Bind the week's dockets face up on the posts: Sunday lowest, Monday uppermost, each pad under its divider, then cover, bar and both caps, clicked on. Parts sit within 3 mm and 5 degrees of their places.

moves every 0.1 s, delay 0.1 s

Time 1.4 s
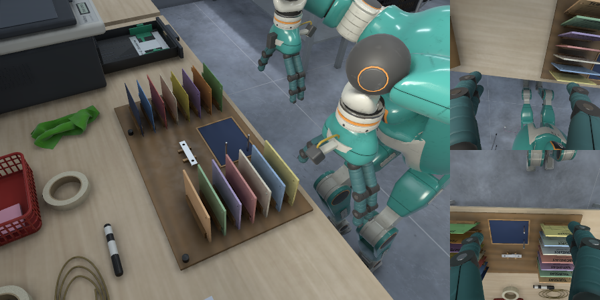C547 R536625427500600500551500414126t500425646i512574647m488574647e524579499 L549616338501600500449500586126t500575645i512426647m488426647e618570313

hold
B504499499
B514497497
B528493493
B540490490
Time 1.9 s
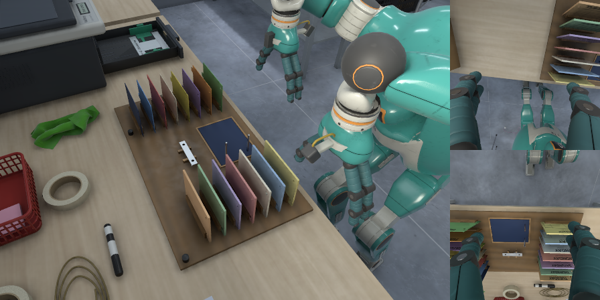C547 R533624427499600500550501413126t500425646i512574647m488574647e522579499 L546616338500600500450500586126t500575645i512426647m488426647e615570313

B550487488
B556486486
B558485485
B556486486
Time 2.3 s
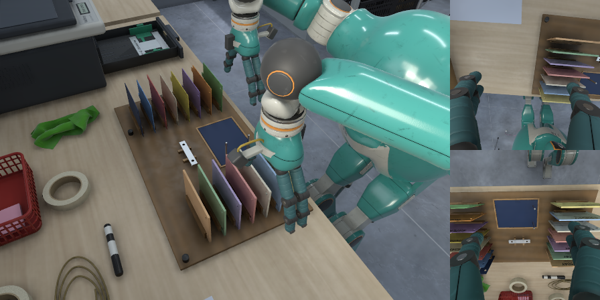C547 R509625425500600500547500412126t500425646i512574647m488574647e503579498 L519616336501600500453500588126t500575645i512426647m488426647e590570308

B551487488
B543489489
B532492492
B519496495
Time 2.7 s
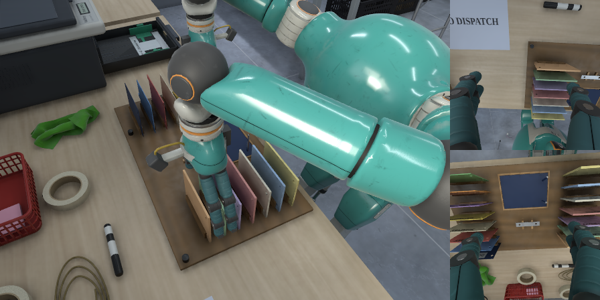C547 R487625424500600500543500410126t500425646i512574647m488574647e483579497 L493617334501600500456500590126t500575645i512426647m488426647e562570304

hold
hold
hold
hold
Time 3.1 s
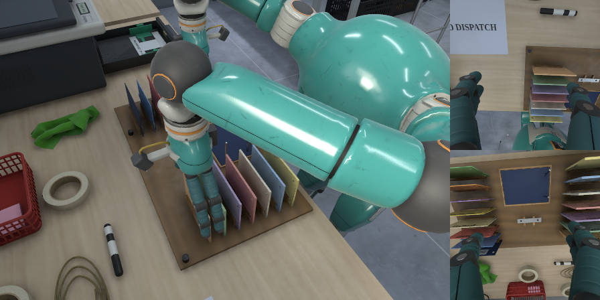C547 R485624424500600500543500410126t500425646i512574647m488574647e479579497 L491616334501600500457500590126t500575645i512426647m488426647e556570303

hold
hold
hold
R500500500500483500500t500501500i500499500m500499500 L505501502500496500500
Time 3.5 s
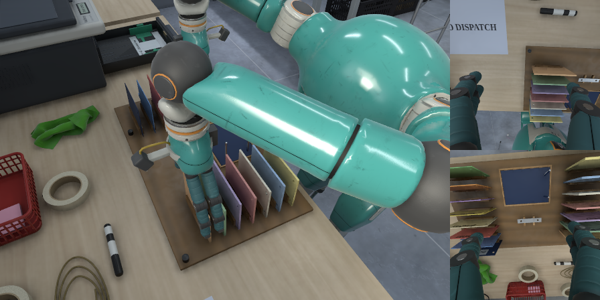C547 R485625424500600500543500410126t500425646i512574647m488574647e479579497 L490617334501600500457500590126t500575645i512426647m488426647e557570303

R500500500500466500500t500510500i500490500m500490500 L510502503500491500500
R500500500500460500500t500512500i500488500m500488500 L518503505500484500500
R500500500500460500500t500511499i500489499m500489499e499502498 L526504508500478500500
R500500500500460500500t500508499i500490499m500490499 L530505509500475500500
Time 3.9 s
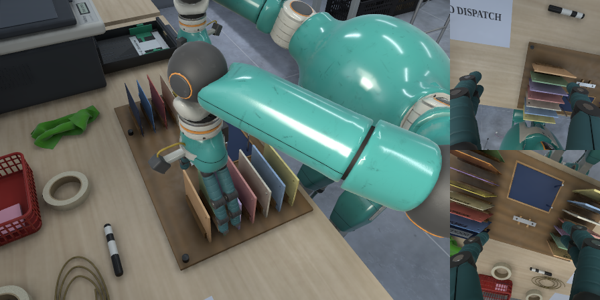C547 R485625424500600500580500440110t500436646i512563647m488563647e478581496 L496618336501600500441500581126t500575645i512426647m488426647e560570301

R500500500500460500500t500506500i500489500m500489500 L531505509500473500500
R500500500500460500500t500506500i500488500m500488500 L531505509501472500500
R500500500500463500500t500506500i500488500m500488500 L530505509501473500500e522494494
R500500500500477500500t500507500i500488500m500488500 L531505510500473500500
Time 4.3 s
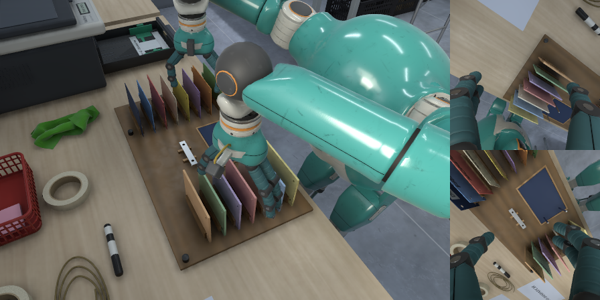C547 R485625424500600500600500496089t500444646i512550647m488550647e478583496 L510620340500600500414500551126t500575645i512426647m488426647e569568297

Rt500508500i500488500m500488500 L531505510500473500500
Rt500509500i500488500m500488500 L531505509500472500500
Rt500509500i500488500m500488500 L531506509501472499500
Rt500509500i500488500m500488500 L531506510501473499500e515504493
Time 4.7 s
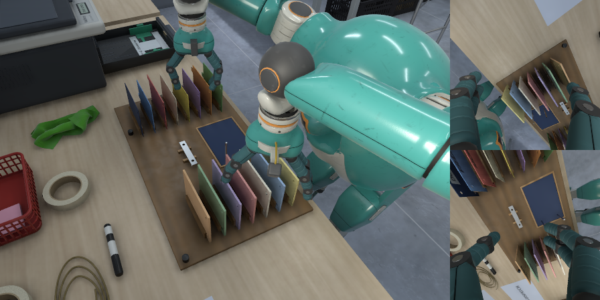C547 R485624424500600500600500509065t500453646i512535647m488535647e477584496 L524622344500600500401500511126t500575645i512426647m488426647e578566295

Rt500509500i500488500m500488500 L531505510500473500500e514504494
Rt500512500i500488500m500488500 L530505509500474500500e514505494
Rt500512500i500488500m500488500 L527505508501476499500e512505495
Rt500512500i500495500m500495500 L520504506500481499500
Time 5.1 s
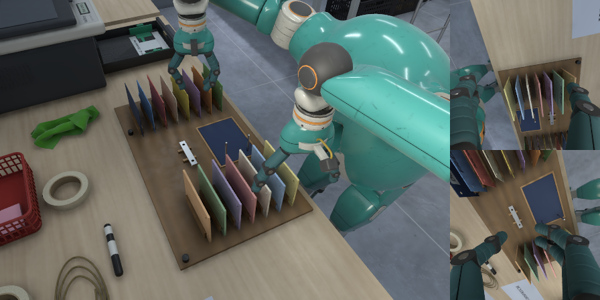C547 R485625424500600500600500509039t500466646i512521647m488521647e477584496 L537624348499600500404499472126t500575645i512426647m488426647e585568292

Rt500512500i500495500m500495500 L513502504500488500500
Rt500513500 L506501502500494500500
Rt500504499i500495499m500495499
Rt500513495i500488496m500488496 L500500500
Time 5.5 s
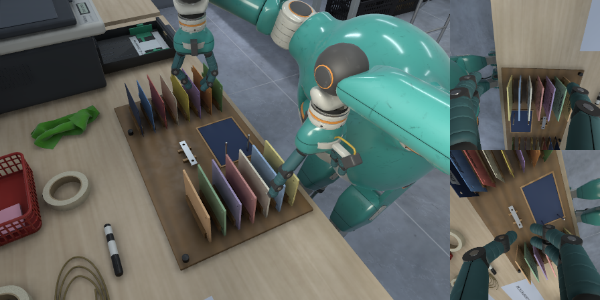C547 R485624424500600500600500509018t500481646i512515647m488515647e477584496 L542625350500600500410499457126t500575645i512426647m488426647e588568291

Rt500504499i500498499m500498499
Rt500511497i500494498m500494498
R500500499t500497502i500504502m500504502
R499501497499500501500t500496502i500506502m500506502
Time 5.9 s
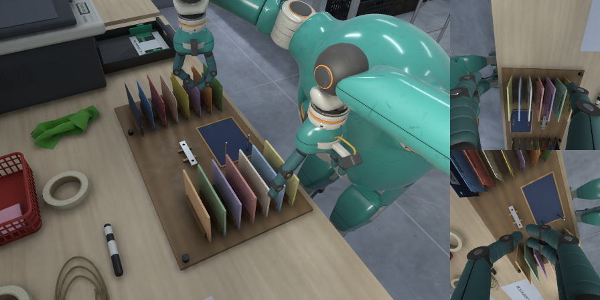C547 R485624424500600500600500509002t500489643i512508645m488508645e477584496 L542625350500600500410500457126t500575645i512426647m488426647e588568291

R497503495497501501500i500506502m500506502
R496504492496502501500e501499502
R494505489494503501500e502498502
R492505486492503501500e501501502
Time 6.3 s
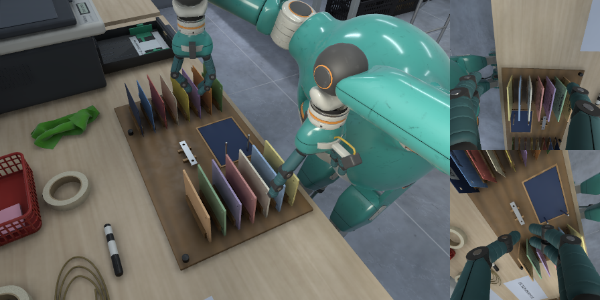C547 R483626421499600496600502507013t500484645i512514647m488514647e477584496 L542625350500600500410500457126t500575645i512426647m488426647e588568291

R490506484491504502500e500503502
R489506481490504503500e500502503
R487507479488504503500e501502504
R485506478487505503500e501503505
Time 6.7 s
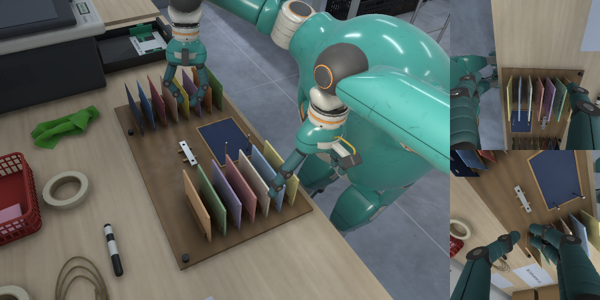C547 R479629413494598482600506501013t500484645i512514647m488514647e477584497 L542625350500600500410500457126t500575645i512426647m488426647e588568291

R484505477486505503500e501503505
R482504475484504504500e501504504
R481503474483503505500e501505506
R480501474483503505500e501504506
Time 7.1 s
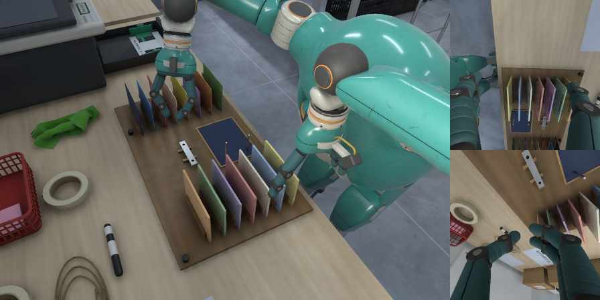C547 R471631402487591461599511492013t500484645i512514647m488514647e478586498 L542625350500600500410500457126t500575645i512426647m488426647e588568291

R480499475482503505500e502502506
R481497476481501506500e502504507
R482495477480500506500e502505507
R484494478480499506500e502504507
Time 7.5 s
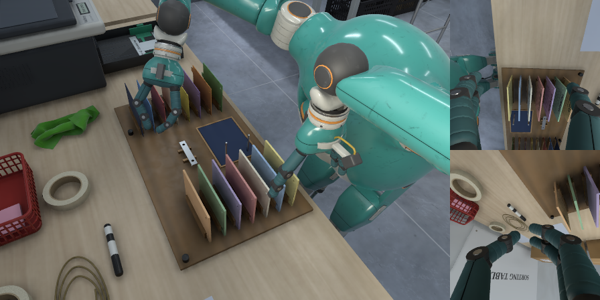C547 R462630390479576439598516486013t500484645i512514647m488514647e478587500 L542625350500600500410500457126t500575645i512426647m488426647e588568291

R487492481480497507500e502506507
R491490483480495507500e502506507
R496490485480493506500e502506507
R501489487480491507500e502505506
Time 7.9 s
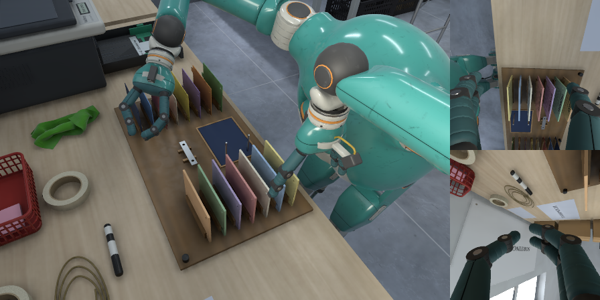C547 R457626381477552418597522486013t500484645i512514647m488514647e479590503 L542625350500600500410500457126t500575645i512426647m488426647e588568291

R509486488481488510500e502503506
R521479485481482514500e500501501
R536473480483476521500
R548470476485473528500
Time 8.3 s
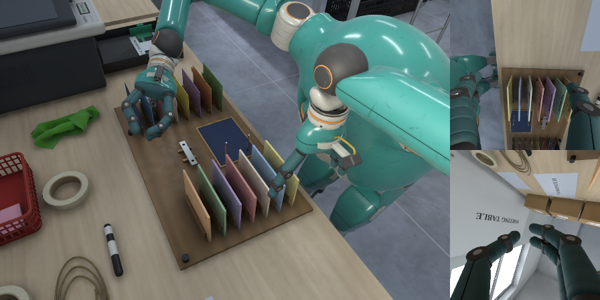C547 R463618375491524403593537500013t500484645i512514647m488514647e479591505 L542625350500600500410500457126t500575645i512426647m488426647e588569291

R557472476487472532500e491495479
R562477480489472533500e492491476
R563483485491471534500e493489475
R563491491491471534500e495487474
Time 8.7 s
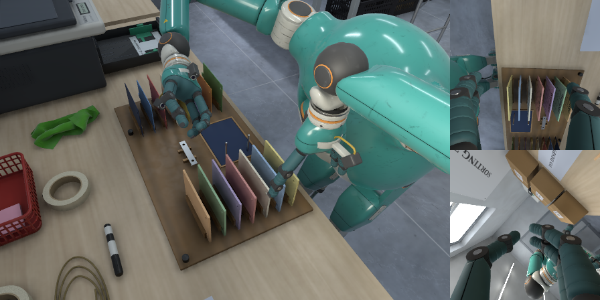C547 R490606365526510404559577524013t500484645i512514647m488514647e476588496 L542625350500600500410500457126t500575645i512426647m488426647e588568291

R561497496491472534500e497484475
R557505501492472534500e498485474
R551511505494472533500e499485475
R543517508495473533500e501484476
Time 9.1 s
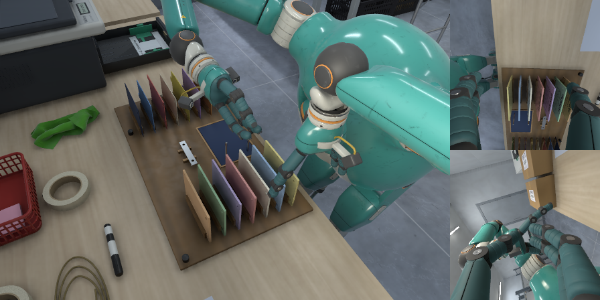C547 R517606364557522421500596527013t500484645i512514647m488514647e474582485 L542625350500600500410500457126t500575645i512426647m488426647e588568291

R535521510496475532500e502486477
R528524511496476531500
R521525511497476531500
R513525510498478530500e506483479
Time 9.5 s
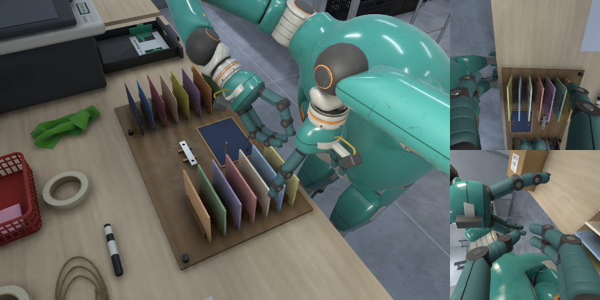C547 R531616369566549443447584511013t500484645i512514647m488514647e475576475 L542625350500600500410500457126t500575645i512426647m488426647e588568291

R507524509498480529500e506486481
R501522508499482527500e507486482
R496519506499483525500e507487483
R493517504499485524500e508487485
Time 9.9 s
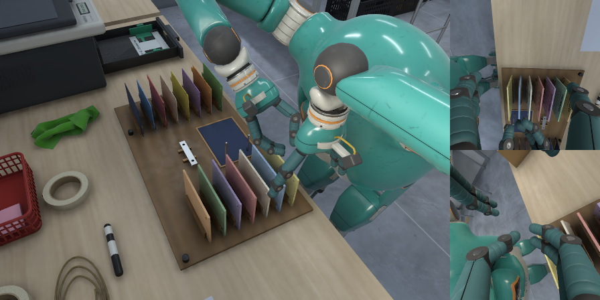C547 R534626373556572459419558492013t500484645i512514647m488514647e477569466 L542625350500600500410500457126t500575645i512426647m488426647e588568291

R491514502499487523500e508488486
R490511501499488521500
R489508500500489518500
R489507499500491516500
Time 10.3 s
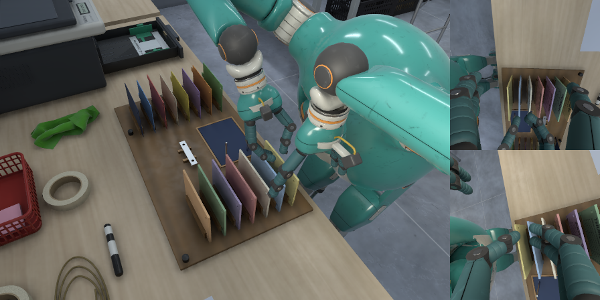C547 R529633374534589469408525470013t500484645i512514647m488514647e481564460 L542625350500600500410500457126t500575645i512426647m488426647e588568291

R490504498499493515500e506493492
R492503499499494512500
R493502499500495509500
R494501499500496508500
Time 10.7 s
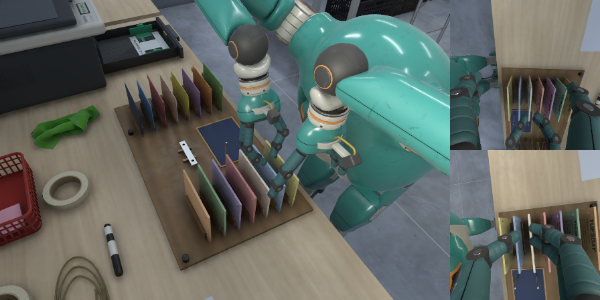C547 R524635374519594472409506460013t500484645i512514647m488514647e483561456 L542625350500600500410500457126t500575645i512426647m488426647e588568291

R496500498500498505500
R499500499500499502500
hold
hold
R499505501
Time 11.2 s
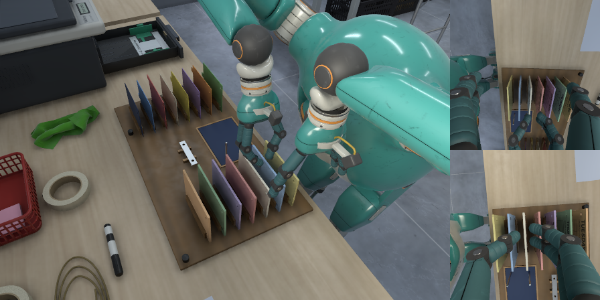C547 R523635373513595472410500457013t500484645i512514647m488514647e484559455 L542625350500600500410500457126t500575645i512426647m488426647e588568291

R498512501
R497521502
R497528503
R497531503
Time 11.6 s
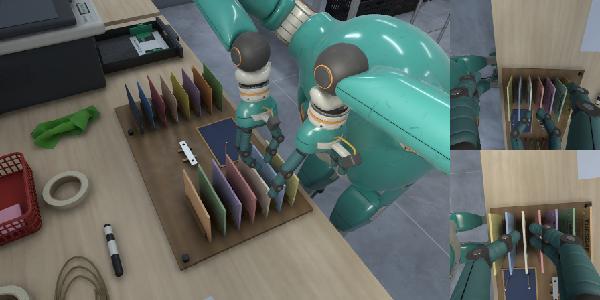C547 R522640374514595472410500457013t500484645i512514647m488514647e483561454 L542625350500600500410500457126t500575645i512426647m488426647e588568291

R497529502
R498524501
R499518501
R499511501500499501500
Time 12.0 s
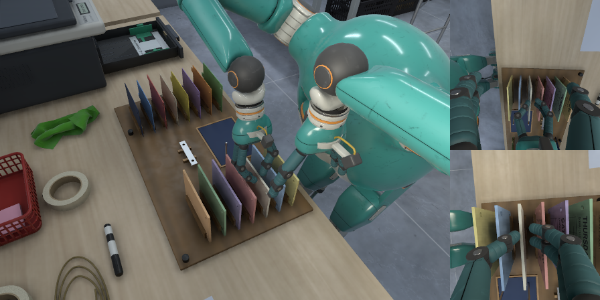C547 R521653375514595472410501457013t500484645i512514647m488514647e480567451 L542625350500600500410500457126t500575645i512426647m488426647e588568291

R499508501e501500496
Rm500503501
Rm500506501
Rm500507502
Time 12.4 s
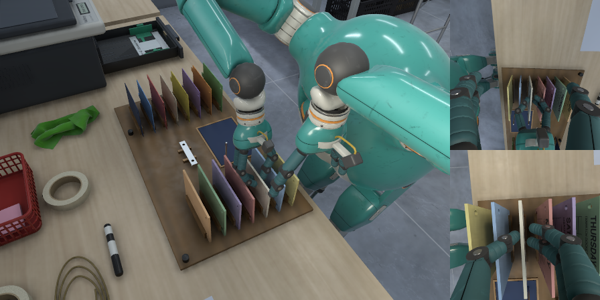C547 R521656375513595472410499456011t500484645i512514647m488510645e480567450 L542625350500600500410500457126t500575645i512426647m488426647e588568291

Rm500508502
Rt500504500i500496500m500501502
R498502499i500495500m500499502
Rt500504500i500495500m500498501
R499502500t500504500i500495500m500497501
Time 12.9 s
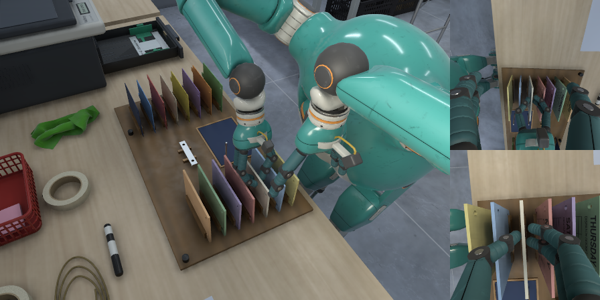C547 R521656375513595472410499456006t500487645i512512647m488508646e480567450 L542625350500600500410500457126t500575645i512426647m488426647e588568291

Rt500499500i500495500m500501500
Rt500501500i500499500m500499500
Rt500509496i500495497m500494497
Rt500517492i500490495m500489495
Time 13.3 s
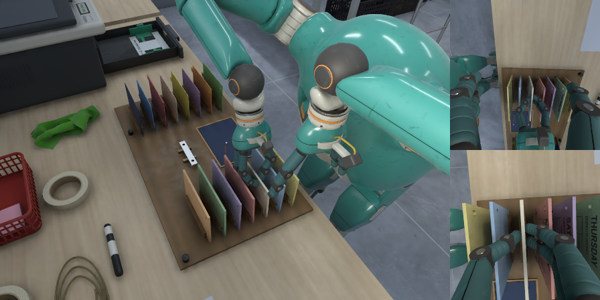C547 R521657375513595472410500456003t500487646i512507647m488507646e480568450 L542625350500600500410500457126t500575645i512426647m488426647e588568291

R500499500t500521489i500486492m500485492
R500494500i500486493
R499485501m500484492
R498470504
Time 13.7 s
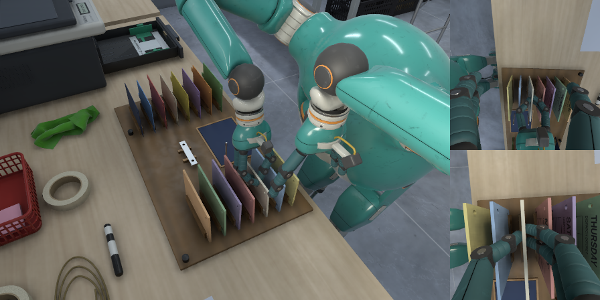C547 R521656375513595473410500456000t500490645i512506646m488506646e480567450 L542625350500600500410500457126t500575645i512426647m488426647e588568291

R497455506e505483524
R496445509500500499500e507481529
R495443513501500498500e506485531
R491455519503500494500e501496531
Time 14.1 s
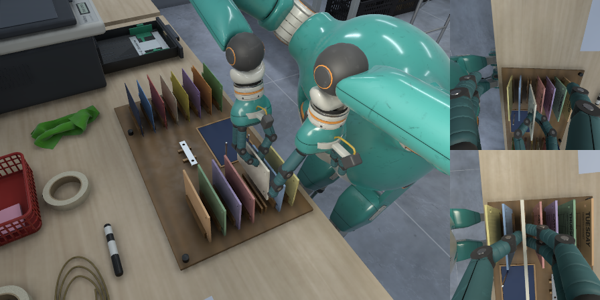C547 R519638378513595472410500456000t500490645i512506646m488506646e482561460 L542625350500600500410500457126t500575645i512426647m488426647e588568291

R485471524506500489500e494508530
R480489531509500482500e488521529
R476503536511499478500e486528527
R475511538512499476500e487530524
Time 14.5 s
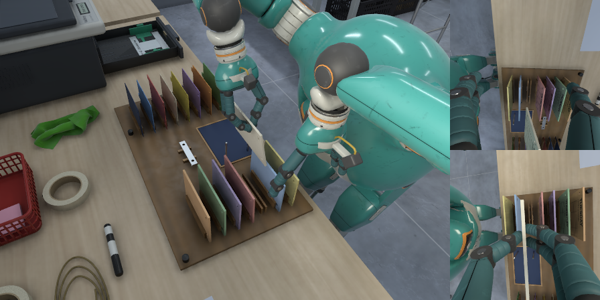C547 R514624389529593479411518458000t500490645i512506646m488506646e481564473 L542625350500600500410500457126t500575645i512426647m488426647e588568291

R475512537513500475500
R477515534513500476500
R479518529514501476500
R483522521515501477500e490525493
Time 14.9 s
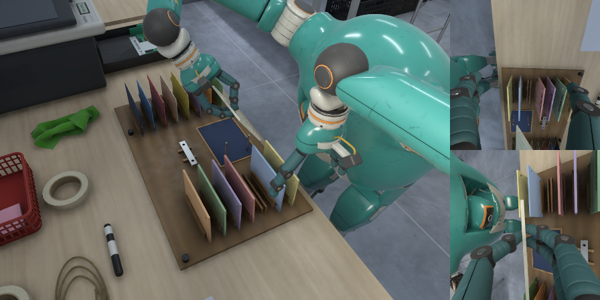C547 R504629406562578495426557464000t500490645i512506646m488506646e475577482 L542625350500600500410500457126t500575645i512426647m488426647e588568291

R487526515516501478500e490525486
R490529511516502478500e489531482
R490530509516502478500e490534481
R490530509516502478500e492535479
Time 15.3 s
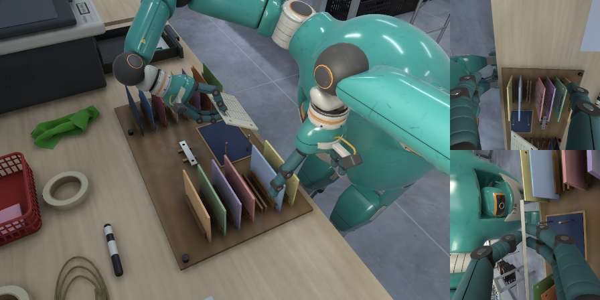C547 R499639414586551508451585482000t500490645i512506646m488506646e471590478 L542625350500600500410500457126t500575645i512426647m488426647e588568291

R491530509516502479500
R493529508513501482500
R495526506510501487500
R497519504506500492500
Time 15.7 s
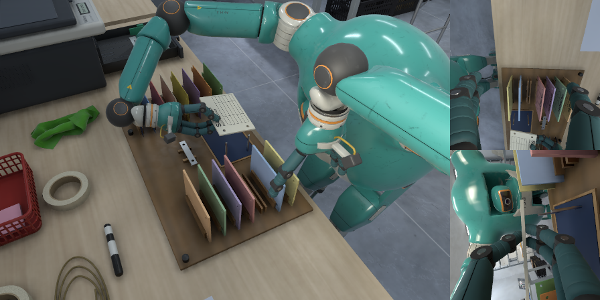C547 R495651418597519513480598504000t500490645i512506646m488506646e468606470 L542625350500600500410500457126t500575645i512426647m488426647e588568291

R499512502502500497500
hold
R500501500
hold
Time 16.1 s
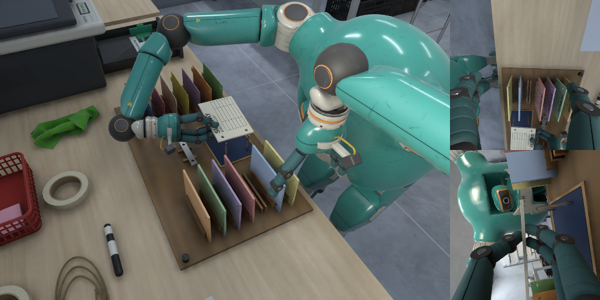C547 R495657419598511514488599509000t500490645i512506646m488506646e468612468 L542625350500600500410500457126t500575645i512426647m488426647e588568291

Ri500487494
R500500500
R502502501
R503505501500498501500
R505508502500497502500e500499496
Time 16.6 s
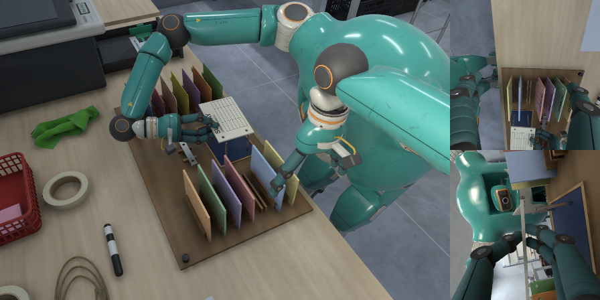C547 R495658419598512514487599509000t500490645i512506646m488506646e468612468 L542625350500600500410500457126t500575645i512426647m488426647e588568291

R506510502500498503500
R504510502500499502500
R501510501500499501500
R500512500
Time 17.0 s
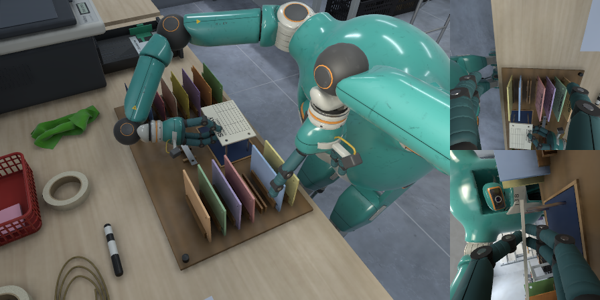C547 R497661420597515517484598509000t500490645i512506646m488506646e468613467 L542625350500600500410500457126t500575645i512426647m488426647e588568291

R500513499m500483491
R500511500
R500509500
R500505500
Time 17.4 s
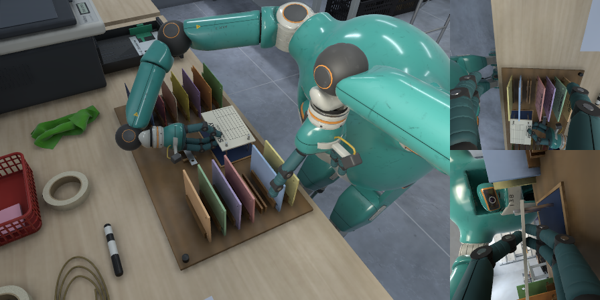C547 R497667420597515517483598508000t500490645i512506646m488506646e468616465 L542625350500600500410500457126t500575645i512426647m488426647e588568291

R500502500
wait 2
Rt500515493i500491496m500487494
R499499500t500505498i500497499m500495498
Rt500499500i500501500m500501500
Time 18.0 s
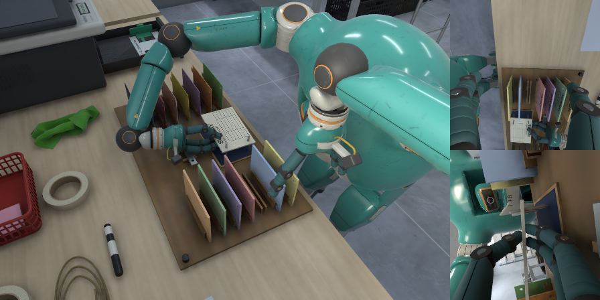C547 R497668420597515517483598508000t500490645i512506646m488506646e468617465 L542625350500600500410500457126t500575645i512426647m488426647e588568291

Rt500498500i500502500m500502500
Rt500497500i500503500m500503500
Rt500497500i500504500m500502500
Rm500502499
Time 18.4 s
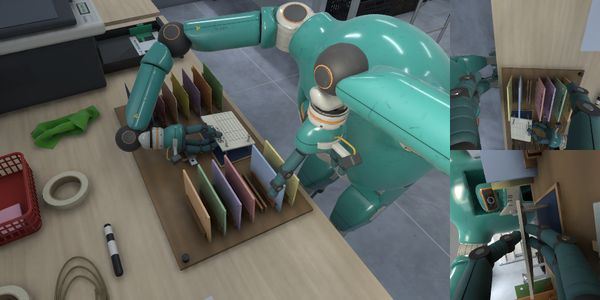C547 R497668420597515517483598508005t500487645i512508646m488510647e468617465 L542625350500600500410500457126t500575645i512426647m488426647e588568291

Rt500500499
R499500499498500503500
R498499499495499507500t500501500m500499499
R496498498491499513500e499479509
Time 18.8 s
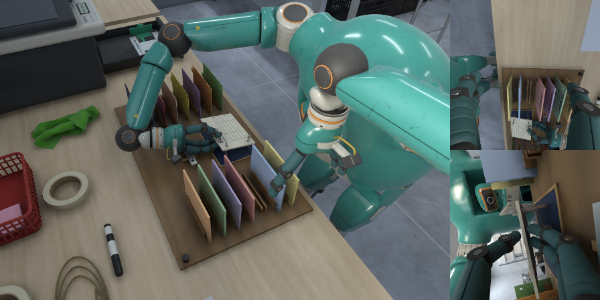C547 R496668420597517517482598507009t500486644i512511646m488513646e468616465 L542625350500600500410500457126t500575645i512426647m488426647e588568291

R494497498488498518500e499473512
R493497498486498520500e500472516
R493498498486498521500m500498500
R495502498487498520500
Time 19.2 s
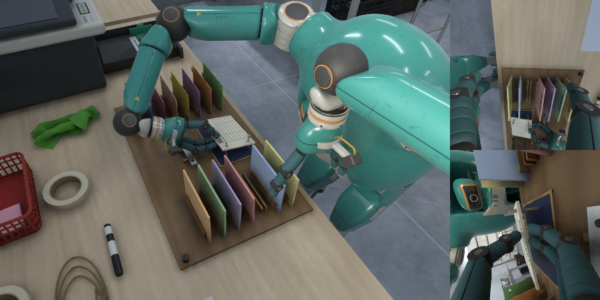C547 R494668419589543515458590491009t500486645i512511646m488512646e468606470 L542625350500600500410500457126t500575645i512426647m488426647e588568291

R497505499488498518500
R498506500489499516500i500501500
R499503501490499516500t500499500i500502500m500503500
R498488503491499515500i500503500
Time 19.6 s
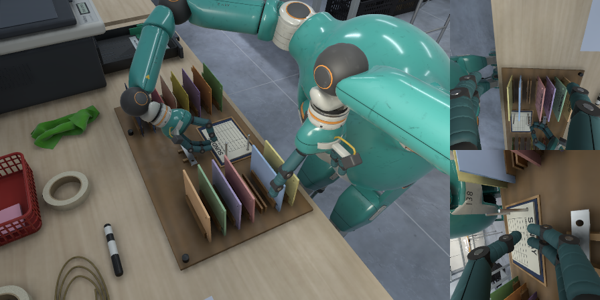C547 R492670419573568507436572474008t500486645i512512646m488511646e469599479 L542625350500600500410500457126t500575645i512426647m488426647e588568291

R497471506492499513500m500503501e511472528
R494456510492500512500m500502501e515469531
R491449515492500512500t500499501e519472536
R484457524492500513500
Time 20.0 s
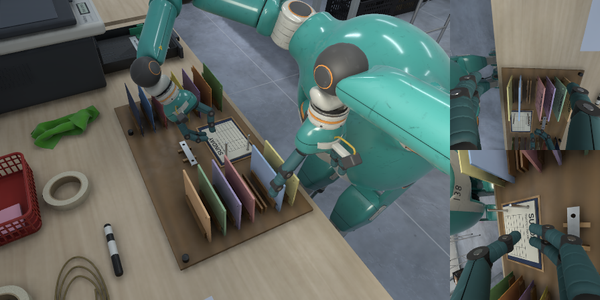C547 R490659421557582498423553465012t500485645i512514646m488514646e474588491 L542625350500600500410500457126t500575645i512426647m488426647e588568291

R476471533492500513500t500499500
R468484541492499514500
R463493546491499515500
R460496548491500515500
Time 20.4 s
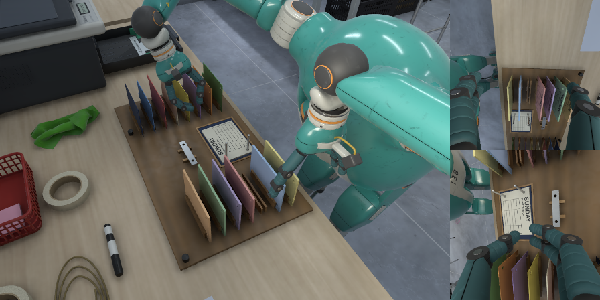C547 R479645434538591487414530459013t500484645i512514646m488514647e485583511 L542625350500600500410500457126t500575645i512426647m488426647e588568291

R462498548491500515500
R468504540493500513500
R476510530495500509500
R485512516497500505500
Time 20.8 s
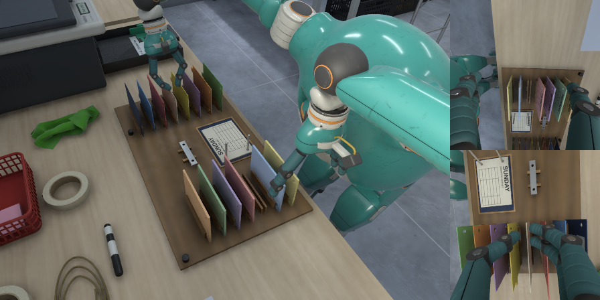C547 R463645454518595475410506457014t500484645i512515646m488514647e499586527 L542625350500600500410500457126t500575645i512426647m488426647e588568291

R493512507499500503500
hold
R501502500
hold
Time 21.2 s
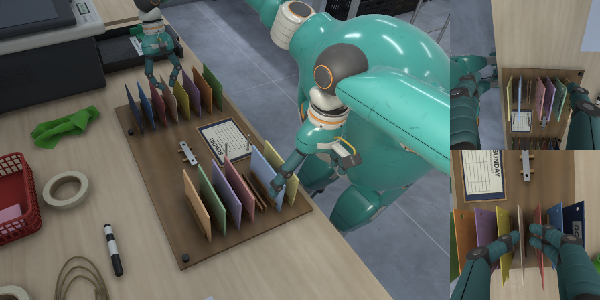C547 R459650459513595472410500457014t500484645i512515646m488514647e502587530 L542625350500600500410500457126t500575645i512426647m488426647e588568291

hold
R500505500
R501510501
R502513501
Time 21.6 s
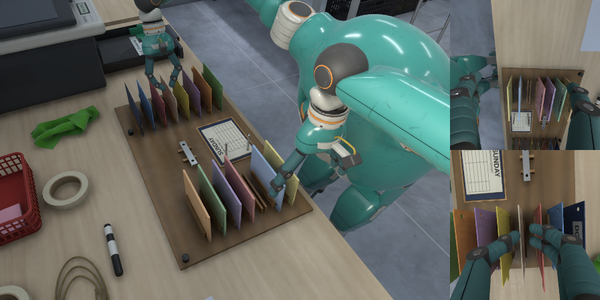C547 R459650459513595472410500457014t500484645i512515646m488514647e502587530 L542625350500600500410500457126t500575645i512426647m488426647e588568291

R501514501
R501512501
R500508500
hold
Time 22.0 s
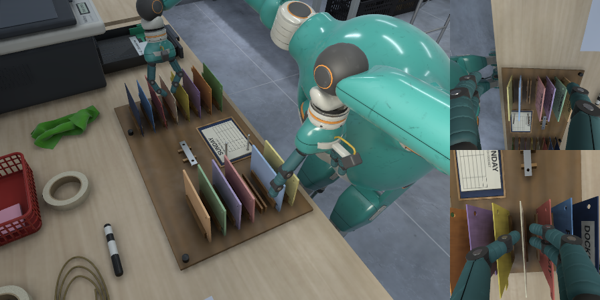C547 R460655460513595472410500457014t500484645i512515646m488514647e502588530 L542625350500600500410500457126t500575645i512426647m488426647e588568291

hold
Rm500502500
hold
Rm500503500
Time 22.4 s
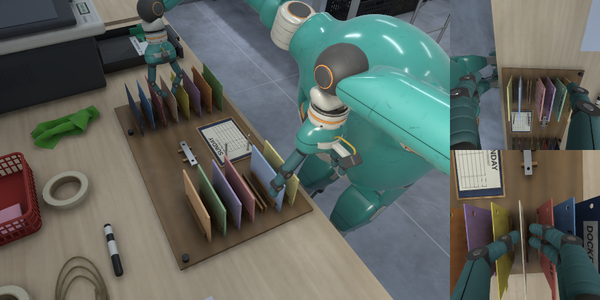C547 R460657460513595472410500457013t500484645i512515646m488513646e502588530 L542625350500600500410500457126t500575645i512426647m488426647e588568291

hold
Rt500504500i500496500m500498501
R498501499
R497501499t500504501m500497501
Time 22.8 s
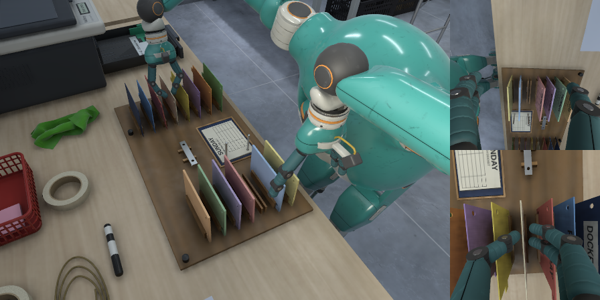C547 R460657460513595472410500457012t500485645i512514646m488513646e502588530 L542625350500600500410500457126t500575645i512426647m488426647e588568291

Rt500504500i500496500m500496500
Rt500505500i500496500m500496500
Rt500506499i500496500m500495500
Rt500500499i500496500
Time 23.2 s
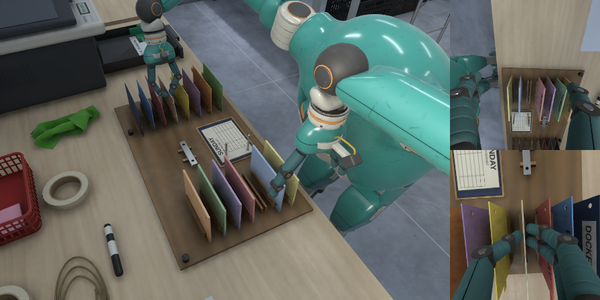C547 R459657459513595472410500457002t500490646i512509646m488508646e502588529 L542625350500600500410500457126t500575645i512426647m488426647e588568291

Rt500502499i500501500m500499499
R500498499t500510496i500495498m500493497
R500492499t500519491i500489494m500488494
R501482498t500522488i500486493m500484492
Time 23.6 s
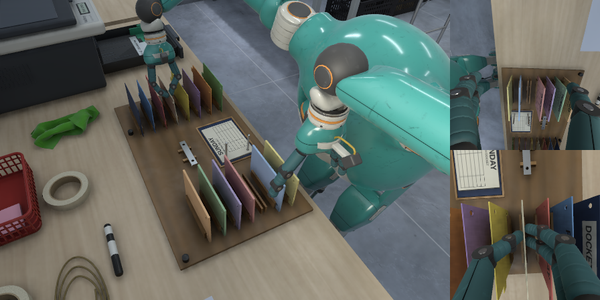C547 R459657459513595472410500457000t500491646i512507646m488506647e502588529 L542625350500600500410500457126t500575645i512426647m488426647e588568291

R502467496t500520489i500486493
R504454493
R506444491500500499500
R509445488501499497500
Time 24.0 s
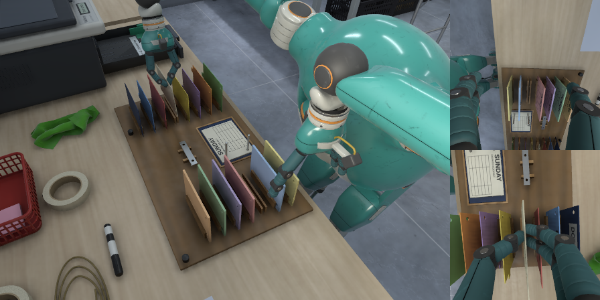C547 R460646458513595472410499457000t500493645i512506646m488506646e502586529 L542625350500600500410500457126t500575645i512426647m488426647e588568291

R515458482504499492500e484489482
R520475476507500487500
R525492470509500482500
R530506466511500477500
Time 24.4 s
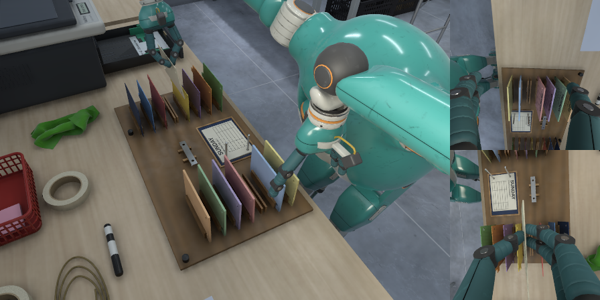C547 R466624450523595477411512457000t500493645i512506646m488506646e496582522 L542625350500600500410500457126t500575645i512426647m488426647e588568291

R532511465512500475500
R531513465513500475500e472498456
R528515468513500476500e475502456
R523518473513501476500e478509459
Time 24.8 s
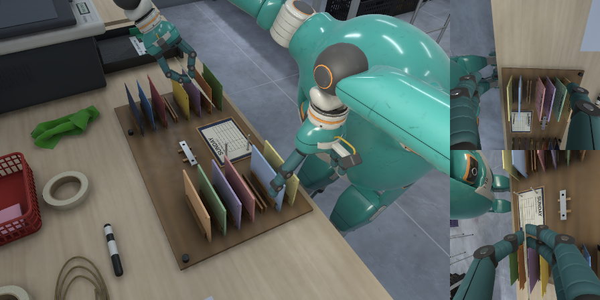C547 R480628435556583493422550463000t500493645i512506646m488506646e483580505 L542625350500600499410500457126t500575645i512426647m488426647e588568291

R517523480514501476500e480516461
R511527485515501477500
R508529488516502478500
R507530489516503478500m500483491
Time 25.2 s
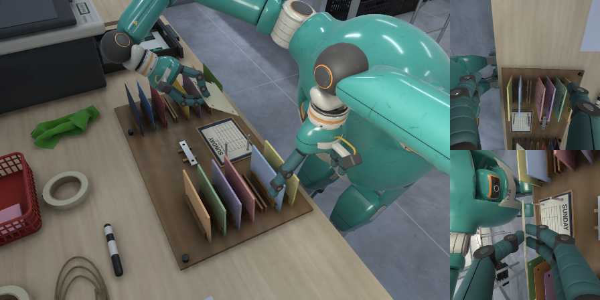C547 R489637425582557507446581478000t500493645i512506646m488506646e473587487 L542625350500600499410500457126t500575645i512426647m488426647e588568291

R508530490515502478500
R508530491514502480500e493533469
R506528492512502484500
R504524494509501488500
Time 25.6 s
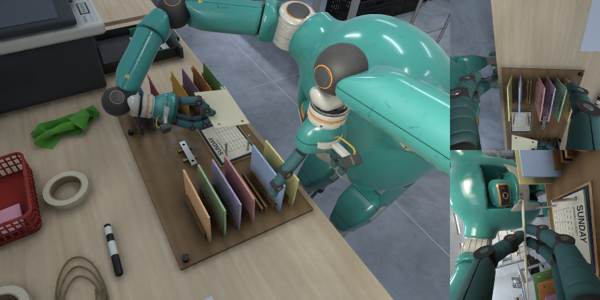C547 R493649421596525514475597500000t500493645i512506646m488506646e468602472 L542625350500600500410500457126t500575645i512426647m488426647e588568291

R503517497505500493500 L500500500
R501511499502500497500
hold
R500501500
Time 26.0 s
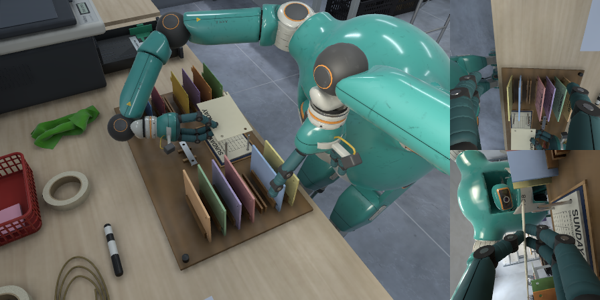C547 R494657419598511515488599509000t500493645i512506646m488506646e468611466 L542625350500600500410500457126t500575645i512426647m488426647e588568291

hold
hold
R502502500500500501500
R504504501499499502500
R506505502499499504500
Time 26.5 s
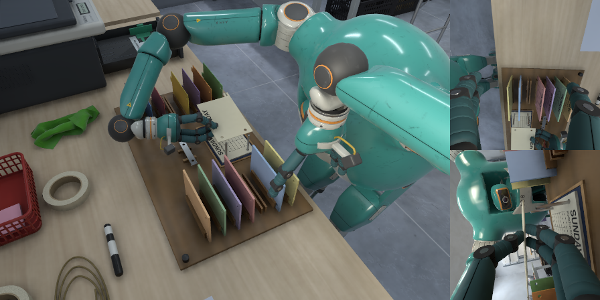C547 R494658419598512515487599509000t500493645i512506646m488506646e468611466 L542625350500600500410500457126t500575645i512426647m488426647e588568291

R506506501499499504500
R505507501499499503500
R503508501499499502500
R501508500
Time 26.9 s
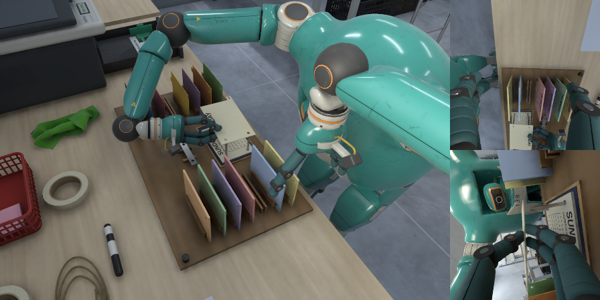C547 R497660420597517516482598507000t500493645i512506646m488506646e468611467 L542625350500600500410500457126t500575645i512426647m488426647e588568291

R500508500
R500510500
R500512500
R500510500e500504495
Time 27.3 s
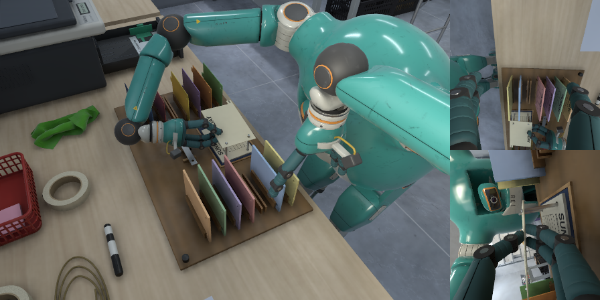C547 R497664420597518516481598507000t500493645i512506646m488506646e468613467 L542625350500600500410500457126t500575645i512426647m488426647e588568291

R500508500
hold
hold
R500500500
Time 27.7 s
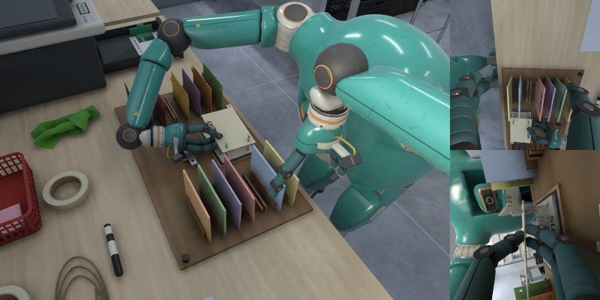C547 R497668420597517517481598507000t500493645i512506646m488506646e468615465 L542625350500600500410500457126t500575645i512426647m488426647e588568291

hold
Rt500514493i500489495m500487494
Rt500505498i500496498m500495498
R499500500t500499500i500501500m500501500
Rt500498500i500502500m500502500
Rt500497500i500503500m500503500
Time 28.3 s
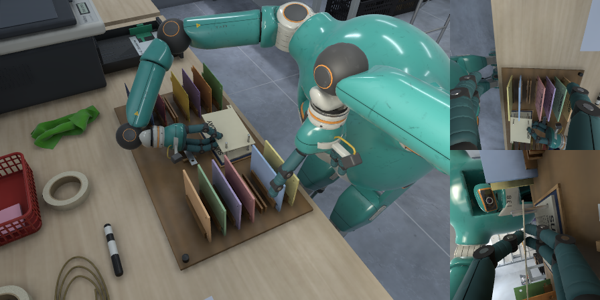C547 R497668420597518517481598507000t500491645i512507646m488507647e468615465 L542625350500600500410500457126t500575645i512426647m488426647e588568291

Rt500497500i500504500m500504500
Rt500495500i500505501m500507500
Ri500505501m500505500
R500500500500500501500
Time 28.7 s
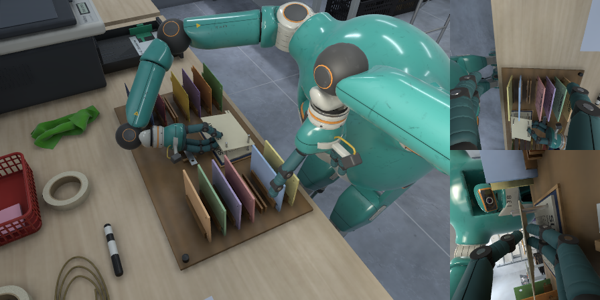C547 R497668420597518517481598507007t500487646i512511646m488512647e468615465 L542625350500600500410500457126t500575645i512426647m488426647e588568291

R499499499498500504500
R497499499495499507500
R495498498491498513500
R493497497488498518500
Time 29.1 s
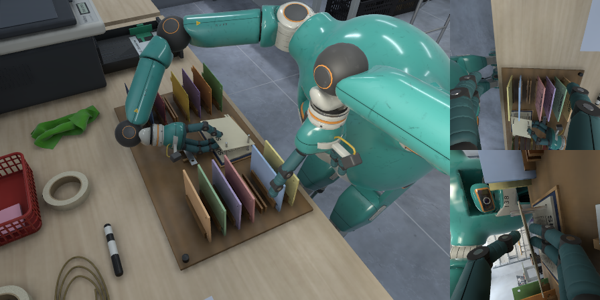C547 R496668420596524517476597503013t500485646i512514647m488515647e468613466 L542625350500600500410500457126t500575645i512426647m488426647e588568291

R493497498486497520500e501472516
R493500498486497521500e502473517
R495504498487498520500
R497507499488499517500
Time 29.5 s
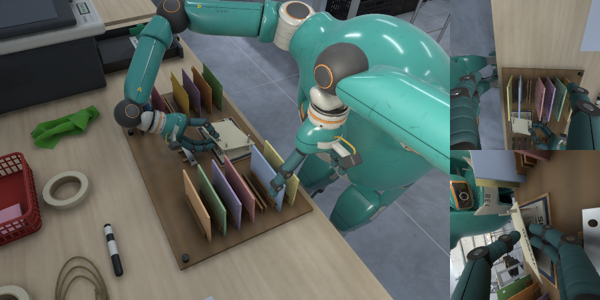C547 R493668419584553513449584484013t500485646i512514647m488515647e468602473 L542625350500600500410500457126t500575645i512426647m488426647e588568291

R499504499489499516500
R501498498491499515500
R502480495492499514500
R503462492492499513500e509471516
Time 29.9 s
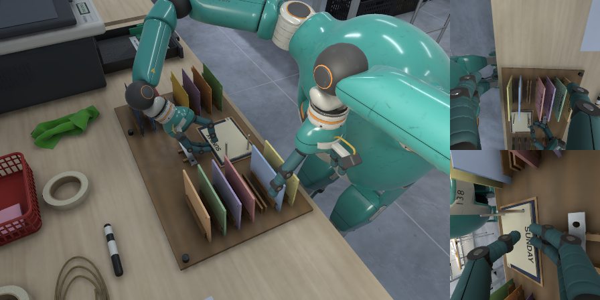C547 R492670418569572505432567471013t500485646i512514647m488515647e470596481 L542625350500600500410500457126t500575645i512426647m488426647e588568291

R505452487492500513500e511466512
R507451479492500513500
R511464466492500513500
R513478453491500513500
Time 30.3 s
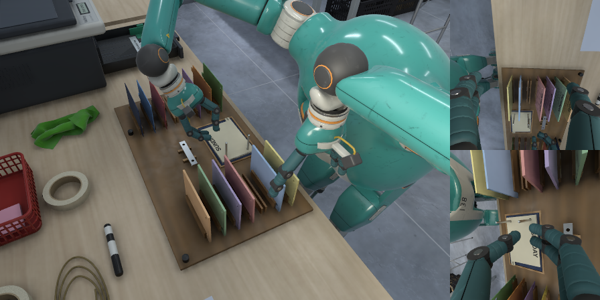C547 R493654413552585496420547463013t500485646i512514647m488515647e474583486 L542625350500600500410500457126t500575645i512426647m488426647e588568291

R516489443491500514500e500483460
R517494440491500515500e503481453
R517498440491500515500e505484452
R515502444491500514500e508486453
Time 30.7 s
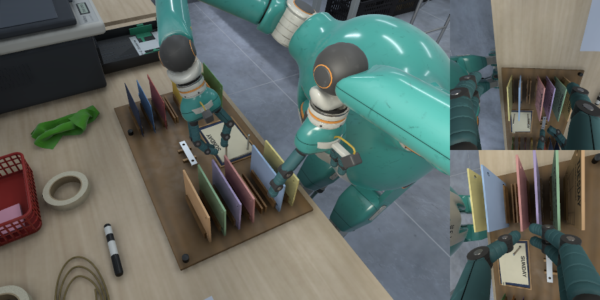C547 R499645387530594483412521458013t500485646i512514647m488515647e475575470 L542625350500600500410500457126t500575645i512426647m488426647e588568291

R511510457492500511500e508492462
R507519472495500507500e505500471
R503524486497500503500
R500523495
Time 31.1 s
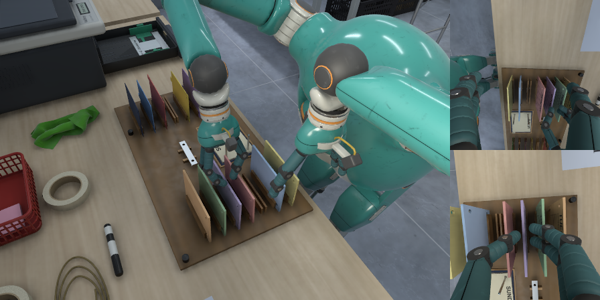C547 R503649368514595473410501456013t500485646i512514647m488515647e478571453 L542625350500600500410500457126t500575645i512426647m488426647e588568291

R499518500
R500509500
R500508501
hold
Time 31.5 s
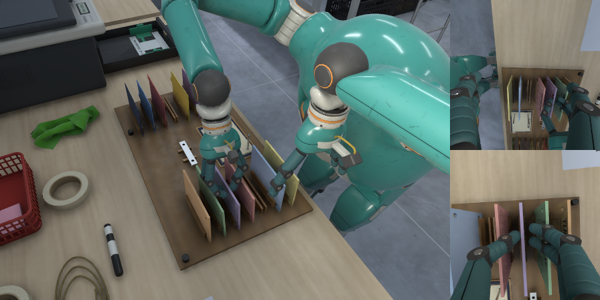C547 R503655366513595471410499456012t500485646i512514647m488513646e477574451 L542625350500600500410500457126t500575645i512426647m488426647e588568291

Rm500502501
Rm500503501
Rt500504500i500496500m500499501
R498507501t500505500i500495500m500497501
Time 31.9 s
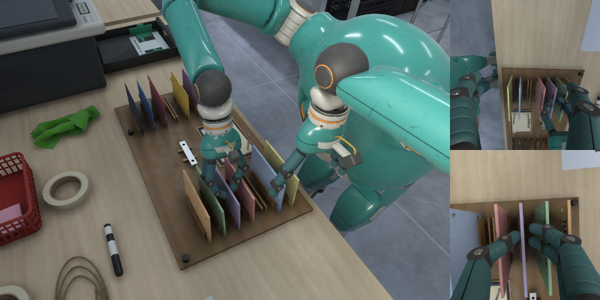C547 R504655366512595471410498456012t500485646i512514647m488513646e477574451 L542625350500600500410500457126t500575645i512426647m488426647e588568291

R497508501t500505500i500495500
Rt500500499i500495500m500498501
Rt500500499i500495500m500498501
Rt500502499i500499500m500502501
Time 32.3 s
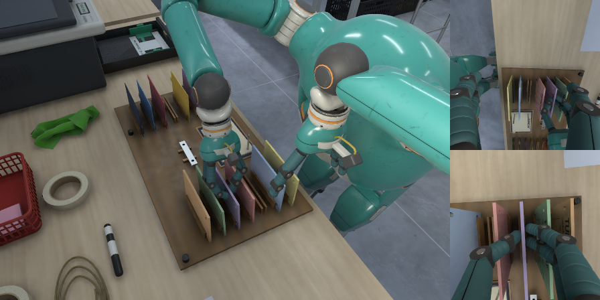C547 R503656366513595472410499456004t500486646i512508647m488506646e477575450 L542625350500600500410500457126t500575645i512426647m488426647e588568291

Rt500511496i500495497m500497498
R498501500t500519492i500490494m500492495
R498500500t500523489i500486493m500487493
R497494500
R497486501
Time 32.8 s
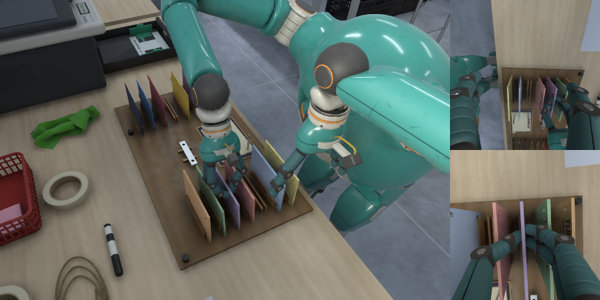C547 R504656366514595472410500456000t500489645i512506646m488505645e476575450 L542625350500600500410500457126t500575645i512426647m488426647e588568291

R496468503t500520489e505484511
R496451505
R496444510
R495443514501500499500
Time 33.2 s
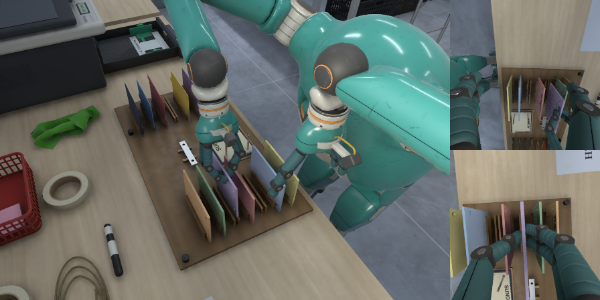C547 R502641368514595472410500456000t500490645i512506646m488506646e478570455 L542625350500600500410500457126t500575645i512426647m488426647e588568291

R494454521504500494500e504489523
R494471529506500488500e499499523
R493489537509500482500e493511525
R491503544511499478500t500519490m500486492e489521525
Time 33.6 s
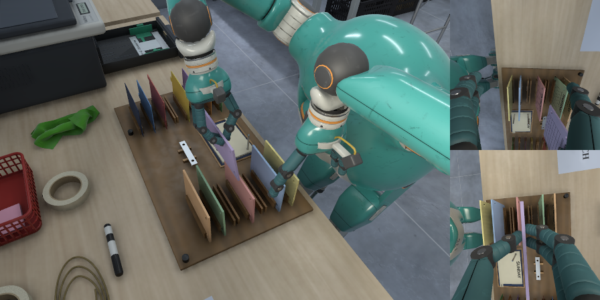C547 R500624379525594477411514457000t500490645i512506646m488506646e479565465 L542625350500600500410500457126t500575645i512426647m488426647e588568291

R491511546512499476500e489525524
R492512546513500475500e491524521
R493514542514500476500
R493518537514500476500
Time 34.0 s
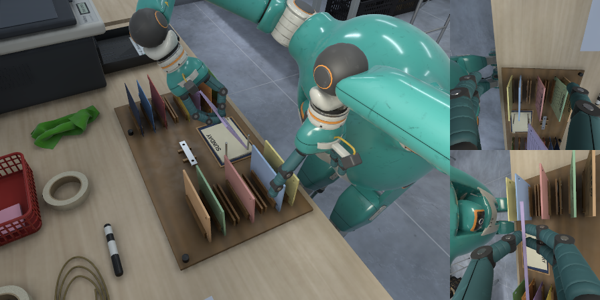C547 R497628400558581493423552463000t500490645i512506646m488506645e475575476 L542625350500600500410500457126t500575645i512426647m488426647e588568291

R493523527515501477500
R494526519516501478500
R496529514516501478500e491528484
R496530512516502478500e492529483
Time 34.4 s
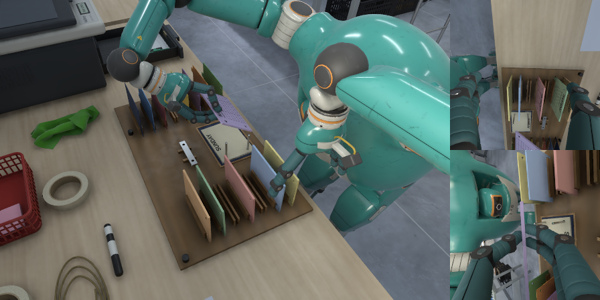C547 R496638412583555508447582479000t500490645i512506646m488506645e471587477 L542625350500600500410500457126t500575645i512426647m488426647e588568291

R496530512516502478500
R496530513516501479500
R497528511513501482500
R498526508510501486500
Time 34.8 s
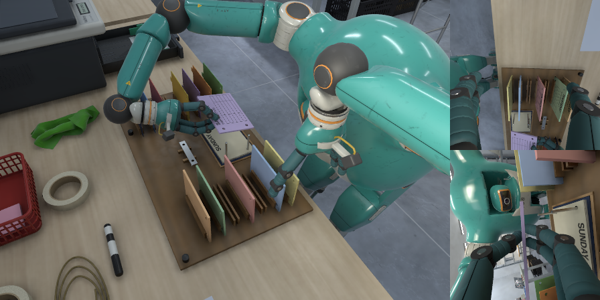C547 R495650418596523514477597502000t500490645i512506646m488506645e468602470 L542625350500600500410500457126t500575645i512426647m488426647e588568291

R499519504506500492500
R500512502503500497500
R500506501
Re500498498
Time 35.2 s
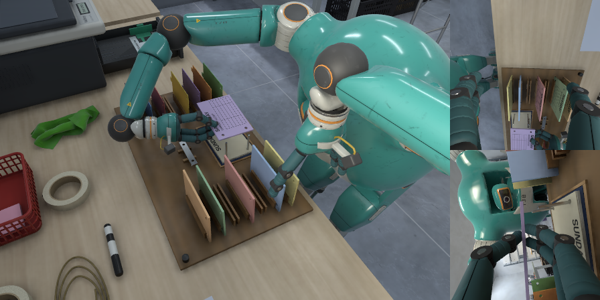C547 R494657419598511515488599510000t500490645i512506646m488506645e468612467 L542625350500600500410500457126t500575645i512426647m488426647e588568291

hold
hold
R502502500500500501500
R504505500
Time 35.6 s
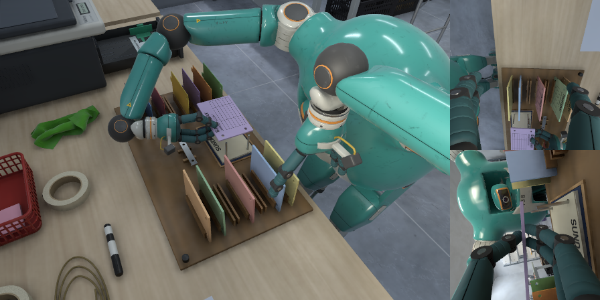C547 R494657419598511515487599509000t500490645i512506646m488506645e468612467 L542625350500600500410500457126t500575645i512426647m488426647e588568291

R505508500500500502500
R506510500500500502500
R504510500
R502510500500500501500
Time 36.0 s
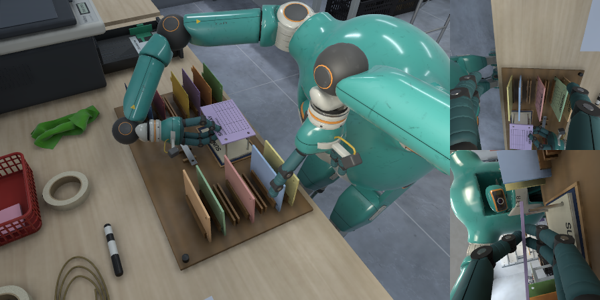C547 R497661420598514515485598509000t500490645i512506646m488506645e468613467 L542625350500600500410500457126t500575645i512426647m488426647e588568291

R500511500
R500513500
R500512500t500519491m500484492
R500509499
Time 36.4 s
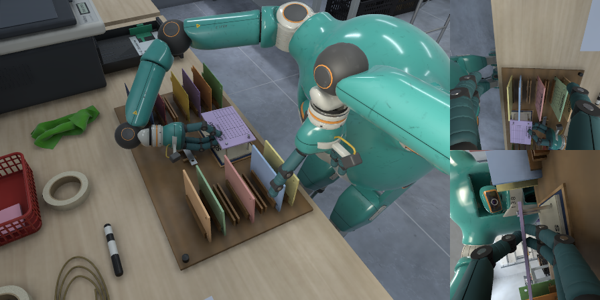C547 R497666420598514515484598509000t500490645i512505646m488507645e468616466 L542625350500600500410500457126t500575645i512426647m488426647e588568291

R500505499
hold
hold
Rt500514493i500491495m500488494
R499500499t500505498i500497498m500496498
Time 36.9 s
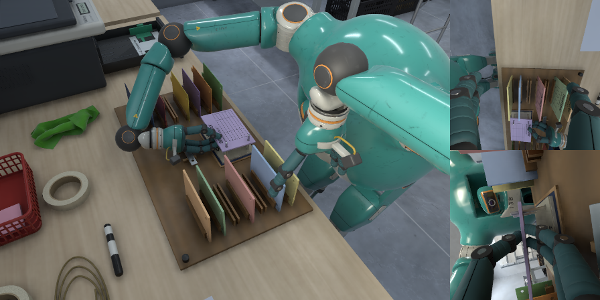C547 R497668420598514515484598509000t500490645i512505646m488507645e468618466 L542625350500600500410500457126t500575645i512426647m488426647e588568291

Rt500499500i500501500m500501500
R500500500t500498500i500502500m500502500
Rt500497500i500503500m500503500
Rt500497500i500503500m500503500
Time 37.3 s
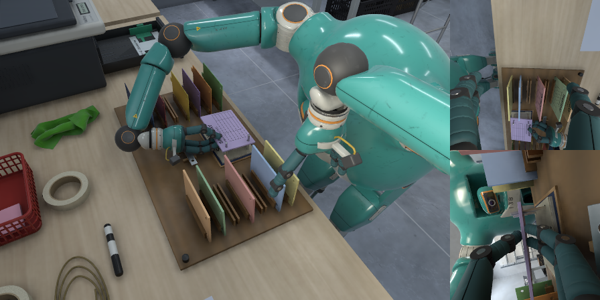C547 R496668419598514515484598509003t500488645i512507646m488509646e468618465 L542625350500600500410500457126t500575645i512426647m488426647e588568291

hold
Rm500501499
R499499500498500503500i500501500e499492500
R497499499495499508500m500499499
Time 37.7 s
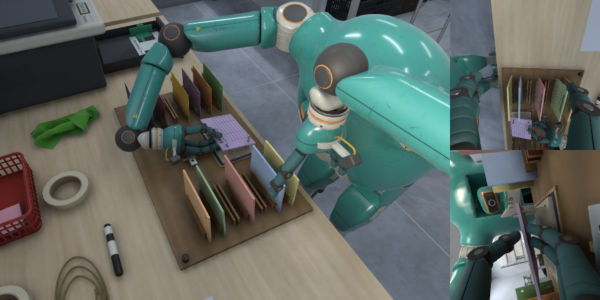C547 R497668419598514515484598509010t500485646i512510646m488513646e468618465 L542625350500600500410500457126t500575645i512426647m488426647e588568291

R496498499491498513500
R494497499488497518500
R493497499486496521500m500498500
R494498499485496522500
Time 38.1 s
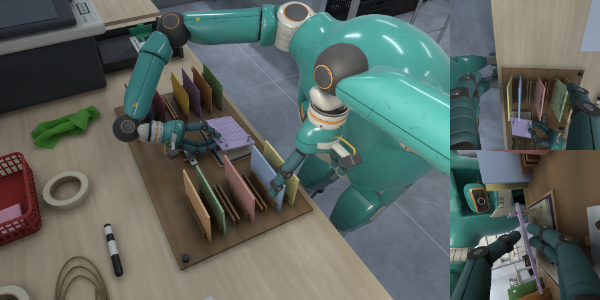C547 R495668419593534515466594497010t500485646i512511646m488513645e468610469 L542625350500600500410500457126t500575645i512426647m488426647e588568291

R496502499487497520500e503475520
R497505500488498518500
R498506500489499517500i500503500m500501500
R499501501490499516500m500502501
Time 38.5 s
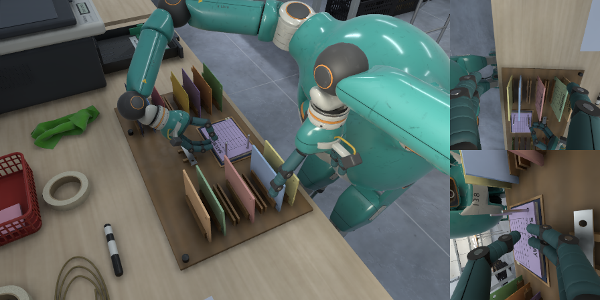C547 R492669419577563509440576477009t500485646i512511646m488512645e469600477 L542625350500600500410500457126t500575645i512426647m488426647e588568291

R499484505491499515500i500503501
R497466508492499514500m500502501
R495454514492500513500e517470536
R494451521492500513500i500501500e522472541
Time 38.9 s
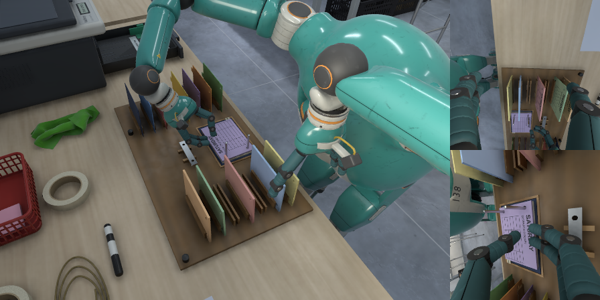C547 R491663420560580500424556466012t500485646i512514646m488513646e473591489 L542625350500600500410500457126t500575645i512426647m488426647e588568291

R491461534492500513500e528482551
R487475547491499514500e536493560
R485487556490499515500e545502564
R484495561491500515500e552510563
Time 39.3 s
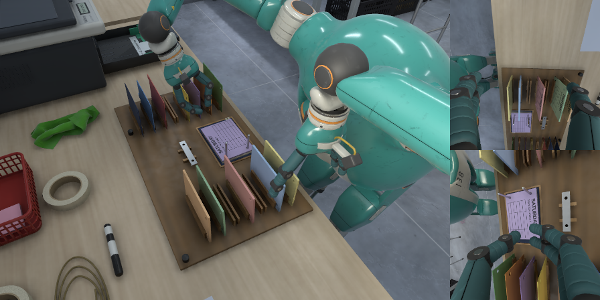C547 R486646434541590489415534460013t500485646i512515647m488514646e486583511 L542625350500600500410500457126t500575645i512426647m488426647e588568291

R483498561491500515500
R484502557492500514500
R488511544494500511500
R492519528496500507500e529510517
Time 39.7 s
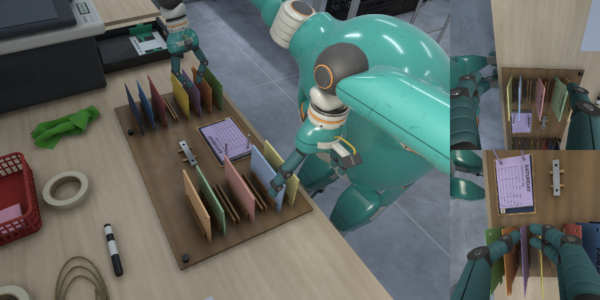C547 R479645460520595475410508457013t500485646i512515647m488514646e511588535 L542625350500600500410500457126t500575645i512426647m488426647e588568291

R496523514
R498522504500500501500
R499516500
R500509499
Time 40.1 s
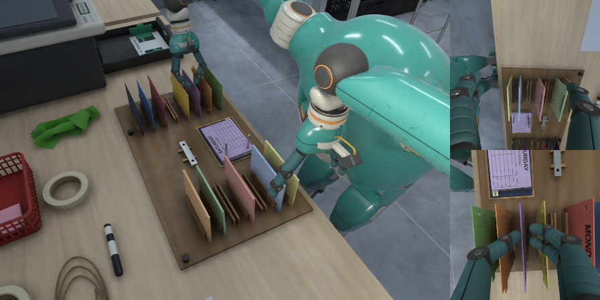C547 R477654468514595472410500456013t500485646i512515647m488514646e518590540 L542625350500600500410500457126t500575645i512426647m488426647e588568291

hold
Rm500502500
Rm500502501
Rm500503501
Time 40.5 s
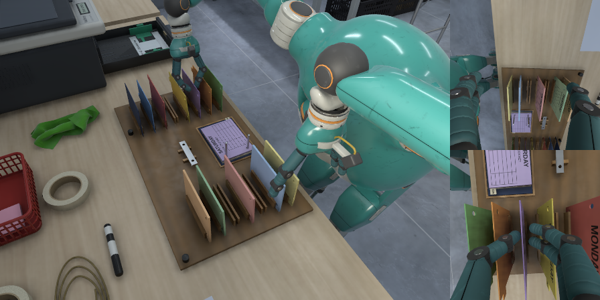C547 R477657468513595472410500457012t500485646i512515647m488513646e518590539 L542625350500600500410500457126t500575645i512426647m488426647e588568291

Rt500504500i500496500m500498501
Rt500505500i500495500m500496500
Rt500505500i500495500m500495500
R500501500t500505500i500495500m500495500
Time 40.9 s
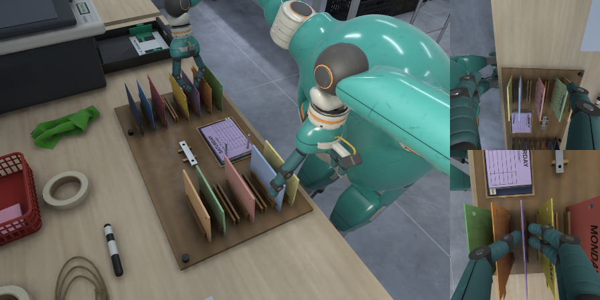C547 R477657468513595472410500457007t500488646i512512647m488512647e518590539 L542625350500600500410500457126t500575645i512426647m488426647e588568291

Rt500505500i500495500m500495500
R500500500t500505500i500495500m500495500
Rt500504497i500497498m500496498
Rt500512493i500491495m500491495
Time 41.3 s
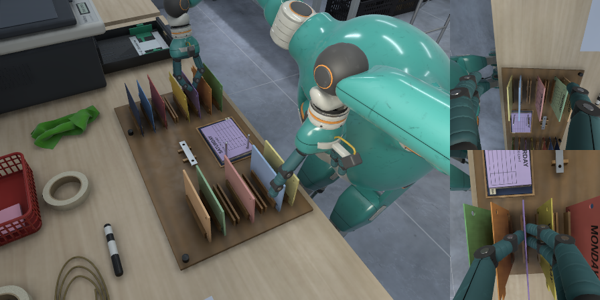C547 R477657468513595472410500457000t500492646i512508647m488508647e518590539 L542625350500600500410500457126t500575645i512426647m488426647e588568291

Rt500519489i500486493m500485492
Rt500520489i500486493m500485492
Ri500486493
Rm500485492
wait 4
R500499500
R500494500
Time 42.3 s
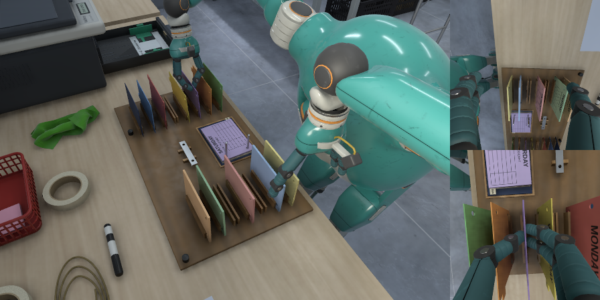C547 R477657468514595472410500457000t500493645i512507646m488506646e518590539 L542625350500600500410500457126t500575645i512426647m488426647e588568291

R501485499
R503470496
R504456493
R505446491
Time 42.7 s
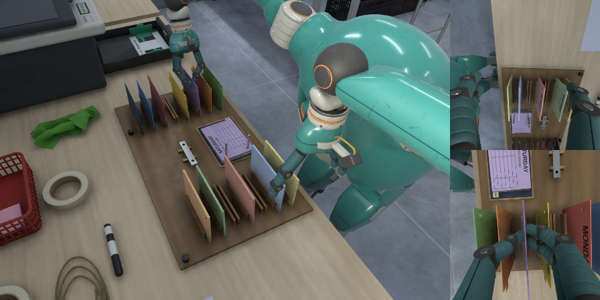C547 R477650467513595472410500457000t500493645i512507646m488506646e518590540 L542625350500600500410500457126t500575645i512426647m488426647e588568291

R507444488501500498500
R509455481503499493500
R511471473506499488500
R512490464509500482500
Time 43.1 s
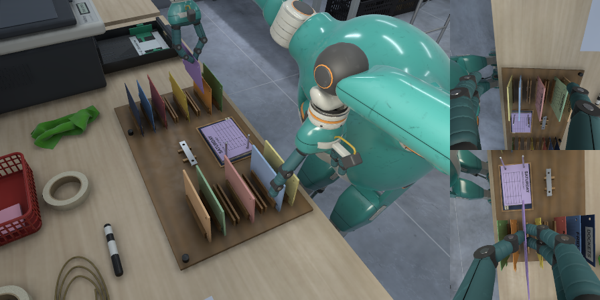C547 R480627461517595474410504457000t500493645i512507646m488506646e512587536 L542625350500600500410500457126t500575645i512426647m488426647e588568291

R514504459511500478500e453485457
R515510456512500476500
R515511456512500476500
R513516460513500475500
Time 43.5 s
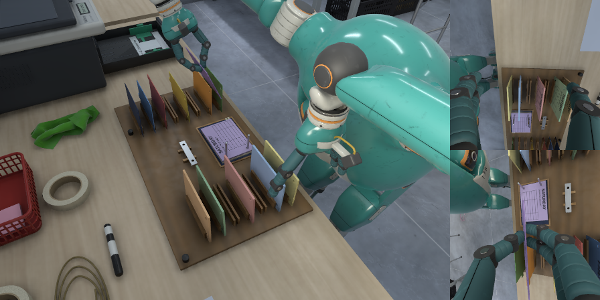C547 R486626447542590486415533459000t500493645i512507646m488506646e492581518 L542625350500600499410500457126t500575645i512426647m488426647e588568291

R511518465513501476500
R507522474514502477500
R504526480515502477500e478519457
R502529484515502478500e482522460
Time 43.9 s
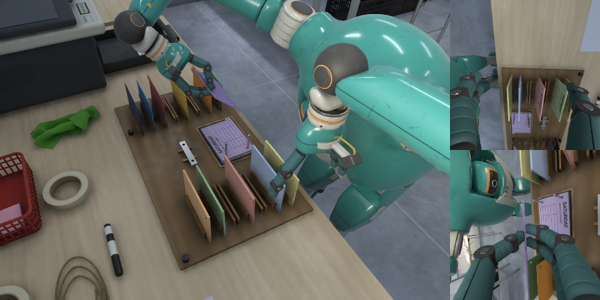C547 R492633429575566504437573473000t500493645i512507646m488506646e477585496 L542625350500600499410500457126t500575645i512426647m488426647e588568291

R502529486515502478500
R502530487515502478500
R501530487515502479500
R501528489513501482500
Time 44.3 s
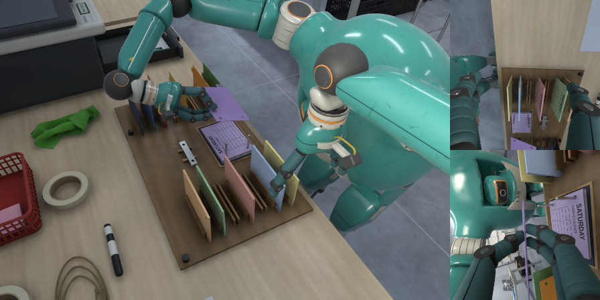C547 R493646423593534513466594494000t500493645i512507646m488506646e469598478 L542625350500600500410500457126t500575645i512426647m488426647e588568291

R502525492510501487500e498529476
R502519496506501493500e499518484
R501512499502500497500
R500505500
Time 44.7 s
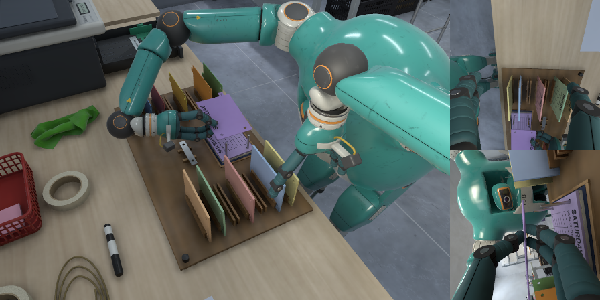C547 R494655420598513515486599508000t500493645i512507646m488506646e468611467 L542625350500600500410500457126t500575645i512426647m488426647e588568291

hold
hold
R501502500500500501500
R503504501500500502500
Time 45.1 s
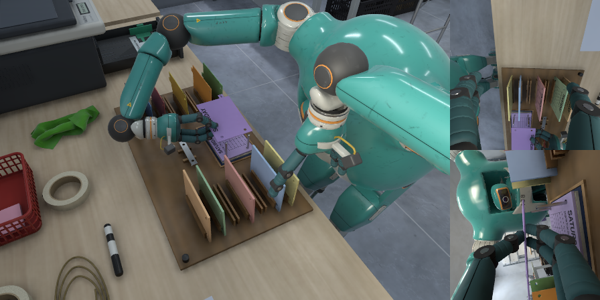C547 R494657420598511515487599509000t500493645i512507646m488506646e468612467 L542625350500600500410500457126t500575645i512426647m488426647e588568291

R506506502500500504500
R507507502500500504500
R505507501500500503500
R503508501500500502500
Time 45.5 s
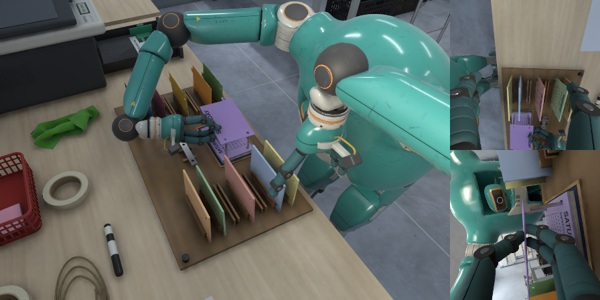C547 R496660420598516515483598509000t500493645i512507646m488506646e468611468 L542625350500600500410500457126t500575645i512426647m488426647e588568291

R501508500
R500508500
R500509500
R500511500
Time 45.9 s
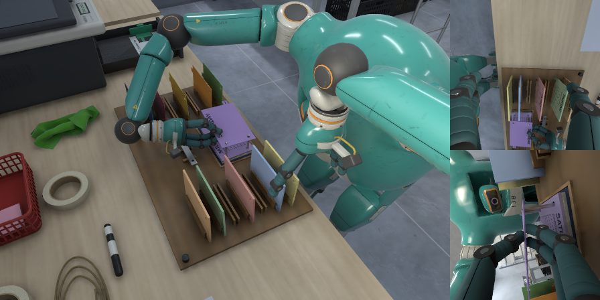C547 R497664420597517515481598509000t500493645i512507646m488506646e468613468 L542625350500600500410500457126t500575645i512426647m488426647e588568291

R500511499
R500508499
R500504500
R500501500
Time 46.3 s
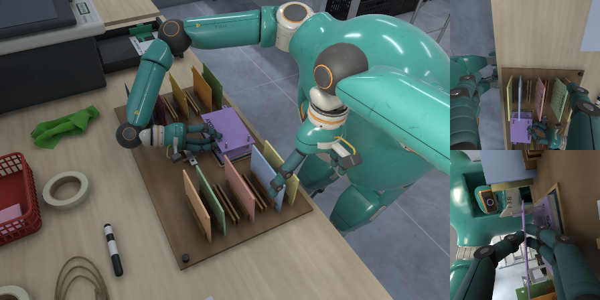C547 R497668420597517515481598509000t500493645i512507646m488506646e468616467 L542625350500600500410500457126t500575645i512426647m488426647e588568291

hold
hold
Rt500510496i500493497m500492497
R499500500t500500499i500499500m500499500
Rt500499500i500501500m500501500
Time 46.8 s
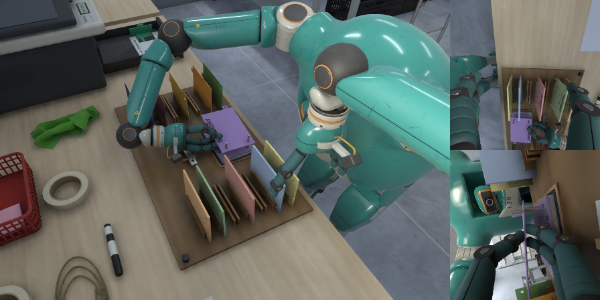C547 R497668420597517515481598509000t500493645i512507646m488507646e468616467 L542625350500600500410500457126t500575645i512426647m488426647e588568291

Rt500498500i500503500m500503500
Rt500497500i500504500m500504500
Rt500494500i500506500m500505500
Rt500494500m500505499
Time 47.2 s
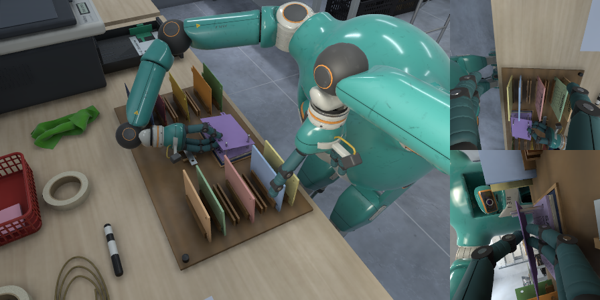C547 R497668420597517515481598509005t500489645i512510646m488511647e468616467 L542625350500600500410500457126t500575645i512426647m488426647e588568291

R500499500499500501500t500496500m500503500
R499499499497499503500e500491500
R497499499495499507500
R495498498491498513500
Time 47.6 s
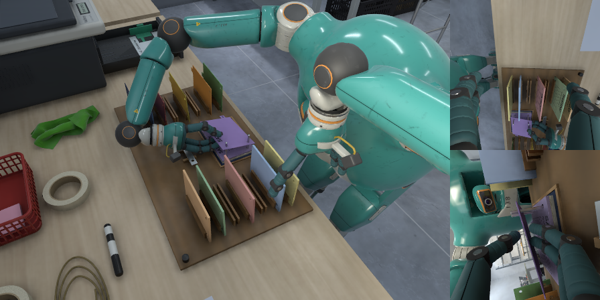C547 R497668420597520515479598507013t500484645i512514646m488515647e468614467 L542625350500600500410500457126t500575645i512426647m488426647e588568291

R493497498487497518500
R492498498486497521500
R493500498486497521500
R495504498487497520500e503478518
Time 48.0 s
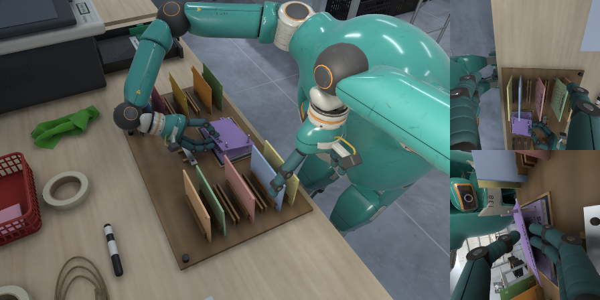C547 R493668419586549513452587487014t500484645i512514646m488515647e468606472 L542625350500600500410500457126t500575645i512426647m488426647e588568291

R497507499488498518500e503482516
R499504499490498516500
R501497498491499515500
R502479495491500515500
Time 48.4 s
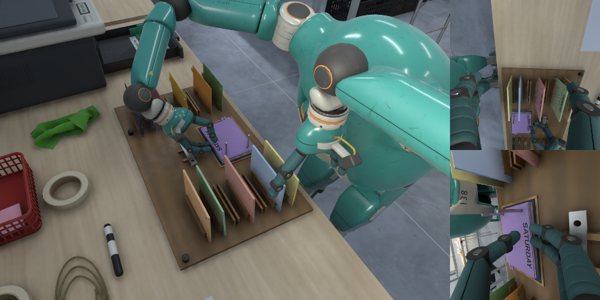C547 R492670418569572505432567471013t500484645i512514646m488515647e470598480 L542625350500600500410500457126t500575645i512426647m488426647e588569291

R503461493491500514500
R508452487492499513500e510469513
R516452482493499512500e509470503
R527464473492500513500e507474494
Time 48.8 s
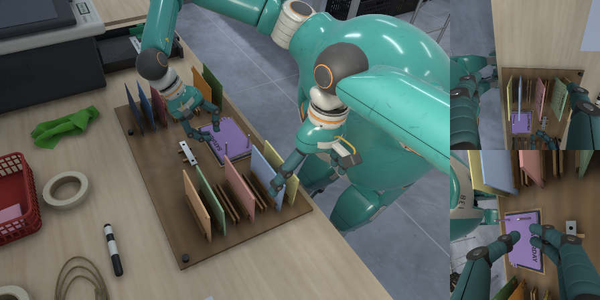C547 R494653413552585495420547463013t500484645i512514646m488515647e473587487 L542625350500600500410500457126t500575645i512426647m488426647e588568291

R538480466491500514500e504478482
R546490459491500514500e502478468
R549495457491500514500e504475457
R549499458491500514500e509472449
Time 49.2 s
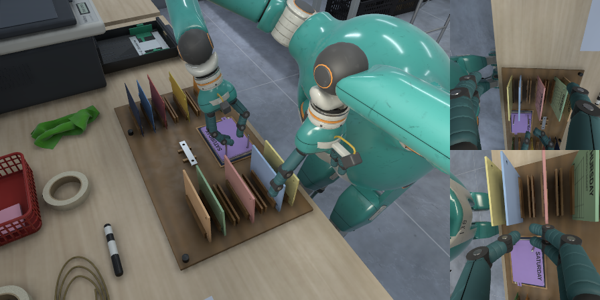C547 R510645397532593484412523459013t500484645i512514646m488515647e475576480 L542625350500600500410500457126t500575645i512426647m488426647e588568291

R546502461491500513500e515472445
R535511469493500510500
R523519479495500507500
R511523490
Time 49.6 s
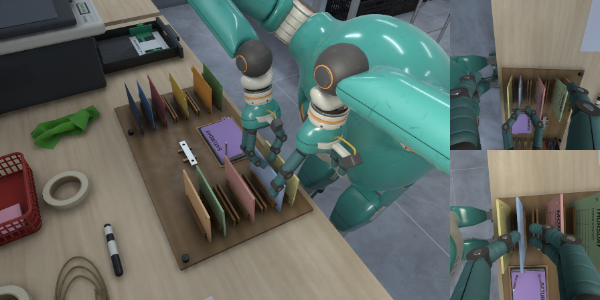C547 R527648381515595474410502456013t500484645i512514646m488515647e481565457 L542625350500600500410500457126t500575645i512426647m488426647e588568291

R503523497
R500517500
R499509500
R499503500
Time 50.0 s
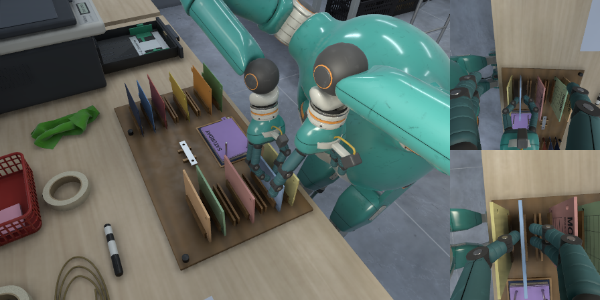C547 R529656379514595472410500456013t500484645i512514646m488515647e481567449 L542625350500600500410500457126t500575645i512426647m488426647e588568291

R500501500
hold
hold
R499500500t500504500i500496500m500495500
R498501499
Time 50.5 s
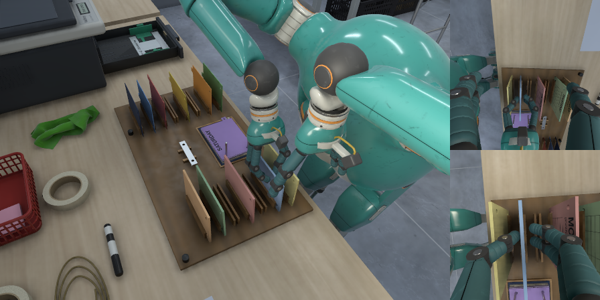C547 R529657379514595472410500456013t500484645i512514646m488515647e481567448 L542625350500600500410500457126t500575645i512426647m488426647e588568291

Rt500504500i500496500m500494500
R499500499500500501500t500499500i500495500m500494500
Rm500494500
Ri500495500
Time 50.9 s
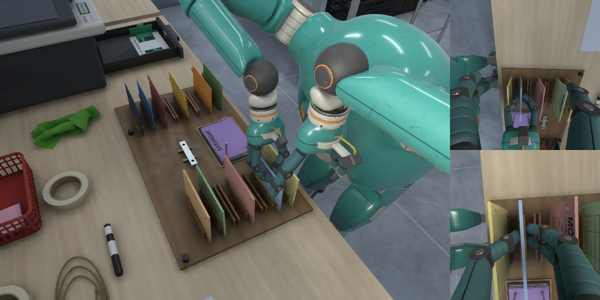C547 R529657379514595472410500456007t500486646i512510646m488509647e481567448 L542625350500600500410500457126t500575645i512426647m488426647e588568291

R500501500t500502499i500499500m500499499
R500499500t500508497i500497498m500496497
R500494501t500515494i500492496m500491495
R499485501t500521490i500487493m500486493e503491508
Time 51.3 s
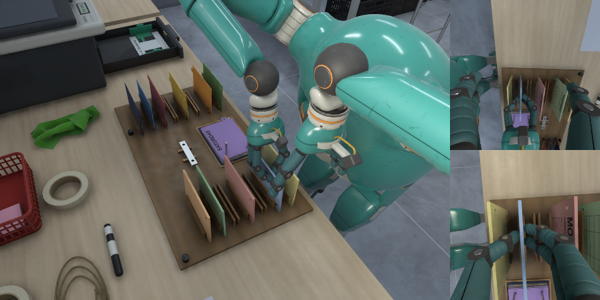C547 R529657379513595472410500456003t500485645i512506646m488505646e481567448 L542625350500600500410500457126t500575645i512426647m488426647e588568291

R498469503t500521490m500486493e504485518
R497455506i500487494m500485492e505482526
R496446510500500499500e505484532
R494443513501500498500e499495533
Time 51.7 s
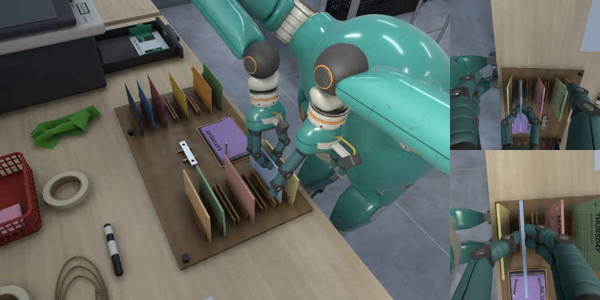C547 R528644380513595472410499457000t500488645i512505645m488504646e482562455 L542625350500600500410500457126t500575645i512426647m488426647e588568291

R488454518503500494500
R482471523506500488500
R475490528509499482500
R470503532511499478500
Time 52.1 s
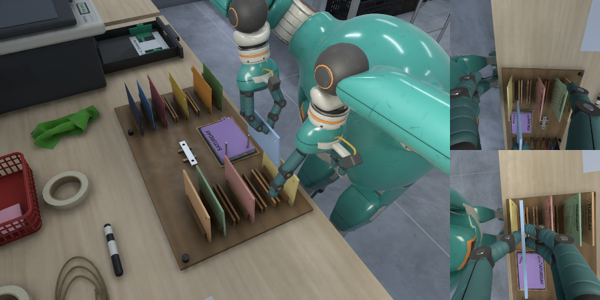C547 R524626387519595474410507457000t500488645i512505645m488504646e481563471 L542625350500600500410500457126t500575645i512426647m488426647e588568291

R468510534512500476500e489532527
R468513534513500476500e491530522
R470515531513500476500e492527512
R473518526514500476500
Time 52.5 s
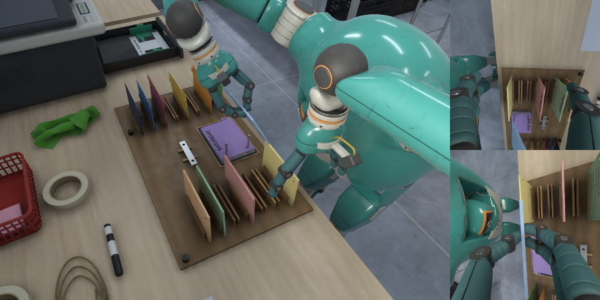C547 R510628404554584491421548462000t500488645i512505645m488504646e476577483 L542625350500600500410500457126t500575645i512426647m488426647e588568291

R478522519515501477500
R483526513516501478500
R486529510516501478500e491525481
R486530509516502478500e492526478
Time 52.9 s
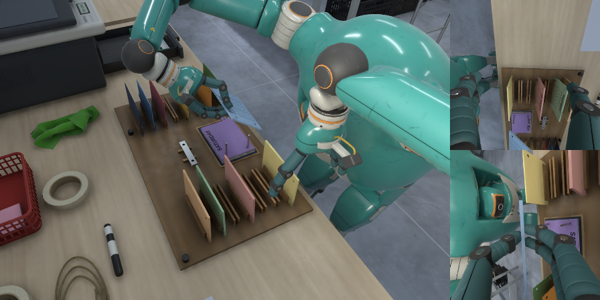C547 R502635413578562504440576474000t500488645i512505645m488505646e471590482 L542625350500600500410500457126t500575645i512426647m488426647e588568291

R487530508516502479500
R488530508516501479500
R490528507513501482500
R492526505510501487500
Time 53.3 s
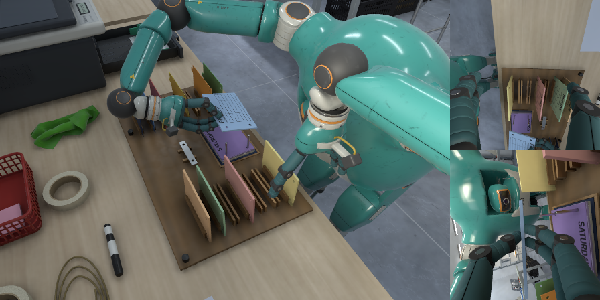C547 R496649418596526514474597499000t500488645i512505645m488505646e468604473 L542625350500600500410500457126t500575645i512426647m488426647e588568291

R496519503506500493500
R499512501503500497500
R500505500
hold
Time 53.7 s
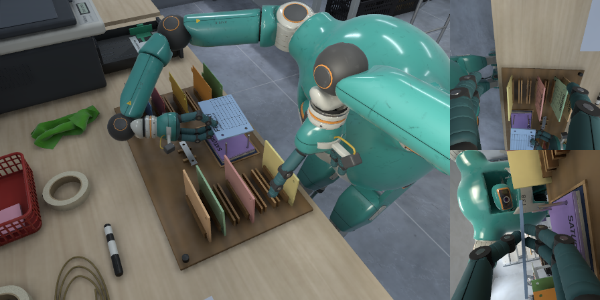C547 R494657419598511515488599509000t500488645i512505645m488505646e468614468 L542625350500600500410500457126t500575645i512426647m488426647e588568291

hold
R500500500e500492497
Re499488491
Re500487492
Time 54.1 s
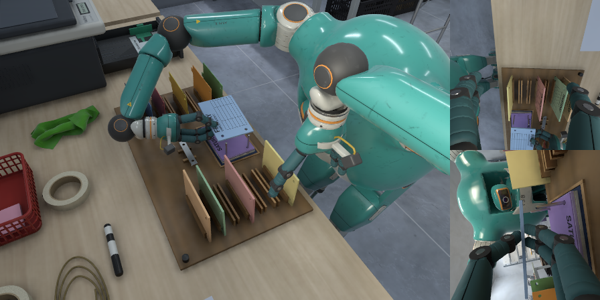C547 R494657420598511514487599510000t500488645i512505645m488505646e468613468 L542625350500600500410500457126t500575645i512426647m488426647e588568291

Re500487490
Re501485490
hold
Re500496496
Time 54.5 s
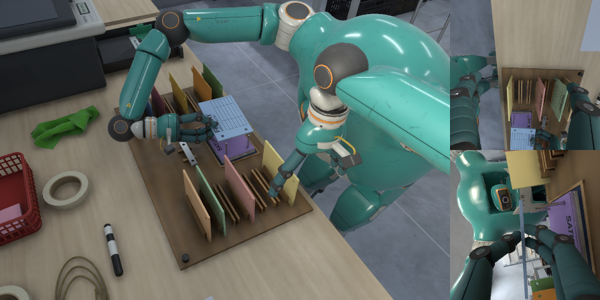C547 R494657420598511514487599510000t500488645i512505645m488505646e468607463 L542625350500600500410500457126t500575645i512426647m488426647e588568291

hold
hold
hold
hold
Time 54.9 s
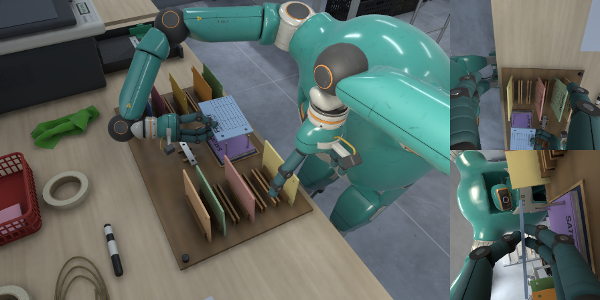C547 R494657420598511515487599510000t500488645i512505645m488505646e468606462 L542625350500600500410500457126t500575645i512426647m488426647e588568291

R501502500
R503505500499499501500
R505507501499498502500
R505508502500498503500
R504509501500498502500
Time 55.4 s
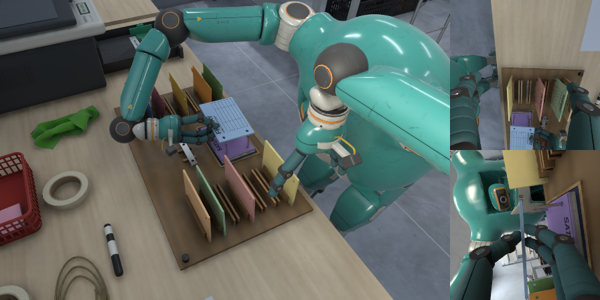C547 R495659420598513516486599508000t500488645i512505645m488505646e468606462 L542625350500600500410500457126t500575645i512426647m488426647e588568291

R502509500
R501508500
R500508500
R500510500
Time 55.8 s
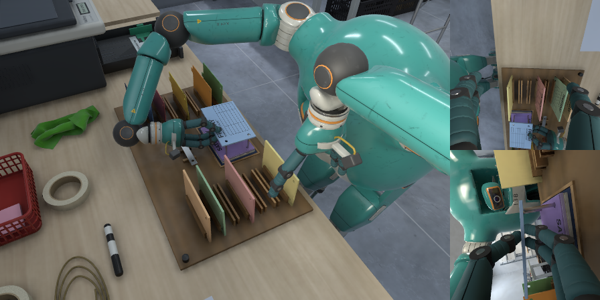C547 R496663420597515518484598508000t500488645i512505645m488505646e468608462 L542625350500600500410500457126t500575645i512426647m488426647e588568291

R500511500e501505495
R500510500
R500508500
hold
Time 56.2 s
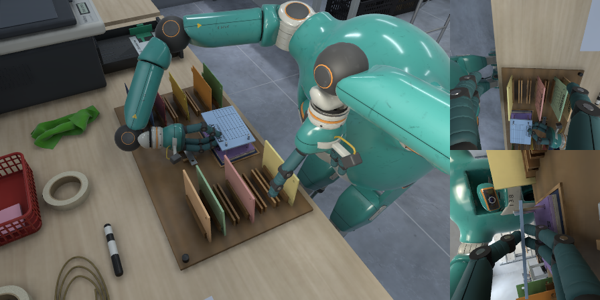C547 R496667420597515518484598508000t500488645i512505645m488505646e468611460 L542625350500600500410500457126t500575645i512426647m488426647e588568291

hold
hold
R500500500t500510496i500493497m500492497
R499500500t500500501i500499500m500499500
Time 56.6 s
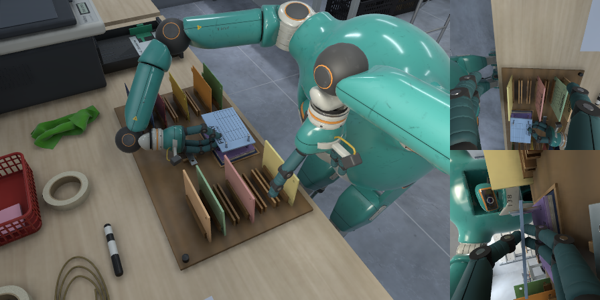C547 R496668420597515518484598508000t500488645i512505645m488505646e468612460 L542625350500600500410500457126t500575645i512426647m488426647e588568291

Rt500499500i500501500m500501500
Rt500498499i500503500m500503499
Rt500497499i500504500m500503499
hold
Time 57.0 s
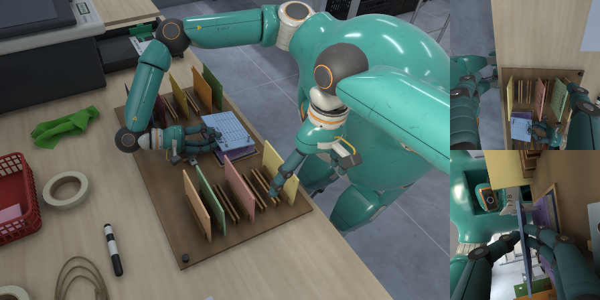C547 R496668420597515518484598508005t500486645i512507645m488508646e468612460 L542625350500600500410500457126t500575645i512426647m488426647e588568291

Rt500499500m500501500
R500500500499500501500t500502500
R499499499497499504500i500501500
R498498499495499508500
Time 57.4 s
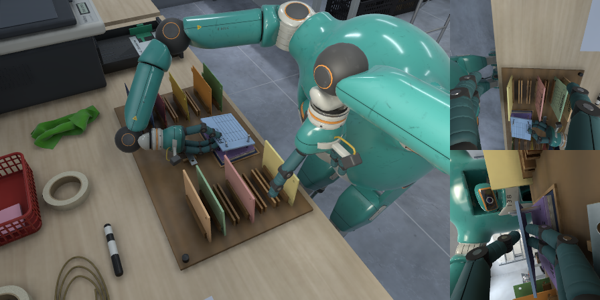C547 R496669420597515518483598508009t500484645i512509646m488510646e468612460 L542625350500600500410500457126t500575645i512426647m488426647e588568291

R496497498491499513500m500499499
R494497498487499518500e500470515
R493498498485498521500
R494499498485498522500m500498499
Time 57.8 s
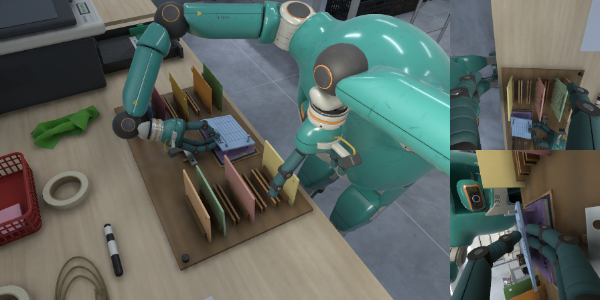C547 R494668419590540515461592492007t500486645i512510646m488510646e468603464 L542625350500600500410500457126t500575645i512426647m488426647e588568291

R496503498486499521500
R498506499488499520500m500499500
R498501501489499518500t500499500i500503500m500504501
R498491503490499517500i500504500m500505501e509475526
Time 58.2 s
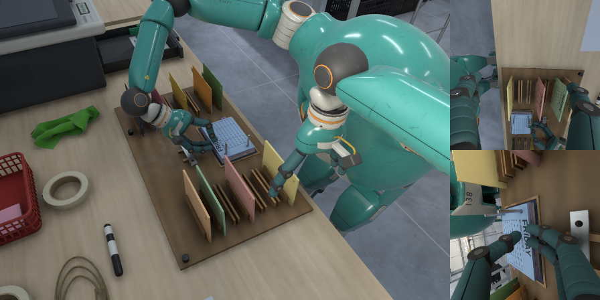C547 R492670418575566508438574475007t500486645i512510646m488509645e470592474 L542625350500600500410500457126t500575645i512426647m488426647e588568291

R498472507491499515500i500504501e513470530
R496454511491499514500e518468537
R487451516492500513500e521474541
R478457520492500513500t500499500m500501500e521484540
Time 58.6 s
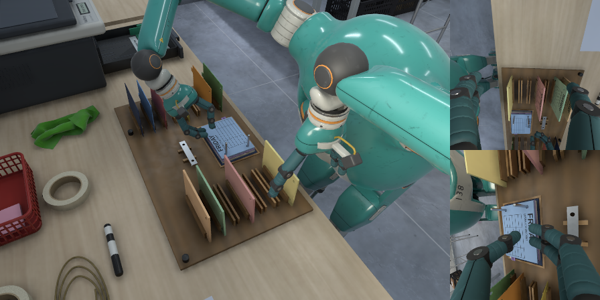C547 R489656422555584496421550464012t500485645i512514646m488514646e476580488 L542625350500600500410500457126t500575645i512426647m488426647e588568291

R464471525492499512500i500501500e518495538
R452484530492499513500e516502534
R446494533492500514500e515507531
R444496534492500514500e513509527
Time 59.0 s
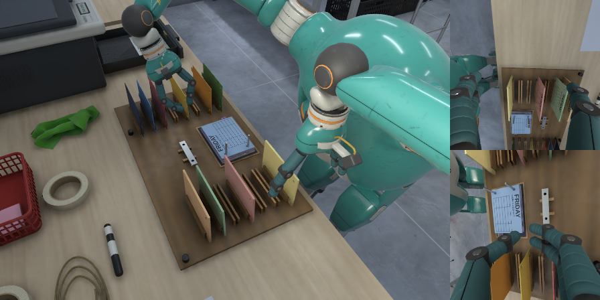C547 R472646434537592486413528459014t500484645i512515646m488514646e484577505 L542625350500600500410500457126t500575645i512426647m488426647e588568291

R444498534492500514500e511509522
R447502532492500513500e509508517
R459510524494500510500
R472518516496500508500
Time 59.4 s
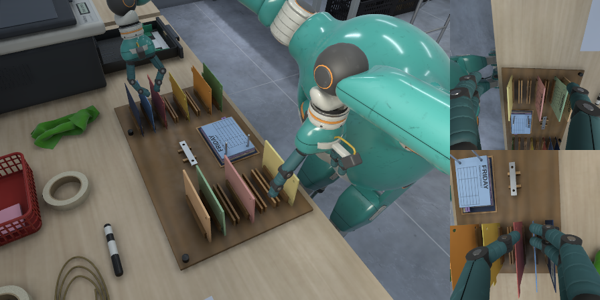C547 R448646448519595474410506457014t500484645i512515646m488515646e490580515 L542625350500600500410500457126t500575645i512426647m488426647e588568291

R486524508
R496523502
R499517499
R500509500
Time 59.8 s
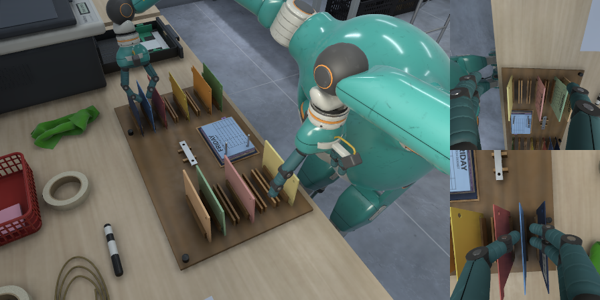C547 R443655451514595472410500456014t500484645i512515646m488515646e489583516 L542625350500600500410500457126t500575645i512426647m488426647e588568291

R500504500
Rm500502501
Rm500503501
hold
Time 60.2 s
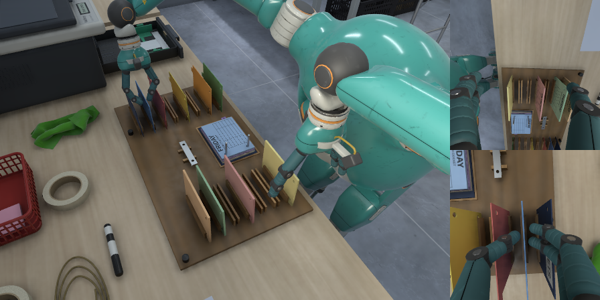C547 R443657451514595472410500457013t500484645i512515646m488513646e489584516 L542625350500600500410500457126t500575645i512426647m488426647e588568291

hold
Rm500504502
Rt500504500i500495500m500498501
R499501499m500497500
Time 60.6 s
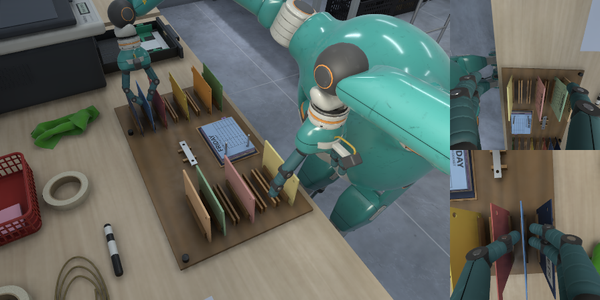C547 R443657451513595472410500457013t500484645i512515646m488513646e489584516 L542625350500600500410500457126t500575645i512426647m488426647e588568291

R499502499t500504500i500495500m500495500
Rt500504500i500495500m500495500
Rt500504500i500495500m500496500
Rt500504500i500495500m500496500
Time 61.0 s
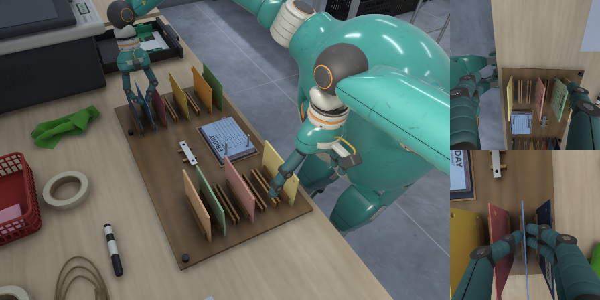C547 R443657451514595472410500457002t500489645i512509647m488508647e489584516 L542625350500600500410500457126t500575645i512426647m488426647e588568291

Rt500501500i500499500m500499500
Rt500508496i500494497m500493497
R500499500t500516491i500488493m500487493
R500493499t500519489i500485492m500484492
R501482498
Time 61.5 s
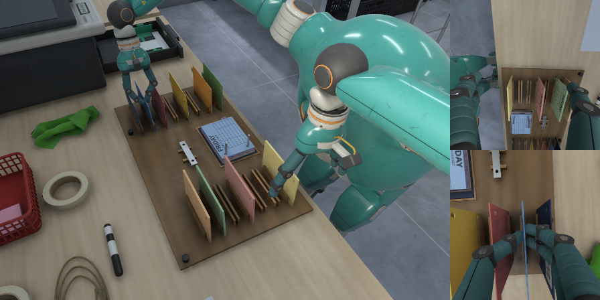C547 R443657451514595472410500457000t500492645i512506646m488506646e489584516 L542625350500600500410500457126t500575645i512426647m488426647e588568291

R503467496
R504454494e504488499
R506445491
R511445488501499497500
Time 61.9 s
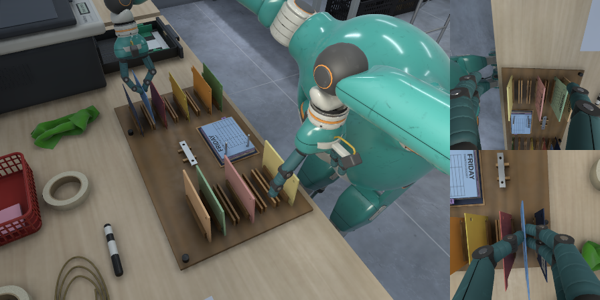C547 R443643449513595472410500457000t500492644i512506646m488505646e490581516 L542625350500600500410500457126t500575645i512426647m488426647e588568291

R519457484504499492500
R527474480507500487500
R537492476509500482500e489487474
R545505474511500478500
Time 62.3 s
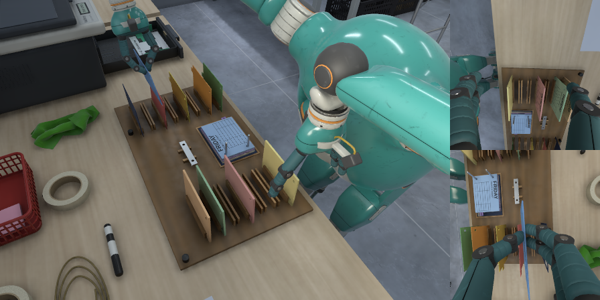C547 R451625442524594477411512457000t500492644i512506646m488505646e488575510 L542625350500600500410500457126t500575645i512426647m488426647e588568291

R548511473512500475500
R547513473513500474500
R542515476513500475500e483504464
R535519479513500476500e484507463
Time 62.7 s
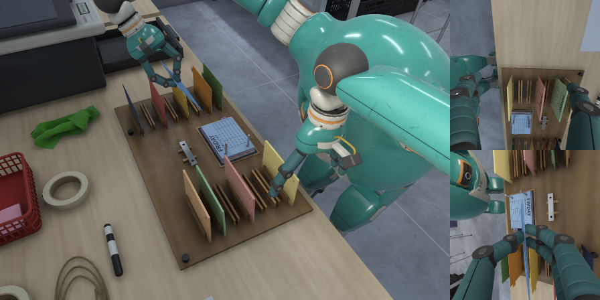C547 R472628431556583493422550463000t500492644i512506646m488505646e482573496 L542625350500600500410500457126t500575645i512426647m488426647e588568291

R526523485514501477500
R519527489515502477500
R514529492516502477500
R513529493516502478500e487530466
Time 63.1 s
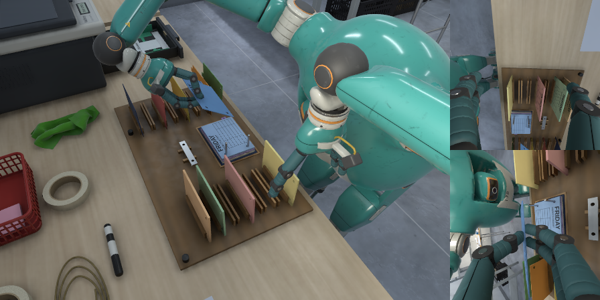C547 R486637423582557507445581478000t500492644i512506646m488505646e474580481 L542625350500600500410500457126t500575645i512426647m488426647e588568291

R513530493515502478500e490532467
R513530493515502480500e492537471 Le500500500
R511528494513502483500e495536478
R508524496509501488500
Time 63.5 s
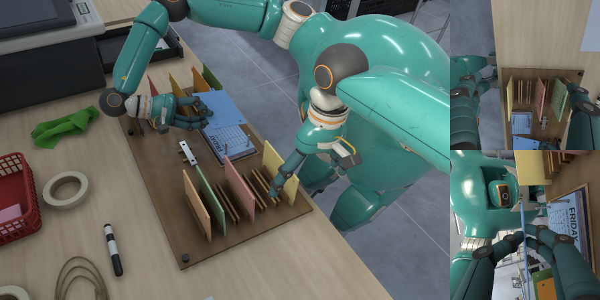C547 R491648421595528513472596497000t500492644i512506646m488505646e469595466 L542625350500600500410500457126t500575645i512426647m488426647e588568291

R504518498505500493500
R502511499
R501505500
hold
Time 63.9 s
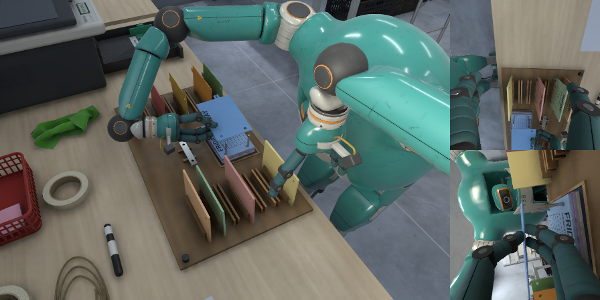C547 R494657419598511515488599509000t500492644i512506646m488505646e468605461 L542625350500600500410500457126t500575645i512426647m488426647e588568291

hold
R502500501500500502500
R505501502500500504500
R506503502499499506500
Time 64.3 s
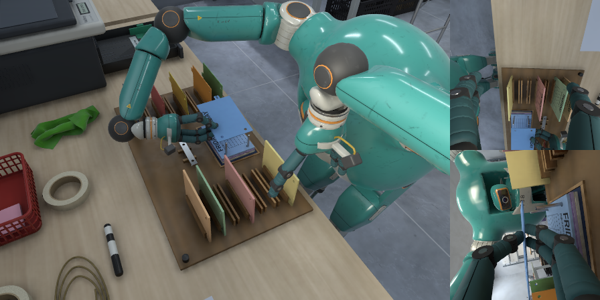C547 R495657420598512515487599509000t500492644i512506646m488505646e468604461 L542625350500600500410500457126t500575645i512426647m488426647e588568291

R507506502499499506500
R504508501500499504500
R501509500
R500509500
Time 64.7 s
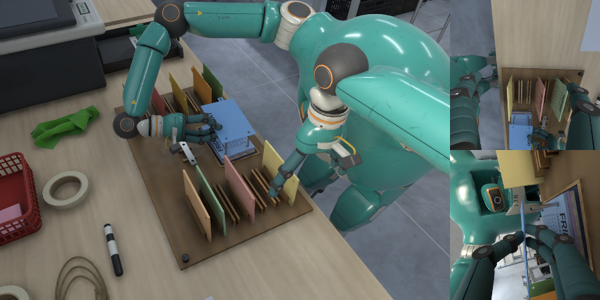C547 R497660420597520516479597508000t500492644i512506646m488505646e468602463 L542625350500600500410500457126t500575645i512426647m488426647e588568291

R500509500
R500510500e500505495
R500512499e501504494
R500511499
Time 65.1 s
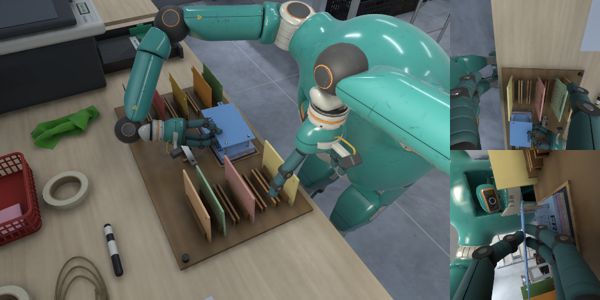C547 R497664420597520516479597508000t500492644i512506646m488505646e468605462 L542625350500600500410500457126t500575645i512426647m488426647e588568291

R500508500
R500504500
R500501500t500517491m500484492
hold
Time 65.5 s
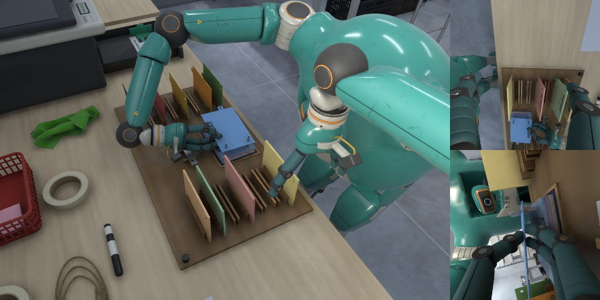C547 R497668420597520516479597508000t500492644i512506646m488505646e468607460 L542625350500600500410500457126t500575645i512426647m488426647e588568291

hold
Rt500509496i500493497m500492496
R499500500t500500499i500499500m500499500
Rt500499500i500501500m500501500
Rt500498500i500503500m500503500
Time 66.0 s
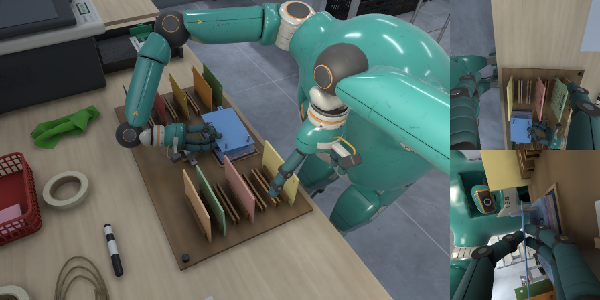C547 R497668420597520516479597508000t500490645i512506646m488506646e468607460 L542625350500600500410500457126t500575645i512426647m488426647e588568291

Rt500497500i500504500m500504500
Rt500495500i500506500m500507500
Rt500494500i500506500m500507499
Rt500497501m500505500
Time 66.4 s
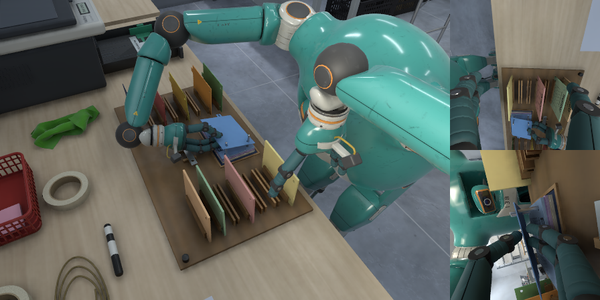C547 R497668420597520516479597508008t500486645i512511646m488511646e468607460 L542625350500600500410500457126t500575645i512426647m488426647e588568291

R499500499497500503500m500506501
R497499499494499508500m500506502
R494498498490498513500m500507502
R493498497487497517500m500503501
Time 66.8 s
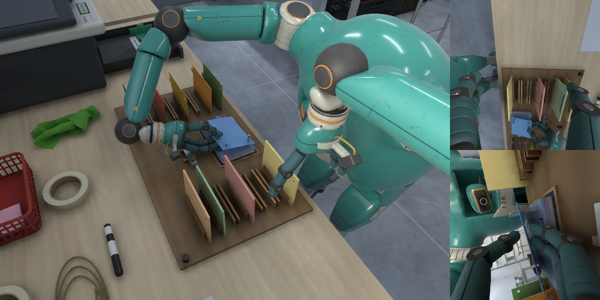C547 R496668420595528516471596502014t500484646i512514646m488516647e468605461 L542625350500600500410500457126t500575645i512426647m488426647e588568291

R493498497485497520500m500499500e502472517
R493500498485497521500e504471518
R495504498487497519500m500498500
R497507498489498517500
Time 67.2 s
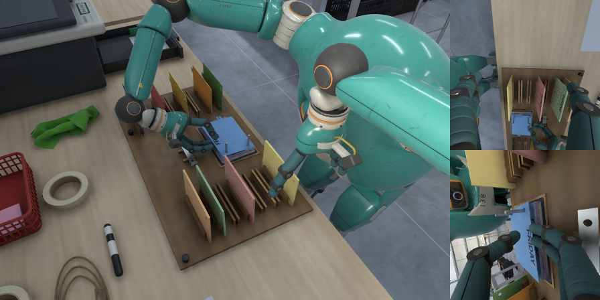C547 R493668419581558511444581481014t500484646i512514646m488516647e469593468 L542625350500600500410500457126t500575645i512426647m488426647e588568291

R500504498489499516500m500499500
R501494498490499515500
R502475495491499514500e511471521
R503457491492500514500e514466519
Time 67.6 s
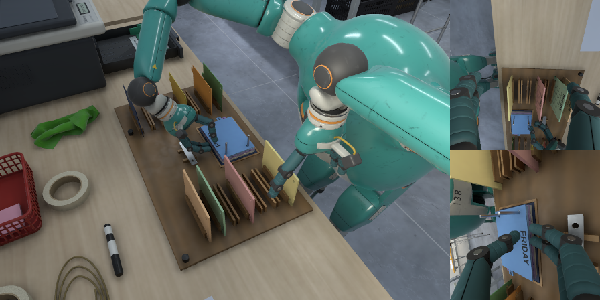C547 R492668417564577502428561468014t500484646i512514646m488515647e471586477 L542625350500600500410500457126t500575645i512426647m488426647e588568291

R504450483493500513500e515466513
R504454474492500512500e512472501
R504468460492500513500e508478485
R504482447492500514500e505482468
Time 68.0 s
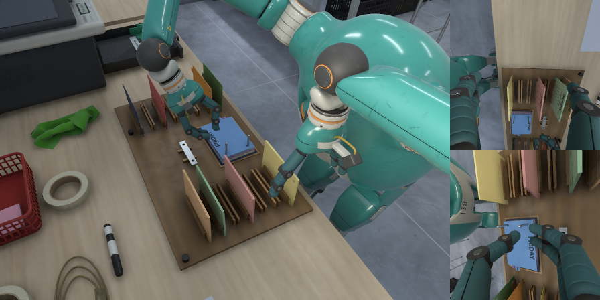C547 R493648407547588492417541462014t500484646i512514646m488515647e478572482 L542625350500600500410500457126t500575645i512426647m488426647e588568291

R505491438491500514500e504485457
R505495436491500514500e506486454
R505498437491500514500e510487452
R504502442491500513500e512491455
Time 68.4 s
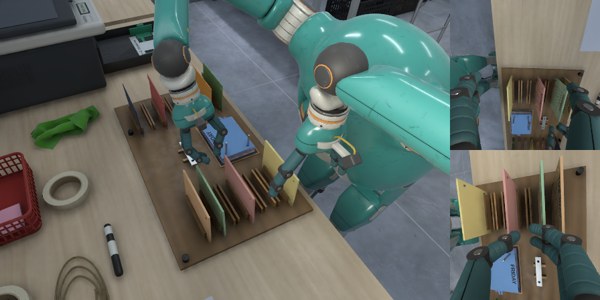C547 R494645380527594481411517457014t500484646i512514646m488515647e480565465 L542625350500600500410500457126t500575645i512426647m488426647e588568291

R503510454493500510500
R501519469495500507500
R500524485497500504500
R499523496
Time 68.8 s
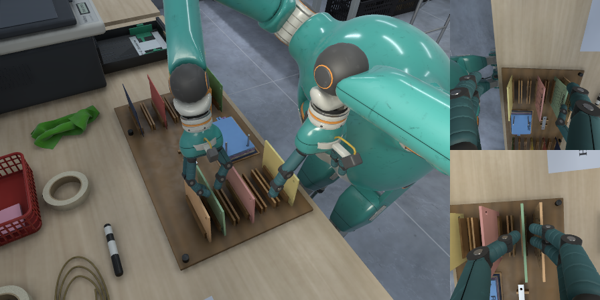C547 R494650362514595473410501456014t500484646i512514646m488515647e483563447 L542625350500600500410500457126t500575645i512426647m488426647e588568291

R499517500
R500510500
R499508501
Rm500504501
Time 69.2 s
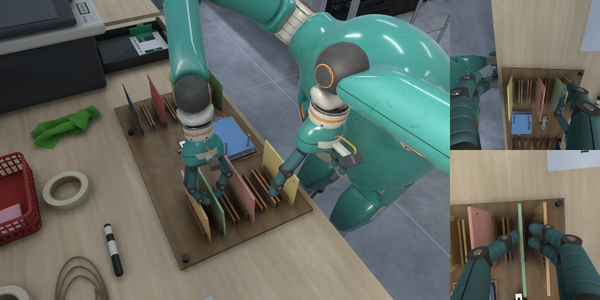C547 R494655362513595471410499456012t500484646i512514646m488512646e483565445 L543625350500600500410499457126t500575645i512426647m488426647e588568291

Rm500505502
Rm500506502
Ri500497501m500501502
R499508501i500496500m500499501
R499509501i500495500m500498501
Ri500495500m500497501
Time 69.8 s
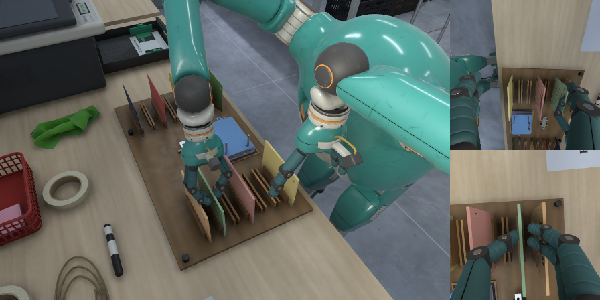C547 R494655361512595471410498456011t500483646i512512647m488510646e483565445 L542625350500600500410500457126t500575645i512426647m488426647e588568291

Ri500495500
Ri500495500m500498501
Ri500496500m500499502
Rt500506498i500497499m500501501
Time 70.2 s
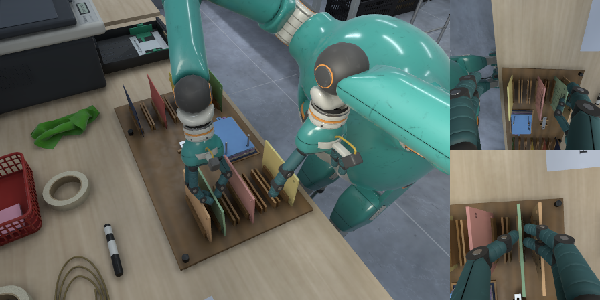C547 R494655361512595471410498456005t500483646i512506647m488504645e483565445 L542625350500600500410500457126t500575645i512426647m488426647e588568291

R500508502t500514495i500493496m500497498
R500503502t500521490i500488493m500491494
R499494503t500521489i500489493m500490494
R497476505t500521490i500488494m500488495e502490512
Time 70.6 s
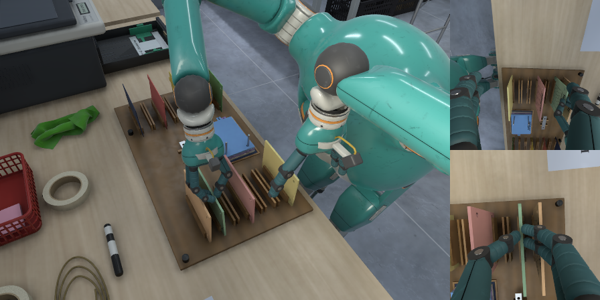C547 R494654362513595472410499456000t500486645i512503645m488503644e483565445 L542625350500600500410500457126t500575645i512426647m488426647e588568291

R496456507e506481519
R497443511t500517492i500490495m500489495
R496442514501500498500t500514494i500491496m500491495e501490527
R496454522503500493500t500516493i500489495m500489494e495500526
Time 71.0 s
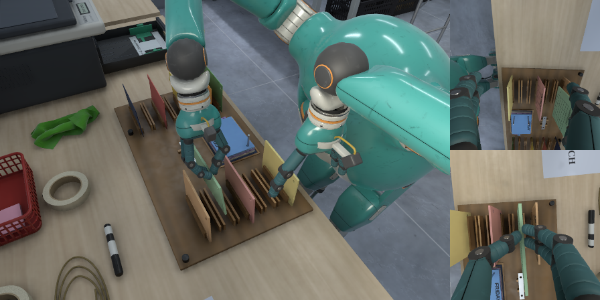C547 R493638365513595472410500456000t500487645i512503645m488504645e485559453 L542625350500600500410500457126t500575645i512426647m488426647e588568291

R497472531506500488500t500518491i500488494m500487493
R498490540509499483500t500519491i500487494
R499504547512499478500
R499510550513500475500e487522524
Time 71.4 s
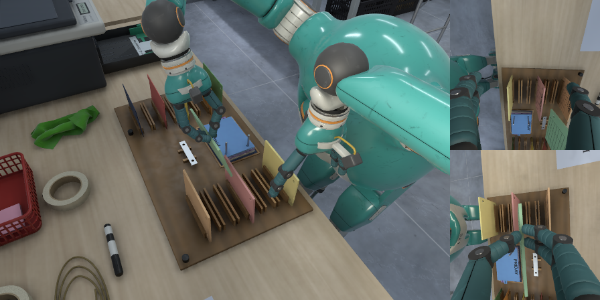C547 R492625381533592481412523457000t500487645i512503645m488504645e482561464 L542625350500600500410500457126t500575645i512426647m488426647e588568291

R500512550513500475500e489522522
R500515546513500476500e489524517
R500518540514500476500e489525509
R499523530515500476500e489526499
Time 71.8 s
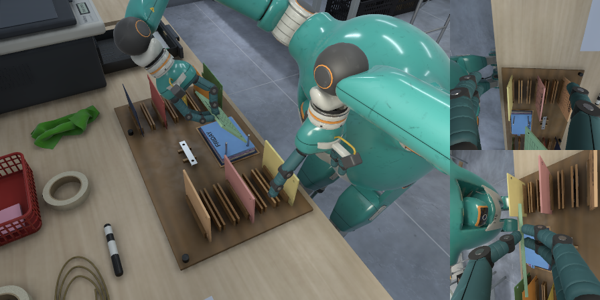C547 R494630402565576497428561466000t500487645i512503645m488504645e477571474 L542625350500600500410500457126t500575645i512426647m488426647e588568291

R499527522516501477500e488528488
R499529516516501478500e488532484
R498530514516501478500e489536483
R498530514516502478500t500517492i500489495m500488494e491537484
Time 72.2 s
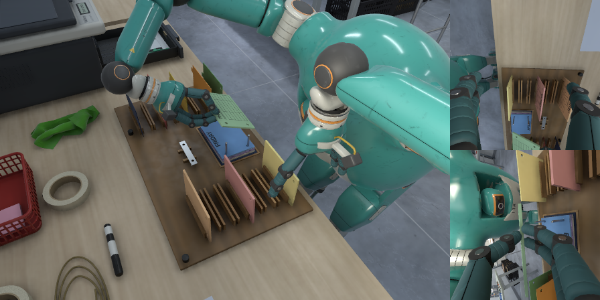C547 R494639412585551509451585482000t500487645i512503645m488504645e472584471 L542625350500600500410500457126t500575645i512426647m488426647e588568291

R499530514516502479500t500514494i500491496m500490495e493538484
R500529512514501482500t500513495i500492497m500491496e496535487
R500525509510501486500t500513494
R500520506506501492500
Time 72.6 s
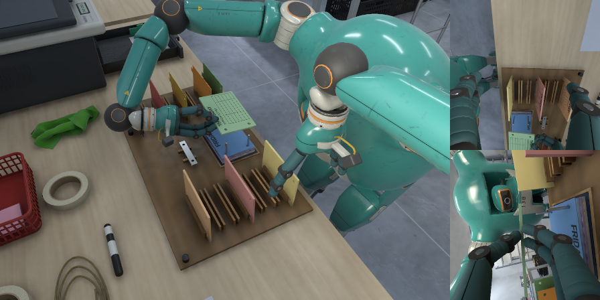C547 R494653418598516514483598506000t500487645i512503645m488504645e468600465 L542625350500600500410500457126t500575645i512426647m488426647e588568291

R500513503502500497500
hold
hold
hold
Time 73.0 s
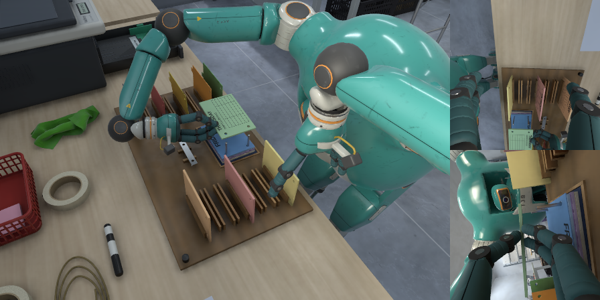C547 R494657419598511514488599509000t500487645i512503645m488504645e468607463 L542625350500600500410500457126t500575645i512426647m488426647e588568291

R501503499501500501500
R501507499501501502500
R501510499500501503500
R501511498500501503500
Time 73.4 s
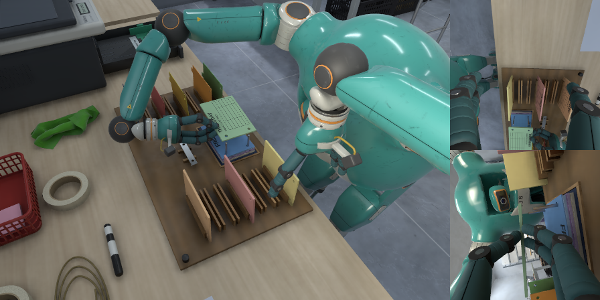C547 R494659419598512514486599510000t500487645i512503645m488504645e468607463 L542625350500600500410500457126t500575645i512426647m488426647e588568291

R501511498
R500510499500500501500
R500511500
R500513500e501505495
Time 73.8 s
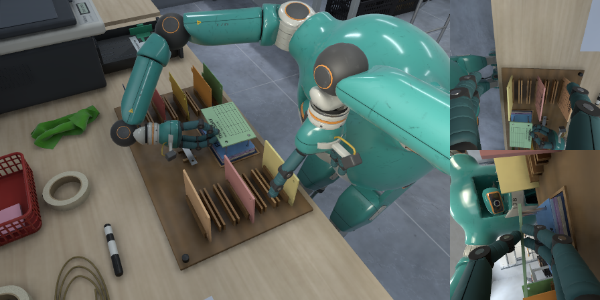C547 R495664419598515514483598510000t500487645i512503645m488504645e468609462 L542625350500600500410500457126t500575645i512426647m488426647e588568291

R500512500
R500509500
R500505500
hold
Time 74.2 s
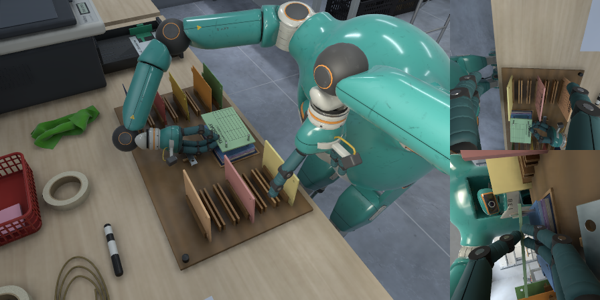C547 R495669419598515514483598510000t500487645i512503645m488504645e468612460 L542625350500600500410500457126t500575645i512426647m488426647e588568291

hold
Rt500510495i500494497m500493496
R499500500t500504499i500498499m500497499
Rt500499500i500501500m500501500
Rt500498500i500502500m500502500
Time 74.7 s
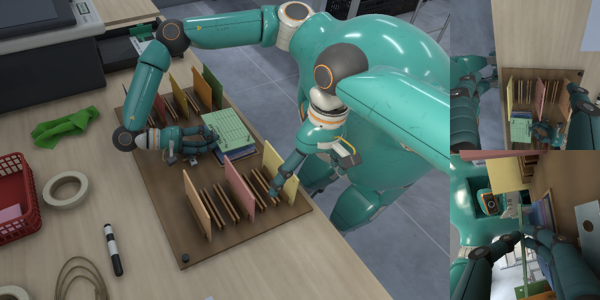C547 R495669419598515514483598510000t500486646i512503645m488504645e468613460 L542625350500600500410500457126t500575645i512426647m488426647e588568291

Rt500497499i500504500m500503500
Rt500497499i500504500m500503499
Rt500498500
R500500500500500501500t500501500i500502500
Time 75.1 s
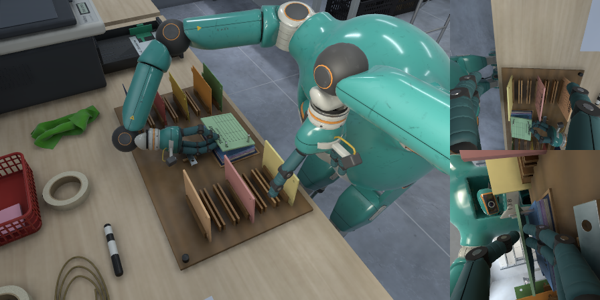C547 R494669419598515514483598510008t500483645i512506645m488508645e468613460 L542625350500600500410500457126t500575645i512426647m488426647e588568291

R500500500498500504500t500503500i500502500
R499499500495499507500m500499500
R497497500491497513500t500501500
R497497499488496518500
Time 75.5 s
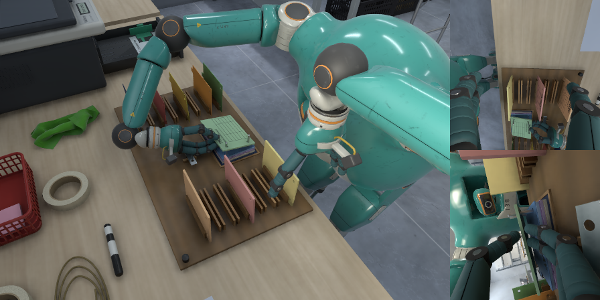C547 R494669419597521513478597506008t500484645i512508645m488510645e468610462 L542625350500600500410500457126t500575645i512426647m488426647e588568291

R497497499486496521500e501468517
R497499500485496522500
R497503501486496521500
R498505501487497520500i500501500m500501500
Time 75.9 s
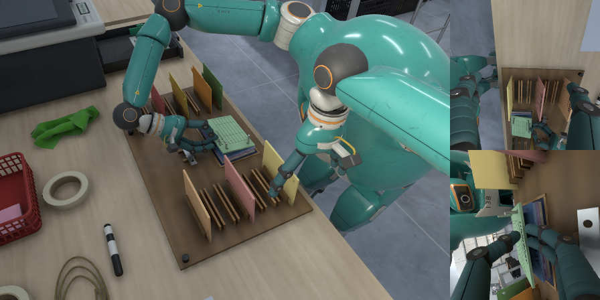C547 R493669418585552512450585485008t500485645i512508645m488510645e469598469 L542625350500600500410500457126t500575645i512426647m488426647e588568291

R499500501488498518500i500505501m500503501e506478522
R499490503489499517500i500505501m500504501
R498471507490500516500i500505501m500504501
R497455511491500514500e518469539
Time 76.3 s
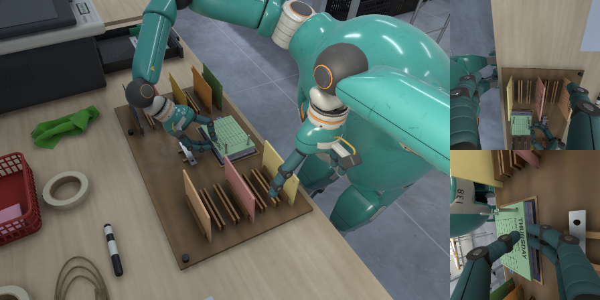C547 R491669419566575503429563469010t500485645i512512646m488512646e471588480 L542625350500600500410500457126t500575645i512426647m488426647e588568291

R498451521492499513500e523473545
R499457532493499512500e528483554
R501472546492500513500e536498567
R504485557492500513500
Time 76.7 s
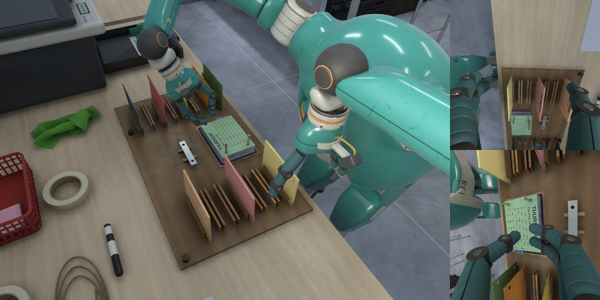C547 R490652425551586494419545462013t500484645i512514646m488514646e482577500 L542625350500600500410500457126t500575645i512426647m488426647e588568291

R506494563492500513500
R505497564492499513500
R505499563492499513500
R505502562493500513500
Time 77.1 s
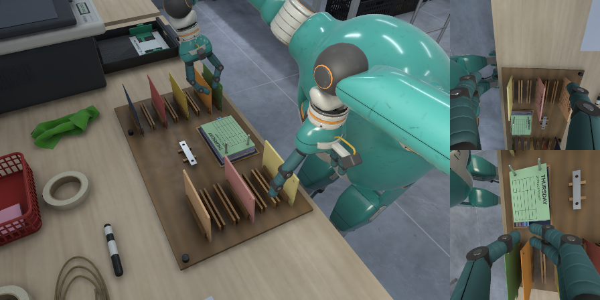C547 R492645450532593482412522458013t500484645i512514646m488514646e506588532 L542625350500600500410500457126t500575645i512426647m488426647e588568291

R504510550495500510500
R502518534497500506500
R501523517499500503500
R500524506
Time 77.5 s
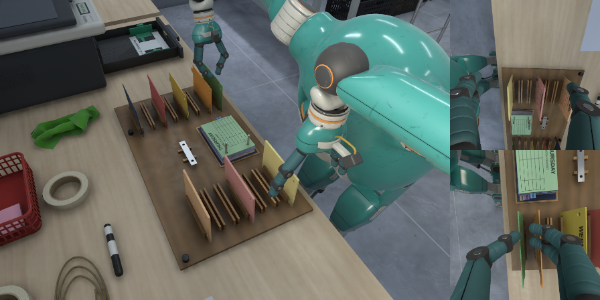C547 R494649474514595472410501457013t500484645i512514646m488514646e534603546 L542625350500600500410500457126t500575645i512426647m488426647e588568291

R499517501
R499509500500500500500
R500504500m500502501
hold
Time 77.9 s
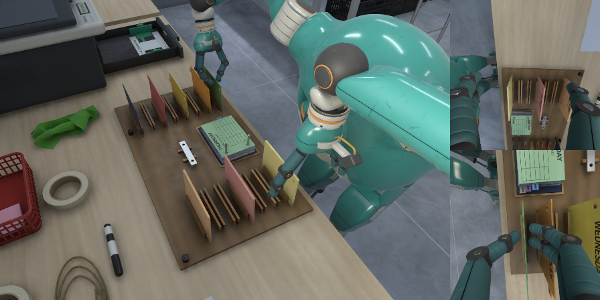C547 R494656476514595472410500457012t500484645i512514646m488512646e537604547 L542625350500600500410500457126t500575645i512426647m488426647e588568291

Rm500503501
Rm500504501
Rt500503500i500497500m500499501
R497501499t500504500i500496500m500497500
R496500498t500504500i500495500m500496500
R497500498t500504500i500495500m500496500
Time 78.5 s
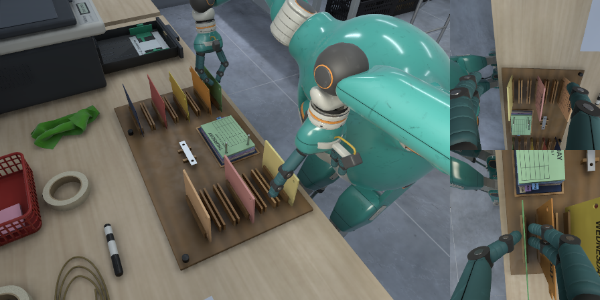C547 R494657476513595472410500457010t500486645i512513646m488512646e537604547 L542625350500600500410500457126t500575645i512426647m488426647e588568291

Rt500504500i500495500m500497501
Rt500499500i500495500m500497501
Rt500502499i500499500m500501500
Rt500509496i500496497m500496497
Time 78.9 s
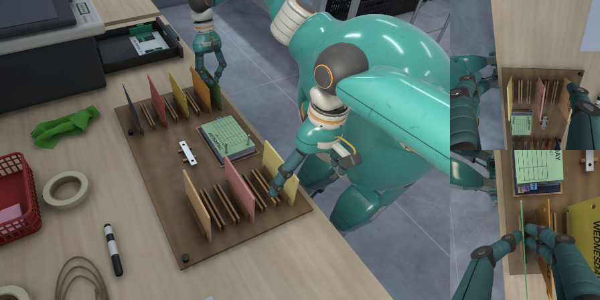C547 R493657475513595472410500457001t500488646i512507647m488506647e536603546 L542625350500600500410500457126t500575645i512426647m488426647e588568291

Rt500517493i500491495m500491495
R500494499t500521489i500487493m500487493
R500486498e498503500
R501472496i500487494m500486494e495501499
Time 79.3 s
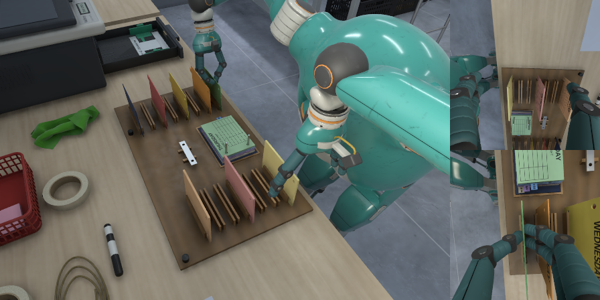C547 R493656475514595472410500457000t500491645i512505645m488505645e536603546 L542625350500600500410500457126t500575645i512426647m488426647e588568291

R503458494m500486493e490498498
R505448490e481494495
R506445486501499498500e475482493
R506458478504499493500e465469487
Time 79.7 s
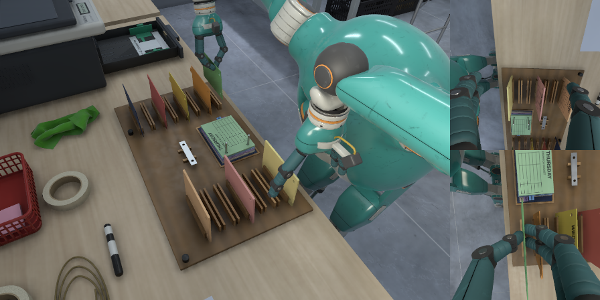C547 R494639472513595472410500457000t500491645i512505645m488505645e531602545 L542625350500600500410500457126t500575645i512426647m488426647e588568291

R504473469506500487500e453467478
R502491459509500481500
R501504452511500477500
R501511449512500476500
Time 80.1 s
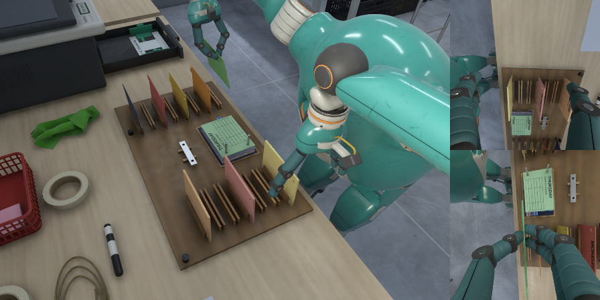C547 R496626460530593480412519457000t500491645i512505645m488505645e511588536 L542625350500600499410500457126t500575645i512426647m488426647e588568291

R501512449512500476500
R500514454512500476500
R499517460512501476500e460500440
R497521469513501478500e468508445
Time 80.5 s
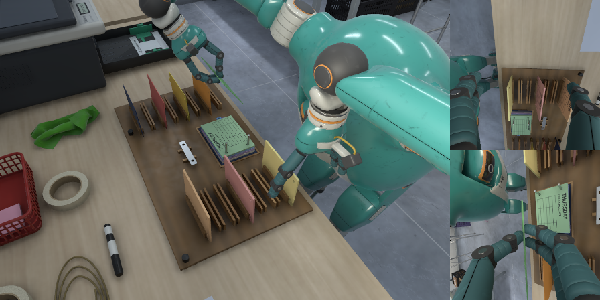C547 R497630441559581495424553463000t500491645i512505645m488505645e486581510 L542625350500600499410500457126t500575645i512426647m488426647e588568291

R496524477515501479500e474514450
R496526481515502478500e478520452
R496526483515502478500e482526455
R496527484516502479500e485532457
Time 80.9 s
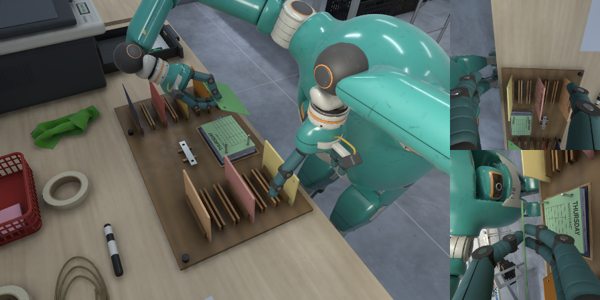C547 R496641427585551509451585482000t500491645i512505645m488505645e473586487 L542625350500600499410500457126t500575645i512426647m488426647e588568291

R496527485515502479500e489536458
R497526487512502482500e493537465
R498524490510501487500
R499518494506501492500
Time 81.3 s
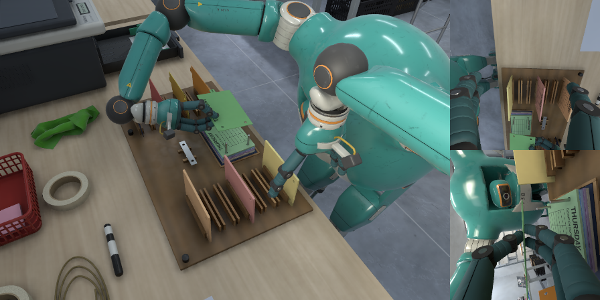C547 R494652421597519514480598503000t500491645i512505645m488505645e468602469 L542625350500600500410500457126t500575645i512426647m488426647e588568291

R500512498
R500506500501500499500
R500502500
hold
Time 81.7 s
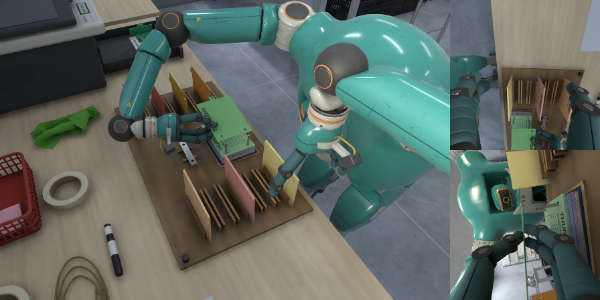C547 R494657419598511514488599509000t500491645i512505645m488505645e468609465 L542625350500600500410500457126t500575645i512426647m488426647e588568291

hold
R502502501499500502500
R504504501499499503500
R506507502499499504500
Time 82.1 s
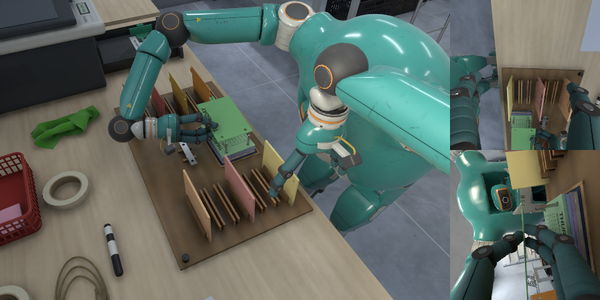C547 R495658420598512514487599509000t500491645i512505645m488505645e468609465 L542625350500600500410500457126t500575645i512426647m488426647e588568291

R507509502499499504500
R505509501
R503509500500500501500
R501511500500500501500
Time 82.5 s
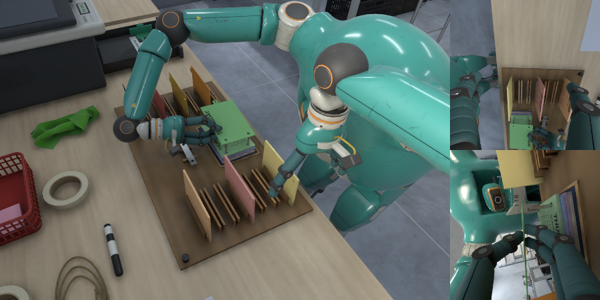C547 R497661420597516516482598507000t500491645i512505645m488505645e468609466 L542625350500600500410500457126t500575645i512426647m488426647e588568291

R500512500e500504494
R500511500
R500508500
R500505500
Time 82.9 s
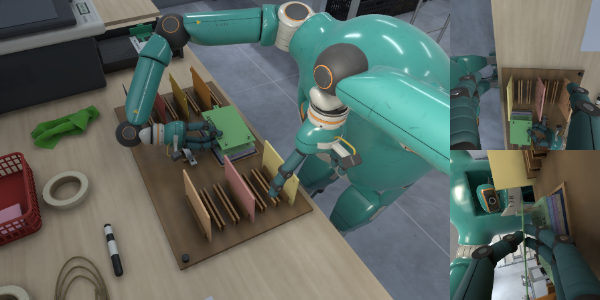C547 R497666420597517516482598507000t500491645i512505645m488505645e468611464 L542625350500600500410500457126t500575645i512426647m488426647e588568291

hold
hold
Rt500514493i500490496m500489495
R499500500t500505498i500497499m500496499
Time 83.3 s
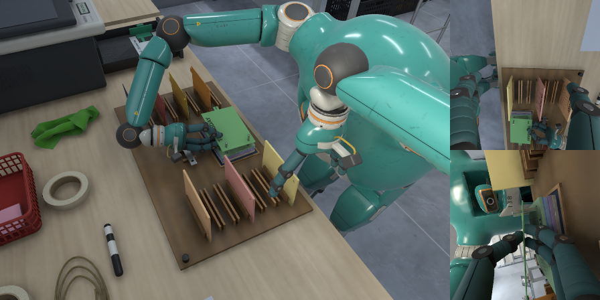C547 R497667420597517516481598507000t500491645i512505645m488504645e468612464 L542625350500600500410500457126t500575645i512426647m488426647e588568291

Rt500499500i500501500m500501500
Rt500498500i500502500m500502500
Rt500498500i500503500m500504500
Rt500497499i500504500m500505500
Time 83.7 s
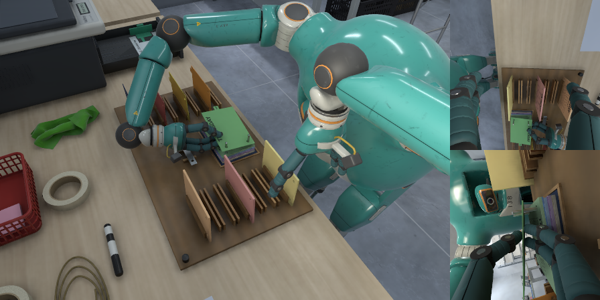C547 R497667420597517516481598508000t500488645i512506646m488505645e468612464 L542625350500600500410500457126t500575645i512426647m488426647e588568291

Rt500496500i500508501m500510501
R500501500500500501500t500496500i500509501m500512502
R498501500498500504500t500498500i500509501m500513502
R497501499495499507500i500507501m500514503
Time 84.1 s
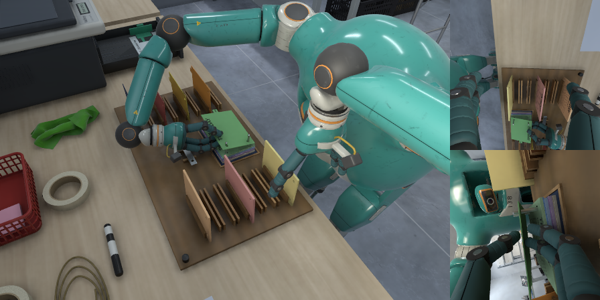C547 R497667420597519516480598507009t500484645i512512646m488507644e468611464 L542625350500600500410500457126t500575645i512426647m488426647e588568291

R495500498490498513500i500506501m500514503
R493499498487497518500i500501500m500514503
R493498498485497521500i500498500m500509502e502470518
R493500497485497522500i500497500
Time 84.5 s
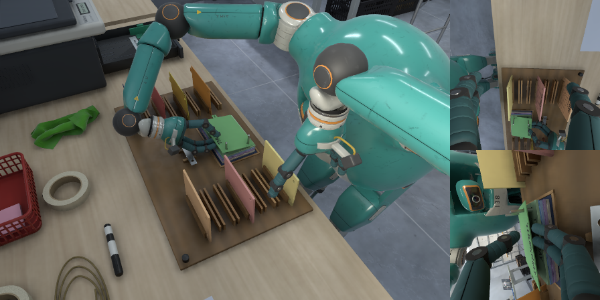C547 R494667419590542515459591491018t500484645i512518646m488519647e468605468 L542625350500600500410500457126t500575645i512426647m488426647e588568291

R495504498487498520500m500500501
R497507499488498518500m500494499
R499502498489499517500i500499500m500492499
R501493497490499516500
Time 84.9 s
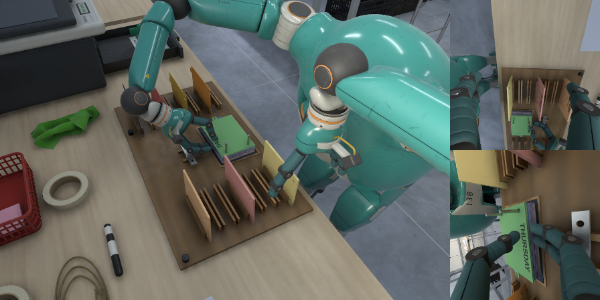C547 R492669418575566508437574475017t500484645i512515646m488521648e469595476 L542625350500600500410500457126t500575645i512426647m488426647e588568291

R502474495491499514500e509473518
R504456491492500513500t500500501e512467517
R513451486492500513500e513468514
R523457481492500513500e512471507
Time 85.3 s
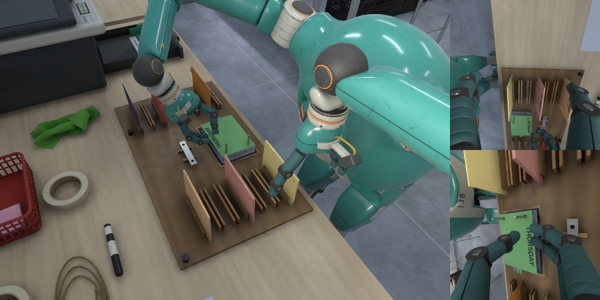C547 R493657414555583497422551465014t500484645i512515646m488515647e474584485 L542625350500600500410500457126t500575645i512426647m488426647e588568291

R536471474492500513500
R548485469492500514500
R555493466492500514500e507473468
R557496465491500513500e512467457
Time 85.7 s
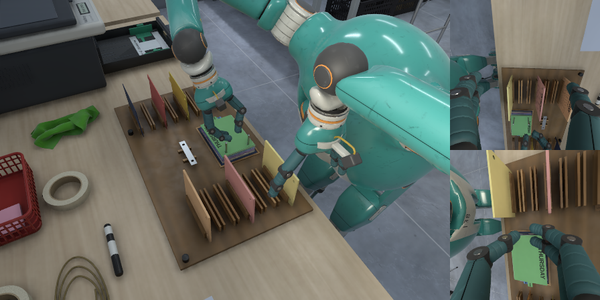C547 R509646402536592486413528459014t500484646i512515646m488515647e478572483 L542625350500600500410500457126t500575645i512426647m488426647e588568291

R556499466492500513500e515468448
R552502468492500513500e514480443
R541510475493500509500e510494449
R528519483495500505500e505505458
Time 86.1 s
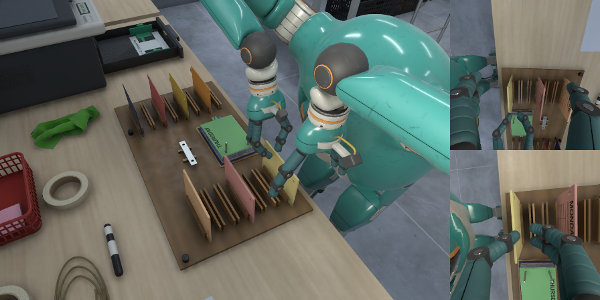C547 R532646386517595475410505456014t500484646i512515646m488515647e483560460 L542625350500600500410500457126t500575645i512426647m488426647e588568291

R514523491498500503500e498515469
R504523496
R499517499
R499509501
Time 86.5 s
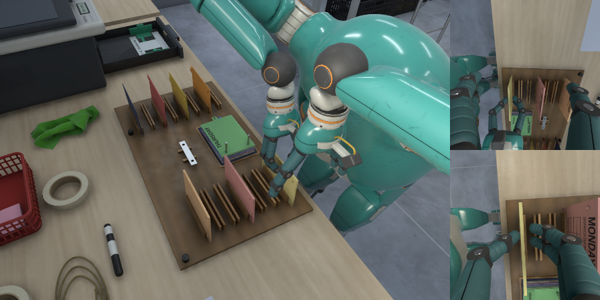C547 R538655383514595473410500456014t500484646i512515646m488515647e483564446 L542625350500600500410500457126t500575645i512426647m488426647e588568291

R499503501
hold
R500501500
hold
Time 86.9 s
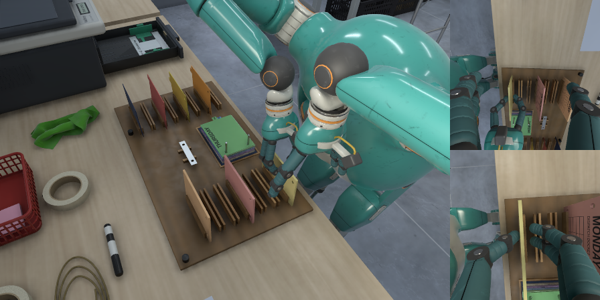C547 R538657383514595472410500456014t500484646i512515646m488515647e483565445 L542625350500600500410500457126t500575645i512426647m488426647e588568291

R500500500
Rt500505500i500496500m500495500
R499500499t500506500
Rt500506500i500495500m500494500
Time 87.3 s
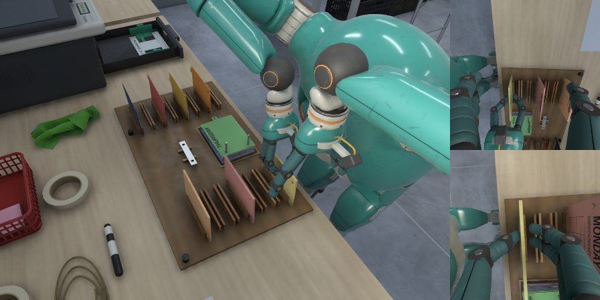C547 R538657383514595472410500456010t500486646i512513647m488513647e483566445 L542625350500600500410500457126t500575645i512426647m488426647e588568291

Rt500500499i500495500m500494500
R499500499t500500499i500495500m500494500
Ri500495500m500495500
Rt500504499i500499500m500498499
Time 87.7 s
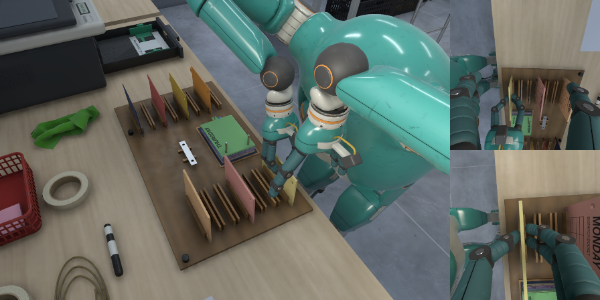C547 R537657383514595472410500456005t500485646i512508647m488506647e483566445 L542625350500600500410500457126t500575645i512426647m488426647e588568291

Rt500511496i500495498m500495497
R500499500t500519492i500490495m500489494
R499494500t500523488i500487492m500485492
R498485501i500487493
R498469503t500522489i500486493m500484492
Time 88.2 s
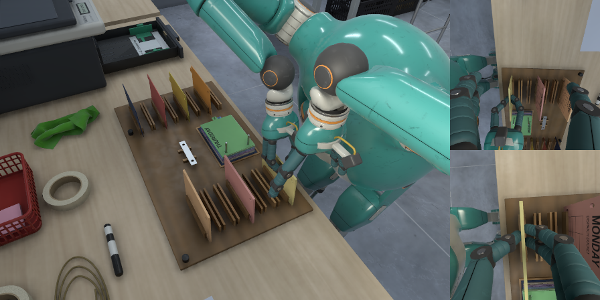C547 R537656383514595473410500456000t500488646i512505646m488505646e483565446 L542625350500600500410500457126t500575645i512426647m488426647e588568291

R497455506499500500500e505481530
R495447510500500499500e503485536
R493446513501500498500e496498537
R485458517503500493500
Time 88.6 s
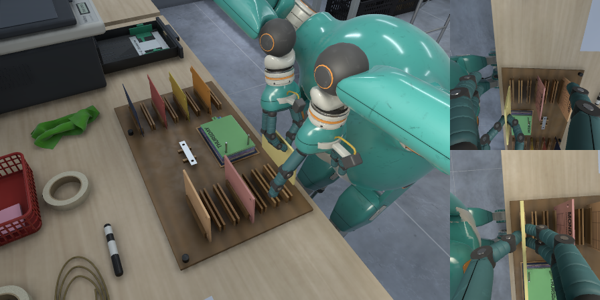C547 R535635386514595472410501456000t500489645i512506646m488505646e484559458 L542625350500600500410500457126t500575645i512426647m488426647e588568291

R477475521506500488500
R469492525509500482500
R463505528511499478500e485536535
R460510530512499476500e489534531
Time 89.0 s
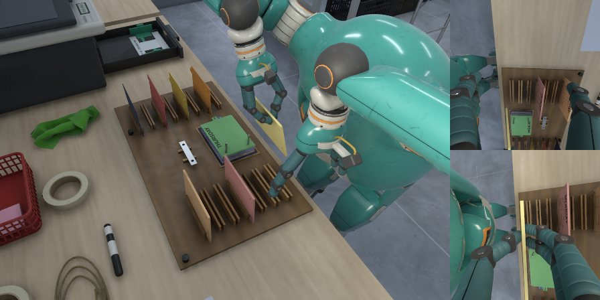C547 R525627397534592481413524458000t500489645i512506646m488505646e479568475 L542625350500600500410500457126t500575645i512426647m488426647e588568291

R461512529513500476500
R464515526513500477500
R468517523513500477500
R474521516515501478500
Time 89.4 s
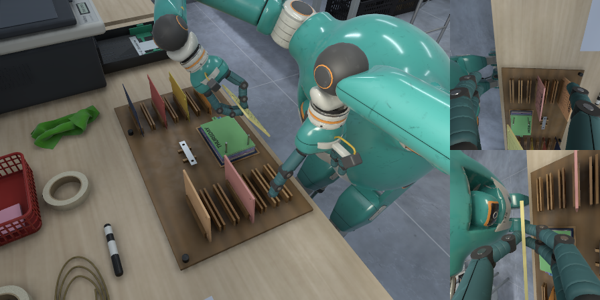C547 R509632410566575497429561466000t500489645i512506646m488505646e474583486 L542625350500600500410500457126t500575645i512426647m488426647e588568291

R479525510516501479500e491524485
R482527507516502479500e491523478
R484528506516502479500e492526477
R485529506516502480500e493531477
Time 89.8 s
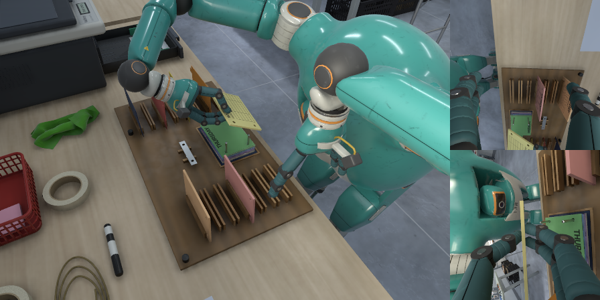C547 R501642415587548509454587485000t500489645i512506646m488505646e470594481 L542625350500600500410500457126t500575645i512426647m488426647e588568291

R485529506516502480500e495535478
R488526505513502483500e497533481
R492524504510501488500e499527485
R495519503506501493500e500519490
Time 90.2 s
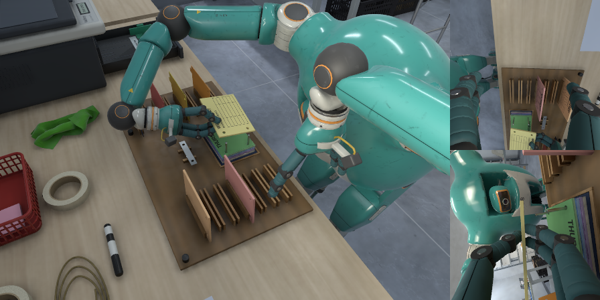C547 R495654418597519513480598506000t500489645i512506646m488505646e468608472 L542625350500600500410500457126t500575645i512426647m488426647e588568291

R498512501503500497500
hold
hold
R500500500
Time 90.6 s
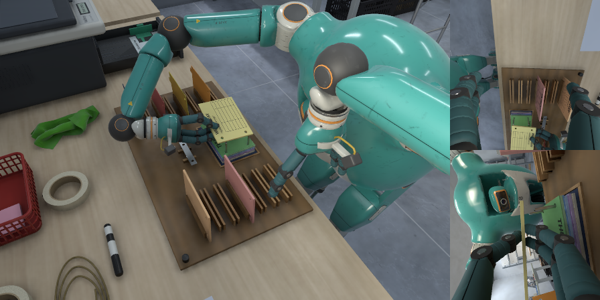C547 R495658419598514514485598510000t500489645i512506646m488505646e468614469 L542625350500600500410500457126t500575645i512426647m488426647e588568291

hold
hold
R501502501499499500500
R503504502499498500500
R505506503499498500500
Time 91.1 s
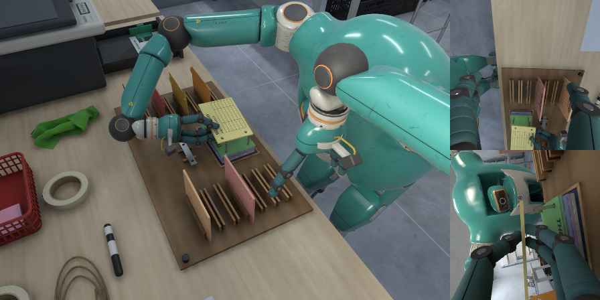C547 R495659419598514515484598509000t500489645i512506646m488505646e468614469 L542625350500600500410500457126t500575645i512426647m488426647e588568291

R506508503499497500500
R504509502
R502509501500499501500
R501509500
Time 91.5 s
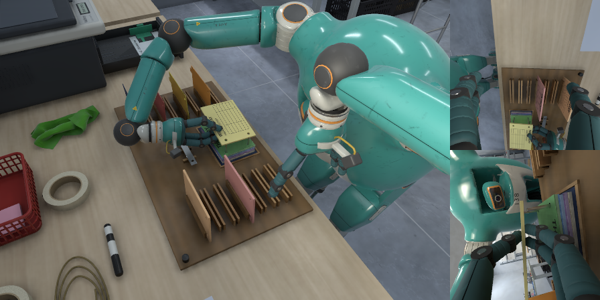C547 R497662420597514518484598508000t500489645i512506646m488505646e468616468 L542625350500600500410500457126t500575645i512426647m488426647e588568291

R500509500
R500509500
R500508500
hold
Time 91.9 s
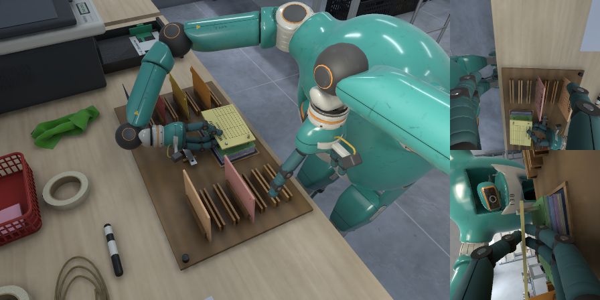C547 R497666420597515518483598507000t500489645i512506646m488505646e468618467 L542625350500600500410500457126t500575645i512426647m488426647e588568291

R500501500
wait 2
Rt500511495i500493497m500491496
R499501500t500501500i500499500m500499500
Rt500499500i500502500m500502500
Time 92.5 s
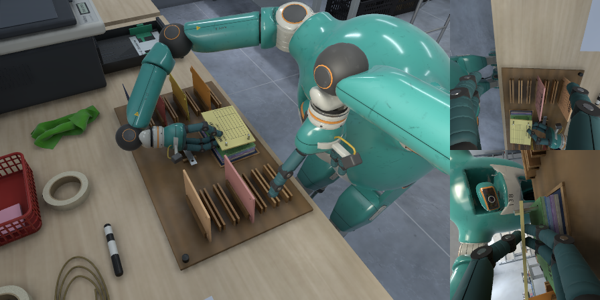C547 R497667420597515518483598507000t500489646i512505646m488505646e469619467 L542625350500600500410500457126t500575645i512426647m488426647e588568291

Rt500498500i500503500m500503500
R500500500t500497499i500504500m500504500
Rt500497499i500508501m500509500
Rt500497499i500509501m500511500
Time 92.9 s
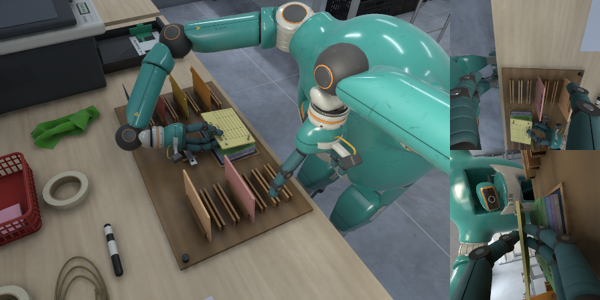C547 R497667420597515518483598507004t500485646i512506645m488506646e469619467 L542625350500600500410500457126t500575645i512426647m488426647e588568291

R500501500499500500500t500499500i500510502m500512501
R499501500497500503500t500501500i500509501m500513502
R498501499495500507500i500507501m500513503
R496500499492499512500m500514503e498483506
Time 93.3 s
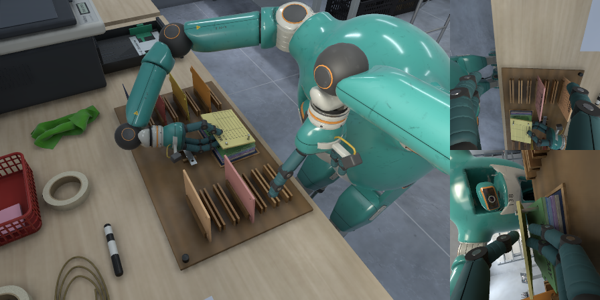C547 R497666420597518518481598505012t500483645i512514646m488509644e468618468 L542625350500600500410500457126t500575645i512426647m488426647e588568291

R494499498489498517500i500501501m500513503e499476512
R493498498486498520500i500497500e500474517
R494499498485499521500i500496500m500504501
R495502498486499520500m500500501
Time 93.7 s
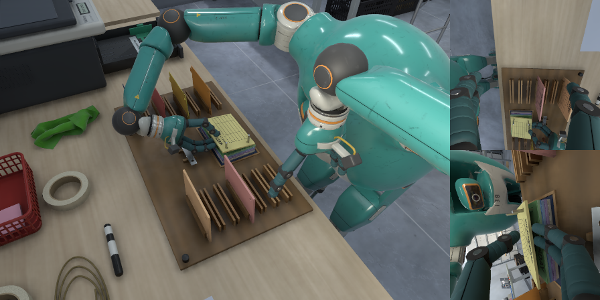C547 R494667419589543515458590490019t500484645i512518647m488522647e468609472 L542625350500600500410500457126t500575645i512426647m488426647e588568291

R496505499488499519500m500494500
R498504500489499518500m500492499
R499498501490499516500
R498481505491499515500m500496499e508476524 Le501500500
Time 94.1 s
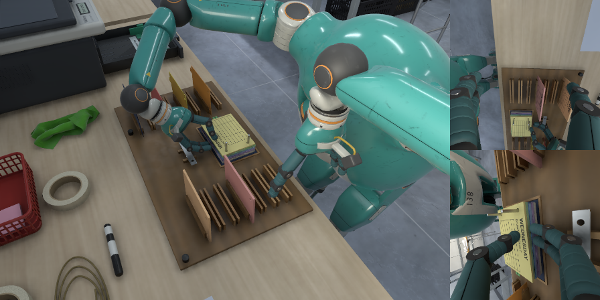C547 R492669418572569506435571473016t500484645i512515647m488519648e470602482 L542625350500600500410500457126t500575645i512426647m488426647e588568291

R496465509491499514500e512470529
R493455515491500513500
R490454522492500513500
R483466533492500514500
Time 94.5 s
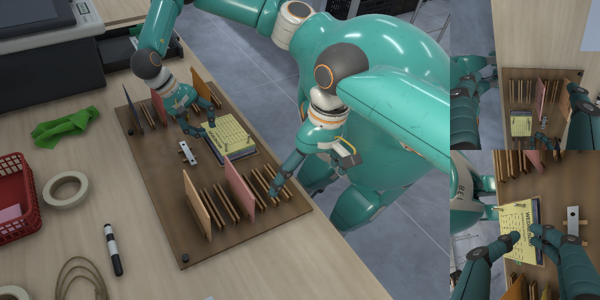C547 R489656422555584496421550464014t500484645i512515647m488515647e475590495 L542625350500600500410500457126t500575645i512426647m488426647e588568291

R477480543491499514500
R473490551491499515500
R471495554491500515500
R471499553491500515500
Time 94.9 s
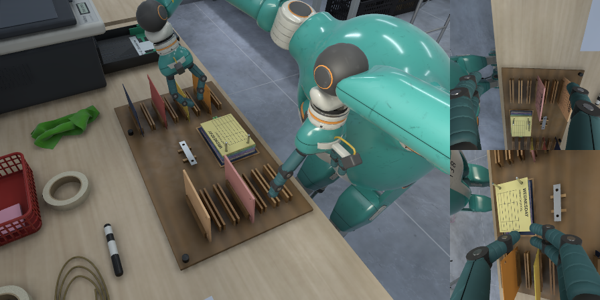C547 R480645440535592485413526459014t500484645i512515647m488515647e489586517 L542625350500600500410500457126t500575645i512426647m488426647e588568291

R474503548492500514500
R480511536494500510500
R487520523496500506500
R493523510498500503500
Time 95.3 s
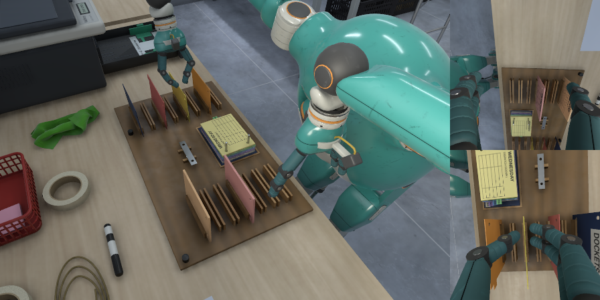C547 R469647460516595473410503457014t500484645i512515647m488515647e507586533 L542625350500600500410500457126t500575645i512426647m488426647e588568291

R498522503
R500515500
R500508499
hold
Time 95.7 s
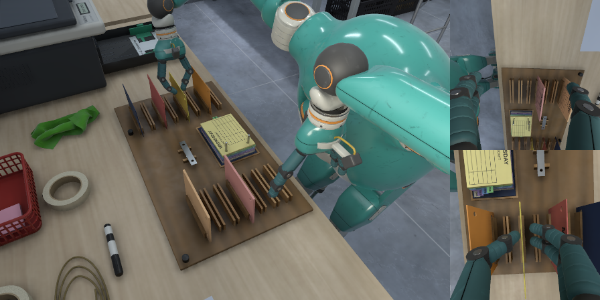C547 R467656463514595472410500457014t500484645i512515647m488515647e509587534 L542625350500600500410500457126t500575645i512426647m488426647e588568291

R500501500
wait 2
R500501500t500505500i500494500m500495500
R500502500
Rt500501500i500494500m500494500
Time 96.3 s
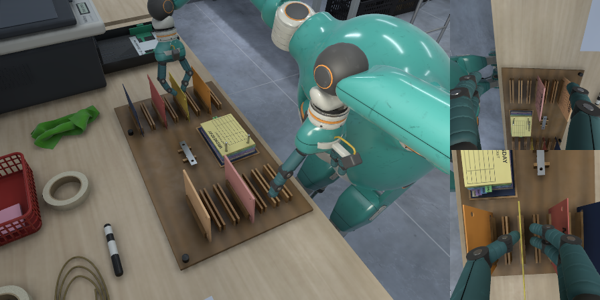C547 R467657463514595472410500457013t500485645i512514647m488514647e508587534 L542625350500600500410500457126t500575645i512426647m488426647e588568291

Rt500499500i500494500m500494500
Ri500494500m500494500
Rt500504499i500498499m500498499
Rt500511496i500495497m500495497
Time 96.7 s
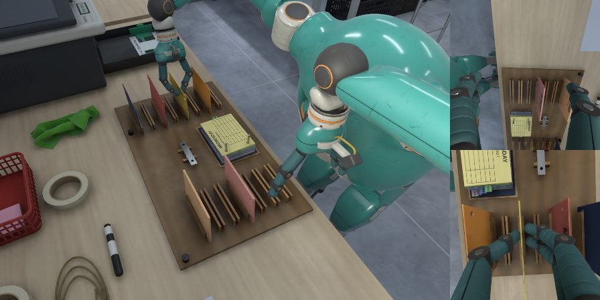C547 R467657463514595472410500457005t500485646i512507647m488507647e508587534 L542625350500600500410500457126t500575645i512426647m488426647e588568291

R500499500t500517492i500491494m500491494
R499493499t500521489i500487493m500488493
R499485498
R501468495
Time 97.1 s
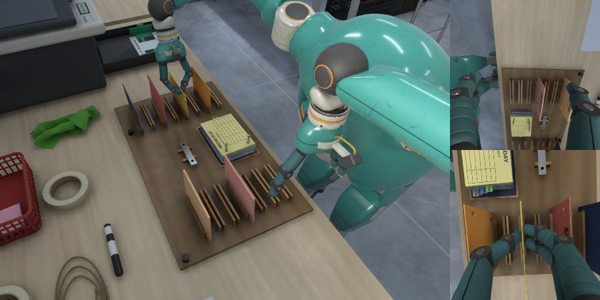C547 R467657463514595472410501457000t500489645i512503645m488503644e508587534 L542625350500600500410500457126t500575645i512426647m488426647e588568291

R504454493m500489495
R506445491501499500500t500518491
R507443488501499498500
R511455482503500493500
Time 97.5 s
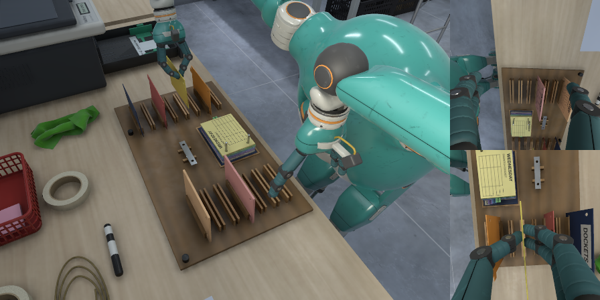C547 R468638460513595472410500456000t500490644i512503645m488504644e508585533 L542625350500600500410500457126t500575645i512426647m488426647e588568291

R515471476506500488500
R520489468509500483500e464494467
R523504463511500478500e462494460
R524510461512499476500e462497455
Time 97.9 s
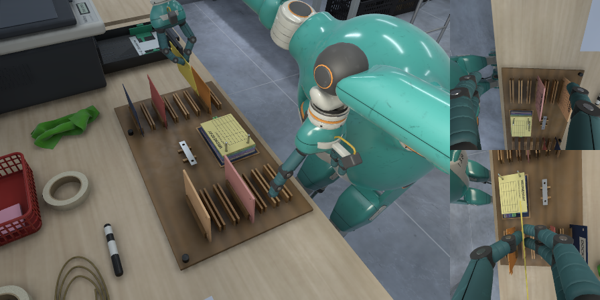C547 R475624450529593480411519457000t500490644i512503645m488504645e496584524 L542625350500600500410500457126t500575645i512426647m488426647e588568291

R524513462512499475500e465502453
R522514465513500475500
R519517469514501476500
R514522476514502477500
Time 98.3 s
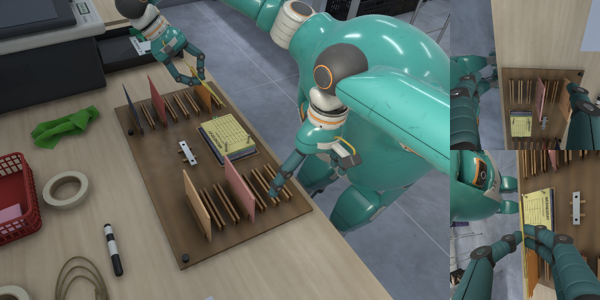C547 R486629433562578496426557464000t500490644i512503645m488504645e481584503 L542625350500600500410500457126t500575645i512426647m488426647e588568291

R509526483515502477500
R506529487515502478500e484525464
R505530487515502478500e487528464
R505529488515502478500e490531466
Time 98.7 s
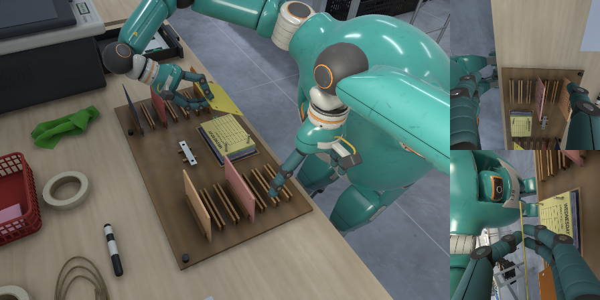C547 R491640425586551509451585482000t500490644i512503645m488504645e471594486 L542625350500600500410500457126t500575645i512426647m488426647e588568291

R505530489515502479500
R504529491513502483500
R503525493510501487500
R502519496506501492500
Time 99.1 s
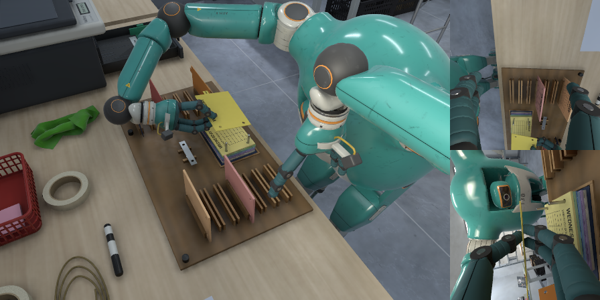C547 R494652420597519514480598504000t500490644i512503645m488504645e468609472 L542625350500600500410500457126t500575645i512426647m488426647e588568291

R501512499
R501505500500500499500
R500502500500500500500
hold
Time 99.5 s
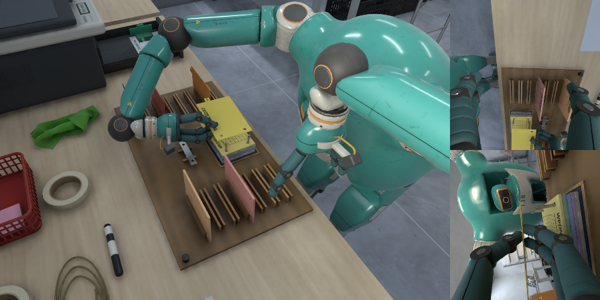C547 R494657419598511514488599509000t500490644i512503645m488504645e468615469 L542625350500600500410500457126t500575645i512426647m488426647e588568291

hold
R502501500500499501500
R504504501501499502500
R506507502501499503500
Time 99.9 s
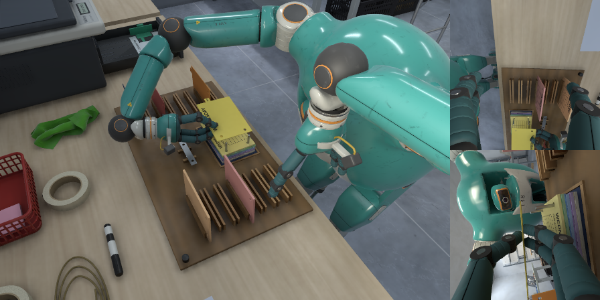C547 R494658419598511515487599509000t500490644i512503645m488504645e468615469 L542625350500600500410500457126t500575645i512426647m488426647e588568291

R507508502501499503500
R505508501501499502500
R503509501
R502509500500500501500
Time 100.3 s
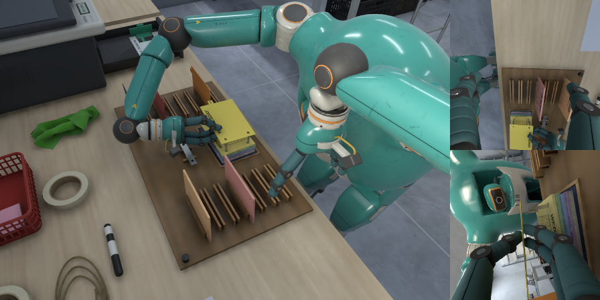C547 R497661420597515516483598511000t500490644i512503645m488504645e468615469 L542625350500600500410500457126t500575645i512426647m488426647e588568291

R501509500e500501496
R500508500
R499507500
hold
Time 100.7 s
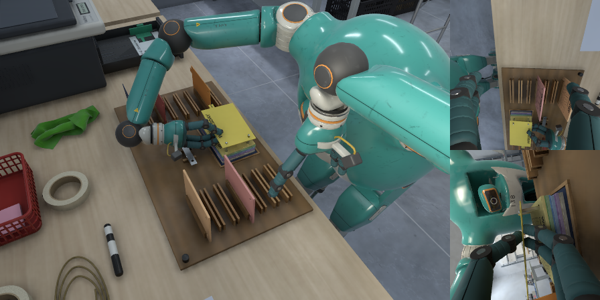C547 R498664420597516517482598511000t500490644i512503645m488504645e468616468 L542625350500600500410500457126t500575645i512426647m488426647e588568291

R500501500
hold
hold
R501501500498498511500t500513494i500492496m500492496
R501501500497497523500t500510496i500494498m500495498
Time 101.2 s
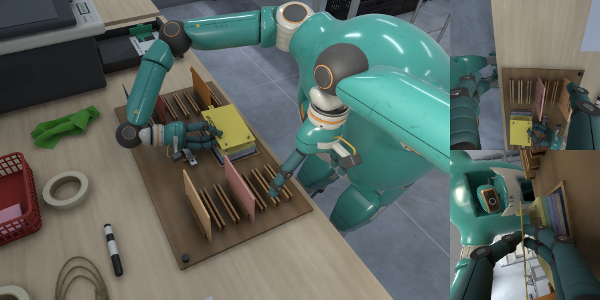C547 R497666420597516517482598511000t500490644i512503645m488503644e468617468 L542625350500600500410500457126t500575645i512426647m488426647e588568291

R501500500496497527500t500507497i500497499m500497499
R501500499495497526500t500505498i500498499m500498499
R502501499496497526500t500502499i500499499m500498499e502468510
R502501500496497526500t500499500i500500499m500499499
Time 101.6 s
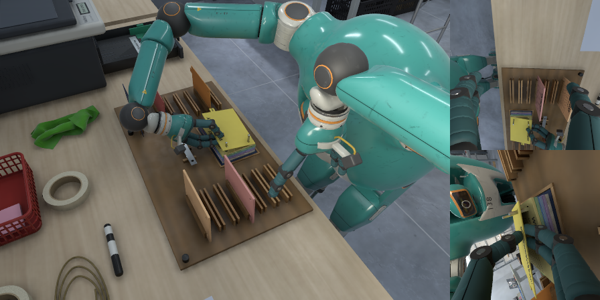C547 R497667420584551519448585504000t500489645i512504645m488506646e468605473 L542625350500600500410500457126t500575645i512426647m488426647e588568291

R501500500496497523500t500498500i500501500m500499499
R500499500497498518500t500497500i500502499m500500498
R498500499498498512500t500496500i500502499m500501498
R496501499499499508500i500502499
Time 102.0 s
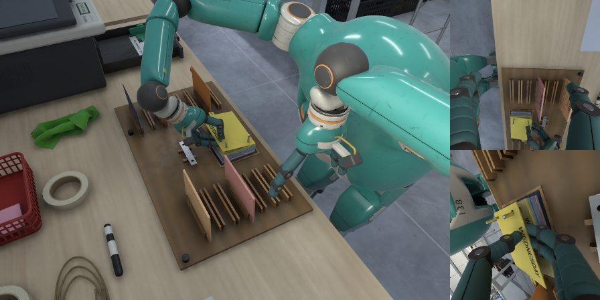C547 R497668420561577519422562497004t500487644i512507646m488509646e470594477 L542625350500600500410500457126t500575645i512426647m488426647e588569291

R496501499499499508500m500499499
R496499499499499508500t500499500m500498499
R498490498497499506500
R500479496495498505500e505483506
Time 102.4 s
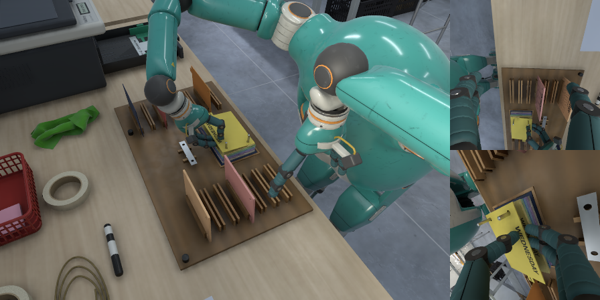C547 R495668420550584519415552494010t500483645i512509645m488510645e470591478 L542625350500600500410500457126t500575645i512426647m488426647e588569291

R502465491492496506500m500498499e507477508
R502455484489495507500t500502500e508476508
R500459472487494508500i500503501m500503501e506480498
R497470459486494509500i500505502m500505502e503485485
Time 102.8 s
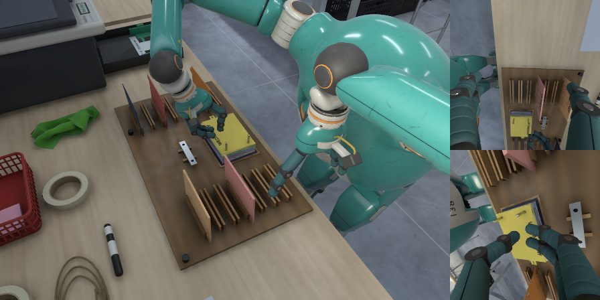C547 R495654415541591510411542484008t500484645i512509645m488508644e473582481 L542625350500600500410500457126t500575645i512426647m488426647e588568291

R494483447486495509500t500500501m500505502e499493473
R491492440487495508500i500503501m500504501e498497463
R490497438487494508500i500502500e499500460
R491497436486494509500e501501461
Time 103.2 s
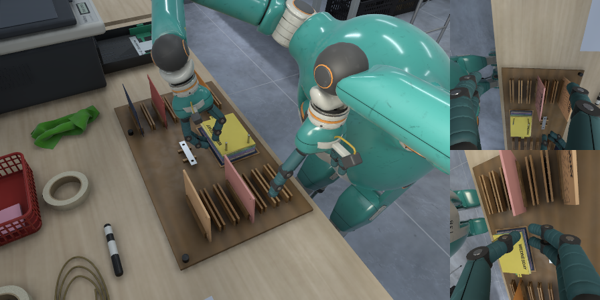C547 R493645396529596496408527471011t500485645i512513646m488513646e473578470 L542625350500600500410500457126t500575645i512426647m488426647e588568291

R491499438486495509500i500501500
R491502443487496508500
R493511457490497506500
R495520471494498504500
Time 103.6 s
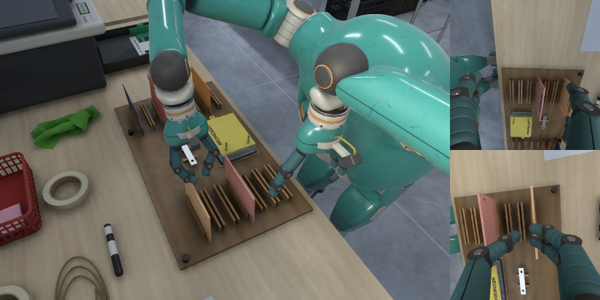C547 R487645366517596477409506459013t500484646i512514646m488514646e474580453 L542625350500600500410500457126t500575645i512426647m488426647e588568291

R497525486497499502500
R499524496
R500516500e499504500
R499511501t500499500
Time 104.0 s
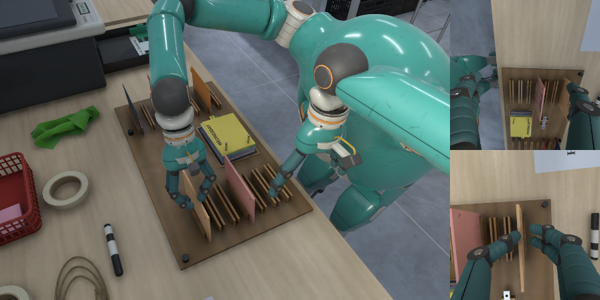C547 R486654357514595472410500456013t500485645i512514646m488514646e474585447 L542625350500600500410500457126t500575645i512426647m488426647e588568291

R499504500
hold
hold
R500501500i500496500m500496500
R500502500
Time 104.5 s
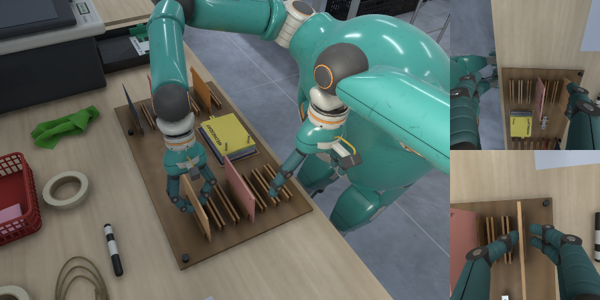C547 R486656358514595472410500456014t500483646i512514646m488514646e473586447 L542625350500600500410500457126t500575645i512426647m488426647e588568291

R500502500i500496500m500496500
Ri500496500m500495500
Ri500496500
Ri500496500m500495500
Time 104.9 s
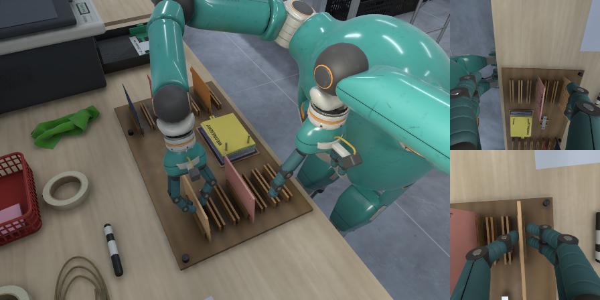C547 R486657358514595472410500456010t500483646i512510646m488510646e473586447 L542625350500600500410500457126t500575645i512426647m488426647e588568291

Ri500495500m500496500
R500499500t500504499i500499499m500499499
R500494501t500510496i500495497m500495497
R499486502t500517493i500491495m500490495
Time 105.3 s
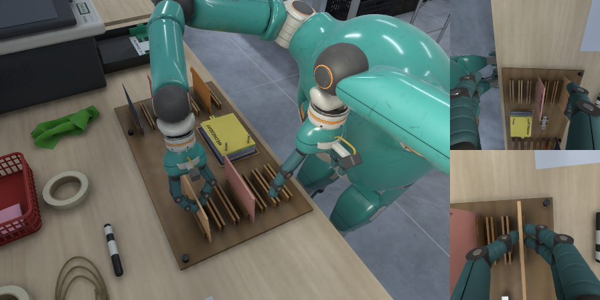C547 R486657358514595472410500456005t500484646i512505646m488505646e473586447 L542625350500600500410500457126t500575645i512426647m488426647e588568291

R498471504t500520490i500488493m500487493
R497455506t500518491i500488494
R496445510t500518491i500487494m500486493e506475513
R496444514501500499500e507474515
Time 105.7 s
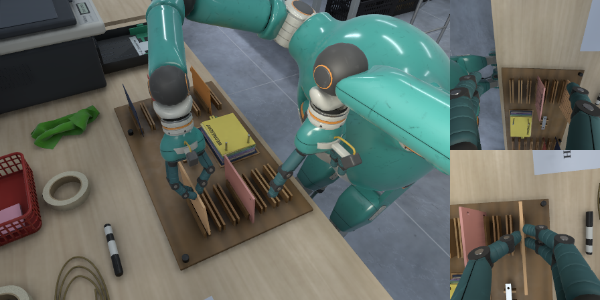C547 R485645359514595472410500457000t500488644i512504645m488504645e474581450 L542625350500600500410500457126t500575645i512426647m488426647e588568291

R498453522503500494500
R501470531506499489500
R503489541509499483500
R506503550511500478500
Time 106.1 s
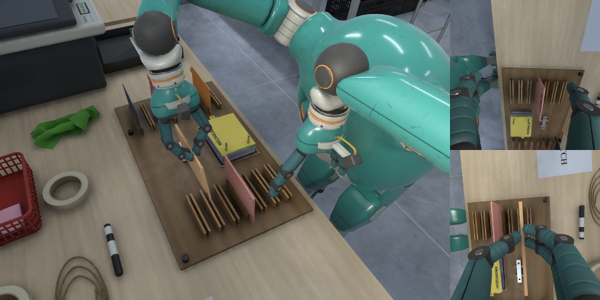C547 R484626367519595475410507457000t500488644i512504645m488504645e476574458 L542625350500600500410500457126t500575645i512426647m488426647e588568291

R508510555512500476500e492517531
R508512554512500476500e494516529
R507514550513500476500
R506518545514500475500
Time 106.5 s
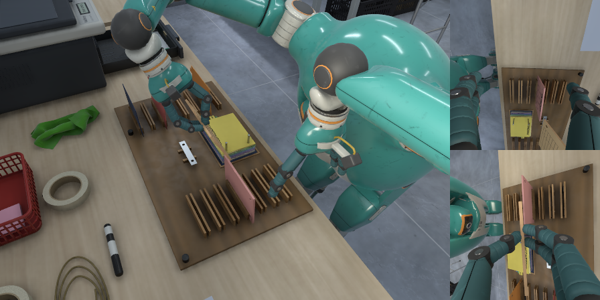C547 R489627392553584490420546461000t500488644i512504645m488504645e473580471 L542625350500600500410500457126t500575645i512426647m488426647e588568291

R505523533515501476500
R504527524516501477500
R503530518517502478500e494527492
R502531516517502479500e495528490
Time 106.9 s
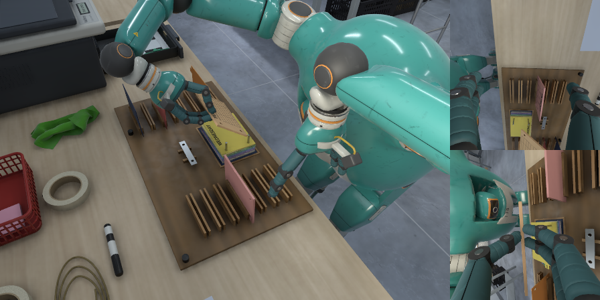C547 R492636408580560505443578476000t500488644i512504645m488504645e470592475 L542625350500600500410500457126t500575645i512426647m488426647e588568291

R502531516517502479500e496532491
R502531516516502479500e497534491
R502529513513502483500e499530494
R502527510510501487500e500527494
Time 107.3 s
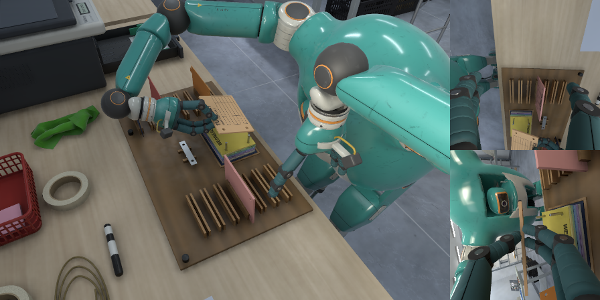C547 R494649416595528513471596500000t500488644i512504645m488504645e468605472 L542625350500600500410500457126t500575645i512426647m488426647e588568291

R501520506506500492500e501518495
R501512502503500497500
R501506500
hold
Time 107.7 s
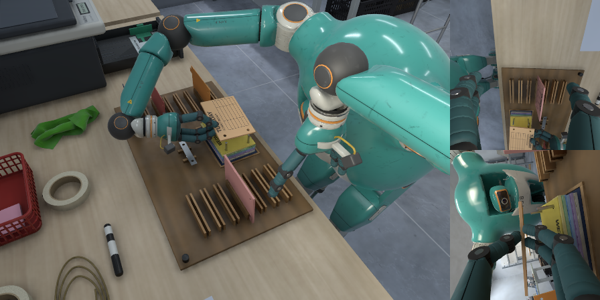C547 R495657419598514514485598510000t500488644i512504645m488504645e468614469 L542625350500600500410500457126t500575645i512426647m488426647e588568291

hold
hold
R500502501500499500500
R501505501
R501509501500498499500
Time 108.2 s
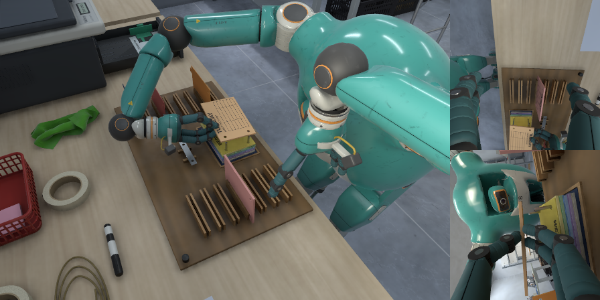C547 R495658419598514515484598510000t500488644i512504645m488504645e468615469 L542625350500600500410500457126t500575645i512426647m488426647e588568291

R501511502500497499500
R501510501
R501509500
R500508500
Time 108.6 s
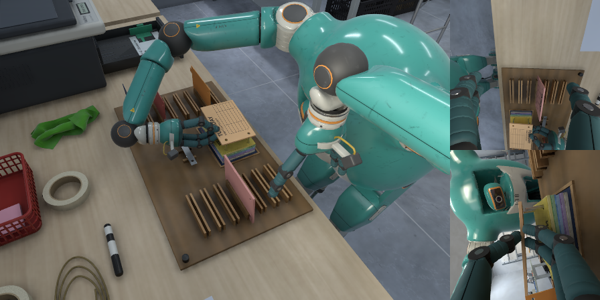C547 R495662420598513518485598509000t500488644i512504645m488504645e468618467 L542625350500600500410500457126t500575645i512426647m488426647e588568291

R500506500
R500503500
hold
hold
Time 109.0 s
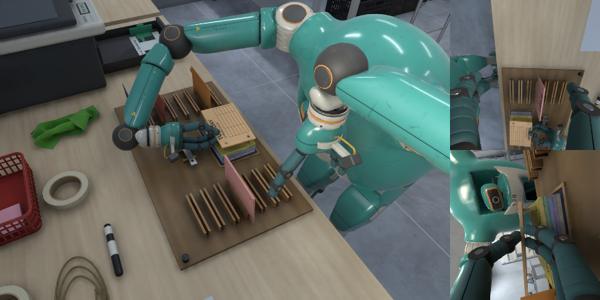C547 R495665420598513517485598510000t500488644i512504645m488504645e469619466 L542625350500600500410500457126t500575645i512426647m488426647e588568291

R500500499498499512500t500515493i500489495m500488494
R501500499496498523500t500511496i500493497m500491496
R501499500496497527500t500508497i500495498m500493497e498465512
R501501500496497527500t500505498i500497499m500495498
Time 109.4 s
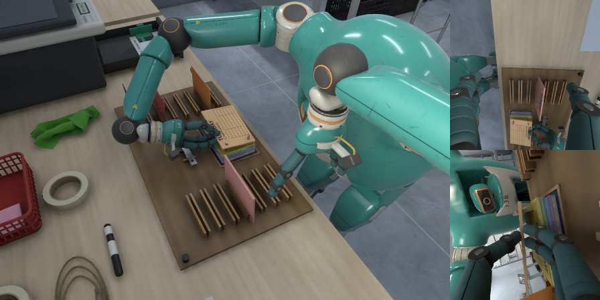C547 R495665419594530519468595506000t500487644i512504645m488504645e468614469 L542625350500600500410500457126t500575645i512426647m488426647e588568291

R501501500495497527500t500502499i500499499m500498499
R501501500495497526500t500499500i500500499m500499499e503470513
R501500500496498522500t500498500i500501499m500500498
R500499500497498517500t500497500i500502499m500500498
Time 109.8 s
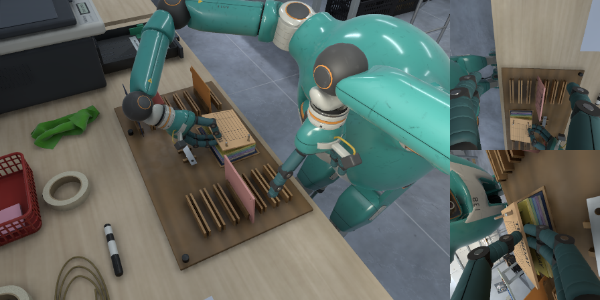C547 R495667419573566520433575498003t500487644i512506646m488508647e469600475 L542625350500600500410500457126t500575645i512426647m488426647e588568291

R498500500498498512500
R496501499499499509500t500498500i500501500
R496501499499499508500
R496498500499499508500m500497499
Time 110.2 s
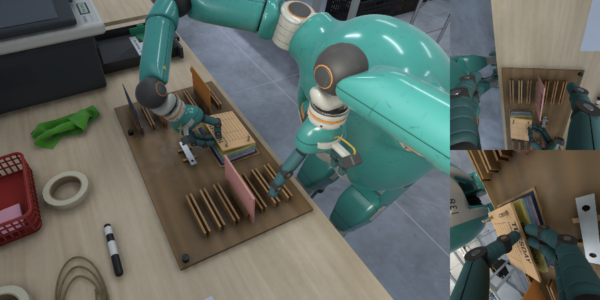C547 R494667419557580519420559494009t500483644i512508645m488510646e470594477 L542625350500600500410500457126t500575645i512426647m488426647e588568291

R497491502497499506500t500501500i500505501m500503500
R498481505495498505500t500502501i500506501m500505501
R496467510492497506500t500501501m500506501e510479527
R494457516489496508500i500503501e516474537
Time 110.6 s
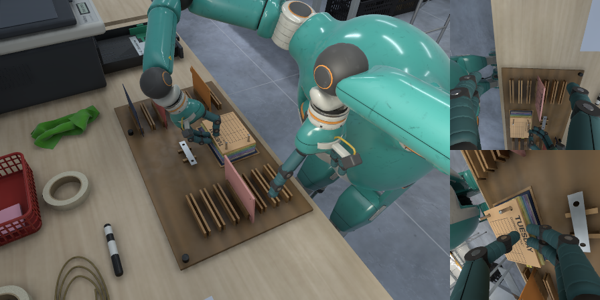C547 R492663420549586516414550490010t500484645i512511646m488511646e471590481 L542625350500600500410500457126t500575645i512426647m488426647e588568291

R493460527487495509500
R493471539487494510500
R491483551487494510500i500501500
R490493558487494509500
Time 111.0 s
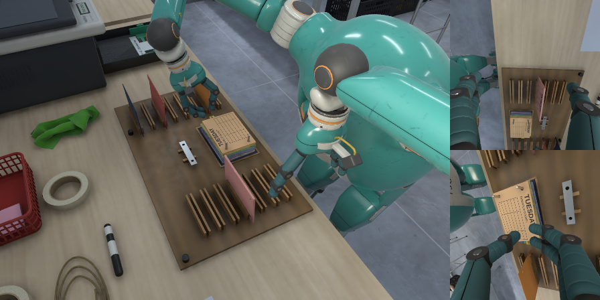C547 R489647431535594502409534475013t500484645i512514646m488514646e481582503 L542625350500600500410500457126t500575645i512426647m488426647e588568291

R490497561487495509500
R490498561487495510500
R491500558488495509500
R492504553489495508500e561515535
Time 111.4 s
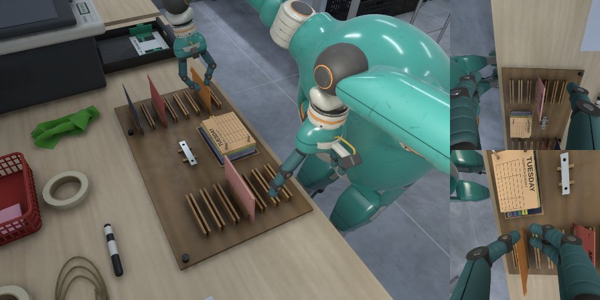C547 R485645454523596487408517464013t500484645i512515646m488514646e506587532 L542625350500600500410500457126t500575645i512426647m488426647e588568291

R493513538492496506500e543515522
R495520523495498504500
R498523510
R499521503
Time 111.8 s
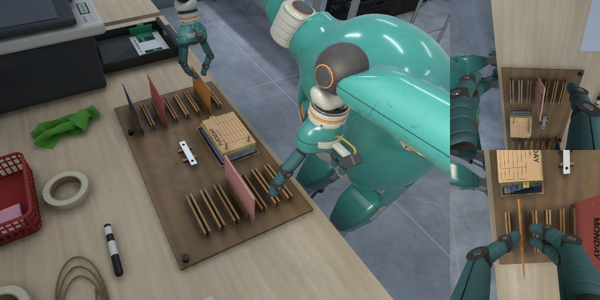C547 R482650474513595473410500457013t500484645i512515646m488514646e527592543 L542625350500600500410500457126t500575645i512426647m488426647e588568291

R500514500
R500508500
hold
hold
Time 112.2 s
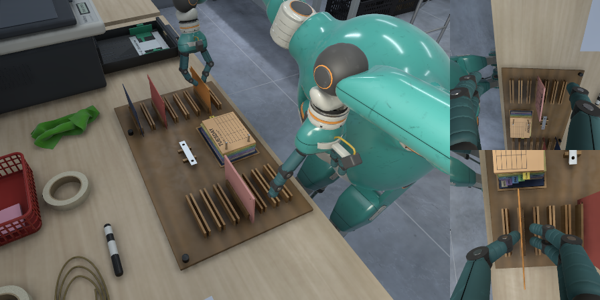C547 R482657475513596473410500457013t500484645i512515646m488514646e527592543 L542625350500600500410500457126t500575645i512426647m488426647e588568291

hold
R499500500t500504500i500496500m500496500
R499501500
Rt500499500i500496500m500496500
Rt500499500i500495500m500496500
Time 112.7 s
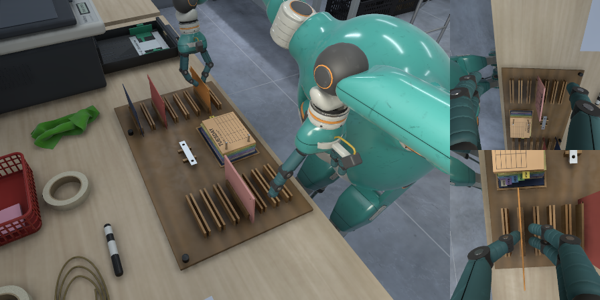C547 R482657475513596474410500457009t500486646i512512646m488512646e527591543 L542625350500600500410500457126t500575645i512426647m488426647e588568291

Rm500496500
Ri500495500m500496500
Ri500495500m500496500
R500499500t500504498i500499499m500499499
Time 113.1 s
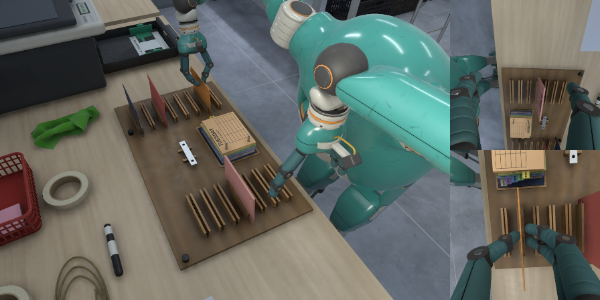C547 R482657475513596474410500457006t500484646i512508647m488508646e527591543 L542625350500600500410500457126t500575645i512426647m488426647e588568291

R500494499t500510496i500495497m500495497
R501485499t500517493i500491495m500490495
R502470496t500520491i500488494m500488494
R503456492
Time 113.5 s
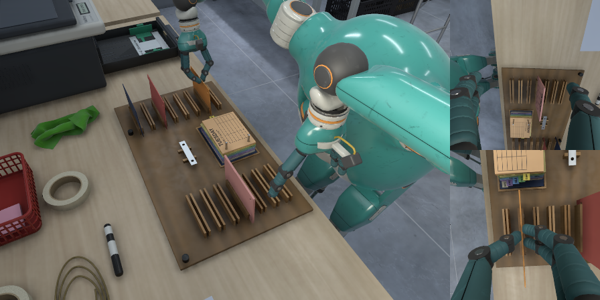C547 R483654475513596474410500457000t500488644i512503645m488503644e527591543 L542625350500600500410500457126t500575645i512426647m488426647e588568291

R506447489500499499500t500513493i500490496m500490496e490501497
R507446486501499497500t500513493e480497492
R508459477504500492500t500498503i500504503m500503503e465490484
R508476468507500486500i500504503
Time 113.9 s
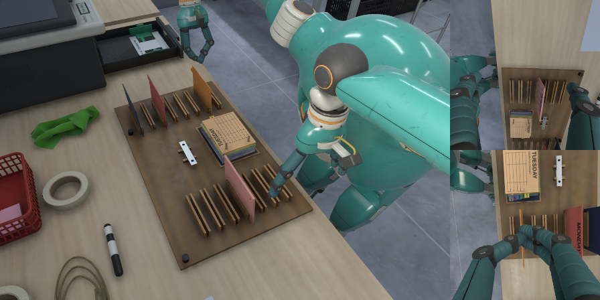C547 R484632470514596474410502456000t500495642i512500644m488500644e523591542 L542625350500600500410500457126t500575645i512426647m488426647e588568291

R508493460510499480500t500500502
R509506455512499477500t500501500i500499500m500498500
R509511452512500475500m500498499
R509512454512501475500t500502499
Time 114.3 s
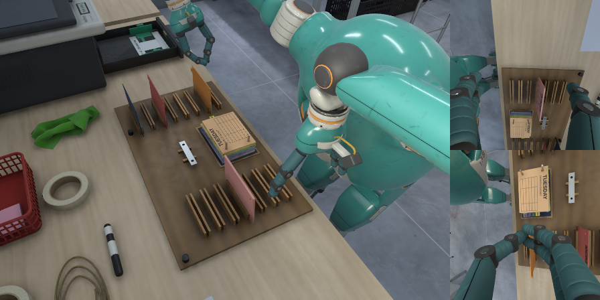C547 R488627454540591487415532458000t500493645i512503646m488503646e500584526 L542625350500600499410500457126t500575645i512426647m488426647e588568291

R507514458513501476500
R505517465514501477500
R503520473516502478500e472512451
R501522481517503480500
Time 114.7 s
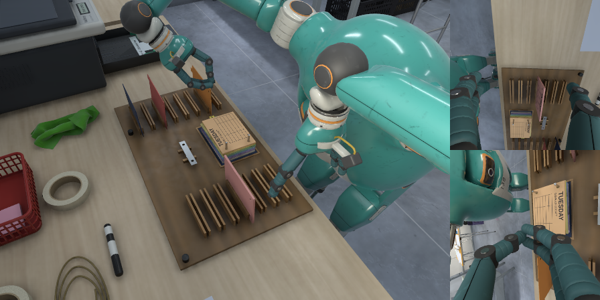C547 R492633436571571503433568470000t500494645i512503646m488502646e480585503 L542625350500600499410500457126t500575645i512426647m488426647e588568291

R499523484518504480500
R499524485518504480500
R499525486518503480500
R500524487517503481500e491531465
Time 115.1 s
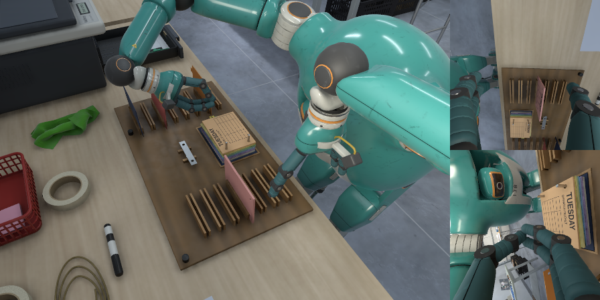C547 R492643428590542514458591494000t500494645i512503646m488502646e471595484 L542625350500600500410500457126t500575645i512426647m488426647e588568291

R500524489515503484500e495527470
R500522491511502488500
R500517495506501493500
R500511498503500497500
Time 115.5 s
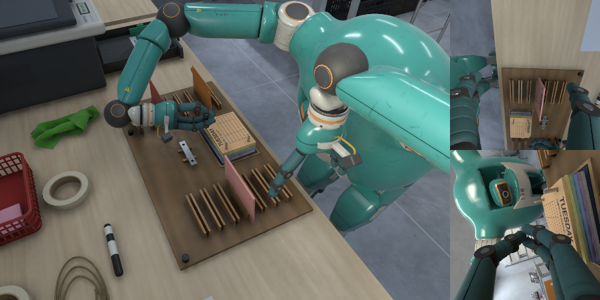C547 R493652423597515517482597517000t500494645i512503646m488502646e468608471 L542625350500600500410500457126t500575645i512426647m488426647e588568291

R500505500
hold
R500500500
hold
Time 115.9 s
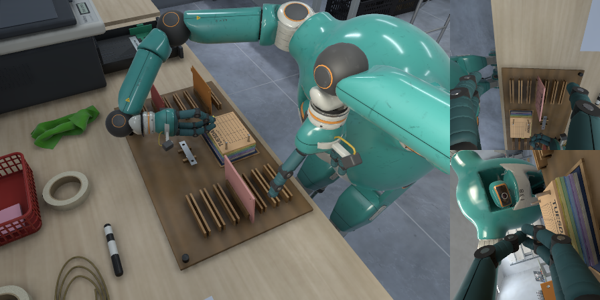C547 R493655423598512517485597519000t500494645i512503646m488502646e468611469 L542625350500600500410500457126t500575645i512426647m488426647e588568291

Rm500499500
R500497501498500503500t500499500i500502500m500502500
R499493503495499507500t500494500i500508500m500508500
R498488506491498513500t500491501i500511501m500511501
R497484509488498518500i500510501m500510501
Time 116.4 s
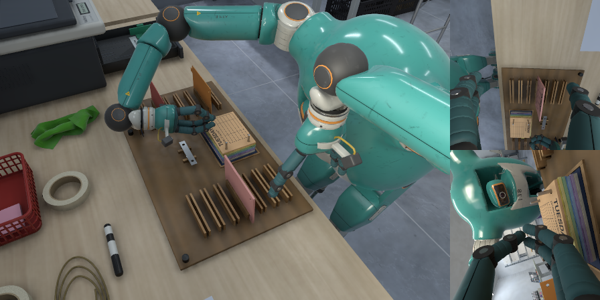C547 R492653424596520517477596514000t500490645i512507646m488506646e468608471 L542625350500600500410500457126t500575645i512426647m488426647e588568291

R497483513486497521500e506466531
R496484517486497522500t500498500e510465534
R495487524485497522500
R495491532485497522500
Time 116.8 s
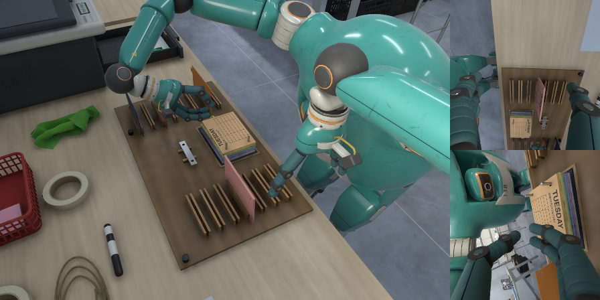C547 R490647430584553514448585493013t500484646i512514647m488514647e471594484 L542625350500600500410500457126t500575645i512426647m488426647e588568291

R495495538485497522500
R494496540485497522500
R494496542486497522500
R495497543486497522500
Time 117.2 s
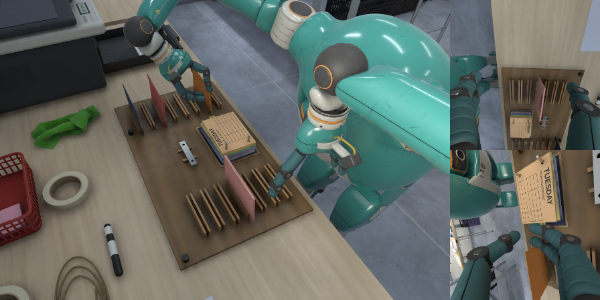C547 R488646444564577503426562476014t500484646i512515647m488515647e483587508 L542625350500600500410500457126t500575645i512426647m488426647e588568291

R495497542486497522500
R494497542486497521500
R494499540486497520500e562509544
R495504537487497519500e561514535
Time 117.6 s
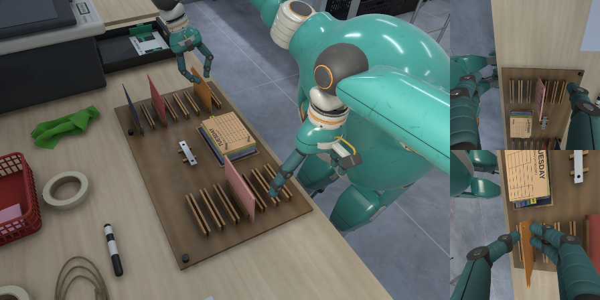C547 R485644465531594485411523461014t500484646i512515647m488515647e506586532 L542625350500600500410500457126t500575645i512426647m488426647e588568291

R496512527490498515500
R498520518494499509500
R498523508498499504500
R499522502
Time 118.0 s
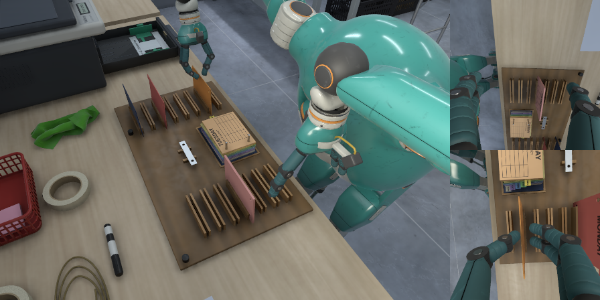C547 R483651475513595473410500456014t500484646i512515647m488515647e527591543 L542625350500600500410500457126t500575645i512426647m488426647e588568291

R499515500500500500500
R500508500
R500504500
hold
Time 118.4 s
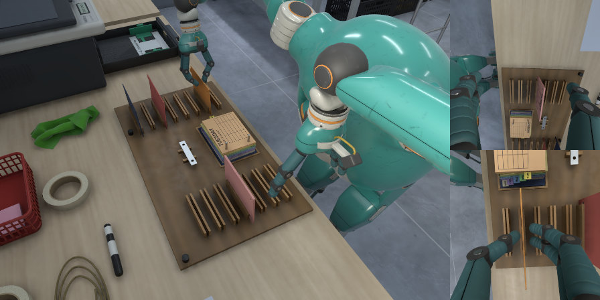C547 R483657475513596473410500456014t500484646i512515647m488515647e528591543 L542625350500600500410500457126t500575645i512426647m488426647e588568291

R500500500
hold
Rt500504500i500495500m500495500
Rt500505500i500494500
R500501500t500505500i500494500m500494500
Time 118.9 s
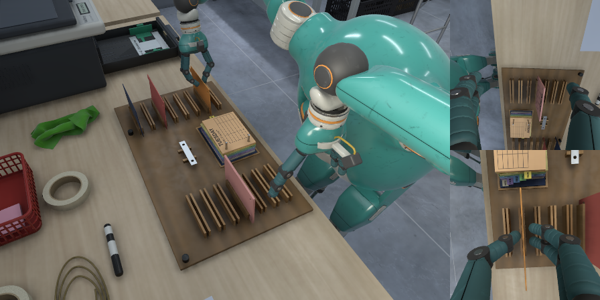C547 R483657475513596473410500456010t500486646i512513647m488513647e528591543 L542625350500600500410500457126t500575645i512426647m488426647e588568291

Rt500505500i500494500m500494500
Rt500500499i500494500m500494500
R499500500t500503498i500497498m500498498
Rt500509495i500494496m500495496
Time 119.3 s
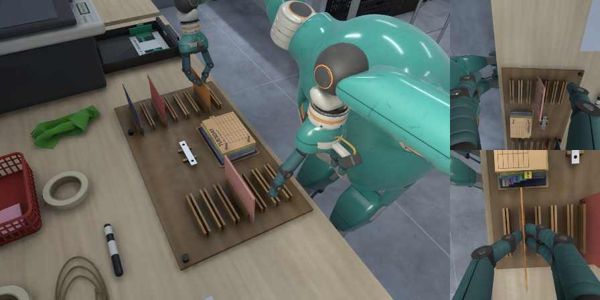C547 R483657475513596473410500456000t500489646i512507647m488507647e528591543 L542625350500600500410500457126t500575645i512426647m488426647e588568291

Rt500517492i500490494m500490494
Rt500521489i500487493m500488493
Rt500519490m500488494
R499498500
R499493499
R500484498
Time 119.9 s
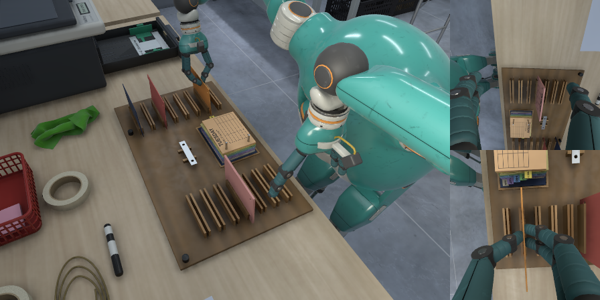C547 R483657475513596474410500456000t500491644i512505645m488505645e528591543 L542625350500600500410500457126t500575645i512426647m488426647e588568291

R502469496e500503501
R504456493e497503500
R506448490501500499500e490500497
R507447486502500497500
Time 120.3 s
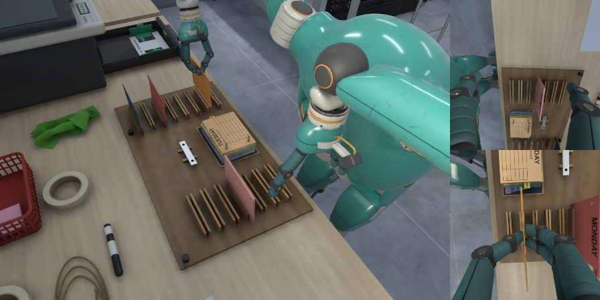C547 R484644473513596473410500456000t500491644i512505645m488505645e528591543 L542625350500600500410500457126t500575645i512426647m488426647e588568291

R508459477504500492500
R508475468506499486500
R507494459509499480500
R507506454512500477500
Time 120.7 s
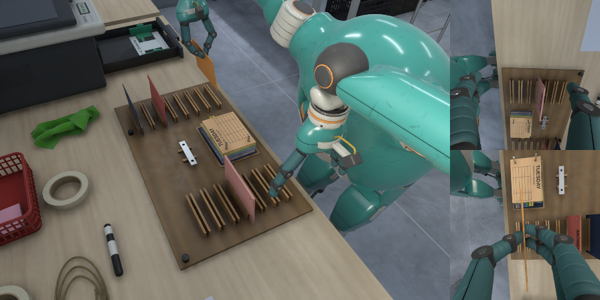C547 R487626464523595479411512457000t500491644i512505645m488505645e514587537 L542625350500600500410500457126t500575645i512426647m488426647e588568291

R508511452513500475500
R508512453512500475500e449497444
R507515458513501476500e458501445
R505517464514502478500
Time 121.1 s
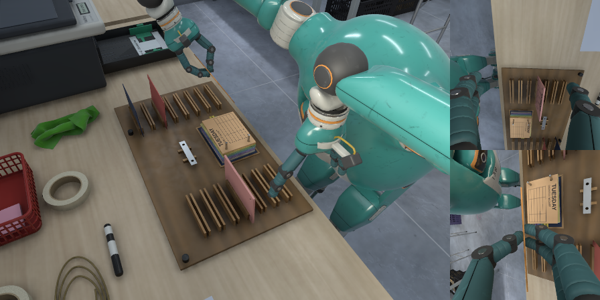C547 R491630444557582495423551463000t500491644i512505645m488505645e488584514 L542625350500600499410500457126t500575645i512426647m488426647e588568291

R502520473516502478500
R500522481517503479500
R500523484518504480500
R499523486518503480500e485524462
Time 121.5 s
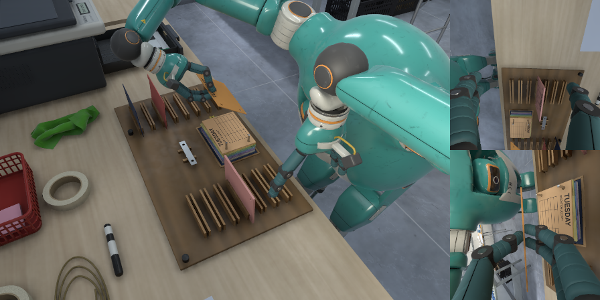C547 R492638431581557510445581481000t500491644i512505645m488505645e474590493 L542625350500600500410500457126t500575645i512426647m488426647e588568291

R499525486518503480500e488527461
R500525486517503481500
R500524489514503484500
R500522492511502488500
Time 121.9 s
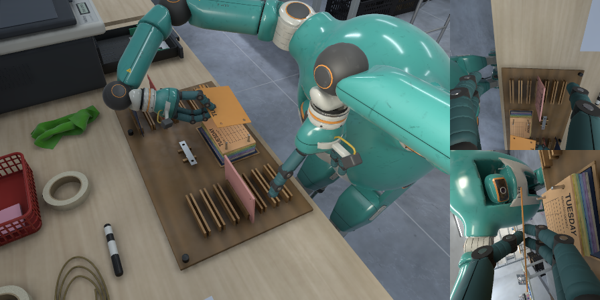C547 R493648425595526517472596508000t500491644i512505645m488505645e469602476 L542625350500600500410500457126t500575645i512426647m488426647e588568291

R500517495507501493500
R500511498
R500505500i500488494m500487493
R500501500500500500500
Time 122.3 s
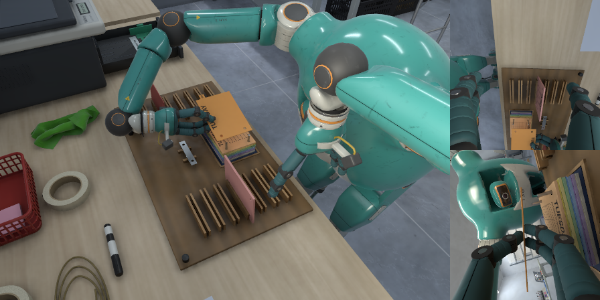C547 R493655423598512517485597519000t500491644i512505645m488505645e468611470 L542625350500600500410500457126t500575645i512426647m488426647e588568291

R500500500
hold
hold
R502502501500500501500
R504504501499500502500
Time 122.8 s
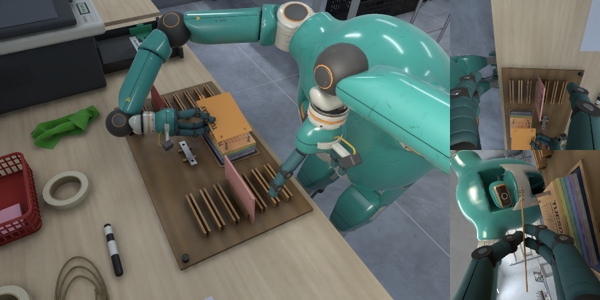C547 R493655423598512517485597519000t500491644i512505645m488505645e468612470 L542625350500600500410500457126t500575645i512426647m488426647e588568291

R506506502499500503500
R507508502499499503500
R506509501499499503500
R504509501e500499499
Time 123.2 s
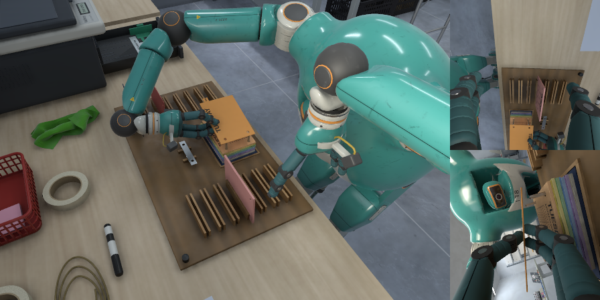C547 R495659424597517518480596518000t500491644i512505645m488505645e468611471 L542625350500600500410500457126t500575645i512426647m488426647e588568291

R502509501
R500508500
R500508500
R500507500
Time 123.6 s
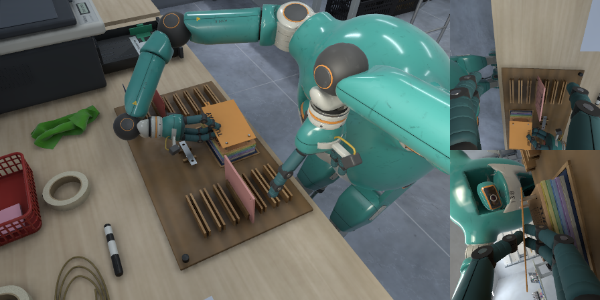C547 R496662424597517518479596517000t500491644i512505645m488505645e468612470 L542625350500600500410500457126t500575645i512426647m488426647e588568291

R500504500
hold
Ri500489495
hold
R500500500500500502500t500516492i500491496m500489494
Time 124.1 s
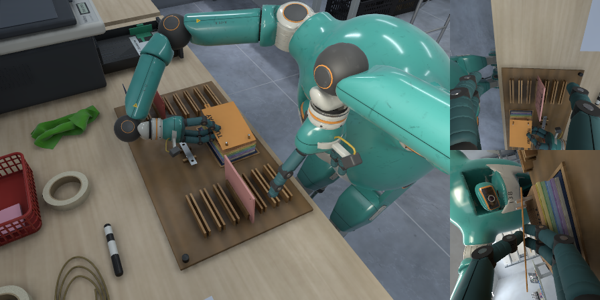C547 R496664424597518518479596517000t500491644i512505645m488505645e468614470 L542625350500600500410500457126t500575645i512426647m488426647e588568291

R500500499499498511500t500512495i500494498m500492497
R501500499497496521500t500509496i500496498m500494497
R501500499496495526500t500507497i500498499m500495498
R502501499496494527500t500504498i500498499m500496498e502467508
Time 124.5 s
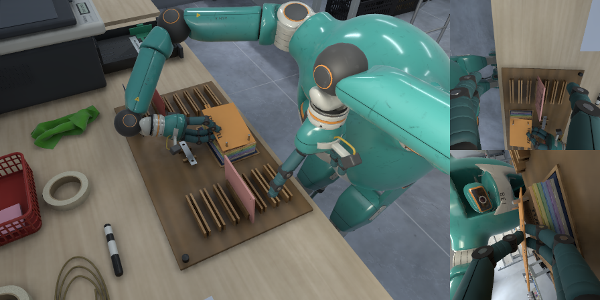C547 R496664424592533520464592515000t500491644i512506646m488506645e468608472 L542625350500600500410500457126t500575645i512426647m488426647e588568291

R502501500496494527500t500501499i500499499m500498499
R502501500496495526500t500499500i500499499m500499499
R501500499496496522500t500498500i500501500m500500499
R500500499497497517500t500497501i500502500m500501499
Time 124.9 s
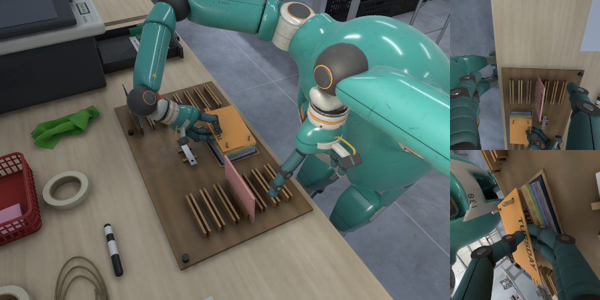C547 R496666424569568525429570505000t500491644i512508646m488509646e469595476 L542625350500600500410500457126t500575645i512426647m488426647e588569291

R498500499498497512500t500495501i500504500m500501499e503486501
R496501499499498508500t500494501i500507500m500503499
R495501499499499508500t500494501i500508500m500503499
R496500499499498508500t500495501i500508501m500503500
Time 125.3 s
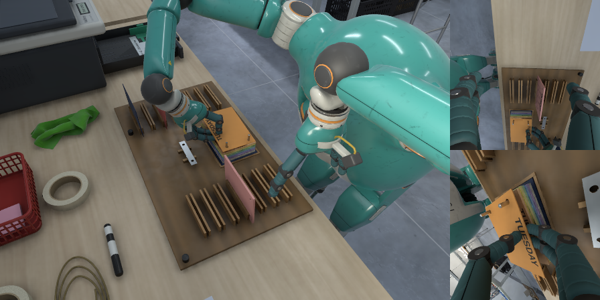C547 R495666423553581525416555499008t500486645i512510646m488512646e471589477 L542625350500600500410500457126t500575645i512426647m488426647e588568291

R499491498497498507500t500496501i500508501m500502500
R502479495494497505500t500498500i500502500m500502500
R506465489490495506500t500504499i500497500m500498500
R509458482486494507500e510475510
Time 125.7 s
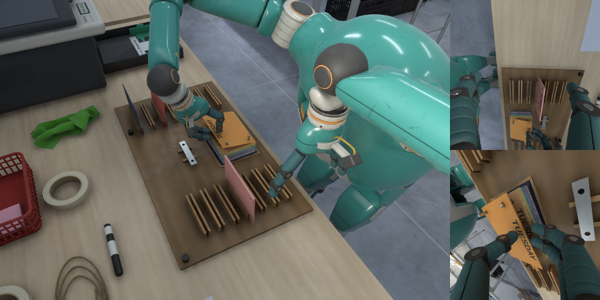C547 R494662422543587522411546494019t500481646i512518646m488516646e472585479 L542625350500600500410500457126t500575645i512426647m488426647e588568291

R513463469483493508500t500501500i500499500m500500501
R517474457482492509500t500503499i500498499m500498499
R521486447482492510500t500500501i500500501m500501500
R522494442482493510500i500500501e501490465
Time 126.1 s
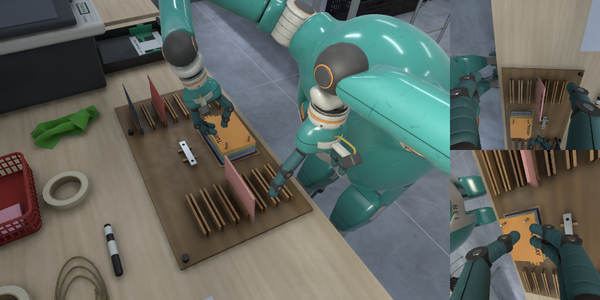C547 R499647408530595503408530475014t500484645i512515646m488514646e475576479 L542625350500600500410500457126t500575645i512426647m488426647e588568291

R522498442483493509500m500501501e502491462
R521501446484493508500e502496463
R516510457486495507500e501501471
R510519471490497504500e501504477
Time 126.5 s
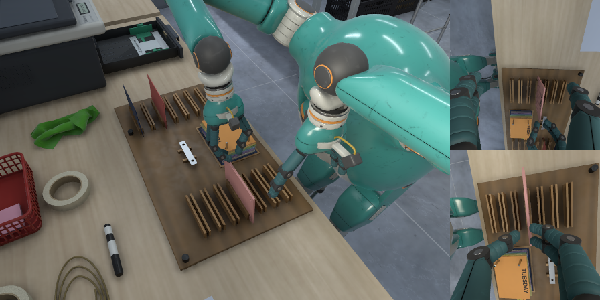C547 R508645382516597482409508460014t500484646i512515647m488515647e476573463 L542625350500600500410500457126t500575645i512426647m488426647e588568291

R505524486495498502500e498510485
R501524496e497510492
R500517500e497508497
R499509500e498505499
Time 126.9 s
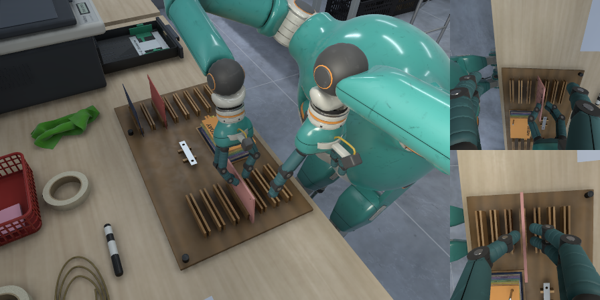C547 R510654374513596474410500456014t500484646i512515647m488515647e475576455 L542625350500600500410500457126t500575645i512426647m488426647e588568291

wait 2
R500500500
hold
Rt500505500i500495500m500495500
R500501500t500506500i500494500m500494500
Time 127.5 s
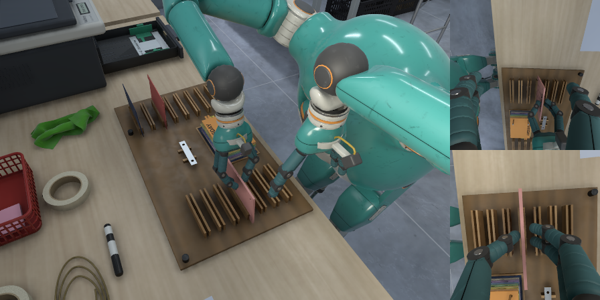C547 R510657374513596473410500456014t500484646i512515647m488515647e475577455 L542625350500600500410500457126t500575645i512426647m488426647e588568291

Rt500506500i500494500m500494500
Rt500501499i500493499m500494499
Rm500494499
Rt500508497i500496498m500497498
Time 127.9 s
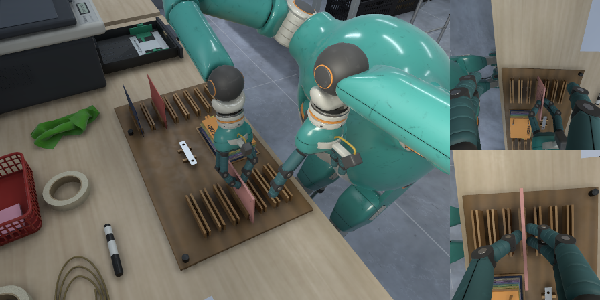C547 R511657374513596473410500456004t500488646i512508647m488508647e475577455 L542625350500600500410500457126t500575645i512426647m488426647e588568291

Rt500516493i500492496m500493496
Rt500523489i500487493m500488494
R500500500t500523488i500485492m500486493
hold
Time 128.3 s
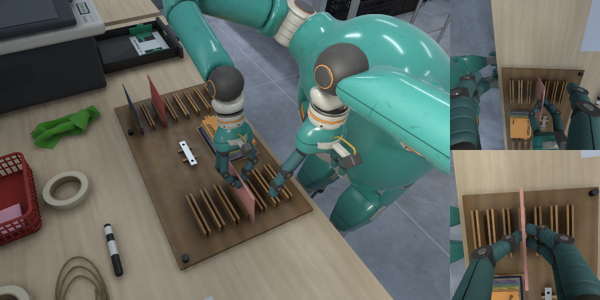C547 R511657374513596473410500456000t500490645i512506646m488506646e475577455 L542625350500600500410500457126t500575645i512426647m488426647e588568291

Rt500521489
hold
R499499500
R499494501
R499485502
R498469503
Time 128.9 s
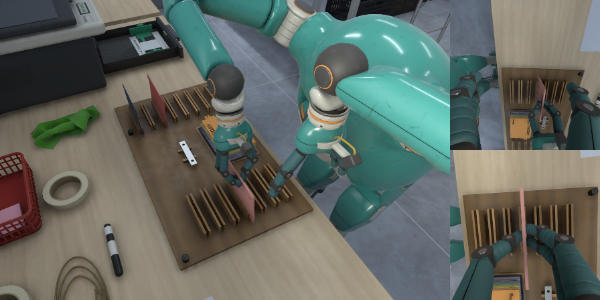C547 R510655375513596473410500456000t500490645i512507646m488506646e475577455 L542625350500600500410500457126t500575645i512426647m488426647e588568291

R497456507
R495448511501500499500e508478522
R494446515501500498500
R492458521504500493500
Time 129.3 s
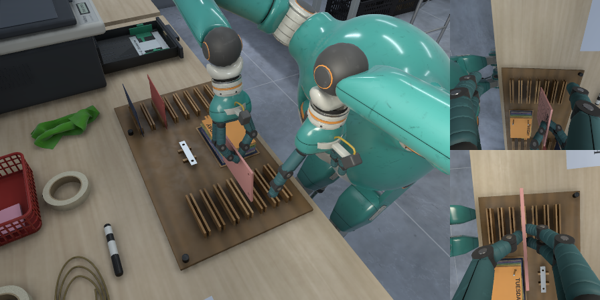C547 R509639377513596474410500456000t500490645i512507646m488507646e477570463 L542625350500600500410500457126t500575645i512426647m488426647e588568291

R489475527507500487500
R485492534509500481500
R483505539511499478500e492522526
R483511542512499476500e493523523
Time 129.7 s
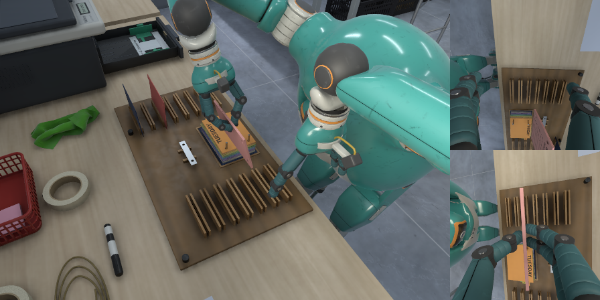C547 R504627392535592483413525458000t500490645i512507646m488507646e477572474 L542625350500600500410500457126t500575645i512426647m488426647e588568291

R484512541513500476500e494523519
R485514537513500477500e494523512
R486517532514500477500e493524504
R489521523516501477500e492524495
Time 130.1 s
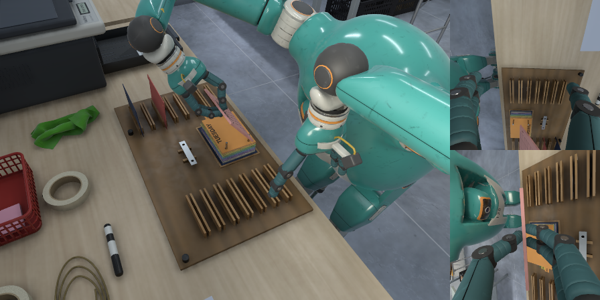C547 R498632410566575499429562466000t500490645i512507646m488507646e474582483 L542625350500600500410500457126t500575645i512426647m488426647e588568291

R492525516517501478500e491525485
R494526512517501479500
R494527511517501480500
R494527511517501480500
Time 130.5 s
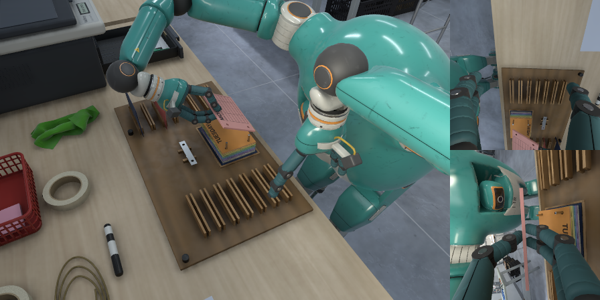C547 R495642417587547513454588486000t500490645i512507646m488507646e470593479 L542625350500600500410500457126t500575645i512426647m488426647e588568291

R495528511516501480500
R496526509514501484500e498529486
R497524507511501488500e499523486
R499518504506501492500
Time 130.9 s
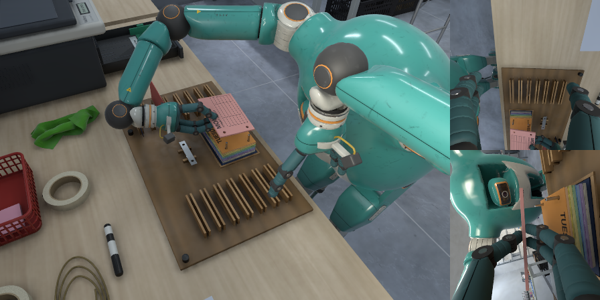C547 R494653422597518518480598508000t500490645i512507646m488507646e468608472 L542625350500600500410500457126t500575645i512426647m488426647e588568291

R500512502
R500505501501500500500
hold
R500500499
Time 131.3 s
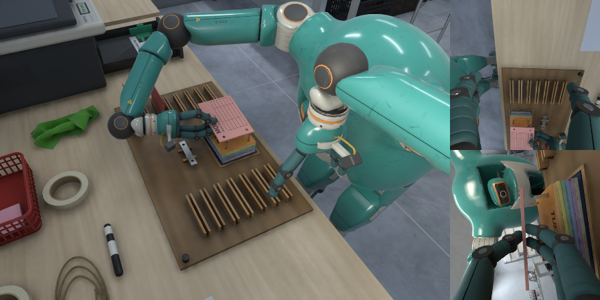C547 R494657423598512518485598512000t500490645i512507646m488507646e468613469 L542625350500600500410500457126t500575645i512426647m488426647e588568291

hold
R500500500
R501502501
R503504501
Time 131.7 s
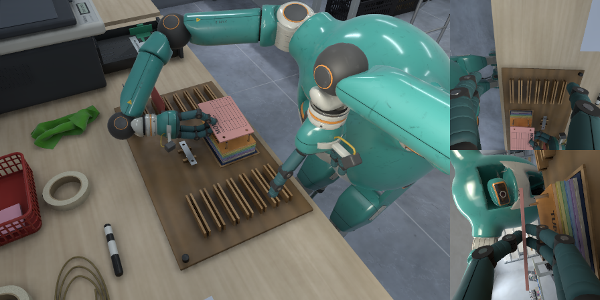C547 R494657423598512518485598512000t500490645i512507646m488507646e468613469 L542625350500600500410500457126t500575645i512426647m488426647e588568291

R504507501499500499500
R504509501
R503509501
R502508501
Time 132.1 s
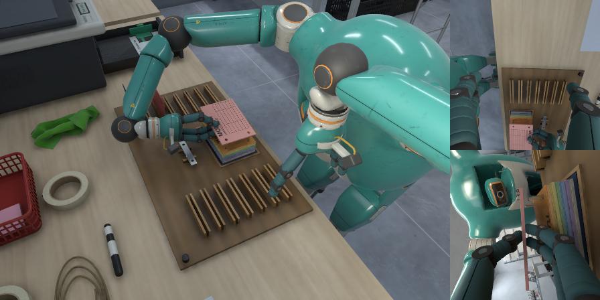C547 R495660424598512518486598511000t500490645i512507646m488507646e468615469 L542625350500600500410500457126t500575645i512426647m488426647e588568291

R500506500
R500504499
R500502500
hold
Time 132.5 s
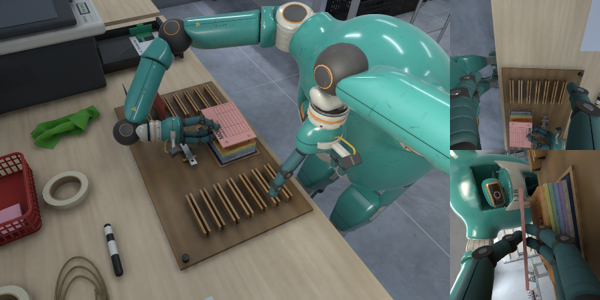C547 R496663424598512518486598511000t500490645i512506646m488507646e468616469 L542625350500600500410500457126t500575645i512426647m488426647e588568291

hold
R500500500498499512500t500518491i500487494m500488494
R501500499496498523500t500514494i500491496m500491496e499469512
R501500499495497527500t500511495i500493497m500493497
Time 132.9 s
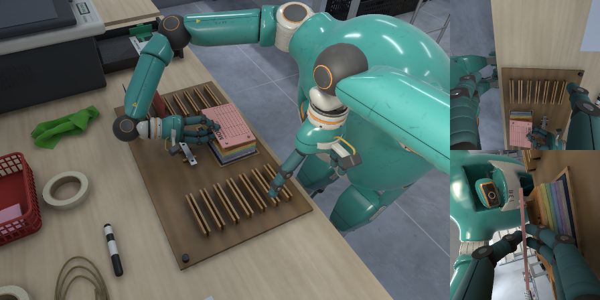C547 R495663424595524519474596509000t500490645i512507646m488507646e468614470 L542625350500600500410500457126t500575645i512426647m488426647e588568291

R501501499495496527500t500507497i500495498m500495498
R501501499495497527500t500502499i500498499m500497499
R502500500496497526500t500499500i500501500m500498499e504470512
R501500500497497522500t500497500i500501499m500499498
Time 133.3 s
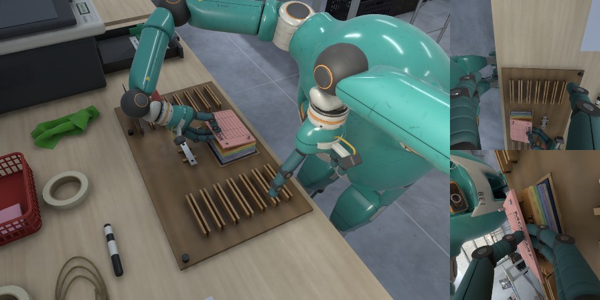C547 R495665423576561521438578500002t500490645i512508647m488511648e469600477 L542625350500600500410500457126t500575645i512426647m488426647e588568291

R500500499497498517500t500496500i500502499m500500498
R498500499498499512500t500496500i500503499m500501498
R496500499498499509500t500496501i500505500m500501499
R496500499499499508500t500497500i500505500m500501499
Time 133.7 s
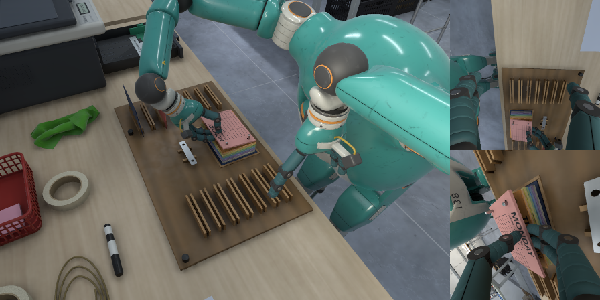C547 R495665423559578520421561495011t500485645i512511646m488514647e471592480 L542625350500600500410500457126t500575645i512426647m488426647e588568291

R496498500498499508500t500498500i500503500
R497491503497498506500i500501500
R497482506495498505500
R495469510491497507500t500502499e512480527
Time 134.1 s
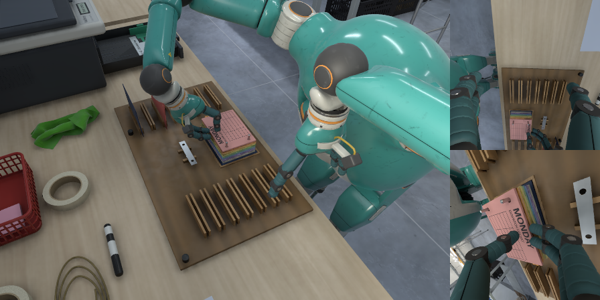C547 R493662424550585518415552491016t500482646i512515646m488515646e472589482 L542625350500600500410500457126t500575645i512426647m488426647e588568291

R490460516488495509500t500504499i500498500m500499500e517479537
R480464523487494509500t500502499i500499500m500500501e520487545
R469475528486494509500t500502500i500498500m500499500e522495547
R460487532486495509500t500499501i500501501m500500501e523502545
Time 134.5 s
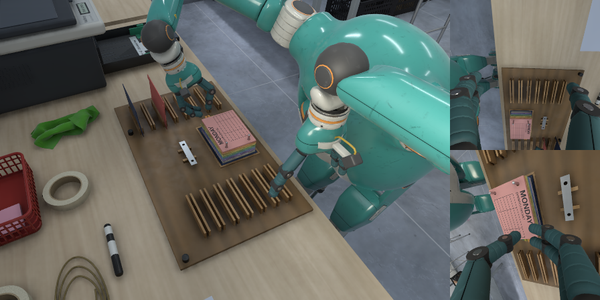C547 R486648431537593505410537477012t500485645i512514646m488515646e479582498 L542625350500600500410500457126t500575645i512426647m488426647e588568291

R453493534486495510500i500501500e523507541
R451497535487494510500e523507536
R452498535487494510500i500501500e522506530
R454500533487495510500e519506524
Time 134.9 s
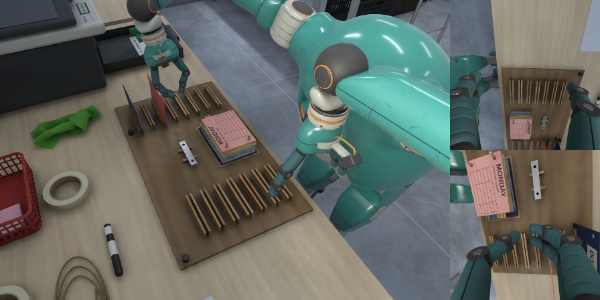C547 R465645446523596487409517463013t500484646i512514646m488515647e489584516 L542625350500600500410500457126t500575645i512426647m488426647e588568291

R459504530489496509500
R470513522492497506500
R482521512495498504500
R492523505
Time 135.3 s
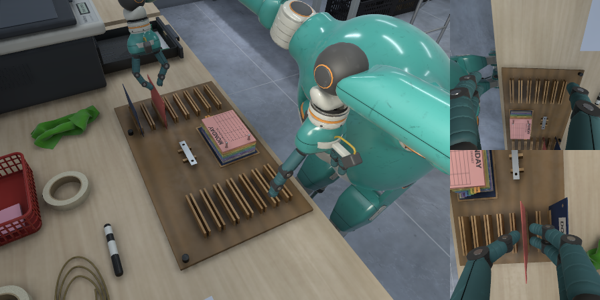C547 R450649458514596474410502457014t500484646i512515647m488515647e496586524 L542625350500600500410500457126t500575645i512426647m488426647e588568291

R498520501
R500514499
R500508499
hold
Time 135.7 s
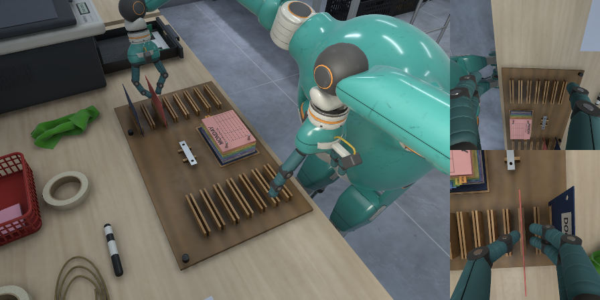C547 R449656459513595473410500457014t500484646i512515647m488515647e495588524 L542625350500600500410500457126t500575645i512426647m488426647e588568291

hold
hold
R500501500t500505500i500495500m500494500
R501502500
Rt500506500i500495500m500494500
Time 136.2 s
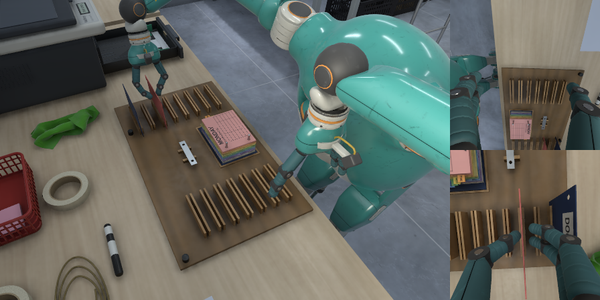C547 R449657459513596473410500457009t500486646i512513647m488512647e495588524 L542625350500600500410500457126t500575645i512426647m488426647e588568291

Rt500506500i500495500m500493499
Rt500501500i500495500
R499500500i500495500
Rt500509496i500495498m500494498
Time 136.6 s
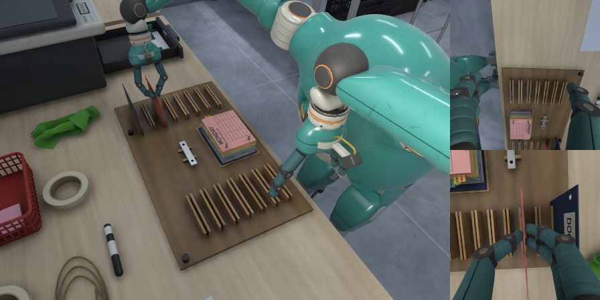C547 R449657459513596473410500457000t500489646i512507647m488506647e495588524 L542625350500600500410500457126t500575645i512426647m488426647e588568291

Rt500518491i500491494m500490494
Rt500523487i500487492m500486492
R500499500t500522488
R499493500m500485493
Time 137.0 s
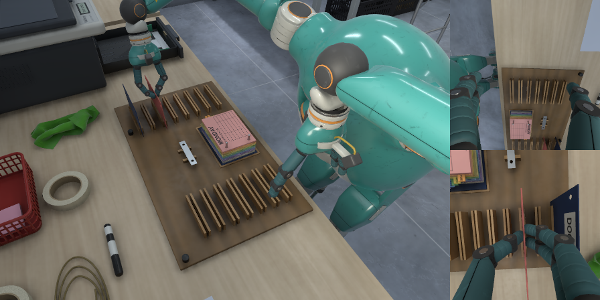C547 R449657459513596474410500456000t500492645i512505645m488505646e495588524 L542625350500600500410500457126t500575645i512426647m488426647e588568291

R500484499
R502469495t500520489
R505456493
R507447490501499499500
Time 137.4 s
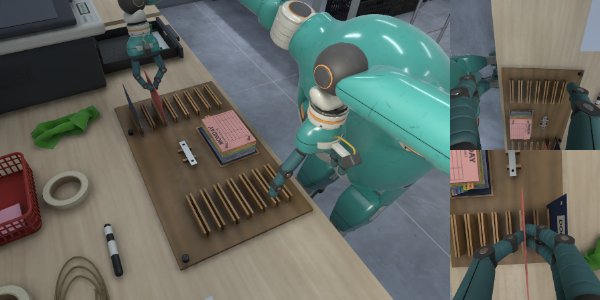C547 R449647457513595473410500457000t500492645i512506645m488505646e496587524 L542625350500600500410500457126t500575645i512426647m488426647e588568291

R510447487502499497500
R517459482504500492500e489488484
R525476477507500487500
R532493473509500481500
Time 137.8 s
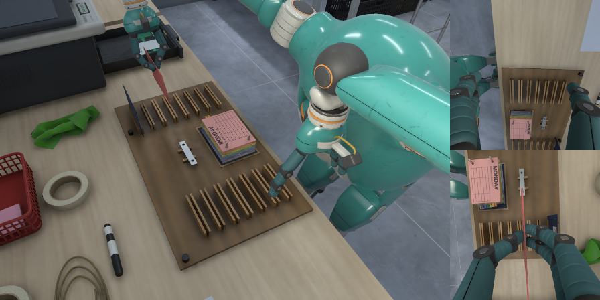C547 R455627451521595477410509457000t500492645i512506645m488505646e493583520 L542625350500600500410500457126t500575645i512426647m488426647e588568291

R538506470511500477500
R540512468513499475500e476498462
R539513469513500475500e477500460
R534513473513501476500
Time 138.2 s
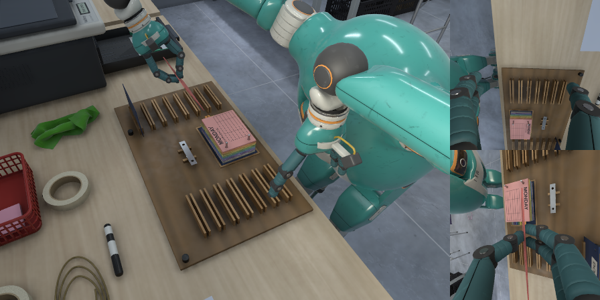C547 R470629439548587491418541460000t500492645i512506645m488505646e483581506 L542625350500600500410500457126t500575645i512426647m488426647e588568291

R529516477514501476500
R521520483516502478500
R514523488517503479500m500484492
R512524490518504479500e487521467
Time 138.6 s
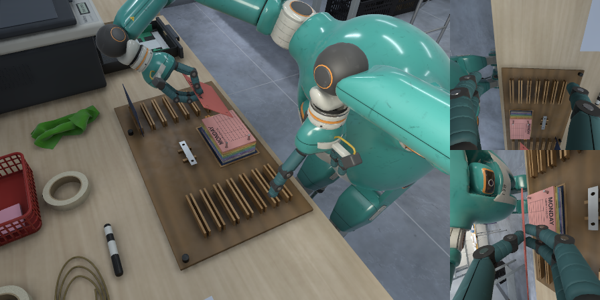C547 R485637428578561508441578478000t500492645i512506645m488505646e475586490 L542625350500600500410500457126t500575645i512426647m488426647e588568291

R511524491518504480500
R511524492518503480500
R510524492517503481500
R509524493515503484500
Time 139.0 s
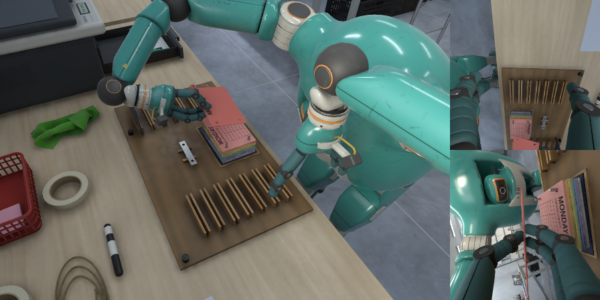C547 R490646425594530516469595504000t500492645i512506645m488505646e469597476 L542625350500600500410500457126t500575645i512426647m488426647e588568291

R507522495512502488500e498524482
R504517497507501493500e499516486
R502511499502500497500
R501506500500500499500
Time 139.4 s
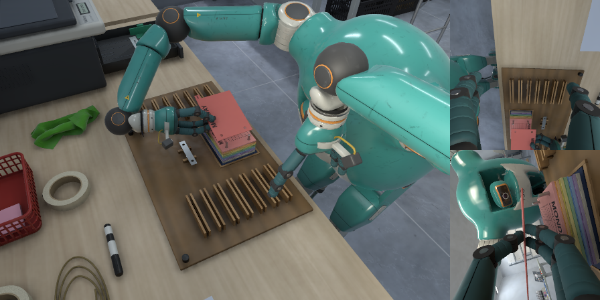C547 R493654423598512517484597519000t500492645i512506645m488505646e468608468 L542625350500600500410500457126t500575645i512426647m488426647e588568291

hold
hold
hold
R501501501500500501500
R503503501500500502500
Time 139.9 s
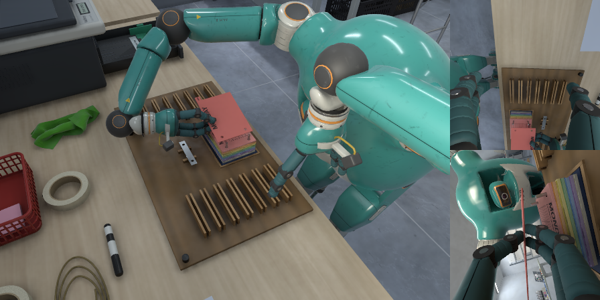C547 R493655423598512517485597519000t500492645i512506645m488505646e468609468 L542625350500600500410500457126t500575645i512426647m488426647e588568291

R506505501499499503500
R507507502499498504500t500519490i500487494m500483491
R505507502499499504500
R503507501
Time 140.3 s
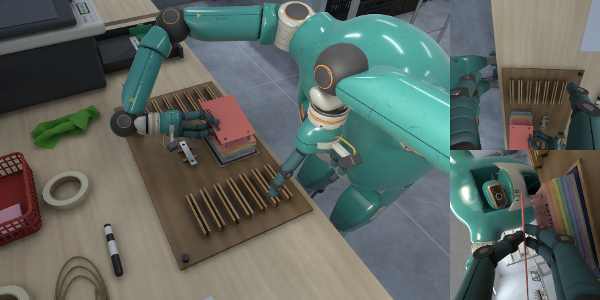C547 R495658424597517519480596518000t500492645i512506645m488505646e468608469 L542625350500600500410500457126t500575645i512426647m488426647e588568291

R501507500500500501500
R501507500
R500506500
R500504500
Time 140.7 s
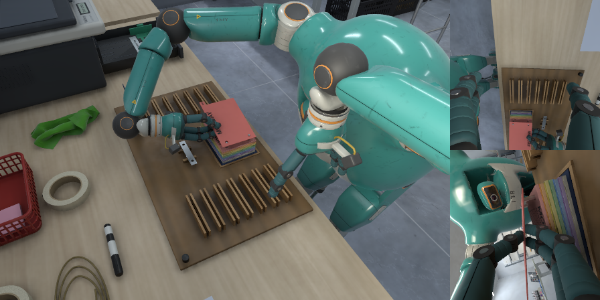C547 R496661424596519519478596518000t500492645i512506646m488505646e468609469 L542625350500600500410500457126t500575645i512426647m488426647e588568291

hold
hold
hold
R500500500498497511500t500515493i500491496m500487493
R501500499496495522500t500511495i500494498m500489495e501469505
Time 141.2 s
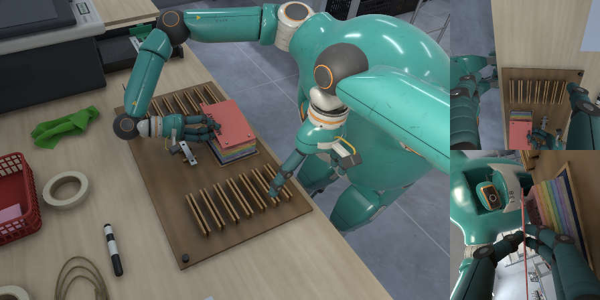C547 R496662424596519519478596517000t500492645i512506646m488505646e468610469 L542625350500600500410500457126t500575645i512426647m488426647e588568291

R502500499496495527500t500509497i500496499m500491496
R502501500496495527500t500506498i500497499m500494497
R501501500496494527500t500502499i500498499m500497499
R501501500496494526500t500499500i500499499m500499499
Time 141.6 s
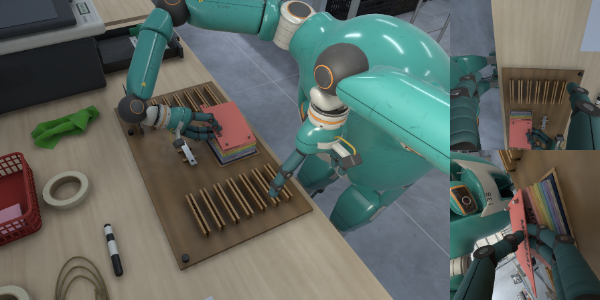C547 R496663424581553524444582509000t500492645i512507647m488507647e469596472 L542625350500600500410500457126t500575645i512426647m488426647e588568291

R501500499496496522500t500498500i500500499m500500499e506475507
R500500499497497517500t500497500i500502499m500501498
R498500500498497512500t500495500i500503499m500501498
R496501499499498508500t500493500i500506499m500504498
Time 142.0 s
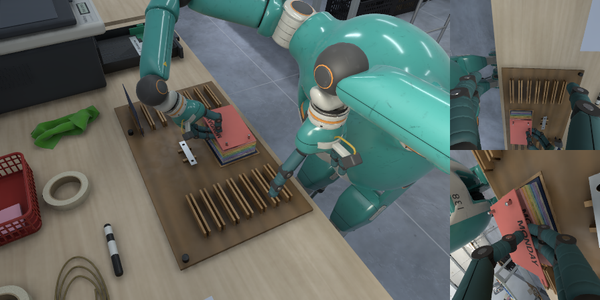C547 R496663423560576525421562501003t500490645i512509647m488511648e471586475 L542625350500600500410500457126t500575645i512426647m488426647e588568291

R496501499499499508500t500494501i500506500
R496499499498498508500t500495500i500506500m500503499
R497490503496497506500t500497500i500502501
R497480507493497505500t500500499m500501500
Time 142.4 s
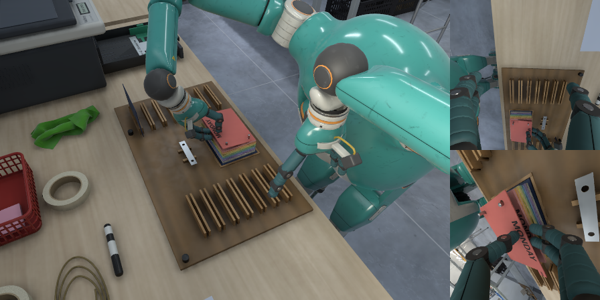C547 R494664423546585525413549497016t500482646i512515646m488515646e472583476 L542625350500600500410500457126t500575645i512426647m488426647e588568291

R492468512489496506500t500504499i500498500m500498500e513483535
R483461517486494508500t500505499e519481545
R468467520485493508500t500499500i500499500m500501500
R455479522485494507500t500501500i500497500m500499500
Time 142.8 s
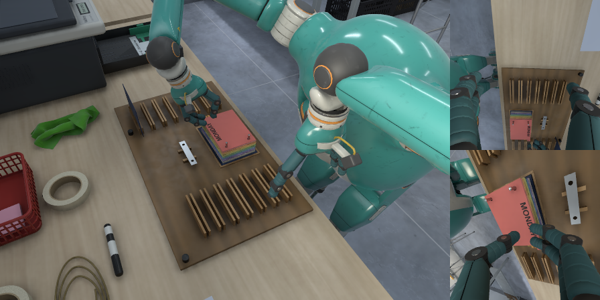C547 R489651428536592514409538484013t500484645i512515646m488515646e478576491 L542625350500600500410500457126t500575645i512426647m488426647e588568291

R444490523486494507500t500500501i500499500m500500501
R439496523487494507500t500502500m500498500
R437497523487494508500t500502500i500499500
R438498523487495508500t500499500i500502500m500501500e506505513
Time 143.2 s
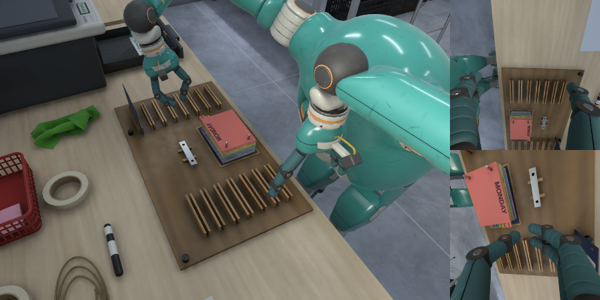C547 R469645436526596498408525470013t500484645i512513646m488515646e484580506 L542625350500600500410500457126t500575645i512426647m488426647e588568291

R439499522487495507500m500501500
R444501520488495507500
R457511516491496506500
R470519510494497505500
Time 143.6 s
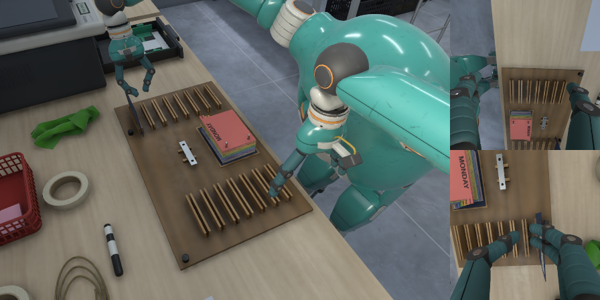C547 R443645446517597481409508460014t500484645i512515646m488515646e485583510 L542625350500600500410500457126t500575645i512426647m488426647e588568291

R485523504497498503500
R495523501
R500517500
R501509500
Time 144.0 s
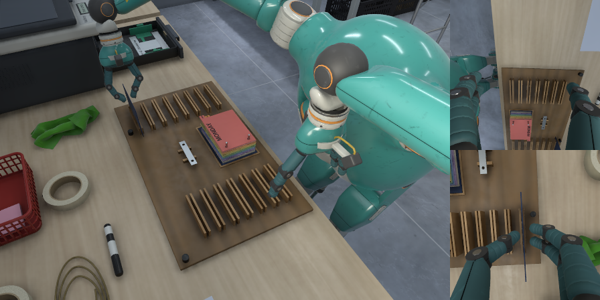C547 R431654450513596474410500456014t500484645i512515646m488515646e483587509 L542625350500600500410500457126t500575645i512426647m488426647e588568291

R500504500
hold
hold
hold
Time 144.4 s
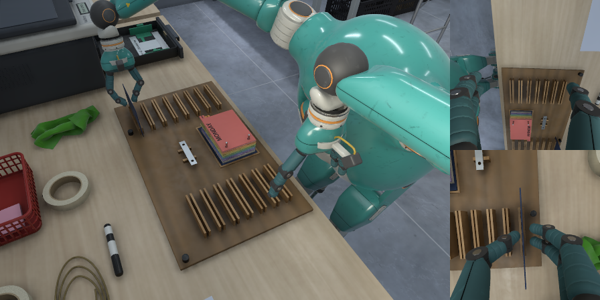C547 R432657450513596474410500456014t500484645i512515646m488515646e483587509 L542625350500600500410500457126t500575645i512426647m488426647e588568291

R500501499t500504500i500496500m500496500
R500502499
Rt500504500i500496500m500496500
Ri500496500m500496500
Rt500499500i500496500m500496500
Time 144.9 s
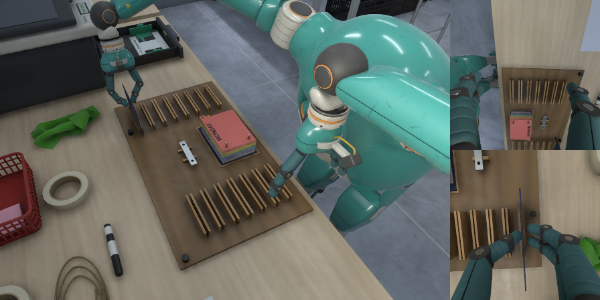C547 R432657450513596474410500456007t500487645i512511646m488511646e483587509 L542625350500600500410500457126t500575645i512426647m488426647e588568291

Ri500496500m500496500
Ri500495500m500495500
Rt500501500i500500499m500500499
Rt500507498i500497498m500497498
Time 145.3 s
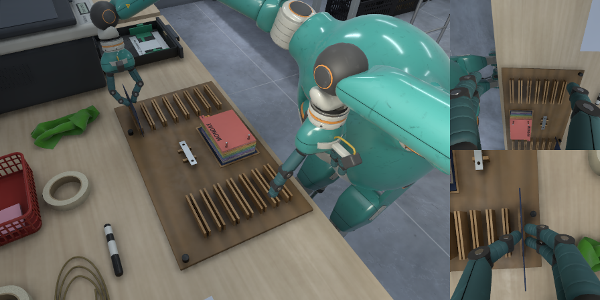C547 R432657450513596474410500456003t500486645i512506646m488506646e483587509 L542625350500600500410500457126t500575645i512426647m488426647e588568291

R500499500t500514494i500492496m500492496
R500494500t500520490i500487494m500487494
R500485499499500500500t500519490i500487494m500487494
R502469496
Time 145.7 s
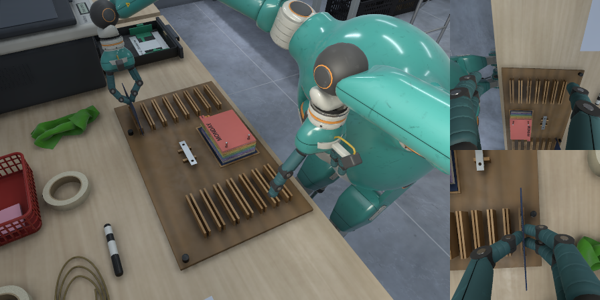C547 R432656450513596474410500456000t500490644i512504645m488504645e483587509 L542625350500600500410500457126t500575645i512426647m488426647e588568291

R505456494t500517491e503486498
R507447490501500499500e503482494
R512446488502500497500
R523459485504500492500
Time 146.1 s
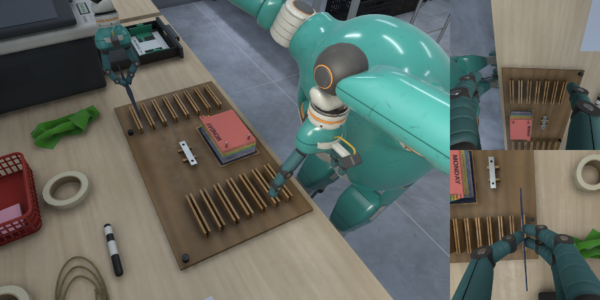C547 R434636447514596474410501456000t500491644i512504645m488504645e485582509 L542625350500600500410500457126t500575645i512426647m488426647e588568291

R534476481507500486500
R545493479510499481500
R553505477511499477500e490496478
R556511477512500475500e489499476
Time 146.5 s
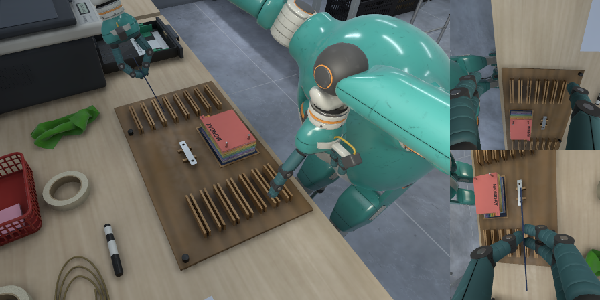C547 R451627438535592485413526458000t500491644i512504645m488504645e482578502 L542625350500600500410500457126t500575645i512426647m488426647e588568291

R555512477513500475500e488504475
R549515480514500475500e487507472
R541517483515501476500
R531520488516503478500
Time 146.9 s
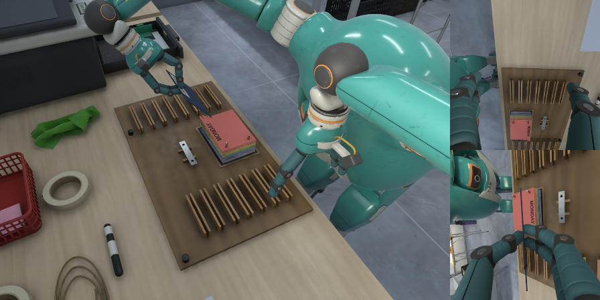C547 R474632429567574501430564467000t500491644i512504645m488504645e477579491 L542625350500600500410500457126t500575645i512426647m488426647e588568291

R522522492517503479500
R517523493518503479500
R516525494518504479500e490525472
R516525494518504480500e492525472
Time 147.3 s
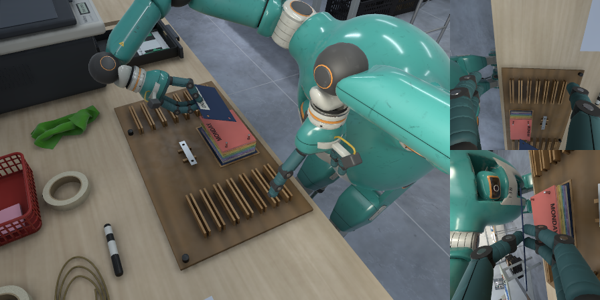C547 R484640425585551513451586487000t500491644i512504645m488504645e471587478 L542625350500600500410500457126t500575645i512426647m488426647e588568291

R516524495517503481500
R514523496515502484500
R511522497511502487500
R506517498506501493500
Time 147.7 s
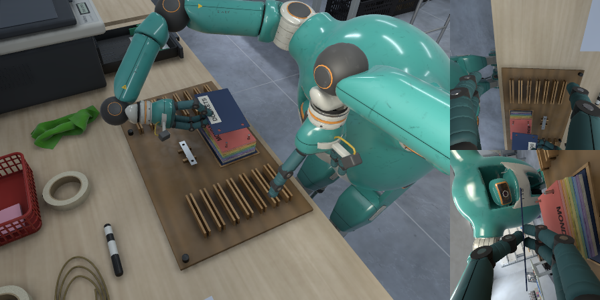C547 R492651423597517518480597515000t500491644i512504645m488504645e468600468 L542625350500600500410500457126t500575645i512426647m488426647e588568291

R503511499503501497500
R501506500
R500502500
hold
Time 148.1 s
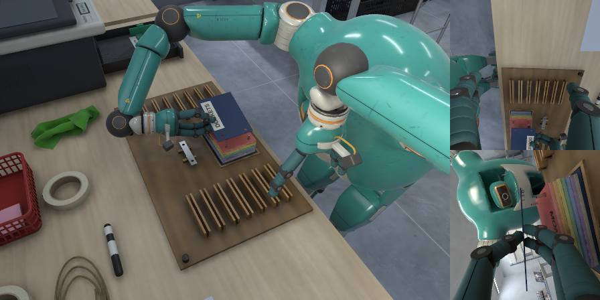C547 R493655423598512517485597519000t500491644i512504645m488504645e468606465 L542625350500600500410500457126t500575645i512426647m488426647e588568291

hold
R502502501500499501500
R504505502500499502500
R506507502500499503500
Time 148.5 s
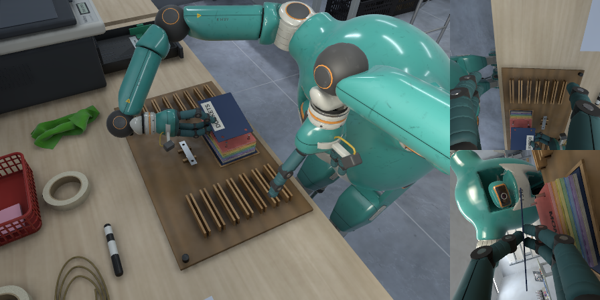C547 R493656423598513518484597519000t500491644i512504645m488504645e468606465 L542625350500600500410500457126t500575645i512426647m488426647e588568291

R506509502500498504500
R504509502
R503509500500499501500e501500498
R501507500500500501500e500501497
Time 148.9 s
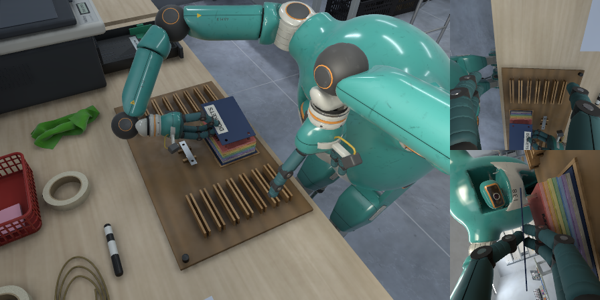C547 R496660424597517520480596519000t500491644i512504645m488504645e468606466 L542625350500600500410500457126t500575645i512426647m488426647e588568291

R500505500e500501498
hold
hold
Rm500486493
hold
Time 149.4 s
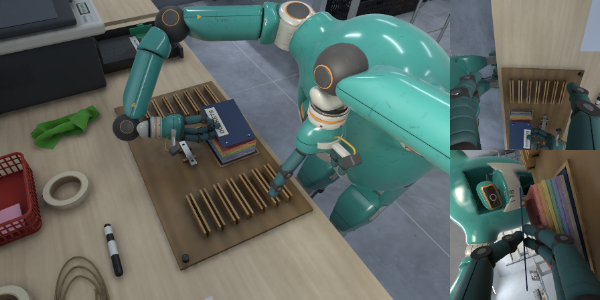C547 R496662424597517520479596519000t500491644i512504645m488504645e468606465 L542625350500600500410500457126t500575645i512426647m488426647e588568291

R500500500500499502500t500514493i500490495m500489494 Lt500496500i500504500m500504500
R500500499498497511500t500510496i500493497m500492497 Lt500488500i500512500m500512500
R501500499496495521500t500507497i500495498m500494497 Lt500488500i500512500m500512500
R502500499495495526500t500505498i500497499m500496498 Lt500490500i500511500m500511500
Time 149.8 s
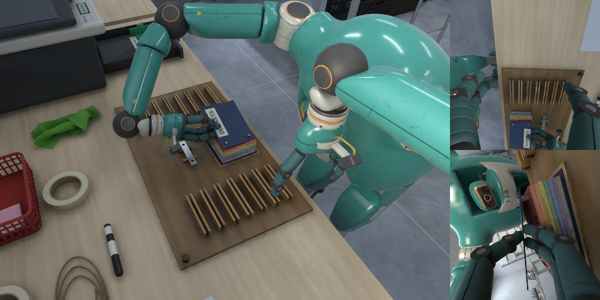C547 R496662424593529522467593516000t500490645i512504645m488504645e468604465 L542625350500600500410500457115t500567646i512435647m488435647e588568291

R502501499495495526500t500504498i500498499m500497498e506464509 Lt500493500i500511500m500511500
R502501499495494526500t500501499i500499499m500498499 Lt500495500i500511500m500511500
R502500499496494526500t500499500i500500499m500499499 Lt500495500i500511500m500511500
R501500499496495522500t500498500i500501499m500499499 Lt500494500i500511500m500511500
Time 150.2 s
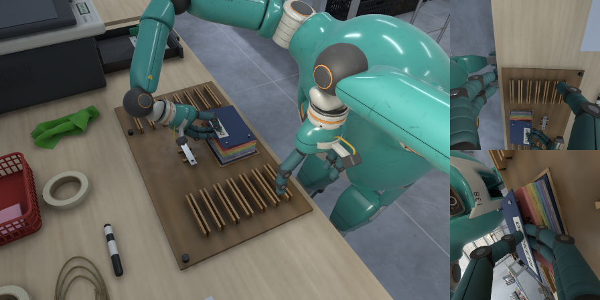C547 R496663424576560526437577507000t500490644i512505645m488508646e470589469 L542625350500600500410500457095t500558646i512446647m488446647e588568291

R500500500497497517500t500496501i500502500m500500499 Lt500492500i500511500m500511500
R498500499498498512500t500496501i500503500m500500499 Lt500491500i500511500m500511500
R496500499499498508500m500499498 Lt500491500i500505500m500505500
R496501499499498507500t500497500 Lt500491500i500505500m500505500
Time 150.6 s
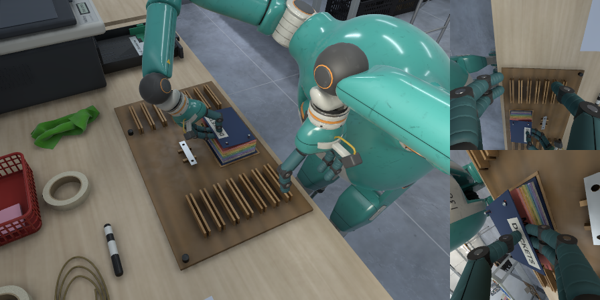C547 R495664423554580527417556499007t500486645i512508645m488511647e473580472 L542625350500600500410500457071t500549646i512461647m488461647e588568291

R496500499499498508500e504489498 L499500501t500491500i500504500m500504500
R495495498m500498498 L492502506t500492500
R493488498500500502500m500497498 L483506512t500499499i500504499m500504499
R487479499t500502499 L470510521t500497500i500501500m500501500
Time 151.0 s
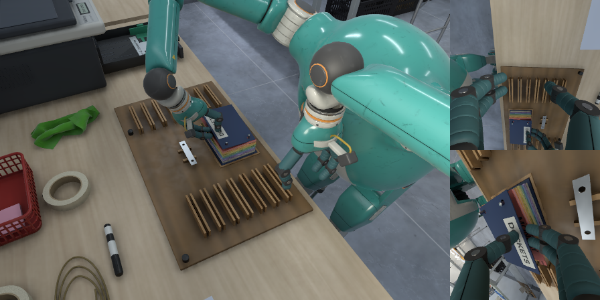C547 R493662423546584527413549497011t500482645i512509645m488511645e474577472 L540626351500600500410500457057t500538646i512465647m488465647e586567292

R481473502499501500500t500502500i500502500m500501500 L459513530501500500500t500498500
R475475514497503500500i500504501m500504502 L452516536i500499500m500499500e442496528
R471479527495505499500t500501501i500504501m500505502 L449516538e443497534
R468483538494506499500i500503501 L449516538
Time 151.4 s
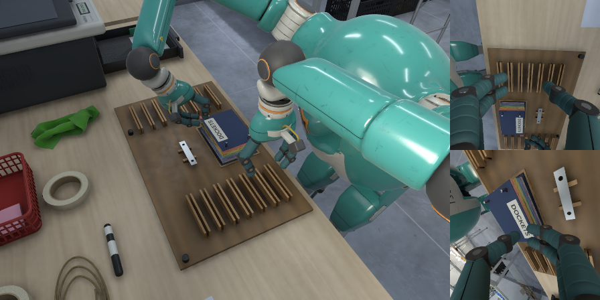C547 R485653425546585524412548498010t500484645i512511645m488511645e476574478 L525631363500600500410501457055t500537646i512465647m488465647e565566301

R466486543493507500500i500502501e512503546 L449517538
R465488545493507500500e514504543 L450518539501500500500
R464487545493507499500e513507537 L454519541
R466488543494507499500i500501500m500501500e511508529 L460521545501499500500
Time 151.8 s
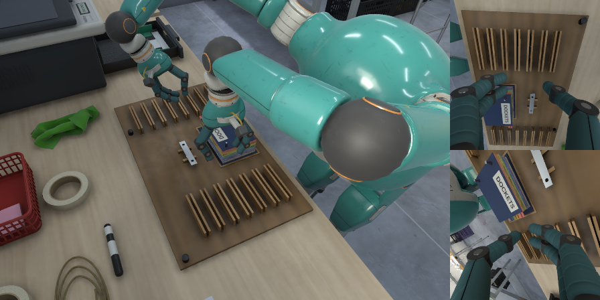C547 R471646443549587510413549502012t500485645i512514646m488514646e481575498 L502639380501600500410501457055t500537646i512465647m488465647e542569318

R469489540495506500500 L465523550501500499500
R477492530496504500500 L468525552501500499500
R485495519497503500500 L471526551501500499500
R493497509 L476527543502500499500
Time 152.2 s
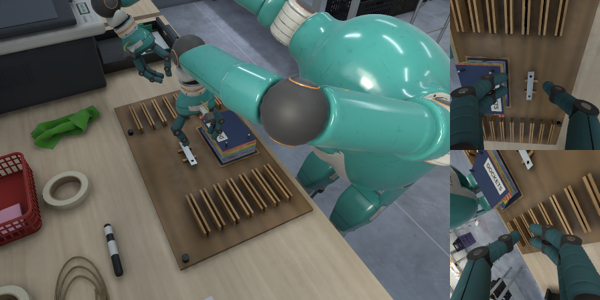C547 R458641460550587498414550506013t500485645i512515646m488515646e485579508 L487649401504600501410504457055t500537646i512465647m488465647e527577341

L481527534
L487528521
L494527510
R500500500 L498521502
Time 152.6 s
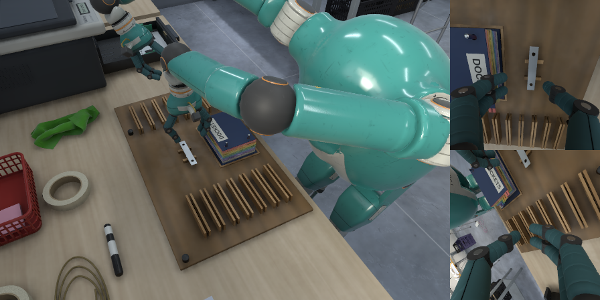C547 R456641462550587496414550506013t500485645i512515646m488515646e486579509 L479661417505600502410506457055t500537646i512465647m488465647e520588357

L500514500
L500507500500500500500
hold
hold
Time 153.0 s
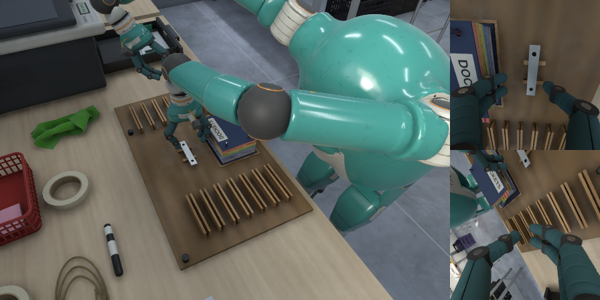C547 R456641462550587496414550506013t500485645i512515646m488515646e486579509 L478668417505600503410505457055t500537646i512465647m488465647e520592358

hold
L501504498t500498499i500501500m500501500
L501509496t500494499i500504500m500504500
L501514495t500499500i500501500m500501500
L500515495t500495499i500504499m500504499
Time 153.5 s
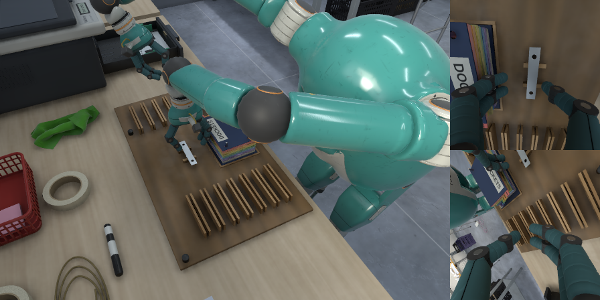C547 R456641462550587496414550506013t500485645i512515646m488515646e486579509 L478671416505600503410506457050t500533645i512467647m488467647e519593358

L500513496t500499500i500502500m500502500
L500508498t500496500i500503500m500503500
L500504500t500498501
Lt500496500i500505500m500505500
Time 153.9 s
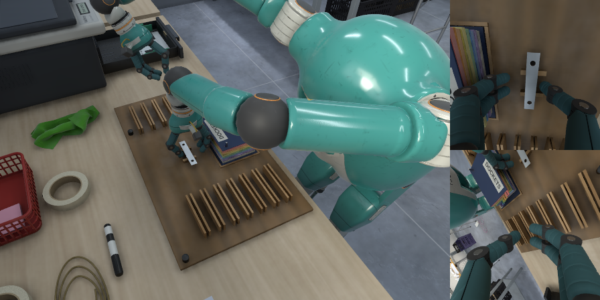C547 R456641462550587496414550506013t500485645i512515646m488515646e486579509 L478675415505600503410505457044t500531645i512469646m488469646e519596357

Lt500495500
L500500500t500495500i500504500m500504500
Lt500495500i500504500m500504500
Lt500495500i500504500m500504500
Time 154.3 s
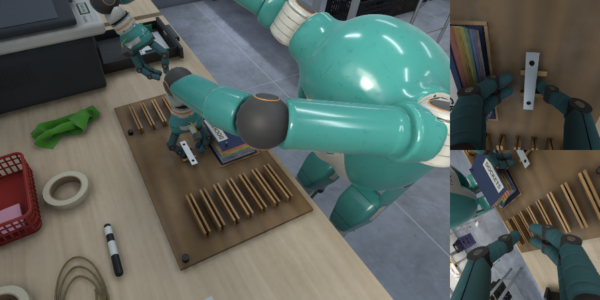C547 R456641462550587496414550506013t500485645i512515646m488515646e486579509 L479676415505600503410505457035t500526645i512474646m488474646e519596357

Lt500495500i500504500m500504500
Lt500495500i500504500m500504500
Lt500495500i500504500m500504500
Lt500495500i500504500m500504500
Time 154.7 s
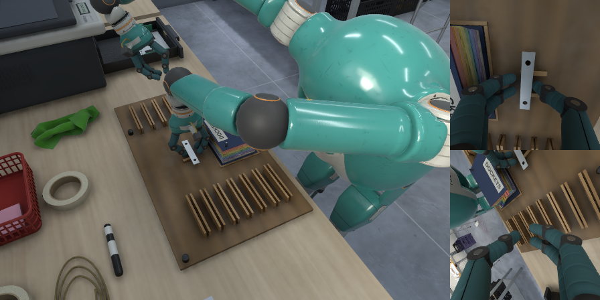C547 R456641462550587496414550506013t500485645i512515646m488515646e486579509 L479676415505600503410505457024t500519645i512479646m488479646e519596357

Lt500495500i500504500m500504500
Lt500495500i500504500m500504500
Lt500498500i500504500m500504500
L500499500t500498499i500501500m500501500
L500495500500501500500t500494497i500504498m500504498
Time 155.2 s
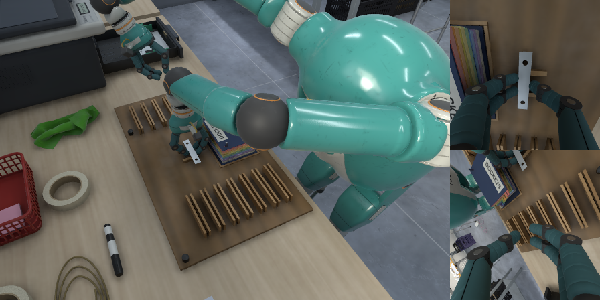C547 R456641462550587496414550506013t500485645i512515646m488515646e486579509 L479676415505600503410505457016t500515646i512482647m488482647e519596357

L500489500500502500500t500490495i500506497m500506497
L500476500500506500500t500489495i500508497m500508497
L501465500500511500500
L505465500500518500500t500492497i500506498
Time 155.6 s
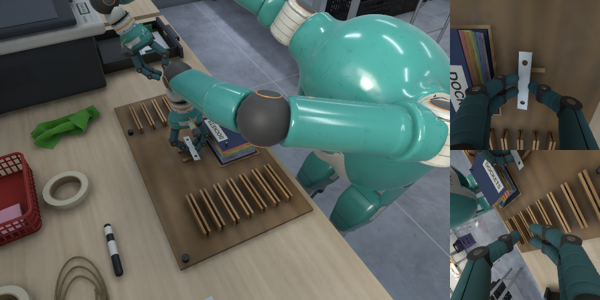C547 R456641462550587496414550506013t500485645i512515646m488515646e486579509 L478670415505600503408506461011t500512644i512484646m488484646e519593356

L511472499500523500500t500497500i500503500m500503500
L516483498500524500500t500506505i500498503m500498503
L512494498500516500500t500504505i500499503m500499503
L504500499t500501503i500501502m500501502
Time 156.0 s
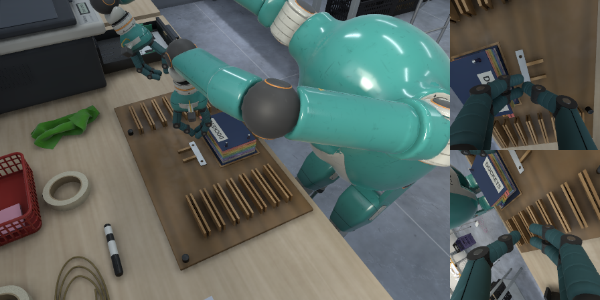C547 R456641462550587496414550506013t500485645i512515646m488515646e486579509 L483658415505600501401505491000t500505642i512490645m488490645e521586353

Lt500497500i500504500m500504500
L500500500500500500500t500502500i500501500m500501500
L501501499500503500500t500509500i500495500m500495500
L501502497500507499500i500495500
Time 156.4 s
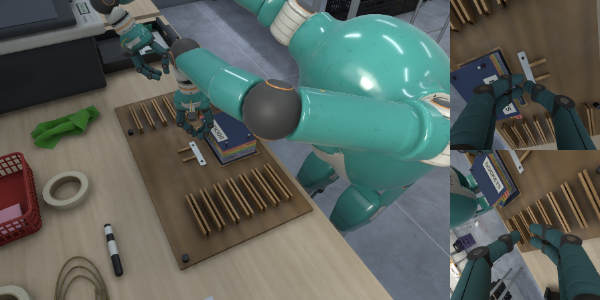C547 R456641462550587496414550506013t500485645i512515646m488515646e486579509 L484658414505600501400505496000t500507645i512491647m488491647e521586352

L501504494499513498500i500496500m500496500
L502506492498519497500
L503508491498523497500
L504508490498525497500
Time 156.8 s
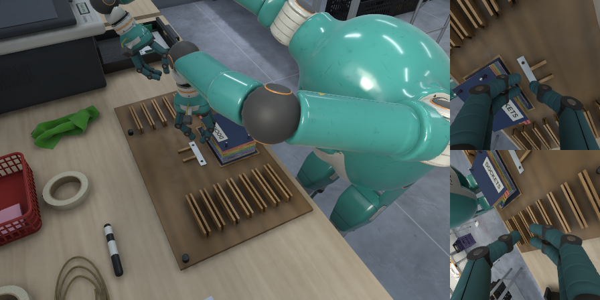C547 R456641462550587496414550506013t500485645i512515646m488515646e486579509 L485659412508600499402508516012t500515645i512486647m488486647e521588352

L504508489498526496500
L504508489498526496500
L504510491498523497500
L504512493498520497500
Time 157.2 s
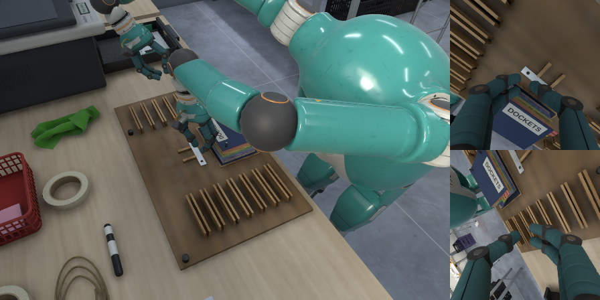C547 R456641462550587496414550506013t500485645i512515646m488515646e486579509 L486663407511599492415514551013t500515645i512486647m488486647e520591351

L504516496499514498500
L505519499500507499500
L505519501
L502516501
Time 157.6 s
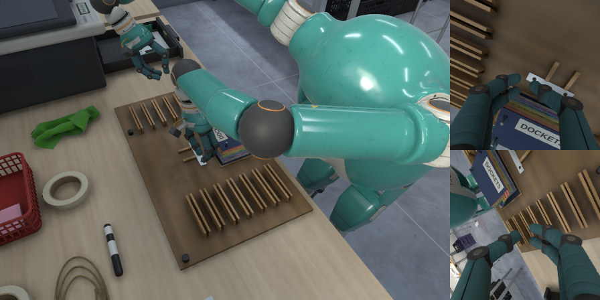C547 R456641462550587496414550506013t500485645i512515646m488515646e486579509 L488670405512599488429517568013t500515645i512486647m488486647e520595350

L501511501500500500500
L500507500
L500503500
hold
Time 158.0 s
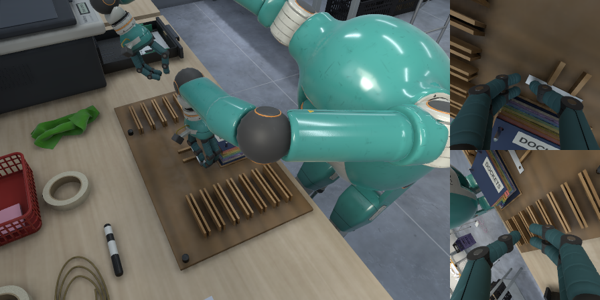C547 R456641462550587496414550506013t500485645i512515646m488515646e486579509 L489675405513598488429517569013t500515645i512486647m488486647e519598351

hold
hold
hold
L500501500
L500502500
L500502500
hold
hold
L501502499t500501501
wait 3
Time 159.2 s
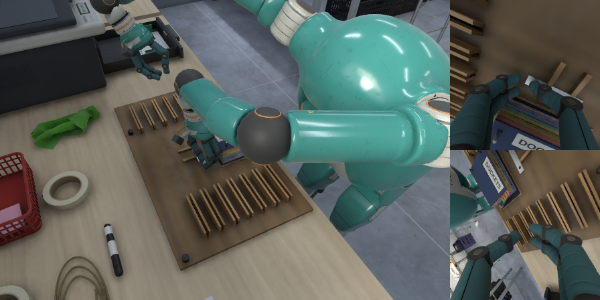C547 R456641462550587496414550506013t500485645i512515646m488515646e486579509 L489675405512599489429517569012t500515645i512486647m488486647e519599351

L501502497499499500500t500502501
L501502495499498500500
L501501491499497499500
L502501489500495499500
L502501488500492500500
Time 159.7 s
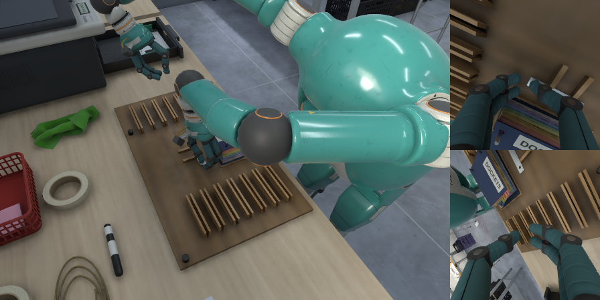C547 R456641462550587496414550506013t500485645i512515646m488515646e486579509 L489675404512599488427517567013t500516646i512486647m488486647e520598349

L501501488499490500500
L499501488499488499500t500501500
L497500488500485499500
L496500488500484500500t500499500
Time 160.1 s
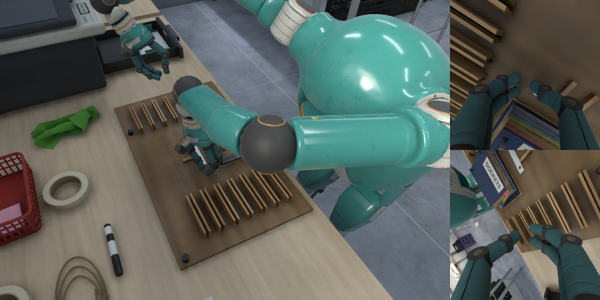C547 R456641462550587496414550506013t500485645i512515646m488515646e486579509 L490675398514598489419518555014t500517646i512486647m488486647e520598345

L496501489500484500500
L495501489500483500500t500499500
L495502489500483500500
L496502489500484500500
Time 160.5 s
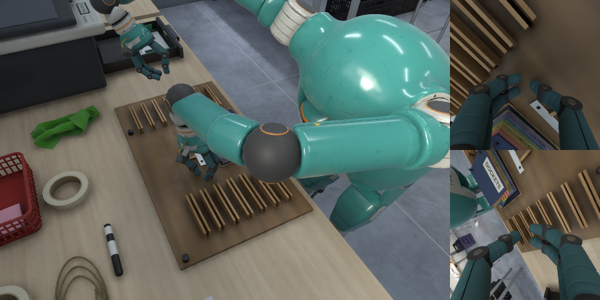C547 R456641462550587496414550506013t500485645i512515646m488515646e486579509 L488676394517598493407518533013t500516646i512486647m488486647e521598340

L497501490500486500500
L498501493500490500500
L499502495500493500500
hold
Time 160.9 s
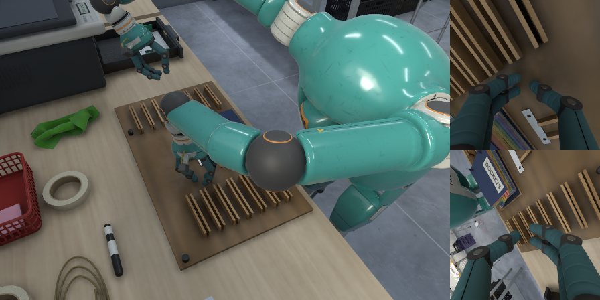C547 R456641462550587496414550506013t500485645i512515646m488515646e486579509 L486676390518598497403518513013t500515646i512486647m488486647e522599337

Lt500501500
hold
hold
L500497500500501500500t500507500i500495500m500495500
L499494502500502500500t500510500i500493500m500493500
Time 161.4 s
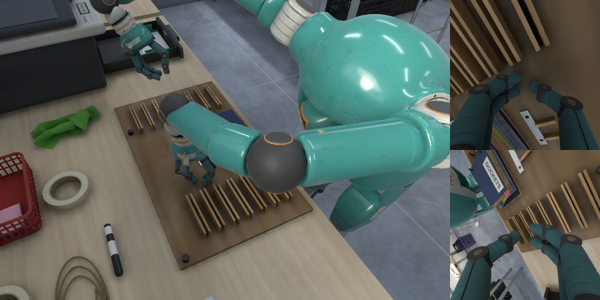C547 R456641462550587496414550506013t500485645i512515646m488515646e486579509 L486676389518598498402518510012t500515645i512486647m488486647e523599336

L498489507500507499500t500507500
L497487512499513498500t500502500i500497500
L494488517499519498500
L493489520499523498500
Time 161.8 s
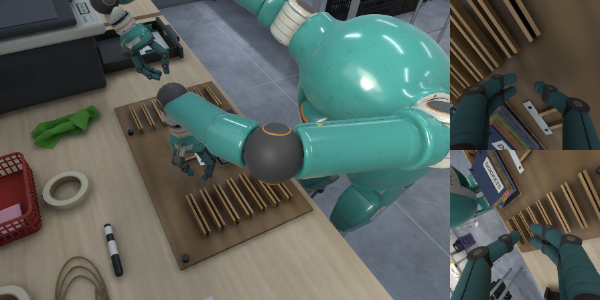C547 R456641462550587496414550506013t500485645i512515646m488515646e486579509 L485671393519598494405520524027t500523645i512479647m488479647e522597340

L493490522499525498500
L493491523498526497500
L494494525498525497500
L494497529498525498500
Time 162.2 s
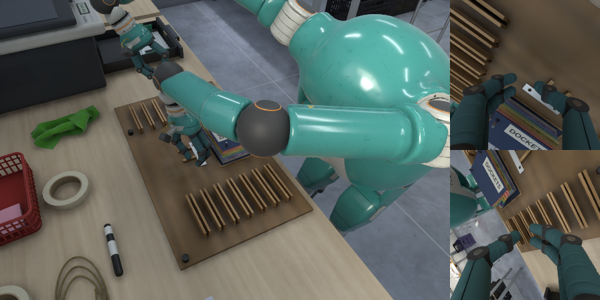C547 R456641462550587496414550506013t500485645i512515646m488515646e486579509 L482667402519597485422524557026t500522645i512479647m488479647e519597353

L494500531497525498500
L495503533496525498500
L496504532497524498500
L496505530497522498500
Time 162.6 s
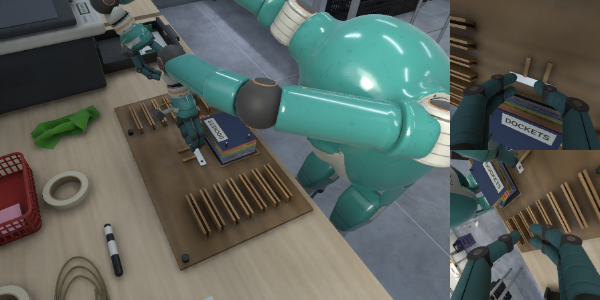C547 R456641462550587496414550506013t500485645i512515646m488515646e486579509 L480668416515596475449530581026t500522645i512479647m488479647e519599373

L497509523498516499500
L498512516499510500500
L498512509
L499511505500501500500
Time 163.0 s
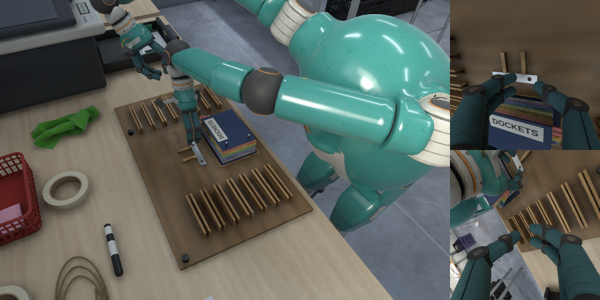C547 R456641462550587496414550506013t500485645i512515646m488515646e486579509 L479671425511595469468533589026t500522645i512479647m488479647e523604389

L500508502
L500505500
L500503500
L500501500
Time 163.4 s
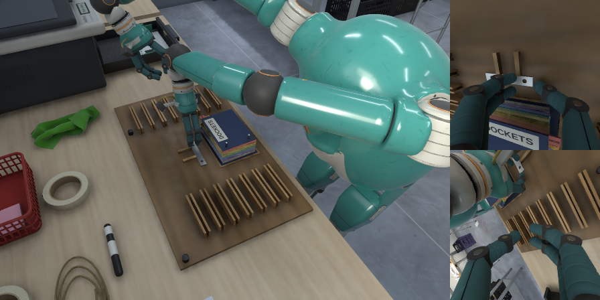C547 R456641462550587496414550506013t500485645i512515646m488515646e486579509 L479675426511595469468533589026t500522645i512479647m488479647e524607391

hold
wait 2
L500501499
L501501497
L502501495
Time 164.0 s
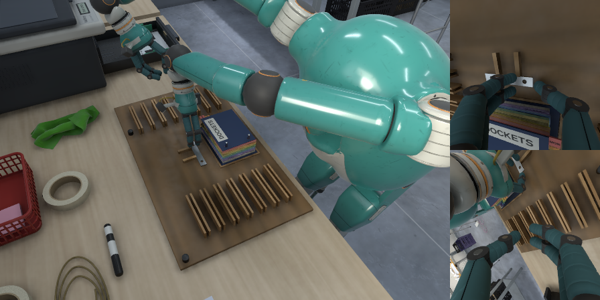C547 R456641462550587496414550506013t500485645i512515646m488515646e486579509 L479675425511595469468533589026t500522645i512479647m488479647e524607391

L503501494
L503502493
L504501492500501500500
L505500490
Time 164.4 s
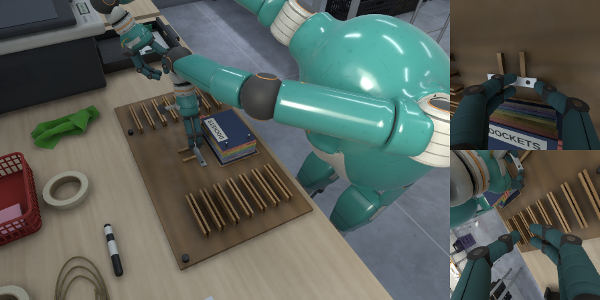C547 R456641462550587496414550506013t500485645i512515646m488515646e486579509 L480675423510595470468532589027t500523645i512479647m488479647e522606386

L506499488t500499500
L507498487500501499500
L507498487500502500500
L507500487500502500500
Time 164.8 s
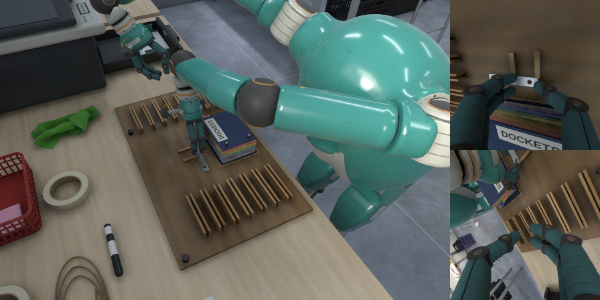C547 R456641462550587496414550506013t500485645i512515646m488515646e486579509 L482674417510595469470532590026t500522645i512479647m488479647e520603378

L507501486
L507501486500501499500
L507500486500502500500
L507499487
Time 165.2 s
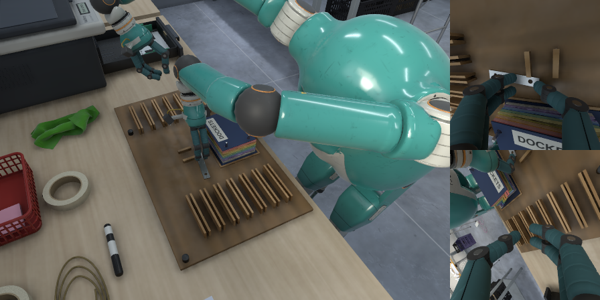C547 R456641462550587496414550506013t500485645i512515646m488515646e486579509 L485675411509595469472532590026t500522645i512479647m488479647e519601370

L506498487499501500500t500501501
L506498488499501499500
L505498490500501499500
L503500493500501500500t500499500
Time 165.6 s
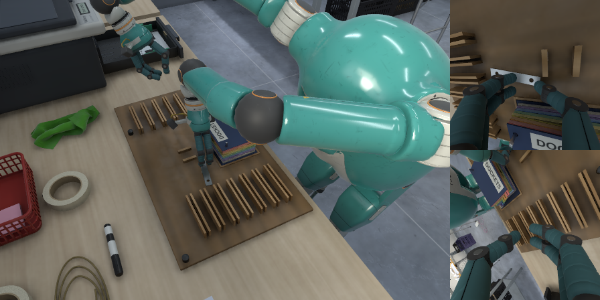C547 R456641462550587496414550506013t500485645i512515646m488515646e486579509 L488674407509594468474533591027t500523646i512479647m488479647e519599363

L502501496t500499499
hold
hold
hold
L500497500
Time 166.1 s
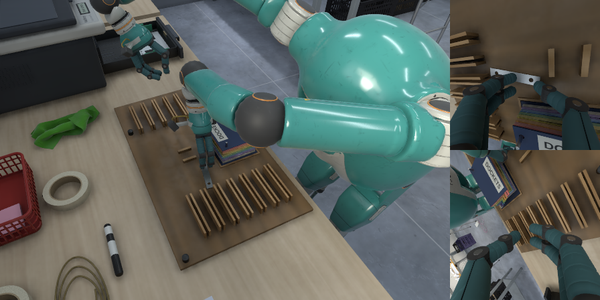C547 R456641462550587496414550506013t500485645i512515646m488515646e486579509 L489674404508594468475533591026t500522645i512479647m488479647e519598360

L500494500501500500500
L500489498503502500500
L499485495506505501500
L498482491510508502500
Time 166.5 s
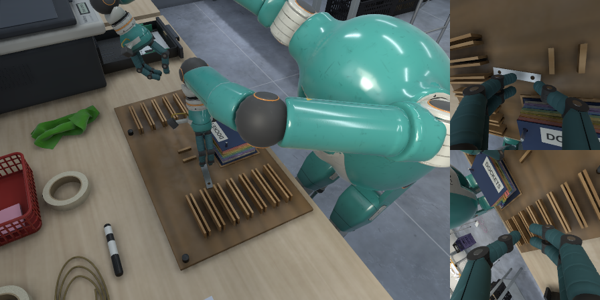C547 R456641462550587496414550506013t500485645i512515646m488515646e486579509 L489670404508595471477530593026t500522645i512479647m488479647e519597359

L497481489513511502500
L497482487515512501500
L498483488515511501500
L498487491511508502500
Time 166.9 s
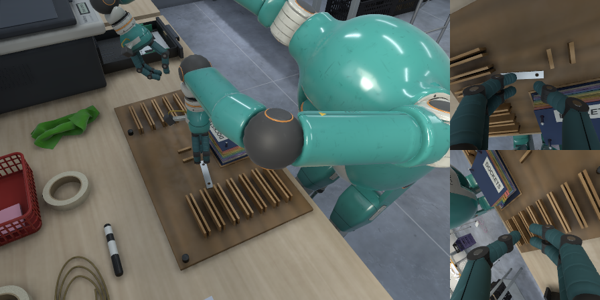C547 R456641462550587496414550506013t500485645i512515646m488515646e486579509 L487663399502600490491510599026t500522645i512479647m488479647e522593343

L498492494507506501500
L499496497504503500500
hold
hold
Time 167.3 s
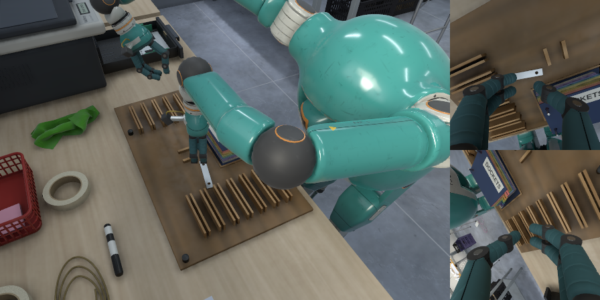C547 R456641462550587496414550506013t500485645i512515646m488515646e486579509 L487659397500600500499500600026t500522645i512479647m488479647e524593334

hold
Lt500503502i500497501m500498501
Lt500516505i500485504m500485504
Lt500531505i500469504m500469504
Lt500544499i500455499m500455499
Lt500535496i500464496m500464496
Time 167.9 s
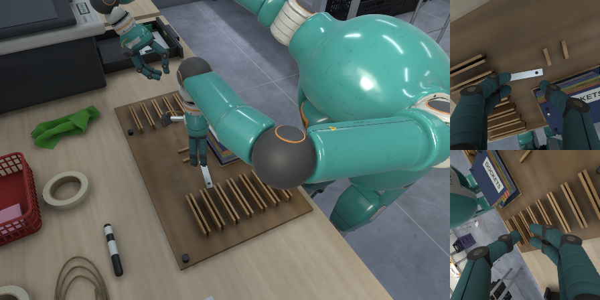C547 R456641462550587496414550506013t500485645i512515646m488515646e486579509 L487659397500600500499500600056t500537650i512465651m488464651e524593334

Lt500522495i500476495m500476495
Lt500511497
hold
hold
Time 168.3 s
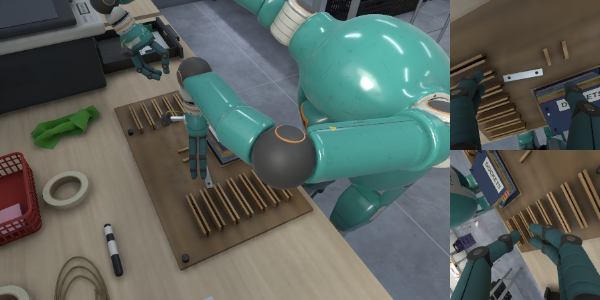C547 R456641462550587496414550506013t500485645i512515646m488515646e486579509 L487659397500600500498500600126t500573646i512428647m488427647e524593334

L500501500500502500500t500498500i500502500m500502500
L500501500500505500500t500489500i500510500m500510500
L501501500500508500500t500488500i500512500m500512500
L501500500500511500500t500490500i500511500m500511500
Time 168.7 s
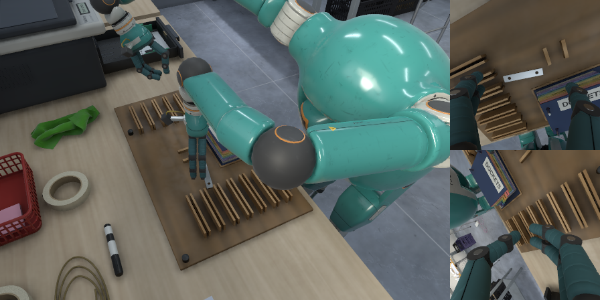C547 R456641462550587496414550506013t500485645i512515646m488515646e486579509 L487660397500600500502500600124t500571646i512430647m488430647e524593334

L501499499500513500500t500492500i500511500m500511500
L501499499500515500500t500494500i500511500m500511500
L501500499500516500500t500494500i500511500m500511500
L501500499500516500500t500494499i500511499m500511499
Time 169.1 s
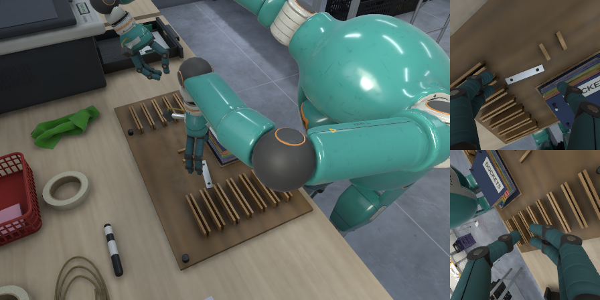C547 R456641462550587496414550506013t500485645i512515646m488515646e486579509 L487659397500600500521500598096t500559646i512445647m488445647e524594333

L501499499500516500500t500493500i500511495m500511495
L501499499500516500500t500492500i500512490m500512490
L502500499500516500500t500491499i500513485m500513485
L502500499499516500500t500491496i500511489m500511489
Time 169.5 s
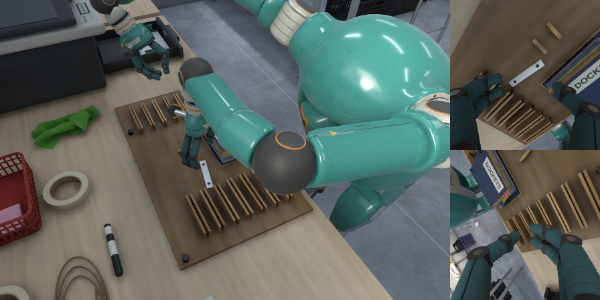C547 R456641462550587496414550506013t500485645i512515646m488515646e486579509 L488659397500600500545500589073t500551646i512461642m488460642e525595332

L501499499499516500500t500491492i500510494m500510494
L501500500500516500500t500491488i500509498m500509498
L501501500500516500500t500489487i500506499m500506499
L501501499500516500500t500490491i500504499m500504499
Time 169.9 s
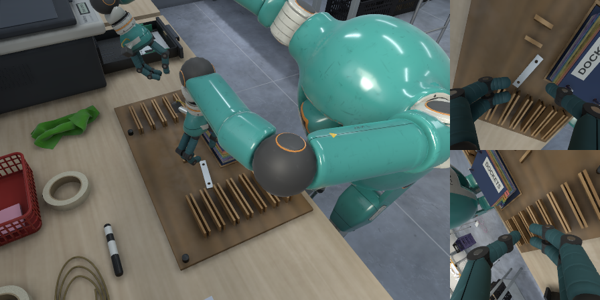C547 R456641462550587496414550506013t500485645i512515646m488515646e486579509 L488659396500600500565500576047t500538638i512474631m488474631e525595332

L502502500500516500500t500492496i500502500m500502500
L502503500500516500500t500494499
L502503500500516500500t500495500e501500498
L501503500500516500500t500496500
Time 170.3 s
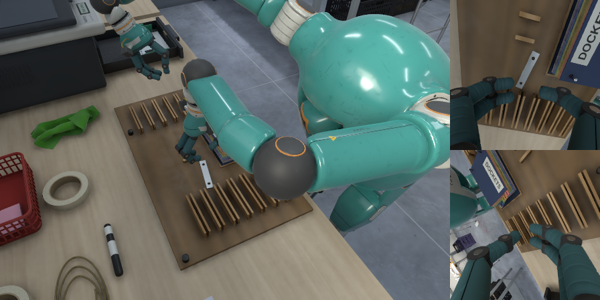C547 R456641462550587496414550506013t500485645i512515646m488515646e486579509 L489660396500600500582500557032t500527629i512478631m488478631e525597331

L501503500500515500500
L502504500500515500500
L501504500500513500500
L501505500500510500500
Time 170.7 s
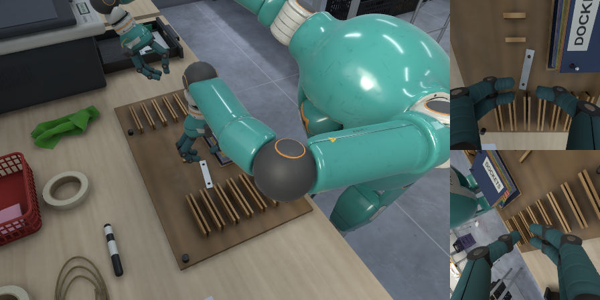C547 R456641462550587496414550506013t500485645i512515646m488515646e486579509 L490661396500600500592500539028t500523629i512478631m488478631e525597331

L501506500500506500500
L500507500500503500500
L500508500
L500509500500501500500
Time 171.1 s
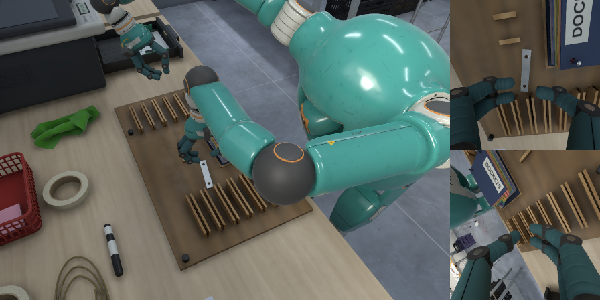C547 R456641462550587496414550506013t500485645i512515646m488515646e486579509 L490664396500600500596500527028t500523629i512478631m488478631e525599331

L500509500
L500508500
L500508500
L500509500
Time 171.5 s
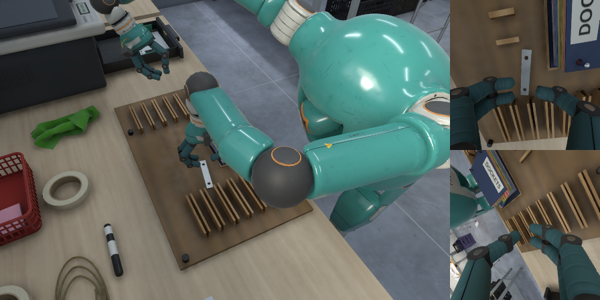C547 R456641462550587496414550506013t500485645i512515646m488515646e486579509 L490668396500600500597500525028t500523629i512478631m488478631e524601331

L500508500
L500506500
L500504500
L500503500
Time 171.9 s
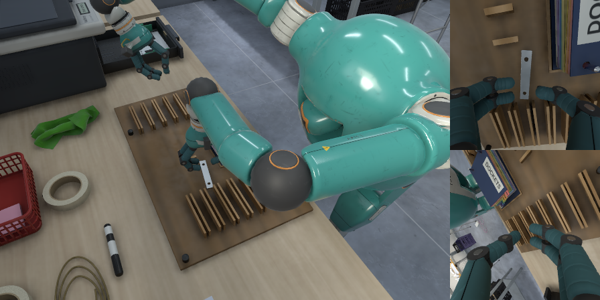C547 R456641462550587496414550506013t500485645i512515646m488515646e486579509 L490671396500600500597500525028t500523629i512478631m488478631e524603331

hold
hold
hold
L500504499
L500508499
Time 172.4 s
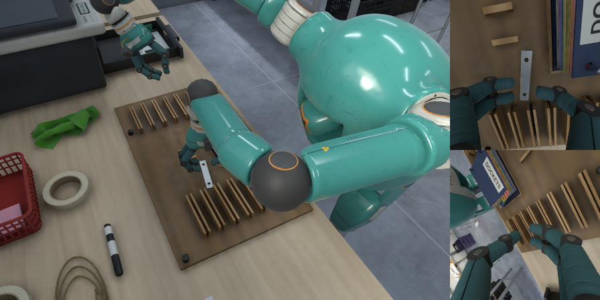C547 R456641462550587496414550506013t500485645i512515646m488515646e486579509 L490672396500600500597500525028t500523629i512478631m488478631e524604331

L500512500
L500515500
L500513500
L501510500
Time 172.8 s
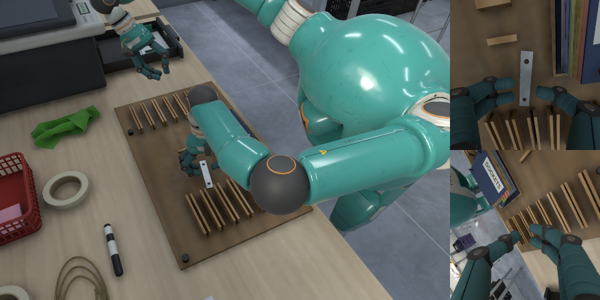C547 R456641462550587496414550506013t500485645i512515646m488515646e486579509 L490676396500600500597500525028t500523629i512478631m488478631e524606331

L501507500
L500504500
hold
L500501500
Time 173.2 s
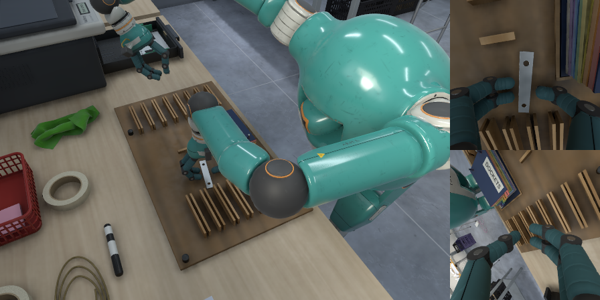C547 R456641462550587496414550506013t500485645i512515646m488515646e486579509 L490680396500600500597500525028t500523629i512478631m488478631e524608331

hold
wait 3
L500501500
hold
L500502500
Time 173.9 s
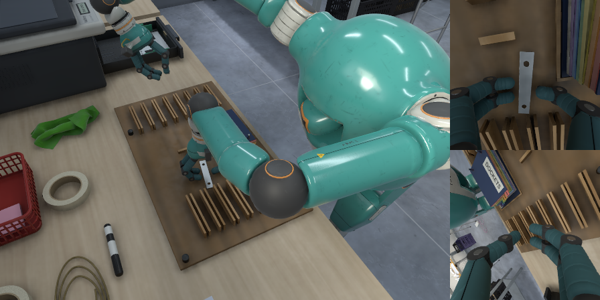C547 R456641462550587496414550506013t500485645i512515646m488515646e486579509 L490681396500600500597500525028t500523629i512478631m488478631e524609331

hold
L500501500
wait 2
L500501500
hold
L500502500
hold
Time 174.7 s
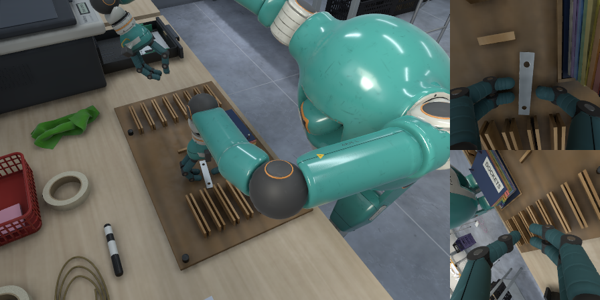C547 R456641462550587496414550506013t500485645i512515646m488515646e486579509 L490681396500600500597500525028t500523629i512478631m488478630e524609331

L500501500
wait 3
Lt500496500i500505500m500505500
hold
Li500505500m500505500
Lt500497500i500505500m500505500
Lt500497500i500505500m500505500
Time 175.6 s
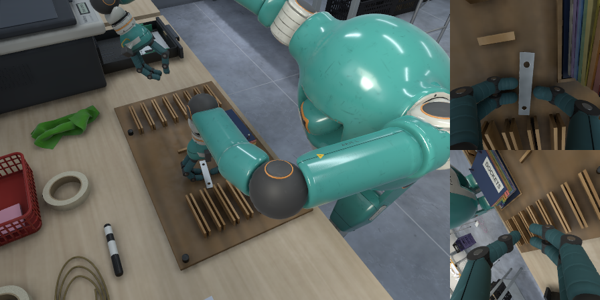C547 R456641462550587496414550506013t500485645i512515646m488515646e486579509 L490681396500600500597500525020t500520629i512483631m488483630e524609331

Lt500497500i500505500m500505500
L500502500t500496500i500505500m500505500
Lt500501500i500505500m500505500
L500501500t500499499i500501499m500501499
Lt500497498i500502498m500501498
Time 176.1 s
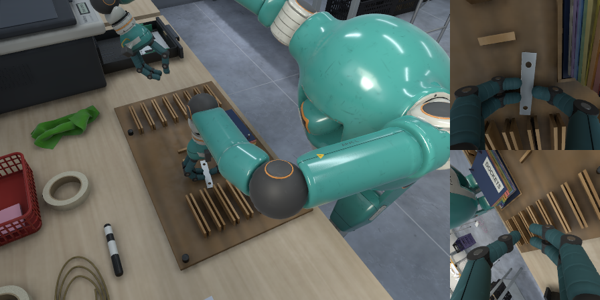C547 R456641462550587496414550506013t500485645i512515646m488515646e486579509 L490681396500600500597500525014t500519629i512488631m488488631e524609331

Lm500501499
Lt500496499i500503499m500503499
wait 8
L500499500
L500498500
L500496500
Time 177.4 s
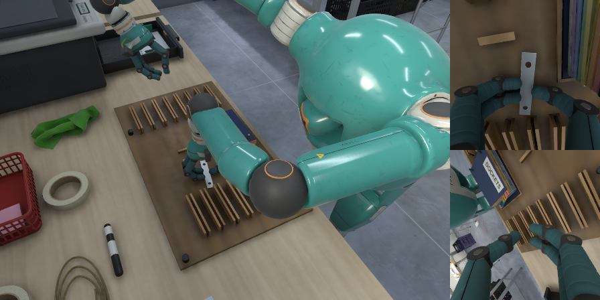C547 R456641462550587496414550506013t500485645i512515646m488515646e486579509 L490681396500600500597500525012t500517629i512488630m488488630e524609331

L500493500t500495498i500504499m500503499
L500492500
L500492500
L500492500
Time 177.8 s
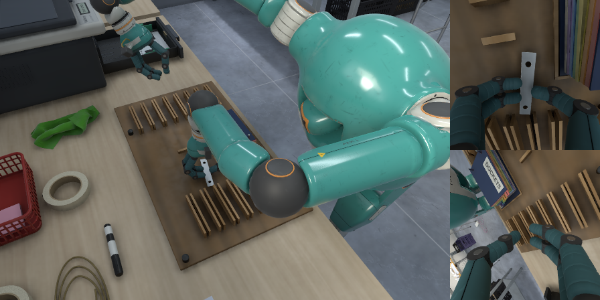C547 R456641462550587496414550506013t500485645i512515646m488515646e486579509 L490679396500600500597500525012t500517630i512488631m488488631e524607331

L500493500
L500494500
L500496500
L500498500
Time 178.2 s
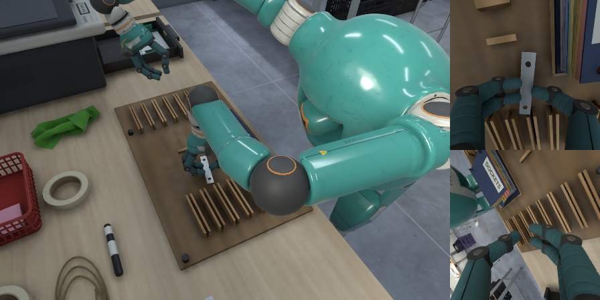C547 R456641462550587496414550506013t500485645i512515646m488515646e486579509 L490676396500600500597500525012t500517630i512488631m488488631e524606331

hold
hold
L497500499
L494500499500499500500
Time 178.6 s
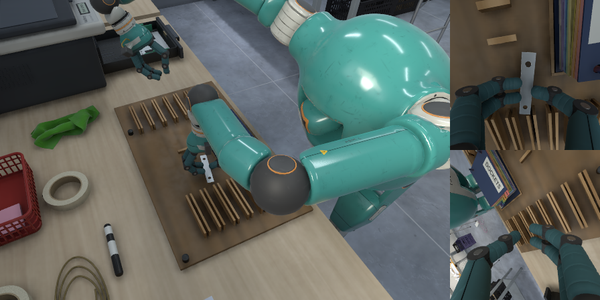C547 R456641462550587496414550506013t500485645i512515646m488515646e486579509 L490675396500600500597500525012t500517630i512488631m488488631e524606331

L490500500500497500500
L487500500500496500500
L485501502500495500500
L485501506500495500500
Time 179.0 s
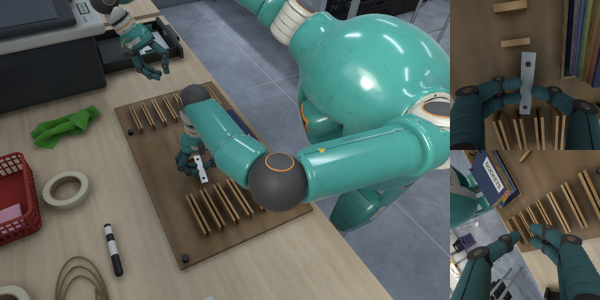C547 R456641462550587496414550506013t500485645i512515646m488515646e486579509 L486675396500600500595500530012t500517630i512488631m488488631e524606332

L485500512500495500500
L486500517500495501500
L487500519500495501500
L487501520500495500500
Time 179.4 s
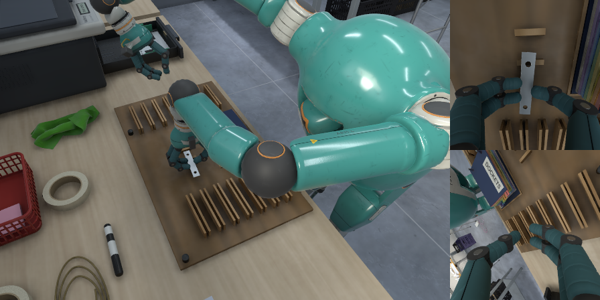C547 R456641462550587496414550506013t500485645i512515646m488515646e486579509 L479675402500600500593500537012t500517630i512488631m488488631e521607340

L488501519500495500500
L490502517500496500500
L492503513
L494504510
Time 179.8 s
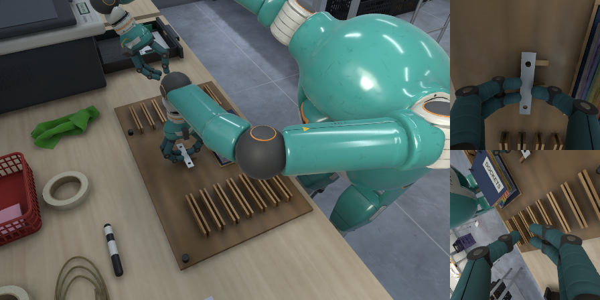C547 R456641462550587496414550506013t500485645i512515646m488515646e486579509 L474676410501600500590499543012t500517630i512488631m488488631e519608350

L496504506500500501500
L498504503
L500504502
L500503501
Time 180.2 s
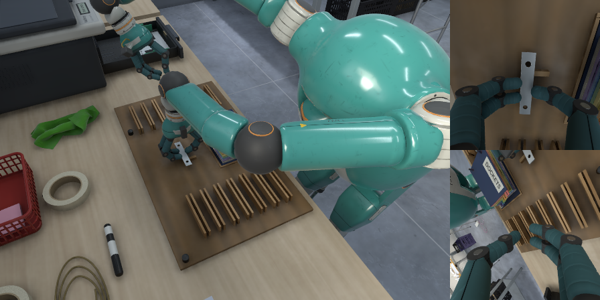C547 R456641462550587496414550506013t500485645i512515646m488515646e486579509 L473678412500600500590500543012t500517630i512488631m488488631e519609354

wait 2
Lt500497498i500503498
Lt500499500i500501500m500501500
Lt500501500i500499500m500499500
Lt500502500i500498500m500497500
Lt500504500i500496500m500496500
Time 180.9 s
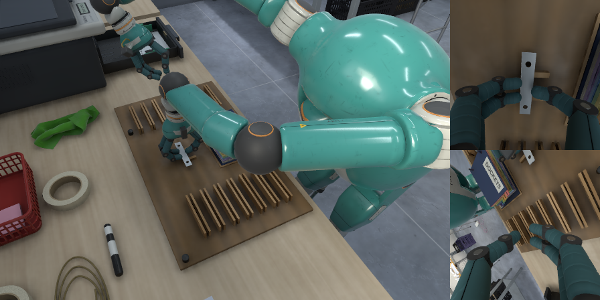C547 R456641462550587496414550506013t500485645i512515646m488515646e486579509 L473678412500600500590500543013t500517630i512488631m488488631e519610354

Lt500507500i500491500m500491500
Lt500505500i500491500m500492500
hold
hold
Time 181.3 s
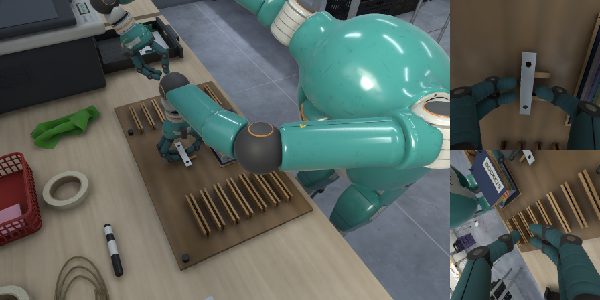C547 R456641462550587496414550506013t500485645i512515646m488515646e486579509 L473678412500600500590500543027t500524630i512479631m488479631e518610354

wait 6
L500501500
L500502500
L500504500
L500504500500501500500
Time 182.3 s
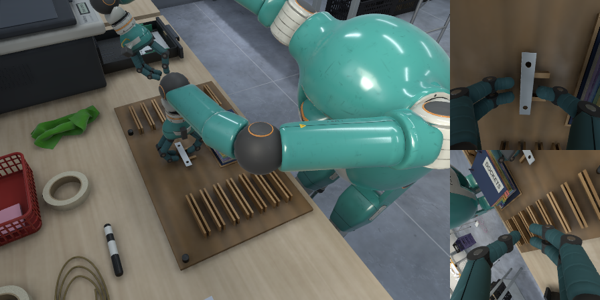C547 R456641462550587496414550506013t500485645i512515646m488515646e486579509 L473679412500600500590500543029t500524630i512477631m488478631e518610354

L500503500
L500502500
hold
L499501500t500494500i500505500m500505500
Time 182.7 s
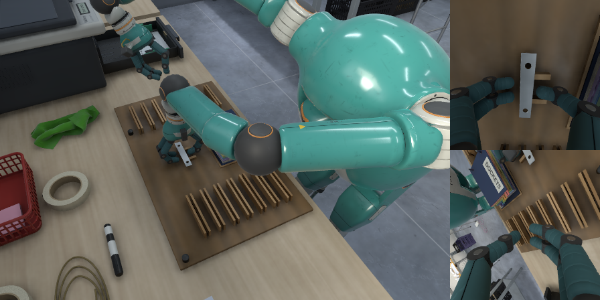C547 R456641462550587496414550506013t500485645i512515646m488515646e486579509 L473680412500600500591500542029t500524630i512477631m488478631e519611354

Lt500493500
L500500500i500506500m500505500
Li500506500m500505500
Lt500498500i500506500m500505500
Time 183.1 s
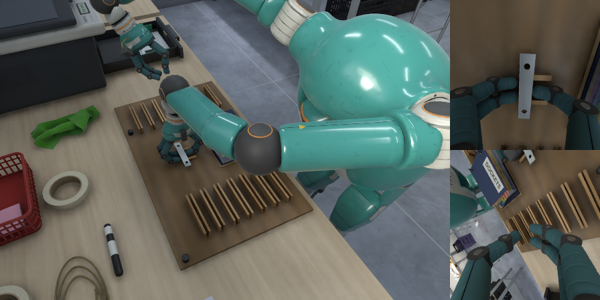C547 R456641462550587496414550506013t500485645i512515646m488515646e486579509 L473680412500600500591500542020t500519630i512481631m488482631e518611355

Lt500501500i500506500m500505500
Lt500501499i500501499m500501499
Lt500497497i500502498m500502498
Lt500494496i500503497m500503497
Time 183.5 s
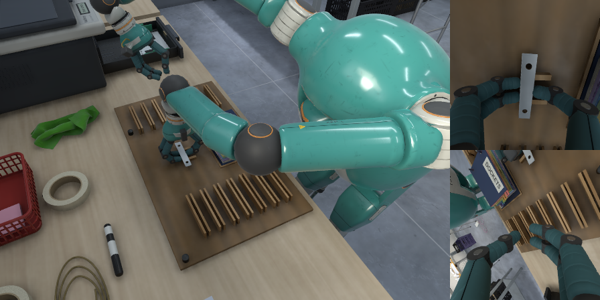C547 R456641462550587496414550506013t500485645i512515646m488515646e486579509 L473680412500600500591500542016t500519630i512487632m488486631e518611355

Lt500494497
Lt500493498i500505498m500505499
Lt500494498m500505499
Lm500505498
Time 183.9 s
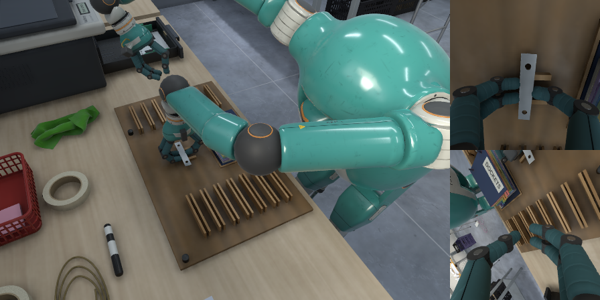C547 R456641462550587496414550506013t500485645i512515646m488515646e486579509 L473680412500600500591500542014t500517628i512486630m488486630e518611355

hold
hold
hold
L500498500
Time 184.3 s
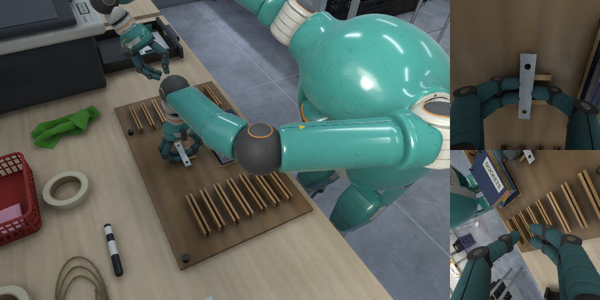C547 R456641462550587496414550506013t500485645i512515646m488515646e486579509 L473680412500600500591500542013t500517629i512486631m488486631e518611355

L500495500
L501489500500498500500
L502483499500496500500
L505475498500492500500
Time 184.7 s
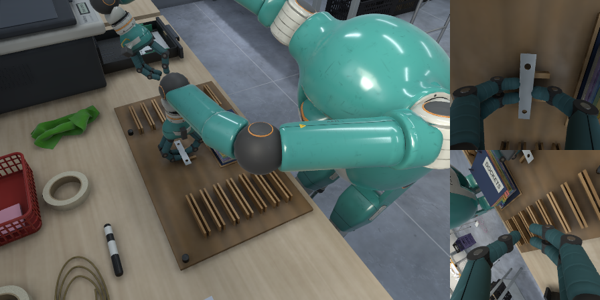C547 R456641462550587496414550506013t500485645i512515646m488515646e486579509 L473678412500600500590500544013t500517629i512486631m488486631e518609354

L508471497500488500500
L510475497500484500500
L512481497500482499500
L513487497501482499500
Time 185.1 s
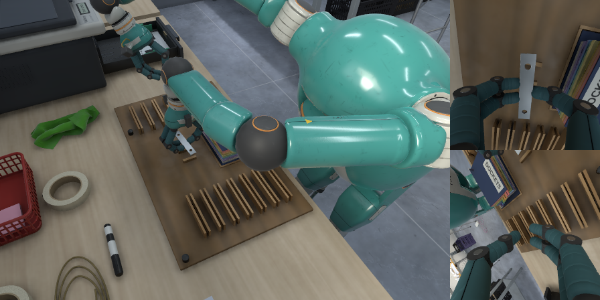C547 R456641462550587496414550506013t500485645i512515646m488515646e486579509 L476667411499600500581501559013t500517629i512486631m488486631e519603351

L514490498500481500500
L514492498500481500500
L514493498500482499500
L515493497500481499500
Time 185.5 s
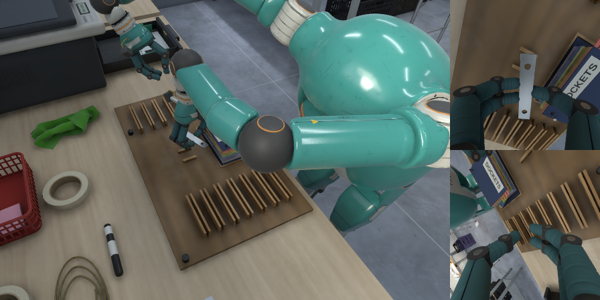C547 R456641462550587496414550506013t500485645i512515646m488515646e486579509 L481662410500600500564500577013t500517629i512486631m488486631e520599346

L515493497500481500500
L515494498500481500500e503490493
L516496499500481500500
L517498500500482499500
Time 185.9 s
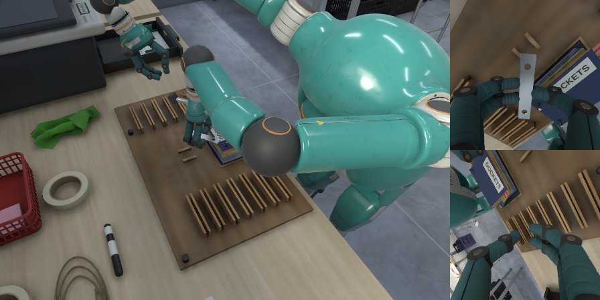C547 R456641462550587496414550506013t500485645i512515646m488515646e486579509 L488659409500600500540500592013t500517629i512486631m488486631e521596342

L519500501501482499500
L519500500501481500500
L519501500500481500500
L519502501500481499500
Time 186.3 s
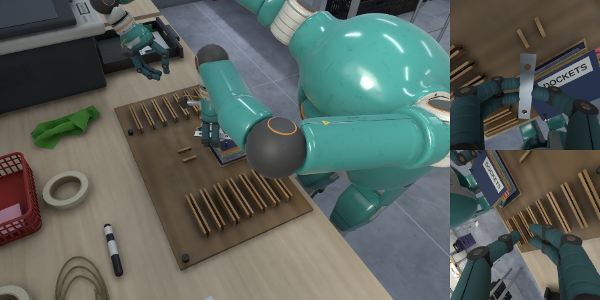C547 R456641462550587496414550506013t500485645i512515646m488515646e486579509 L496658409500600500509500600013t500517629i512486631m488486631e522594339

L519501501500481499500
L519501500500481500500
L519501501500482500500
L518502501500483500500
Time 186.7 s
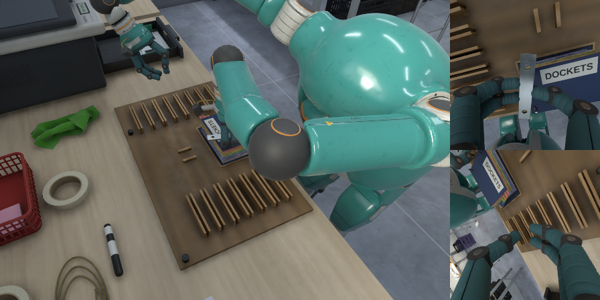C547 R456641462550587496414550506013t500485645i512515646m488515646e486579509 L505659409500600500480500598013t500517629i512486631m488486631e523593337

L516502500500485500500
L511503500500489499500
L506503500500494499500
L503502500500497500500
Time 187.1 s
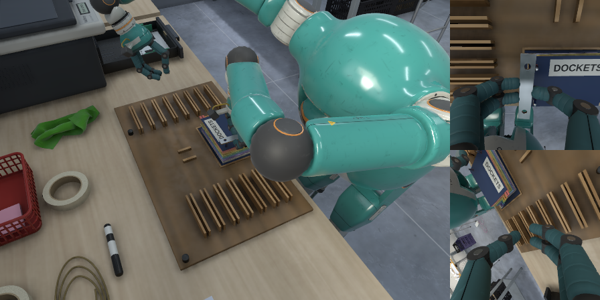C547 R456641462550587496414550506013t500485645i512515646m488515646e486579509 L512660409500600500459500591013t500517629i512486631m488486631e524592336

hold
Lt500495498i500506497m500506497
hold
L500500501
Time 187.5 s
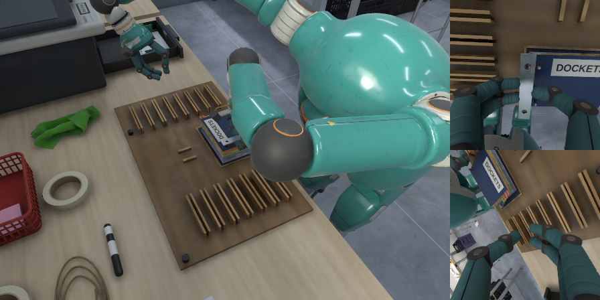C547 R456641462550587496414550506013t500485645i512515646m488515646e486579509 L512660409500600500456500590013t500517629i512486631m488486631e524592336

L500501504499500500500
L500503507
L499506510498499500500
L499508511498498500500
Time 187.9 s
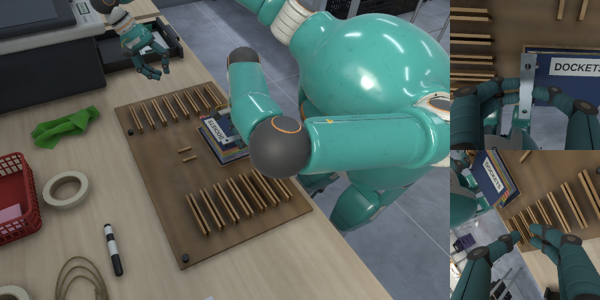C547 R456641462550587496414550506013t500485645i512515646m488515646e486579509 L512661411500600499456501590013t500517629i512487631m488487630e523592338

L500508508
L500508504499499500500e498500508
L500508501
L500507500
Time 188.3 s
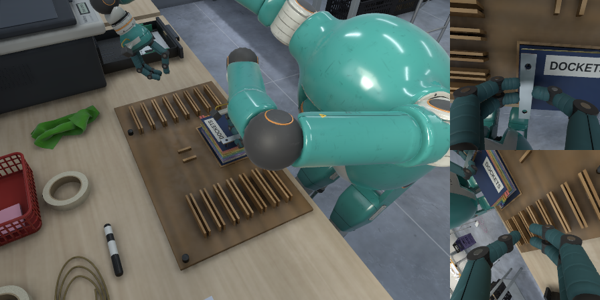C547 R456641462550587496414550506013t500485645i512515646m488515646e486579509 L512665414500600497454503589013t500517629i512487631m488487630e521593343

L500505500
L500504500
hold
hold
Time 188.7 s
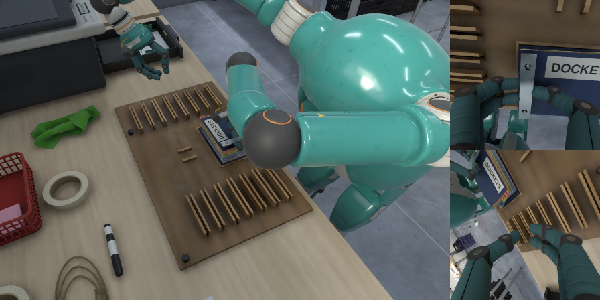C547 R456641462550587496414550506013t500485645i512515646m488515646e486579509 L512667414500600496454503589013t500517629i512487631m488487630e521594344

hold
Lt500497499i500503499m500503499
L500499500t500500501i500501500m500501500
Lt500501500i500498500m500498500
Lt500503500i500497500m500497500
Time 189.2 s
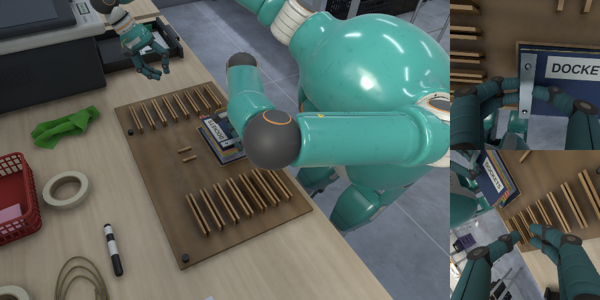C547 R456641462550587496414550506013t500485645i512515646m488515646e486579509 L512667414500600496454503589014t500517630i512487631m488486631e521594344

Lt500504499i500496500m500496500
Lt500507499i500492499m500492499
Lt500504500m500493500
Lt500502500i500495500
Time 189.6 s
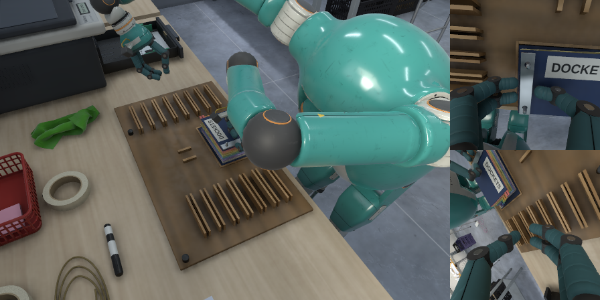C547 R456641462550587496414550506013t500485645i512515646m488515646e486579509 L512667414500600496454503589024t500522630i512482631m488482631e521594344

L500498500m500498500
L500495500
L500488500
L500483500
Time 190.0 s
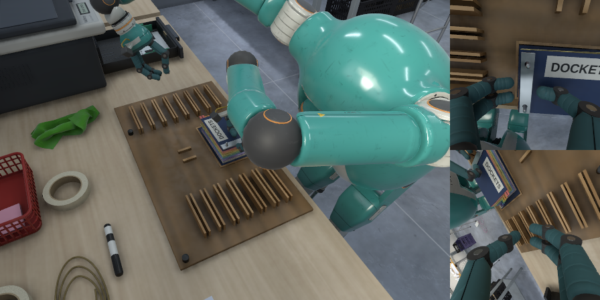C547 R456641462550587496414550506013t500485645i512515646m488515646e486579509 L512666414500600496454503589030t500525629i512477631m488477631e521594344

L501478500
L500476500
L500480500
L500487500
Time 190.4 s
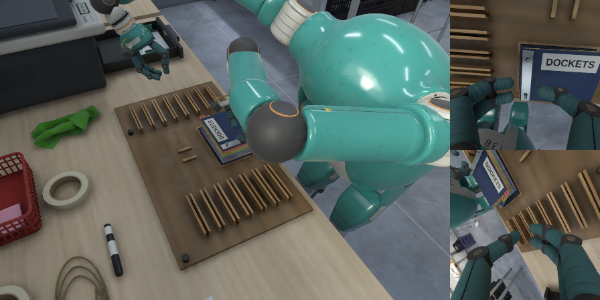C547 R456641462550587496414550506013t500485645i512515646m488515646e486579509 L512657414500600496454503589031t500525629i512477631m488477630e522589343

L500493500
hold
hold
hold
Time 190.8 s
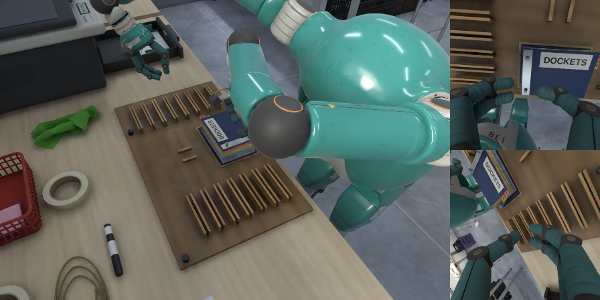C547 R456641462550587496414550506013t500485645i512515646m488515646e486579509 L512653414500600496454503589031t500525629i512477631m488477630e523587343

Lt500501502i500498502m500498502
Lt500512511i500487511m500488511
Lt500528517i500469517m500469517
Lt500543513i500462513m500462513
Lt500535505i500468505m500467505
Lt500523499i500482500
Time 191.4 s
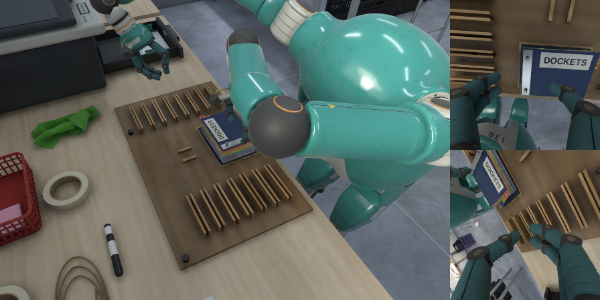C547 R456641462550587496414550506013t500485645i512515646m488515646e486579509 L512653414500600496454503589087t500552647i512448647m488449647e523587343

Li500488498m500488498
Lm500494499
Li500496499
L499500498t500491500i500509500m500510500
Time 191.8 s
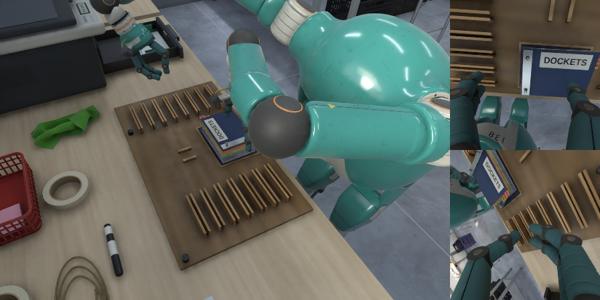C547 R456641462550587496414550506013t500485645i512515646m488515646e486579509 L512653414500600496454503589126t500575646i512428647m488428647e523587343

L498500495t500488500i500512500m500513500
L496500489t500489500i500511500m500511500
L494501483t500492499i500511499m500511499
L492501479t500493500i500511500m500511500
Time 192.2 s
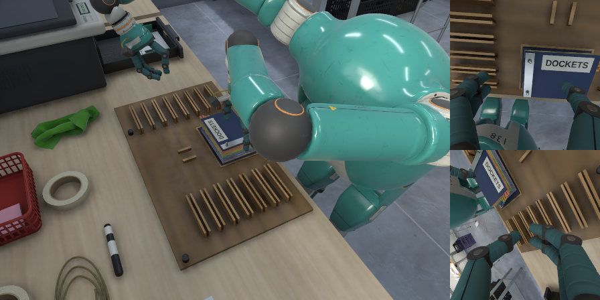C547 R456641462550587496414550506013t500485645i512515646m488515646e486579509 L511653412500600496454503589108t500564646i512438647m488439647e523587341

L491500478501501500500t500494500i500512500m500512500
L490500477t500494500i500512500m500512500
L490501477t500493500i500512500m500512500
L491501477t500492500i500512500m500512500
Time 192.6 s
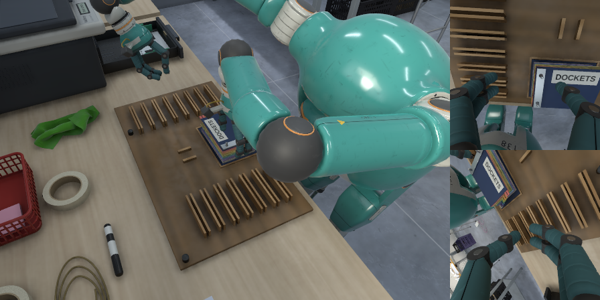C547 R456641462550587496414550506013t500485645i512515646m488515646e486579509 L507653402500600498455502589087t500556646i512452647m488453647e526588332

L491500477t500491500i500512500m500512500
L491500476t500491500i500512500m500512500
L490500477t500491500i500512500m500512500
L490501477t500491500i500512500m500511500
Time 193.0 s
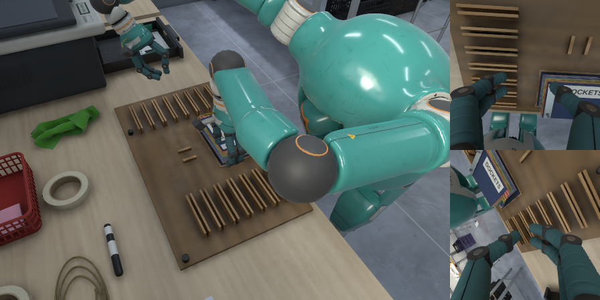C547 R456641462550587496414550506013t500485645i512515646m488515646e486579509 L504654393500600498455502589065t500547646i512465647m488465647e529589324

L491501477500500500500t500489500i500505500m500505500
L491501476t500488500i500505500m500504500
L490500476500501500500t500487500i500502500e510499486
L490500477t500498499i500502500m500502500
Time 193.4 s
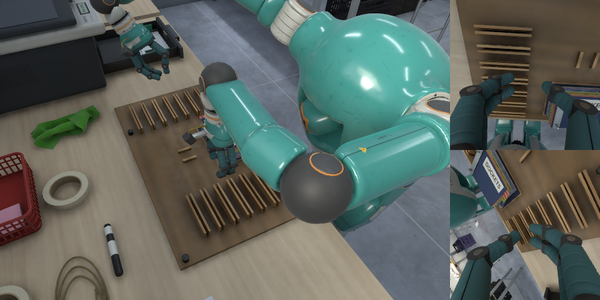C547 R456641462550587496414550506013t500485645i512515646m488515646e486579509 L499654381500600498455502589040t500533646i512476647m488476647e533591317

L491500477t500496498i500505499m500505499
L491501477501500500500t500497500i500501500m500501500
L490501477t500493499i500503499m500503499
L490500477t500490498i500505498m500505498
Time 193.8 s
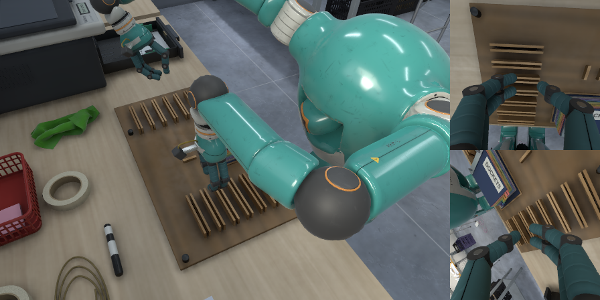C547 R456641462550587496414550506013t500485645i512515646m488515646e486579509 L495654371501600499456502590030t500526645i512480646m488480646e537591312

L491500477t500499500i500499500m500499500
L491500477i500497501m500497501
L491501477
L490501477t500501501
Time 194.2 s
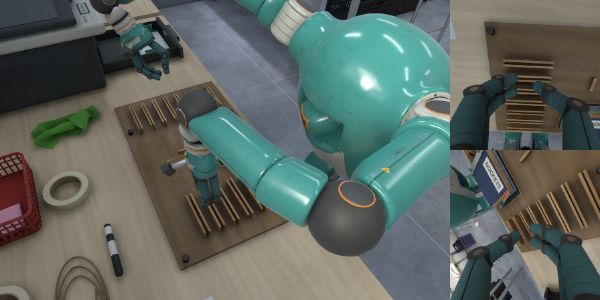C547 R456641462550587496414550506013t500485645i512515646m488515646e486579509 L491655361501600499456501590025t500522645i512480646m488480646e541592307

L490501477
L491500477500501500500i500499500
L491500476
L491500477
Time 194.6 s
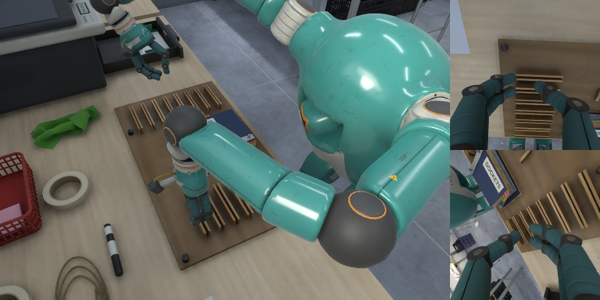C547 R456641462550587496414550506013t500485645i512515646m488515646e486579509 L486655351501600499457501590027t500523646i512479646m488479646e543594304

L491501477
L491502478
L492503480501500500500
L494507484
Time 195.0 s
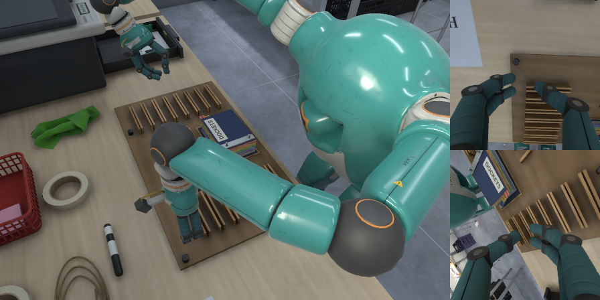C547 R456641462550587496414550506013t500485645i512515646m488515646e486579509 L482655341501600499457501590028t500523646i512478646m488479646e545595302

L496512491
L498516496
L499519499e499504500
L500520500e499505500
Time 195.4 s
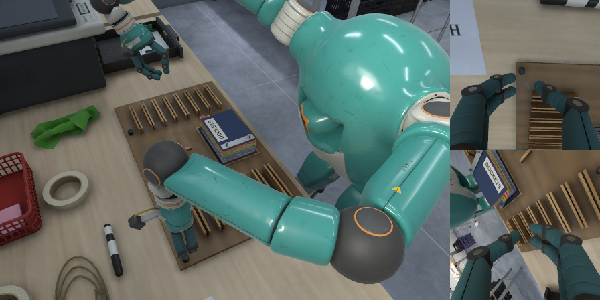C547 R456641462550587496414550506013t500485645i512515646m488515646e486579509 L480660336501600500457500590028t500523646i512478646m488479646e546598301

L500518500
L500516500
L500511500
L500506500
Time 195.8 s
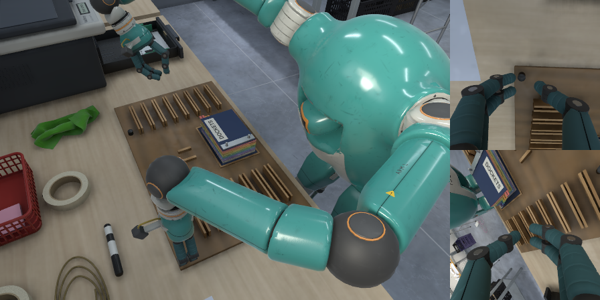C547 R456641462550587496414550506013t500485645i512515646m488515646e486579509 L480668336501600500457500590028t500523646i512478646m488479646e545600301

L500502500
hold
L500500500
hold
L500502500t500498500i500501500m500501500
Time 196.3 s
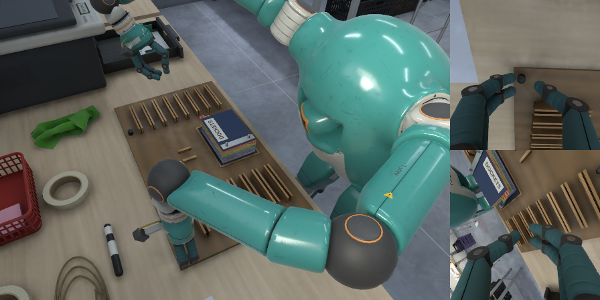C547 R456641462550587496414550506013t500485645i512515646m488515646e486579509 L480670336501600500457500590028t500523646i512478646m488479646e545601301

L501506500t500495498i500503499m500503499
L502511499t500499500i500501500m500501500
L502514499t500496499i500503499m500503499
L502514499t500500501i500502501m500501501
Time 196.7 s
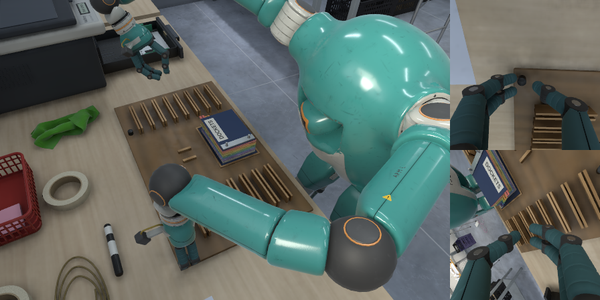C547 R456641462550587496414550506013t500485645i512515646m488515646e486579509 L481673335501600500457500590023t500520645i512480646m488480646e545603301

L501510500t500498500i500501500m500501500
L500506500t500498501i500502501m500502501
Lt500496500i500505500m500504500
Lt500496500m500505500
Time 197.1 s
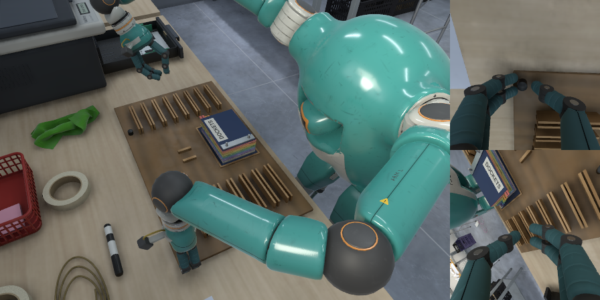C547 R456641462550587496414550506013t500485645i512515646m488515646e486579509 L481677335501600500457500590019t500518645i512481647m488482647e545605301

L500501500t500495500i500505500m500505500
Lt500495500i500505500m500505500
Lt500495500i500505500m500505500
Lt500498500i500506500m500503500
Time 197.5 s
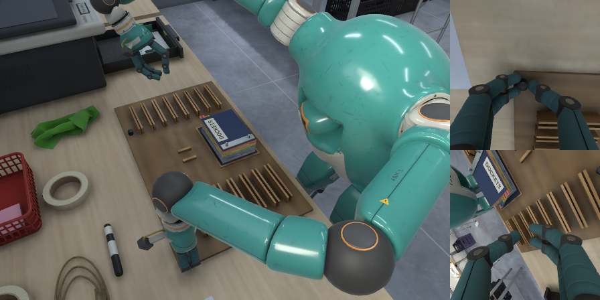C547 R456641462550587496414550506013t500485645i512515646m488515646e486579509 L481677335501600500457500590009t500512646i512486647m488486647e545605301

Li500501499m500502499
L500499501t500495498i500503498m500505498
L500494501t500491496i500506497m500507497
L500481500t500489495i500507497m500508497
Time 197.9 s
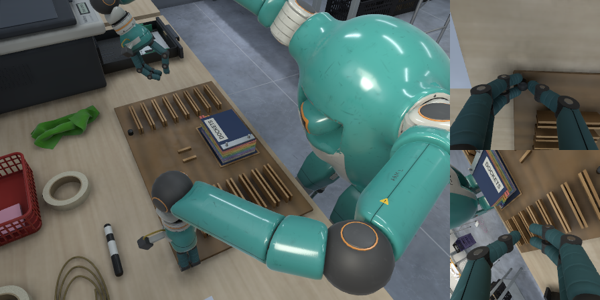C547 R456641462550587496414550506013t500485645i512515646m488515646e486579509 L481677335501600500457500590007t500512646i512488646m488487647e545605301

L500467500t500491496
L502458504
L506458512
L512466525
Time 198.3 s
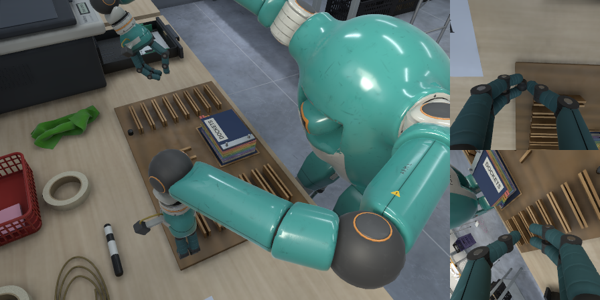C547 R456641462550587496414550506013t500485645i512515646m488515646e486579509 L482662337501600500457500590005t500510645i512489646m488488646e546599301

L519480540
L523491552e491489510
L526496557e488491514
L527498559e484493518
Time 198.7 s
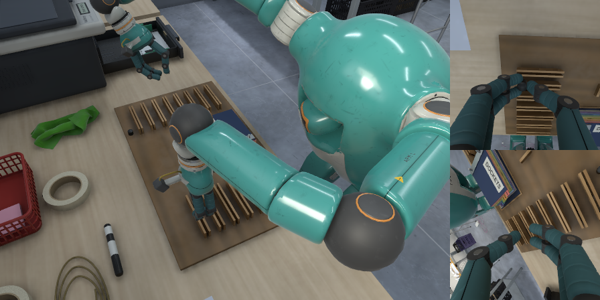C547 R456640462550587496414550506013t500485645i512515646m488515646e486579509 L491653355500600500457500590005t500510645i512489646m488488646e545593303

L528499559e481494522
L527498559
L527498560
L527499559
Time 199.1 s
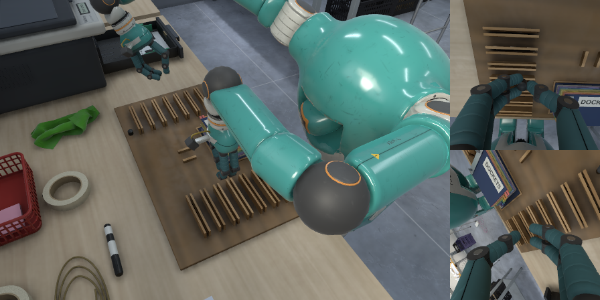C547 R456641462550587496414550506013t500485645i512515646m488515646e486579509 L503653382500600500457501590005t500510645i512489646m488488646e536589313

L528499559
L527498557
L525499553e483493544
L519501542e488494538
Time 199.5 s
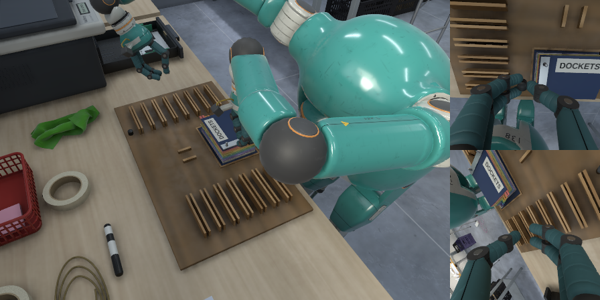C547 R456641462550587496414550506013t500485645i512515646m488515646e486579509 L515652407500600500457501590005t500510645i512489646m488488646e527587332

L512502527e493498524
L507502513e497499513
hold
L500500500
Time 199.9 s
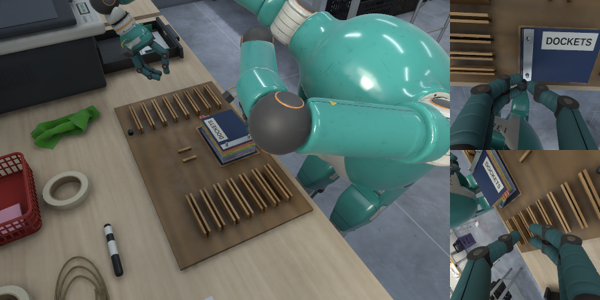C547 R456641462550587496414550506013t500485645i512515646m488515646e486579509 L520653417500600500457501590005t500510645i512489646m488488646e523585344

hold
hold
L499503502
L498507503
L498511504
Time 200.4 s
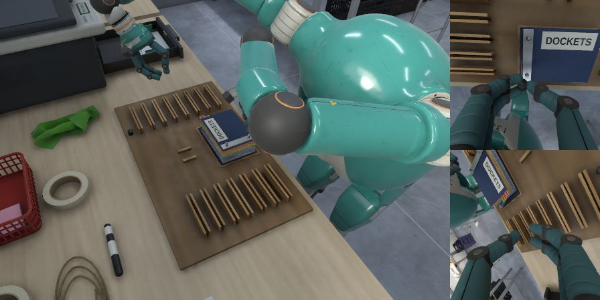C547 R456641462550587496414550506013t500485645i512515646m488515646e486579509 L520653418500600500457500590005t500510645i512489646m488488646e523586344

L498513504
L498512503
L499509501
L500507500
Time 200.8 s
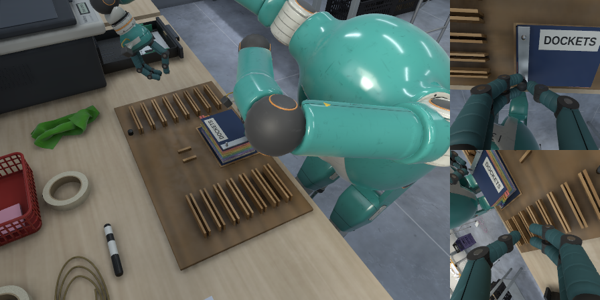C547 R456641462550587496414550506013t500485645i512515646m488515646e486579509 L519658419501600500457500590005t500510645i512489646m488488646e522589346

L501506500
L500505500
L500504500
hold
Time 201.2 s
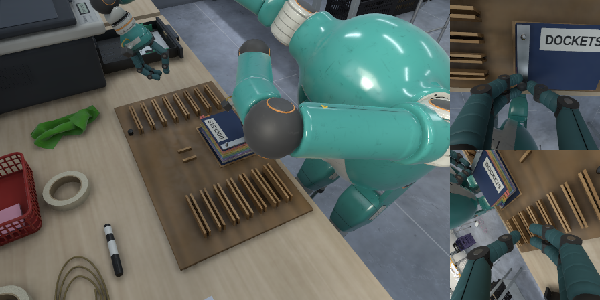C547 R456641462550587496414550506013t500485645i512515646m488515646e486579509 L519661419500600500457500590005t500510645i512489646m488488646e521590346

hold
L500500500
hold
Lt500493497i500505499m500506498
Lt500498499i500502499m500502499
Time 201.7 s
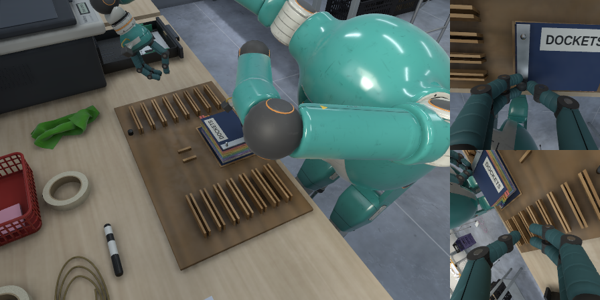C547 R456641462550587496414550506013t500485645i512515646m488515646e486579509 L519661419500600500457500590005t500510645i512489646m488488646e521590346

L500499500t500501500i500499500m500499500
Lt500502500i500498500m500498500
L500499500t500503500i500497500m500497500
L500495499
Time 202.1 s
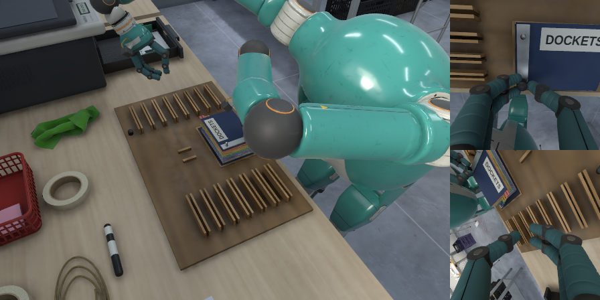C547 R456641462550587496414550506013t500485645i512515646m488515646e486579509 L519661419500600500457500590009t500512645i512487646m488486647e521590346

L501491498
L502490498t500502500
L502490497t500502500
L503493492
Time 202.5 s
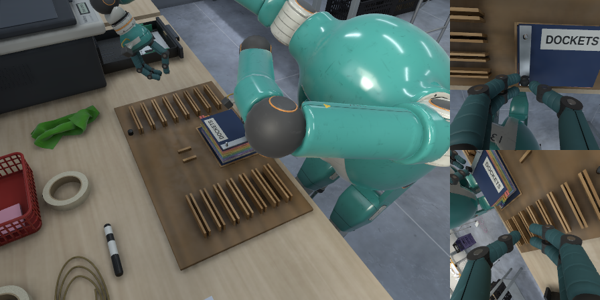C547 R456641462550587496414550506013t500485645i512515646m488515646e486579509 L520658418500600500457500590013t500515645i512485646m488484647e522589345

L505497488
L505501490
L502504495
L501506499
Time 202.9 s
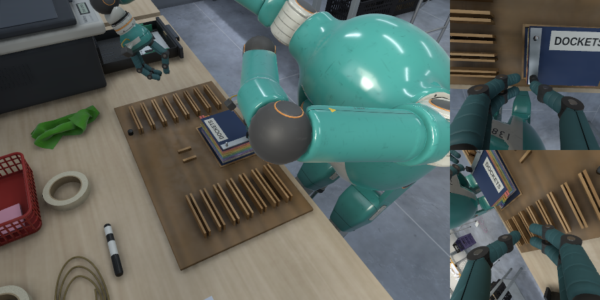C547 R456641462550587496414550506013t500485645i512515646m488515646e486579509 L521657414500600500457500590015t500516645i512485646m488484647e523588341

L500508500
L500509500
L500512499t500502501
L501513498
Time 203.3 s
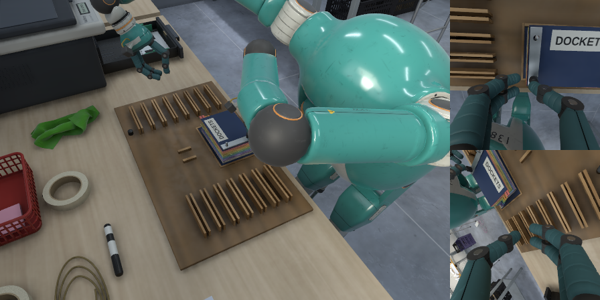C547 R456641462550587496414550506013t500485645i512515646m488515646e486579509 L521658415500600501457499590012t500513643i512485646m488484647e523589341

L501513498t500505503
Lt500507504
Lt500508505
Lt500509506
Lt500510506
Lt500511506
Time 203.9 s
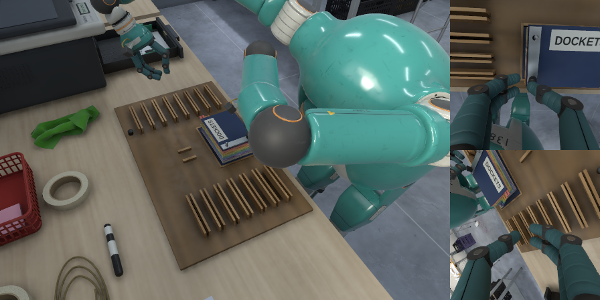C547 R456641462550587496414550506013t500485645i512515646m488515646e486579509 L521659415499600502457498590010t500511643i512485646m488484647e523589341

L501514497t500512506
L501515497t500513506
L501516497t500514506
Lt500516507
L501517497t500517507
Lt500518507
Lt500519507
Lt500520507
Lt500521507
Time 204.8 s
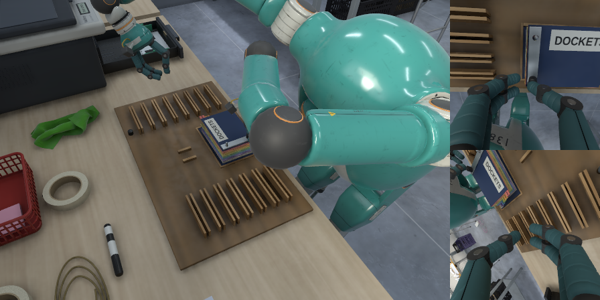C547 R457641462550587496414550506013t500485645i512515646m488515646e486579509 L521659415499600502457497590011t500512643i512485646m488484647e523589340

hold
L501518498t500521507
L501519498t500521507
hold
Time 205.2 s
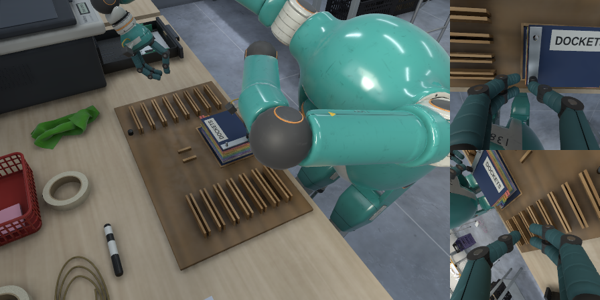C547 R457641462550587496414550506013t500485645i512515646m488515646e486579509 L521659415499600502457497590011t500513643i512485646m488484647e523589340

Lt500522508
hold
Lt500522508
hold
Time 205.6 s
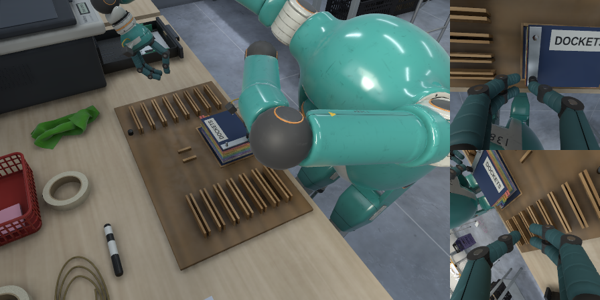C547 R457641462550587496414550506013t500485645i512515646m488515646e486579509 L521659415498600503457497590012t500513643i512485646m488484647e523589340

hold
L501509498
L501500498
L499497501t500519505
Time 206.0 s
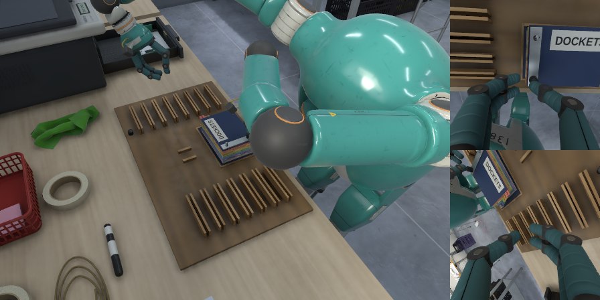C547 R457641462550587496414550506013t500485645i512515646m488515646e486579509 L521658414499600502457498590015t500517646i512485646m488484647e523589340

L498496504t500513502
L496497509t500490497
L494501512t500484495
L496506509t500486496
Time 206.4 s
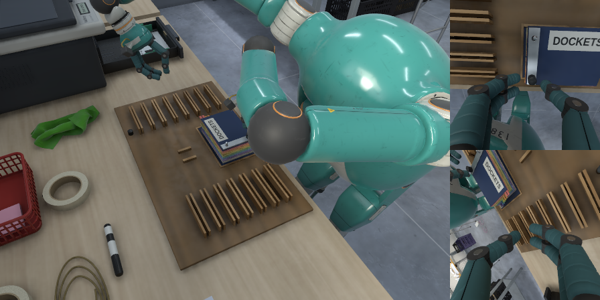C547 R456641462550587496414550506013t500485645i512515646m488515646e486579509 L521656416500600500457500590030t500531650i512485646m488484647e523588342

L498509505
L499510502t500497499
L499509500t500494499i500504500m500504500
L500507500t500494499m500505500
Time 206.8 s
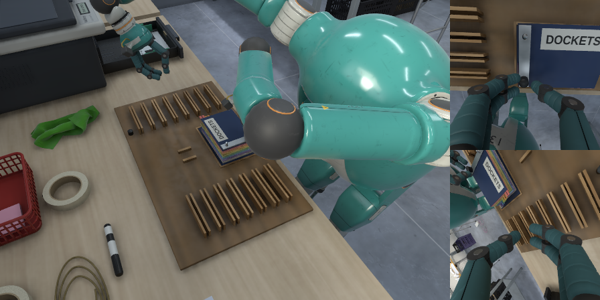C547 R456641462550587496414550506013t500485645i512515646m488515646e486579509 L519660419500600500457500590016t500518646i512485646m488484647e521590346

Lt500494500i500505500m500505500
Lt500500499i500505500m500505500
L500501500t500499500i500501500m500501500
Lt500496498i500502499m500503498
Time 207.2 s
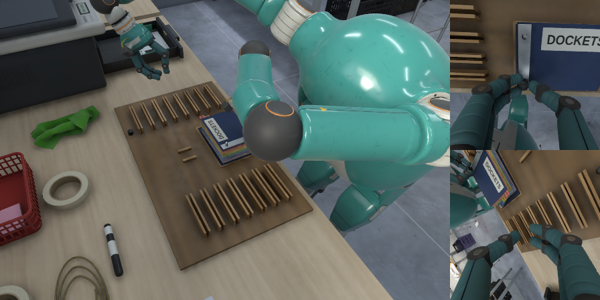C547 R456641462550587496414550506013t500485645i512515646m488515646e486579509 L519661419500600500457500590008t500514646i512489647m488488647e521591346

Lt500492497i500504498m500505498
L500500500t500490496i500506497m500507497
L500499500
hold
L500499500
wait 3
R501495501 Lt500496499i500502499m500503499
R503489502 L500500500t500501500i500501500m500501500
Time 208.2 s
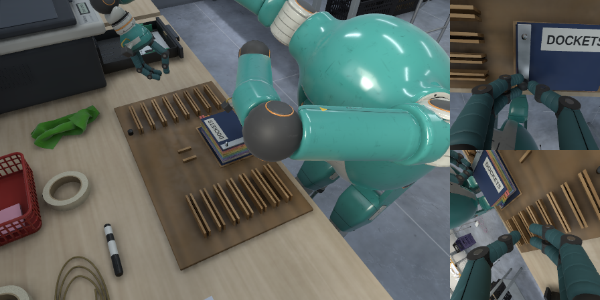C547 R456640462550587496414550506013t500485645i512515646m488515646e486579509 L519661419501600500457500590006t500512645i512490646m488489647e521591346

R506481503 Lt500501500i500499500m500498500
R508474503 Lt500503500i500497500m500497500
R509470504 Lt500503500i500496500m500496500
R508469505 Lt500508500i500491500m500492500
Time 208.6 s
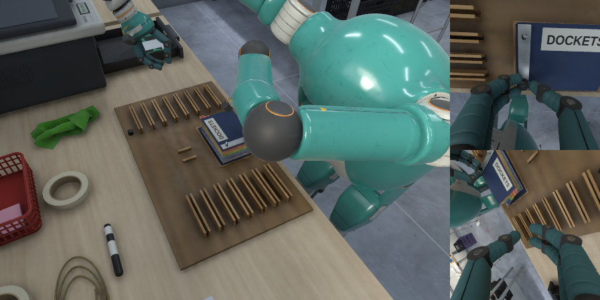C547 R459631463550587496414550506013t500485645i512515646m488515646e488578511 L519661419500600500457500590011t500515646i512488646m488486647e521591346

R508470505 Li500491500m500492500
R508472504
R506479503 L500497500t500503500
R504487502 L500492500m500499500
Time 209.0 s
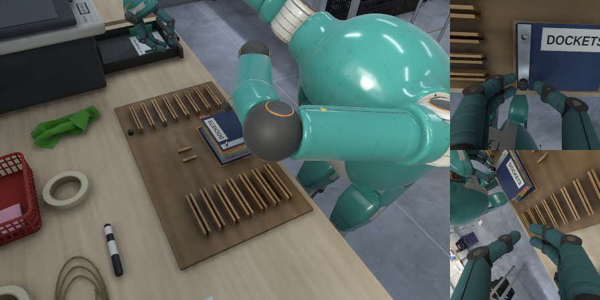C547 R462619465550587496413550506013t500485645i512515646m488515646e491576514 L519661419500600500457500590025t500522646i512479646m488479647e521591346

R502493501 L500485500
L500479500e504484498
Re501495498 L500479500
L500483500
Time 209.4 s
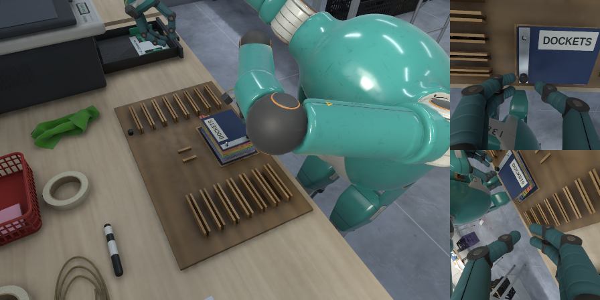C547 R463616465550587496414550507013t500485645i512515646m488515646e491576514 L519655419500600500457500590028t500523646i512478646m488478647e522587345

L500491500
L500498500
L500500500
hold
hold
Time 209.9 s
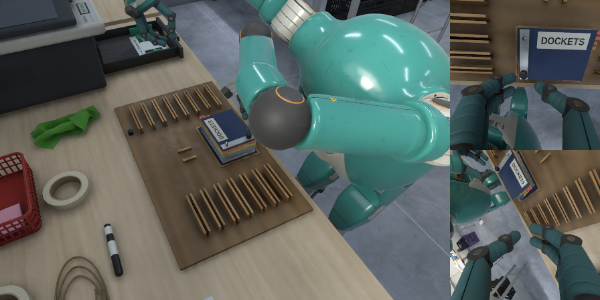C547 R463616465550587496414550506013t500485645i512515646m488515646e492574514 L519651419500600500457500590028t500523646i512478646m488478647e523584345

B500497500
B500492500
B500485500
B500480500
B500475500
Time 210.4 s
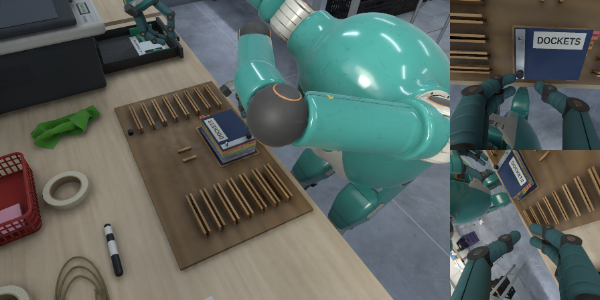C547 R462615468550587496414550507013t500485645i512515646m488515646e490574517 L518651422500600500457500590028t500523646i512478646m488478647e522584348

B500471500
B500468500
B500467500
B500466500
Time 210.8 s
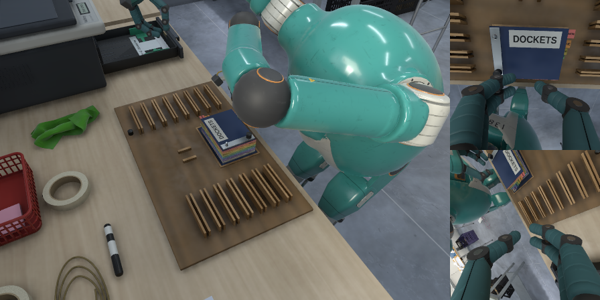C547 R457616478550587496414550507013t500485645i512515646m488515646e485574528 L513651431500600500457500590028t500523646i512478646m488478647e516584359

B500465500
B500466500
B500468500
B500471500
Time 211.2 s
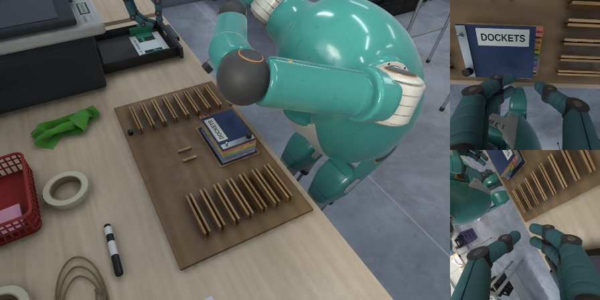C547 R450616493550587496414550506013t500485645i512515646m488515646e479574542 L506651447500600500457500590028t500523646i512478646m488478647e510584373

B500475500
B500480500
B500485500
B500491500
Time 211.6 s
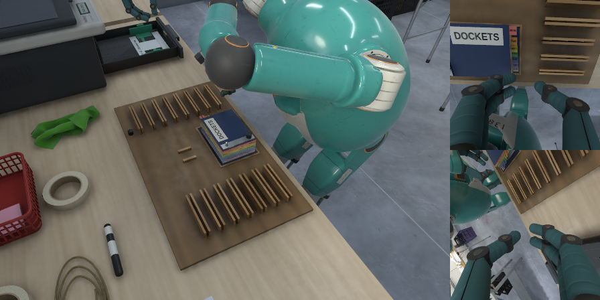C547 R445616504550587496414550506013t500485645i512515646m488515646e474574552 L501651457501600500457500590028t500523646i512478646m488478647e505584383

hold
hold
hold
hold
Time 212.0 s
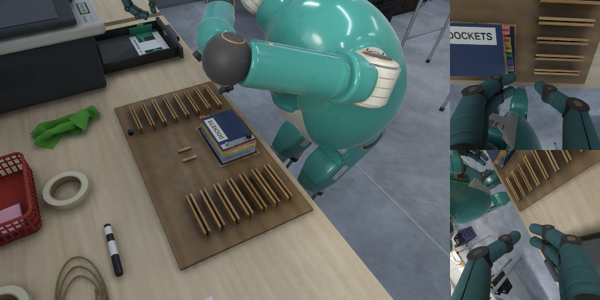C547 R444616506550587496414550506013t500485645i512515646m488515646e473574554 L500651459501600500457500590028t500523646i512478646m488478647e504584386

hold
L490501497500501500500
L478501492
L462502487500502500500
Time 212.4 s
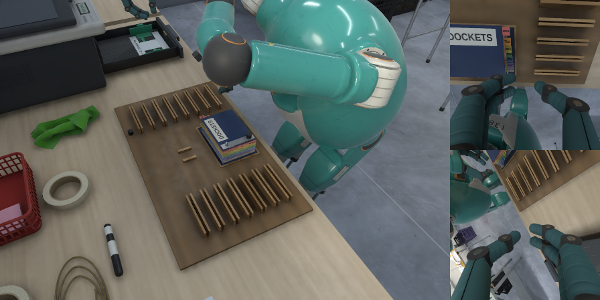C547 R444616506550587496414550506013t500485645i512515646m488515646e473574554 L498651459500600500457500590028t500523646i512478646m488478647e504585385

L448503483500504500500
L440504480500505501500
L437504479500505501500
L436503479500504501500
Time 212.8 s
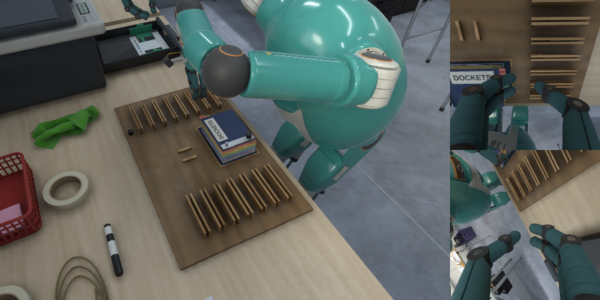C547 R444616505550587496414550506013t500485645i512515646m488515646e473574554 L478652452501600500462500592028t500523646i512478646m488478647e503589382

L437504478499504501500
L441504480499505501500
L445504482500504501500
L451507485500503501500
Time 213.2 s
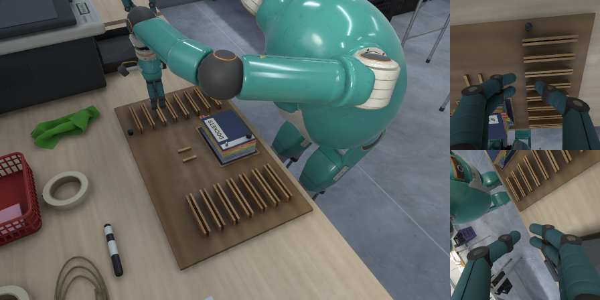C547 R444616505550587496414550506013t500485645i512515646m488515646e473574554 L450654442501600500468501595028t500523646i512478646m488478647e501594389

L459514488500503501500
L472522492
L486528496499501502500
L495527499
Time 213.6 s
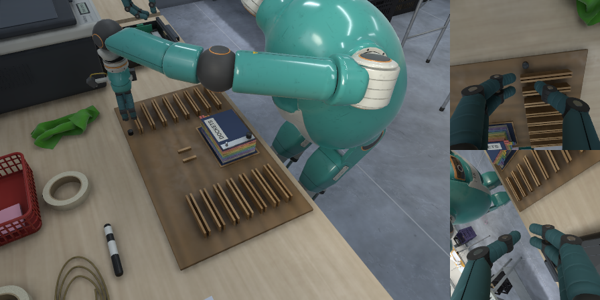C547 R444616506550587496414550506013t500485645i512515646m488515646e473574554 L433660437501600501472500596028t500523646i512478646m488478647e499601404

L498521500
L499512501
L500505502
L500501501
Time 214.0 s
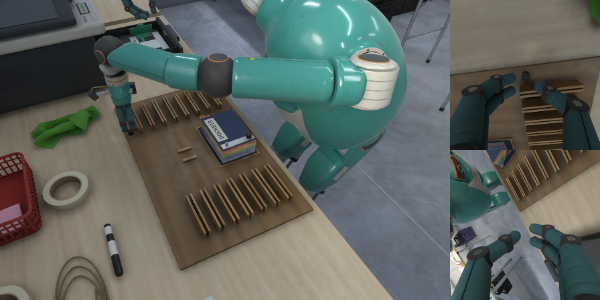C547 R444616505550587496414550506013t500485645i512515646m488515646e473574554 L431669436500600500472500596028t500523646i512478646m488478647e499606405

hold
hold
L499504501t500498500i500501500m500502500
L498508502t500495499i500503500m500504499
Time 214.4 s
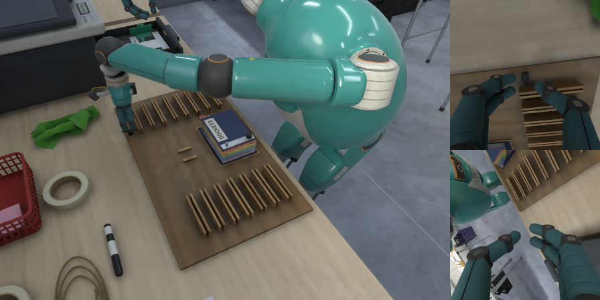C547 R444616505550587496414550506013t500485645i512515646m488515646e473574554 L431670436500600500472500596028t500523646i512478646m488478647e499606405

L498512502t500499500i500501500m500502500
L498514502t500496499i500503499m500504499
L499513501t500499500i500502500m500501500
L499508500t500497499m500502499
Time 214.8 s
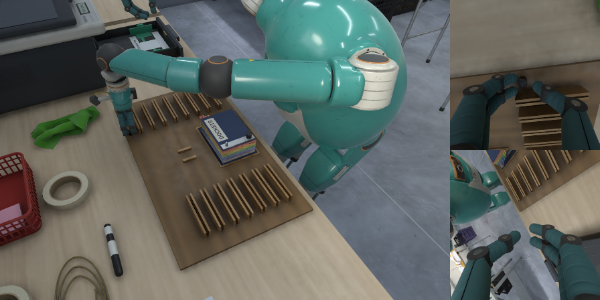C547 R444616506550587496414550506013t500485645i512515646m488515646e473574554 L431675437500600500472500596021t500520645i512481646m488482646e499609409

L499504500t500498501i500502501m500502501
L500502501t500496500i500504500m500504500
Li500505500m500504500
Lt500495500i500505500m500505500
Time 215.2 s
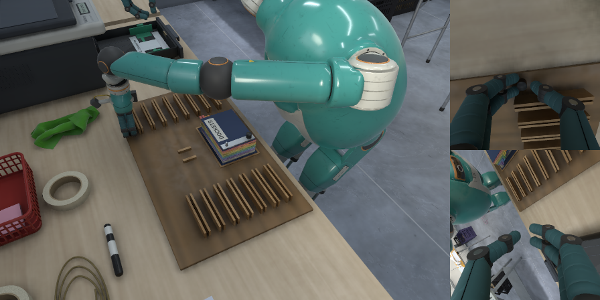C547 R444616506550587496414550506013t500485645i512515646m488515646e473574554 L431677438500600500472500596015t500516645i512484647m488484647e500611410

Li500505500m500505500
Lt500496500i500505500m500505500
Lt500501500i500505500m500502500
L500499500t500497499i500502499m500502499
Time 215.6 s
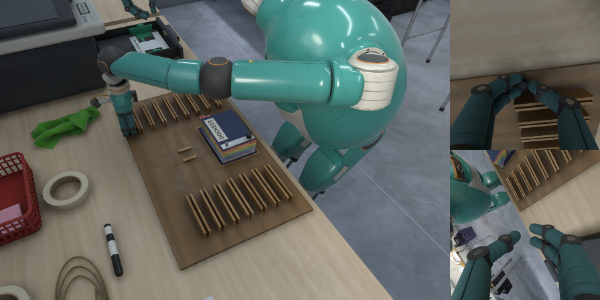C547 R444616505550587496414550506013t500485645i512515646m488515646e473574554 L430677437500600500472500596008t500513646i512488647m488488647e500611410

L500495500t500493497i500504498m500504498
L500488500t500490496i500504497m500506497
L500473500t500493497i500504498m500504498
L502461499500498500500i500505498m500505499
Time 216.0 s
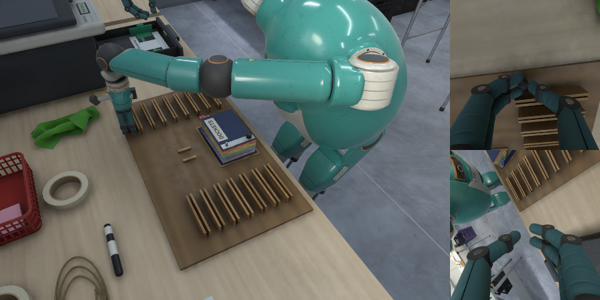C547 R444616505550587496414550506013t500485645i512515646m488515646e473574554 L430673437500600500472500596006t500512645i512489646m488489646e499610409

L509458496500497500500t500494498
L519462493501497499500m500505498
L528475490501497499500t500493498i500506498m500506498
L534488487t500492497i500507498m500506497
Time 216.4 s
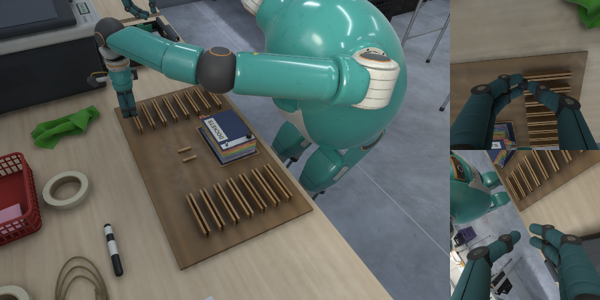C547 R444616506550587496414550506013t500485645i512515646m488515646e473574554 L436656435500600500468500595006t500512645i512489646m488489647e499599399

L539495486500498499500t500491496m500507497
L546497484500497499500e516489450
L554498481500497499500i500507497e521488448
L559499478500497499500
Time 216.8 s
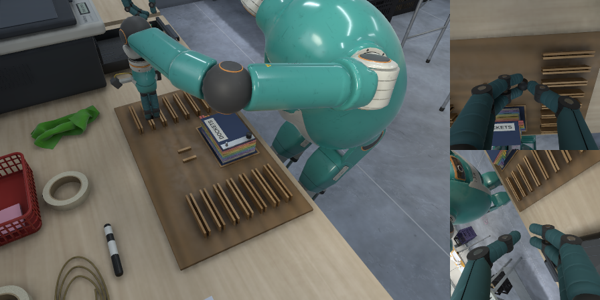C547 R444616506550587496414550506013t500485645i512515646m488515646e473574554 L454653428499600500465500594005t500511645i512489647m488490646e504593377

L562499478501497499500
L563499477501497499500
L563499477500497499500
L560500479500497499500
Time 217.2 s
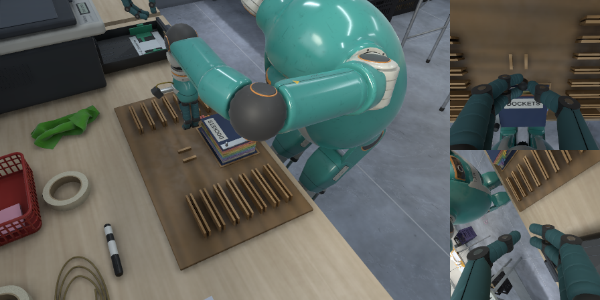C547 R444616505550587496414550506013t500485645i512515646m488515646e473574554 L481652418499600500460499592005t500511645i512489646m488490646e516590355

L555501480500497498500e531493471
L542501485500498498500
L526502491500499499500
L513502496
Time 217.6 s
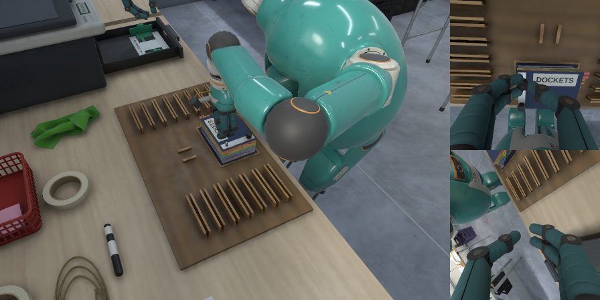C547 R444616505550587496414550506013t500485645i512515646m488515646e473574554 L503652410499600500457500590005t500511645i512489646m488490646e529587342

L504501499
L500500500500500499500
hold
hold
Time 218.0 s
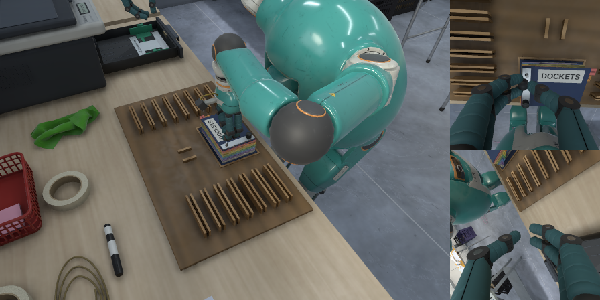C547 R444616506550587496414550506013t500485645i512515646m488515646e473574554 L505652409500600500456500590005t500511645i512489646m488490646e531587340

L500503501
L499506503
L498510504
L498512505
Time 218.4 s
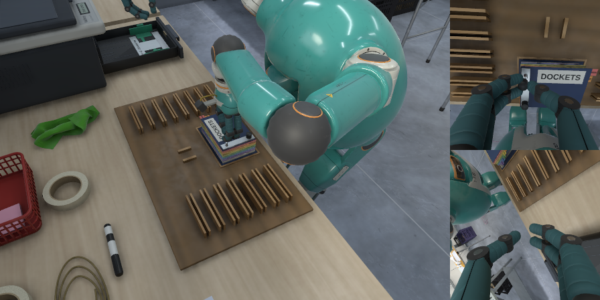C547 R444616505550587496414550506013t500485645i512515646m488515646e473574554 L504654410500600500456500590005t500511645i512489646m488490646e530588341

L499512504
L499510501
L500508500
L500506500
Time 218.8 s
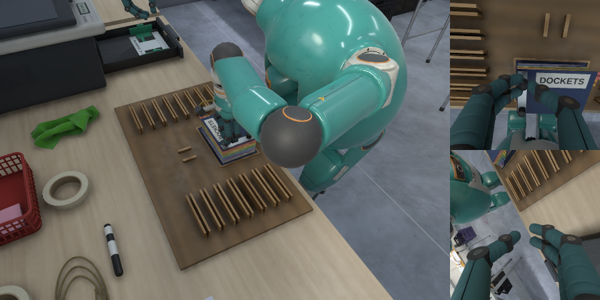C547 R444616506550587496414550506013t500485645i512515646m488515646e473574554 L504659411500600500456500590005t500511645i512489646m488490646e528591342

L500505500
L500504500
L500503500
hold
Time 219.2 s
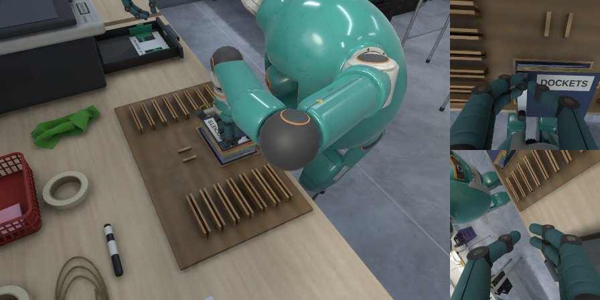C547 R444616505550587496414550506013t500485645i512515646m488515646e473574554 L504661411500600500457500590005t500511645i512489646m488490646e527592342

hold
Lt500493497m500506498
L500499500t500497499i500503499m500503499
Lt500501500i500499500m500499500
L499498500t500502500i500498500m500498500
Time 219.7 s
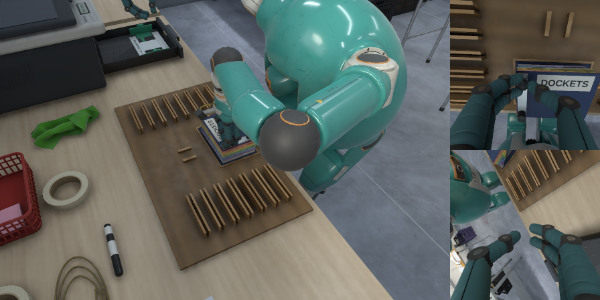C547 R444616505550587496414550506013t500485645i512515646m488515646e473574554 L504661411500600500457500590005t500512645i512489646m488489646e527592342

L499495500t500503500i500497500m500497500
L500491499
L501490498i500498500
L502491497m500499500
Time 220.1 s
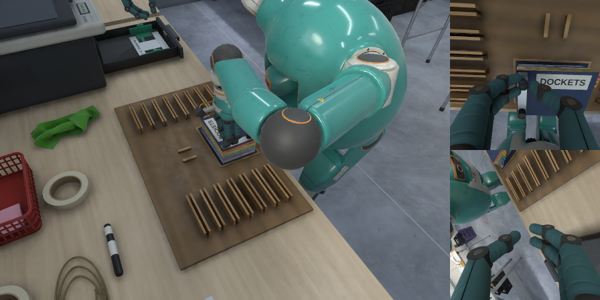C547 R444616506550587496414550506013t500485645i512515646m488515646e473574554 L504659411500600500457500590011t500515645i512486647m488486647e528591342

L504494492t500501500m500499500
L506497488m500499500
L505501491t500501500m500499500
L502503495e505498497
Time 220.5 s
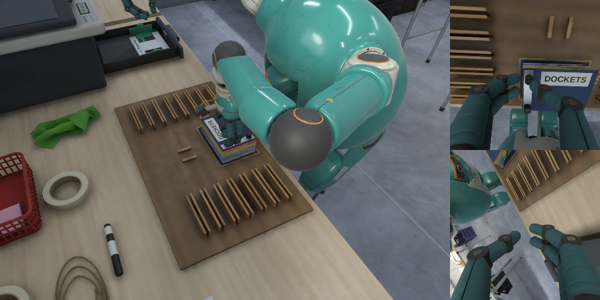C547 R444616506550587496414550506013t500485645i512515646m488515646e473574554 L505656409500600500457500590013t500516645i512485647m488486647e532590339

L500506498
L500508500
L500509501
L501511500t500502501
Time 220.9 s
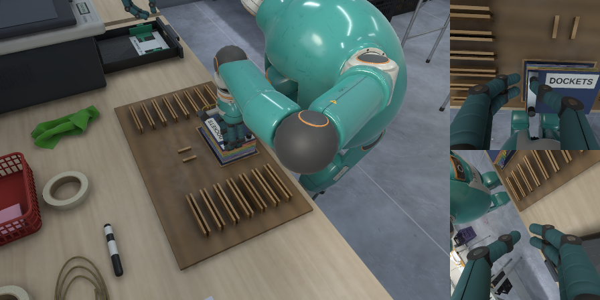C547 R444616506550587496414550506013t500485645i512515646m488515646e473574554 L506658407500600500457500590013t500515645i512485647m488485647e533590338

L501512499
L501512498t500505503
L502512497t500506504
Lt500507505
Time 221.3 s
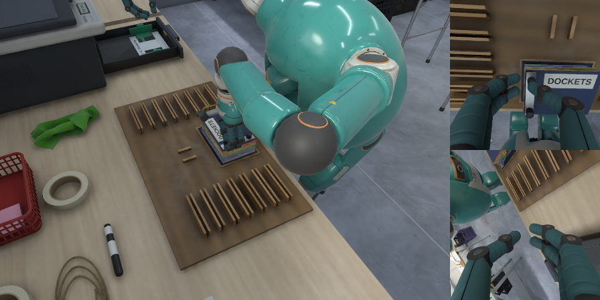C547 R444616506550587496414550506013t500485645i512515646m488515646e473574554 L505659408499600501457499590010t500512643i512485647m488485647e532591338

Lt500508505
Lt500509505
L502511497t500510505
L502505497t500511506
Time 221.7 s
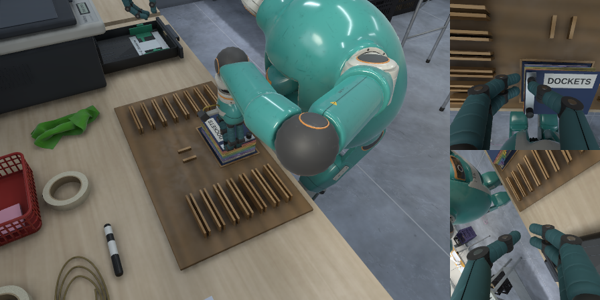C547 R444616506550587496414550506013t500485645i512515646m488515646e473574554 L505659408498600501457498590011t500513643i512485647m488485647e533591338

L501498498t500511506
L500496500t500510505
L499495503t500508502
L496496508t500498498
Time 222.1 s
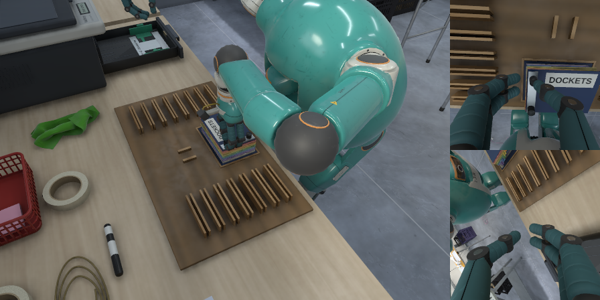C547 R444616505550587496414550506013t500485645i512515646m488515646e473574554 L506657407500600500457500590021t500523649i512485647m488485647e533590338

L494500512t500494497
L495506510t500494497
L497510505t500496498
L500511501
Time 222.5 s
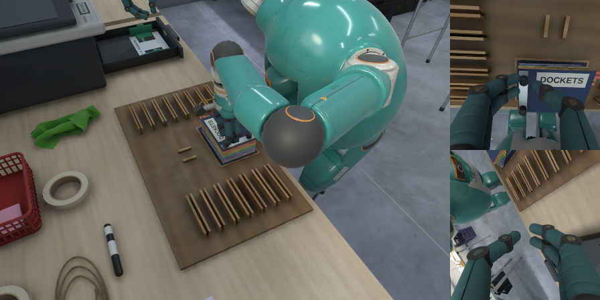C547 R444616506550587496414550506013t500485645i512515646m488515646e473574554 L504658411500600500457500590016t500518646i512485647m488485647e528590342

L500509500t500495500i500504500m500504500
L500506501t500495500i500505500m500505500
Lt500495500i500505500m500505500
Lt500494500i500505500m500500499
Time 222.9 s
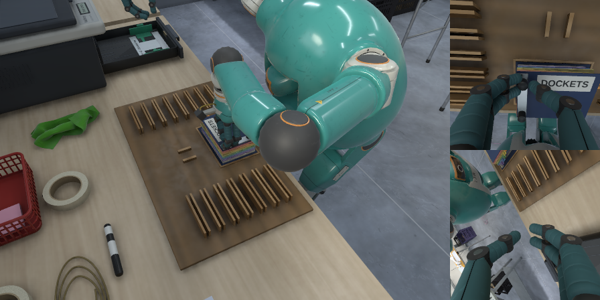C547 R444616505550587496414550506013t500485645i512515646m488515646e473574554 L504661411500600500456500590009t500513646i512488647m488487647e527593342

Lt500499499i500501499m500502499
Lt500496498i500504498m500505498
Lt500494497i500505498m500507498
Li500505498
L500499500
L499498500
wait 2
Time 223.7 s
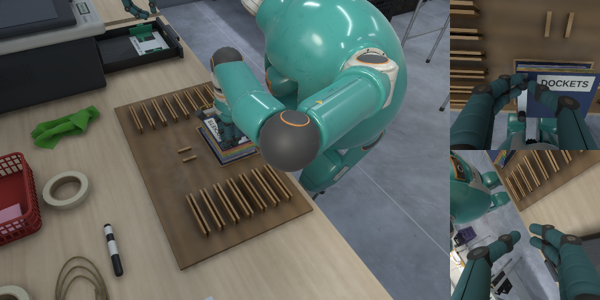C547 R444616505550587496414550506013t500485645i512515646m488515646e473574554 L504661411500600500457500590006t500512645i512489647m488488647e527593342

L500499500t500493497i500505498m500507498
Li500506498
Lt500492496m500508497
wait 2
L500500500t500496499i500503499m500504499
Lt500500501i500500499m500500501
Lt500502500i500498500m500498500
Lt500503500i500497500m500497500
Lt500504499i500496500m500496499
Lt500507500i500492500m500492500
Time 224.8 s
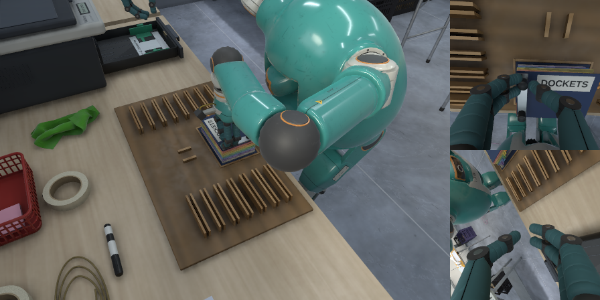C547 R444616506550587496414550506013t500485645i512515646m488515646e473574554 L504661411500600500457500590011t500514646i512487647m488485647e527593342

Lt500508500i500491500m500492500
Lm500495500
L500497500
L501492500e503490499
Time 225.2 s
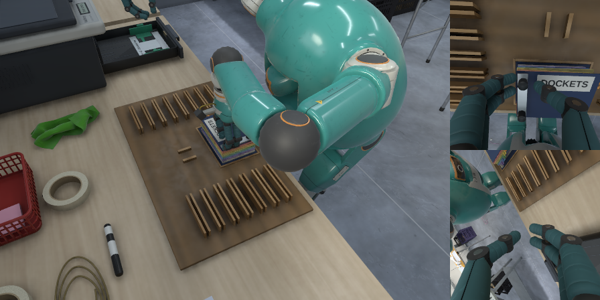C547 R444616505550587496414550506013t500485645i512515646m488515646e473574554 L504661411500600500457500590027t500522646i512479647m488478647e527593342

L504483496e508487497
L509475491e516484491
L519470481
L527468472
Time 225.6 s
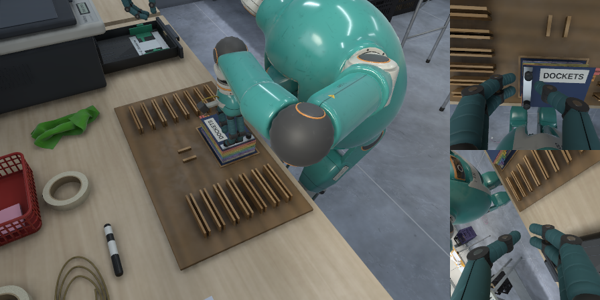C547 R444616506550587496414550506013t500485645i512515646m488515646e473574554 L506652408500600500457500590028t500523646i512478647m488478647e531588340

L533472467
L533474467
L525481474
L517488483
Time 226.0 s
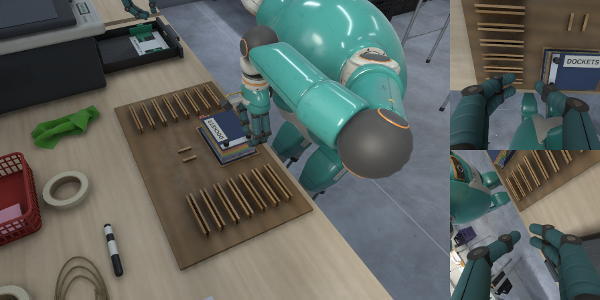C547 R444616505550587496414550506013t500485645i512515646m488515646e473574554 L520640394499600500456500590028t500523646i512478647m488478647e553582330

L508495492
hold
L499500500
hold
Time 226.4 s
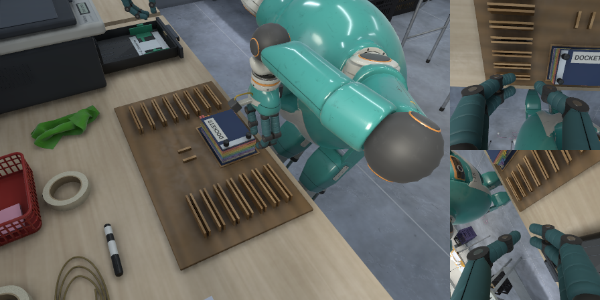C547 R444616506550587496414550506013t500485645i512515646m488515646e473574554 L523638391500600500457500590028t500523646i512478647m488478647e561581327

hold
L500500500
hold
hold
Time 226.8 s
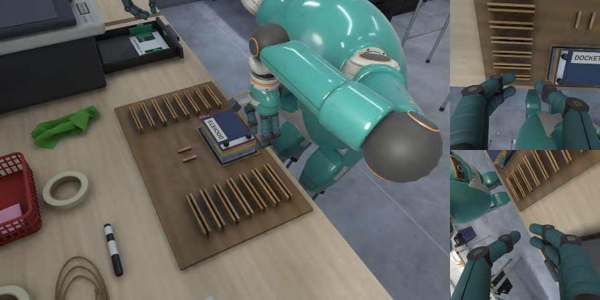C547 R444616505550587496414550506013t500485645i512515646m488515646e473574554 L523638391500600500457500590028t500523646i512478647m488478647e561581327

hold
hold
hold
hold
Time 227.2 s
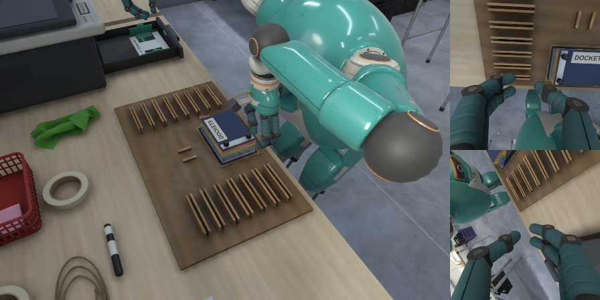C547 R444616505550587496414550506013t500485645i512515646m488515646e473574554 L523638391500600500457500590028t500523646i512478647m488478647e561581327

done
